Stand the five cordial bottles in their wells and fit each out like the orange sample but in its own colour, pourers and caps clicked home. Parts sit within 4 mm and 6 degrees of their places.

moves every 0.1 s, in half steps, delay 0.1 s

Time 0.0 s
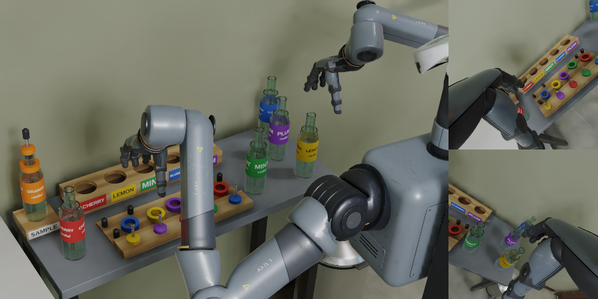C535 R569735641500600500455500589096t517487622i529606624m506607625r482607621e666706640 L469739564499600500544501410096t517513622i529394623m506393625r482393621e504754483

hold
B501500494
B503500479
R501500502 B506500460
L502500506 B509500446
R506502505 B509500443
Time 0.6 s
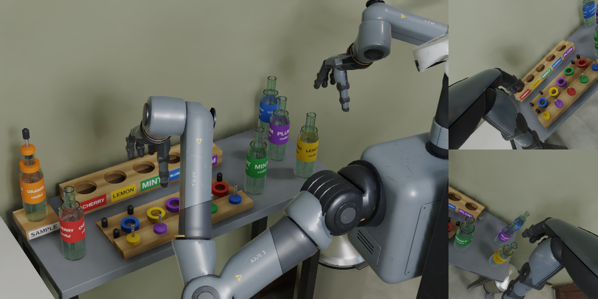C535 R578735646501600500462500592096t517487622i529606624m506607625r482607621e672705638 L471739576500600501537501407096t517513622i529394623m506393625r482393621e501755490

L503498505 B508500450
R500498497 B506500465
B503500485
R494498495 L495500493
hold
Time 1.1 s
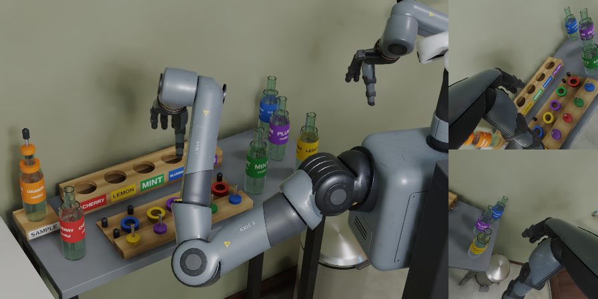C535 R594735653500600499474501597096t517487622i529606624m506607625r482607621e688706631 L479739599499600500524500403096t517513622i529394623m506393625r482393621e496754512

hold
hold
L503500500
hold
hold
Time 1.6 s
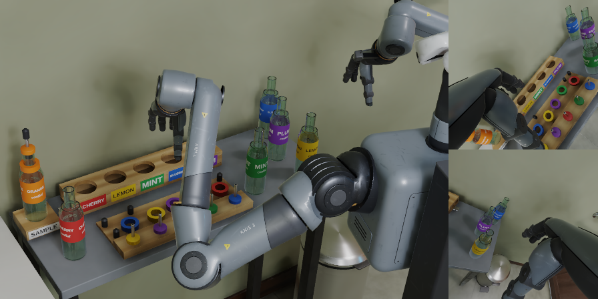C535 R593735653500600500474501597096t517487622i529606624m506607625r482607621e687706632 L479739598499600500525501403096t517513622i529394623m506393625r482393621e496754511

hold
Lr500501500
Lr502518501
Lr504547491
Lr505562462
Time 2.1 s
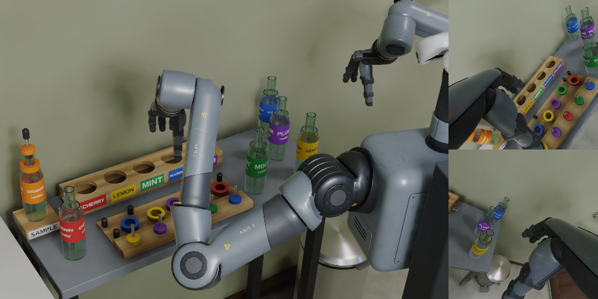C535 R593735653500600500474501597096t517487622i529606624m506607625r482607621e687706631 L479739598499600500525501403096t517513622i529394623m506393625r484414621e496754511

Lr503546446
hold
hold
Lr500500495
L499500498t500498501i500502501m500502500
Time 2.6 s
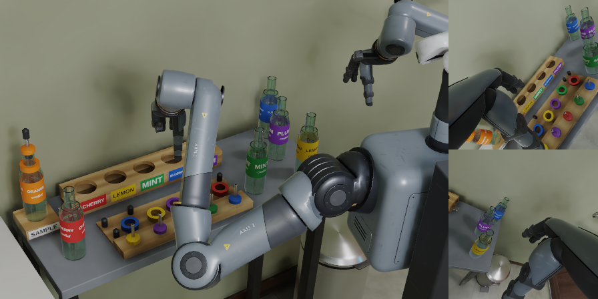C535 R593735653500600500474500597096t517487622i529606624m506607625r482607621e687706631 L479739598499600501525501403096t517513622i529394623m506393625r487460568e496754511

L483500493t500493502i499507501m500508500e498490487
L461500486t500489502i499511501m500512500e497478475
L436502479500498500500t500490501i499512500m500512500e498482480
R499500498 L418502474500496500500t500488500i499511500m500512500
L408502474500488500500t500490500i499512500m500512500
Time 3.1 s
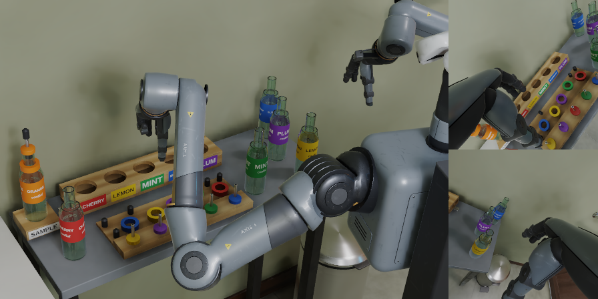C535 R593735653500600500474500597096t517487622i529606624m506607625r482607621e687705631 L468739595500600500526501403078t517501624i528407625m506406625r487460567e496751508

L408502477501480502500t500490500i499512500m500512500
L415502477502474503500t500488500i499512500m500512500
L422502479502468503500t500490500i499506500m500511500
L429504479501466502500t500490500i500505500m500505500
L433508481501466502500t500499500r500500499
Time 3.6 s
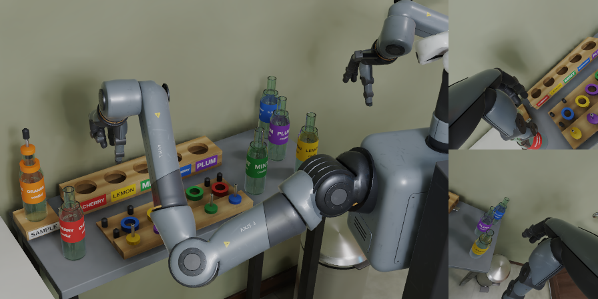C535 R593735653500600500474500597096t517487622i529606624m506607625r482607621e687705631 L442740588499600502550502413044t517484624i526423625m506425625r487460567e494749508

R501500502 L430516481502468503500t501482496i499512498m500510497r500500498
L426526479502470503500t500498500i500502500m500502500r500500499
L431542478501478502500t501486497i499507499m500507498r500500499
L442554480501486502500t499506501i500496501m500496501r500500501
L464554486m500497501
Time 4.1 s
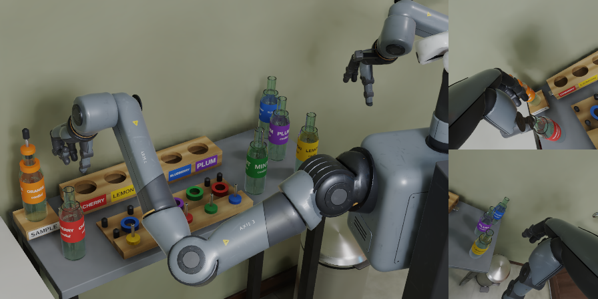C535 R593735653500600500474500597096t517487622i529606624m506607625r482607621e687705631 L423749582497600503569504427025t518473622i526431624m506430623r487460566e494749508

L487542495
L500524500498500501500i500498500
hold
hold
hold
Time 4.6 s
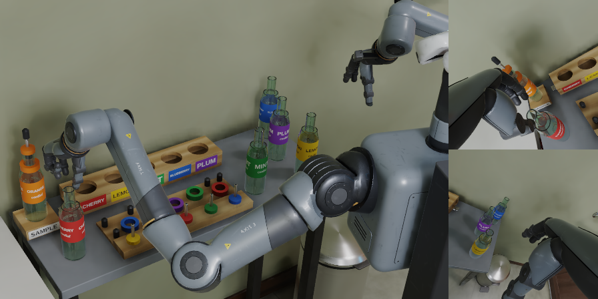C535 R593735653500600500474500597096t517487622i529606624m506607625r482607621e687705631 L421754581496600503569504428037t516480623i526426625m506427625r487460567e496752507

hold
hold
hold
L500500497
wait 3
L500512500e503500493
L499524498
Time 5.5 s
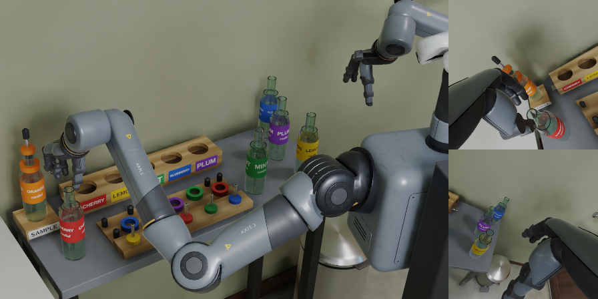C535 R593735653500600500474500597096t517487622i529606624m506607625r482607621e687705631 L421755581496600503569504428037t516480623i526426625m506427625r487460567e496752506

L499534498
L500540500
L501536502498500501500
L501526502t500497500i500503500m500503500
L500514500t500491500i499508500m500508500
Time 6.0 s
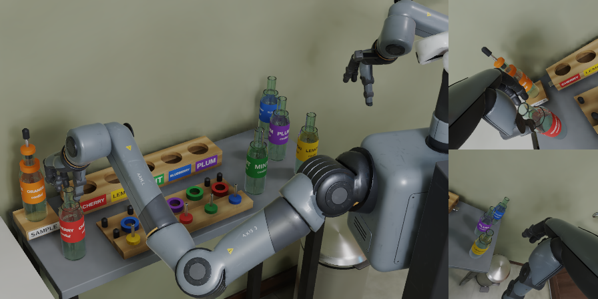C535 R593735653500600500474500597096t517487622i529606624m506607625r482607621e687706631 L421764581496600502569504428037t516480623i526426625m506427625r487460567e498755505

Lt500488500i499512500m500512500
L502502499t500489500i499512500m500512500
Lt501499500i500501500m500501500
Lt502491497i500502498m500502497r500500498
Lt503481493i500507497m500506496r500500497
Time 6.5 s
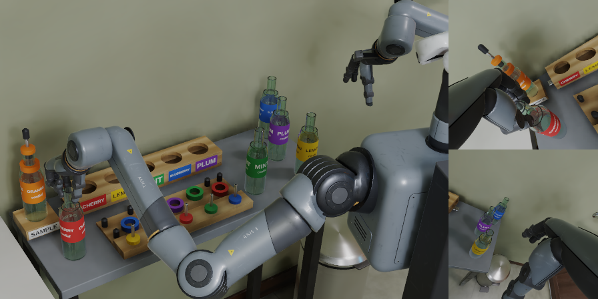C535 R593735653500600500474500597096t517487622i529606624m506607625r482607621e687705631 L421765581496600502569504428020t517472624i525436625m506436625r487460567e499755505

Lt502477491i499511496m500510495
Lr500500497
L500488503t502479493i499514496m500512496r500500497
L499468506r500500497
L501446522i499513496m500512495r500500497
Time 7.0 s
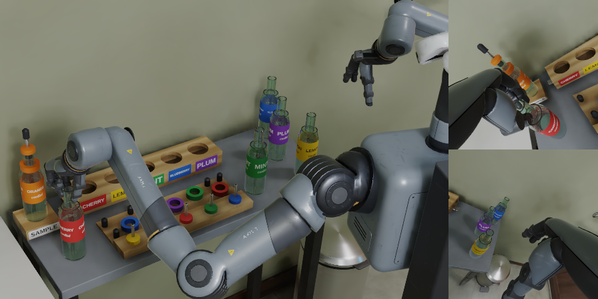C535 R593735653500600500474501597096t517487622i529606624m506607625r482607621e687706631 L421764581496600502569504428016t517469623i525436624m506436624r487460562e498754506

L503432547501500502500
L504432568t503477492m500511495r500499497
L503440581
L503448588
L504456593r500499499
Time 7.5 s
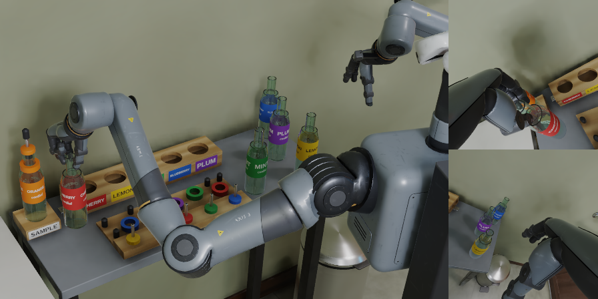C535 R593735653500600500474500597096t517487622i529606624m506607625r482607621e687705631 L422748597496600502569504428016t516470623i525437624m506437624r487459558e489743518

L506466596
L505480597
R500500500 L504498595r500499499
L502520589
L501534568
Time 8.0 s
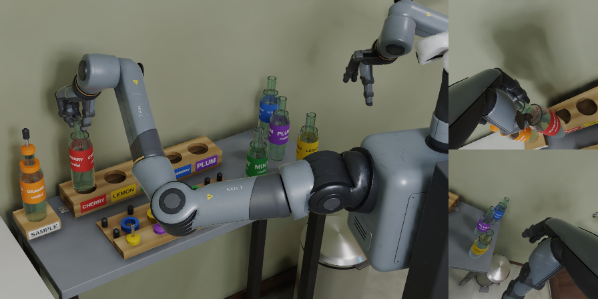C535 R593735653500600500474500597096t517487622i529606624m506607625r482607621e687705631 L422743622496600502570504428016t516470623i525437624m506437624r486458557e485735536

L502538538
L502530513
hold
hold
R502500499 L502498499
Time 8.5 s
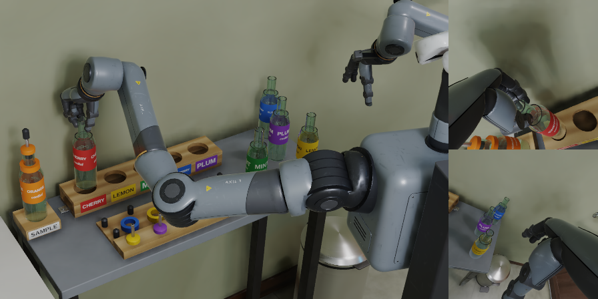C535 R593735653500600500474500597096t517487622i529606624m506607625r482607621e687705632 L422751629496600502570505428016t516470623i525437624m506437624r486457556e485737540

hold
L501498502500502500500
hold
L499500498500500500500
L495502496
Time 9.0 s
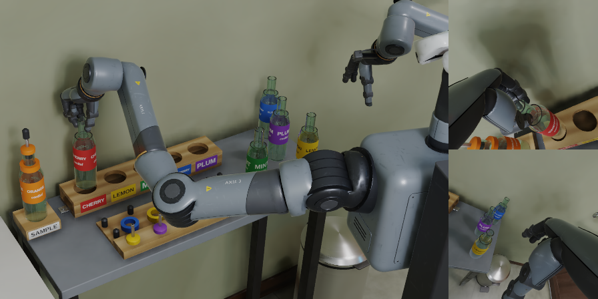C535 R593735653500600500474501597096t517487622i529606624m506607625r482607621e687706632 L422751630496600502569505428016t516470623i525437624m506437624r486457556e485737540

L492504496
L495506496
L499508498
L500508500e499498496
L502508499
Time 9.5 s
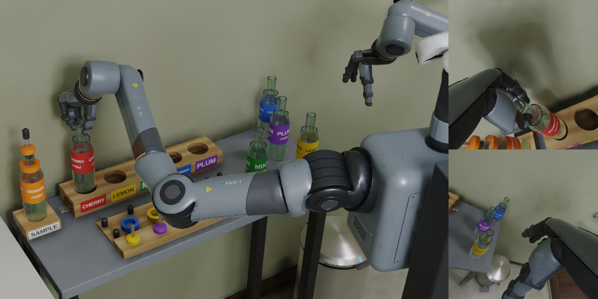C535 R593735653500600500474501597096t517487622i529606624m506607625r482607621e687705632 L420753629496600502569505428016t516470623i525437624m506437624r486457556e485737539

L502508499
L502506499
L500504500
hold
L500498500
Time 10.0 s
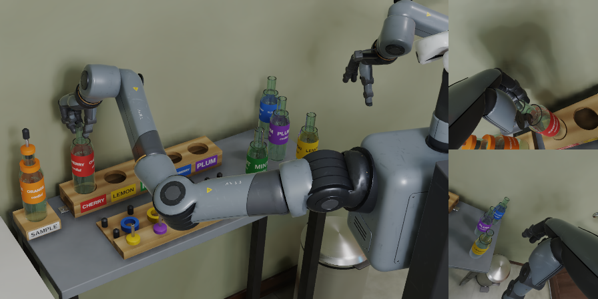C535 R593735653500600500474500597096t517487622i529606624m506607625r482607621e687705631 L420755629496600503569505428016t516470623i525437624m506437624r486457556e486738539

hold
L499498498
hold
hold
hold
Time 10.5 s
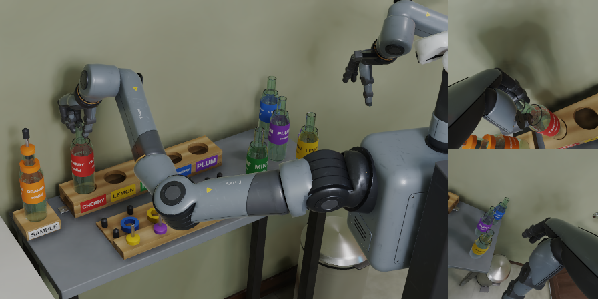C535 R593735653500600500474501597096t517487622i529606624m506607625r482607621e687705631 L420755629496600502569505428016t516470623i525437624m506437624r486457556e486738539

L500516500500498500500
L502532499
L502536499
L500530500t501483494i499509497m500508497
L500518500t500494498i500503499m500503499
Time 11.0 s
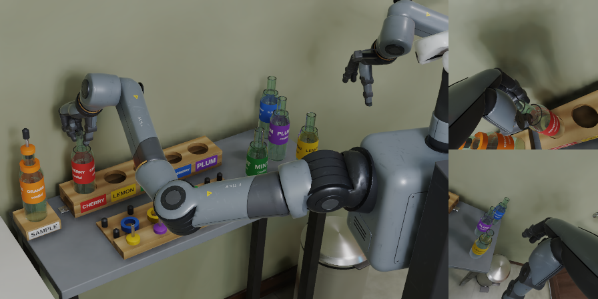C535 R593735653501600500474501597096t517487622i529606624m506607625r482607621e687705631 L420762629496600502570504428016t516470623i525437624m506437624r486457556e486741538

L502504499500498500500t500501500i500499500m500499500
Li500498500m500499500
Lt501501500i500498500m500498500
Lt500502500i500498500m500498500
Lt500506500i501494500m500494500r500501502
Lt500509500i501492500m500490500r500501505
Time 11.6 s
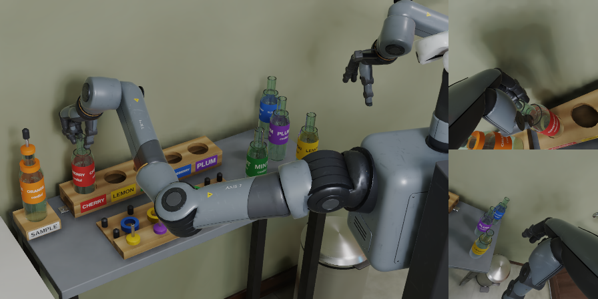C535 R593735653500600500474500597096t517487622i529606624m506607625r482607621e687705632 L420763629496600502570505429023t516473623i525433624m506433624r486457556e487741537

Lm500492500r500503506
Lm500496500r500502506
L501500502r500501505
Li500499500r500500504
hold
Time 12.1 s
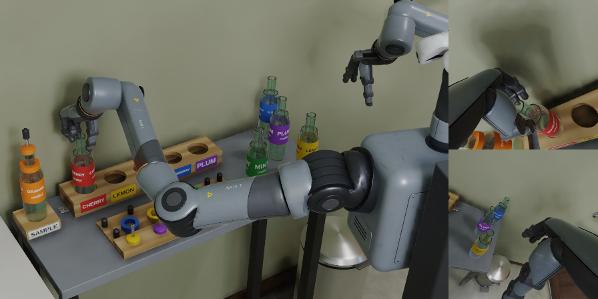C535 R593735653500600500474500597096t517487622i529606624m506607625r482607621e687705631 L421763629496600502570504429039t516481623i526426624m506425624r487460565e487741538

Lt500500501
hold
L500486500
L500466500
L510442500t501499500i500501500m500501500
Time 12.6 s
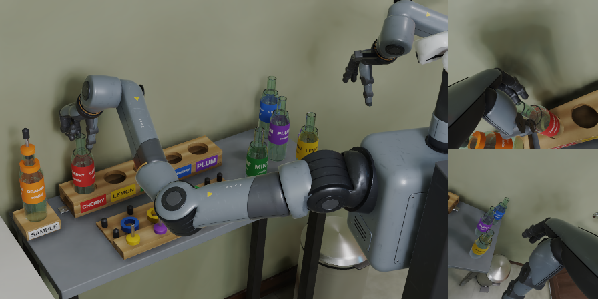C535 R593735653500600500474501597096t517487622i529606624m506607625r482607621e687705631 L420760629496600502570504429039t516481624i526425624m506425624r487460566e486740538

L528424505
L552426508500502500500
L576446510500504500500
L590470513500506500500
L595488514500510500500
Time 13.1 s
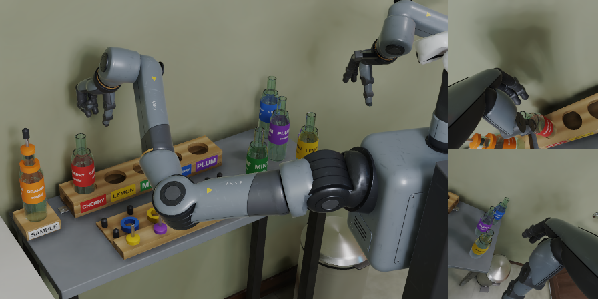C535 R593735653500600500474501597096t517487622i529606624m506607625r482607621e687705632 L437744632495600503568505427038t517481624i526426624m506426624r487460566e485738537

L599500516499512498500
L602506516499514498500e504512492
L602506516499516498500
L602504516499516498500
L600498517500518500500
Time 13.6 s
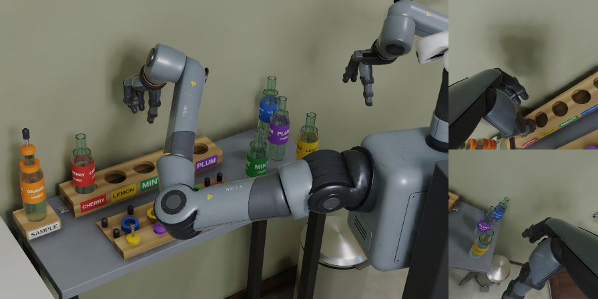C535 R593735653500600500474501597096t517487622i529606624m506607625r482607621e687705632 L465745636496600502558504419038t517481624i526426624m506426624r487460566e487741535

L600494517500520500500
L600492517500522497500
L600488517500524497500
L599488519499522498500
L601492519499520498500
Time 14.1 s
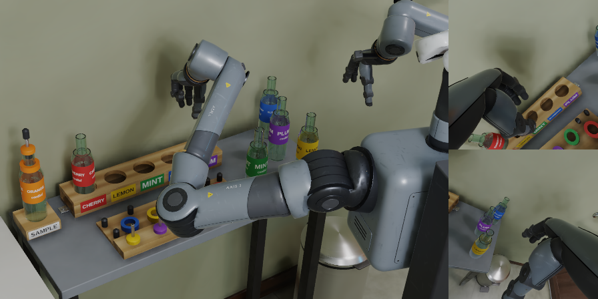C535 R593735653501600500474500597096t517487622i529606624m506607625r482607621e687705632 L493743641497600503540504409038t517481624i526426624m506426624r487460566e488743541

L601496519500520500500
L600502517500518500500
L600510517502516499500
L599516516502512499500
L591526514499508498500
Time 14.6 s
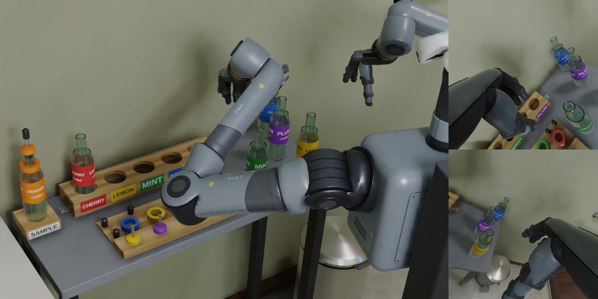C535 R593735653501600500474500597096t517487622i529606624m506607625r482607621e687705632 L520745646497600504526504403038t517481624i526426624m506426624r487460566e490744552

L580540512499504498500
L556544510
L525542504
L507532500
L502516499
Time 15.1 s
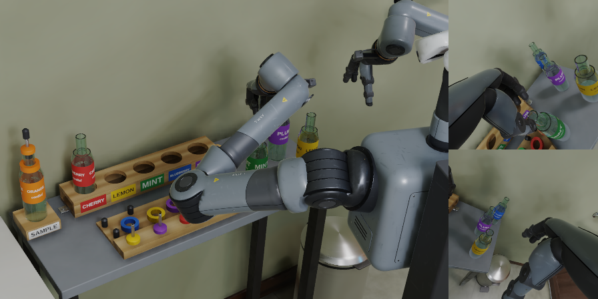C535 R593735653500600500474501597096t517487622i529606624m506607625r482607621e687705631 L533755648498600503524503403038t517481624i526426624m506426624r487460566e493749556

L500502500
hold
hold
L494512499
L490524500
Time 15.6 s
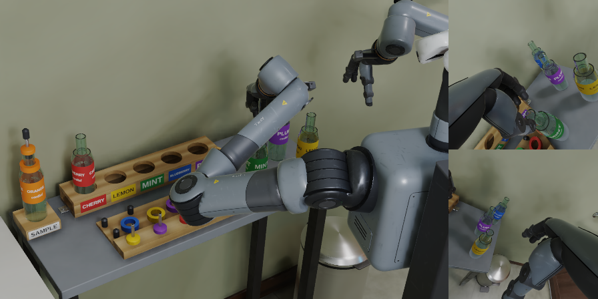C535 R593735653500600500474501597096t517487622i529606624m506607625r482607621e687705631 L533757648498600503524503403038t517481624i526426624m506426624r487460566e493749555

L492534499
L497538500
L500536500
L501530502t500497500i500502500m500502500
L502518499t500491500i499508500m500508500
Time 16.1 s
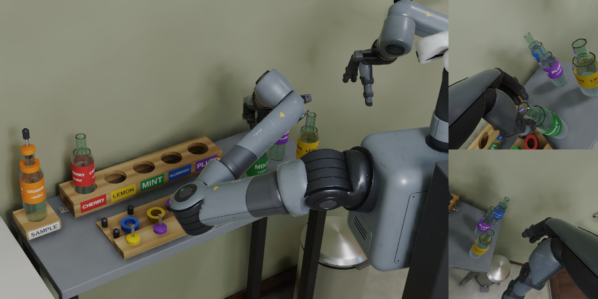C535 R593735653500600500474501597096t517487622i529606624m506607625r482607621e687705631 L532766648498600503524503403037t517480624i526426624m506426624r487460566e494752551

L500506500t500488500i499511500m500512500
L500502500t500488500i499511500m500512500
Lt500498499i500501500m500501500
Lt501491497i500502499m500501498r500500499
Lt502481493i500507497m500506496r500500497
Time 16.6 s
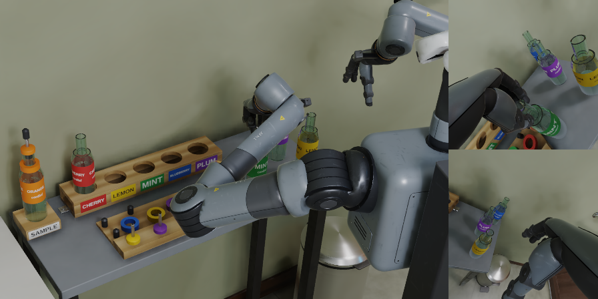C535 R593735653500600500474500597096t517487622i529606624m506607625r482607621e687705631 L532767648498600503524503403020t517471624i525435625m506435624r487460566e494752550

L500496500t502476491i499511496m500510495
L499474498t502479492r500500497
L494448499t503478492i499513496m500512496r500500497e490478514
L480424502r500500497
L457412506r500500497
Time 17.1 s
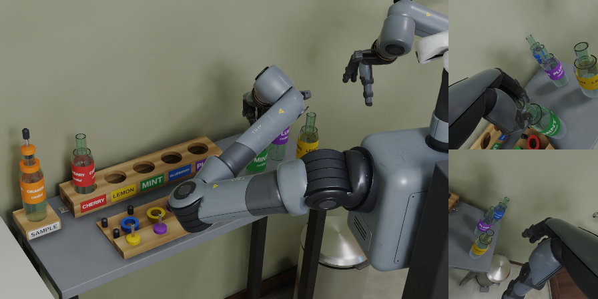C535 R593735653500600500474501597096t517487622i529606624m506607625r482607621e687705631 L530758648498600503524503403016t517469623i525435624m506436624r487460561e492749553

L431424510r500500497
L412448511
L399470513
L393482512m500511495r500499499
L394486506
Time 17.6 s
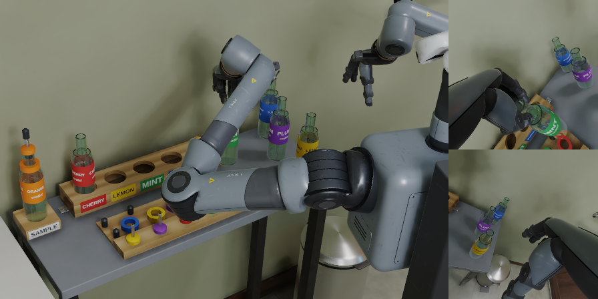C535 R593735653500600500474500597096t517487622i529606624m506607625r482607621e687705631 L508745651498600503524503403016t517469623i525435624m506436624r487460558e489742552

L395484503
L392484500r500499499
L394488499
L394496499
L395504503r500499499
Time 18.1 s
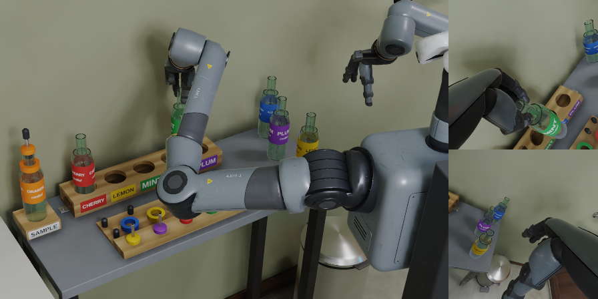C535 R593735653500600500474500597096t517487622i529606624m506607625r482607621e687705631 L475741652498600503524504403016t517469623i525435624m506436624r487458557e487738548

L402520503
L415534504
L448542502
L478540501
L497524500
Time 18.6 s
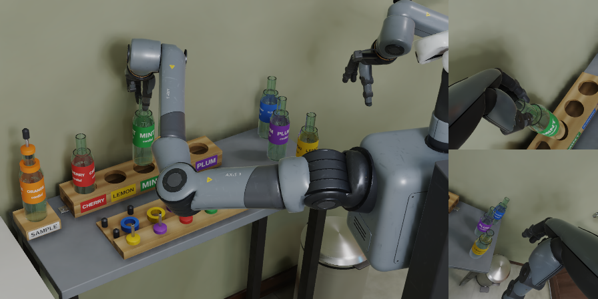C535 R593735653501600500474501597096t517487622i529606624m506607625r482607621e687705632 L456750652498600503524504403016t517469623i525435624m506436624r486457556e487738548

L503506500
hold
L502498499
hold
L499502498
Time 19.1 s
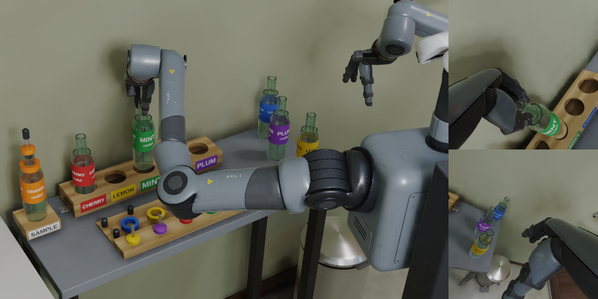C535 R593735653500600500474501597096t517487622i529606624m506607625r482607621e687705631 L456752652497600503524504403016t517469623i525435624m506436624r486457556e487739548

L499506498
L499508498
L500508500
L500510500
L502510499
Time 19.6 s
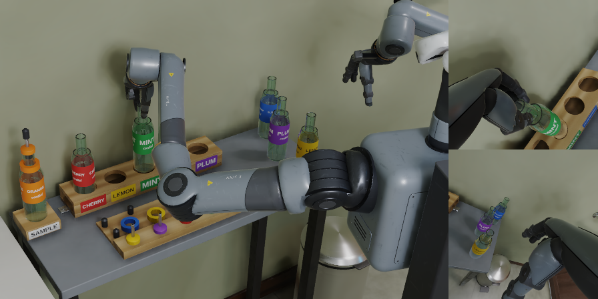C535 R593735653500600500474501597096t517487622i529606624m506607625r482607621e687705631 L456754652497600504524504403016t517469623i525435624m506436624r486457556e487740548

L502508499
L500506500
hold
hold
L502496499
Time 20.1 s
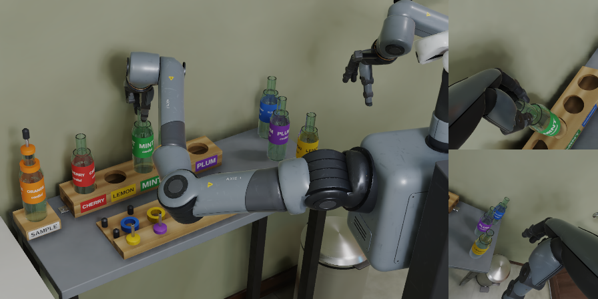C535 R593735653500600500474501597096t517487622i529606624m506607625r482607621e687705631 L456756652497600503524504403016t517469623i525435624m506436624r486457556e488741547

hold
L502504499
L502518499
L500530500
L500530500
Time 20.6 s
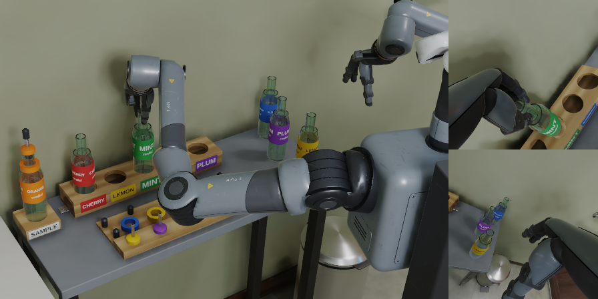C535 R593735653500600500474501597096t517487622i529606624m506607625r482607621e687705631 L456760652497600503524504403016t517469623i525435624m506436624r486457556e488742546

L502524499t501487496i499507498m500506497
L502510499500498500500t500499500i500501500m500501500
Lt500501500i500499500m500499500
L500500500500498500500t500501500i500498500m500498500
L500502500t500501500i500498500m500498500
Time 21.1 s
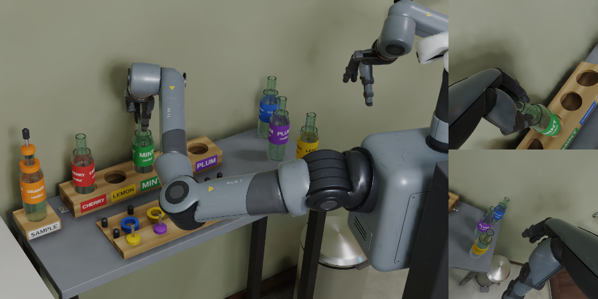C535 R593735653500600500474500597096t517487622i529606624m506607625r482607621e687705631 L456763652497600504526504403020t517471623i525434624m506434624r486457556e488744546

Lt500502500i500497500m500498500
Lt500509500i501492500m500492500r500501503
Lt501511500r500501505
Lt500508500r500500506
Lt500503500r500501506
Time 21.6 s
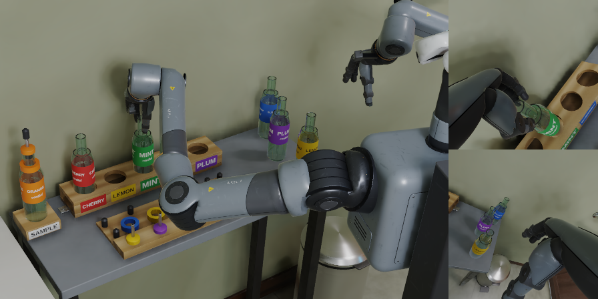C535 R593735653500600500474500597096t517487622i529606624m506607625r482607621e687705631 L456763652497600504526504403037t517480623i526426624m506427624r487458560e488744546

L500484500r500501505
L503458500t500499500r500501504
L516436508i500501500
L537424521t500499500
L560432536
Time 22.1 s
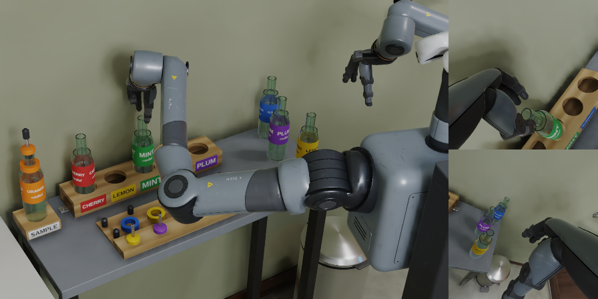C535 R593735653501600500474500597096t517487622i529606624m506607625r482607621e687705632 L460751654497600504526504403038t517481623i526426624m506426624r487459566e488739549

L579456547500502500500
L591480553
L596492553500502500500
L599500550500504500500e517502542
L599502547500504500500
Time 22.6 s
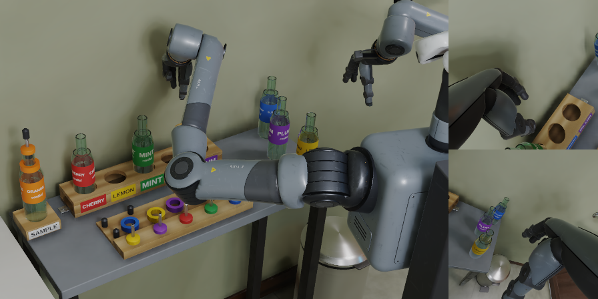C535 R593735653501600500474500597096t517487622i529606624m506607625r482607621e687705632 L484745668498600503524504403038t517481623i526426624m506426624r487459567e491738562

L600498545500504500500
L602496544500504500500
L603492542502506499500
L600488542502506499500
L598488546500506500500
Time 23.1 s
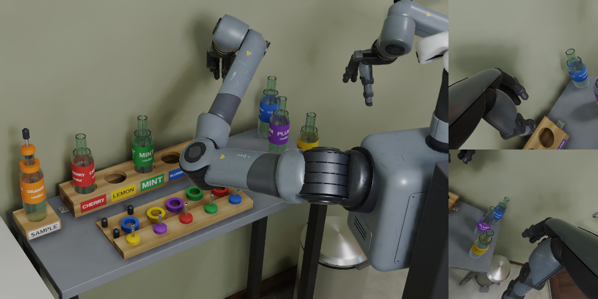C535 R593735653501600500474500597096t517487622i529606624m506607625r482607621e687705632 L512744681498600504520504402038t517481623i526426624m506426624r487459567e500739577

L596490553500506500500
L588498563500506500500
L579506574
L569516581500504500500
L561522587
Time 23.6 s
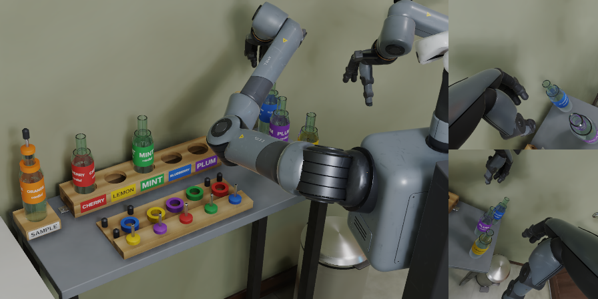C535 R593735653501600500474500597096t517487622i529606624m506607625r482607621e687705632 L535745699498600503515503401038t517481623i526426624m506426624r487459567e516733594

L551532584
L540538574
L525542553
L510540525503502500500
L499528506
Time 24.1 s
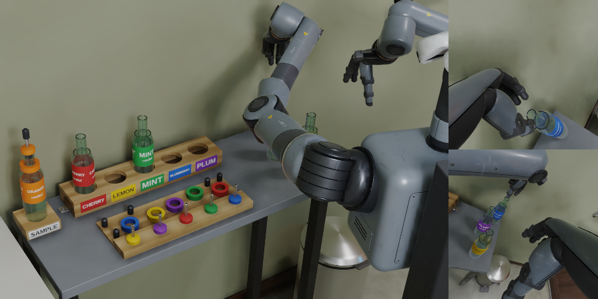C535 R593735653500600500474501597096t517487622i529606624m506607625r482607621e687705631 L544754716498600503514503401038t517480623i526426624m506426624r487459567e533729604

L497514500502500499500
hold
L500500500
hold
L493504500
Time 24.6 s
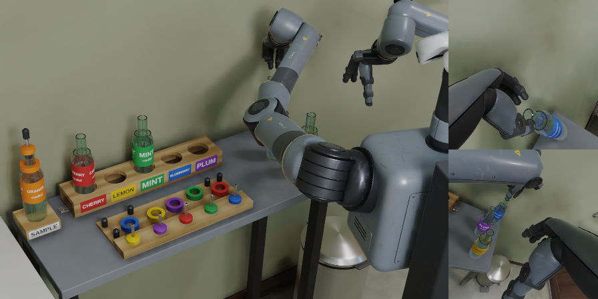C535 R593735653500600500474501597096t517487622i529606624m506607625r482607621e687705632 L544756716498600504514504401038t517480623i526426624m506426624r487459567e532730604

L486512500502498499500
L487524502
L494536502
L500538500
L502534499
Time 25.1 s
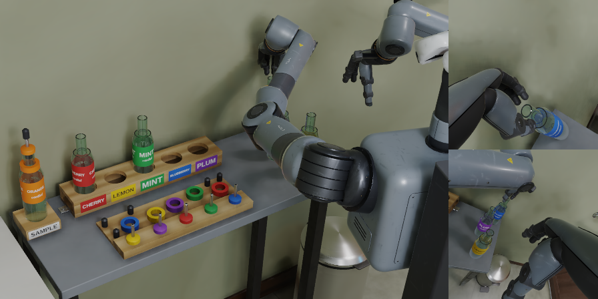C535 R593735653500600500474501597096t517487622i529606624m506607625r482607621e687705632 L542763716499600504515504401038t517480623i526426624m506426624r487459567e532733603

L500524500t500494500i500505500m500505500
L500510500t500489500i499511500m500511500
Lt500489500i499511500m500511500
Lt500490500i499511500m500511500
Lt500499500i500499500m500500499
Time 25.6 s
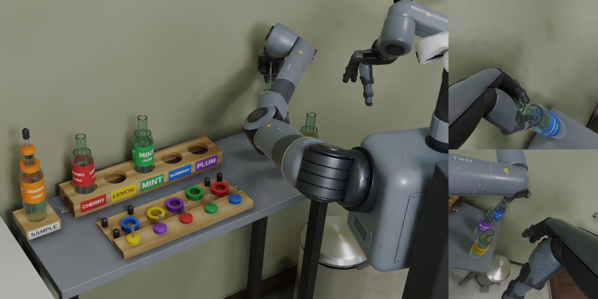C535 R593735653500600500474500597096t517487622i529606624m506607625r482607621e687705631 L542766716498600504515504401019t517472624i525436625m506436625r487459567e532734602

Lt501489496i500503498m500503497r500500498
Lt502479492i500507496m500507495r500500497
Lt503477491i499511496m500510496
L499496498t502478492i499512496m500512496r500500497
L495480493r500500497
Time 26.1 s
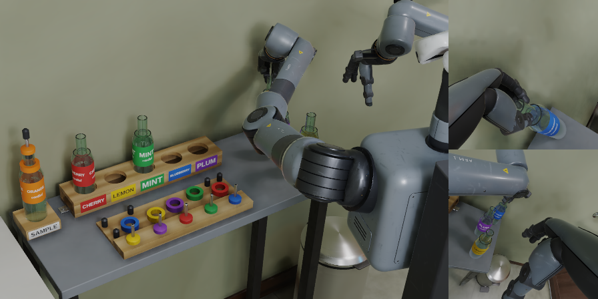C535 R593735653500600500474501597096t517487622i529606624m506607625r482607621e687705631 L542767716498600504515504401017t517469622i525436624m506435624r487459563e532734602

L490462482
L478450459r500500497e447502476
L463446438
L449446428
L440450425500500500500m500512495r500499497
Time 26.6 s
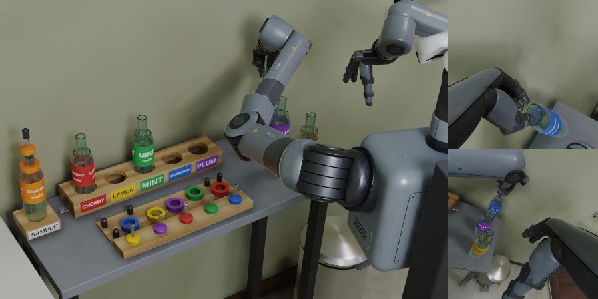C535 R593735653500600500474501597096t517487622i529606624m506607625r482607621e687705631 L534755704498600505515505401017t516469623i525436624m506435624r487459559e518736595

L433456430
L428462436
L420468442
L412472445t503478492r500499499
L408478450
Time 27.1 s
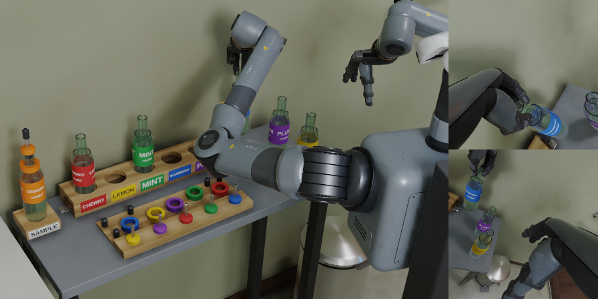C535 R593735653500600499474501597096t517487622i529606624m506607625r482607621e687705631 L514745687498600505515505401017t516469623i525436624m506435624r487458557e503738581

L408484450e457488449
L409486451
L409488451
L410496448
L413504449498500501500
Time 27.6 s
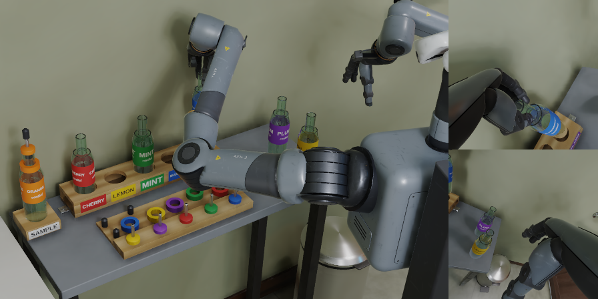C535 R593735653500600500474501597096t517487622i529606624m506607625r482607621e687705631 L489743673498600504515505401017t516469623i525436624m506435624r486457556e493736566

L419516454
L432530460
L461538476
L484534492
L499520498
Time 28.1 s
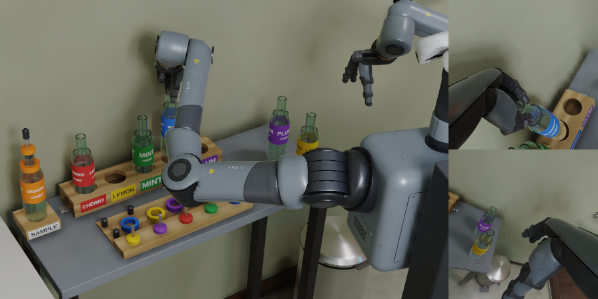C535 R593735653500600500474501597096t517487622i529606624m506607625r482607621e687705632 L474751664498600504515504401017t516469623i525436624m506435624r486457556e489738557

hold
hold
hold
L500498500
L500502500500500503500
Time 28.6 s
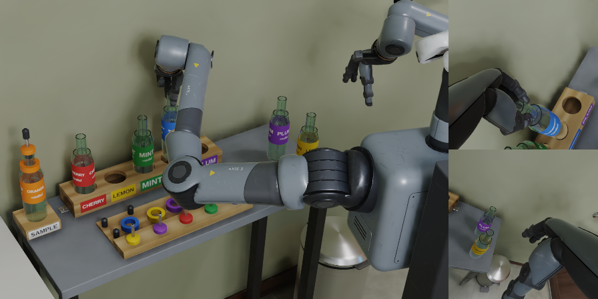C535 R593735653500600500474501597096t517487622i529606624m506607625r482607621e687705631 L474752664497600504515504401017t516469623i525436624m506435624r486457556e489739557

L500506500501500504500
L502508499
L502508499
L500508500
L500508500
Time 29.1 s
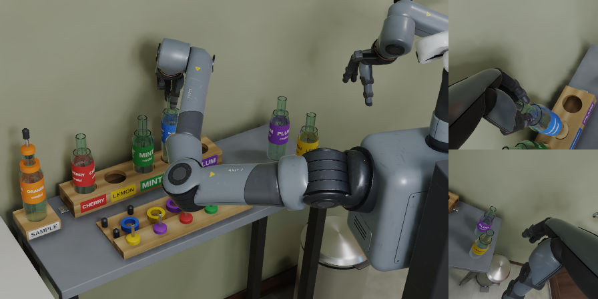C535 R593735653500600500474501597096t517487622i529606624m506607625r482607621e687705631 L474754664496600504514505401017t516469623i525436624m506435624r486457556e490740556

L502510499
L502506499
hold
hold
L500514500
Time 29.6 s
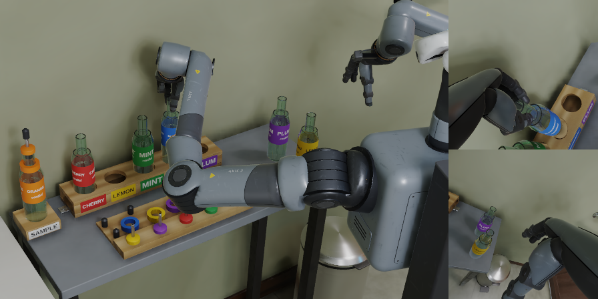C535 R593735653500600500474501597096t517487622i529606624m506607625r482607621e687705632 L474756664496600504514505401017t516469623i525436624m506435624r486457556e490741555

L500530500t504478493m500513495
L502534499
L502528499t503483495i499509498m500509496
L502516499500498500500t500494498i500503499m500503499
Lt499500500i500499500m500499500
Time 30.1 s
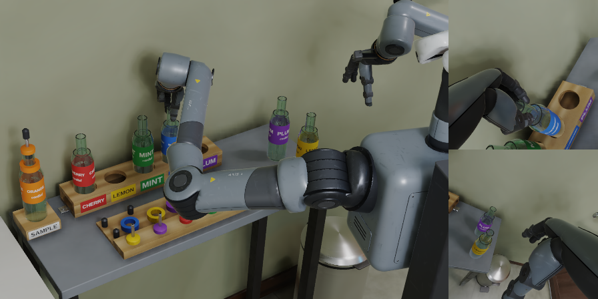C535 R593735653500600500474501597096t517487622i529606624m506607625r482607621e687705632 L474763664496600504515505401017t517470623i525436624m506435624r486457556e490744554

Lt499501500i500499500m500498500
Lt499501500i500498500m500498500
Lt500502500i500498500m500498500
Lt500507500i501494500m500494500r500501502
Lt500509500i501491500m500491500r500501505
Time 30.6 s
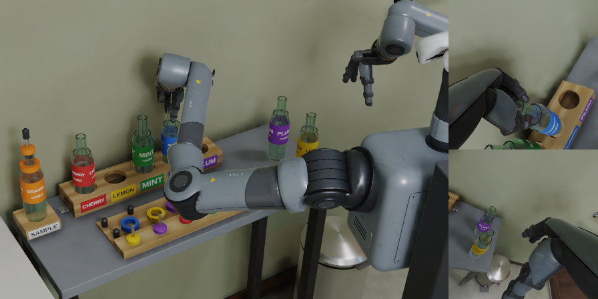C535 R593735653500600500474501597096t517487622i529606624m506607625r482607621e687705631 L474763664495600504515504401025t517473623i525432624m506431624r486458556e490744554

Lm500492500r500503506
Li500497500m500497500r500502506
R503498500 L500496500r500501505
R515488507 L500476500r500500504
R531476513 L507450503m500502500
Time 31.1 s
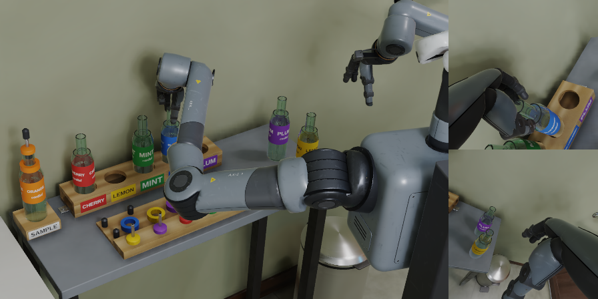C535 R594734654500600500474501597096t517487622i529606624m506607625r482607621e688705631 L474761664496600504515504401039t516481623i526426624m506425624r487460565e490743554

R546458517500496500500 L531430510r500500502
R555442520500492500500 L557424519
R563438524500492500500 L580440527
R568444528499492498500 L595462534
R568468530499492498500 L601478536
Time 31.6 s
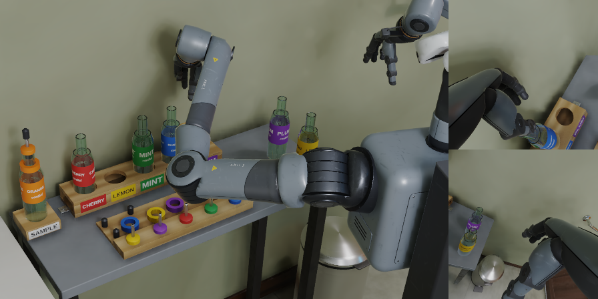C535 R609720660501600500468501595096t517487622i529606623m506607625r482607621e700701624 L491745670496600504515504401038t516481623i526426624m506426624r487460567e492738564

R562494530500494500500 L603486535
R544514521500496500500 L605488534
R524524510 L605490531
R509518506 L604490530500500497500
L604492527e533492547
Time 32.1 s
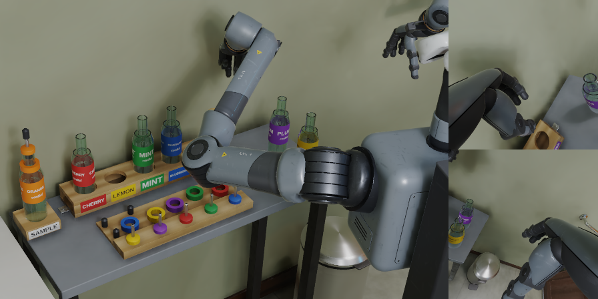C535 R620722664501600499465501594096t517487622i529606623m506607625r482607621e709702617 L519742680496600504516504401038t516481623i526426624m506426624r487460567e501739578

L604502527500500497500
L601516529
L590536530
L576552528502502499500
L544554518
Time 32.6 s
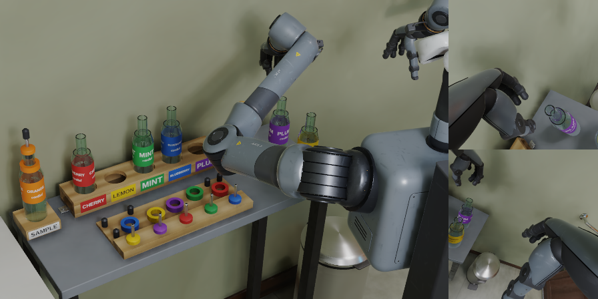C535 R620722665501600499465501594096t517487622i529606623m506607625r482607621e709702617 L545749688498600504515504401038t516481623i526426624m506426624r487460567e512740589

L516546506
L502526499
hold
hold
L500500500
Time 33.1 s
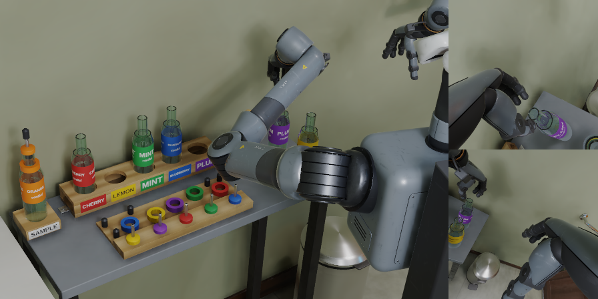C535 R619722664501600499465501594096t517487622i529606623m506607625r482607621e709702617 L547756688498600504515505401038t516481623i526426624m506426624r487460567e513743588

L500502500
L502512499
L504524499
L503536500
L500540500
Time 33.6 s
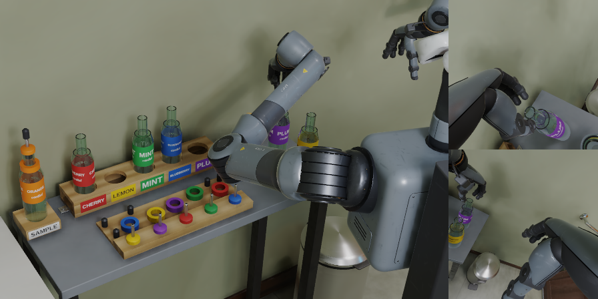C535 R620722665501600499465501594096t517487622i529606623m506607625r482607621e709702617 L548761689498600504515504401038t516481623i526426624m506426624r487460567e513745587

L500538500
L500528500t500498500i500502500m500502500
L500516500t500492500i499507500m500508500
Lt500489500i499511500m500512500
L502500499t500489500i499511500m500512500
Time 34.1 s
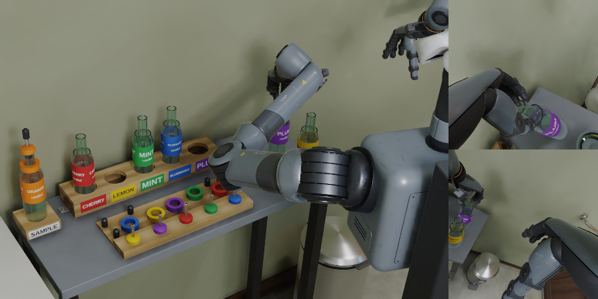C535 R620722665501600499465501594096t517487622i529606623m506607625r482607621e709702617 L548767689498600504515504401025t516474623i525432624m506433625r487460567e513748586

Lt500490500i499510500m500505500
Lt501501500i500499500m500501500
Lt502491497i500503498m500505497r500499498
L497498500t503482494i499507497m500510496r500500497
L492478499t503475490i499512496m500512494
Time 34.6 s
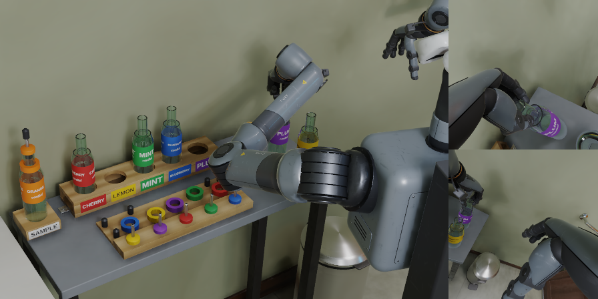C535 R620722665501600499465501594096t517487622i529606623m506607625r482607621e709702617 L548767688498600504515504401018t517471623i525436624m506437624r487460565e513748586

L482452495t502476492r500500497
L457434491500500500500t502476491i499513496m500513494r500500497
L428430485t502477492r500500497e465466488
L411434482m500513495r500500497e458466478
L405442479r500500497e460472474
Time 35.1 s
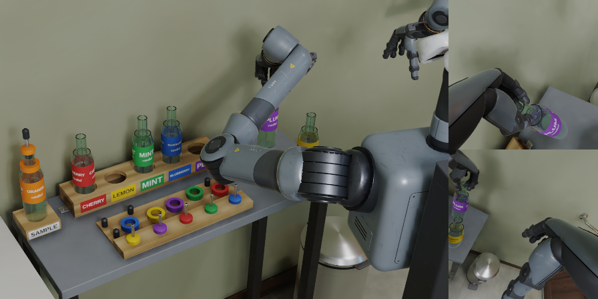C535 R620722665501600499465501594096t517487622i529606623m506607625r482607621e709702617 L533752686498600504515504401017t516470623i525437624m506438624r487460561e506741583

L402452479e463476472
L399460478t504476491r500499498e465480468
L397476479e467482467
L395492479498500501500
L397512479m500513494r500499499
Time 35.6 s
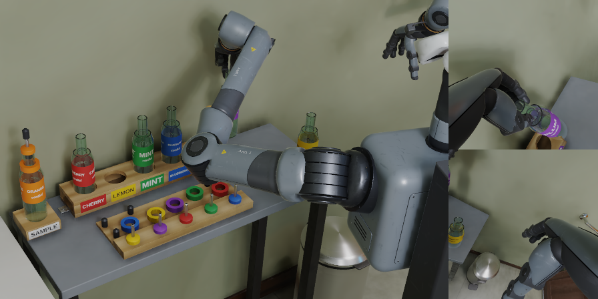C535 R620722665501600499465501594096t517487622i529606623m506607625r482607621e709703617 L505743680498600504515504401016t516470623i525437624m506438625r487459558e497736574

L408528484
L440538488
R502500499 L474538494
L493524497
hold
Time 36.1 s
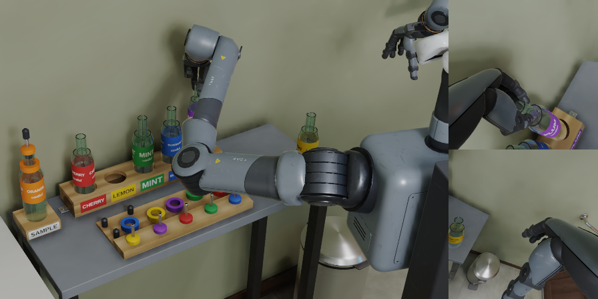C535 R619722665501600499465501594096t517487622i529606623m506607625r482607621e709703618 L491752677498600503515504401016t516470623i525437624m506438625r487458557e494738568

hold
hold
hold
L502502499502500499500
L502504499503500498500
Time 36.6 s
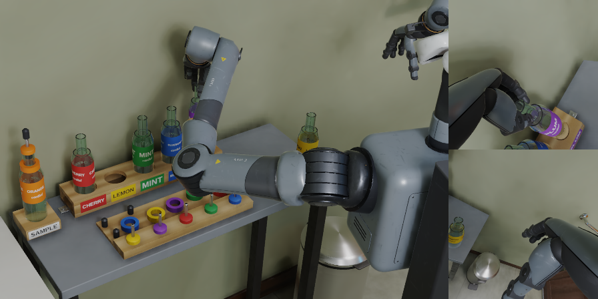C535 R620722665501600499465501594096t517487622i529606623m506607625r482607621e709702617 L491752677498600504515504401016t517470623i525437624m506438625r487458557e494739568

L500508497
L500508497
L502508499
L500510500
L500510500
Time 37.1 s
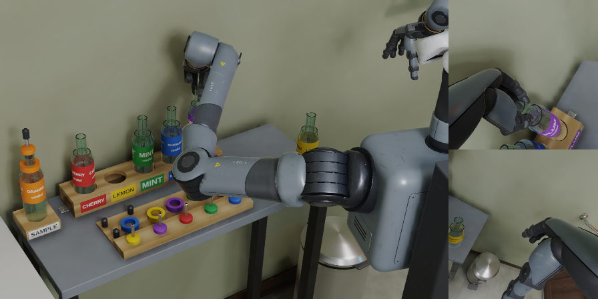C535 R620722665501600499465501594096t517487622i529606623m506607625r482607621e709702617 L491755677499600505515505401016t517470623i525437624m506438625r487458557e494741566

L502508499
hold
hold
hold
hold
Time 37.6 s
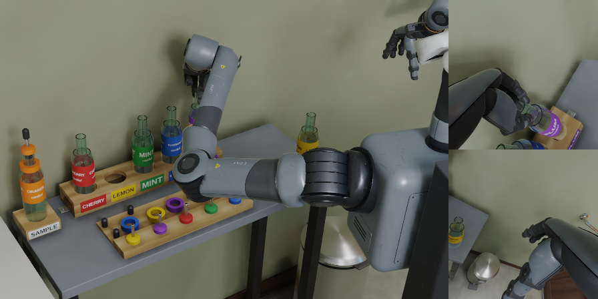C535 R620722665501600499465501594096t517487622i529606623m506607625r482607621e709702617 L491757677499600505515505401016t517470623i525437624m506438625r487458557e494741566

L500512500
L500528500
L500532500
L500528500t502482495i499509498m500510496r500499499
L500516497500498500500t500494499i500503500m500504499r500499500
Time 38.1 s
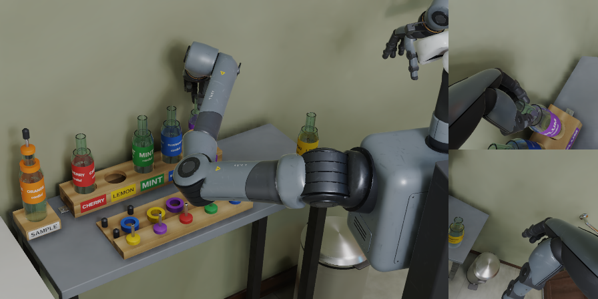C535 R619722665501600499465501594096t517487622i529606623m506607625r482607621e709702617 L491763677499600505515505401017t517470623i525437624m506438625r487458557e495744565

L500504497t500501500i500499500m500499500r500501500
L502502499500498500500t500501500r500501501
L500502500t500501499i500498499m500498499
Lt500501500i500497500m500498500
Lt501505500i501494500m500493500r500500501
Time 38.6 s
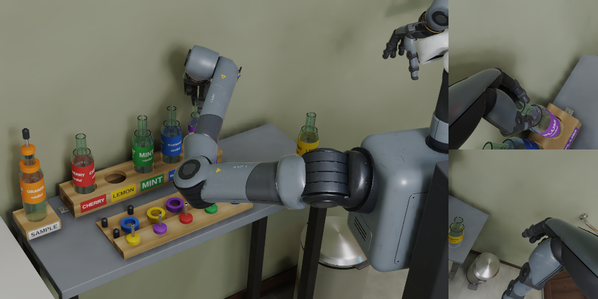C535 R620722664501600499465501594096t517487622i529606623m506607625r482607621e709702617 L491764677499600505516505401022t516473623i525434624m506435624r487458558e495744565

Lt501509500i501491500m500488500r500501505
Lm500491500r500502506
Lt500504500r500501506
L500494500r500500504
L502474499r500500503
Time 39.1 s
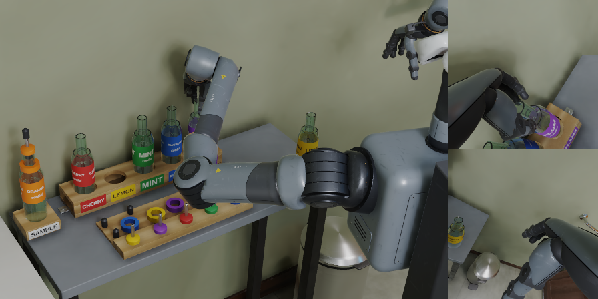C535 R620722664501600499465501594096t517487622i529606623m506607625r482607621e709703617 L491764677499600505516505401040t517482623i526426624m506425625r487460565e495744565

L506450498t500499500i500499500r500500502
L528430495t500493499i500502500m500503499
L553424492t500499500i500501500m500501500
L577436488t500493499i500503500m500504499r500500499
L593456483498502501500t500502501i500500501m500500501r500500501
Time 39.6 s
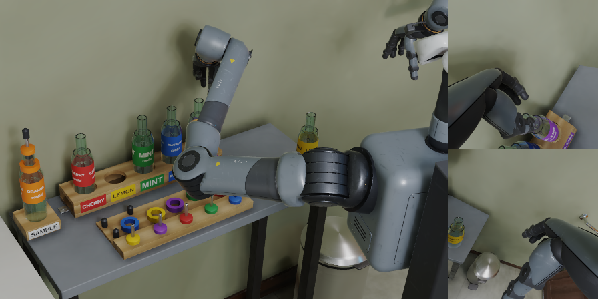C535 R620722664501600499465501594096t517487622i529606623m506607625r482607621e709702617 L502747675499600505516505401035t517478623i526427624m506427624r487460566e495740568

L604474481498504501500
L605484482500504500500i500499500r500500501e512502516
L606490484500504500500t500502500
L607492486499506498500
L608496490499508498500
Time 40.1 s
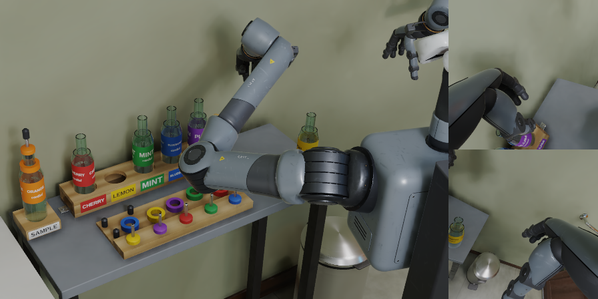C535 R620722664501600499465501594096t517487622i529606623m506607625r482607621e709702617 L531743670498600505512505401037t517480624i526426624m506426625r487460567e499741574

L609498494498510501500
L607508496498510501500
L604518495499508498500
L594534495499506498500
L579548494
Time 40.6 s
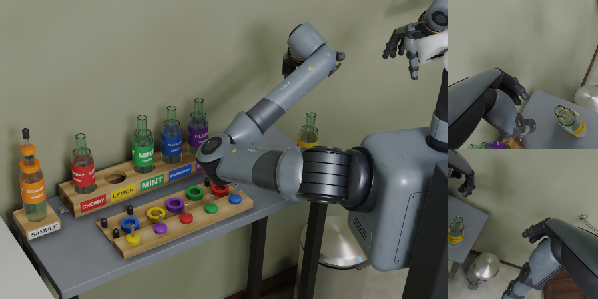C535 R620722664501600499465501594096t517487622i529606623m506607625r482607621e709702617 L560747669499600504505504400037t517480624i526426624m506426625r487460567e508743584

L545552495
L516546498
L502528499
hold
hold
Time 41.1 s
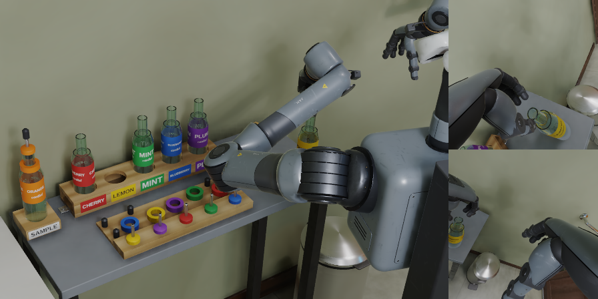C535 R619722664501600499465501594096t517487622i529606623m506607625r482607621e709702617 L566756669499600503504503400037t517480624i526426624m506426625r487460567e511748584

hold
L501512502
L501526502
L500538500
L500542500
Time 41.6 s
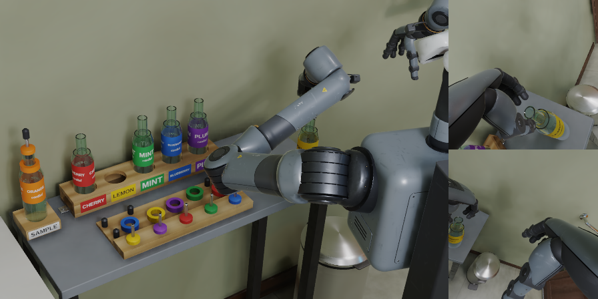C535 R620722664501600499465501594096t517487622i529606623m506607625r482607621e709702617 L566761669499600503504503400037t517480624i526426624m506426625r487460567e511750582

L502536499
L500524500t500497500i500502500m500504499e494504492
L500514500t500491500i499508500m500509499
L500506500t500488500i499511500m500513500
Lt500489500i499511500m500512500
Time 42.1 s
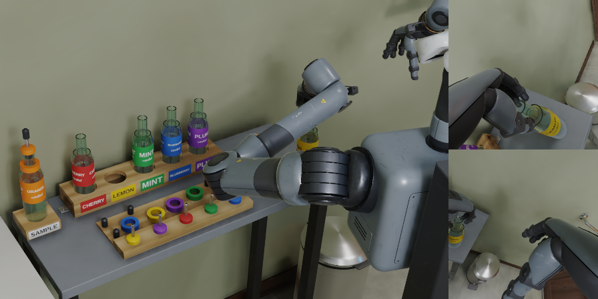C535 R620722664501600499465501594096t517487622i529606623m506607625r482607621e709702617 L566767669499600503504503400023t517473624i525433625m506434625r487460567e510751580

Lt500499500i500501500m500500499
Lt501490497i500502499m500503497r500500498
Lt502480492i500506497m500507495r500500497
L499496498i499508497m500509496r500500497
L492476496t501486496i499507498m500507497r500500497
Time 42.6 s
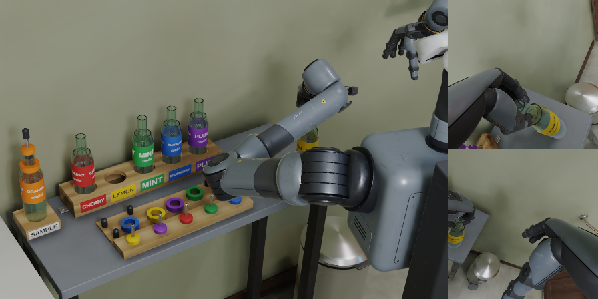C535 R620722665501600499465501594096t517487622i529606623m506607625r482607621e709702617 L567768669499600503504503400018t517469623i525435624m506435624r487460565e510752580

L480454492t501486496i499508498m500508497r500500497
L455442481t502483495i499509497m500509496r500500497
L429438469500498500500t502480493i499510497m500510496r500500497
L414444461500496500500t502479493m500511496r500500497
L408452457500496500500t502477492i499512496m500513495
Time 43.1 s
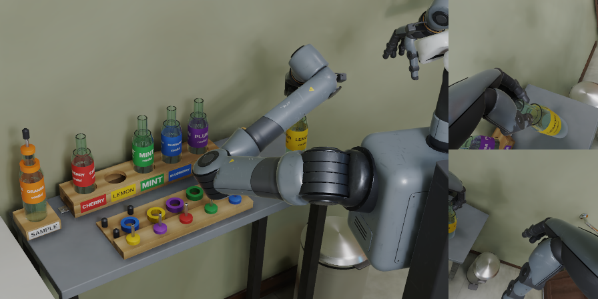C535 R620722665501600499465501594096t517487622i529606623m506607625r482607621e709702617 L552753663499600504506504400017t517470623i525435624m506436624r487460560e502747574

L407458455500496500500r500499497
L407462455500494500500e456480438
L406468454498494501500
L407472451498494501500i499512497r500499499
L407476451500494500500
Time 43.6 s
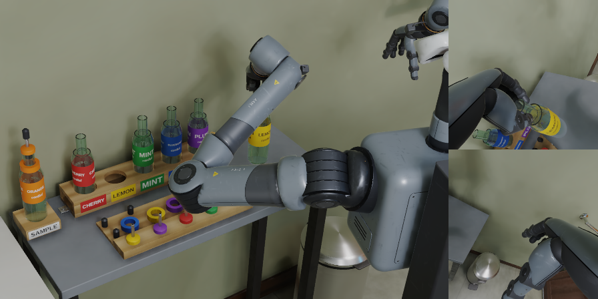C535 R620722665501600499465501594096t517487622i529606623m506607625r482607621e709702617 L527744650499600504511504401017t517470623i525436624m506436624r487459557e491743556

L404478450500494500500
L404482450498494501500
L403484453498494501500
L402486454498494501500
L401488457498494501500
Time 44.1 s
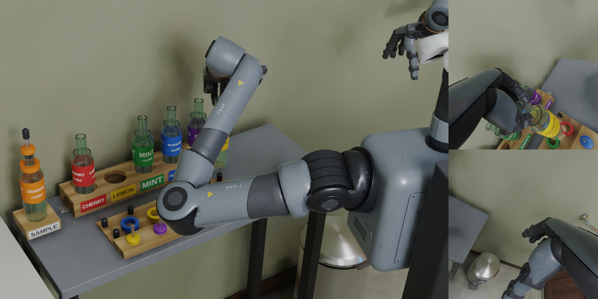C535 R620722665501600499465501594096t517487622i529606623m506607625r482607621e709702617 L500739636499600504516504401017t517470623i525436624m506436624r487458557e487743538

L398490462500494500500
L397490468501494502500
L396494478500492503500
L396496488498494501500
L395500500500496500500
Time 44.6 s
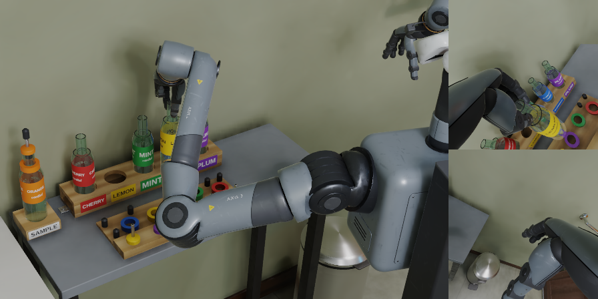C535 R620722664501600499465501594096t517487622i529606623m506607625r482607621e709702617 L471737629498600504521504402017t517470623i525436624m506436624r487458557e487743531

L397502514500494500500
L400510529
L406518540
L417534546500498503500
L433548544
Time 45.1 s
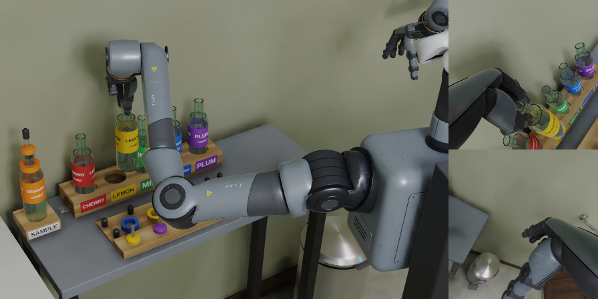C535 R619722664501600500465501594096t517487622i529606623m506607625r482607621e709702617 L444742636498600503525503403017t516470623i525436624m506436624r487458557e485736541

L460550530
L486542515
L499524506
L503506500
hold
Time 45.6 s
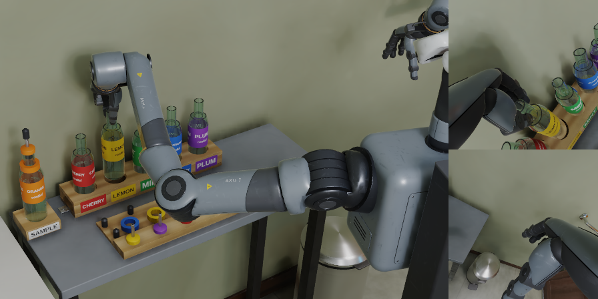C535 R620722664501600499465501594096t517487622i529606623m506607625r482607621e709702617 L438751640498600503525504403017t516470623i525436624m506436624r487458557e486738545

hold
hold
hold
L502500499502500499500
L502504499503500498500
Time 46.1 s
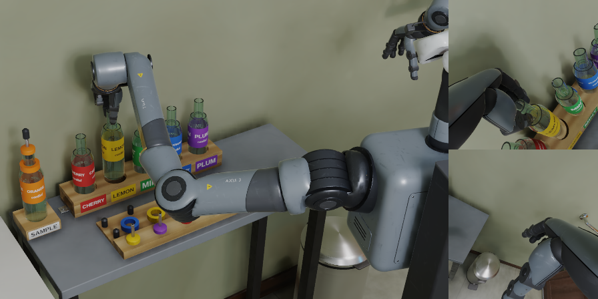C535 R619722665501600499465501594096t517487622i529606623m506607625r482607621e709702617 L438751640498600504525504403017t516470623i525436624m506436624r487458557e486739544

L500508500503500498500
L500510500
L502510499
L502510499
L502508499
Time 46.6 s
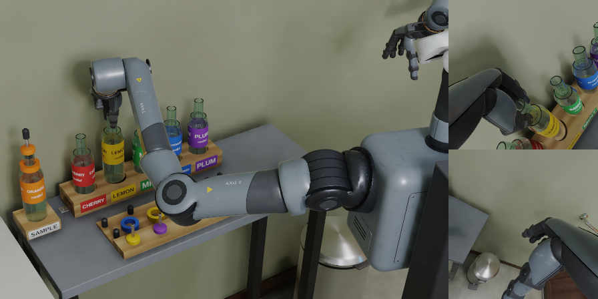C535 R619722665501600499465501594096t517487622i529606623m506607625r482607621e709702617 L438754640499600505525505403017t516470623i525436624m506436624r487458557e487740544

L502508499
L500504500
L500500500
hold
hold
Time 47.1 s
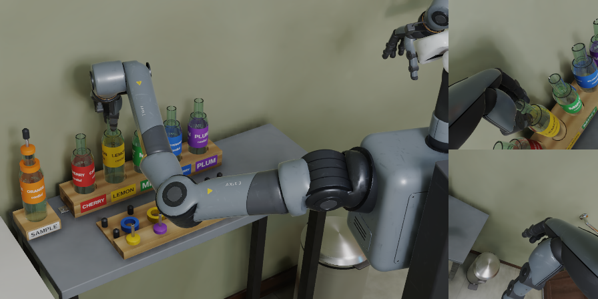C535 R619722665501600499465501594096t517487622i529606623m506607625r482607621e709702617 L438756641499600505525505403017t516470623i525436624m506436624r487458557e487741543

L502514499
L502528499
L502532499
L500528500t502483495i499509497m500509497r500499500
L500516500502498499500t501494499i500503499m500503499r500499500
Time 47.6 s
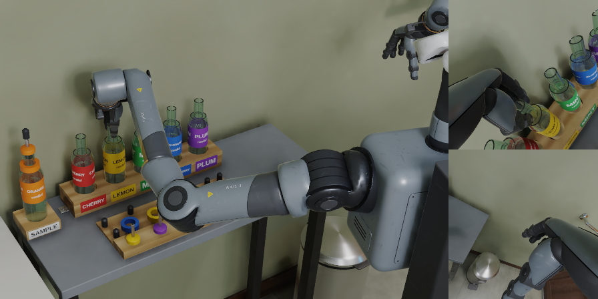C535 R619722665501600499465501594096t517487622i529606623m506607625r482607621e709702617 L438763641499600505525505403017t517470623i525436624m506436624r486458557e488744542

L502504499t500501500i500499500m500499500r500501500
Lt500501500m500499500r500501500
Lt500501500i500498500m500498500
Lt500502500i500498500m500498500
Lt500506500i501494500m500494500r500500502
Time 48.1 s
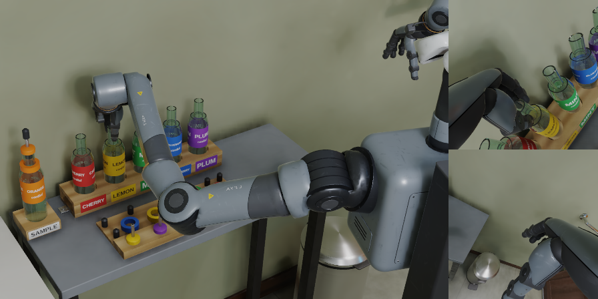C535 R620722664501600499465501594096t517487622i529606623m506607625r482607621e709702617 L438763640499600506526506404023t516472623i525433625m506433625r487458557e488744542

Lt500509500i501491500m500490500r500501505
Li501493500m500493500r500500506
Lr500501506
L500494500r500501505
L500474500t500506500i501494500m500495500r500501504
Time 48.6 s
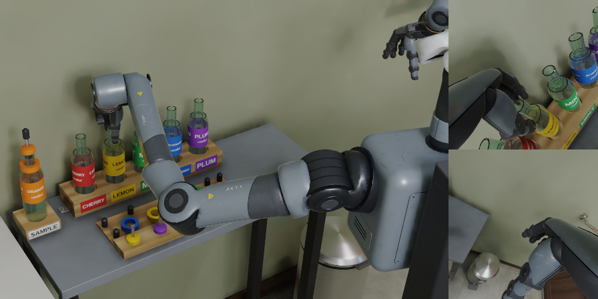C535 R620722664501600499465501594096t517487622i529606623m506607625r482607621e709702617 L438763640499600506526506404039t516481623i526425625m506425625r487459563e488744542

L503450498
L513428494
L526422484i500499500m500498500
L545444473498500501500
L561480462497502500500
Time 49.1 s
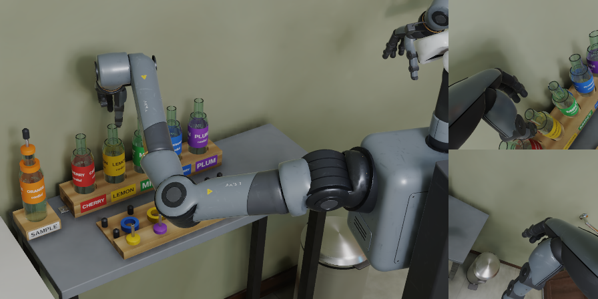C535 R620722665501600499465501594096t517487622i529606623m506607625r482607621e709702617 L444747637499600506526506404050t516486623i527420625m506420625r487460566e486740540

L572514457499504498500
L578540458499506498500
L577558463497508500500
L573566471497512500500
L565576484497518500500
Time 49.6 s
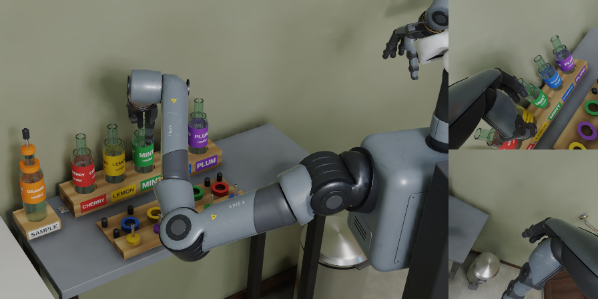C535 R620722664501600499465501594096t517487622i529606623m506607625r482607621e709702617 L465758627499600504519504402050t516487623i527420625m506419625r487460566e491751524

L554586494496520501500
L544594496497518500500
L534596493498512501500
L526596489498506501500
L521590488500504500500
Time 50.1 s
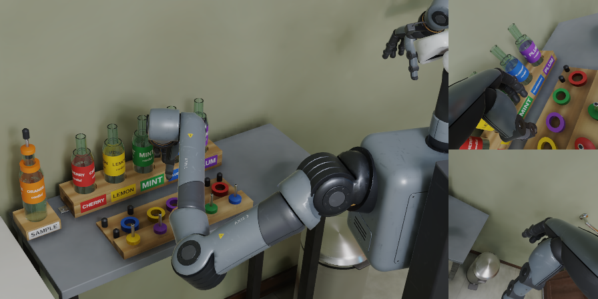C535 R620722664501600499465501594096t517487622i529606623m506607625r482607621e709702617 L476783625498600502505502400050t516487623i527420625m506419625r487460566e498760517

L513570494
L503548498
L500524500
hold
L502500499
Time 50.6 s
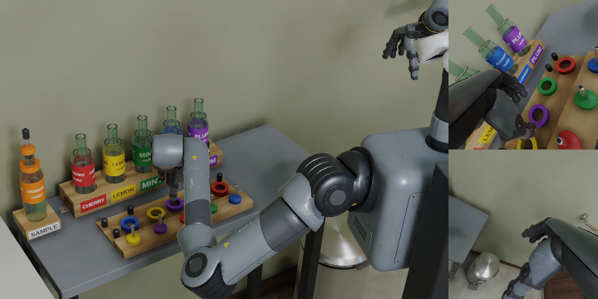C535 R620722665501600499465501594096t517487622i529606623m506607625r482607621e709702617 L478795624498600502504502400050t516487623i527420625m506419625r487460566e502763514

hold
L500502500
L504512502
L508524501
L506534498
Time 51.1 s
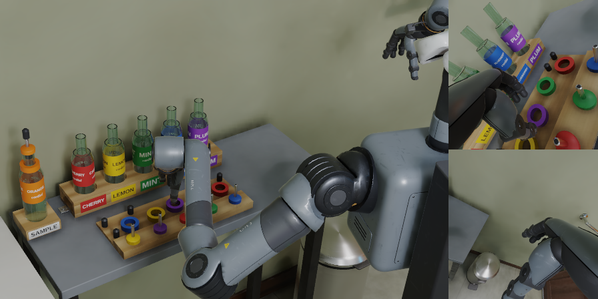C535 R620722664501600499465501594096t517487622i529606623m506607625r482607621e709702617 L479798624498600502504502400050t516487623i527420625m506419625r487460566e502764514

L502538499
L500536500
L501528502t500496500i500503500m500503500
L500518500t500490500i499509500m500509500
L500506500500502500500t500488500i499512500m500512500
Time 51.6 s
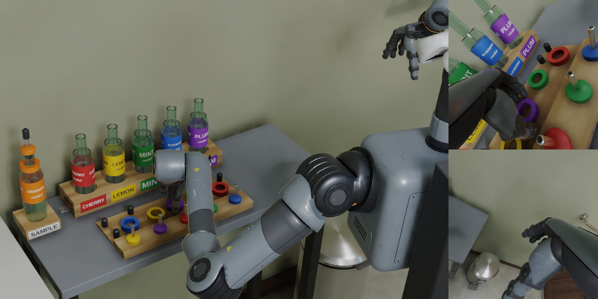C535 R620722665501600499465501594096t517487622i529606623m506607625r482607621e709702617 L479806624498600502504502400044t516483623i526423625m506423625r487460566e505766514

Lt501496500i500505500m500505500
L500500500500500500500t501494499i500501499m500501499r500500499
Lt502484497i500504499m500504498r500500497
Lt502476494i499509498m500509497
L500494500t502479495i499510498m500510497r500500497
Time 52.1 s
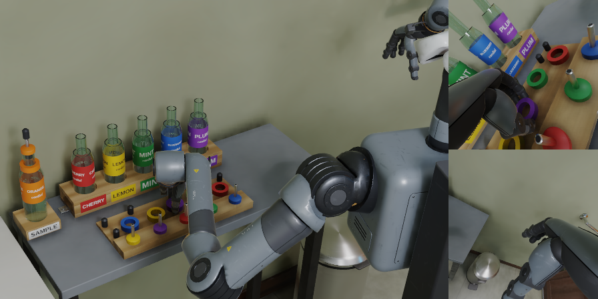C535 R620722664501600499465501594096t517487622i529606623m506607625r482607621e709702617 L479806624499600502504502400036t517478623i526426625m506426625r487460564e504766514

L500474500t501478494i499514497m500513496r500500497
L501450504r500500497
L503428518r500500497
L503412532r500500497
L507408544
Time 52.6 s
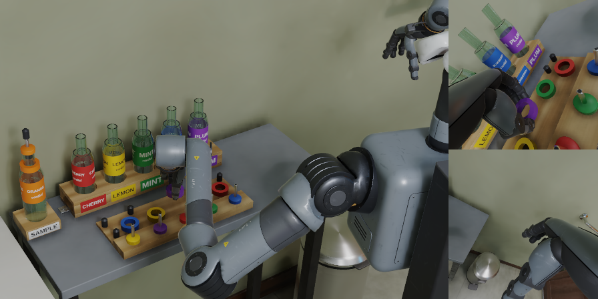C535 R620722664501600500465501594096t517487622i529606623m506607625r482607621e709702617 L479791628498600502504502400035t516479623i526427624m506426624r487460560e500763518

L508410553t503477494i499512497r500499498
L510412556
L511412558
L513414560i499512498r500499499
L515418563
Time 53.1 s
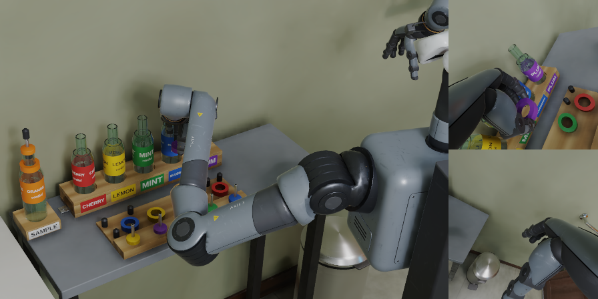C535 R620722664501600500465501594096t517487622i529606623m506607625r482607621e709702617 L482767644499600502504502400035t516479623i526427624m506426624r487459558e493754537

L518422568
L520428574
L523440582
L527456586
L527480586
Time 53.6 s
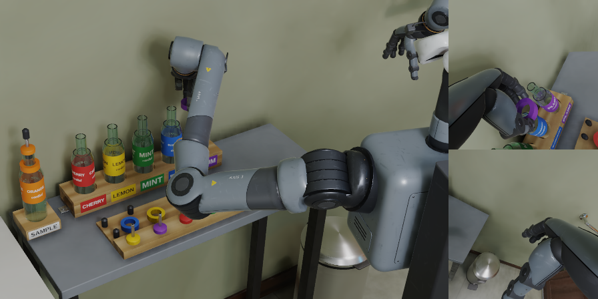C535 R620722664501600500465501594096t517487622i529606623m506607625r482607621e709702617 L487749665499600501505502400035t516479623i526427625m506426624r487458557e493743561

L524504576
L516526550
L508534521
L501522504
hold
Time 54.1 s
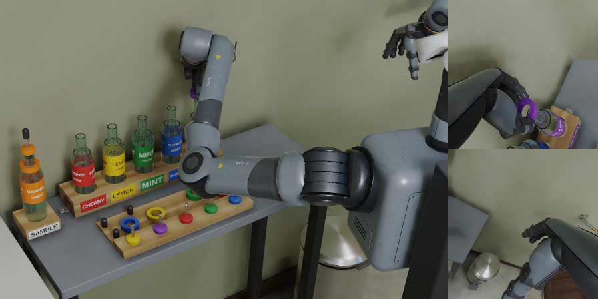C535 R620722665501600499465501594096t517487622i529606623m506607625r482607621e709702617 L491753676499600502505502400035t516479623i526427625m506426624r487458557e497743570

hold
hold
L502502499
L502506499
L502508499500500497500
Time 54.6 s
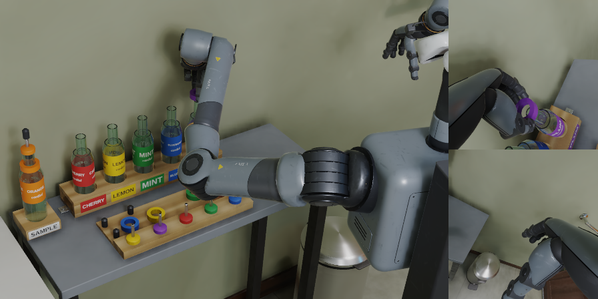C535 R620722665501600499465501594096t517487622i529606623m506607625r482607621e709702617 L491754676499600502505502400035t516479623i526427625m506426624r487458557e497743570

L503510500
L503510500
L502512499
L500512500
L500510500
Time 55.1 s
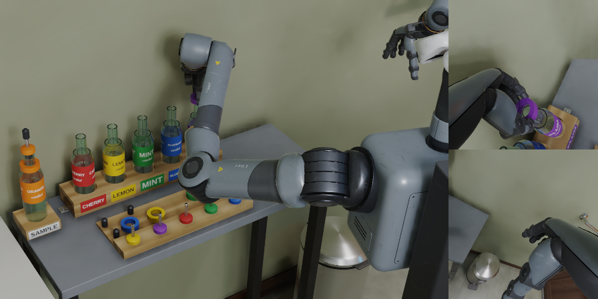C535 R620722665501600499465501594096t517487622i529606623m506607625r482607621e709702617 L491757676500600502505502400035t516479623i526427625m506426624r487458557e497745569

L500510500
hold
hold
L500502500
L502512499
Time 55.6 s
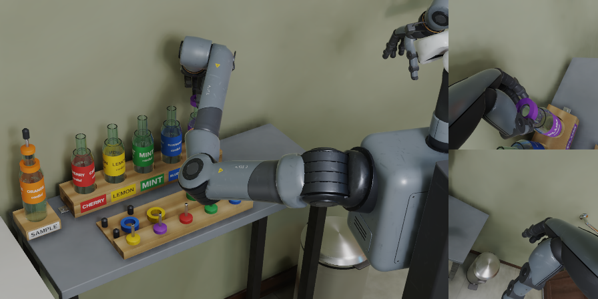C535 R620722664501600499465501594096t517487622i529606623m506607625r482607621e709702617 L491759676500600502505502400035t516479623i526427625m506426624r487458557e498745569

L502524499
L500530500
L500532500
L501530502
L500524500t502483496i499509498m500509497r500499499
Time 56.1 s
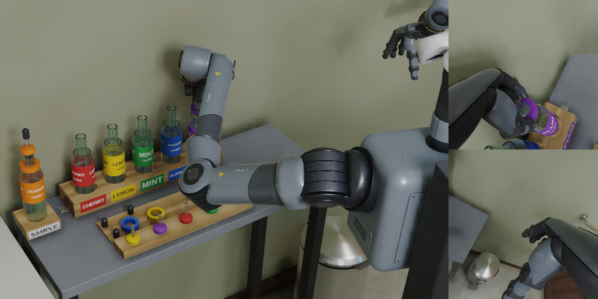C535 R620722664501600499465501594096t517487622i529606623m506607625r482607621e709702617 L491766676500600502505502400035t516479623i526427625m506426624r487458557e498749567

L502512499500498500500t501494499i500503499m500503499r500499500
Lt500501500i500499500m500499500r500501500
L500500500t500501500i500499500r500501501
Lt500501500i500498500m500498500
Lt500502500i500498500m500498500
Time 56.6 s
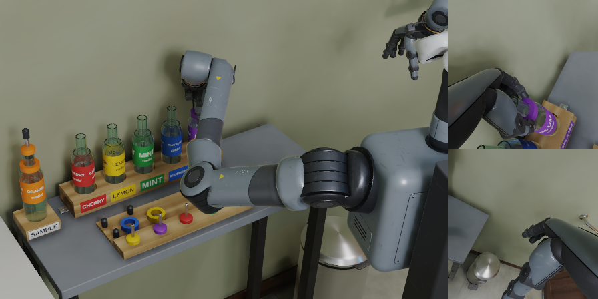C535 R620722664501600499465501594096t517487622i529606623m506607625r482607621e709702617 L491768676500600502505502400040t516481623i526425625m506424625r487458557e499749567

Lt500506500i501494500m500494500r500500501
Lt500507500i501494500m500493500r500501505
Lm500496500r500501505
Lt501503500r500501506
L500496500r500501505
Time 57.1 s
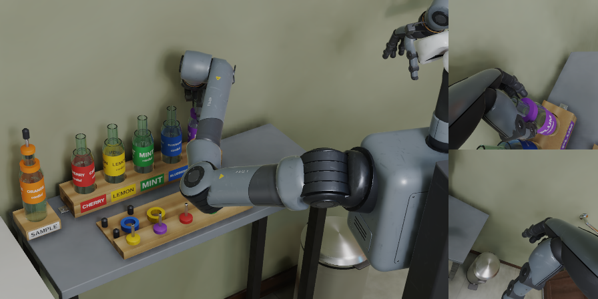C535 R620722664501600499465501594096t517487622i529606623m506607625r482607621e709702617 L491768676500600502505502400053t516488623i527419625m506418625r487459563e499749567

L500476500
L499452498t500499500r500500502
L497424492i500501500m500501500
L493412483500498500500
L488426469m500501500
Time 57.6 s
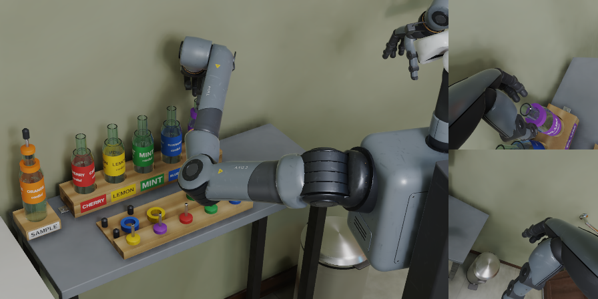C535 R620722665501600499465501594096t517487622i529606623m506607625r482607621e709702617 L491753675500600503506503400052t517487623i527419625m506419625r487460566e497744569

L484458453500496500500
L489498432500492500500
L496532417500490500500
L505552413498490501500
L512564416498490501500
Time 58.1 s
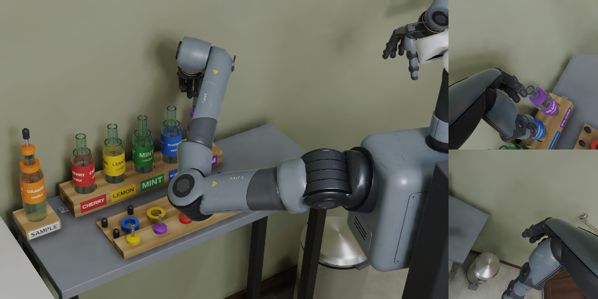C535 R619722664501600499465501594096t517487622i529606623m506607625r482607621e709702617 L489754656499600503513503401051t517487623i527419625m506419625r487460566e492749551

L514572422498490501500
L511578429497490500500
L504588443
L500596458500498500500
L499600474500498500500
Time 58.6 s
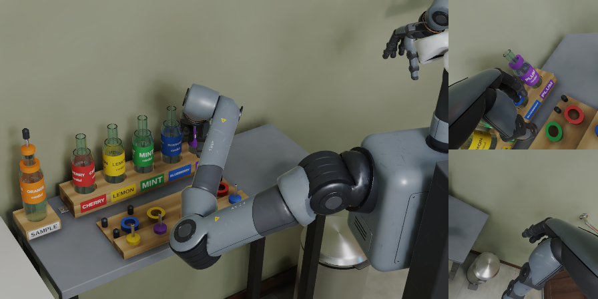C535 R620722664501600499465501594096t517487622i529606623m506607625r482607621e709702617 L492777639498600502519503402051t517487623i527419625m506419625r487460566e496760529

L498596487
L499576496
L502554499
L500528500
hold
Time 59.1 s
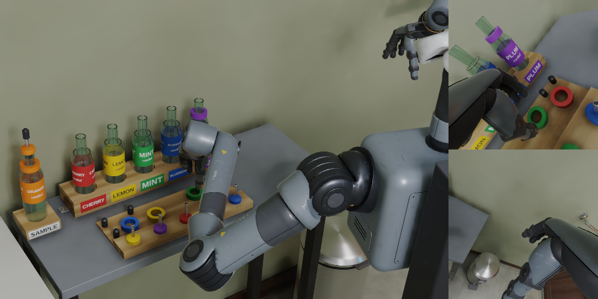C535 R620722665501600499465501594096t517487622i529606623m506607625r482607621e709702617 L492795637499600502519502402051t517487623i527419625m506419625r487460566e501765524

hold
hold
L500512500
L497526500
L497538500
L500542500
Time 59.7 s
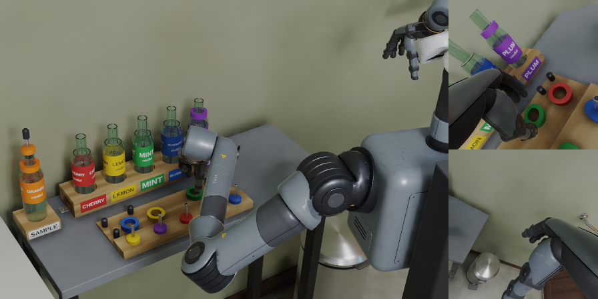C535 R620722664501600499465501594096t517487622i529606623m506607625r482607621e709702617 L491800637498600502519502402051t517487623i527419625m506419625r487460566e502766524

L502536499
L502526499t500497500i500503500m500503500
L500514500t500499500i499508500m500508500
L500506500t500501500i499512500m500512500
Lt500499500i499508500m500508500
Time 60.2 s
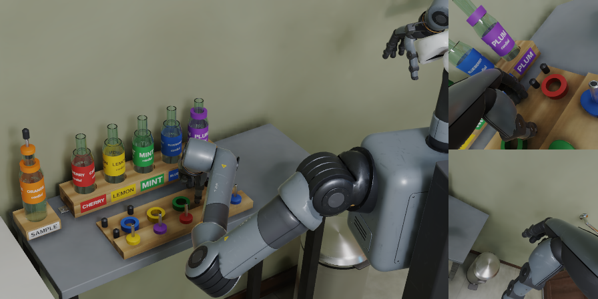C535 R620722664501600499465501594096t517487622i529606623m506607625r482607621e709702617 L491806637499600502519502402043t517486623i526426625m506426625r487460566e503768523

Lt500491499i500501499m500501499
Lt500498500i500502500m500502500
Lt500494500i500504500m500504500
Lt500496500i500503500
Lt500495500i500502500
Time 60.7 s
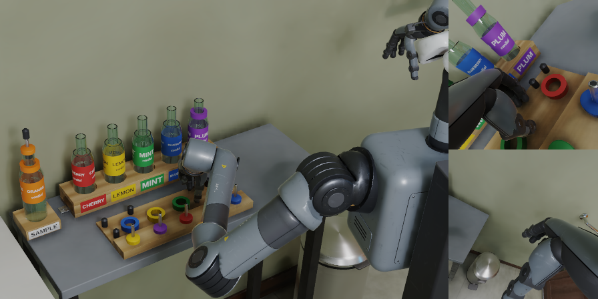C535 R620722664501600499465501594096t517487622i529606623m506607625r482607621e709702617 L491806637499600502519502402031t517480623i525433624m506433624r487460566e504768523

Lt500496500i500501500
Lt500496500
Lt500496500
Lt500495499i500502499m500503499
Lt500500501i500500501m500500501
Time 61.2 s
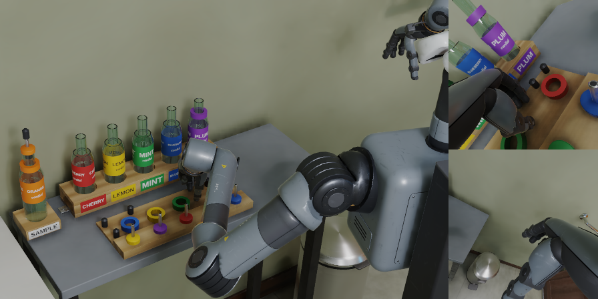C535 R620722664501600499465501594096t517487622i529606623m506607625r482607621e709702617 L491806637499600502519502402022t517473623i525434624m506435624r487460566e504768523

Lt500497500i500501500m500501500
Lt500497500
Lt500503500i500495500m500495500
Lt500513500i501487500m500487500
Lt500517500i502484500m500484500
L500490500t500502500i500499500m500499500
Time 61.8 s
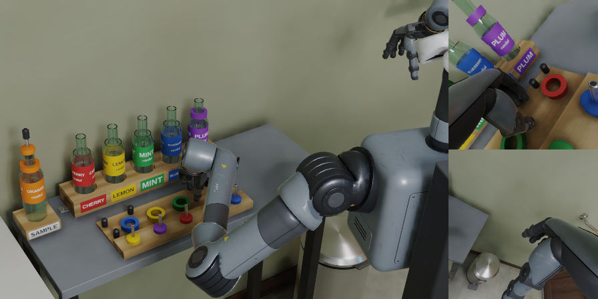C535 R620722664501600499465501594096t517487622i529606623m506607625r482607621e709702617 L491806637499600502519502402042t517482624i526423625m506424625r487460566e504768523

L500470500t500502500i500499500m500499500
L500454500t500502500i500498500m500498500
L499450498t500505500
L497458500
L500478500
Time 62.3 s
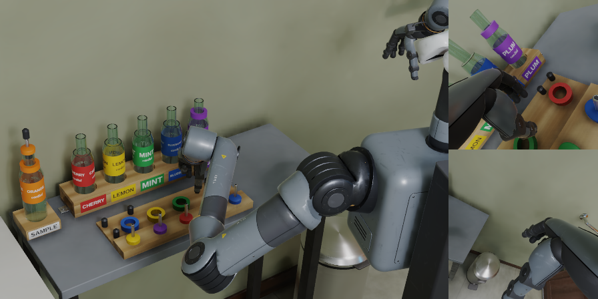C535 R620722664501600499465501594096t517487622i529606623m506607625r482607621e709702617 L491796637498600502519502402050t517486624i527420625m506420625r487460566e501765524

hold
hold
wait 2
L486492488500502500500
L474484477500506500500
L474478477500516500500
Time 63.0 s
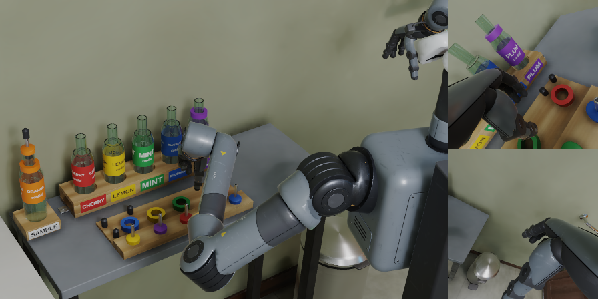C535 R620722665501600499465501594096t517487622i529606623m506607625r482607621e709702617 L489794635498600502518502402050t517487624i527420625m506420625r487460566e500763522

L477472482500526500500
L480478482500532500500
L485488479498532501500
L487502475498530501500
L490516472500526500500
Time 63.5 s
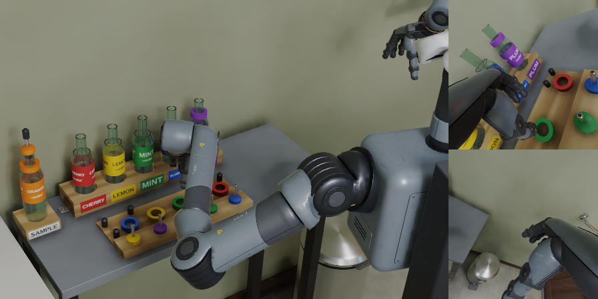C535 R620722665501600499465501594096t517487622i529606623m506607625r482607621e709702617 L484789630498600502493502400050t517487624i527420625m506420625r487460566e496757517

L495528479500516500500
L496532488
L499522496499502498500
hold
hold
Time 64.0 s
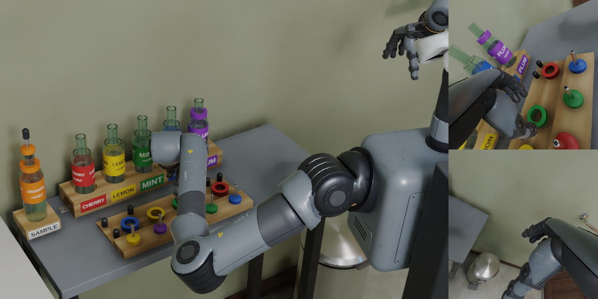C535 R620722664501600499465501594096t517487622i529606623m506607625r482607621e709702617 L483795626499600502482501402050t517487624i527420625m506420625r487460566e497757515

hold
L499512498
L499528498501498502500
L500538500
L500540500
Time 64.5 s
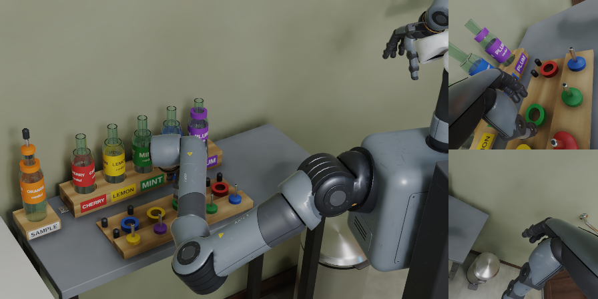C535 R620722664501600499465501594096t517487622i529606623m506607625r482607621e709702617 L482799626498600502483502401050t517487624i527420625m506420625r487460566e498759515

L500536500
L500526500t500496500i500503500m500503500
L500514500t500490500i499508500m500509500
L500506500t500487500i499512500m500512500
Lt500496500i500505500m500505500
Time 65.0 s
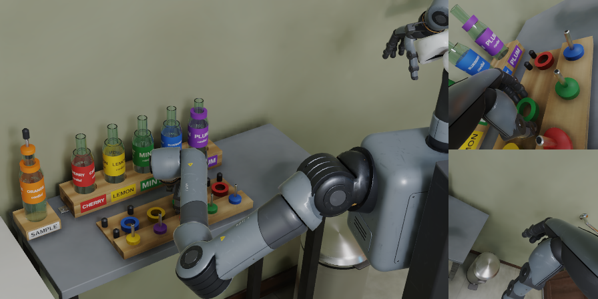C535 R620722664501600499465501594096t517487622i529606623m506607625r482607621e709702617 L482806626498600502483502401040t517481624i526424625m506425625r487460566e499760515

Lt501492498i500502499m500502498r500500499
Lt502482496i500505498m500505497r500500497
Lt502476494i499509498m500509497
L500496500t502479495i499511498m500510497r500500497
L500474500t502478495i499513498m500512497r500500497
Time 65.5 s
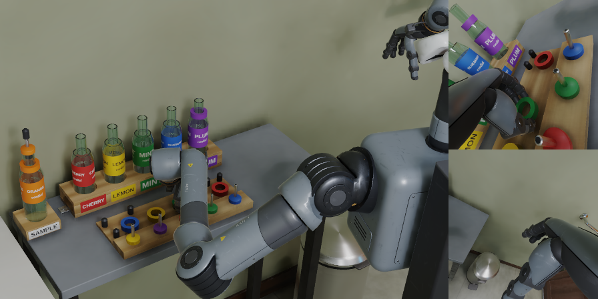C535 R620722664501600499465501594096t517487622i529606623m506607625r482607621e709702617 L482806626498600502483502401036t517478623i526425624m506426624r487460564e499760515

L498450501
L489426508t502478494r500500497
L480406517499498498500t502477494r500500497
L473398524499496498500
L470400526500494500500r500499498
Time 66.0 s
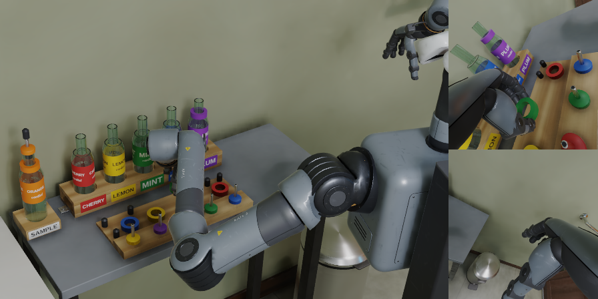C535 R620722664501600499465501594096t517487622i529606623m506607625r482607621e709702617 L479788628499600502484502401036t517479623i526426625m506426624r487460559e494754519

L467400530500492500500
L466402531500492500500
L465404534500492500500r500499499
L463406538500492500500
L458414544500490500500
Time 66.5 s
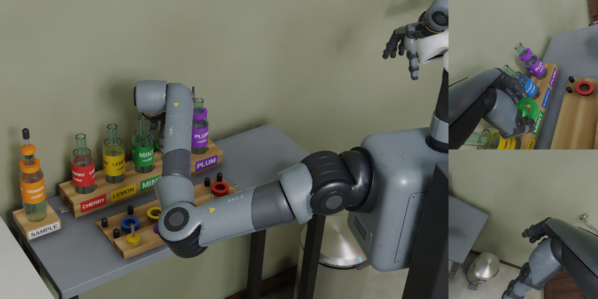C535 R620722664501600500465501594096t517487622i529606623m506607625r482607621e709702617 L470761637499600502492502400036t517479623i526426625m506426624r487458557e487742533

R500500500 L454426552500490500500
L450458557501492502500
L453494558
L467524540501498502500
L484536519
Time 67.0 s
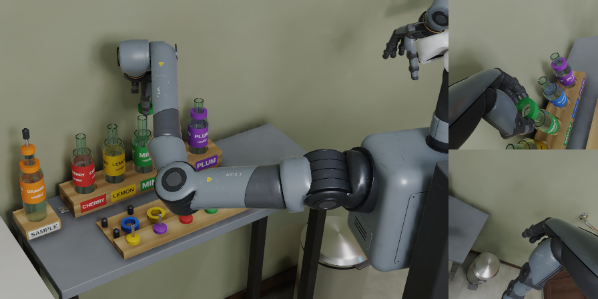C535 R620722665501600500465501594096t517487622i529606623m506607625r482607621e709702617 L457748651499600502499502400036t516479623i526426625m506426624r487458557e486735550

L496528505
L500508500
hold
hold
L500502500
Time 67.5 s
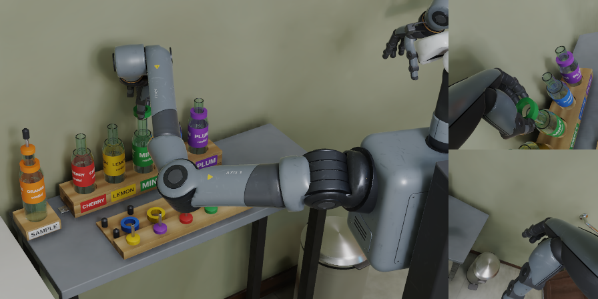C535 R620722664501600499465501594096t517487622i529606623m506607625r482607621e709702617 L455753652498600502499502400036t516479623i526426625m506426624r487458557e487736550

L500506500500500497500
L499508498
L499510498
L500512500
L502512499
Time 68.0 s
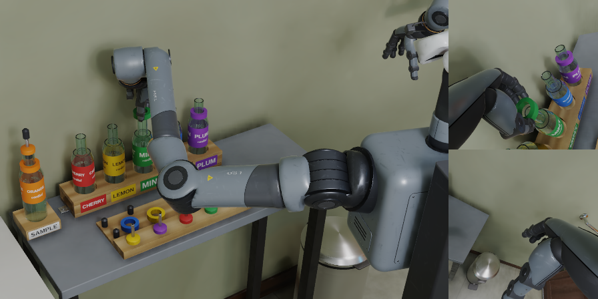C535 R620722664501600499465501594096t517487622i529606623m506607625r482607621e709702617 L455755652499600502499502400036t516479623i526426625m506426624r487458557e487737550

L502510499
L500510500
L500510500
hold
hold
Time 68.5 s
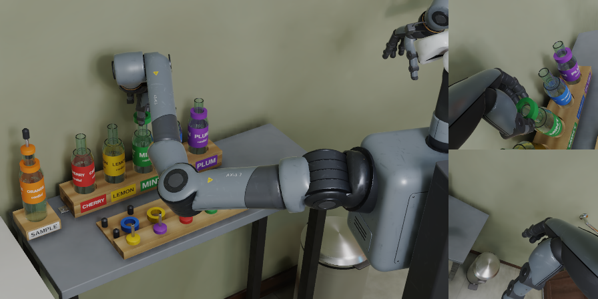C535 R620722664501600499465501594096t517487622i529606623m506607625r482607621e709702617 L455758652499600502499502400036t516479623i526426625m506426624r487458557e487738549

L500502500
L500512500
L502524499
L502530499
L501532502
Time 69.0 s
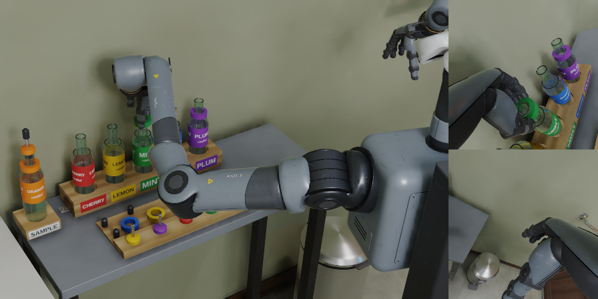C535 R620722664501600499465501594096t517487622i529606623m506607625r482607621e709702617 L456762652499600502499502400036t516479623i526426625m506426624r487458557e488740549

L501530502
L500524500t502483496i499509498m500508498r500499499
L500512500502498499500t501494499i500503499m500503499r500499500
L502504499t500501500i500499500m500499500r500501500
L502500499500498500500t500501500i500499500r500501501
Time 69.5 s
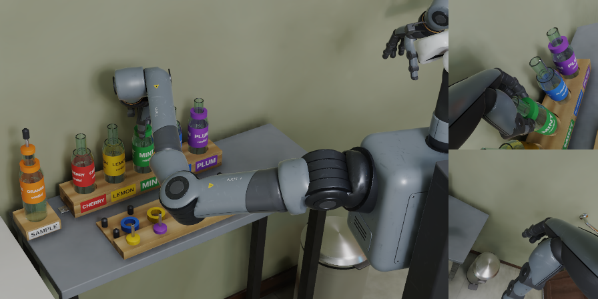C535 R620722664501600499465501594096t517487622i529606623m506607625r482607621e709702617 L456768652499600503500503400037t517480623i526426624m506426624r486457557e488743548

Lt500501500i500498500m500498500
Lt500502500i500498500m500498500
Lt500506500i501494500m500494500r500500501
Lt500507500m500494500r500501505
Lm500496500r500501505
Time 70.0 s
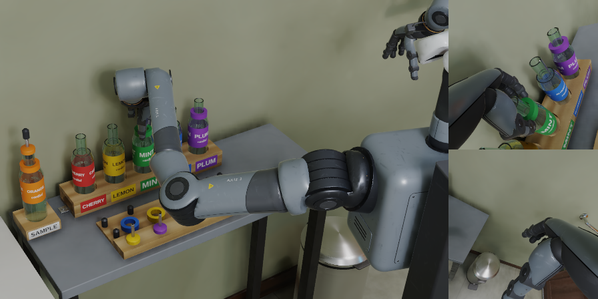C535 R620722664501600499465501594096t517487622i529606623m506607625r482607621e709702617 L456768652499600503500503400047t516484623i527421624m506421625r487458558e488743548

Li500499500r500501506
L500496500r500501505
L500476500
L499452498t501499500i500501500m500501500r500500502
L502426496
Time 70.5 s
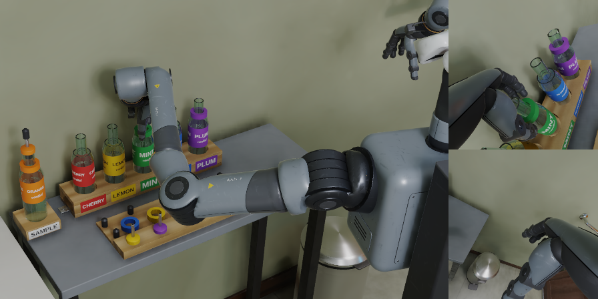C535 R619722665501600499465501594096t517487622i529606623m506607625r482607621e709702617 L456764652499600502500502400053t516488623i527419624m506418624r487460566e488741548

L506408491
L508408477t500499500
L512426462
L518466446500502500500
L522510433500504500500
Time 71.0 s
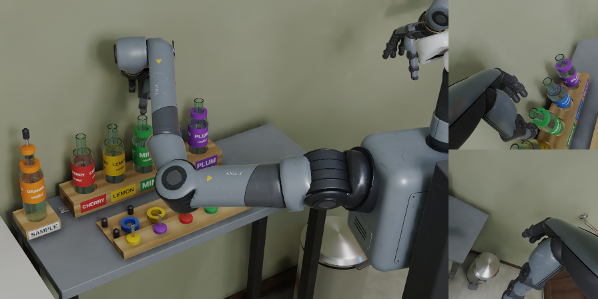C535 R620722665501600499465501594096t517487622i529606623m506607625r482607621e709702617 L458743646499600503500503400051t517487623i527419624m506419625r487460566e485735543

L522544431499506498500
L522566431499508498500
L520580435500508500500
L518586439500510500500
L514586444497516500500
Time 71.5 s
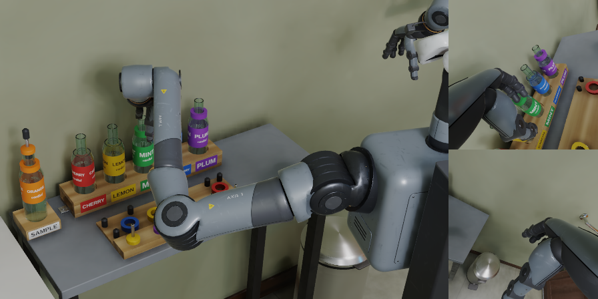C535 R620722664501600499465501594096t517487622i529606623m506607625r482607621e709702617 L465758628499600503493503400051t517487623i527419624m506419625r487460566e489746522

L510586449497522500500
L504580461500528500500
L498572472500530500500
L501578477497522500500
L508584477497510500500
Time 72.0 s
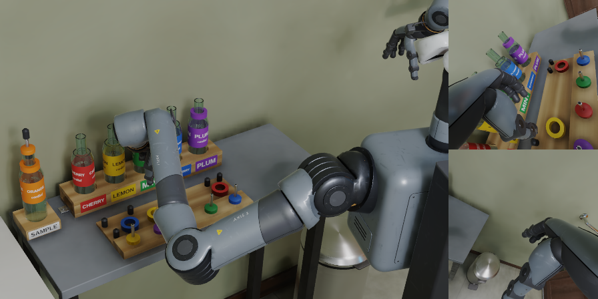C535 R620722664501600499465501594096t517487622i529606623m506607625r482607621e709702617 L466781616499600502470502404051t517487623i527419624m506419625r487460566e495754514

L507570485500504500500
L504550495
L502526499e502500496
Le498496497
hold
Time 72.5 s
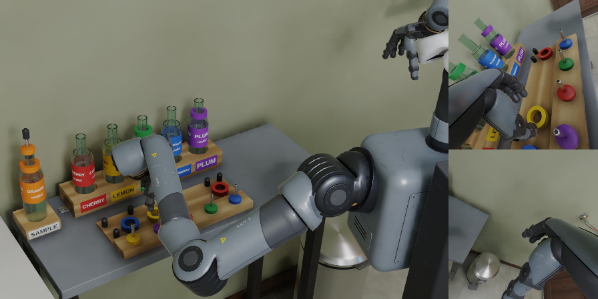C535 R619722664501600499465501594096t517487622i529606623m506607625r482607621e709702617 L467795614499600502467502405051t517487623i527419624m506419625r487460566e497756512

hold
hold
hold
L500512500
L497526500
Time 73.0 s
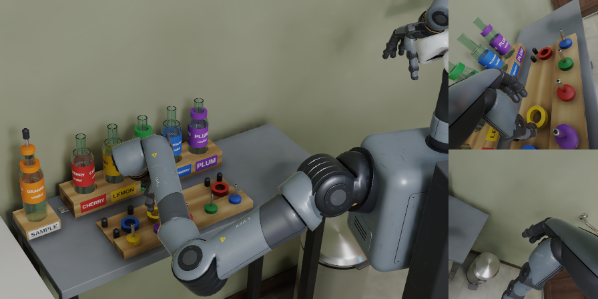C535 R620722664501600499465501594096t517487622i529606623m506607625r482607621e709702617 L467796614499600502467502405051t517487623i527419624m506419625r487460566e497757512

L497536500
L500540500
L502536499
L500526500t500497500i500503500m500503500
L502514499t500492500i499508500m500508500
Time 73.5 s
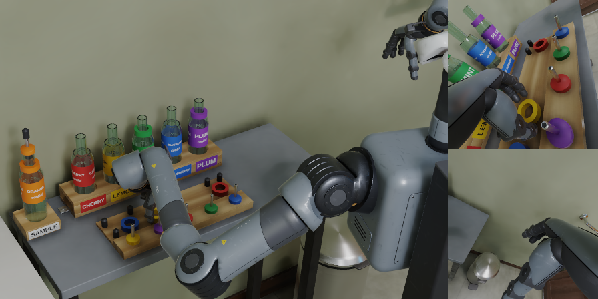C535 R620722664501600499465501594096t517487622i529606623m506607625r482607621e709702617 L467805614499600502468502405050t517487623i527420624m506420625r487460566e499760513

L502506499t500488500i499512500m500512500
L500502500t500489500i499511500m500511500
Lt500497500i500500499m500500499
Lt501487497i500503499m500503498r500500498
Lt502478494i500507498m500507496r500500497
Lt502478494i499510498m500510497
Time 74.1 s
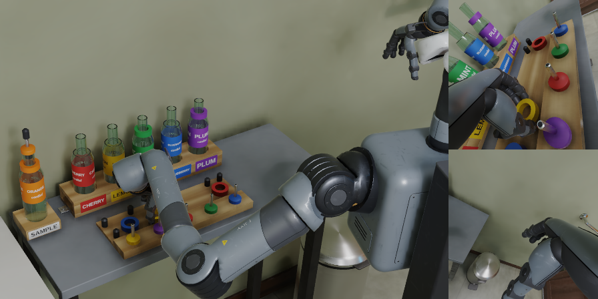C535 R620722664501600499465501594096t517487622i529606623m506607625r482607621e709702617 L467806614499600502468502405038t517480624i526426624m506426624r487460565e499760513

Lt502477495i499513498m500513497r500500497
L500486500t502478495r500500497
L498464501
L490438507500496500500r500500497
L479416512500492500500
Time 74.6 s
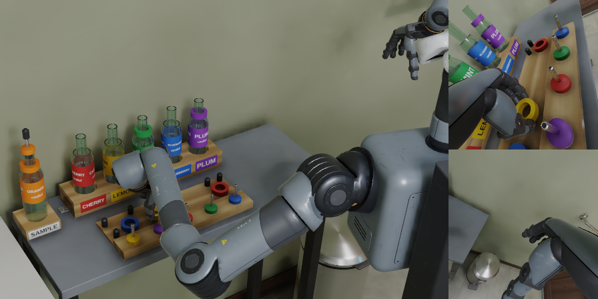C535 R619722664501600499465501594096t517487622i529606623m506607625r482607621e709702617 L467801614499600502468502405036t516480623i526427625m506427625r487460561e498758513

L472402520500488500500
L468398525500482500500r500499498
L465400527500478500500
L466402529500476500500
L464404533500474500500t503477494r500499499
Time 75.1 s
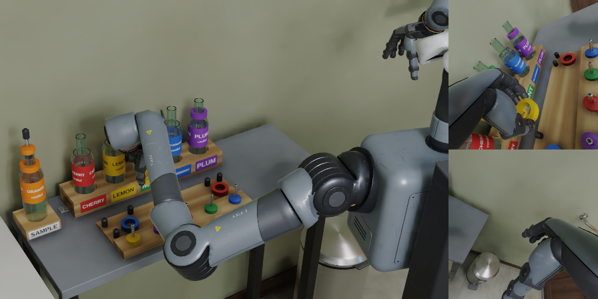C535 R620722664501600499465501594096t517487622i529606623m506607625r482607621e709702617 L458774620499600502483502401036t516480623i526427625m506427625r487459558e491748520

L462406536500472500500
L459412543498470501500
L454418552501470502500
L448442558501472502500
L446476562500478500500
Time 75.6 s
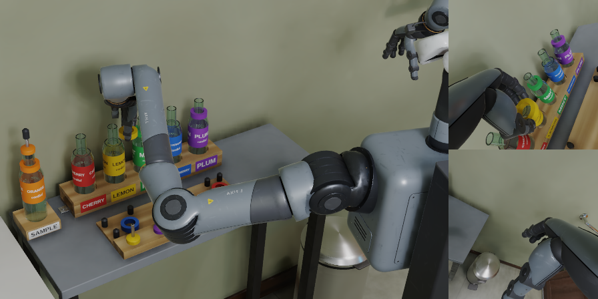C535 R620722664501600500465501594096t517487622i529606623m506607625r482607621e709702617 L446749632498600502511502401036t517480623i526427625m506427625r487458557e485735535

L454508552501486502500
L473532531501494502500
L489532512
L500516503
L502504499
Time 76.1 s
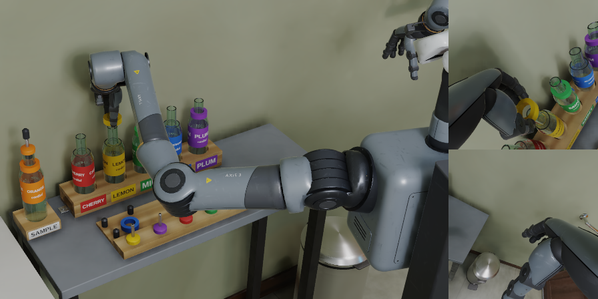C535 R619722665501600499465501594096t517487622i529606623m506607625r482607621e709702617 L438752641498600502520502402036t517480623i526427625m506427625r487458557e485735544

hold
hold
hold
hold
L500500500
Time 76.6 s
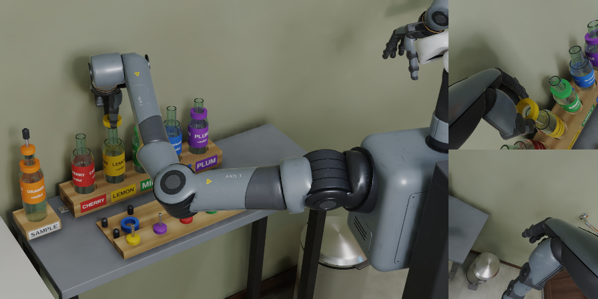C535 R619722664501600499465501594096t517487622i529606623m506607625r482607621e709702617 L438753641498600502520502402036t517480623i526427625m506427625r487458557e485735544

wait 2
L500504500
L497508500502500499500
L497510500
L498510501
L500510500
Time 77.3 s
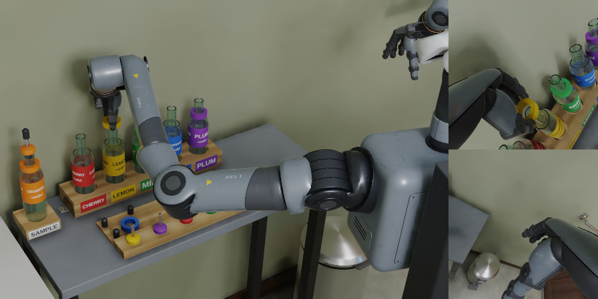C535 R619722664501600499465501594096t517487622i529606623m506607625r482607621e709702617 L437755641499600503520503402036t517480623i526427625m506427625r487458557e485736544

L500512500
L500512500
L502510499
hold
L500500500
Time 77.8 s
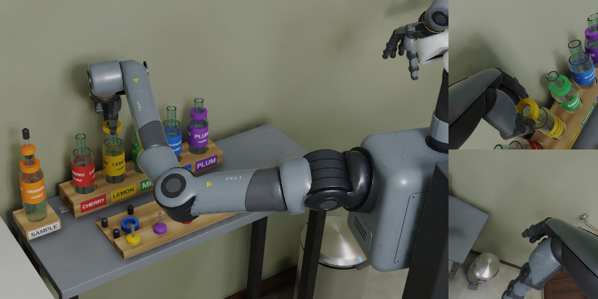C535 R619722664501600499465501594096t517487622i529606623m506607625r482607621e709702617 L437758641499600503520503402036t517480623i526427625m506427625r487458557e486737543

hold
hold
L500512500
L502526499
L500534497
L500532497
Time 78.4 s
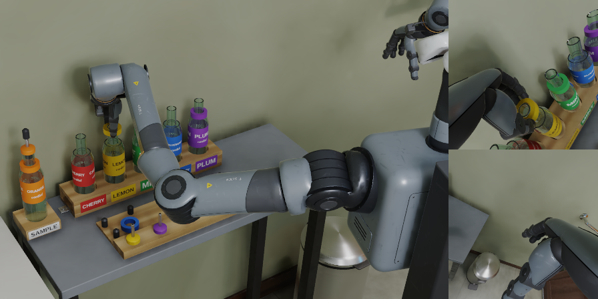C535 R620722664501600499465501594096t517487622i529606623m506607625r482607621e709702617 L438760641498600502520503402036t517480623i526427625m506427625r487458557e486738543

L502528499
L502524499t502483496i499509498m500509497r500499499
L500514500502498499500t501494499i500503499m500503499r500499500
Lt500501500i500499500m500499500r500501500
L500500500500498500500t500501500i500498500r500501501
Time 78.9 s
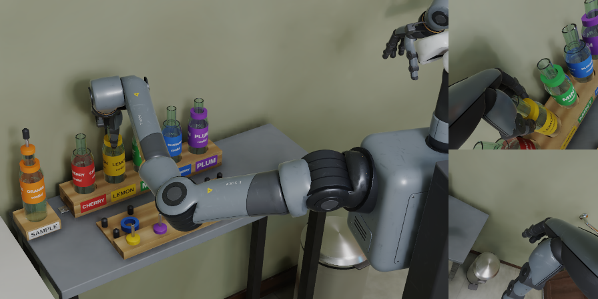C535 R620722664501600499465501594096t517487622i529606623m506607625r482607621e709702617 L438767641499600503521503402038t517481623i526426625m506426625r486457557e487741542

Lt500501500i500498500m500498500
Lt500502500i500498500m500498500
Lt500505500i500495500m500494500r500500501
Lt500506500i501494500m500494500r500501505
Lr500502506
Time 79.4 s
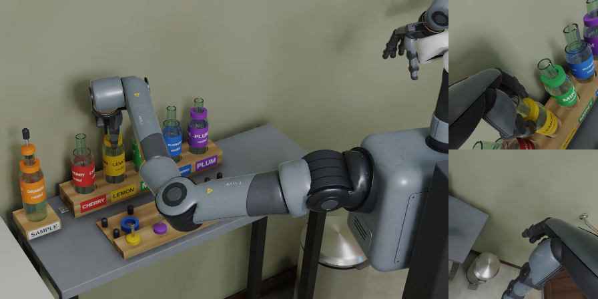C535 R620722664501600499465501594096t517487622i529606623m506607625r482607621e709702617 L438767641499600503521503402047t517485623i526422625m506421625r487458558e487741542

Lt500502500i500498500r500501506
L502496499r500500504
L502476499r500500503
L500452497t500499500i500501500m500501500
L502426489
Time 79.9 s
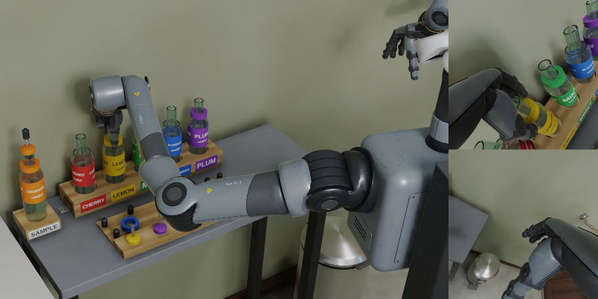C535 R619722664501600499465501594096t517487622i529606623m506607625r482607621e709702617 L438764641499600503521503402053t517488623i527419625m506418625r487460566e486739542

L504416475500496500500
L508440455500486500500
L510472441500476500500
L509502443500468500500e502504430
L509518450500464500500
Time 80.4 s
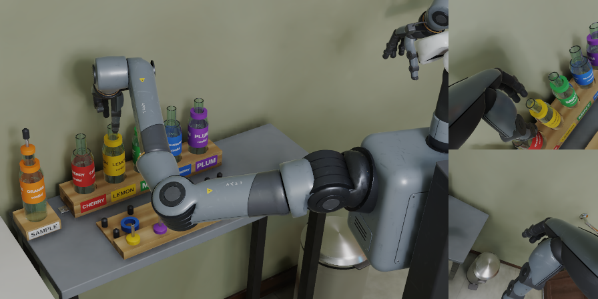C535 R620722664501600499465501594096t517487622i529606623m506607625r482607621e709702617 L440750630498600503534504406052t517487623i527419625m506419625r487460566e485736529

L510524459499464498500
L509524467499464498500
L508522473498464501500
L510522476498464501500
L509522479500464500500
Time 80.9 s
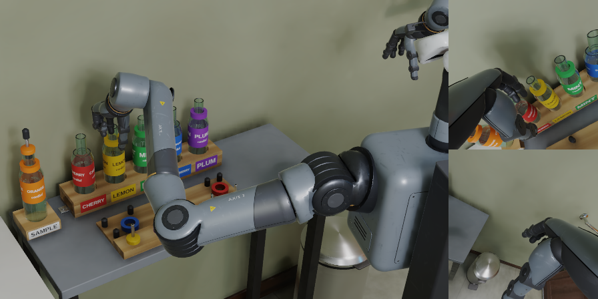C535 R620722664501600499465501594096t517487622i529606623m506607625r482607621e709702617 L442756621497600503564504423052t517487623i527419625m506419625r487460566e488741519

L509522481500464500500
L510522483500464500500
L508526484499464498500
L508528484499464498500
L510528483498464501500
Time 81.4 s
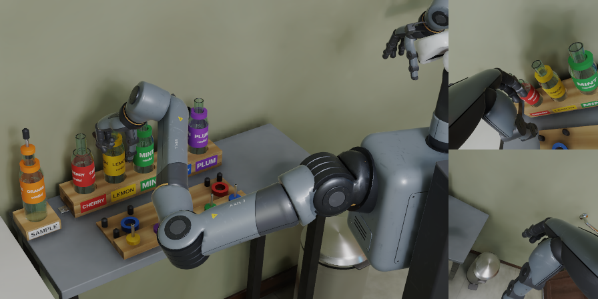C535 R620722664501600499465501594096t517487622i529606623m506607625r482607621e709702617 L445763616497600502586504449052t517487623i527419625m506419625r487460566e489745518

L512534479498464501500
L516542477500464500500
L516556471500466500500e512520489
L519572467499468498500e515524482
L519584467499478498500e520528476
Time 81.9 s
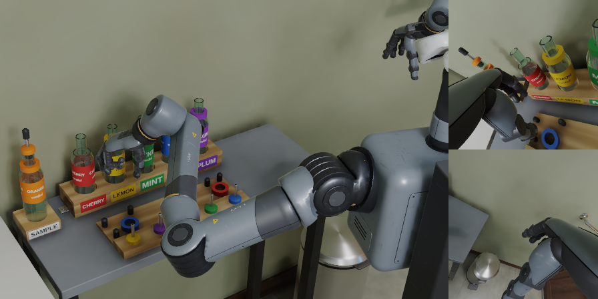C535 R620722664501600499465501594096t517487622i529606623m506607625r482607621e709702617 L449775609496600501598504481052t517487623i527419625m506419625r487460566e493750515

L515590472e523528474
L508574484498498501500e518520480
L503552493e511512492
L500528500e506506498
hold
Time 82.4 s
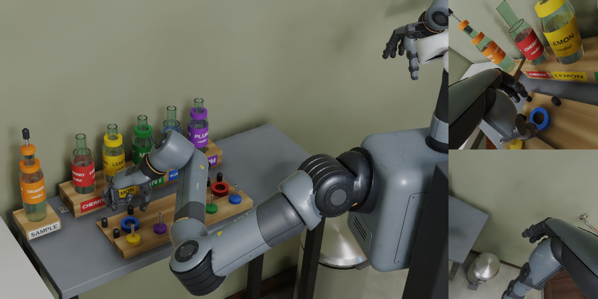C535 R619722664501600499465501594096t517487622i529606623m506607625r482607621e709702617 L451794604496600500599504488052t517487623i527419625m506419625r487460566e497755511

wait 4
L500498500
hold
L500498500
hold
hold
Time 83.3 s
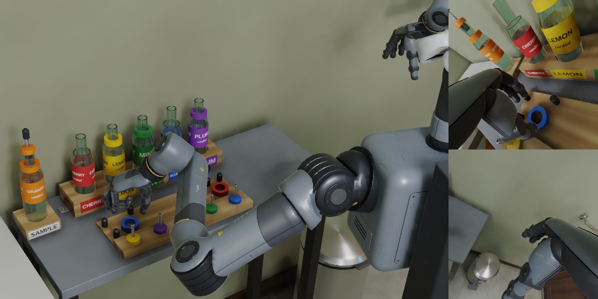C535 R620722664501600499465501594096t517487622i529606623m506607625r482607621e709702617 L451795604496600500599504488052t517487623i527419625m506419625r487460566e497755512

L500512503502500499500
L500528503
L498538501
L500542500
L503536500
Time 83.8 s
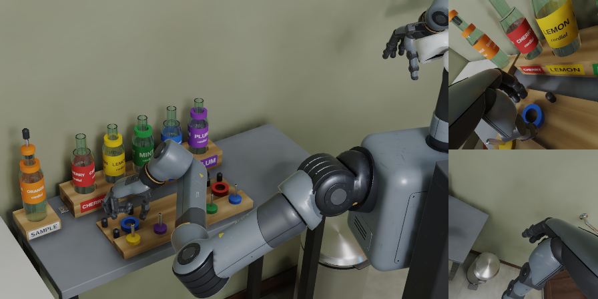C535 R620722664501600499465501594096t517487622i529606623m506607625r482607621e709702617 L451801604497600500599503488052t517487623i527419625m506419625r487460566e498757512

L500526500500502500500t500497500i500503500m500503500
L500516500t500492500i499508500m500509500
Lt500488500i499512500m500512500
Lt500489500i499511500m500511500
L500500500t500502500i500502500m500500499
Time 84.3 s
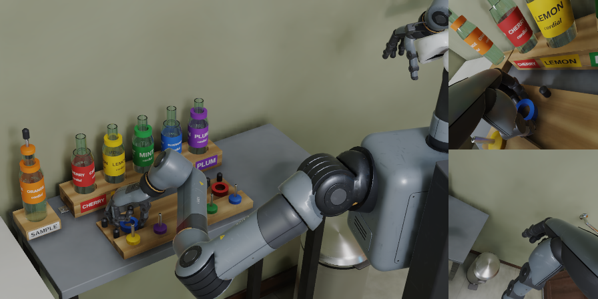C535 R620722664501600499465501594096t517487622i529606623m506607625r482607621e709702617 L451806605497600500599503487037t517482624i526428625m506427626r487460566e499759512

Lt501492499i500502499m500504498r500500499
Lt502482496i500506498m500508497r500500497
Lt502475494i499510498m500512497
Lm500512496r500500497
L500488500t502476494i499512497m500514496r500500497
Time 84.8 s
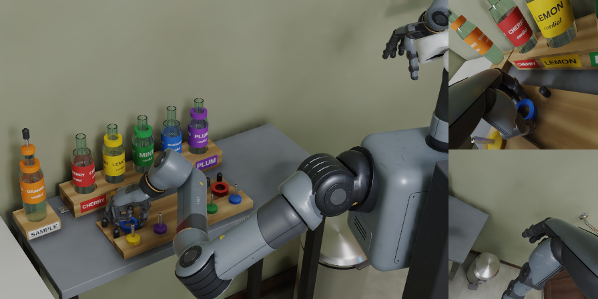C535 R620722664501600499465501594096t517487622i529606623m506607625r482607621e709702617 L451806605497600500599503487035t517480623i526429625m506427625r487460563e499759512

L500466500
L502442506r500500497e485482503
L508422519e480478517
L513412535500502500500r500499497e477480533
L517414549499506498500e477482548
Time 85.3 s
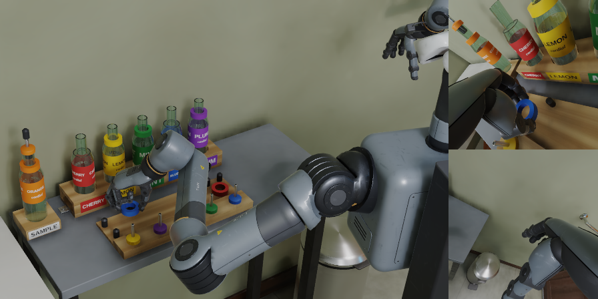C535 R619722664501600499465501594096t517487622i529606623m506607625r482607621e709702617 L452792607497600501599503487035t517480623i526429624m506428625r487460560e496756513

L521420561499510498500e479484557
L524426569500514500500i499511498r500499499e479480561
L527430569500518500500e482478561
L528428571500522500500e485476562
L525428570500524500500t501476494r500499499e487474561
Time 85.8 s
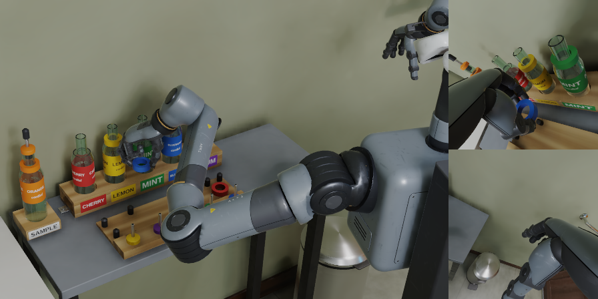C535 R620722664501600500465501594096t517487622i529606623m506607625r482607621e709702617 L459769627497600500596503472035t517480623i526429625m506428625r487458557e490749532

L525428570500526500500
L527430569502530499500
L528432571503530500500
L530440577501530502500
L533452585500530500500
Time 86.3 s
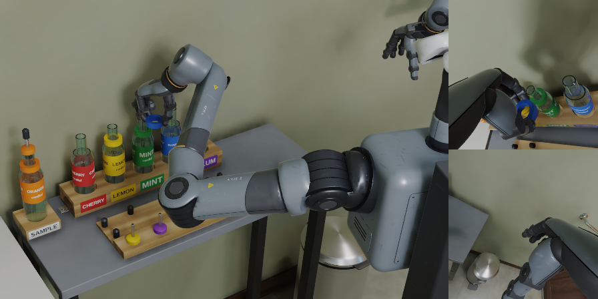C535 R619722664501600500465501594096t517487622i529606623m506607625r482607621e709702617 L466750647497600501585503448035t516480623i526429625m506428625r486457556e488741550

L534474586502524499500
L533502585502516499500
L523524564501510502500
L513536535
L504532512
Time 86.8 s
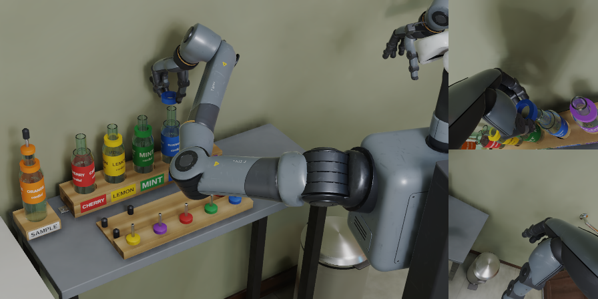C535 R620723665501600499465501594096t517487622i529606623m506607625r482607621e709702617 L473751666497600501577503436035t516480623i526429625m506428625r486457556e493740565

L500516500
hold
hold
hold
L500502500
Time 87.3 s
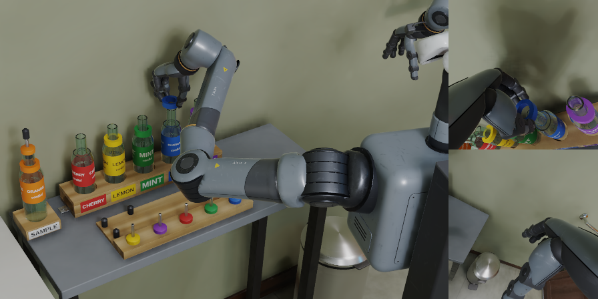C535 R620722664501600499465501594096t517487622i529606623m506607625r482607621e709702617 L473753666497600502577503437035t516480623i526429625m506428625r486457556e493741565

L501506502502500499500
L501510502
L501512502
L500512500501500502500
L500512500
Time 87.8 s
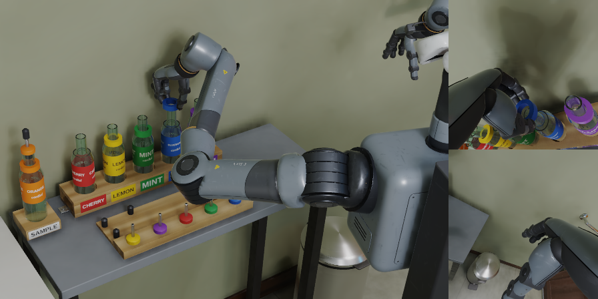C535 R620722664501600499465501594096t517487622i529606623m506607625r482607621e709702617 L473756666497600503577504437035t516480623i526429625m506428625r486457556e494742564

L500510500
L500512500
L500500500t503476494
hold
hold
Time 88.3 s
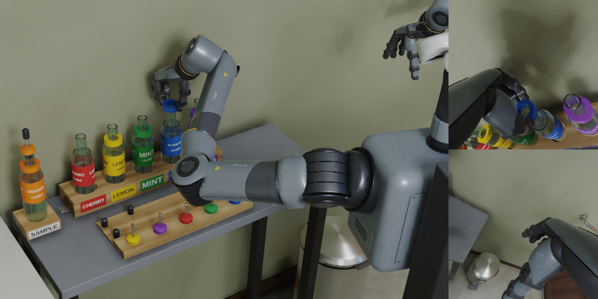C535 R620722664501600499465501594096t517487622i529606623m506607625r482607621e709703617 L473756666497600503577504437035t516480623i526429625m506428625r486457556e494742564

hold
hold
hold
L500498500
L500496500
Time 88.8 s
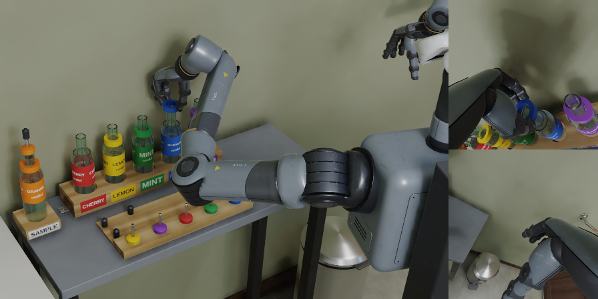C535 R620722664501600499465501594096t517487622i529606623m506607625r482607621e709702617 L473756666497600503577504437035t516480623i526429625m506428625r486457556e494742564

L500494500
L500500500500500503500
L500508497
L502512499500500500500
L500500500500500500500
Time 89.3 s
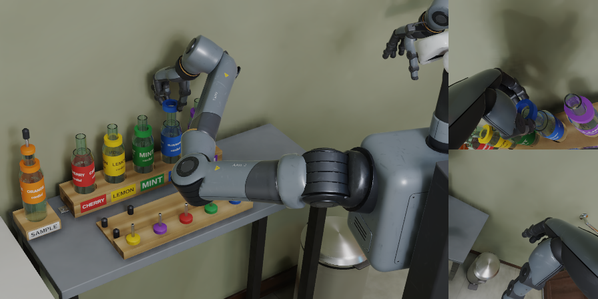C535 R620722664501600499465501594096t517487622i529606623m506607625r482607621e709702617 L473756666495600503577505437035t516480623i526429625m506428625r486457556e494742564

hold
hold
hold
hold
hold
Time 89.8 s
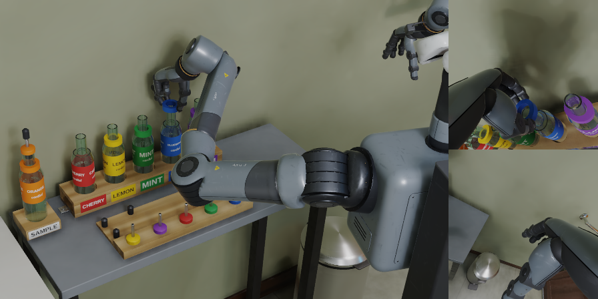C535 R620722664501600499465501594096t517487622i529606623m506607625r482607621e709702617 L473756666495600503577505437035t517480623i526429625m506428625r486457556e494742564

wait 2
L500502500
L500504500
L500504500
L500504500
L500504500
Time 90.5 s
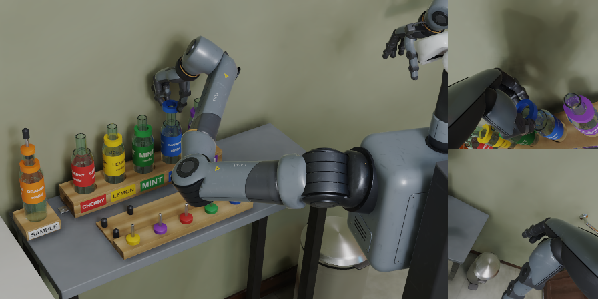C535 R620722664501600499465501594096t517487622i529606623m506607625r482607621e709702617 L473757666495600503577505437035t517480623i526429625m506428625r486457556e494743564

L499504498
L499504498
L500502500
L500502500
L500504500
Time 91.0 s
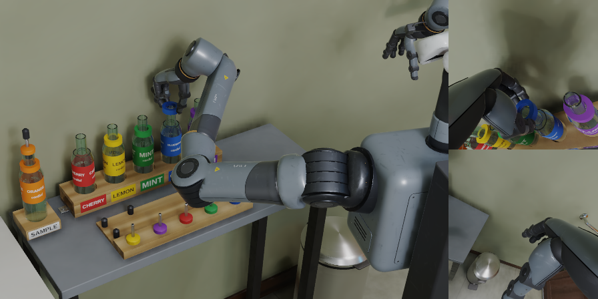C535 R620722664501600499465501594096t517487622i529606623m506607625r482607621e709702617 L473758666495600503577505437035t517480623i526429625m506428625r486457556e494743564

L500504500
L500504500
L500504500
L500504500
L500504500
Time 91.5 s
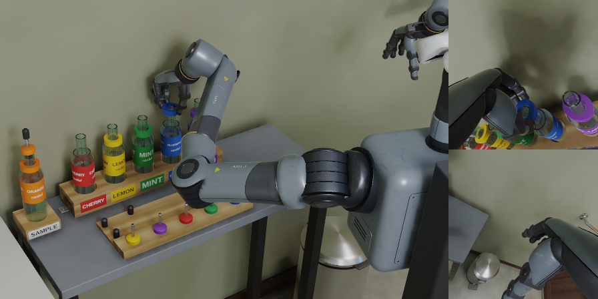C535 R620722664501600499465501594096t517487622i529606623m506607625r482607621e709702617 L473759666495600503577505437035t517480623i526429625m506428625r486457556e494744564

L500504500
L500504500
hold
L500502500
L500504500
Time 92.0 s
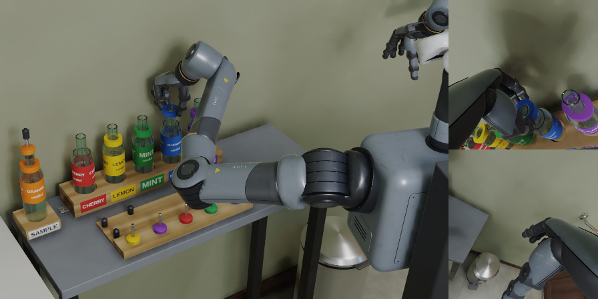C535 R620722664501600499465501594096t517487622i529606623m506607625r482607621e709702617 L473760666495600503577505437035t517480623i526429625m506428625r486457556e494744563

L500504500
L500504500
hold
L500502500
L500502500
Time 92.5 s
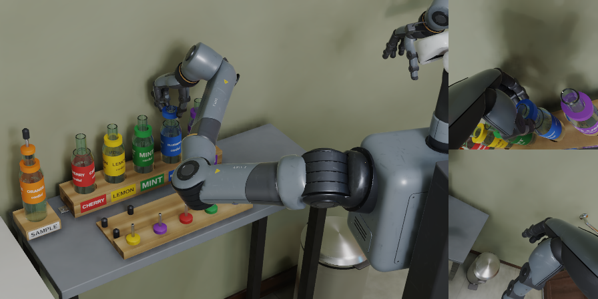C535 R620722664501600499465501594096t517487622i529606623m506607625r482607621e709702617 L473761666495600503577505436035t517480623i526429625m506428625r486457556e494744563

L500504500
L500504500
L499504498
L499504498
L500502500
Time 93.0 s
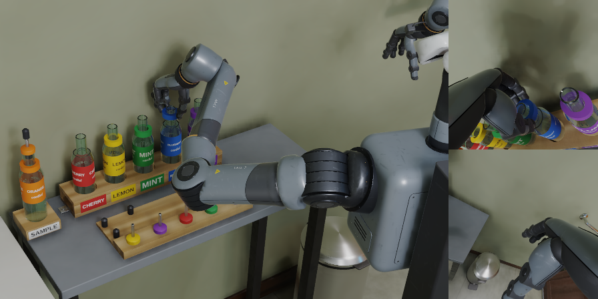C535 R620722664501600499465501594096t517487622i529606623m506607625r482607621e709702617 L473762666495600503577505436035t517480623i526429625m506428625r486457556e494745563

L500502500
L500504500
L500504500
L500504500
L500504500
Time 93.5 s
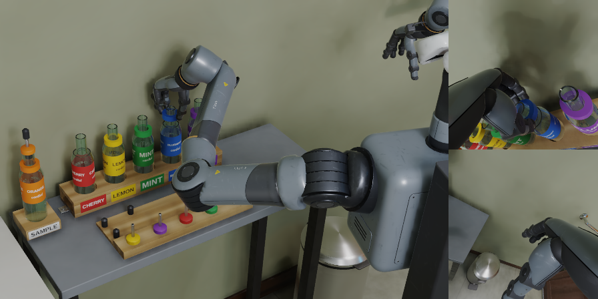C535 R620722664501600499465501594096t517487622i529606623m506607625r482607621e709702617 L473763666495600503577505436035t517480623i526429625m506428625r486457556e494745563

L500504500
hold
L500504500
hold
L500504500
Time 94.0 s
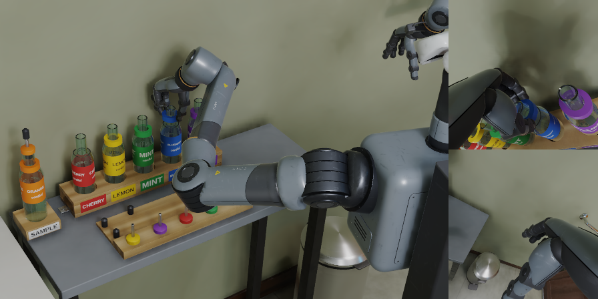C535 R620722664501600499465501594096t517487622i529606623m506607625r482607621e709702617 L473764666495600503577505436035t517480623i526429625m506428625r486457556e494746562

L498504501
hold
L500502500
L500504500
hold
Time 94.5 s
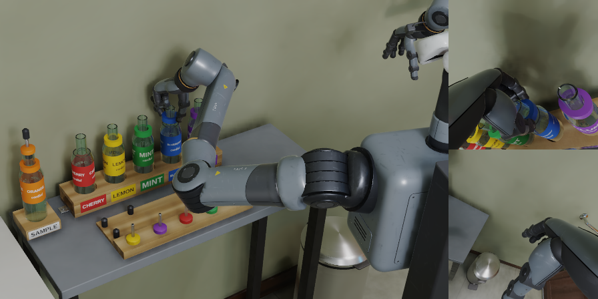C535 R620722664501600499465501594096t517487622i529606623m506607625r482607621e709702617 L473765666495600503577505436035t517480623i526429625m506428625r486457556e494746562

L499504498
hold
L500504500
hold
L500504500
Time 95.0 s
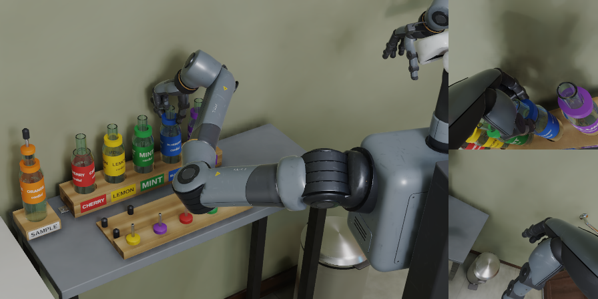C535 R620722664501600499465501594096t517487622i529606623m506607625r482607621e709702617 L473767666495600503577505436035t517480623i526429625m506428625r486457556e495746562

L500504500
hold
L500502500
L500504500
L500504500
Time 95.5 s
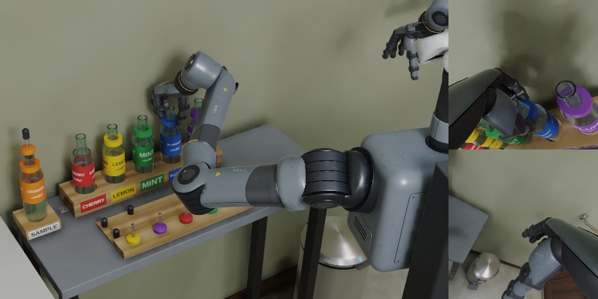C535 R620722664501600499465501594096t517487622i529606623m506607625r482607621e709702617 L473767666495600503577505436035t517480623i526429625m506428625r486457556e495747562

L500504500
L500504500
hold
L498504501
L498504501
L500502500
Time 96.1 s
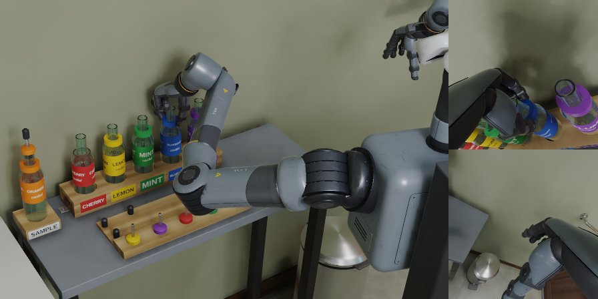C535 R620722664501600500465501594096t517487622i529606623m506607625r482607621e709702617 L473768666495600503577505437035t517480623i526429625m506428625r486457556e495747562

L498500501
hold
L500498503
L504498502
hold
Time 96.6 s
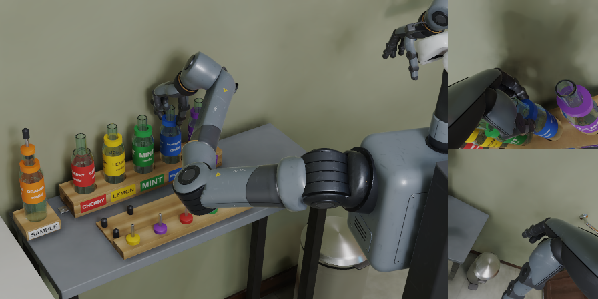C535 R620722664501600499465501594096t517487622i529606623m506607625r482607621e709702617 L473768667495600502577505437035t517480623i526429625m506428625r486457556e495747562

L502496496
hold
L500500497
hold
L500504500
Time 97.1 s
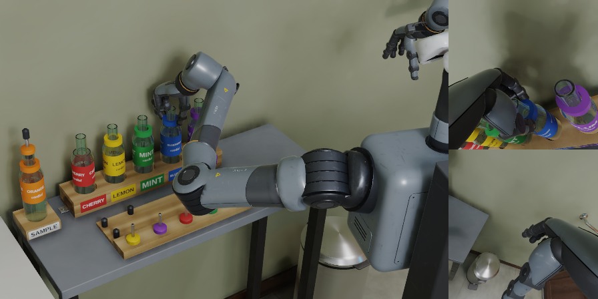C535 R620722664501600499465501594096t517487622i529606623m506607625r482607621e709702617 L473767666495600503577505436035t517480623i526429625m506428625r486457556e495747562

L500504500
L500504500
L500504500
hold
L498506501
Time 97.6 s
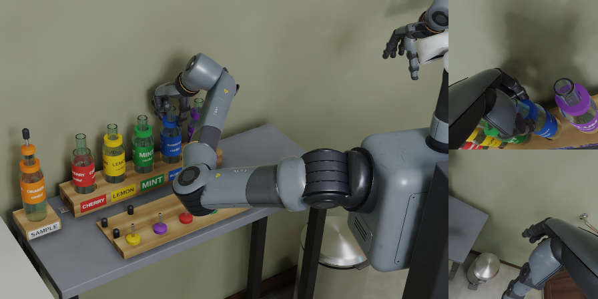C535 R620722664501600500465501594096t517487622i529606623m506607625r482607621e709702617 L473768666495600503577505436035t517480623i526429625m506428625r486457556e495747562

hold
L500506500
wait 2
L500506500499500498500
hold
L498506501498498497500
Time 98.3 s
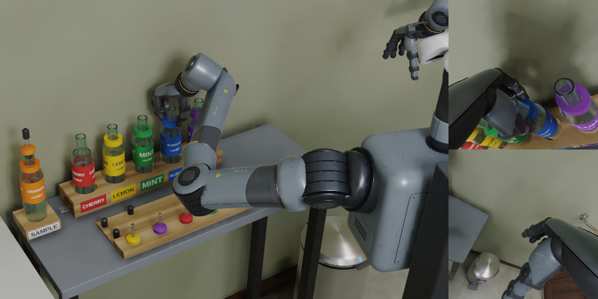C535 R620722664501600500465501594096t517487622i529606623m506607625r482607621e709702617 L473768666496600502577505437035t517480623i526429625m506428625r486457556e495747562

hold
L501504502
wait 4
L499502498
L499500498
L498500501
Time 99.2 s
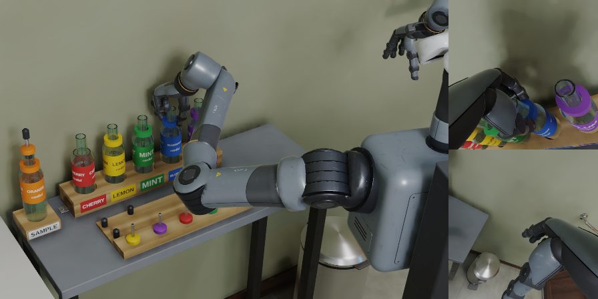C535 R620722664501600499465501594096t517487622i529606623m506607625r482607621e709702617 L473768666497600502578503437035t517480623i526429625m506428625r486457556e495747562

L494498502
hold
L500500500
hold
L500504500
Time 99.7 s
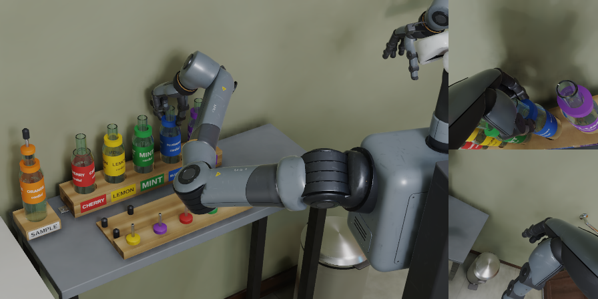C535 R620722664501600499465501594096t517487622i529606623m506607625r482607621e709702617 L473768666497600501578503437035t517480623i526429625m506428625r486457556e495747563

hold
L500504500
hold
L498502501
L498502504
L498502504
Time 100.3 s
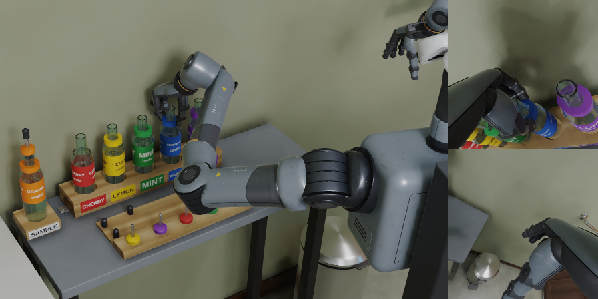C535 R620722664501600499465501594096t517487622i529606623m506607625r482607621e709702617 L473768666497600501578503437035t517480623i526429625m506428625r486457556e495747563

L501500504
L502498503
hold
L502498499
hold
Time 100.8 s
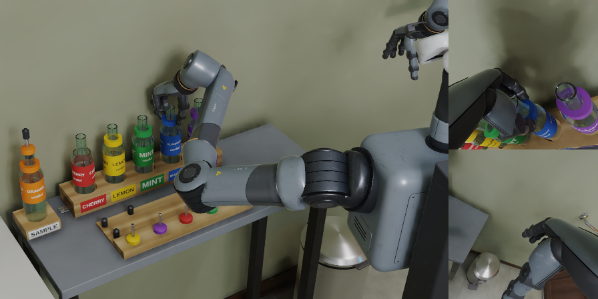C535 R620722664501600499465501594096t517487622i529606623m506607625r482607621e709702617 L473768667497600501578503437035t517480623i526429625m506428625r486457556e495747563

L502500499
hold
L500502500
L500504500
L500504500
L500506500
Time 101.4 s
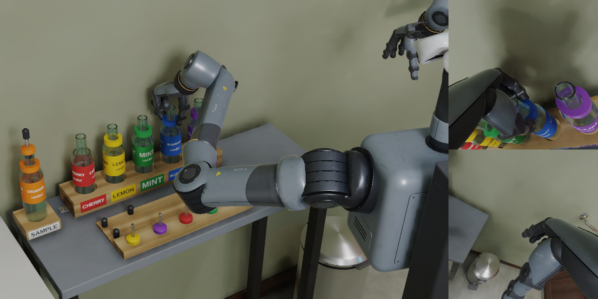C535 R620722664501600499465501594096t517487622i529606623m506607625r482607621e709702617 L473768667497600502578503437035t517480623i526429625m506428625r486457556e495747563

hold
L501504502
L501502502
L503500500
hold
L500500497
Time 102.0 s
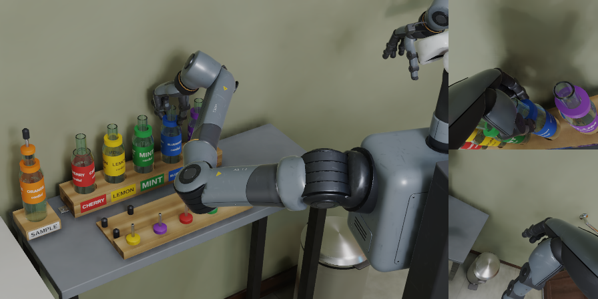C535 R620722664501600499465501594096t517487622i529606623m506607625r482607621e709702617 L473768667497600501578503437035t517480623i526429625m506428625r486457556e495747563

L499498496
L500498497
L501500502
L501502502
L501504502
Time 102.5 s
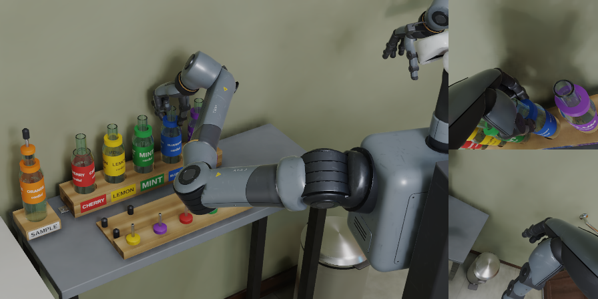C535 R620722664501600499465501594096t517487622i529606623m506607625r482607621e709702617 L474768666497600502578503437035t517480623i526429625m506428625r486457556e495747563

hold
L500506500
L499506498
L499502498
L499502498
L499500498
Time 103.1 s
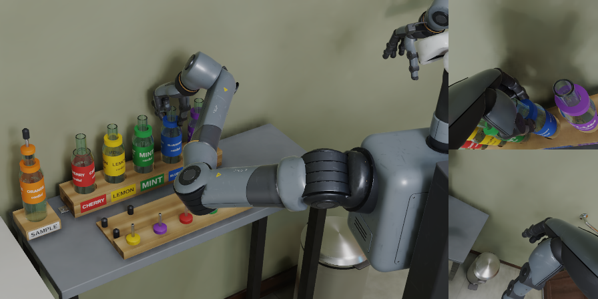C535 R620722664501600499465501594096t517487622i529606623m506607625r482607621e709702617 L474768666497600502578503437035t517480623i526429625m506428625r486457556e495747563

L496498498
hold
L496500498
L499502498
L500504500
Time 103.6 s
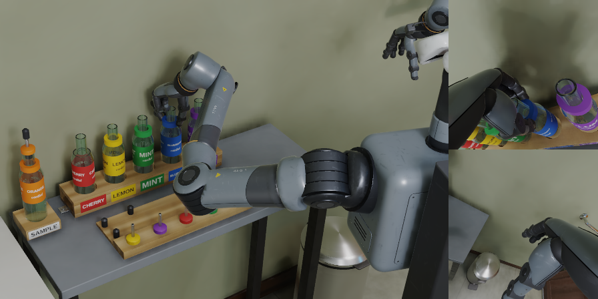C535 R620722664501600499465501594096t517487622i529606623m506607625r482607621e709702617 L473768666497600502578503437035t517480623i526429625m506428625r486457556e495747562

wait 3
L497502500
L497500500
L498500501
L497498502
L497498502
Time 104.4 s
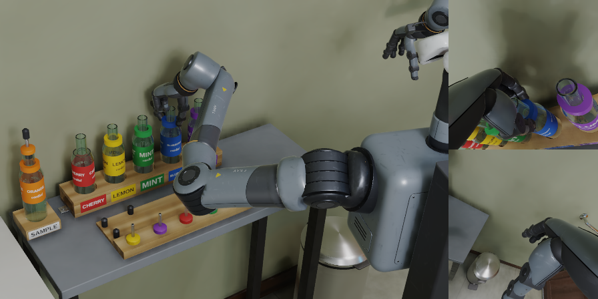C535 R620722664501600499465501594096t517487622i529606623m506607625r482607621e709702617 L473768666497600501578503437035t517480623i526429625m506428625r486457556e495747562

L498500501
L500502500
hold
L500504500
L500504500
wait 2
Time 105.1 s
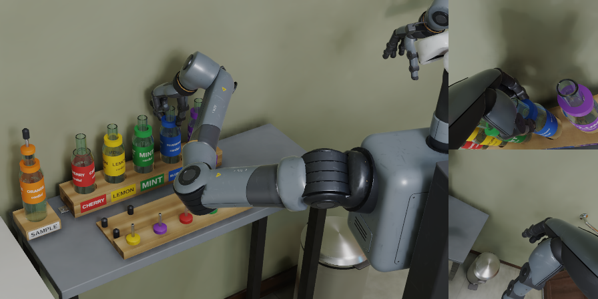C535 R620722664501600499465501594096t517487622i529606623m506607625r482607621e709702617 L472768666497600502578503437035t517480623i526429625m506428625r486457556e495747562

L498502501
L497500502
hold
L498498504
L499498506
L500502503
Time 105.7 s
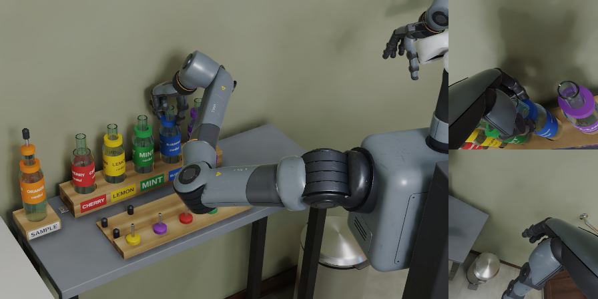C535 R620722664501600499465501594096t517487622i529606623m506607625r482607621e709702617 L472768667497600501578503437035t517480623i526429625m506428625r486457556e495747563

hold
L500504497
hold
L500504500
L498504501
L497500502
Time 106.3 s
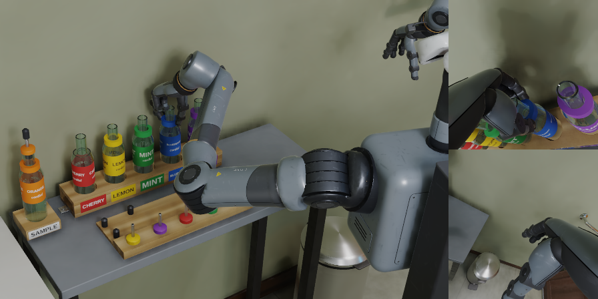C535 R620722664501600500465501594096t517487622i529606623m506607625r482607621e709702617 L472768666497600501578503437035t517480623i526429625m506428625r486457556e495747563

L498500504
L501500504
L504498502
L504500502
hold
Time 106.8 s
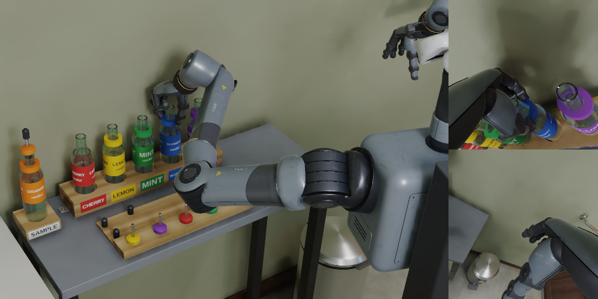C535 R620722664501600499465501594096t517487622i529606623m506607625r482607621e709702617 L473768667497600501578503437035t517480623i526429625m506428625r486457556e495747564

L500502500
hold
L500504500
hold
L499504498
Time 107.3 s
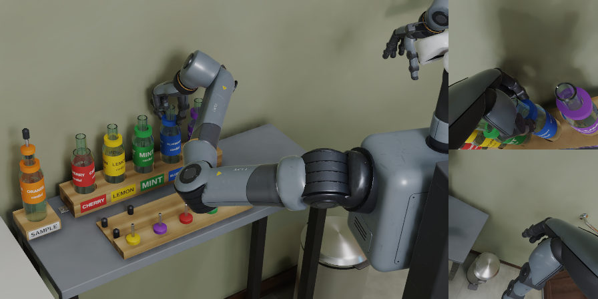C535 R620722664501600500465501594096t517487622i529606623m506607625r482607621e709702617 L473768667497600502578503437035t517480623i526429625m506428625r486457556e496747564

L500504500
L501500502
hold
L501500502
L503498500
L504498499
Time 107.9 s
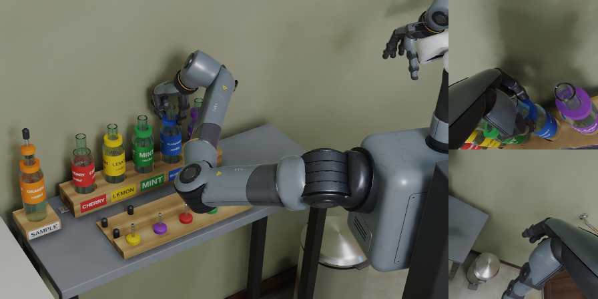C535 R620722664501600499465501594096t517487622i529606623m506607625r482607621e709702617 L473768667497600501578503437035t517480623i526429625m506428625r486457556e496747564

L503500500
L500502500
L500504500
L500504500
L500506500
hold
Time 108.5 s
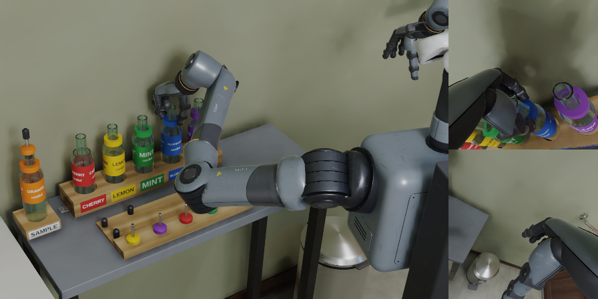C535 R620722664501600500465501594096t517487622i529606623m506607625r482607621e709702617 L473768667497600502578503437035t517480623i526429625m506428625r486457556e496747564

L497504500
L499502498
L502500499
hold
L499498498
L500498497
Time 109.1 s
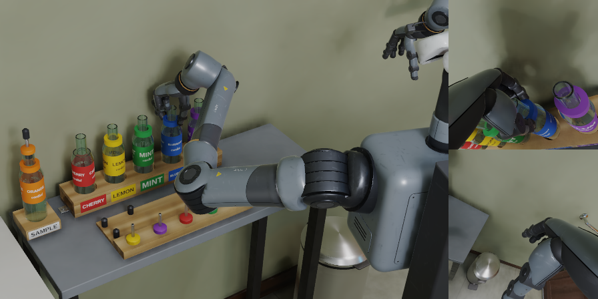C535 R620722664501600499465501594096t517487622i529606623m506607625r482607621e709702617 L473768667497600501578503437035t517480623i526429625m506428625r486457556e496747563

L503500498
L503502500
hold
L500504500
hold
L498504501
L500504503
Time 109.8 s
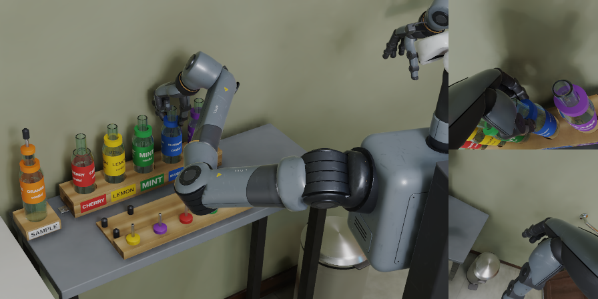C535 R620722664501600500465501594096t517487622i529606623m506607625r482607621e709702617 L474768666497600502578503437035t517480623i526429625m506428625r486457556e496747563

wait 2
L500506500
hold
L499502498i500511497m499513496
L499500498
L499502498
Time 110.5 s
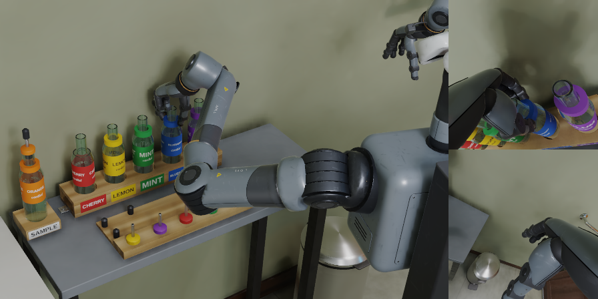C535 R620722664501600499465501594096t517487622i529606623m506607625r482607621e709702617 L474768666497600502578503437035t517480623i526430625m506428625r486457556e495747563

hold
L500504500
hold
L500506500
L497504500
L498502497
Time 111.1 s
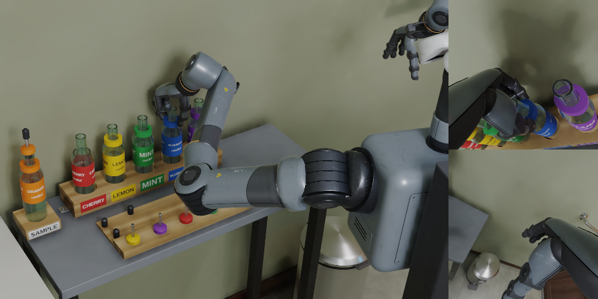C535 R620722664501600500465501594096t517487622i529606623m506607625r482607621e709702617 L474768666497600502578503437035t517480623i526429624m506428625r486457556e495748563

L499502498
hold
L500504500
hold
L500506500
L499504498
L496502498
hold
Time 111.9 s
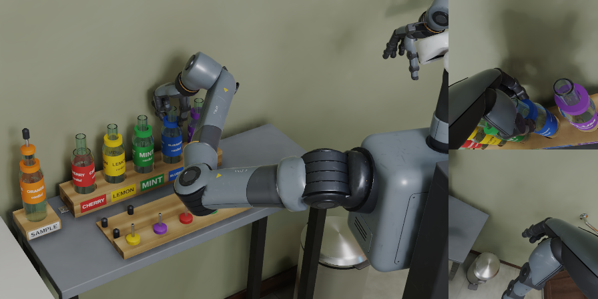C535 R620722664501600499465501594096t517487622i529606623m506607625r482607621e709702617 L473768666497600502578503437035t517480623i526429624m506428625r486457556e495748562

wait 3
Lt502482496i500508498m499510497
L500502500t501494499i500503499m500503499
L500502500500498500500t500501500i500499500m500499500
Lt500501500i500499500
Lt500501500i500498500m500498500
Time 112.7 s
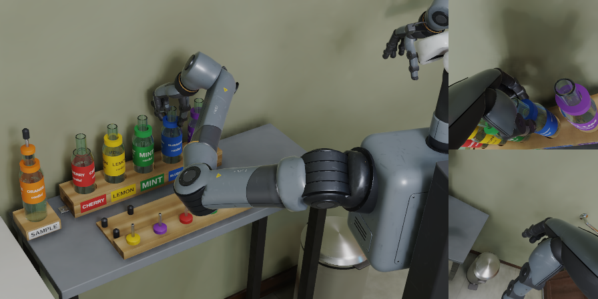C535 R620722664501600499465501594096t517487622i529606623m506607625r482607621e709702617 L473768666497600501578503438038t517482624i526428624m506426625r486457556e495748563

Lt500502500i500498500m500498500
Lt500505500i501494500m500494500r500501502
Lt500508500i501492500m500493500r500501505
Lt500505500r500502506
Lt500502500r500502506
L500496500r500501505
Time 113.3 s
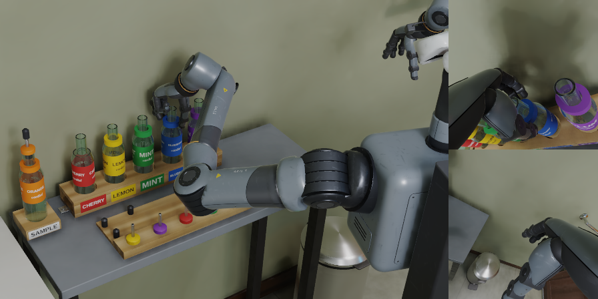C535 R620722664501600499465501594096t517487622i529606623m506607625r482607621e709702617 L473768666497600501578503438053t517489624i527420624m506419625r487459562e495748562

L500478500t500499500r500500504
L500454497t500496500i500503500m500503499
L497432485500502500500t500494500i500505500m500506499
L493420466500504500500m500505500
L490430441500510500500t500496500i500504500m500505500
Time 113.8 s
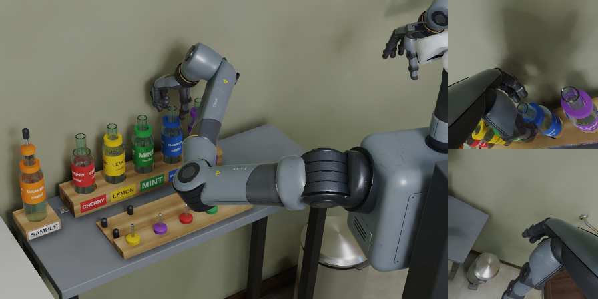C535 R620722665501600499465501594096t517487622i529606623m506607625r482607621e709702617 L473757664497600502578503437046t517485624i526422624m506422624r487460566e493743562

L486456417500516500500t500498500i500501500m500501500
L487488404497522500500t500491499i500504500m500504499r500500499
L489510400497524500500t500499500i500501500m500501500r500501500e482508391
L493530403499524498500t500491498i500505499m500505499r500500499
L495542406499524498500t500503500i500499500m500499500r500500501
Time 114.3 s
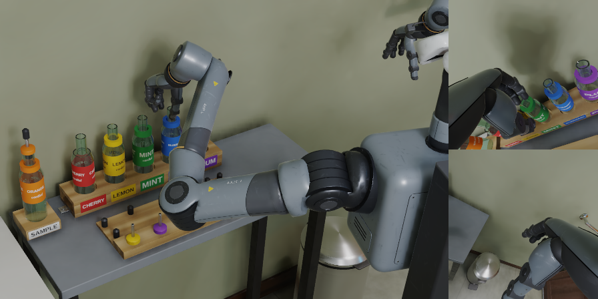C535 R619722664501600499465501594096t517487622i529606623m506607625r482607621e709702617 L470751640497600502565503424036t517479623i526426624m506426624r487460566e488745536

L496548407499524498500m500499501
L497552409497522500500i500498501
L499558412497520500500
L499560415499518498500
L498562418500516500500
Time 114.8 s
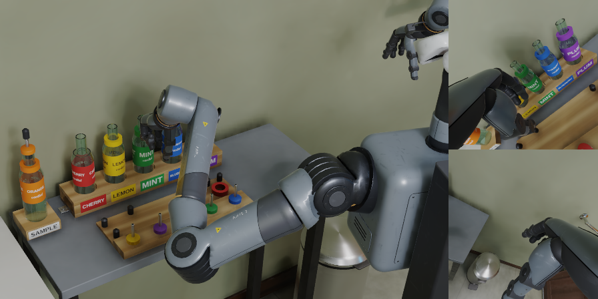C535 R620722664501600499465501594096t517487622i529606623m506607625r482607621e709702617 L471765616498600502547502412038t517481623i526426625m506426625r487460567e497755509

L499566422498512501500
L500572434497508500500
L500574448
L502564472
L501548492
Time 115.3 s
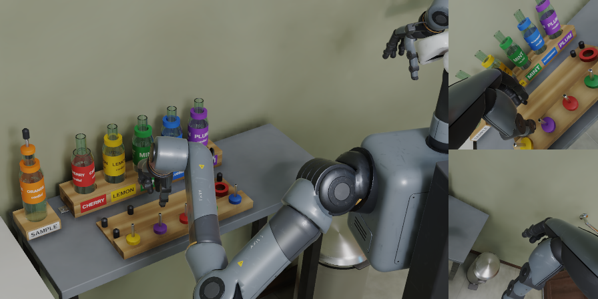C535 R620722664501600499465501594096t517487622i529606623m506607625r482607621e709702617 L470784598498600501539502408038t517481623i526426625m506426625r487460567e511761493

L500526500
L500508500
hold
hold
L504514502
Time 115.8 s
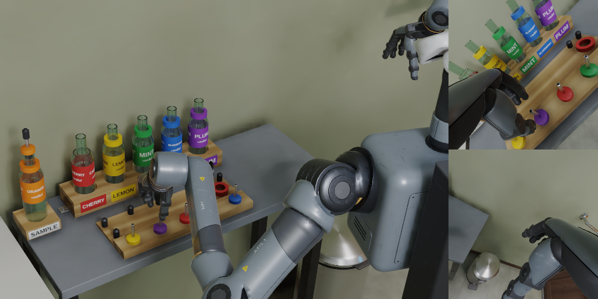C535 R620722664501600499465501594096t517487622i529606623m506607625r482607621e709702617 L471789598498600501539502408038t517481623i526426625m506426625r487460567e512762493

L505532504
L502544503500502500500
L501550502
L502546499
L502536499t500498501i500503500m500504500
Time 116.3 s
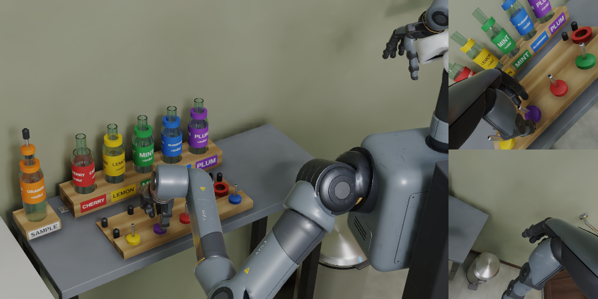C535 R620722664501600499465501594096t517487622i529606623m506607625r482607621e709702617 L471799598498600501538501408038t517481623i526426625m506426625r487460567e514764493

L500522500t500492501i499509500m500509500
Lt500488501i499513500m500513500
L500502500t500487500i499513500m500512500
Lt500496499i500502499m500502499
Lt501490497i500503498m500503497r500500499
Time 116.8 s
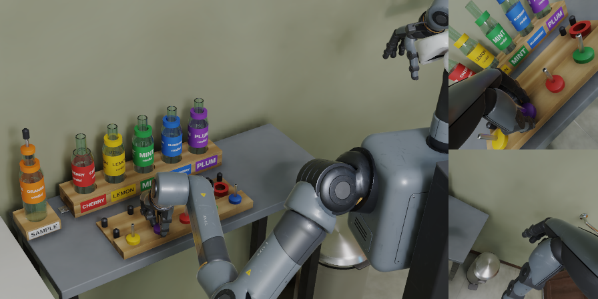C535 R620722664501600499465501594096t517487622i529606623m506607625r482607621e709702617 L471803598498600501538502408026t516478625i525435626m506435626r487460567e515765493

Lt502484495i500506497m500505496r500500497
L500500500t502479495i499509498m500507497
L500482500t502480495r500500497
L500460503m500508497r500500497
L502440510t502482495i499510497r500500497
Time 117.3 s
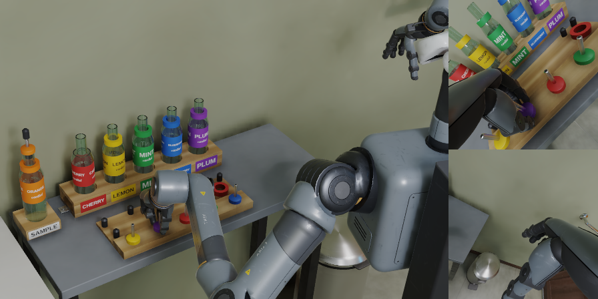C535 R619722664501600499465501594096t517487622i529606623m506607625r482607621e709702617 L471799598498600501538501408025t516476624i525434625m506435625r487460563e514764493

L505426521r500500497
L513422542
L519422562r500500497
L522426573
L521430578
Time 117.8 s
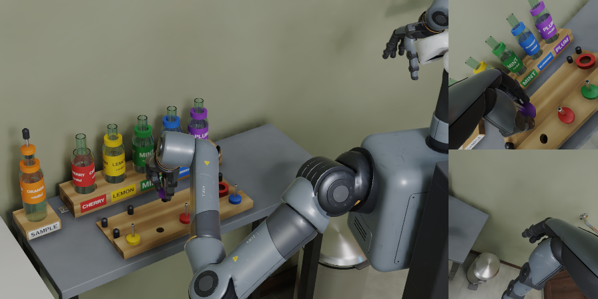C535 R620722664501600500465501594096t517487622i529606623m506607625r482607621e709702617 L475778611498600501538501408025t516476624i525434625m506435625r487460559e503760505

L522432580r500499498
L523434582
L524436583
L523438584r500498499
L524440586
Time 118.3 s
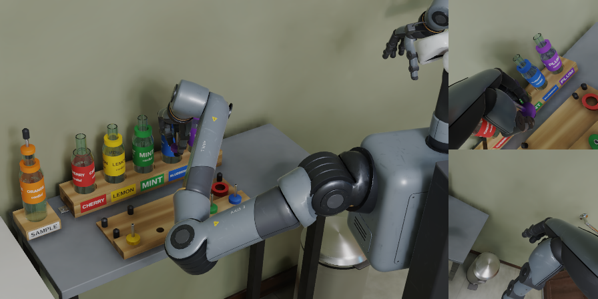C535 R620722664501600500465501594096t517487622i529606623m506607625r482607621e709702617 L481760634498600500539501408025t516476624i525434625m506435625r487458557e491752530

L524442586503500500500
L525444588
L524448590
L525454595
L525466598
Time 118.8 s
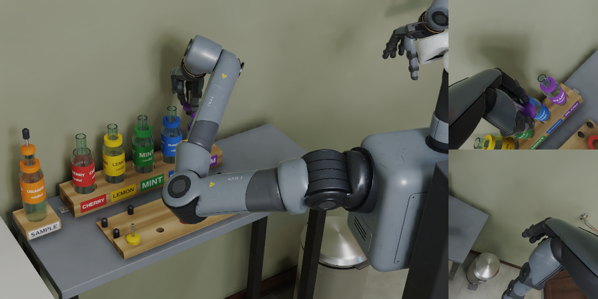C535 R620722664501600500465501594096t517487622i529606623m506607625r482607621e709702617 L487746658498600501540501408025t516476624i525434625m506435625r486457556e491742557

L523490596
L519512587
L513530557
L506536525
L502526506
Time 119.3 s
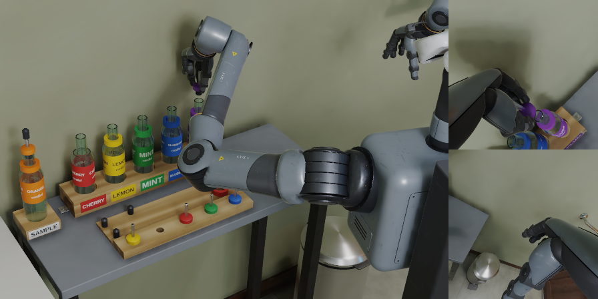C535 R620723665501600499465501594096t517487622i529606623m506607625r482607621e709702617 L491748677498600501540501408025t516476624i525434625m506435625r486457556e497739572

hold
hold
hold
L500500500
hold
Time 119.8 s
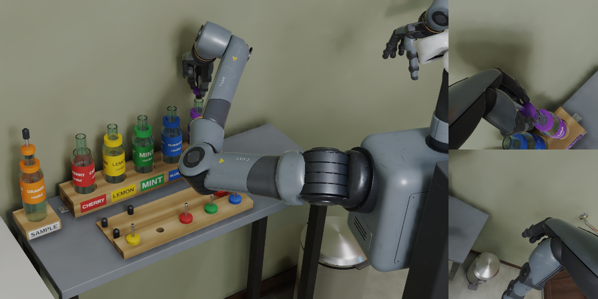C535 R620722664501600499465501594096t517487622i529606623m506607625r482607621e709702617 L491750677498600502540502408025t516476624i525434625m506435625r486457556e497741572

L499500498
hold
hold
L500500500500498500500
hold
hold
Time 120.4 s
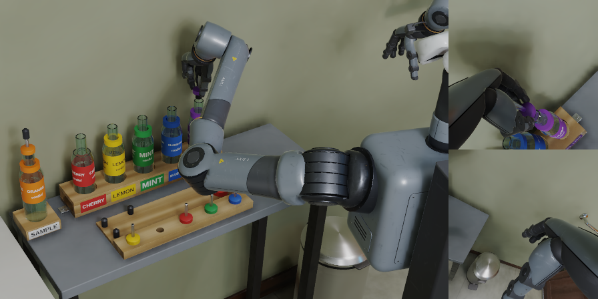C535 R620722664501600499465501594096t517487622i529606623m506607625r482607621e709702617 L491750677498600502541502409025t516476624i525434625m506435625r486457556e497741572

L500500500500500497500
L500502500501500494500
L499504498
L499508498
L500510500
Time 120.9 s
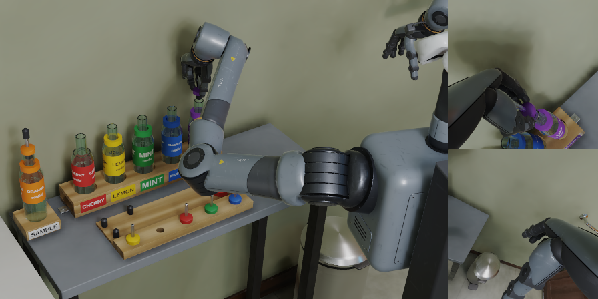C535 R620722664501600499465501594096t517487622i529606623m506607625r482607621e709702617 L491751677500600502541502409025t516476624i525434625m506435625r486457556e497742571

L502510499
L500512500
L500512500
L500512500
L500510500
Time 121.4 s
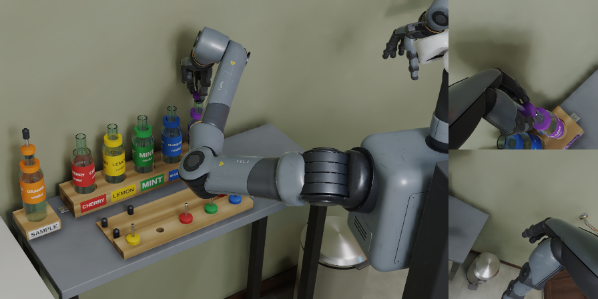C535 R620722664501600499465501594096t517487622i529606623m506607625r482607621e709702617 L491754677500600502541502409025t516476624i525434625m506435625r486457556e497743571

L500510500
L502506499
hold
hold
L500502500
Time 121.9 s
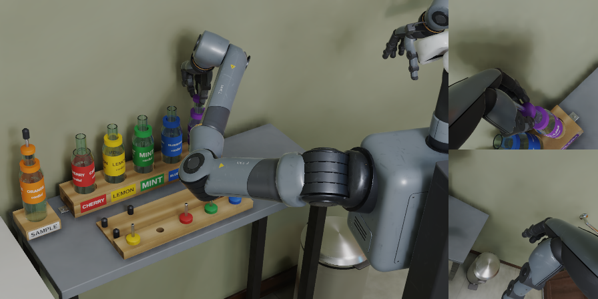C535 R620722664501600499465501594096t517487622i529606623m506607625r482607621e709702617 L491756677500600502541502409025t516476624i525434625m506435624r486457556e498744570

L500504500t504469490i499517495m500514495r500501501
L500512500t507453478i498525490m500522490r500501502
L500520500t508448471i498529487m500525487r500500501
L500532500499500498500t509447470i498529487m500525487
L498544501
L498550501t509448470m500527486r500500499
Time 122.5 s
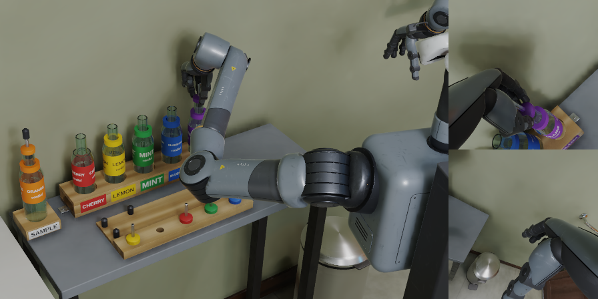C535 R620722664501600500465500594096t517487622i529606623m506607625r482607621e709702617 L491757677500600504541504409023t515474623i525435625m506435624r486457557e498745569

L498554501
hold
hold
L497538502
L497520502
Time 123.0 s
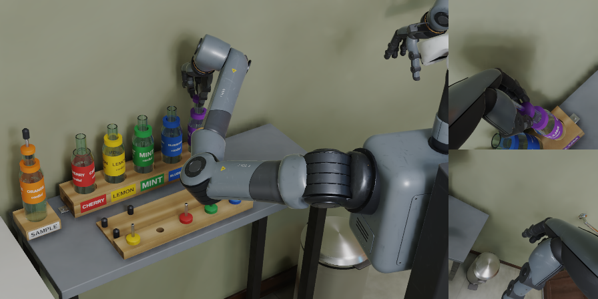C535 R620722663501600500465500594096t517487622i529606623m506607625r482607621e709702617 L491757677500600505541504409022t515474623i525434625m506435624r486457556e498745569

L497510502
L498504501t507459481i498522491m500521490
L498504501t502485496i499508498m500508497
Lt501500500i500499500m500500499
L500504500500498500500t500501500i500498500m500499500
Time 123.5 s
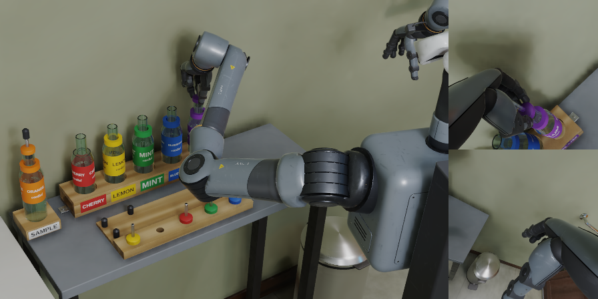C535 R620722664501600499465501594096t517487622i529606623m506607625r482607621e709702617 L491757677501600503541502409025t514476623i525434625m506435625r486457556e498744570

Lt500500499i500498500m500498500
Lt500501499i500498500m500498500
Lt501504500i501495500m500494500r500501502
Lt502509500i501490500m500488500r500501505
Li501492500m500491500r500503506
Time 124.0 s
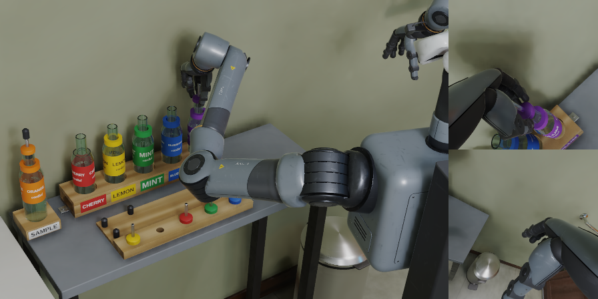C535 R620722664501600499465501594096t517487622i529606623m506607625r482607621e709702617 L491757677501600502541502409037t515481623i526428625m506427625r487458558e498744570

Lt501504501m500496500r500502506
Lt501500501r500501505
L499482498t501498501r500500504
L500456497t501497500i500502500m500501500
L504426495t500493499i500504499m500502499
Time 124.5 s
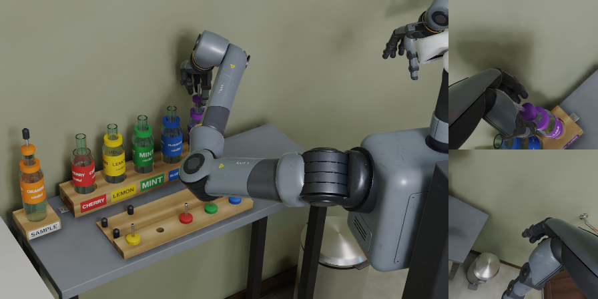C535 R619722665501600499465501594096t517487622i529606623m506607625r482607621e709702617 L491753677501600503542502409044t517484624i526423625m506423625r487460566e497743571

L509406491t500499500i500501500m500501500
L515408480498502501500t500494499i500504499m500503499
L525428463t501483496i499509498m500509498r500499498
L534466444500506500500t500501500i500499500m500501500r500500501e481500469
L541512430500510500500t500505501i500497501r500500501
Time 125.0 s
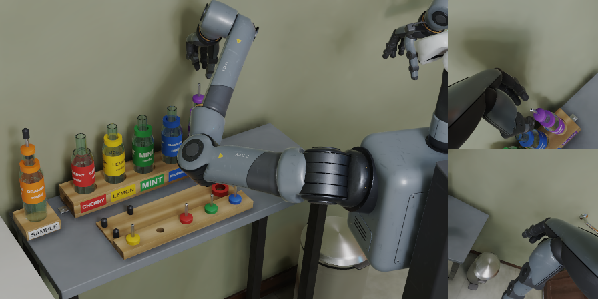C535 R620723665501600499465501594096t517487622i529606623m506607625r482607621e709703617 L497733669500600503539502408024t517471622i526431623m506430623r487460565e495736571

L543546426500514500500
L541566430499518498500
L536572433497522500500
L532570438498528501500
L524558447498534501500
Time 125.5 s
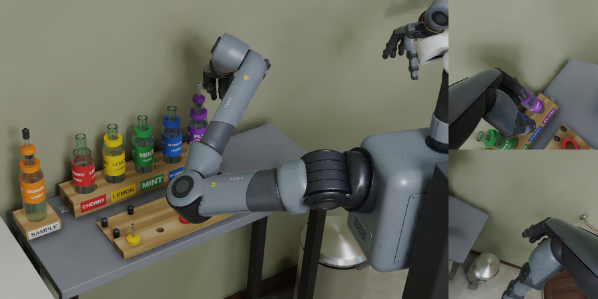C535 R620722665501600499465501594096t517487622i529606623m506607625r482607621e709703618 L508749650500600502521502402038t517480624i526426625m506426624r487460567e492749551

L513544456498536501500
L510544459498536501500
L513556456498534501500
L520572452497528500500
L528584449499520498500
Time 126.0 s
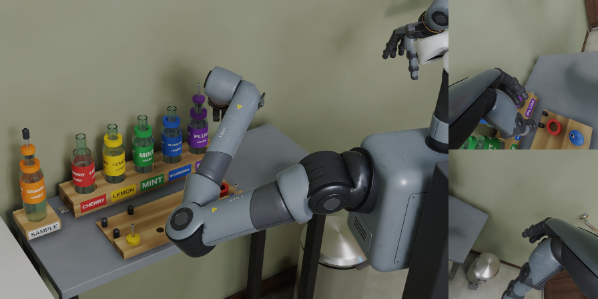C535 R620722665501600499465501594096t517487622i529606623m506607625r482607621e709703617 L512765638499600501489501401038t517480624i526426625m506426624r487460567e493756534

L527592452500512500500
L524594458
L518580473
L509562489
L503536498
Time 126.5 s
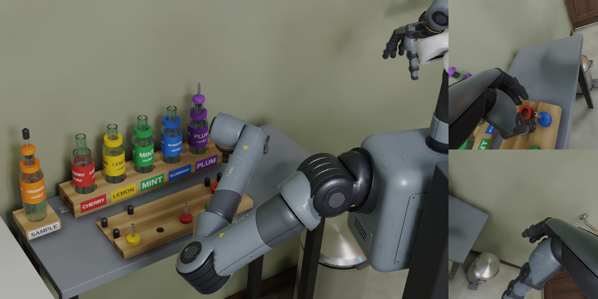C535 R620722664501600499465501594096t517487622i529606623m506607625r482607621e709703618 L518787628499600501483501401038t517480624i526426625m506426624r487460567e500763519

L500514500
hold
hold
L500516500
L501534502
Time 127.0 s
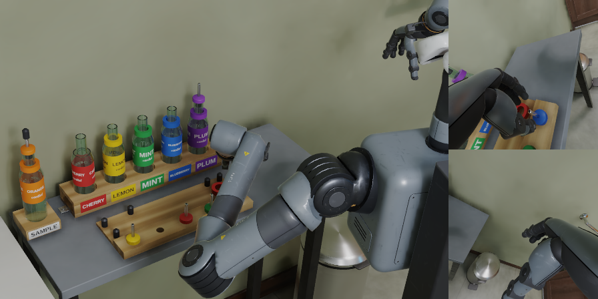C535 R620722664501600499465501594096t517487622i529606623m506607625r482607621e709703617 L518791628499600501483501401038t517480624i526426625m506426624r487460567e500763518

L502546499
L502550499
L500546500
L500534500t500496500i500503500m500502501
L500520500t500491500i499509500m500508501
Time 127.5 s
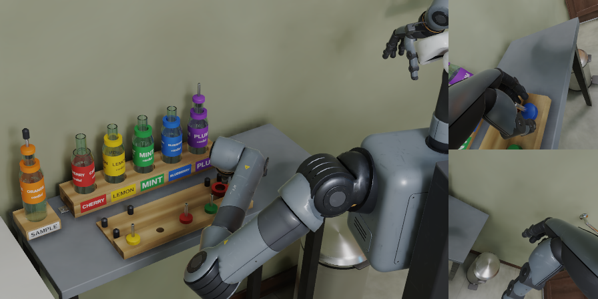C535 R620722664501600499465501594096t517487622i529606623m506607625r482607621e709703617 L518802628499600501483501401038t517480624i526426625m506426624r487460567e503766516

L500508500t500487500i499512500m500512500
Lt500488500i499513500m500513500
Lt500497499i500501499m500500499
Lt501490497i500503498m500502498r500500498
Lt502484495i500505497m500504496r500500497
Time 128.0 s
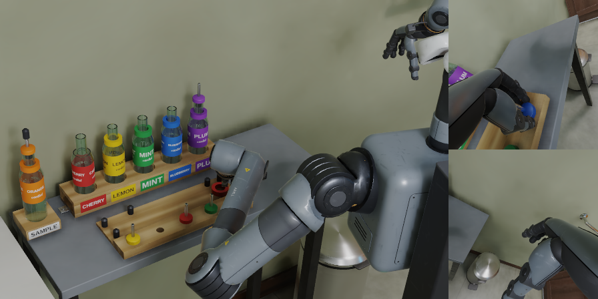C535 R620722664501600499465501594096t517487622i529606623m506607625r482607621e709703617 L518803628499600501483501401026t517476624i525433625m506432625r487460567e504767516

L500498500t502483495i499507498m500506497
L500482500t502483495i499510497m500508497r500500497
L498462501r500500497
L495444503500502500500t501484496r500500497
L488430511i499510498r500500497
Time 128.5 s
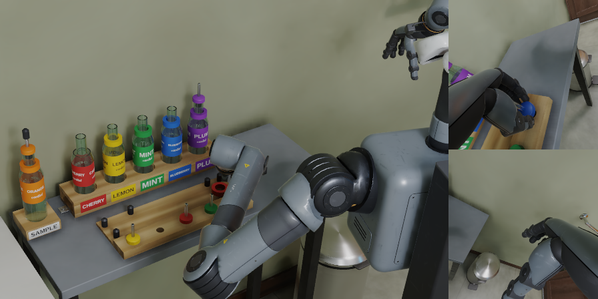C535 R620722664501600499465501594096t517487622i529606623m506607625r482607621e709703617 L517796629499600501483501402025t517474623i525433625m506433624r487460562e501765517

L475424520
L465418530r500499497
L458418537500498500500
L454418539
L453420538500498500500t503483496r500499498
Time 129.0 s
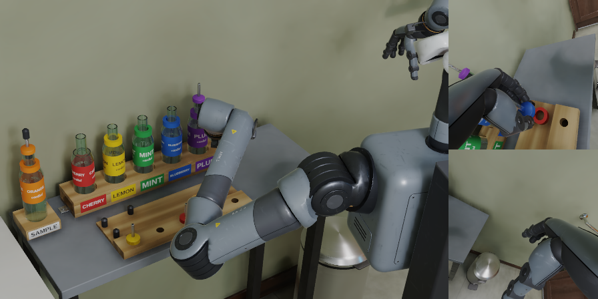C535 R620722664501600499465501594096t517487622i529606623m506607625r482607621e709703617 L507774637499600501483501401025t516474623i525433625m506433624r487459558e494757530

L453422538
L453422541500498500500
L451424542500496500500
L448426544
L445434546501498502500
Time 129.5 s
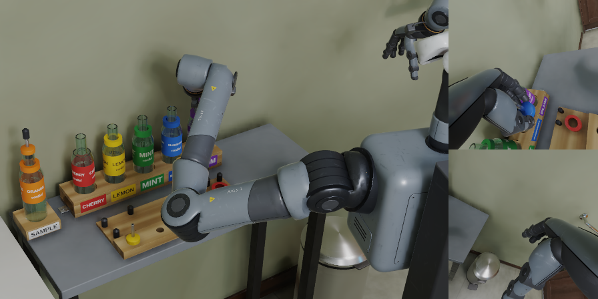C535 R620722664501600500465501594096t517487622i529606623m506607625r482607621e709703617 L494752648499600501486501401025t517474624i525433625m506433624r487458556e489746545

L438446554501496502500
L434464556
L435490558
L442514553
L463530534
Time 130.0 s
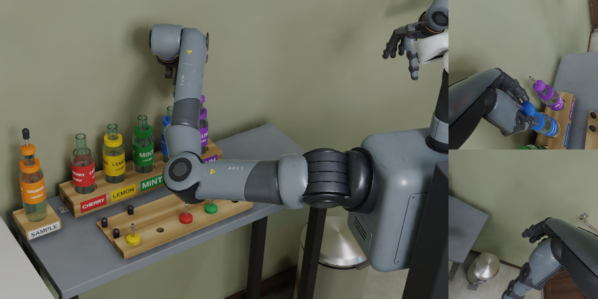C535 R620722664501600500465501594096t517487622i529606623m506607625r482607621e709703617 L477744662499600501488501401025t517474624i525433625m506433624r487458556e490738559

L483536514
L495524503
hold
hold
hold
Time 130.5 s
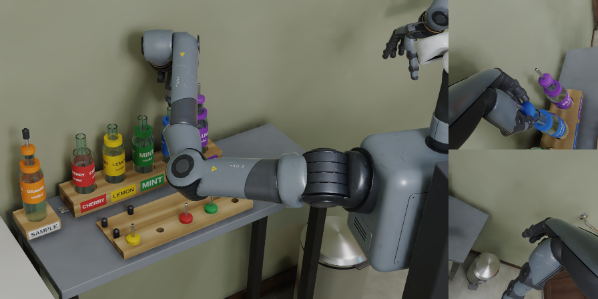C535 R620722664501600499465501594096t517487622i529606623m506607625r482607621e709703617 L474750665499600501488501401025t517474624i525433625m506433624r487458556e491738562

hold
hold
L499502498500500497500
L499504498498500494500
L499506498498500494500
L502508499
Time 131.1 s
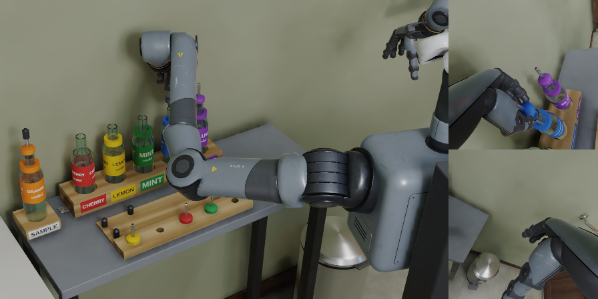C535 R620722664501600499465501594096t517487622i529606623m506607625r482607621e709703617 L473751665502600501489501401025t517474624i525433625m506433624r487458556e491738563

L502510499
L500510500
L500510500
L500512500
L500512500
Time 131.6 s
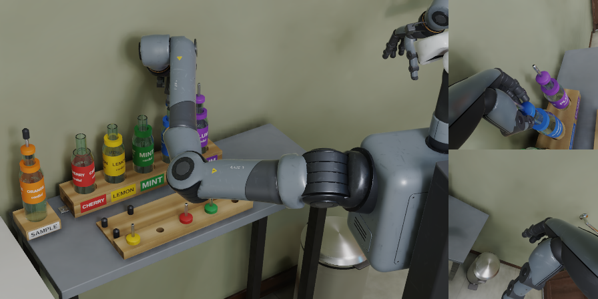C535 R620722664501600499465501594096t517487622i529606623m506607625r482607621e709703617 L473753665502600501489501401025t517474624i525433625m506433624r487458556e491739562

L499510498
L500510497
L502508499m500507498r500499500
hold
L500500500
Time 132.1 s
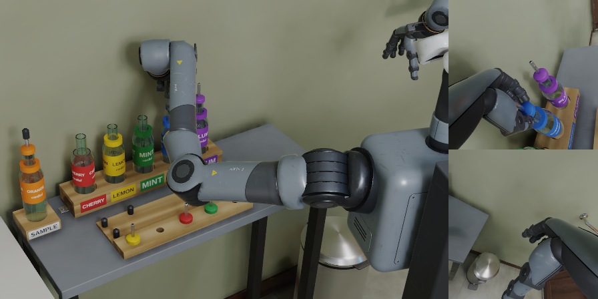C535 R620722664501600499465501594096t517487622i529606623m506607625r482607621e709703617 L473756665502600501489501401025t517474624i525433625m506433625r486457556e492741561

hold
Lt502482495i499511497
L500502500t504467487i499518494m500515495r500501501
Lt507452475i498527489m500523490
L500510500t508449470i498529487m500525488r500500501
L500518500i498530487r500499500
L500528500m500526487
L500542500r500500499
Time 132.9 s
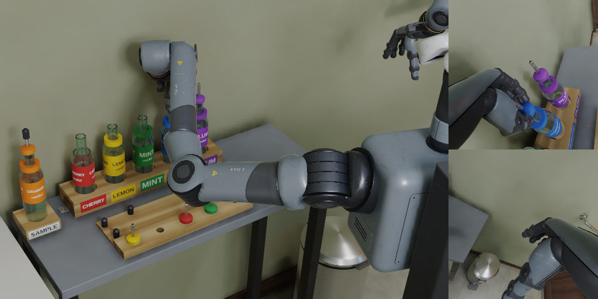C535 R620722664501600500465501594096t517487622i529606623m506607625r482607621e709703618 L474756665501600502489502401022t515472623i525433625m506433625r486457557e492741561

L498548501t509450471i498529488m500527486
L498554501
L498554501
hold
L498542501
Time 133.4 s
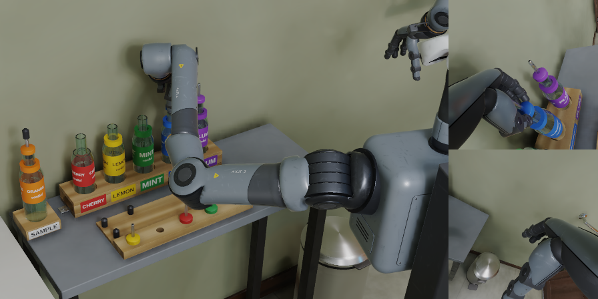C535 R620722663501600500465500594096t517487622i529606623m506607625r482607621e709703617 L474757664501600504489504401022t514472623i525433625m506432624r486457556e492742560

L498526501
L497514502
L498506501t509454476i498526490m500525488
L498504501t504477493i499512497m500512496
Lt500500499i500499500m500501500
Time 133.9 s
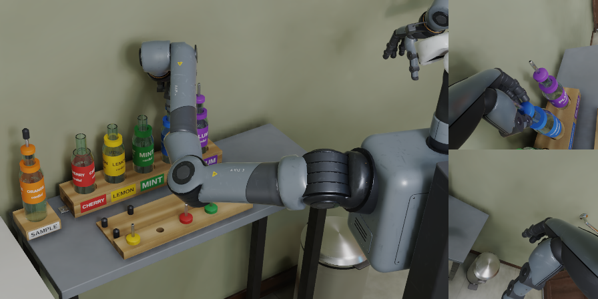C535 R620722664501600499465501594096t517487622i529606623m506607625r482607621e709703617 L474756665502600501489502401023t514472623i525433625m506432625r486457556e492741561

L500504500500498500500t500501500m500499500
Lt500501500i500498500m500498500
Lt500501500i500498500m500497500
Lt500502500i500496500m500496500
Lt501509500i501491500m500491500r500502504
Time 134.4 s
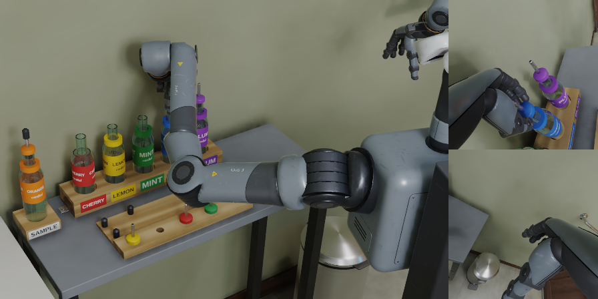C535 R620722664501600499465501594096t517487622i529606623m506607625r482607621e709703617 L474757665502600501490502401029t514476623i526430625m506430625r486457556e492741561

Lt503510500r500501505
Lt502506500i500496500m500496500r500501505
Lr500501506
L500486500t500503501i500497500m500498500r500501505
L500464500
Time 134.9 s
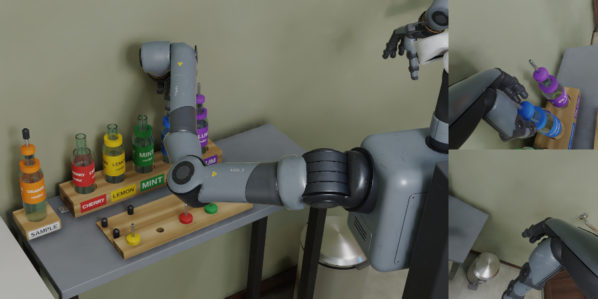C535 R620722664501600499465501594096t517487622i529606623m506607625r482607621e709703617 L474757665502600501490501401045t516485623i526423625m506422625r487460564e492741561

L508438497t501502500r500500502
L519420492
L537430486500504500500
L555466478498508501500
L564508470498512501500
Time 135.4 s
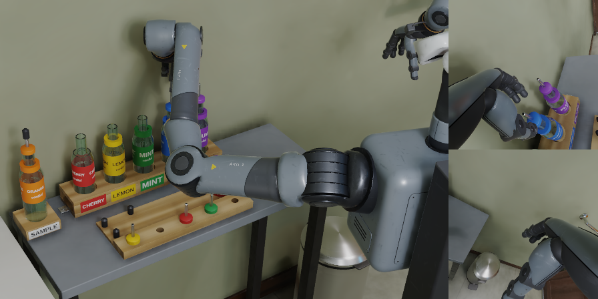C535 R620722664501600499465501594096t517487622i529606623m506607625r482607621e709703618 L480740663502600501488502401050t517487623i527420625m506420625r487460566e490736562

L568544464500518500500
L566566461502524499500
L556580458500530500500
L544588459500534500500
L536594460500534500500
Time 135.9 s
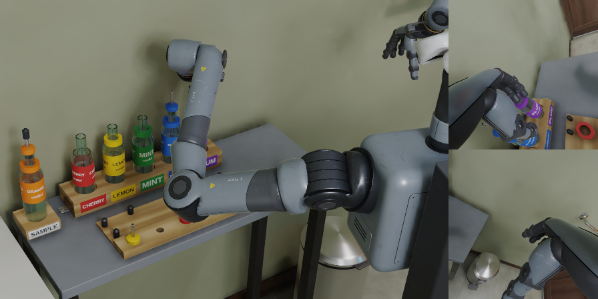C535 R620722664501600499465501594096t517487622i529606623m506607625r482607621e709703618 L497756652500600501466501406050t517487623i527420625m506420625r487460566e491748549

L532596463500530500500
L533596467500526500500
L534598471500518500500
L529598479500510500500
L522586487
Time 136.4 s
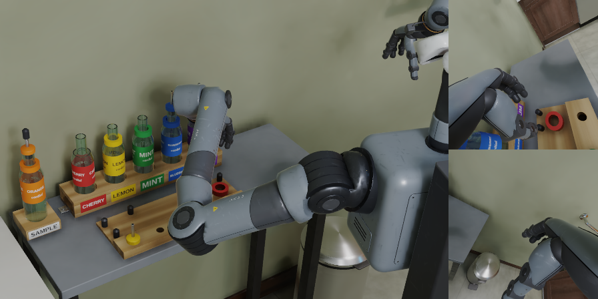C535 R620722664501600499465501594096t517487622i529606623m506607625r482607621e709703618 L506783643500600501445501416050t517487623i527420625m506420625r487460566e495759538

L510564493
L503540498
hold
L500502500
hold
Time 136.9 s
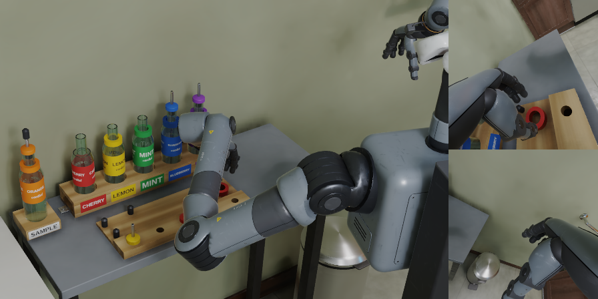C535 R620722664501600499465501594096t517487622i529606623m506607625r482607621e709703617 L508795642500600501444501417050t517487623i527420625m506420625r487460567e497762536

hold
L497510500500506500500
L494524499502512499500
L494536499500510500500
L497540500
L500536500
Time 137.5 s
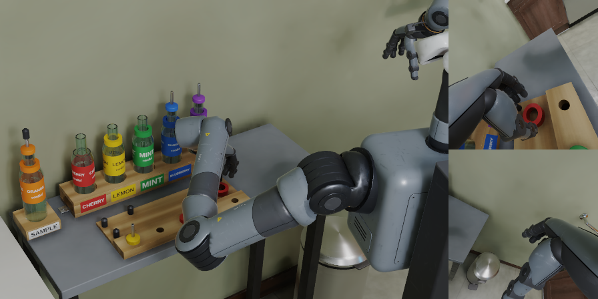C535 R620722664501600499465501594096t517487622i529606623m506607625r482607621e709703617 L507801642500600501439501421050t517487623i527420625m506420625r487460567e498763536

L502528499t500496500i500503500m500503500
L500516500t500491500i499508500m500509500
L500506500t500487500i499512500m500512500
L500502500t500492500i499508500m500507500
Lt500495499i500502499m500502499r500500499
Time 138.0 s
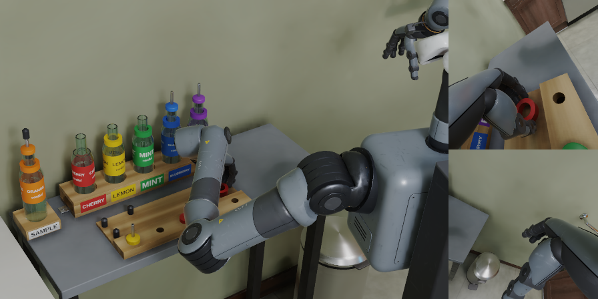C535 R620722664501600499465501594096t517487622i529606623m506607625r482607621e709703617 L507806642500600501439501421038t517481624i526426625m506426625r487460567e499764536

Lt501485497i500505498m500505497r500500497
Lt502476494i499510497m500509496
L500496500r500500497
L500476500t502476494i499512497m500512496r500500497
L496452501t502477494r500500497
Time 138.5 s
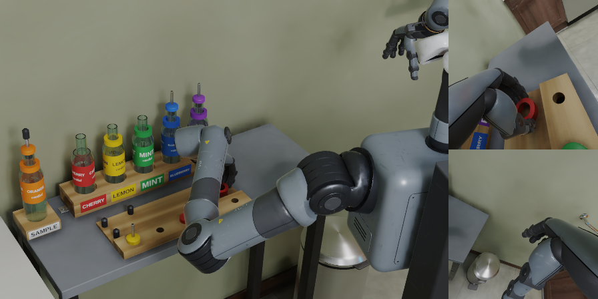C535 R620722664501600499465501594096t517487622i529606623m506607625r482607621e709703617 L507805642500600501439501421036t517479623i526427624m506427624r487460563e499763536

L483426497i499512498r500500497
L468412496r500500497
L449410494500498500500
L433418491500494500500m500512497r500499498
L423426491500488500500
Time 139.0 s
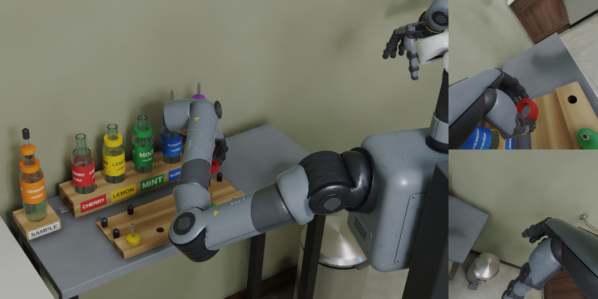C535 R620722664501600499465501594096t517487622i529606623m506607625r482607621e709703617 L496782641500600502441501419036t517479623i526427625m506427624r487459558e493755537

L417436490500484500500
L411442489500480500500r500499499
L410444490500476500500
L410446490500472500500
L411448489500468500500
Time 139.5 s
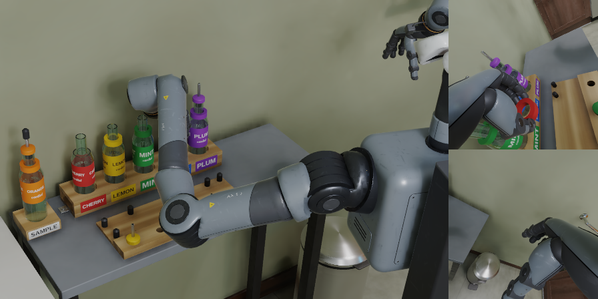C535 R620722664501600499465501594096t517487622i529606623m506607625r482607621e709703617 L472765638500600502459502409036t517479623i526427625m506427625r487458557e489747537

L419452489498466501500
L429456489498464501500
L438460492501464502500
L444462493501464502500
L447466491500464500500
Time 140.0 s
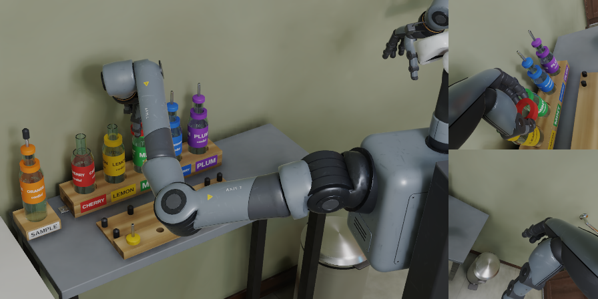C535 R620722664501600499465501594096t517487622i529606623m506607625r482607621e709703617 L454754635499600502488502401036t517479623i526427625m506427625r487458557e486741537

L449470490500464500500
L447474491500464503500
L444476490500464503500
L433480488501464502500
L422488486500466500500
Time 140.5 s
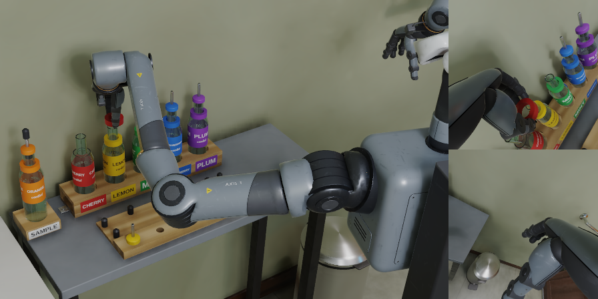C535 R620722664501600499465501594096t517487622i529606623m506607625r482607621e709703617 L437746632498600502526503404036t517479623i526427625m506427625r487458557e485735538

L416504485500474500500
L422520486501484502500
L447536491500492503500
L478540496498498501500
L494526499
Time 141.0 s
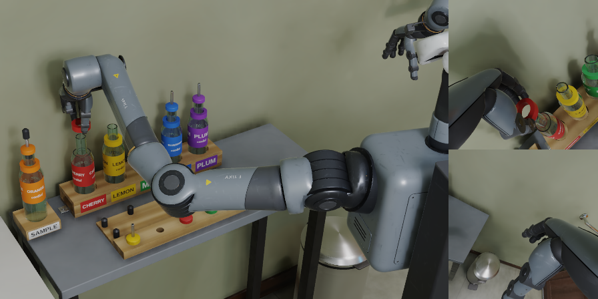C535 R619722664501600499465501594096t517487622i529606623m506607625r482607621e709703617 L420752629498600502540502408036t517479623i526427625m506427625r487458557e485733542

hold
hold
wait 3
L500502500
L500506497
L500510497500500497500
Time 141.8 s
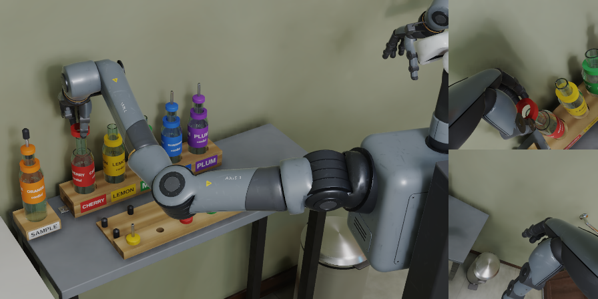C535 R620722664501600499465501594096t517487622i529606623m506607625r482607621e709703617 L420753629498600502540502408036t517479623i526427625m506427625r487458557e485734542

L500512500
L500512500
L500512500
L500510500
L499510498
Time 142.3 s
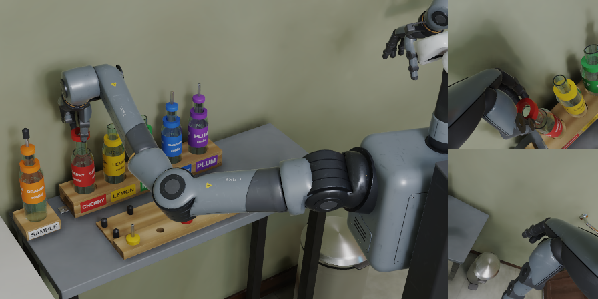C535 R620722664501600499465501594096t517487622i529606623m506607625r482607621e709703617 L420757629499600502540502408036t517479623i526427625m506427625r487458557e485735541

hold
L500502500
hold
hold
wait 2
L502512499
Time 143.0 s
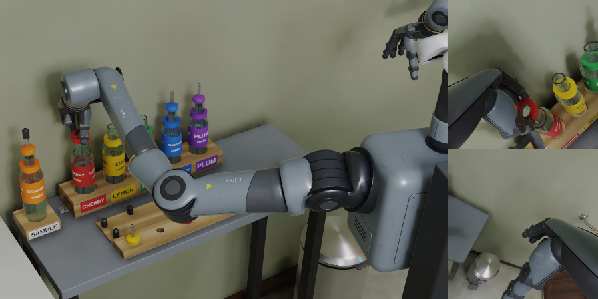C535 R620722664501600499465501594096t517487622i529606623m506607625r482607621e709703617 L420758629499600502540502408036t517479623i526427625m506427625r487458557e485736541

L502524499
L502532499
L503532500
L503528500
L502524499t501483496i499509498m500509497r500499499
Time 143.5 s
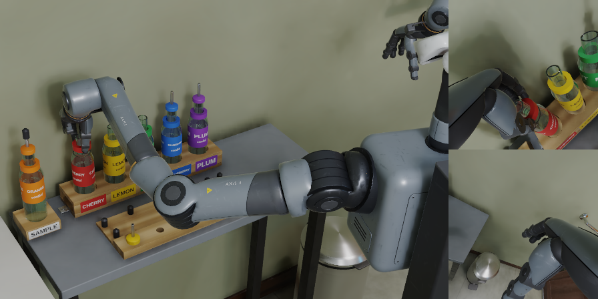C535 R619722664501600499465501594096t517487622i529606623m506607625r482607621e709703617 L420765629499600502540502408036t517479623i526427625m506427625r487458557e486739540

L502514499t500494499i500503499m500503499r500499500
L500504500500498500500t500501500i500499500m500499500r500501500
Lt500501500r500501501
Lt500501500i500498500m500498500
Lt500502500i500498500m500498500
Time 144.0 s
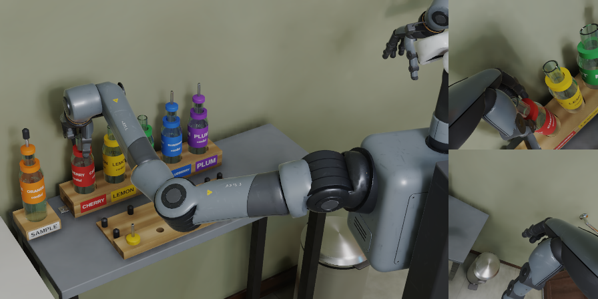C535 R620722664501600499465501594096t517487622i529606623m506607625r482607621e709703617 L420767629499600502540502409040t517482623i526425625m506425625r487458557e486740540

Lt500505500i501495500m500494500r500500501
Lt500507500i501494500m500494500r500501505
Lt500505500r500501505
Lr500501506
L500492500r500501505
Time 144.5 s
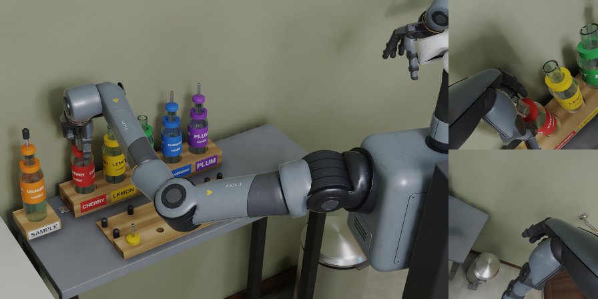C535 R620722664501600499465501594096t517487622i529606623m506607625r482607621e709703617 L420767629499600502540502409053t517488623i527419625m506418625r487459563e486740540

L500472500
L502446499t500495500i500504500m500504500r500500502
L505420494t500494500i500505500m500505500
L511408485m500505500
L521408471t500496500i500504500m500504500
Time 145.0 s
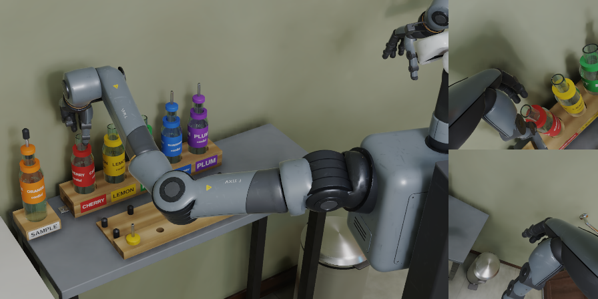C535 R620722665501600499465501594096t517487622i529606623m506607625r482607621e709703617 L421751627499600502541502409044t517483623i526423625m506423625r487460566e485734540

L531426454t500496500i500502500m500502499
L544460437t500501500i500501500m500501500
L553496426500498500500t500498500i500502500m500502500
L556528424t501489498i500506499m500506499r500500498
L555548425499498498500t500499500i500501500m500501500r500500501
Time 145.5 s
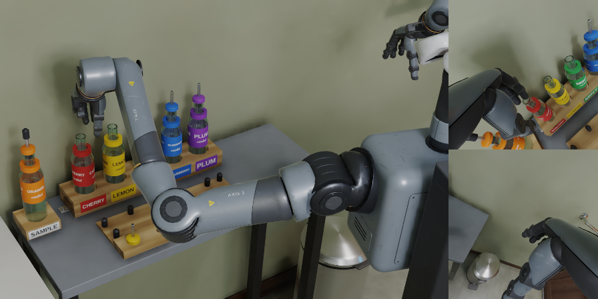C535 R620722664501600499465501594096t517487622i529606623m506607625r482607621e709703618 L434743611498600502541503409035t517479623i526427624m506427624r487460566e487739521

L552562432499498498500r500500501
L548570439499498498500
L543582450499498498500
L538590461497496500500m500499500
L538592464
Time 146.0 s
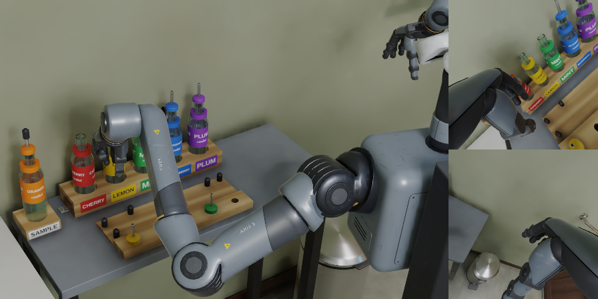C535 R620722664501600499465501594096t517487622i529606623m506607625r482607621e709703618 L447764596498600502543502410037t517480623i526426625m506426624r487460567e499756504

L538590464499498498500
L538586464
L533580467
L518562480
L507544493
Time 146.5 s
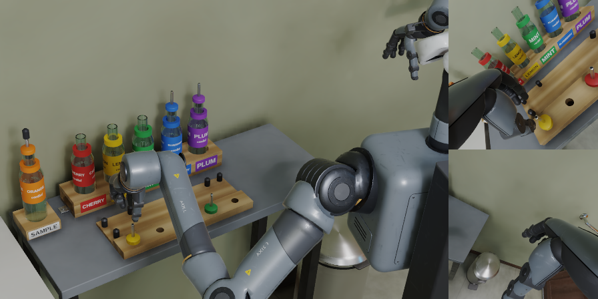C535 R620722664501600499465501594096t517487622i529606623m506607625r482607621e709703618 L456786588499600502543502410038t517480623i526426625m506426624r487460567e514764494

L502522499
hold
hold
hold
L500500500
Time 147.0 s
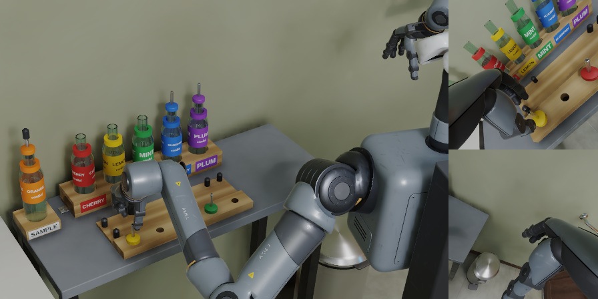C535 R620722664501600499465501594096t517487622i529606623m506607625r482607621e709703617 L456788588499600501543502410038t517480623i526426625m506426624r487460567e515765493

L498506501
L498520501
L497536500
L499546498
L500550500
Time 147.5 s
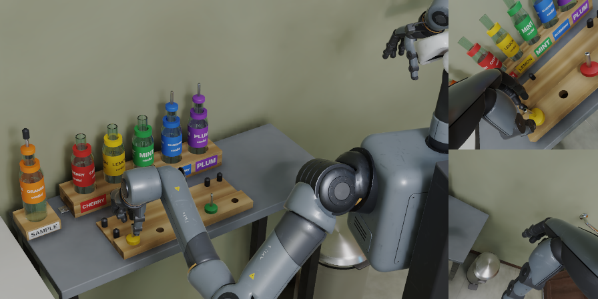C535 R620722664501600499465501594096t517487622i529606623m506607625r482607621e709703617 L455796588499600501543501410038t517480623i526426625m506426624r487460567e516767494

L501542502
L501532502t500496500i500504500m500504500
L500518500t500491500i499509500m500509500
Lt500488500i499512500m500512500
Lt500489500i499512500m500512500
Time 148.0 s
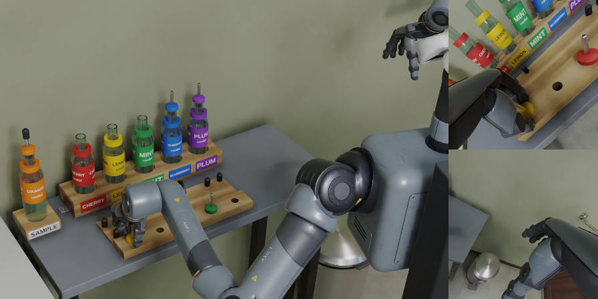C535 R620722664501600499465501594096t517487622i529606623m506607625r482607621e709703617 L455803588499600501543502410027t516476624i525433625m506433625r487460567e518768494

Lt501497499i500500499m500500499r500500499
Lt501490497i500502498m500501498r500500497
Lt502484495i500505497m500503497
L500496500r500500497
L500476500501500502500t502484496i499509498m500508497r500500497
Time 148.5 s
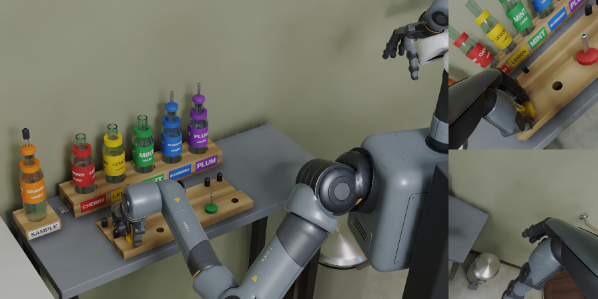C535 R620722664501600499465501594096t517487622i529606623m506607625r482607621e709703617 L455802588499600501543501410025t517474623i525432624m506433624r487460564e518768494

L500452503r500500497
L498432511r500500497
L493418525r500500497
L487414541
L481412557r500499497
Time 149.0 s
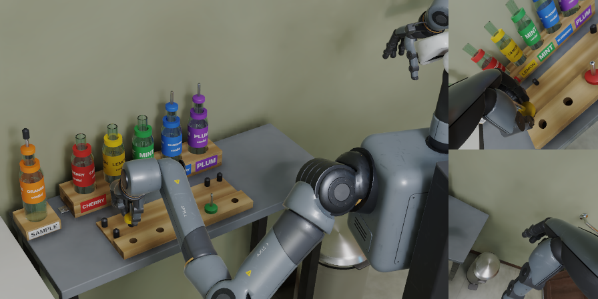C535 R620722664501600500465501594096t517487622i529606623m506607625r482607621e709703618 L454784593498600502543502410025t517474623i525433625m506433624r487460559e510764498

L480414565
L478416569500498500500
L478418569r500499499e441450566
L476418571
L476422571
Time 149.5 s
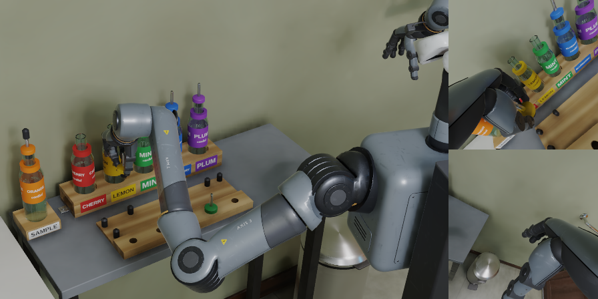C535 R620722664501600500465501594096t517487622i529606623m506607625r482607621e709702617 L448760612498600501544502410025t517474623i525433625m506433624r487458557e493752516

L475426576
L474430582
L474444584
L474472589501500502500
L478500584
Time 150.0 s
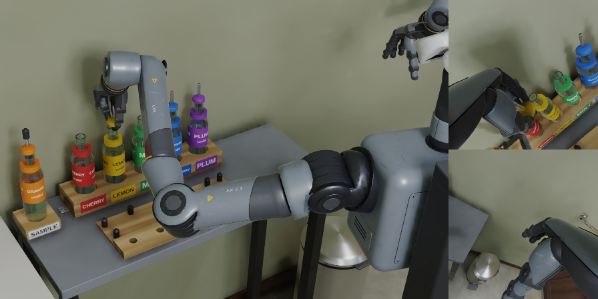C535 R620722664501600500465501594096t517487622i529606623m506607625r482607621e709702617 L440744634498600501545501411025t517474623i525433625m506433624r487458557e485737539

L486526556
L494536526
L500526507
hold
hold
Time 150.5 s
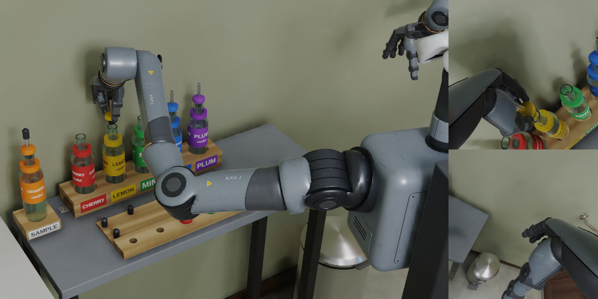C535 R619722664501600500465501594096t517487622i529606623m506607625r482607621e709702617 L438750641498600501545502411025t517474623i525433625m506433624r487458557e486737545

hold
hold
hold
L499502498
L498504497500500497500
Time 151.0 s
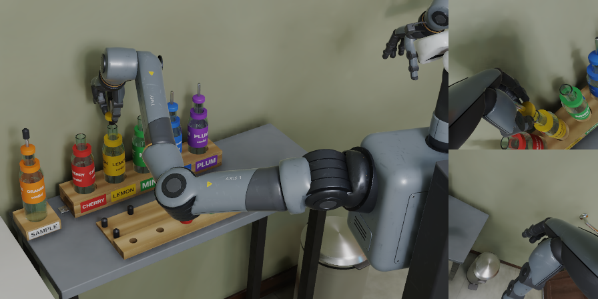C535 R619722664501600499465501594096t517487622i529606623m506607625r482607621e709702617 L438750641498600501545502411025t517474623i525433625m506433624r487458557e486737545

L499506498
L500508500500500497500
L500510500
L500510500
L500510500
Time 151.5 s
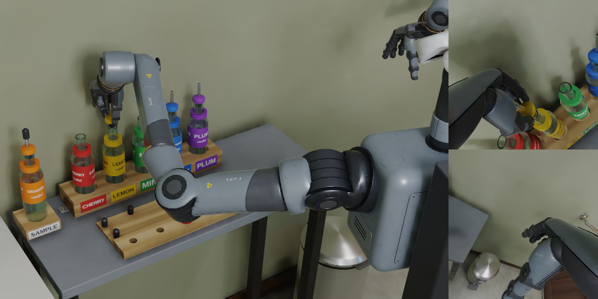C535 R620722664501600499465501594096t517487622i529606623m506607625r482607621e709702617 L437752641500600502545502411025t517474623i525433625m506433624r487458557e486739545

L502510499
L502512499
L500512500
L500510500
L500506500
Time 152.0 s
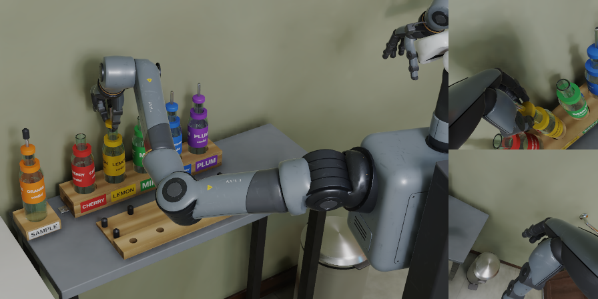C535 R620722664501600499465501594096t517487622i529606623m506607625r482607621e709702617 L438755641500600502545502411025t517474623i525433625m506433624r487458557e487740544

L500502500
hold
hold
L500502500t502480494i499512497m500510497
L500504500t504464485i498520493m500517493r500500501
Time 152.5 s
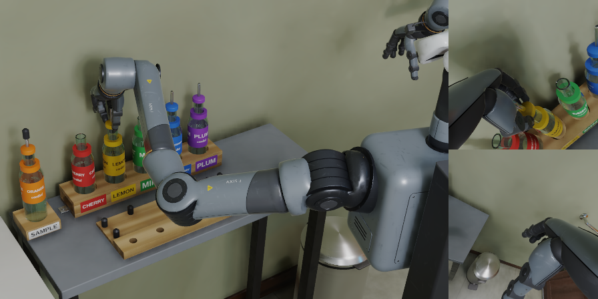C535 R620722664501600499465501594096t517487622i529606623m506607625r482607621e709702617 L438756641500600502545502411024t517474623i525433625m506433624r487458557e487740544

L500512500t507451473i498528489m500524488
L500522500t508450472i498528488m500525487r500499500
L500532500i498528488
L498544501m500526487
L498552501
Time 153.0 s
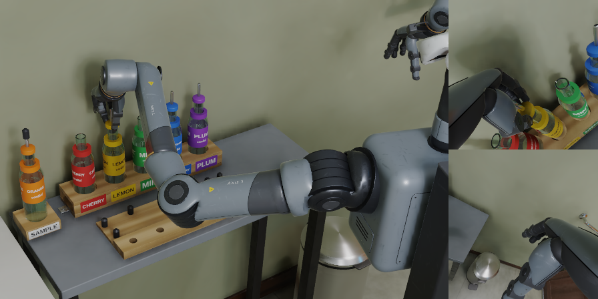C535 R620722664501600500465500594096t517487622i529606623m506607625r482607621e709702617 L438756641498600504545504411023t514473623i525433624m506433624r486457557e487741543

L497554500
L496556501
L496554501
L496538501
L496522501
L496512501
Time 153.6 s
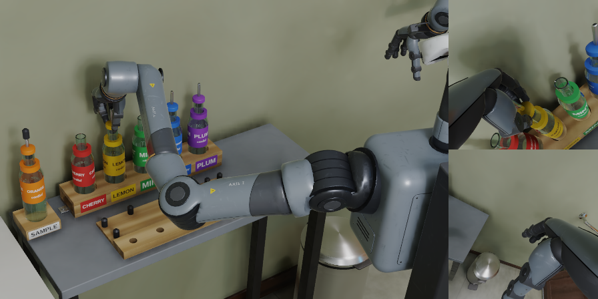C535 R620722664501600500465501594096t517487622i529606623m506607625r482607621e709702617 L438756641498600504545504411022t514472623i525433624m506433624r486457557e487741543

L497506500t507461482i498522492m500520491
L498504501t502485496i499508498m500507497
L498504501499498498500t500501500i500499500m500499500
Lt500501500i500499500
Lt500501500i500498500m500498500
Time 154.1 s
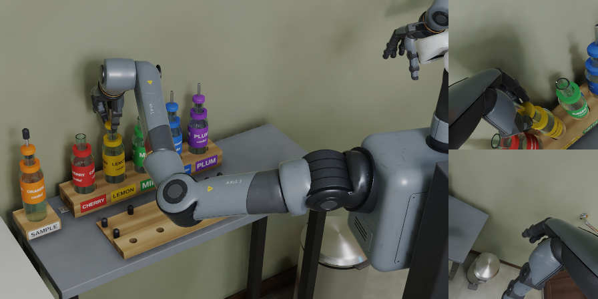C535 R620722664501600499465501594096t517487622i529606623m506607625r482607621e709702617 L438756641499600502546502411026t514475623i525432625m506432624r486457557e487740544

L500504500t500501500i500498500m500498500
Lt501505500i501494500m500494500r500501501
Lt502510500i501490500m500490500r500501505
Lt503510500i501492500m500493500r500503507
Lt502504500i500497500m500497500r500502507
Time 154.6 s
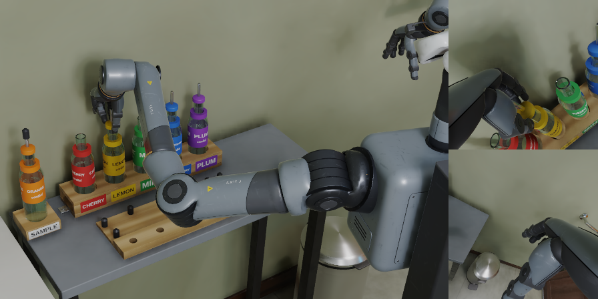C535 R620722664501600499465501594096t517487622i529606623m506607625r482607621e709702617 L437757641500600502546502411042t515482623i526424625m506424624r487458560e487741544

Lr500501505
L500486500t500498500
L502462499
L505434497t500498500r500500501
L511410495t501487499i500506499m500506499r500500499
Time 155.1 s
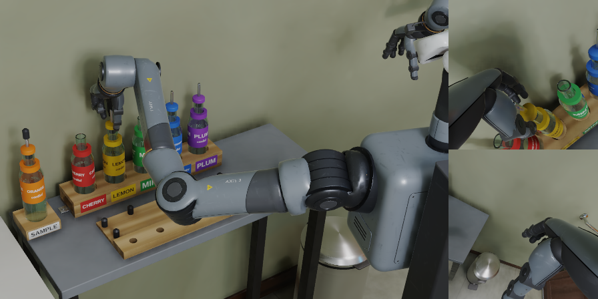C535 R619722664501600499465501594096t517487622i529606623m506607625r482607621e709702617 L438751641500600502546502411044t517484623i526423625m506423624r487460566e486737545

L525402490t500498500i500502500m500502500r500500501
L543414482t501489498i500506499m500506499r500500499
L562446473500502500500t500504501i500499501m500500501r500500501
L578490465500506500500
L587528461500508500500
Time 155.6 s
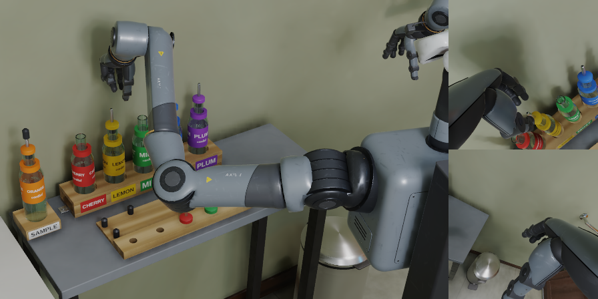C535 R620722665501600499465501594096t517487622i529606623m506607625r482607621e709702617 L450731637499600502545502411033t517476623i526427625m506427624r487460566e485734541

L586552462499510498500m500499500
L581564465499510498500
L579572469497512500500
L577578470497516500500
L573578471500520500500
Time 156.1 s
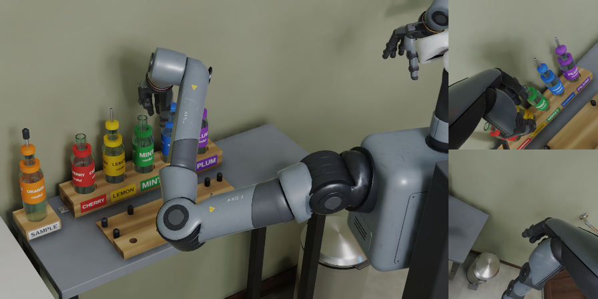C535 R620722664501600499465501594096t517487622i529606623m506607625r482607621e709702617 L473747627499600502535502406038t517480624i526425625m506426625r487460567e490749526

L566576476500524500500
L555566481499530498500
L542556487499536498500
L533544494500538500500
L531542495498536501500
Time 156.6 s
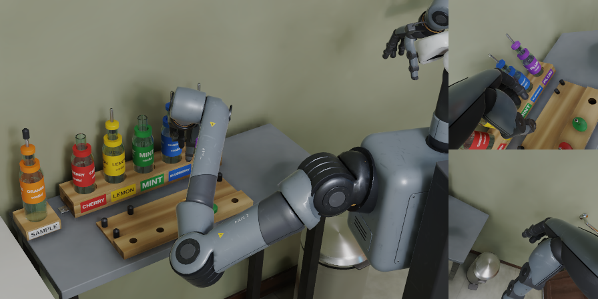C535 R620722664501600499465501594096t517487622i529606623m506607625r482607621e709702617 L488765622499600502507502400038t517480624i526425625m506426625r487460567e497758517

L539550492498534501500
L548564485500528500500
L553574482500516500500
L544572486500506500500
L524560493
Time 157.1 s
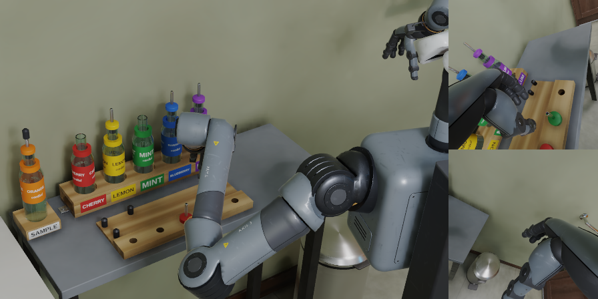C535 R620722664501600499465501594096t517487622i529606623m506607625r482607621e709702617 L500782619499600501483501401038t517480624i526425625m506426625r487460567e503763509

L508538497
L502518499
hold
hold
hold
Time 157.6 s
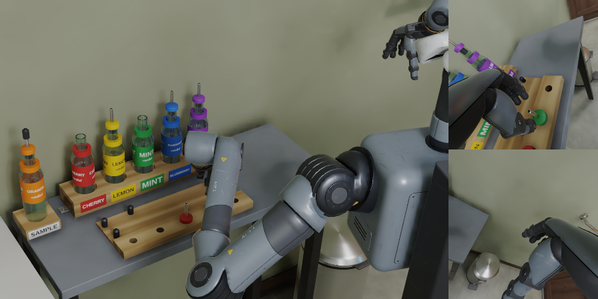C535 R620722664501600499465501594096t517487622i529606623m506607625r482607621e709702617 L502789618499600501483501401038t517480624i526425625m506426625r487460567e505764508

L500516500
L501534502
L501546502
L500550500500502500500
L500544500
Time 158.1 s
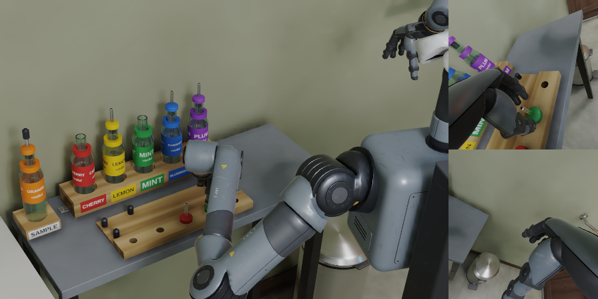C535 R620722664501600499465501594096t517487622i529606623m506607625r482607621e709702617 L502798618499600501483501402038t517480624i526425625m506426625r487460567e507766507

L500534500t500496500i500505500m500503500
L500520500t500491500i499510500m500509500
Lt500487500i499514500m500512500
Lt500487500m500512500
L500504500t500496498i500503498m500500499
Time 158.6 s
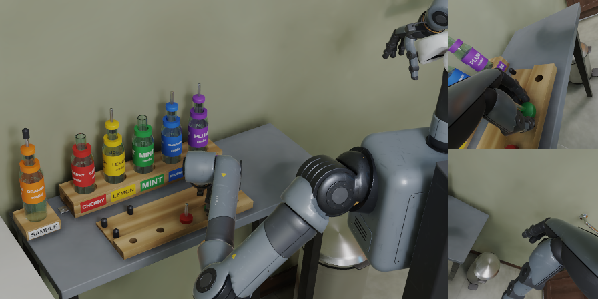C535 R620722664501600500465501594096t517487622i529606623m506607625r482607621e709702617 L502803618499600501482501402025t517476625i525434626m506434626r487460567e508766507

Lt501490496i500505497m500501497r500500498
Lt502483495i499507497m500504497r500500497
L500500500t502482496i499508498m500506498
L500482500t502483496i499509498r500500497
L498462501r500500497
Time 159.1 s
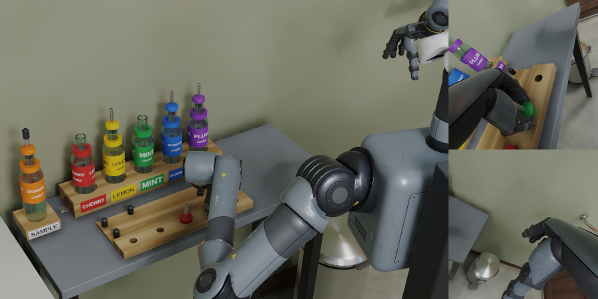C535 R620722664501600499465501594096t517487622i529606623m506607625r482607621e709702617 L502802618499600501482501402025t516474624i525433625m506433624r487460564e507766507

L493442505i499510497
L487430509r500500497
L477422519499498498500
L464418528
L455418534500496500500r500499497
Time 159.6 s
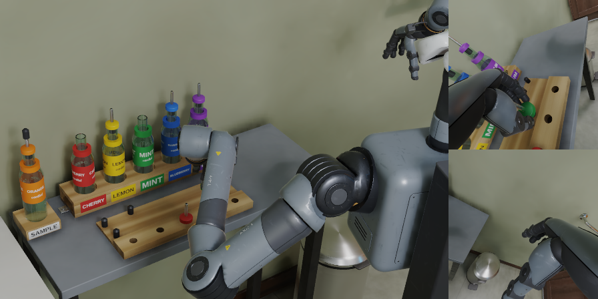C535 R620722664501600500465501594096t517487622i529606623m506607625r482607621e709702617 L497783622499600501483501401025t516475624i525433625m506433624r487460560e500761514

L450418537
L449420538500496500500
L449422538500494500500
L447426540501492502500r500499499
L446428541501492502500
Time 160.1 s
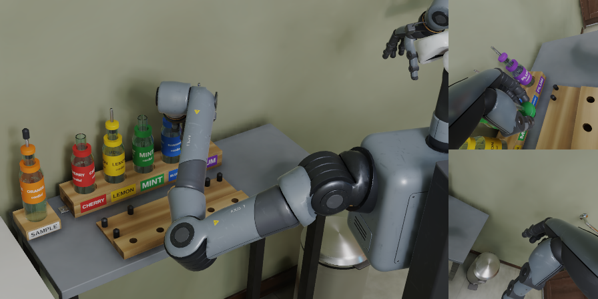C535 R620722664501600500465501594096t517487622i529606623m506607625r482607621e709702617 L483761633499600501489501401025t516475624i525433625m506433624r487458557e491751529

L442432543500492500500
L438434544500492500500
L434444549501492502500
L432458553501492502500
L435484553501492502500
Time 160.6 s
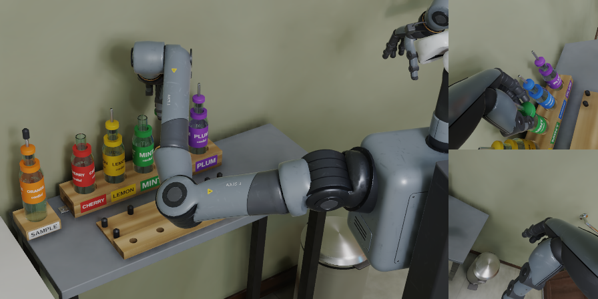C535 R620722664501600500465501594096t517487622i529606623m506607625r482607621e709702617 L465744646499600501497501400025t516475624i525433625m506433624r486458556e487738547

L443510547
L463530531
L483538514
L495526503
L500508500
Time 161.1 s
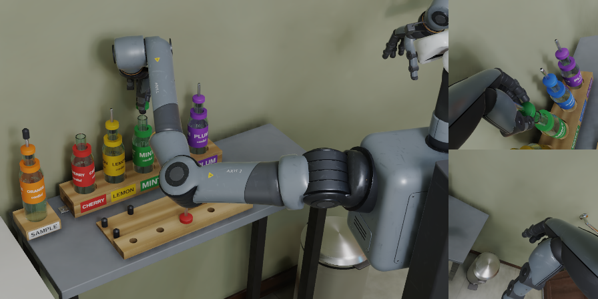C535 R619722664501600499465501594096t517487622i529606623m506607625r482607621e709702617 L455750653499600501499501400025t516475624i525433625m506433624r486458556e488737554

hold
hold
hold
hold
L499502498499500498500
L499504498498500497500t503484496
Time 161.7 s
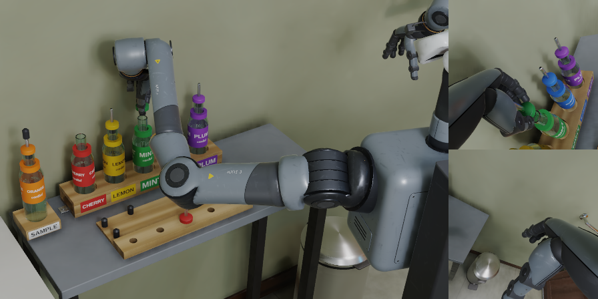C535 R620722664501600499465501594096t517487622i529606623m506607625r482607621e709702617 L455750653498600501499501400025t516475624i525433625m506433624r486458556e488737554

L499506498498500497500
L499510498
L500512500
L500510500
L502510499
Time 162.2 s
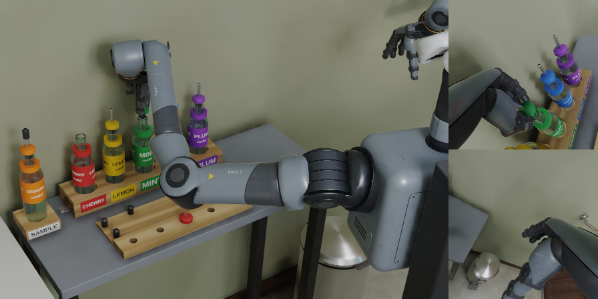C535 R620722664501600499465501594096t517487622i529606623m506607625r482607621e709702617 L455752653500600500499500400025t517475624i525433625m506434624r486458556e488738554

L502510499
L500510500
L500512500
L500512500
L500508500
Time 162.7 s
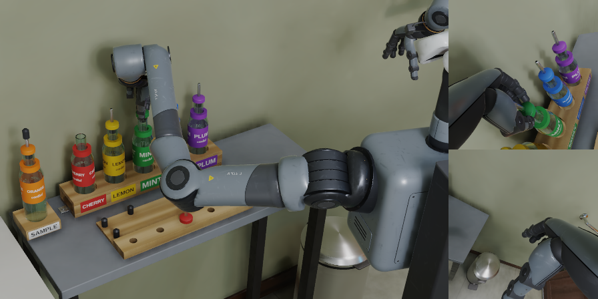C535 R620722664501600499465501594096t517487622i529606623m506607625r482607621e709702617 L455755653500600500499500400025t517475624i525433625m506434624r486458556e489739554

hold
hold
hold
L500502500t503479494i499513497m500509497r500500501
L500504500t505463485i498521493m500516493
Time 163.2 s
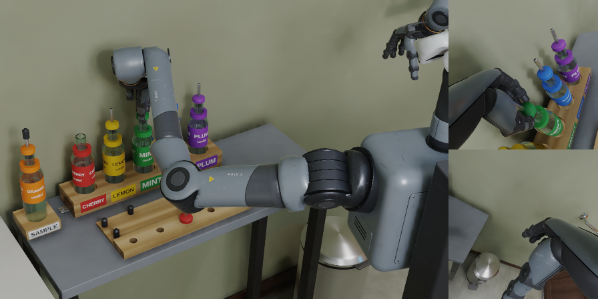C535 R620722664501600499465501594096t517487622i529606623m506607625r482607621e709702617 L455756653500600500499500400025t517475624i525433625m506434624r486458556e489739553

L500510500t508450472i498529488m500524488
L500520500t508449471
L500532500t508449471i498530487m500525487
L500542500r500500499
L500548500t508450471
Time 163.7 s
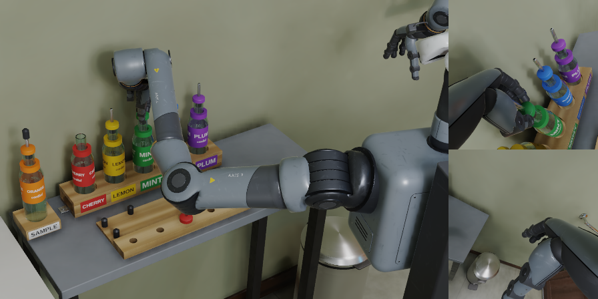C535 R620722664501600500465501594096t517487622i529606623m506607625r482607621e709702617 L455756652499600502500502400023t516473623i525434625m506434624r486458557e489740553

L498554501
L498554501
L498552501
L497536502
L497520502
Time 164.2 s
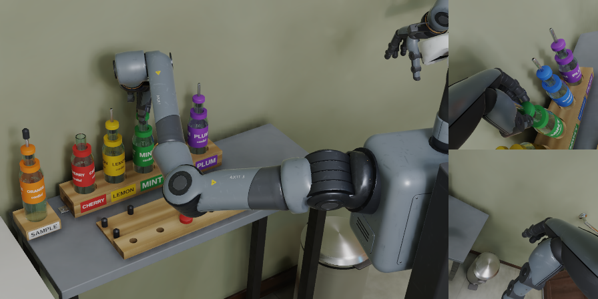C535 R621722663501600500465500594096t517487622i529606623m506607625r482607621e709702617 L456756652498600503500503400023t516473623i525434625m506433624r486458556e489741553

L497510502
L498504501t506460482i498523492m500520491
L499504498496500498500t502485496i499508498m500507497
L500504497497498500500t500501500i500499500m500499500
L500504500t500501500i500499500
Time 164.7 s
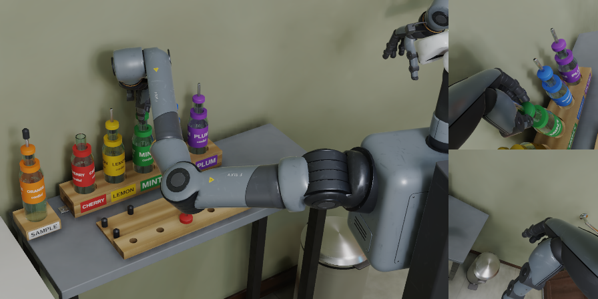C535 R620722664501600499465501594096t517487622i529606623m506607625r482607621e709702617 L455756653500600500500500400024t515474623i525433625m506434624r486458556e489740553

Lt500501500i500498500m500498500
Lt500501500i500498500m500498500
Lt501505500i501495500m500494500r500501502
Lt501510499i501491499m500489500r500501505
Li501493499m500492500r500501505
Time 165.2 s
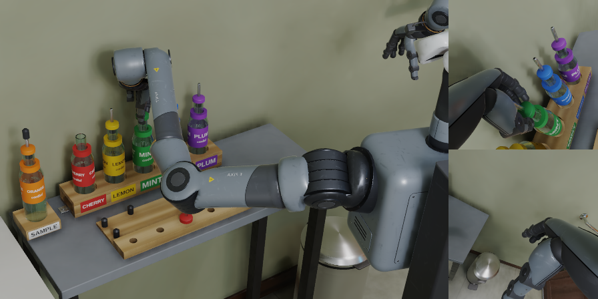C535 R620722664501600499465501594096t517487622i529606623m506607625r482607621e709702617 L455757653500600499500499400034t516479623i526429625m506428624r487458557e489740553

Lt501504500i500496500m500497500r500501506
Lt501499500r500501505
L500486500t500498501r500501504
L502466499r500500503
L502440496t500498500i500501499
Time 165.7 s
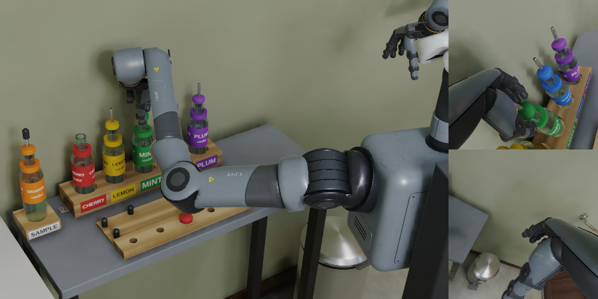C535 R619722664501600499465501594096t517487622i529606623m506607625r482607621e709702617 L455755653500600500500500400044t517484623i526423625m506423624r487460565e488738554

L503416493t501488498i499507499m500505499r500500499
L508402487t500498500i500502500m500502500r500500501
L514406475t501490499i500505500m500505499r500500499
L523430459t500504501i500499501m500500501r500500501
L532468445
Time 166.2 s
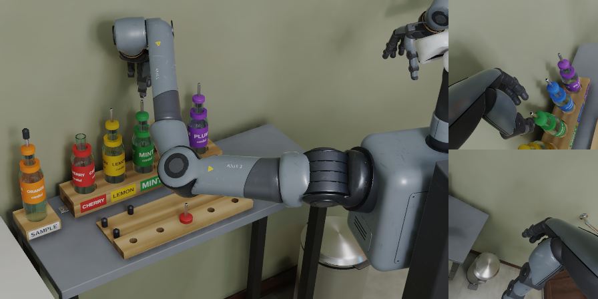C535 R620722665501600499465501594096t517487622i529606623m506607625r482607621e709702617 L458732648500600500501500400032t517476623i526428624m506427624r487460566e486730554

L537508435i500498500
L538542429500498500500m500499500
L540566432
L538578436499498498500
L537582442
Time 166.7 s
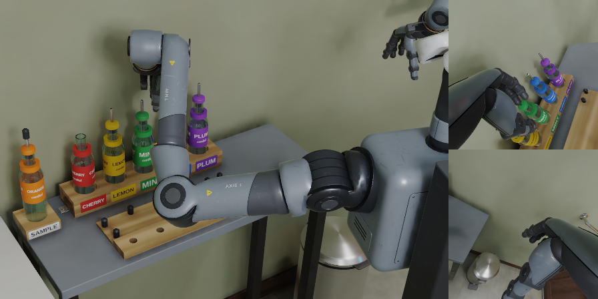C535 R619722664501600499465501594096t517487622i529606623m506607625r482607621e709702617 L469739631499600500501500400038t517481624i526426625m506426625r487460567e487743533

L536584447500498500500
L537586452500498500500
L537588455500496500500
L539588455
L539582451500498500500
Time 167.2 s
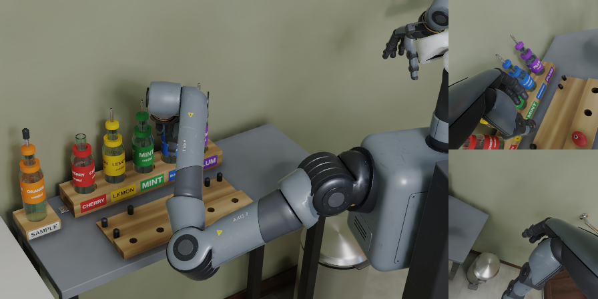C535 R620722664501600499465501594096t517487622i529606623m506607625r482607621e709702617 L479763618499600501503501400038t517481624i526426625m506426625r487460567e498758514

L534582454
L527586462
L519580475500500500500
L508560490
L502538499
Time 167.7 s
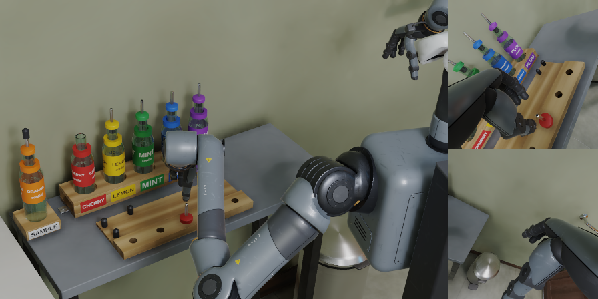C535 R620722664501600499465501594096t517487622i529606623m506607625r482607621e709702617 L487785608499600501504501400038t517481624i526426625m506426625r487460567e510765501

L500516500
hold
hold
hold
L500516503
L500536503
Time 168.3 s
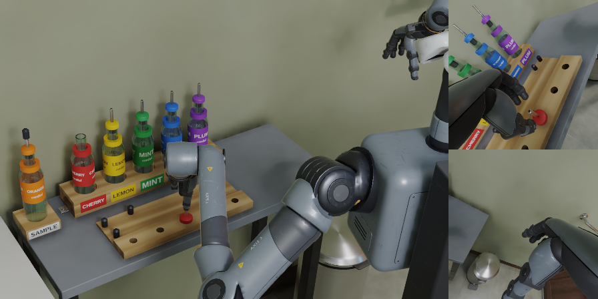C535 R620722664501600499465501594096t517487622i529606623m506607625r482607621e709702617 L487789608499600501504501400038t517481624i526426625m506426625r487460567e511766501

L501546502
L503550500
L500544500
L500536500t500497500i500502500m500503500
L500522500t500491500i499508500m500508500
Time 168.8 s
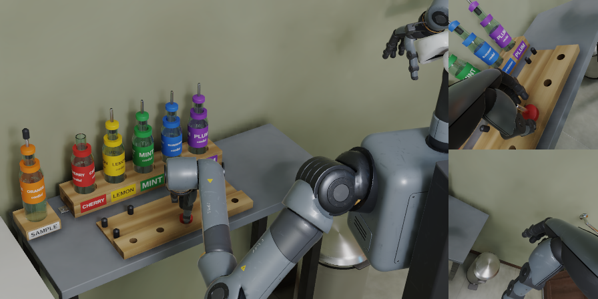C535 R620722664501600499465501594096t517487622i529606623m506607625r482607621e709702617 L487801608499600501504501400038t517481624i526426625m506426625r487460567e514768500

L500508500t500488500i499512500m500512500
Lt500488500i499512500m500512500
Lt500498499i500501499m500500499
Lt501491497i500502498m500501498r500500498
Lt502485495i500504498m500504497r500500497
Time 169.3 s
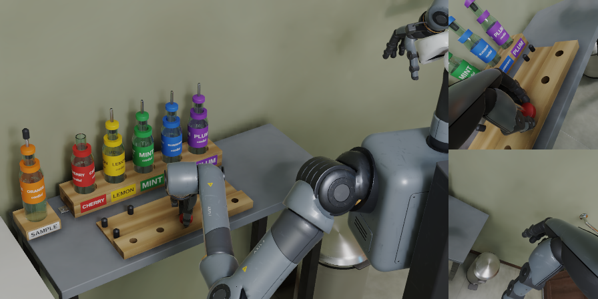C535 R620722664501600499465501594096t517487622i529606623m506607625r482607621e709702617 L487803608499600501504501400027t517477624i525433625m506433625r487460567e514768500

L499498498t502483495i500506498
L500480500i499508498m500507497r500500497
L498458501t501485497r500500497
L491436504t501486497
L477424506r500500497
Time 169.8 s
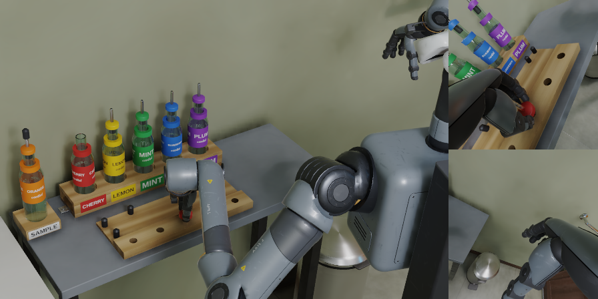C535 R620722664501600499465501594096t517487622i529606623m506607625r482607621e709702617 L487797608499600501504501400025t517474623i525432624m506433624r487460562e511767501

L458418513500496500500
L441418520500490500500
L430422522500484500500m500507498r500499497
L426424523500480500500
L426426523500478500500
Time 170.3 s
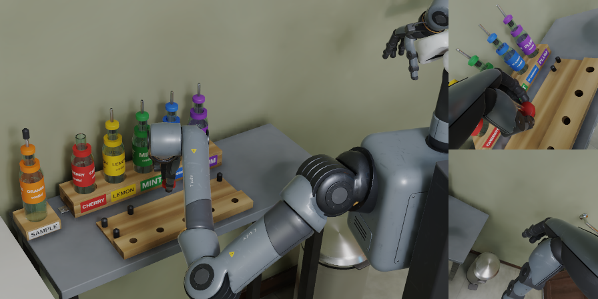C535 R619722664501600499465501594096t517487622i529606623m506607625r482607621e709702617 L472775613499600501513501401025t517474623i525433624m506433624r487459558e500760511

L426424523500478500500
L427426525501476502500r500498499
L424428524500474503500
L421432524498472501500
L418436526500472500500
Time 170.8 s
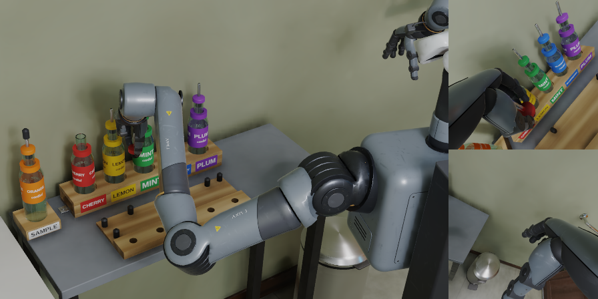C535 R620722664501600500465501594096t517487622i529606623m506607625r482607621e709702617 L451754620498600501536501407025t517474623i525433624m506433624r486457556e489747525

L413448529501472502500
L409462530501474502500
L407486531501480502500
L413510529501486502500
L442530519
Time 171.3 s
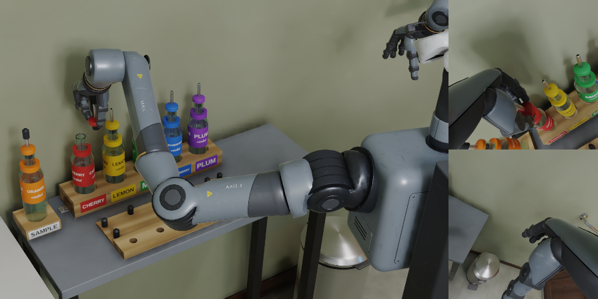C535 R620722664501600500465501594096t517487622i529606623m506607625r482607621e709702617 L425744627499600501556501417025t517474623i525433624m506433624r486457556e485734541

L472538510
L491528504
L500510500500500503500
hold
L501500502
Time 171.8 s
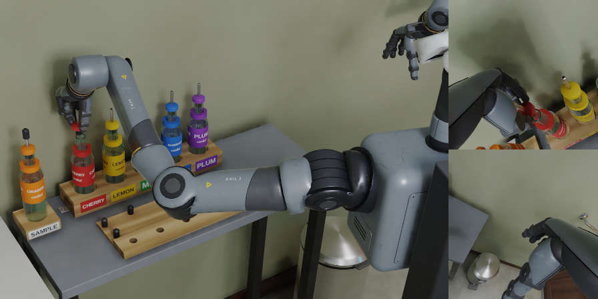C535 R620722664501600499465501594096t517487622i529606623m506607625r482607621e709702617 L419749628498600501558502419025t517474623i525433624m506433624r486457556e485735543

hold
hold
L502502499502500499500
L503504500500500497500
L501506502
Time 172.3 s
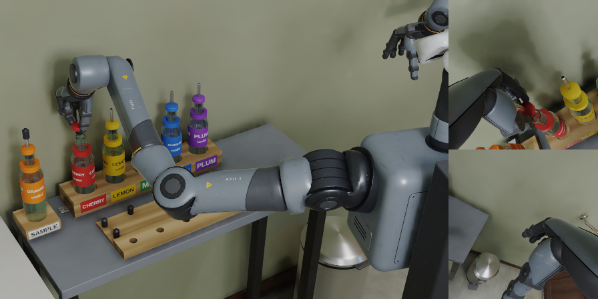C535 R619722664501600499465501594096t517487622i529606623m506607625r482607621e709702617 L419750629498600501558502419025t517474623i525433624m506433624r486457556e485736543

L501510502
L500512500
L499510498
L500510497
L500512500
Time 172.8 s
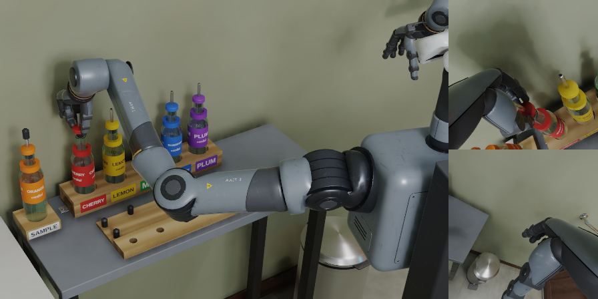C535 R620722664501600499465501594096t517487622i529606623m506607625r482607621e709702617 L420752629499600501558501419025t517474623i525433624m506433624r486457556e486737543

L500512500
L500510500
L500508500
hold
hold
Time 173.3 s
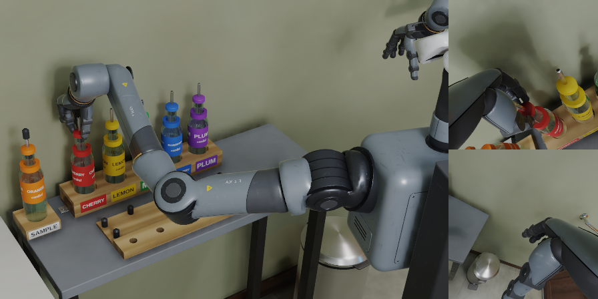C535 R620722664501600499465501594096t517487622i529606623m506607625r482607621e709702617 L419755629499600501558501419025t517474623i525433624m506433624r486457556e486738542

L500502500
L500504500t503472491i499515496m500513495r500501501
L500512500t506456479i498523491m500521490
L500522500t508450472i498527489m500525487
L500534500i498527489
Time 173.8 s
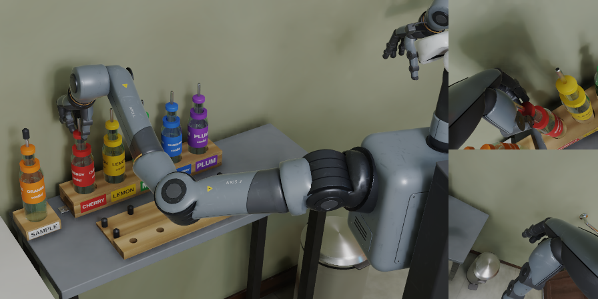C535 R620722664501600499465501594096t517487622i529606623m506607625r482607621e709702617 L419755629498600501558502419023t517474623i525433624m506434624r486458557e486738542

L500544500i498527489m500526487r500499500
L498550501t508451471
L497556502497500495500
hold
L496554501
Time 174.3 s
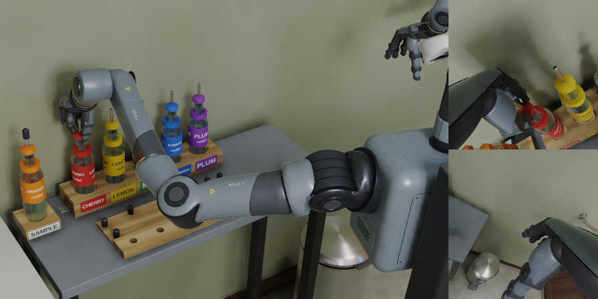C535 R621722664500600500465500594096t517487622i529606623m506607625r482607621e709702617 L420756629496600504558505419022t516472623i525433624m506433624r486457557e486740541

L496538501
L496522501
L494512502
L497504502t506461482i498521492m500520491
L500504500t502486496i499507498m500507497
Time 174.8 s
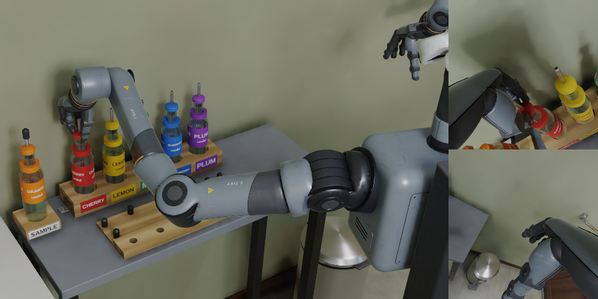C535 R620722664501600499465501594096t517487622i529606623m506607625r482607621e709702617 L419756629498600502558503419023t516472623i525433624m506433624r486457557e486739542

L502504499499498498500t500501500i500499500m500499500
Lt500501500i500499500
Lt500501500i500498500m500498500
Lt500501499i500498500m500498500
Lt500505500i501494500m500494500r500501501
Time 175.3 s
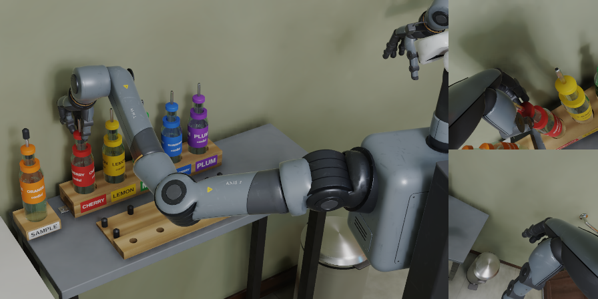C535 R620722664501600499465501594096t517487622i529606623m506607625r482607621e709702617 L420756629499600501559502419028t516476623i526431624m506431624r486457557e486739542

Lt501510500i501490500m500490500r500501505
Lt501510500i501493500m500493500r500503507
L500498500t501504500i500497500m500497500r500502507
L500480500
L500456500t500497501r500500503
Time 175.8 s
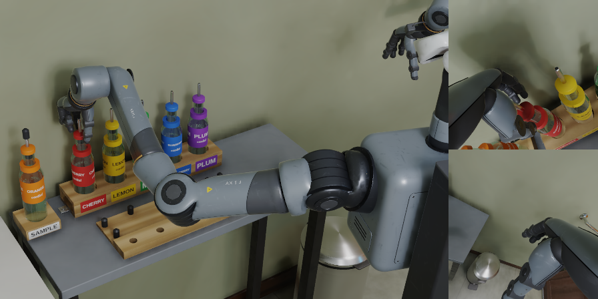C535 R620722664501600499465501594096t517487622i529606623m506607625r482607621e709702617 L420756629499600501559501419046t516485623i526423624m506422624r487460564e486738542

L504430499t500492501i499506500m500506500
L512408499t500488500i499511500m500511500
L527402500t501492499i500504500m500504499
L546410499t500501500m500500501
L569444498t500499500i500503500m500503500
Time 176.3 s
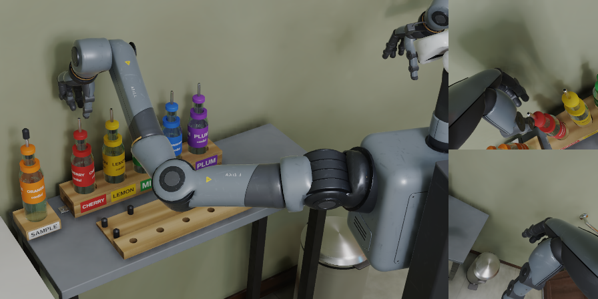C535 R619722664501600499465501594096t517487622i529606623m506607625r482607621e709702617 L423737629499600501559502419028t517475623i526431624m506430624r487460567e484731545

L589482498500502500500
L595518499500504500500t500497500m500505500
L594540502500504500500t501488498i500505499m500506499r500500499
L591556504500504500500t500501500i500500501m500500501r500500501
L589564506t500495499i500503499m500503499r500501500
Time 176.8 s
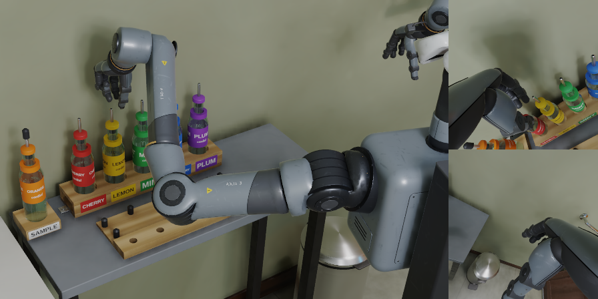C535 R620722664501600499465501594096t517487622i529606623m506607625r482607621e709702617 L449735630498600502557503418018t517470623i525435624m506435624r487460566e486740536

L587566509502504499500t500503501i500499500m500498500r500500501
L585566516502508499500m500499500
L582564523500510500500e514530488
L582562530500510500500
L580560541503512500500
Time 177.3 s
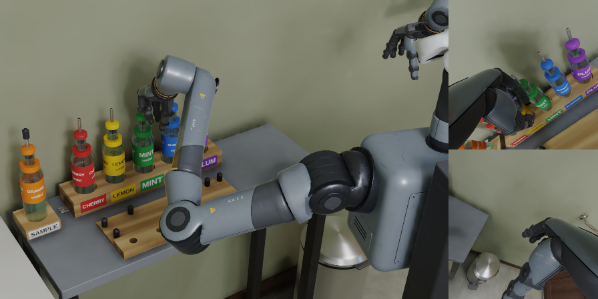C535 R620722664501600499465501594096t517487622i529606623m506607625r482607621e709702617 L472753634497600502551503414021t517472623i525434624m506434624r487460567e491751533

L578556552503514500500
L579552557503512500500
L580550554503512500500
L578554548501510502500
L576562542501506502500
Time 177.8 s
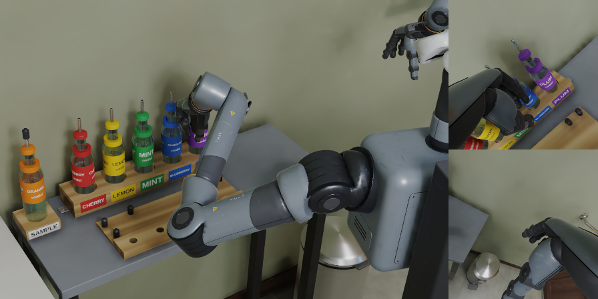C535 R620722665501600499465501594096t517487622i529606623m506607625r482607621e709702617 L494769648497600504541505409021t517472623i525434624m506434624r487460567e495757541

L566574532
L552584522
L531576513
L512560504
L503536500
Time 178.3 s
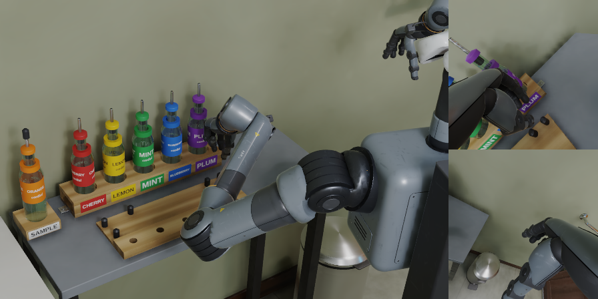C535 R620722665501600499465501594096t517487622i529606623m506607625r482607621e709702617 L508789655496600505539506408021t517472623i525434624m506434624r487460567e501765544

L500512500
hold
hold
L497514500
L496532501
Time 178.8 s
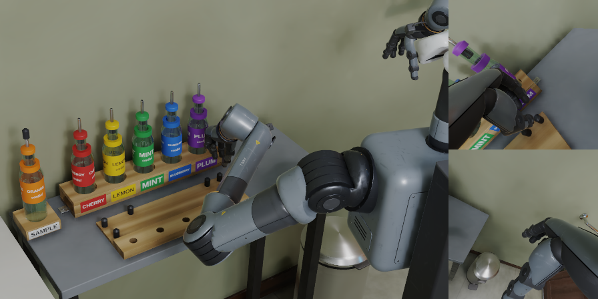C535 R620722664501600499465501594096t517487622i529606623m506607625r482607621e709702617 L508792655496600505539506408021t517472623i525434624m506434624r487460567e502766543

L497544500
L499548498t500498500i500501500m500503500
L500542500t500496500i500503500m500505500
L501534502m500505500
L500520500t500496500i500504500m500505500
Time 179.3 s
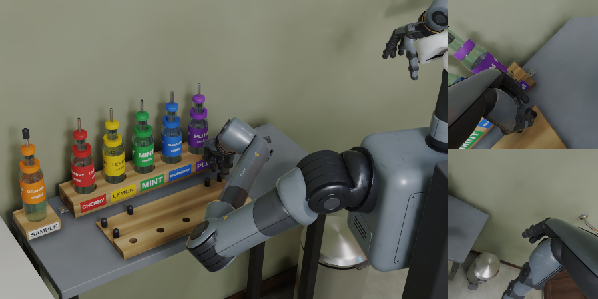C535 R620722664501600499465501594096t517487622i529606623m506607625r482607621e709702617 L507804655497600505539506408016t517469623i525436624m506438625r487460567e504769541

L499508498t500496500i500504500m500505500
Lm500505500
L500500500t499501500i500504500m500501500
Li500504500
Lt500498499i500499500m500502499
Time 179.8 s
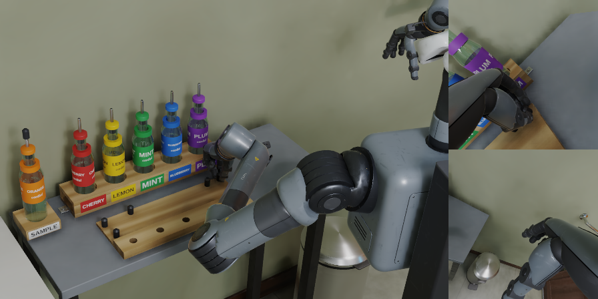C535 R620722664501600499465501594096t517487622i529606623m506607625r482607621e709702617 L507806655496600505539506408010t517468624i525441625m506442625r487460567e504769541

Lt501492498i500500499m500504498r500500498
Lt502487497i500502499m500506498r500500497
Lt501489497i500504499
Lr500500497
Li500505498m500506497r500500497
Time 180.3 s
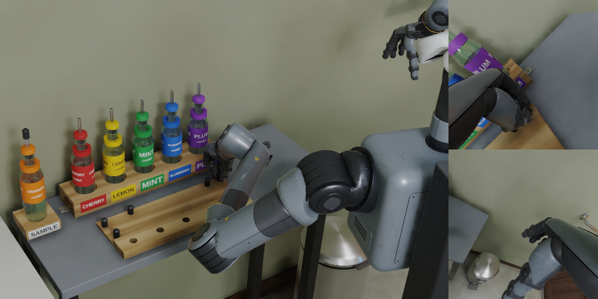C535 R620722664501600499465501594096t517487622i529606623m506607625r482607621e709702617 L507806655497600505539506408007t517465623i525440624m506442625r487460564e504769541

Lr500500497
Lr500500497
L500496500r500500497
L500478500t501490497
L500452500m500506498r500499497
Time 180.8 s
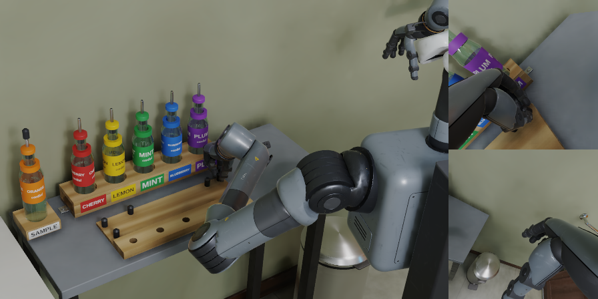C535 R620722664501600499465501594096t517487622i529606623m506607625r482607621e709702617 L507805655497600505539506408007t517465623i525441624m506443624r487460560e504769541

L498426501t501489497e478478511
L498408501
L498398504i500505499m500507497r500499499
L497396507
L494396512t500488496r500499499
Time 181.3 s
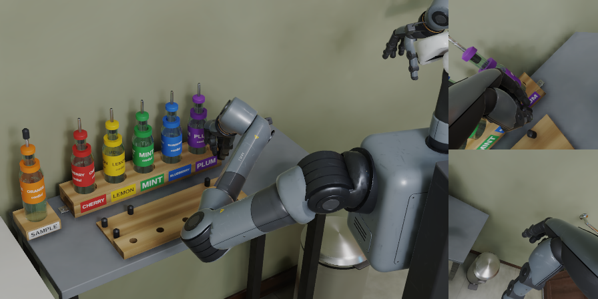C535 R620722664501600499465501594096t517487622i529606623m506607625r482607621e709703618 L507782656496600505539506408007t518465623i525441624m506443625r487458557e499762547

L492396516
L489398520500502500500i500506498
L486400522t501488496e487454548
L481400525t501487496m500508496e490448551
L476404529
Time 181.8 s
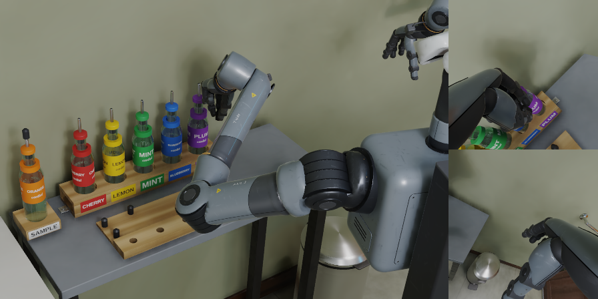C535 R620722664501600499465501594096t517487622i529606623m506607625r482607621e709703618 L504753661496600505539506408006t517465623i525441624m506443625r486458556e496750561

L469410536
L462424544
L458456552
L458492552
L471520535
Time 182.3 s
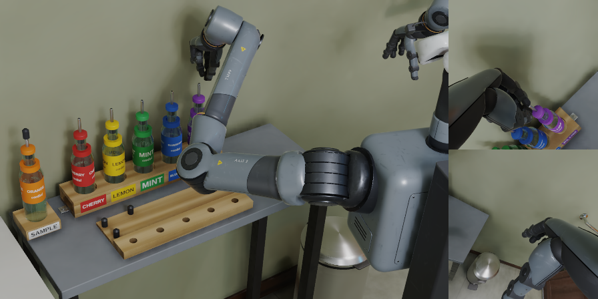C535 R620722664501600500465501594096t517487622i529606623m506607625r482607621e709703617 L494735672497600505539506408006t517465623i525441624m506443625r486458556e497738574

L485532518
L496524505
hold
L502502499
hold
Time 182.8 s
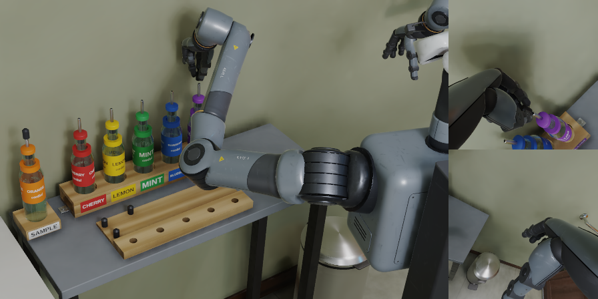C535 R620722664501600499465501594096t517487622i529606623m506607625r482607621e709703617 L491739676497600505539506408006t517465623i525441624m506443625r486458556e498739574

hold
hold
L500502500
L500506500503500500500
L501510502
L500510500
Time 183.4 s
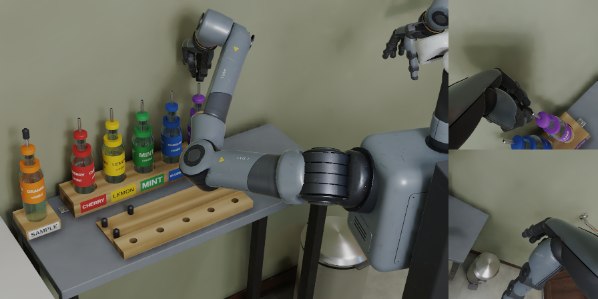C535 R620722664501600499465501594096t517487622i529606623m506607625r482607621e709703617 L491740676496600506539507408006t517465623i525441624m506443625r486458556e498740573

L500512500
L500512500
L500512500
L500510500
L500510500
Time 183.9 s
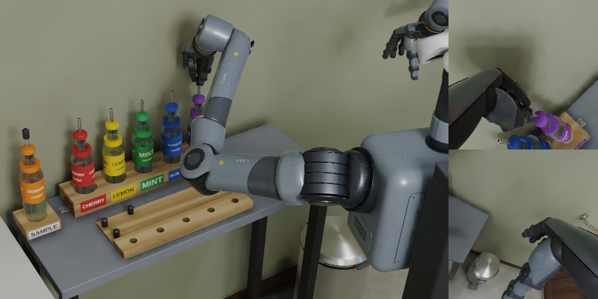C535 R620722664501600499465501594096t517487622i529606623m506607625r482607621e709703617 L491744676496600506539507408006t517465623i525441624m506443625r486458556e498742572

L500510500
L500508500
hold
hold
hold
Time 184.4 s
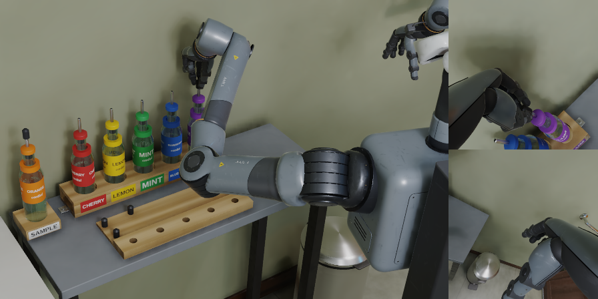C535 R620722664501600499465501594096t517487622i529606623m506607625r482607621e709703617 L491745676496600507539507408006t517465623i525441624m506443625r486458556e498743572

Lt501494498i500503499m500504498
Lt500499500i500501500m500501500
Lt500501500i500499500m500499500
Lt500501500i500498500m500498500
Lt500502500i500497500m500498500
Li500497500m500497500
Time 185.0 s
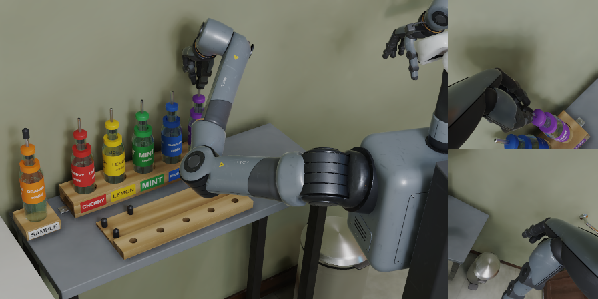C535 R620722664501600499465501594096t517487622i529606623m506607625r482607621e709703617 L491745676496600507539507408011t517468624i525439624m506441625r486458556e498743572

Lt500502500
Lt500501500i500500499m500497500r500501503
L502494499i500501500r500501505
L502484499i500500501r500501505
L500478500499500498500r500501506
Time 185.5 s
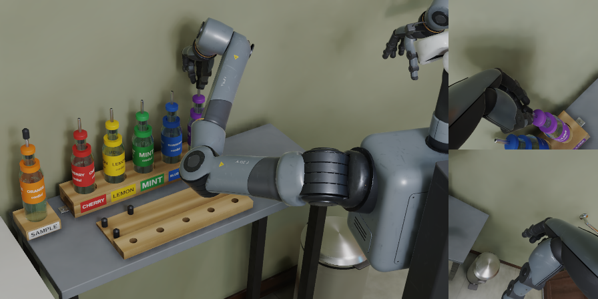C535 R620722664501600499465501594096t517487622i529606623m506607625r482607621e709703617 L491744676496600506539507408015t517469624i525438625m506437625r487459561e498742572

L500478500496500498500r500501505
L502484499494500499500t500495500i499506500m500506500r500501505
Li499507499
L500500500t500495500i499507499m500506499
Lt500495500i499507500m500506500
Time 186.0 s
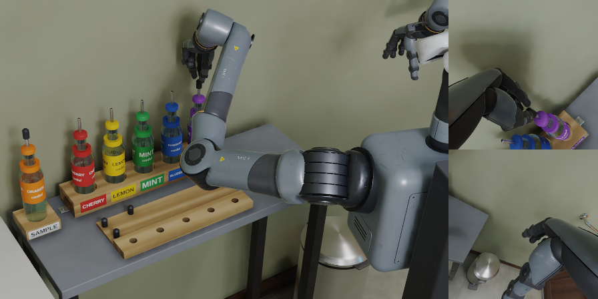C535 R620722664501600499465501594096t517487622i529606623m506607625r482607621e709703617 L491741676497600504540505408005t517465624i524444625m506443625r487460567e498740574

Lt500495500m500506500
L500500500t500495500
Lt500499500i500503499m500502499
L501502502t501485494i499509496m500508496r500500498
L501506502t504471486i499516493m500514492r500500497
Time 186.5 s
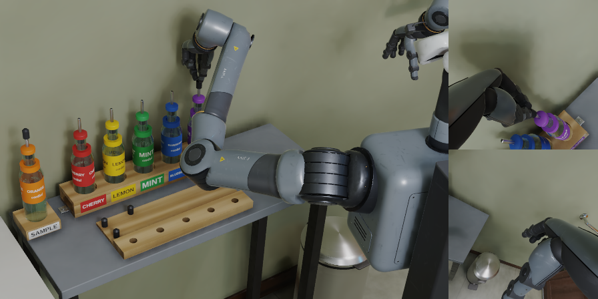C535 R620722664501600499465501594096t517487622i529606623m506607625r482607621e709703617 L491741676497600504540504408000t517460624i524449625m506450624r487460567e498740574

L500512500t506462478i498520489m500518489r500500497
L500520500t505471485i499518492m500512492r500500497
L500530500t504477489i499517493m500509495r500500497
L497542500t503482492i499514494m500506496r500500497
L496548501t502488495i499511496m500503498r500499498
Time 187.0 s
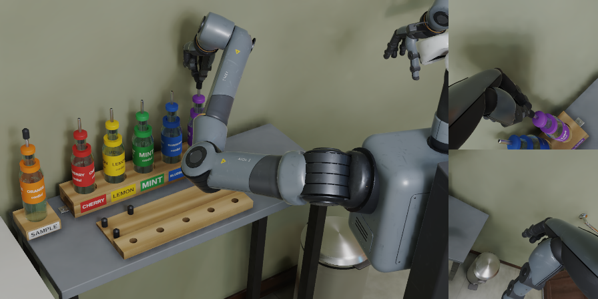C535 R620722664501600500465500594096t517487622i529606623m506607625r482607621e709702617 L492742676496600506540507408000t517456622i524448625m506453622r487460562e498741573

L495550503t502487494i499512495m500504498
L495552503t502489496i499512496m500504499r500499500
Lt501494498i499509497m500501500r500500501
L495542503t501498500i499507498m500499501r500500502
L496520505
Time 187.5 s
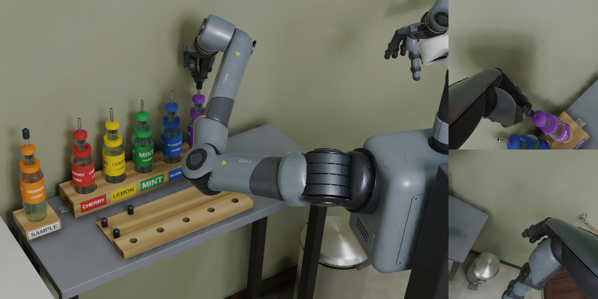C535 R620722663501600500465500594096t517487622i529606623m506607625r482607621e709703617 L492743676496600506540507408000t517457622i524448625m506453622r487459561e498742573

L495504503r500500502
L497490502
L498486501499500498500
L500488500t501496499i500503499
Lt501495498r500500501
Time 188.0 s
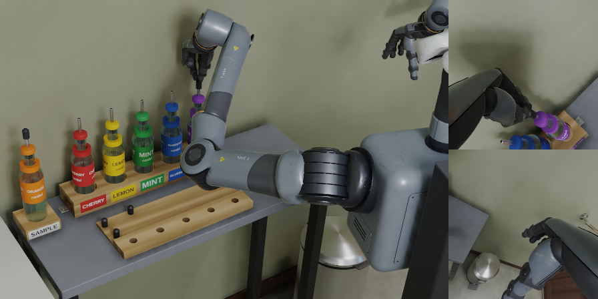C535 R620722665501600499465501594096t517487622i529606623m506607625r482607621e709703618 L491740676498600504540504408000t517459623i524449625m506451623r487459563e498740575

Lt501494498i500503498
Lt501493498m500501500
Lt501492498i500504498
Li500504498m500502499r500500499
Lt501493498i500503499m500501500
Lt500499500i500499500m500498501r500500498
Lt500500499r500501500
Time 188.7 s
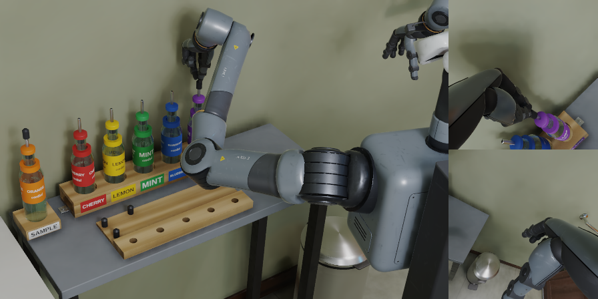C535 R620722664501600499465501594096t517487622i529606623m506607625r482607621e709702617 L491740676498600504540504408000t516460624i524450625m506451624r487459563e498739575

Li500498500r500500502
hold
Lt501496499i500499500m500501500r500500501
Li500499499m500501499r500500499
L502496499r500500498
L502478496t500501499i501494500m500496500r500500499
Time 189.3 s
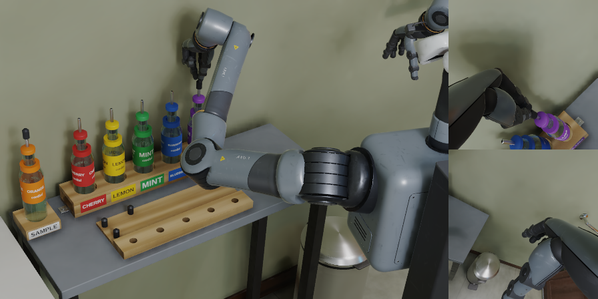C535 R620722664501600499465501594096t517487622i529606623m506607625r482607621e709703617 L491740676498600504540504408000t516461623i524450625m506450624r487459564e498739575

L504464488t500508500i501488501m500489501r500500502
L512468465t500513500i501485500m500485501r500500503e485492482
L522488441i501487500
L526526433
L524564437502500499500
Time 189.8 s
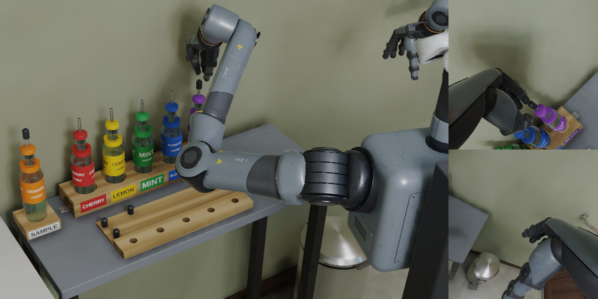C535 R620722664501600499465501594096t517487622i529606623m506607625r482607621e709703617 L496737666497600504540505408021t516472623i525434625m506435625r487459566e495741568

L519586443t501501500
L512594450500500500500t501500501i500501500
L508598455
L505598462500500500500
L504602470t500499500
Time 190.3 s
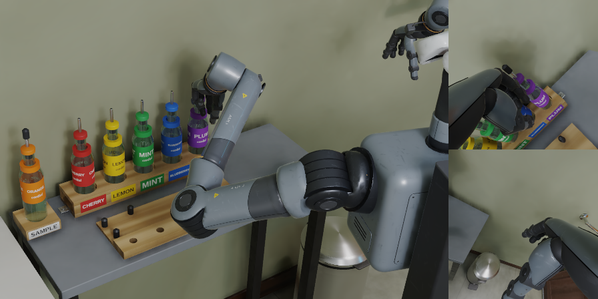C535 R620722664501600499465501594096t517487622i529606623m506607625r482607621e709703617 L499763652497600505539506408022t517473624i525434625m506434625r487459566e495756547

L501604480
L498606487
L500600493
L502576496
L502550499
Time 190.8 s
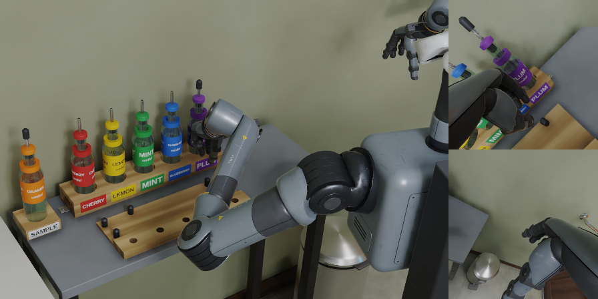C535 R619722664501600499465501594096t517487622i529606623m506607625r482607621e709703617 L499789649497600505539505408021t517472624i525434625m506434625r487459566e500765537

L500524500
hold
hold
L500502500
L500516500501498502500
L500532500
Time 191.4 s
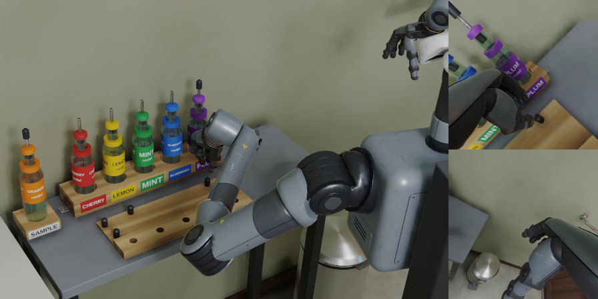C535 R620722664501600499465501594096t517487622i529606623m506607625r482607621e709703617 L499793649497600505539506408021t517472624i525434625m506434625r487459566e501766536

L500542500
L500546500t500496500i500504500m500503500
L500542500t500494500i499506500m500506500
L500532500t500494500i499506500e503502498
L500518500t500494500i499506500m500506500
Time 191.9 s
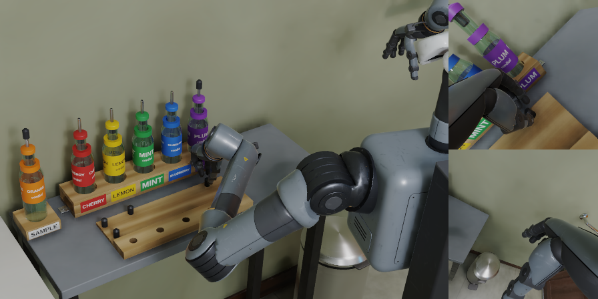C535 R620722664501600499465501594096t517487622i529606623m506607625r482607621e709702617 L499804649497600505539506408013t517468624i525438625m506438625r487459566e503768534

L500508500t500495500i499507500m500506500
Lt500498499i500502499m500501499
Lt501493497i500504498m500503498r500500499
Lt502487495i500505497m500504497r500500497
Lt502484495i499507497m500506497
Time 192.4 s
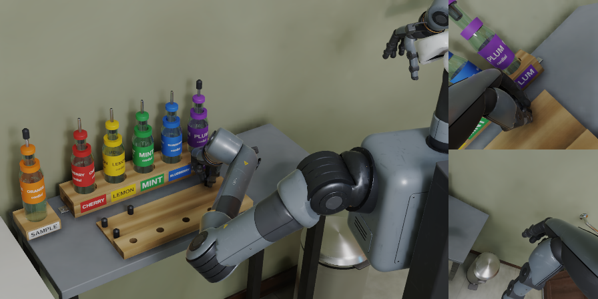C535 R620722664501600499465501594096t517487622i529606623m506607625r482607621e709702617 L499806649496600505539506408008t517466624i524442625m506442625r487459566e503768534

L499496498t501489497i500505498m500504498r500500497
L499476498t501491497r500500497
L500452500
L498426501m500505498r500500497
L497408502
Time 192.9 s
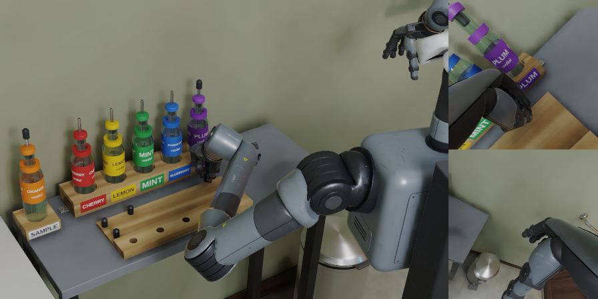C535 R620722664501600499465501594096t517487622i529606623m506607625r482607621e709702617 L499799649497600505540506408007t517465623i524442624m506441624r487459561e501766535

L493396505t501490497r500499497
L491396504
L486396508r500499498
L479398512r500499498
L474400516e476454542
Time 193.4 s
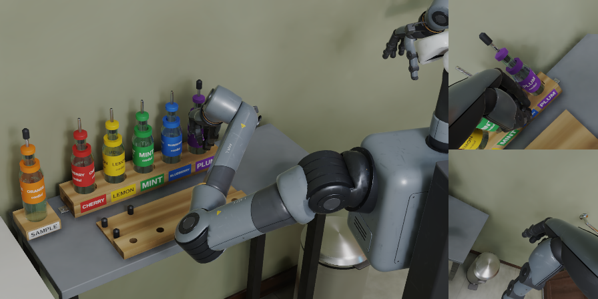C535 R620722664501600499465501594096t517487622i529606623m506607625r482607621e709702617 L496770651496600506540507408007t517465623i524442624m506441624r487458557e496758544

L471402518
L469402522
L467406526
L460410530
L453424533
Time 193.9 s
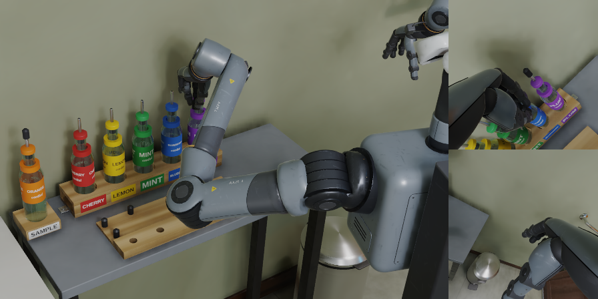C535 R620722664501600500465501594096t517487622i529606623m506607625r482607621e709703618 L488743657497600505540506409007t517465623i524442624m506441624r486457556e491744557

L445456536500500500500
L440490537
L457518525t500489497
L478530513t501488496i500506498m500506497
L492522503t501487496
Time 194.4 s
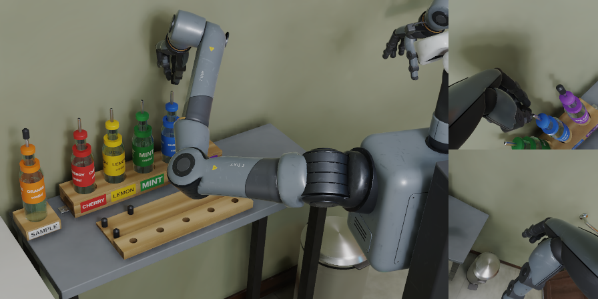C535 R619722665501600499465501594096t517487622i529606623m506607625r482607621e709703617 L474737665497600505540506409007t517465623i524442624m506441624r486457556e492739564

hold
hold
Li499507498
L500502500
L500506500
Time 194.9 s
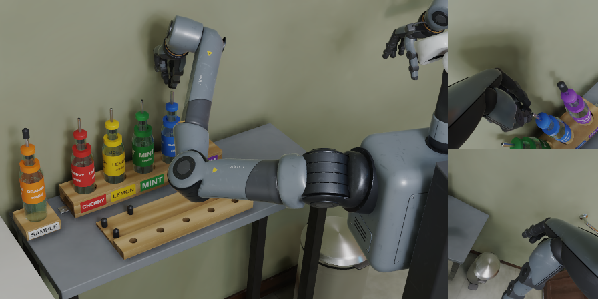C535 R620722664501600499465501594096t517487622i529606623m506607625r482607621e709703618 L474739665497600506540506409006t517465623i524442625m506441624r486457556e492739563

L503508500
L503510500
L502510499
L502512499
L500512500
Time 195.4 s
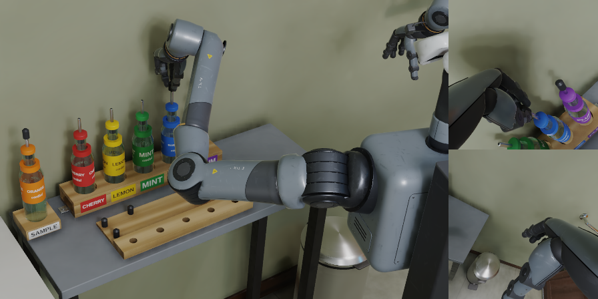C535 R620722664501600499465501594096t517487622i529606623m506607625r482607621e709703618 L474742665497600506540507409006t517465623i524442625m506441624r486457556e492741562

L500512500
L500510500
L500510500
L500510500
L502508499
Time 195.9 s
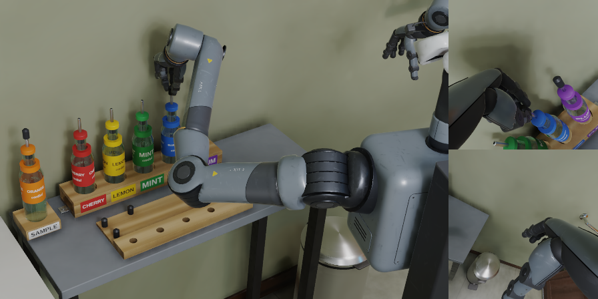C535 R620722664501600499465501594096t517487622i529606623m506607625r482607621e709703618 L474745665497600506540506409006t517465623i524442625m506441624r486457556e492742561

hold
L500500500
L500500500497500500500
hold
L500500500500500500500
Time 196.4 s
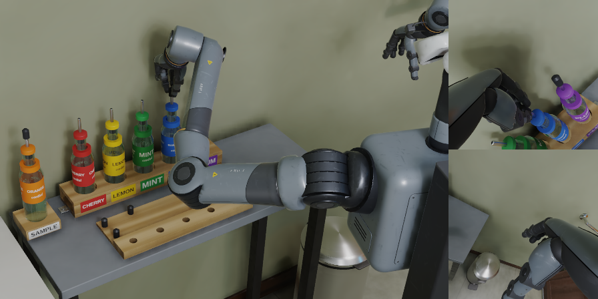C535 R620722664501600499465501594096t517487622i529606623m506607625r482607621e709703618 L474746665497600505540505409006t517465623i524442625m506441624r486457556e492742562

Lt501489497i500506498m500505498
Lt500495499i500502499m500502499
Lt500501500i500499500m500499500
hold
Lt500502500i500498500m500498500
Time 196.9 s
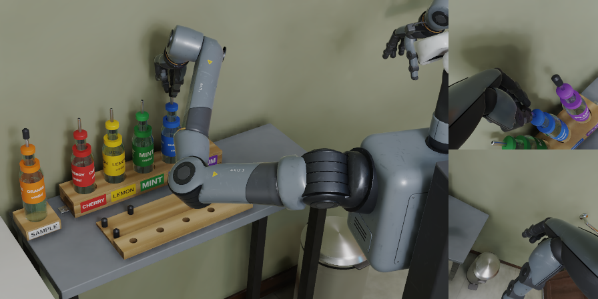C535 R620722664501600499465501594096t517487622i529606623m506607625r482607621e709703618 L474746665497600505540506409009t516466624i525441625m506440624r486457556e492742561

Lt500502500i500498500m500498500
Li500498500m500498500
hold
Li500498500r500501504
L500490500r500502506
L500480500r500503507
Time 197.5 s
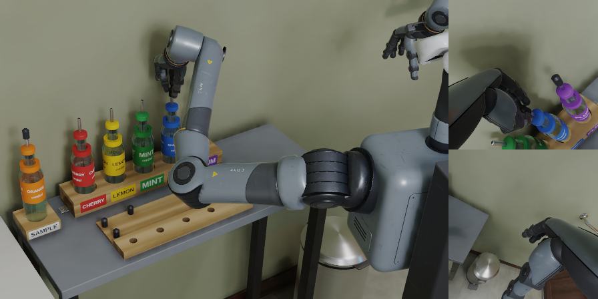C535 R620722664501600499465501594096t517487622i529606623m506607625r482607621e709703618 L474746665497600505540506409014t516468623i525438625m506438624r487458558e492742562

L500476500m500499500r500501506
L500478500497500500500t501499500i500502500m500501500r500500505
L499486498t501495500i500505500m500504500
L500496500
Lt500496500i499506500m500505500
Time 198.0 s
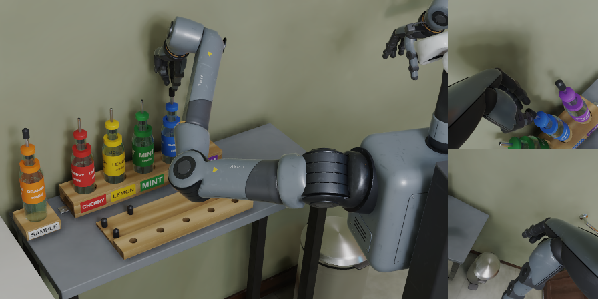C535 R620722664501600499465501594096t517487622i529606623m506607625r482607621e709703618 L474741665497600504540505409009t517466623i525440625m506440624r487460566e492740563

Lt500496500i499506500m500505500
Lt500496500i499506500m500505500
Lt500496500m500505500
Lt500496500m500504500
L499504498t501491497i499506498m500504498r500500499
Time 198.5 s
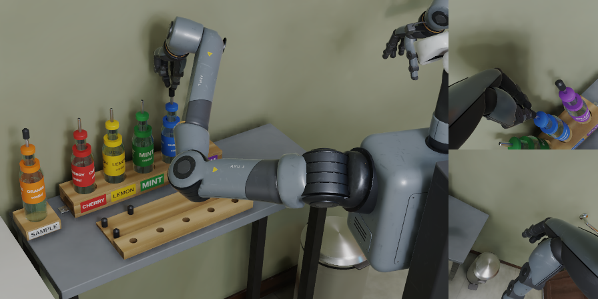C535 R620722664501600499465501594096t517487622i529606623m506607625r482607621e709703618 L474741665497600504540505409000t517461624i524447625m506447625r487460567e492740563

L499508498t503473487i499515493m500512493r500500497
L500514500t507459474i498524487m500519487
L500522500t506463478i498524489m500516490r500500497
L500534500499500498500t506469483i498521491m500513493r500500497
L496544501t505475487i498519492m500510495r500500497
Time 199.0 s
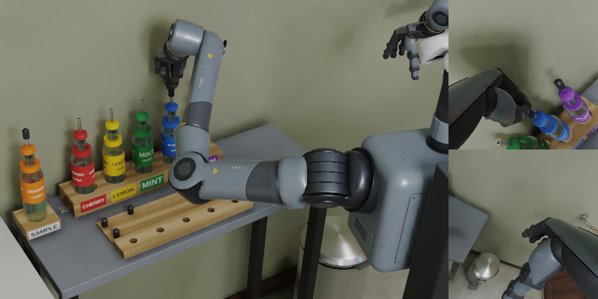C535 R620722664501600500465501594096t517487622i529606623m506607625r482607621e709703617 L474742665496600505540506409000t516454622i524448625m506452622r487460563e492741562

L494548502t504479490i499516493m500508496r500500497
L495552503t503483492i499514494m500505497r500499498
L495552503t502488496i499511496m500503499r500499500
Lt502494498i499509497m500501500
L493536505t501499500i499507498m500499502r500500502
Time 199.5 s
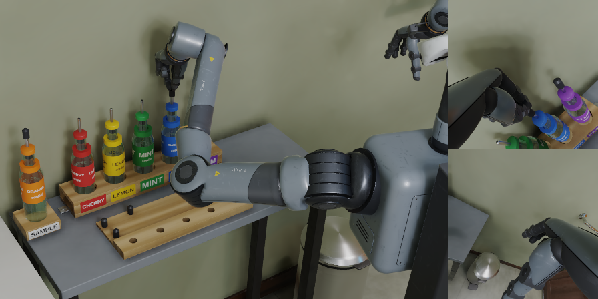C535 R621722663501600500465500594096t517487622i529606623m506607625r482607621e709703617 L474742664496600506540508409000t517455622i524447626m506452622r487459560e492742562

L495516506r500501502
L496500505r500501502
L497488502r500500502
L500486500t501495499m500499501
L502490499t501496499i500503498r500500501
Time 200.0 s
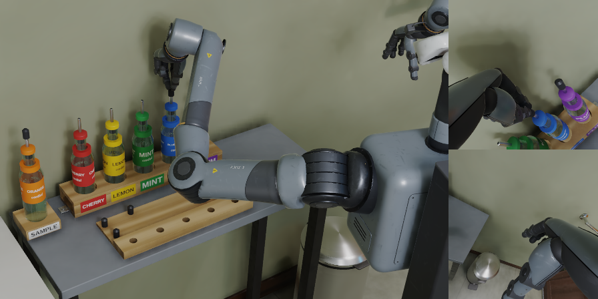C535 R619723665501600499465501594096t517487622i529606623m506607625r482607621e709703618 L474741665497600504540504409000t516458623i524449625m506451623r487459563e492740564

hold
Lt501496499i500502499r500500501
Lr500500501
Li500502499
hold
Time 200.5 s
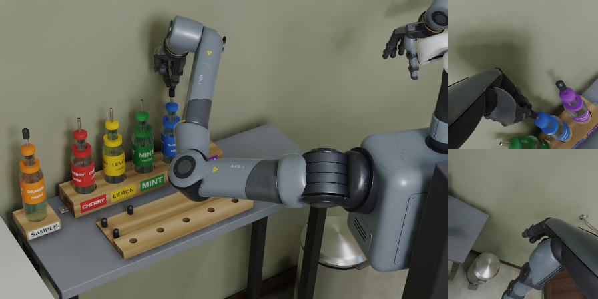C535 R619722665501600499465501594096t517487622i529606623m506607625r482607621e709703618 L474740665497600504540504409000t516459624i524449625m506451623r487459564e492739564

Lt501495499
Lt500498500i500500499m500498501
Lt500499500i500499500
Lt500500499i500498500m500498501r500500501
Lt500500499i500498500
Lt500499499i500498500r500500501
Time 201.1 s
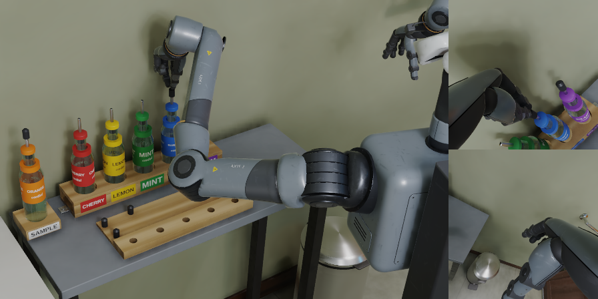C535 R620722664501600499465501594096t517487622i529606623m506607625r482607621e709703618 L474740665497600504540504409000t516460624i524449625m506450624r487459565e492739564

Lt501497499i500499500m500501500
Lt501496499r500500499
Li500499500
Li500499500r500500498
Lr500500499
Lt501497499i500498500
Li500498500
Li500498500
Li500498500
Li500498500
Li500498500
Lt500497499i500498500
Li500498500
Li500498500m500501499
Li500498500
L499490498t501498499i500494501m500499500
L497472495t500504500i501491501m500494501r500500501
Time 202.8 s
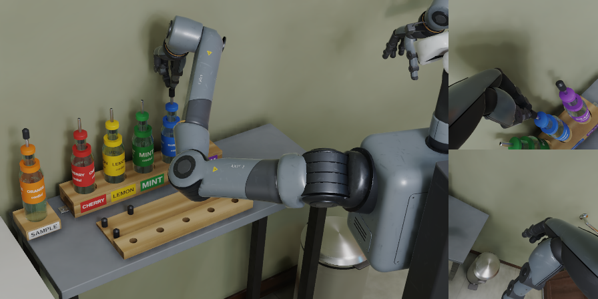C535 R620722664501600499465501594096t517487622i529606623m506607625r482607621e709703618 L474740665497600504540504409000t515460623i524450625m506450624r487459564e492739564

L491460480t500512500i501487501m500487500r500500502
L475464451500496500500t500514500i502484501m500486500r500500503
L463486426500494500500i501485500
L460518416500492500500t501505500i501493498
L462548414500490500500
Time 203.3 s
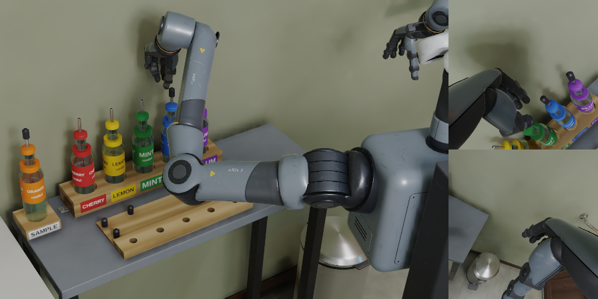C535 R620722664501600499465501594096t517487622i529606623m506607625r482607621e709703617 L467735651497600504544505410024t516473623i525432626m506435624r487459567e489740553

L468568423500490500500t501500500i500501499
L473578431500490500500i500501500
L474584435500492500500
L472586439500494500500t500499501i500501500e519540423
L471586442500494500500i500501500
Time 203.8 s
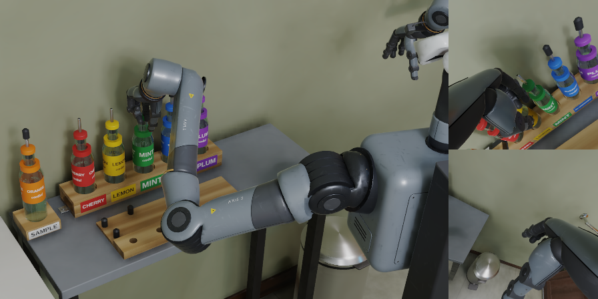C535 R620722665501600499465501594096t517487622i529606623m506607625r482607621e709703617 L459756632497600505551506414023t516474623i525433625m506434624r487459567e491752530

L471588445
L472590449500496500500
L475592457
L481598467
L488588479
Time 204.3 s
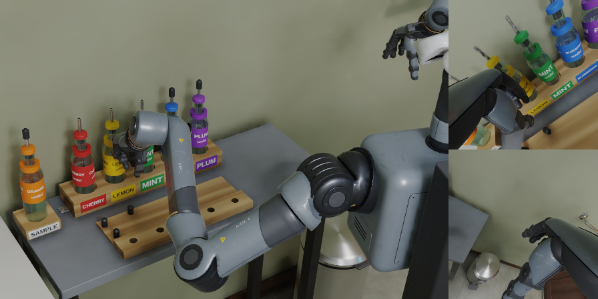C535 R620722664501600499465501594096t517487622i529606623m506607625r482607621e709703617 L453779620496600505553506415022t516473624i525434625m506434624r487459567e498760518

L496568491
L500544497
hold
L501502502
L501500502
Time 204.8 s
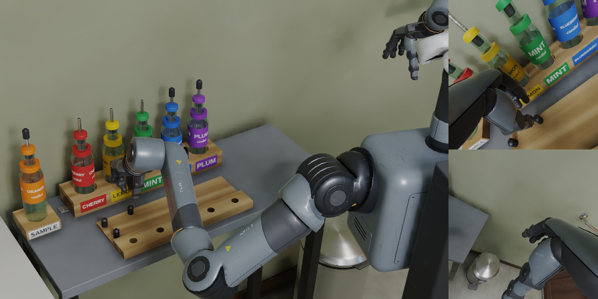C535 R620722664501600499465501594096t517487622i529606623m506607625r482607621e709703617 L452792618496600505553506415022t516473624i525434625m506434624r487459567e502765515

hold
hold
L498512497
L495528496
L496542498498500501500
L497546500t500496500i500503500m500503500
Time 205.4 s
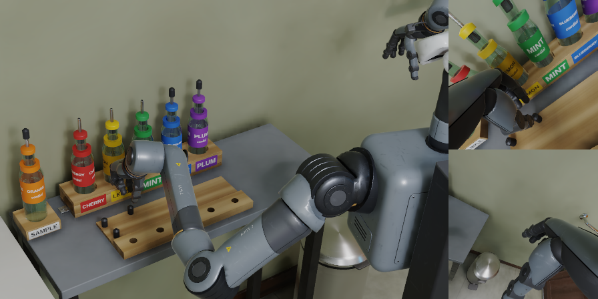C535 R620722664501600499465501594096t517487622i529606623m506607625r482607621e709703617 L451796617496600505553506415022t516473624i525434625m506434624r487459567e504766514

L500544500t500494500i500505500m500505500
L503534500t500494500i500505500
L500520500t500494500i499505500m500505500
Lt500494500i499505500m500505500
Lt500498500i499506500m500505500
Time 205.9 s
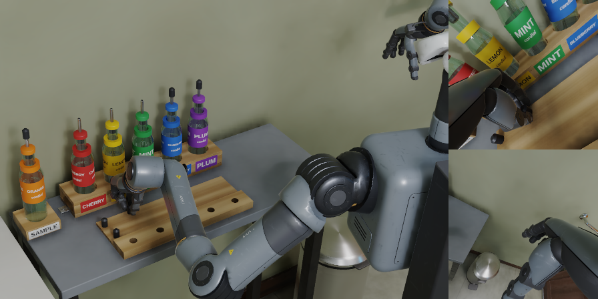C535 R620722664501600499465501594096t517487622i529606623m506607625r482607621e709703617 L451805617496600504553506415010t516466624i525440625m506440625r487459567e506768515

Lt501495498i500502499m500501499r500500499
Lt501489496i500504498m500503498r500500497
Lt502483494i500505497m500505497
L500496500t501489496i500505498m500504498r500500497
L500478500t501491497r500500497
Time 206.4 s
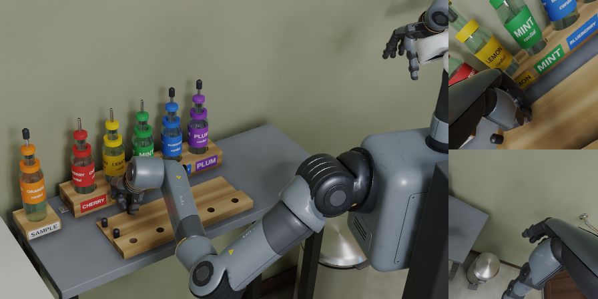C535 R620722664501600499465501594096t517487622i529606623m506607625r482607621e709703617 L451805617496600504553506415006t516464623i525441625m506441625r487459564e506768515

L500452500r500500497
L501424504m500505498r500500497
L502404510
L505398518r500500497
L507398524
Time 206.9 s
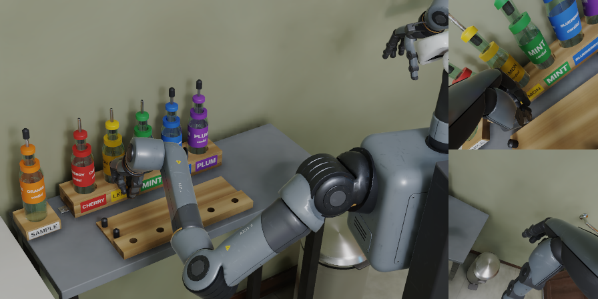C535 R620722664501600499465501594096t517487622i529606623m506607625r482607621e709703617 L451787619496600504553506415007t516464623i525441625m506441624r487459560e500762517

L507398531
L509400537r500499498
L512400541
L510402542
L507400541e471448552
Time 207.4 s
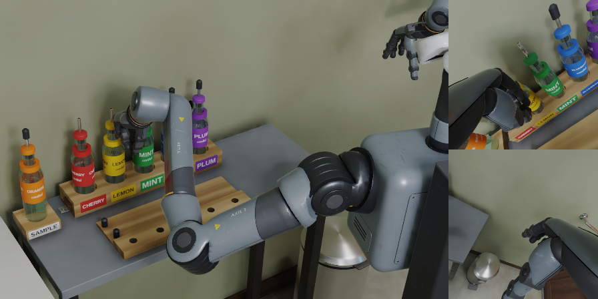C535 R620722664501600499465501594096t517487622i529606623m506607625r482607621e709703617 L454759629496600504553506415007t516464623i525441625m506441624r487458557e491752531

L507404541502500499500
L506410550
L505420560
L506454571
L507490576501500502500
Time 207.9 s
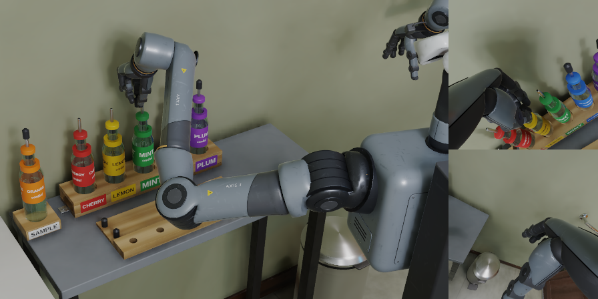C535 R620722664501600500465501594096t517487622i529606623m506607625r482607621e709703618 L455735643496600505554506416007t516464623i525441625m506441624r487458557e487738549

L505518553t502490497m500506497r500499500
L503532525t502488497i499507498
L500524507t502488496m500507497
L500510500m500506497
hold
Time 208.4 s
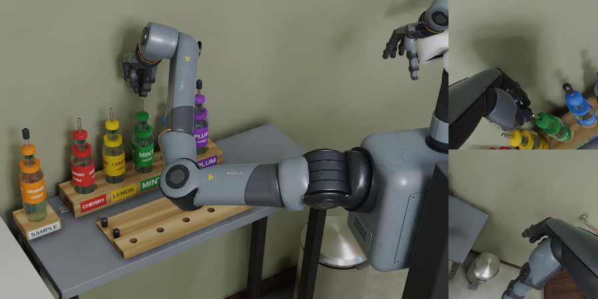C535 R619722664501600499465501594096t517487622i529606623m506607625r482607621e709703617 L456739652496600505554506416006t517464623i525441625m506441624r486457557e488738553

hold
hold
hold
L499502498
L500506500500500497500
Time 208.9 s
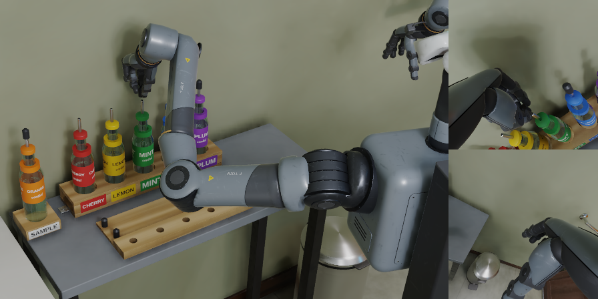C535 R620722664501600499465501594096t517487622i529606623m506607625r482607621e709703618 L456739652496600505554507416006t517464623i525441625m506441624r486457557e488739553

L500510500501500494500
L500512500
L500510500
L500510500
L502512499
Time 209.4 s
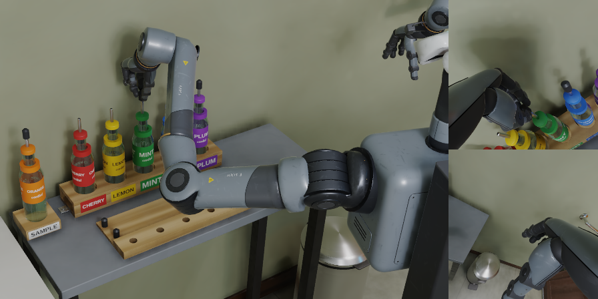C535 R619722664501600499465501594096t517487622i529606623m506607625r482607621e709703617 L456742652498600505554506416006t517464623i525441625m506441624r486457557e489740553

L502512499
L500510500
L500510500
L500508500
hold
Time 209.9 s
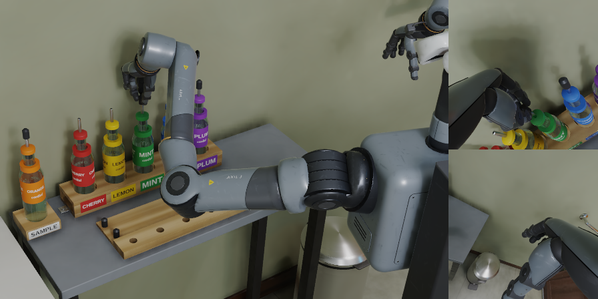C535 R620722664501600499465501594096t517487622i529606623m506607625r482607621e709703617 L456745652498600505554506416006t517464623i525441625m506441624r486457557e489742552

hold
hold
Lt501494499i500503499m500503499
Lt500501500i500499500m500499500
hold
Lt500501500i500498500m500498500
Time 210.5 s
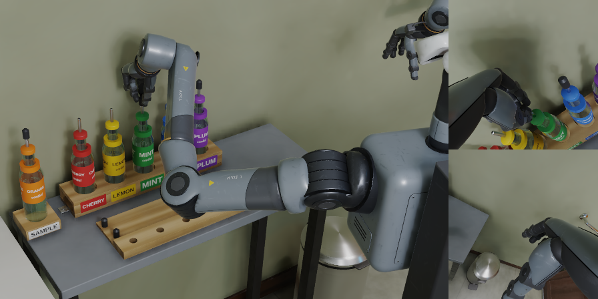C535 R620722664501600499465501594096t517487622i529606623m506607625r482607621e709703617 L456745652498600505554506416009t516466624i525440625m506440624r486457557e489742552

Lt500502500i500498500m500498500
Li500498500m500498500
hold
Lt500501500i500499500r500501503
L500492500t500501500r500501505
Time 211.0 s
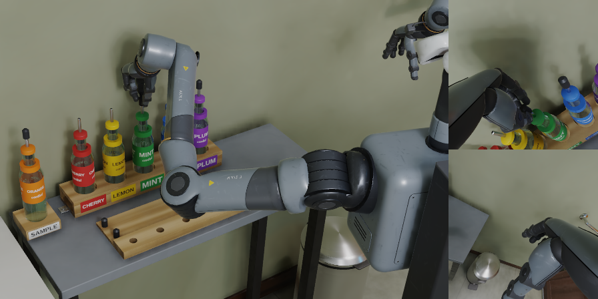C535 R620722664501600499465501594096t517487622i529606623m506607625r482607621e709703617 L456745652498600505554506416014t516468624i525437625m506438624r487458557e489742552

L500482500r500501505
L500476500498500501500r500501506
L501478502497500502500t501499500i500501500r500501506
L501486502497500502500t501495500i499506500m500504501
hold
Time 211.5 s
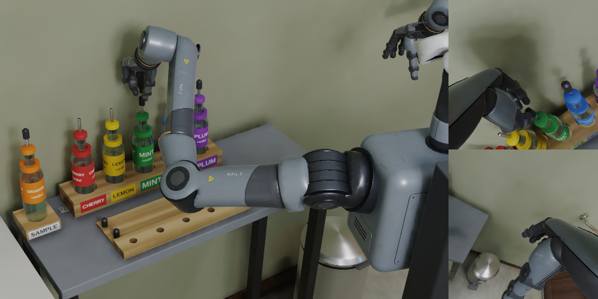C535 R620722664501600499465501594096t517487622i529606623m506607625r482607621e709703617 L456740652497600504554505416012t517467624i525439625m506438624r487460566e488739554

Lt500495500i499506500m500505500
Lt500495500i499506500m500506500
Lt500496500i499506500m500506500
Lt500495500m500506500
Lt500497499i500504499m500502499
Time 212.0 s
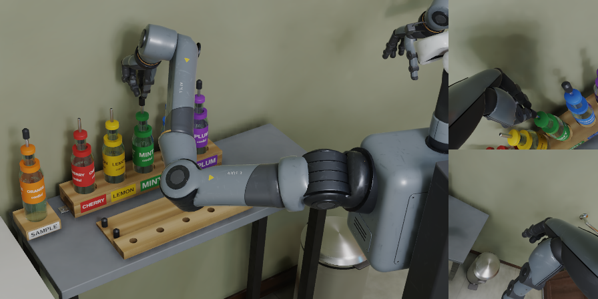C535 R620722664501600499465501594096t517487622i529606623m506607625r482607621e709703617 L456740652497600504554505416000t517460624i524447625m506447625r487459567e488739554

L500504500t502482493i499510495m500508495r500500498
L500506500t504469485i499517492m500514492r500500497
L502514499t504473487i499515493m500512493r500500497
L502522499t503482493i499511496m500507497r500500497
L500532500t502488495i499510496m500504498r500500497
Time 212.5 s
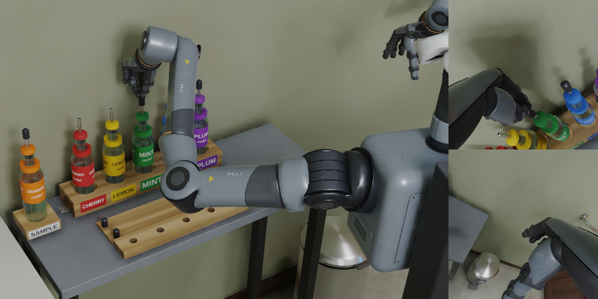C535 R620722664501600500465501594096t517487622i529606623m506607625r482607621e709703617 L456741652496600505554506416000t516455622i524447625m506451623r487459564e489740553

L498542501t502494498i499508498m500502500r500500497
L497548502t501497499i499506498m500500501
L495552503r500500501
L495552503t501495499i500505498m500500501
Lr500500502
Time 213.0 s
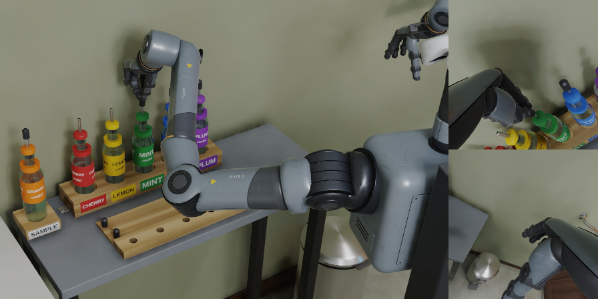C535 R621722664501600500465500594096t517487622i529606623m506607625r482607621e709703617 L456742652495600506554508416000t517457623i524449625m506452622r487459562e489741552

L495540503t501494498
L495520503
L495504503
L497490502t501492498i500504498r500500501
L498486501i500504498m500501500
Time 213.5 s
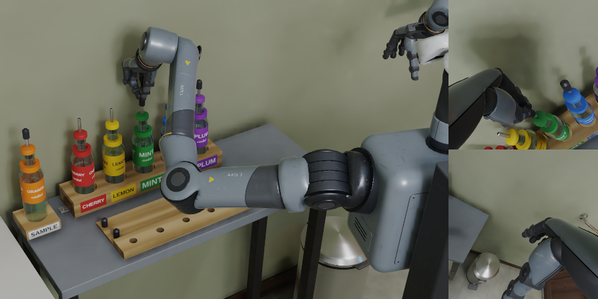C535 R619723665501600499465501594096t517487622i529606623m506607625r482607621e709703617 L456741652497600503554505416000t516459623i524450625m506451624r487459563e489739554

Lt501492498i500503498m500501499
L502496499t501496499i500501499m500499500
Lt501497499i500500499r500500501
Lt501495499
Lt501494498i500501499m500501500r500500501
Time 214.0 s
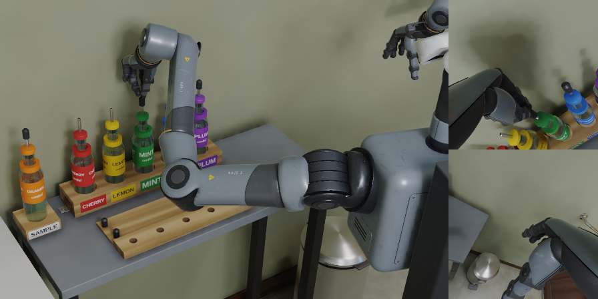C535 R620722664501600499465501594096t517487622i529606623m506607625r482607621e709703617 L456740652497600503554505416000t516459624i524450625m506450624r487459564e488739554

hold
Lt501496499i500500499m500501500
Lm500499500
Lt501498499i500499500
Lt500499499i500498500r500500501
Lt500498499
Lt501497499i500499500m500501500
Lt501496499
Lr500500499
L500490497t501497499i500495501m500499500
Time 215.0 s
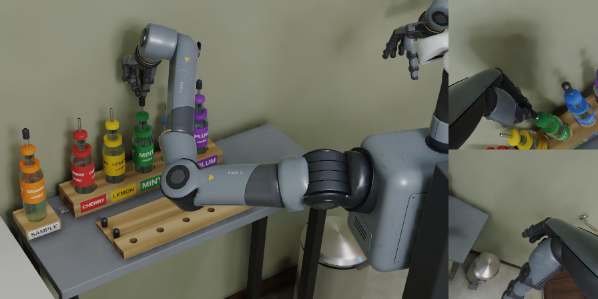C535 R620722664501600499465501594096t517487622i529606623m506607625r482607621e709703617 L456740652497600504554505416000t516460624i524450625m506450624r487459566e488739554

L499472496t500503500i501492501m500494501r500501500
L496462481t500511500i501488501m500487501r500500501
L492468450500498500500t500514500i501484501m500486500r500500502
L483490424500496500500t501511500i501485500
L475524412500494500500t501505500i501493499
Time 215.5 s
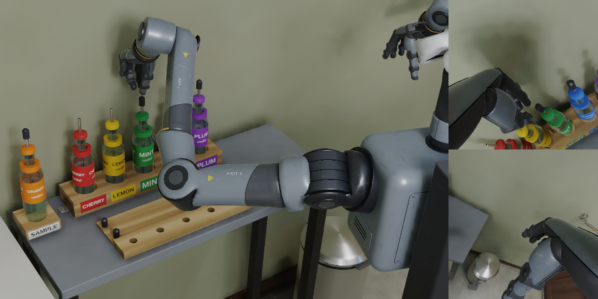C535 R620722665501600499465501594096t517487622i529606623m506607625r482607621e709703617 L454733643497600504555505417020t516472624i525435626m506436625r487460567e487738548

L472552415500494500500
L470570423500494500500i500501499
L472578432500494500500t500499500i500501499
L472582436500494500500
L472584439498494501500
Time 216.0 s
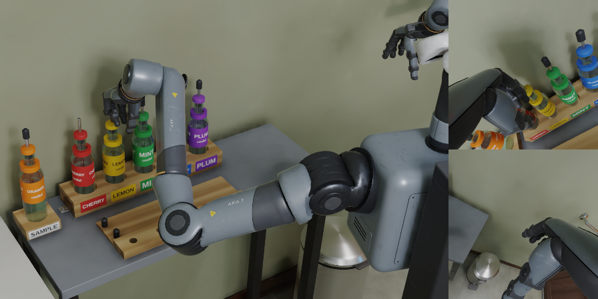C535 R620722665501600499465501594096t517487622i529606623m506607625r482607621e709703618 L447752622496600505559506420022t517473624i525434624m506434624r487460567e491751527

L470586443498496501500
L470588447500496500500
L472588449e530528452
L472590454
L475592461
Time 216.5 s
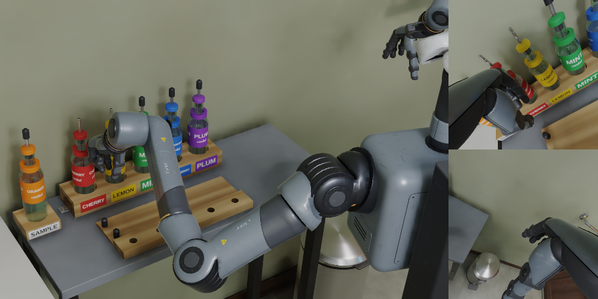C535 R620722664501600499465501594096t517487622i529606623m506607625r482607621e709702617 L438776608496600504561506421022t517472624i525434624m506434624r487460567e499760514

L483584473
L494566487
L499542498
L500518500
hold
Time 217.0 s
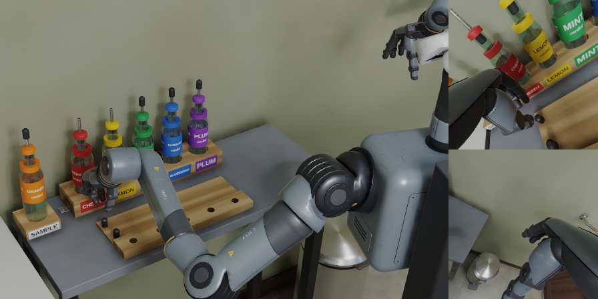C535 R620722664501600499465501594096t517487622i529606623m506607625r482607621e709702617 L436791604496600504561506421022t517472624i525434624m506434624r487460567e503764511

hold
L500514500
L498532501501498502500
L498544501
L500548500500500500500t500497500i500502500m500503500
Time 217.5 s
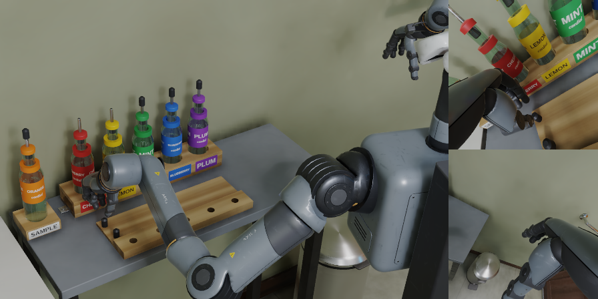C535 R620722664501600499465501594096t517487622i529606623m506607625r482607621e709702617 L436797604495600505562507422022t517472624i525434624m506434624r487460567e505766511

L503542500t500495500i500504500m500505500
L500530500
L500518500t500495500i500504500m500505500
Lt500496500i500504500m500505500
Lt500496500i500504500m500505500
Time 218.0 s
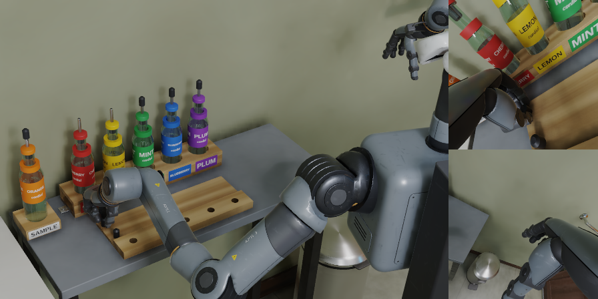C535 R620722664501600499465501594096t517487622i529606623m506607625r482607621e709702617 L436805604495600505562507421010t517466624i525439625m506441625r487460567e507768512

Lt500501500i500505500m500500499
Lt500496499i500501500m500502499r500500499
Lt501490497i500503499m500504498r500500497
L500498500t501487496
L500478500t501489496i500504498r500500497
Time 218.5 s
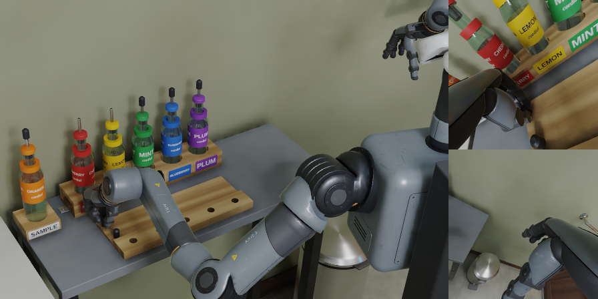C535 R620722664501600499465501594096t517487622i529606623m506607625r482607621e709702617 L436805604495600505562507421008t517466624i525440625m506442624r487460565e507768512

L500452500t501490497i500505498m500505498r500500497
L501424504m500506498r500500497
L501404512r500500497
L502398520
L504396527r500500497
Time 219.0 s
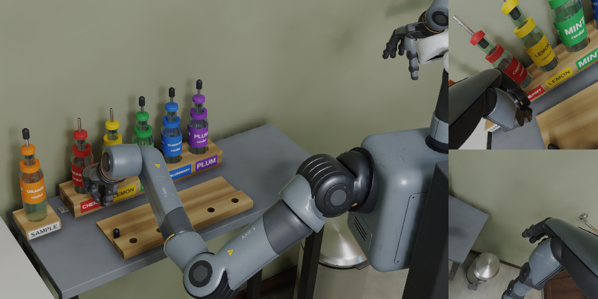C535 R620722664501600499465501594096t517487622i529606623m506607625r482607621e709702617 L436783607495600505562507422007t517465623i525440624m506442625r487460560e501762513

L506398533
L504400537
L503402539r500499498
L503402542
L502402545
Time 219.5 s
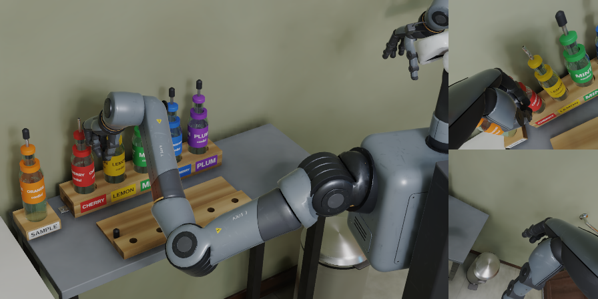C535 R620722664501600500465501594096t517487622i529606623m506607625r482607621e709702617 L437756617495600504562507422007t517465623i525440624m506442625r487459557e491751525

L500404549t501490497i500506498r500498499e468436552
L500410559e472434561
L501424568500500500500t501489497
L504454578
L505488577m500506497
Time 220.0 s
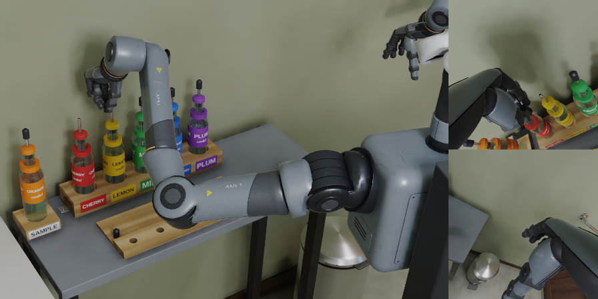C535 R620722664501600500465501594096t517487622i529606623m506607625r482607621e709702617 L437734634495600504562506422007t517465623i525440624m506442625r486457556e485735542

L506516554t502487496i499507498m500507497
L504532527t502486496
L500524507
hold
hold
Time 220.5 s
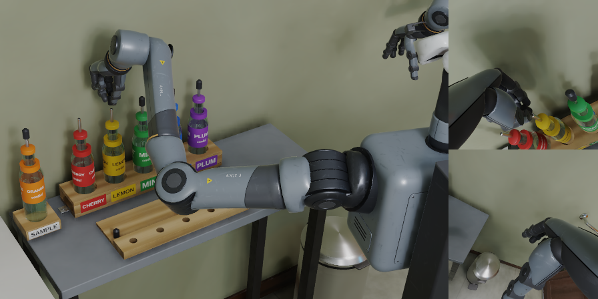C535 R619722664501600500465501594096t517487622i529606623m506607625r482607621e709702617 L438739641495600504562506422006t517464624i525440625m506442625r486457556e486736548

hold
hold
hold
L499502498
L499506498499500498500
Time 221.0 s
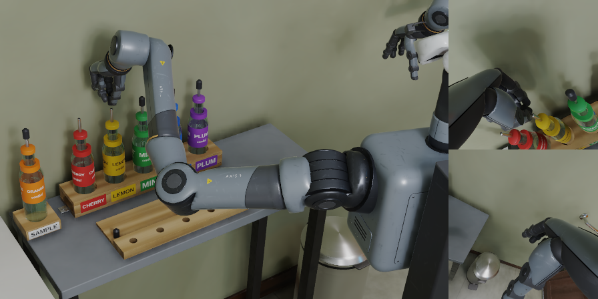C535 R619722664501600499465501594096t517487622i529606623m506607625r482607621e709702617 L438739641495600504562506422006t517464624i525440625m506442625r486457556e486736547

L500510500497500495500
L500512500
L500512500
L500510497
L500510497
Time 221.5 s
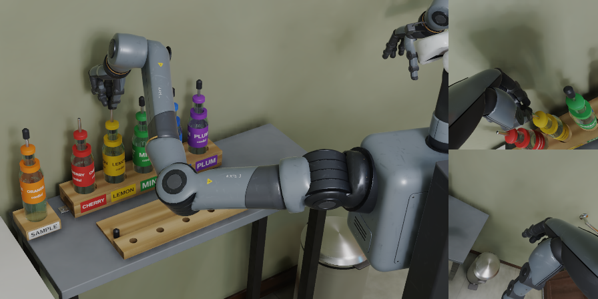C535 R620722665501600499465501594096t517487622i529606623m506607625r482607621e709702617 L438742641497600503562504422006t517464624i525440625m506442625r486457556e486737547

L500512500
L500514500t501488496
L498512501t501489496m500506497
L500510500
Li500506498
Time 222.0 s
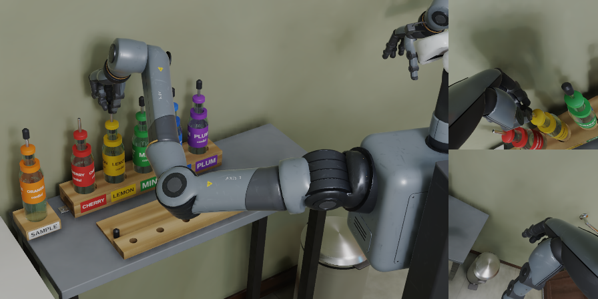C535 R620722664501600499465501594096t517487622i529606623m506607625r482607621e709702617 L438745641497600503562504422006t517465624i525441624m506443624r486457556e487738547

hold
hold
Lt501489497m500505498
Lt500495499i500502499m500502499
Lt500501500i500499500m500499500
hold
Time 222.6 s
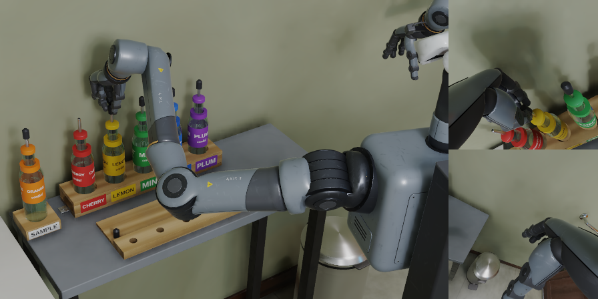C535 R620722664501600499465501594096t517487622i529606623m506607625r482607621e709702617 L438745641497600503562504422007t517466624i525441624m506442624r486457556e487738547

Lt500501500i500498500m500498500
Lt500502500i500497500m500498500
Lt500502500i500497500m500497500
Lt500502500
Li500500501m500498500r500501502
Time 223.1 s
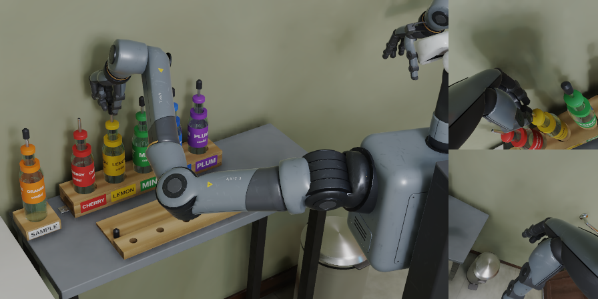C535 R620722664501600499465501594096t517487622i529606623m506607625r482607621e709702617 L438745641497600503562504422014t516468624i525437624m506439624r486457556e487738547

L500492500i500501500r500502506
L500480500i500501500m500499500r500503506
L503476500r500502507
L503478500500500503500t500498500i500501500m500501500r500501506
L500486500t500494500i500505500m500505500
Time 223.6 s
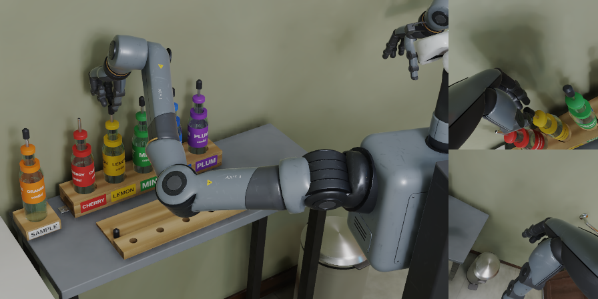C535 R620722664501600499465501594096t517487622i529606623m506607625r482607621e709702617 L438741641497600503562504422015t516469624i525438625m506437624r487460564e486737548

hold
Lt500494500i499505500m500505500
L500502500t500495500i499506500m500505500
Lt500495500i499506500m500505500
Lt500496500m500505500
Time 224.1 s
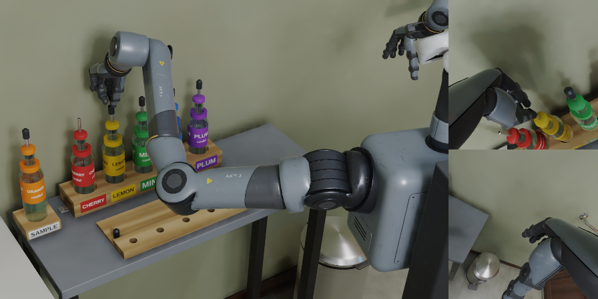C535 R620722664501600499465501594096t517487622i529606623m506607625r482607621e709702617 L438740641496600503562504422000t516461624i524445625m506445625r487460567e486736548

Lt501494498i500503499m500502499
L502502499t503480492i499511496m500509496r500500498
L502504499t504470486i499516493m500513493r500500497
L500512500t504473487r500500497
L500522500t505471485i499517492m500512493r500500497
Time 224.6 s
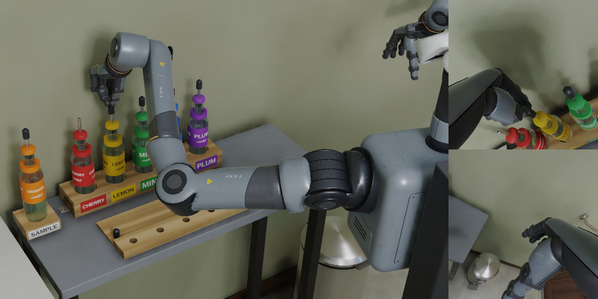C535 R620722664501600499465501594096t517487622i529606623m506607625r482607621e709702617 L438741641496600503562505422000t516455623i524448625m506450623r487460565e486737547

L499532498t506468482i498519491m500513492r500500497
L497544500t505472485i499517492m500511493r500500497
L496550501t504477489i499515493m500508495
L494552502t503483493i499513495m500506497r500499499
L494554502t502488495i499510496m500504498
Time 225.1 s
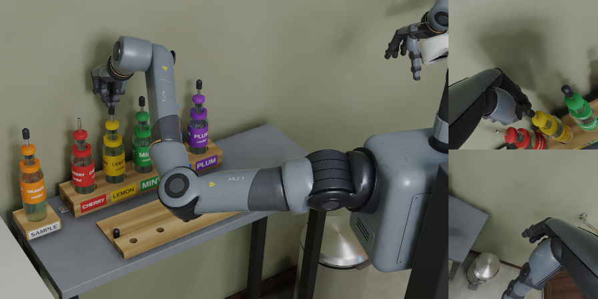C535 R621722664501600500465500594096t517487622i529606623m506607625r482607621e709702617 L439742641494600505562508422000t516454622i524447625m506451623r487460561e487738546

Lt502493497i499508497m500502499r500499501
L492538503t501497499i500506498m500500501r500500502
L492518503
L495502503t501496499r500500502
L497488502t501494498i499507497m500501500
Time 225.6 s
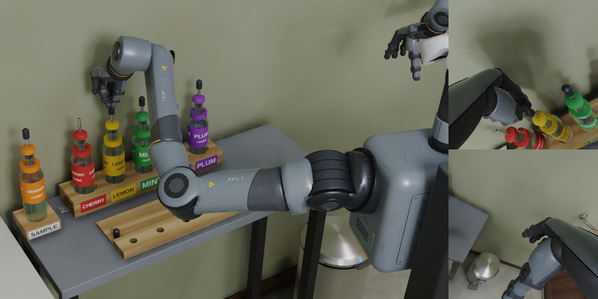C535 R620722664501600500465501594096t517487622i529606623m506607625r482607621e709703617 L438742641495600503562506422000t517456623i524446626m506451623r487459562e486737547

L498486501
L502490499
Lt501491497i499507498
Lt502489496i499508497m500503498
Lr500500499
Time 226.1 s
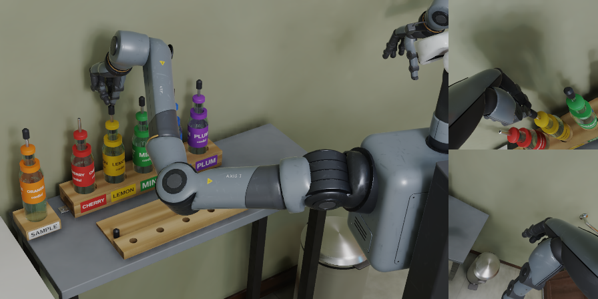C535 R620722664501600499465501594096t517487622i529606623m506607625r482607621e709702618 L438739641496600503562505422000t517456623i524447625m506450624r487459563e486736548

hold
Lt502488496i499509497m500504498
Lr500500499
Lt501497499i500504499m500500501r500500497
Lt500500499i500502499m500499501
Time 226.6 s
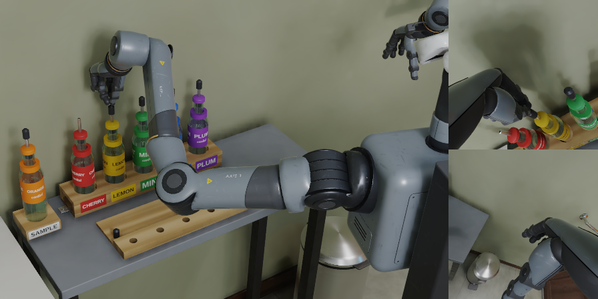C535 R620722664501600499465501594096t517487622i529606623m506607625r482607621e709702617 L438740641496600503562505422000t517456623i524447625m506450624r487459562e486736548

Lt500501499r500500501
Lt500499499
Lt500497499
L500494500t500498499
L500478497t500503500i500497500m500495500r500500501
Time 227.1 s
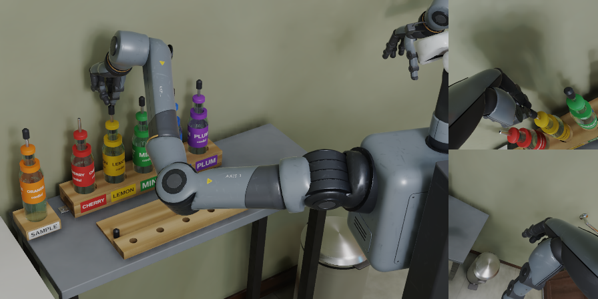C535 R620722664501600499465501594096t517487622i529606623m506607625r482607621e709702617 L438740641496600503562504422000t516458623i524447625m506449624r487459562e486736548

L504464488500496500500t500512501i501490501m500488501r500501503
L507466465500488500500t500516501i501486500m500485501r500501504
L511478446500480500500i501489500
L510496441500472500500t500507500m500495500
L506512447500466500500t500502500e499512457
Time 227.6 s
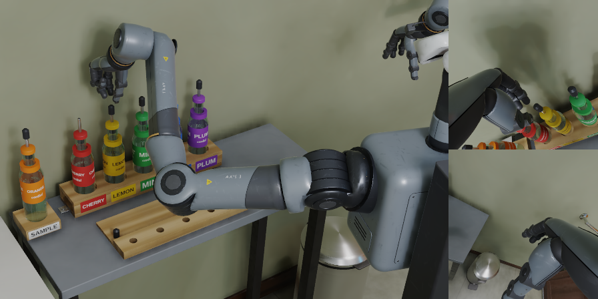C535 R620722664501600499465501594096t517487622i529606623m506607625r482607621e709702617 L440733633496600503571505430022t516472624i525434625m506434625r487460566e485736542

L504528453500464500500
L504536458500464500500t500499500i500501499
L504542461500466500500
L503548459498466501500
L501554460498466501500
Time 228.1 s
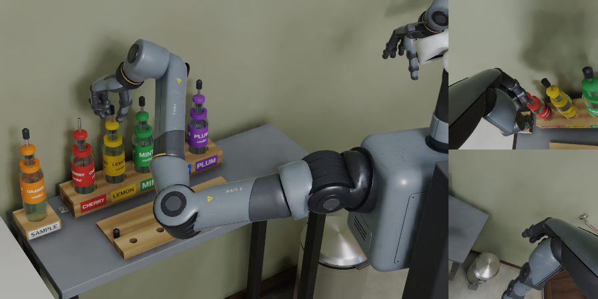C535 R620722665501600499465501594096t517487622i529606623m506607625r482607621e709702617 L441742621494600502590506456022t516473623i525434624m506434625r487460566e487743532

L503560459500466500500
L503566456500466500500
L504570453498466501500
L506576449497466500500
L508582448500470500500
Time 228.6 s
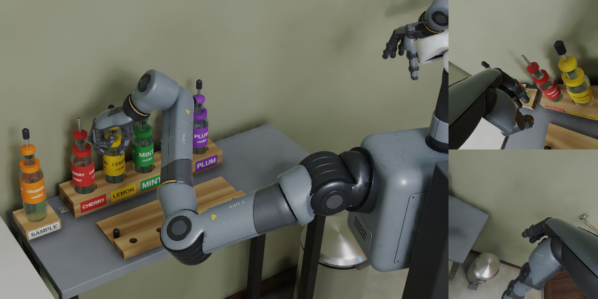C535 R620722664501600499465501594096t517487622i529606623m506607625r482607621e709702617 L442759608493600501599507487022t516472623i525434624m506434625r487460566e492753524

L508586448500476500500e528532453
L507586451500484500500e529526450
L507588458e529526455
L506582471e526522464
L504564488
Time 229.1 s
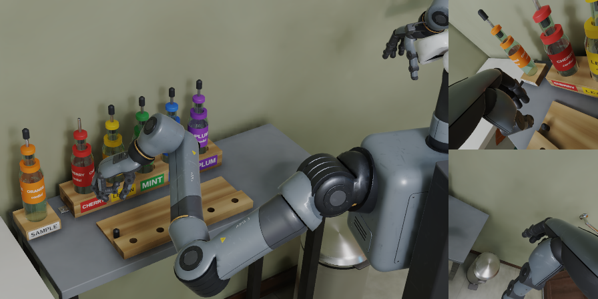C535 R620722664501600499465501594096t517487622i529606623m506607625r482607621e709703617 L444784596494600500600506503022t516472623i525434624m506434625r487460566e500761511

L500544497
L502522499
hold
hold
L498514501
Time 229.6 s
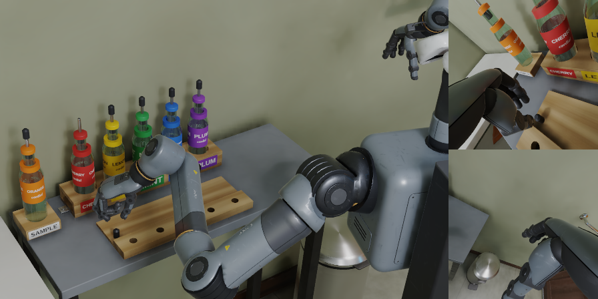C535 R620722664501600499465501594096t517487622i529606623m506607625r482607621e709703617 L444792595494600500600506503022t516472623i525434624m506434625r487460566e502762510

L495530503
L498542504
L501548502t500498500i500501500m500504499
L502544499t500495500i500503500m500506499
L499532498498498501500e502502499
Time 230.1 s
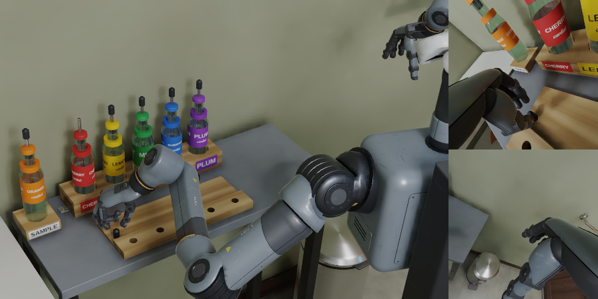C535 R620722664501600499465501594096t517487622i529606623m506607625r482607621e709703617 L444801595494600500600506503020t516472623i525435624m506436625r487460566e504765510

L500518500t500496500i500504500m500504500
L500506500500500500500t500496500i500504500m500504500
L500502500t500496500m500504500
Lt500501500i500504500m500499500
Li500504500
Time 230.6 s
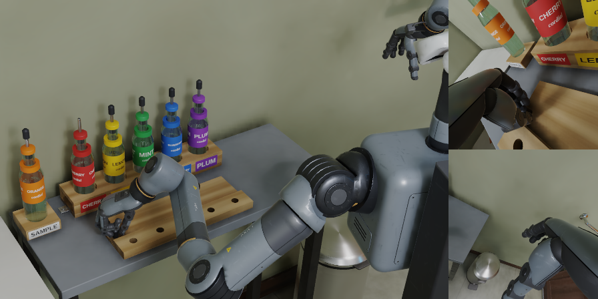C535 R620722664501600499465501594096t517487622i529606623m506607625r482607621e709703617 L444805595493600499600507503009t517467624i525440624m506441625r487460566e504765511

Li500504500
Lt501493498i500500499m500503499
Lt501488497i500500499m500505498r500500497
Lt501491498m500504499
Lt501492498i500502499m500504499r500500497
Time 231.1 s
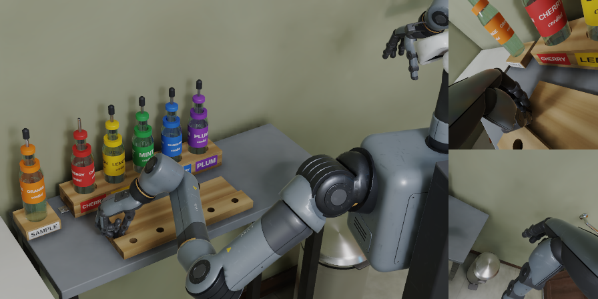C535 R620722664501600499465501594096t517487622i529606623m506607625r482607621e709703618 L444805595494600499600506503008t517465623i525441624m506441624r487460565e504765511

Lt500492498i500504499m500506498r500500497
Li500505499r500500497
Lt500491498r500500497
L500496500t501490497r500500497
L500476500
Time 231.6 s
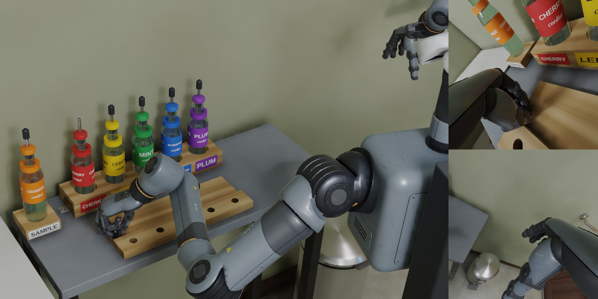C535 R620722664501600499465501594096t517487622i529606623m506607625r482607621e709703618 L444805595494600499600506503007t517465623i525442624m506441625r487460560e504765511

L498450501r500499498
L496424508m500507497r500499498
L492404516e473476521
L487400526500504500500t500489496r500499499e467470533
L480400534500506500500i500505498e466468541
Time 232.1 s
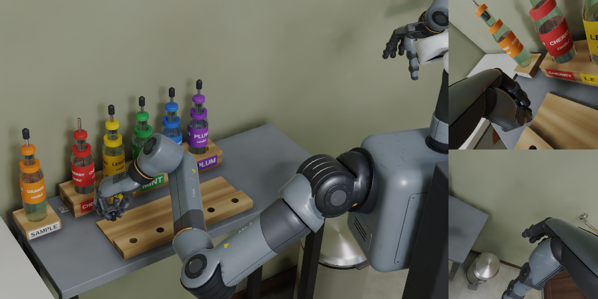C535 R620722664501600499465501594096t517487622i529606623m506607625r482607621e709703618 L442786598493600500600507503007t517465623i525441624m506441625r487459557e499760515

L476402539500508500500r500498499e466464549
L474402540500510500500e465458551
L474402540500512500500t501488497e467454550
L473404538500514500500t501488496e470452548
L472402537500516500500m500508496e473448546
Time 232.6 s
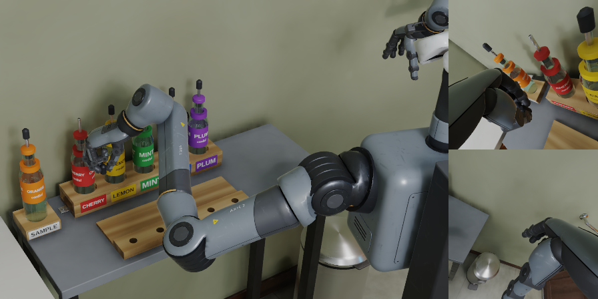C535 R620722664501600499465501594096t517487622i529606623m506607625r482607621e709702617 L436759608493600500600507494007t516465623i525442624m506441625r486457556e489748528

L470404538500516500500t501487496e476444546
L468408545501518502500
L464418553503520500500
L458452562503518500500
L458488566501514502500
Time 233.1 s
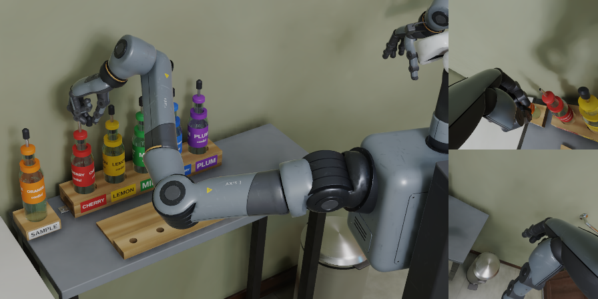C535 R620722664501600500465501594096t517487622i529606623m506607625r482607621e709702617 L426734620494600501597506478006t516465623i525442624m506441624r486457556e485733544

L471518550
L485532528
L494526509
hold
hold
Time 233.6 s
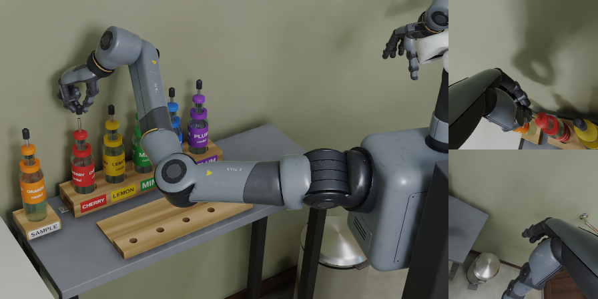C535 R619722665501600499465501594096t517487622i529606623m506607625r482607621e709702617 L420738629493600501596507474006t516465623i525442624m506441624r486457556e486732549

hold
hold
hold
L500502500501500502500
L498506501502500503500
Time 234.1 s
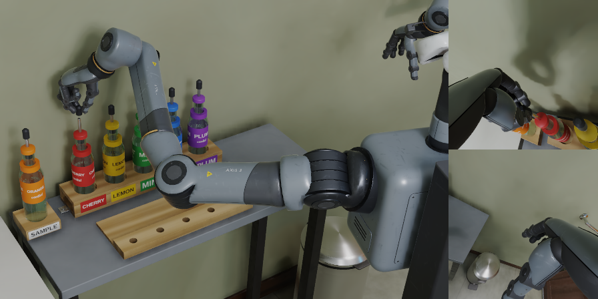C535 R620722665501600499465501594096t517487622i529606623m506607625r482607621e709702617 L420739629493600502596507474006t516465623i525442624m506441624r486457556e486733549

L496508501503500505500
L497510500
L500512500
L500512500
L500510500
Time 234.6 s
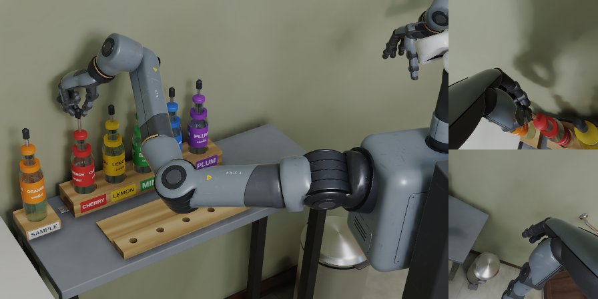C535 R619722664501600499465501594096t517487622i529606623m506607625r482607621e709702617 L420741629490599504596510474006t516465623i525442624m506441624r486457556e486735548

L500510500
L500516500
L498500501500500500500
L498500501
hold
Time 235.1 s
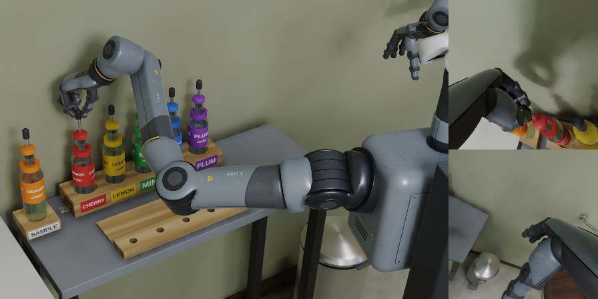C535 R620722664501600500465501594096t517487622i529606623m506607625r482607621e709703617 L420741629490599504596511474006t516464623i525442624m506441624r486457556e486735547

hold
hold
hold
hold
L499500498498500497500
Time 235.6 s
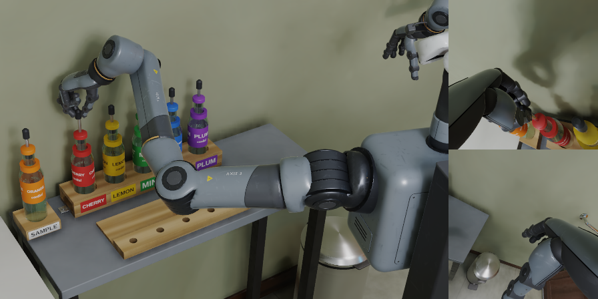C535 R620722664501600499465501594096t517487622i529606623m506607625r482607621e709702617 L420742629490599504596511474006t516464623i525442624m506441624r486457556e486735547

L499496498496500491500
L500498500496500491500
L501504502
L500510500
L499510498
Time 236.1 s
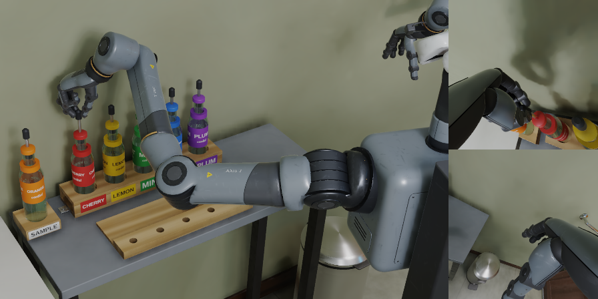C535 R620722664501600499465501594096t517487622i529606623m506607625r482607621e709702617 L420742629495600501596505474006t516464623i525442624m506441624r486457556e486734549

L500510500
L500512500
L500510500
hold
hold
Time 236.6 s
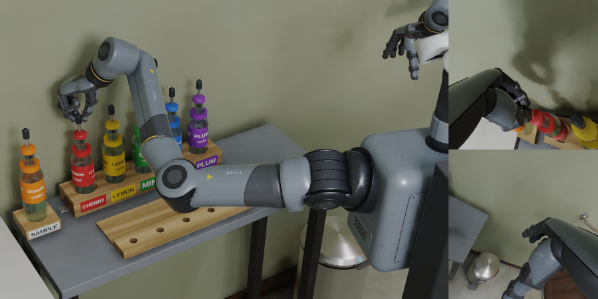C535 R620722664501600499465501594096t517487622i529606623m506607625r482607621e709702617 L420745629495600502596505474006t516464623i525442624m506441624r486457556e486735549

hold
L500502500t501490497m500507497
Lt501496499i500502500m500503499
Lt500501500i500499500m500499500
Lt500501500
Lt500501500i500498500m500498500
Lt500501500i500497500m500498500
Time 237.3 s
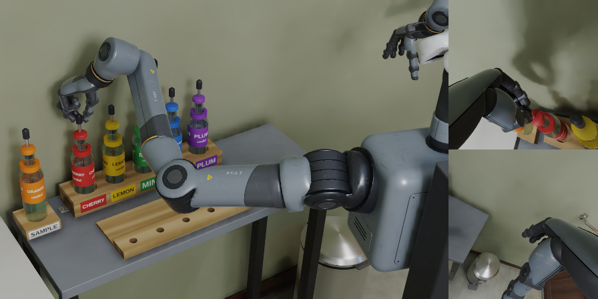C535 R620722664501600499465501594096t517487622i529606623m506607625r482607621e709702617 L420745629495600501596505474010t517467624i525440624m506440624r486457556e486735549

Lm500498500
Lt500501500i500499500
L500498500i500501500
L500490500
L499480498
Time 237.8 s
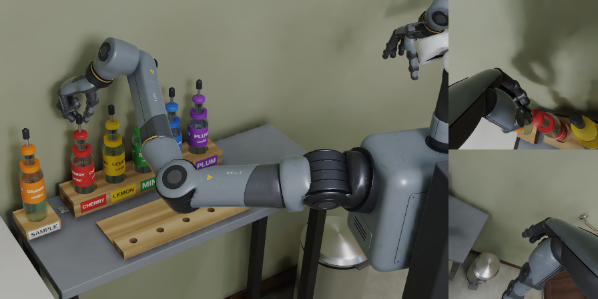C535 R620722664501600499465501594096t517487622i529606623m506607625r482607621e709702617 L420744629495600501596505474013t516468624i525439624m506438624r486457556e486735549

L500476497t500501500i500499500r500502504
L502478499t500498500i500500501m500501500r501503511
L500486500t500495500i500503500m500504500
Li500504500
Lt500495500i499505500m500504500
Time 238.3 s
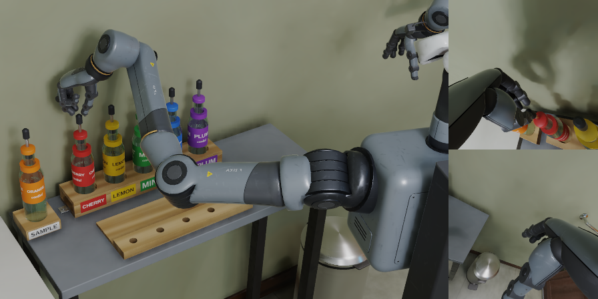C535 R620722664501600499465501594096t517487622i529606623m506607625r482607621e709702617 L420740629495600501596505474007t516464624i525441624m506441624r487460567e486733550

Lt500495500i500504500m500504500
Lt500495500i500505500m500504500
Lt500496500i500505500m500504500
Lm500504500
L500504500t501490497i500505498m500504498r500500499
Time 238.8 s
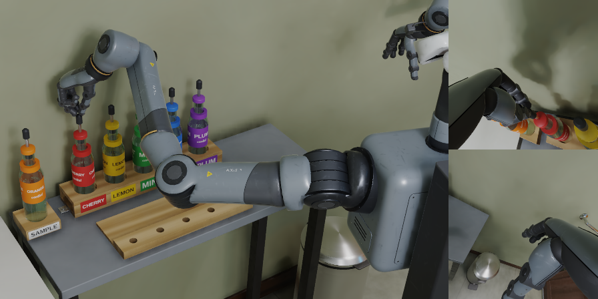C535 R620722664501600499465501594096t517487622i529606623m506607625r482607621e709702617 L420740629495600501596505474000t516459624i524447625m506446624r487460567e486733550

L500508500t504472487i499514493m500512493r500500497
L502516499t507458474i498523488m500519488
L500526500t510453466i498527485m500522486r500500497
L499536498t509458471i498525487m500518488r500500497
L497548500t508463476i498523488m500515490r500500497
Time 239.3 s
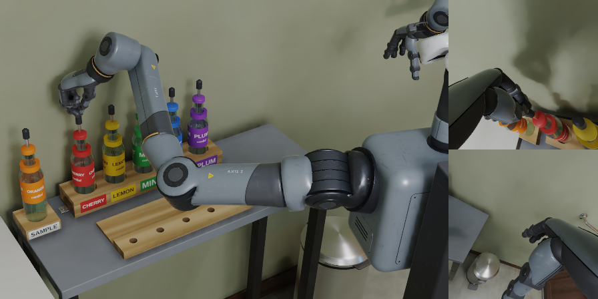C535 R621722664501600500465501594096t517487622i529606623m506607625r482607621e709702617 L421741629494600503596507474000t516453622i524447625m506451622r487460563e486735549

L494552502t507468480i498521490m500513492r500500497
L493556500t506472484i498519491m500511494r500500497
Lt505476487i499516492m500509495r500499498
Lt504480491i499514494m500507497
L491540501493500493500t503485494i499512496m500505498r500499501
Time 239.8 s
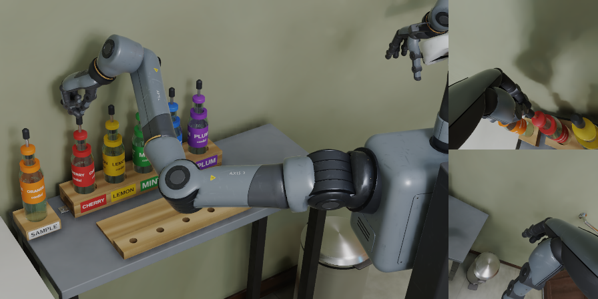C535 R621722664500600500465500594096t517487622i529606623m506607625r482607621e709702617 L421741629492600504596509474000t516452622i524446625m506450622r487459559e486735548

L491520501t503490496i499509497m500503499
L492504503t502495498i499507497m500501500r500500502
L494492502t501498499i500506498m500500501r500501502
L500490500r500501503
L502492499t501494498m500501499
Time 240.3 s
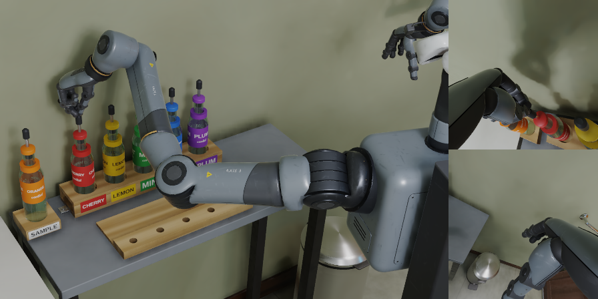C535 R619722665501600499465501594096t517487622i529606623m506607625r482607621e709703618 L419740629495600501596505474000t516456623i524446625m506449624r487459562e486734550

Lr500500501
L500498500t501492498i500506498
Lt502490497i499507497m500502499
hold
Lt501493498i500506498m500502500r500499498
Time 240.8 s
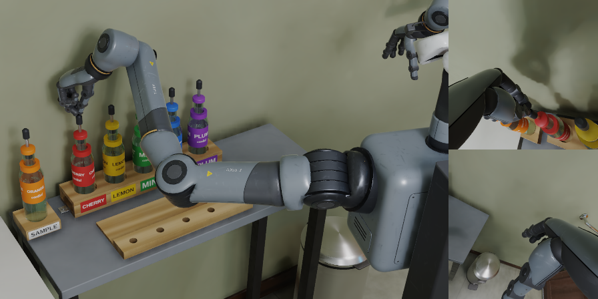C535 R619722664501600499465501594096t517487622i529606623m506607625r482607621e709702618 L420740629495600501596505474000t516455623i524447625m506449623r487459563e486733550

L503500500t500500499i500503499m500499501r500500497
Lr500500499
L501500502t500500499i500503499r500500501
Lt500498499
hold
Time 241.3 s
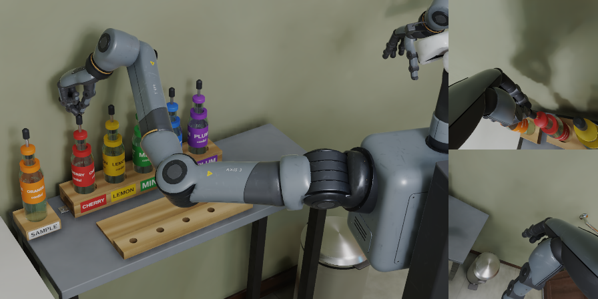C535 R620722664501600499465501594096t517487622i529606623m506607625r482607621e709702617 L420740629495600501596505474000t516457623i524447625m506449624r487459562e486733551

L500492500r500500499
L500470500
L504448492
L516432471e493476483
L528430449500500497500t500500499i500500499m500498501e489478464
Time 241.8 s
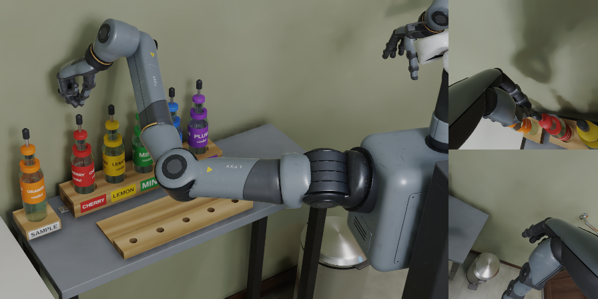C535 R620722665501600499465501594096t517487622i529606623m506607625r482607621e709702617 L422730627495600501596505474000t516457623i524447625m506449624r487459561e485729550

L538442429t500514502i501487502m500485503r500500502
L544464420499500496500t500533502i503472503m500470503r500501504
L547496418t500539500i503464500m500468500r500501505
L541520427498500497500i503473498m500474498
L528532449498498497500t500515498
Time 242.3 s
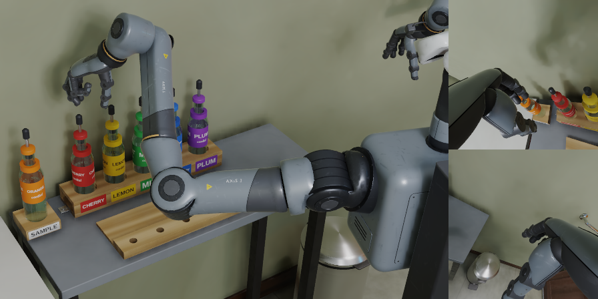C535 R620722664501600499465501594096t517487622i529606623m506607625r482607621e709702617 L434723607497600501596503473063t516493624i527413626m506415626r487460566e484734535

L515532472
L506520491
Lt501500501i500501500
hold
hold
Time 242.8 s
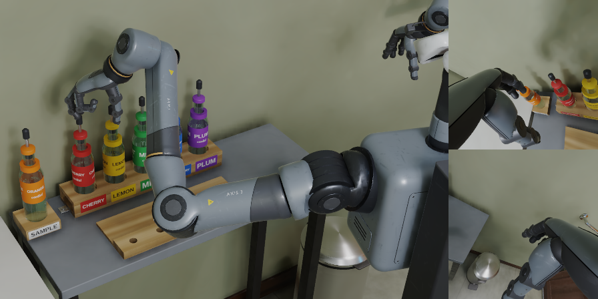C535 R620722665501600499465501594096t517487622i529606623m506607625r482607621e709702617 L436727604498600500596502474073t517498624i528408625m506409625r487460566e486738532

hold
hold
hold
hold
hold
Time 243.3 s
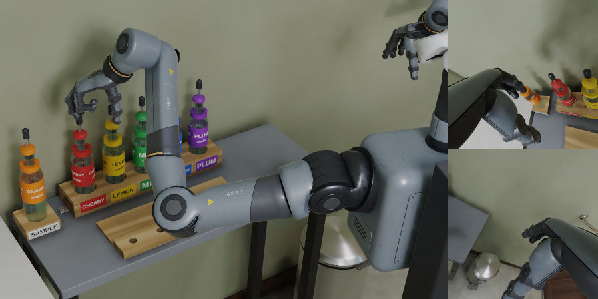C535 R620722664501600499465501594096t517487622i529606623m506607625r482607621e709702617 L436727604498600500596502474073t517498624i528409625m506409625r487460566e486738532

hold
hold
hold
hold
hold
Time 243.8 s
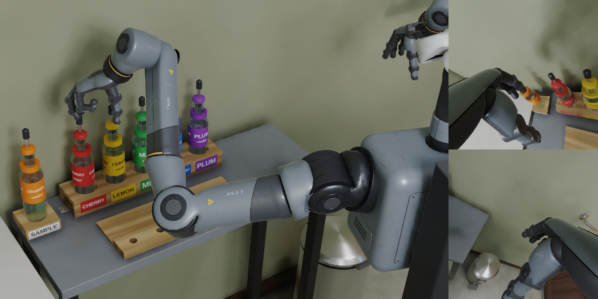C535 R620722664501600499465501594096t517487622i529606623m506607625r482607621e709702617 L436727604498600500596502474073t517498624i528409625m506409625r487460566e486738532

done
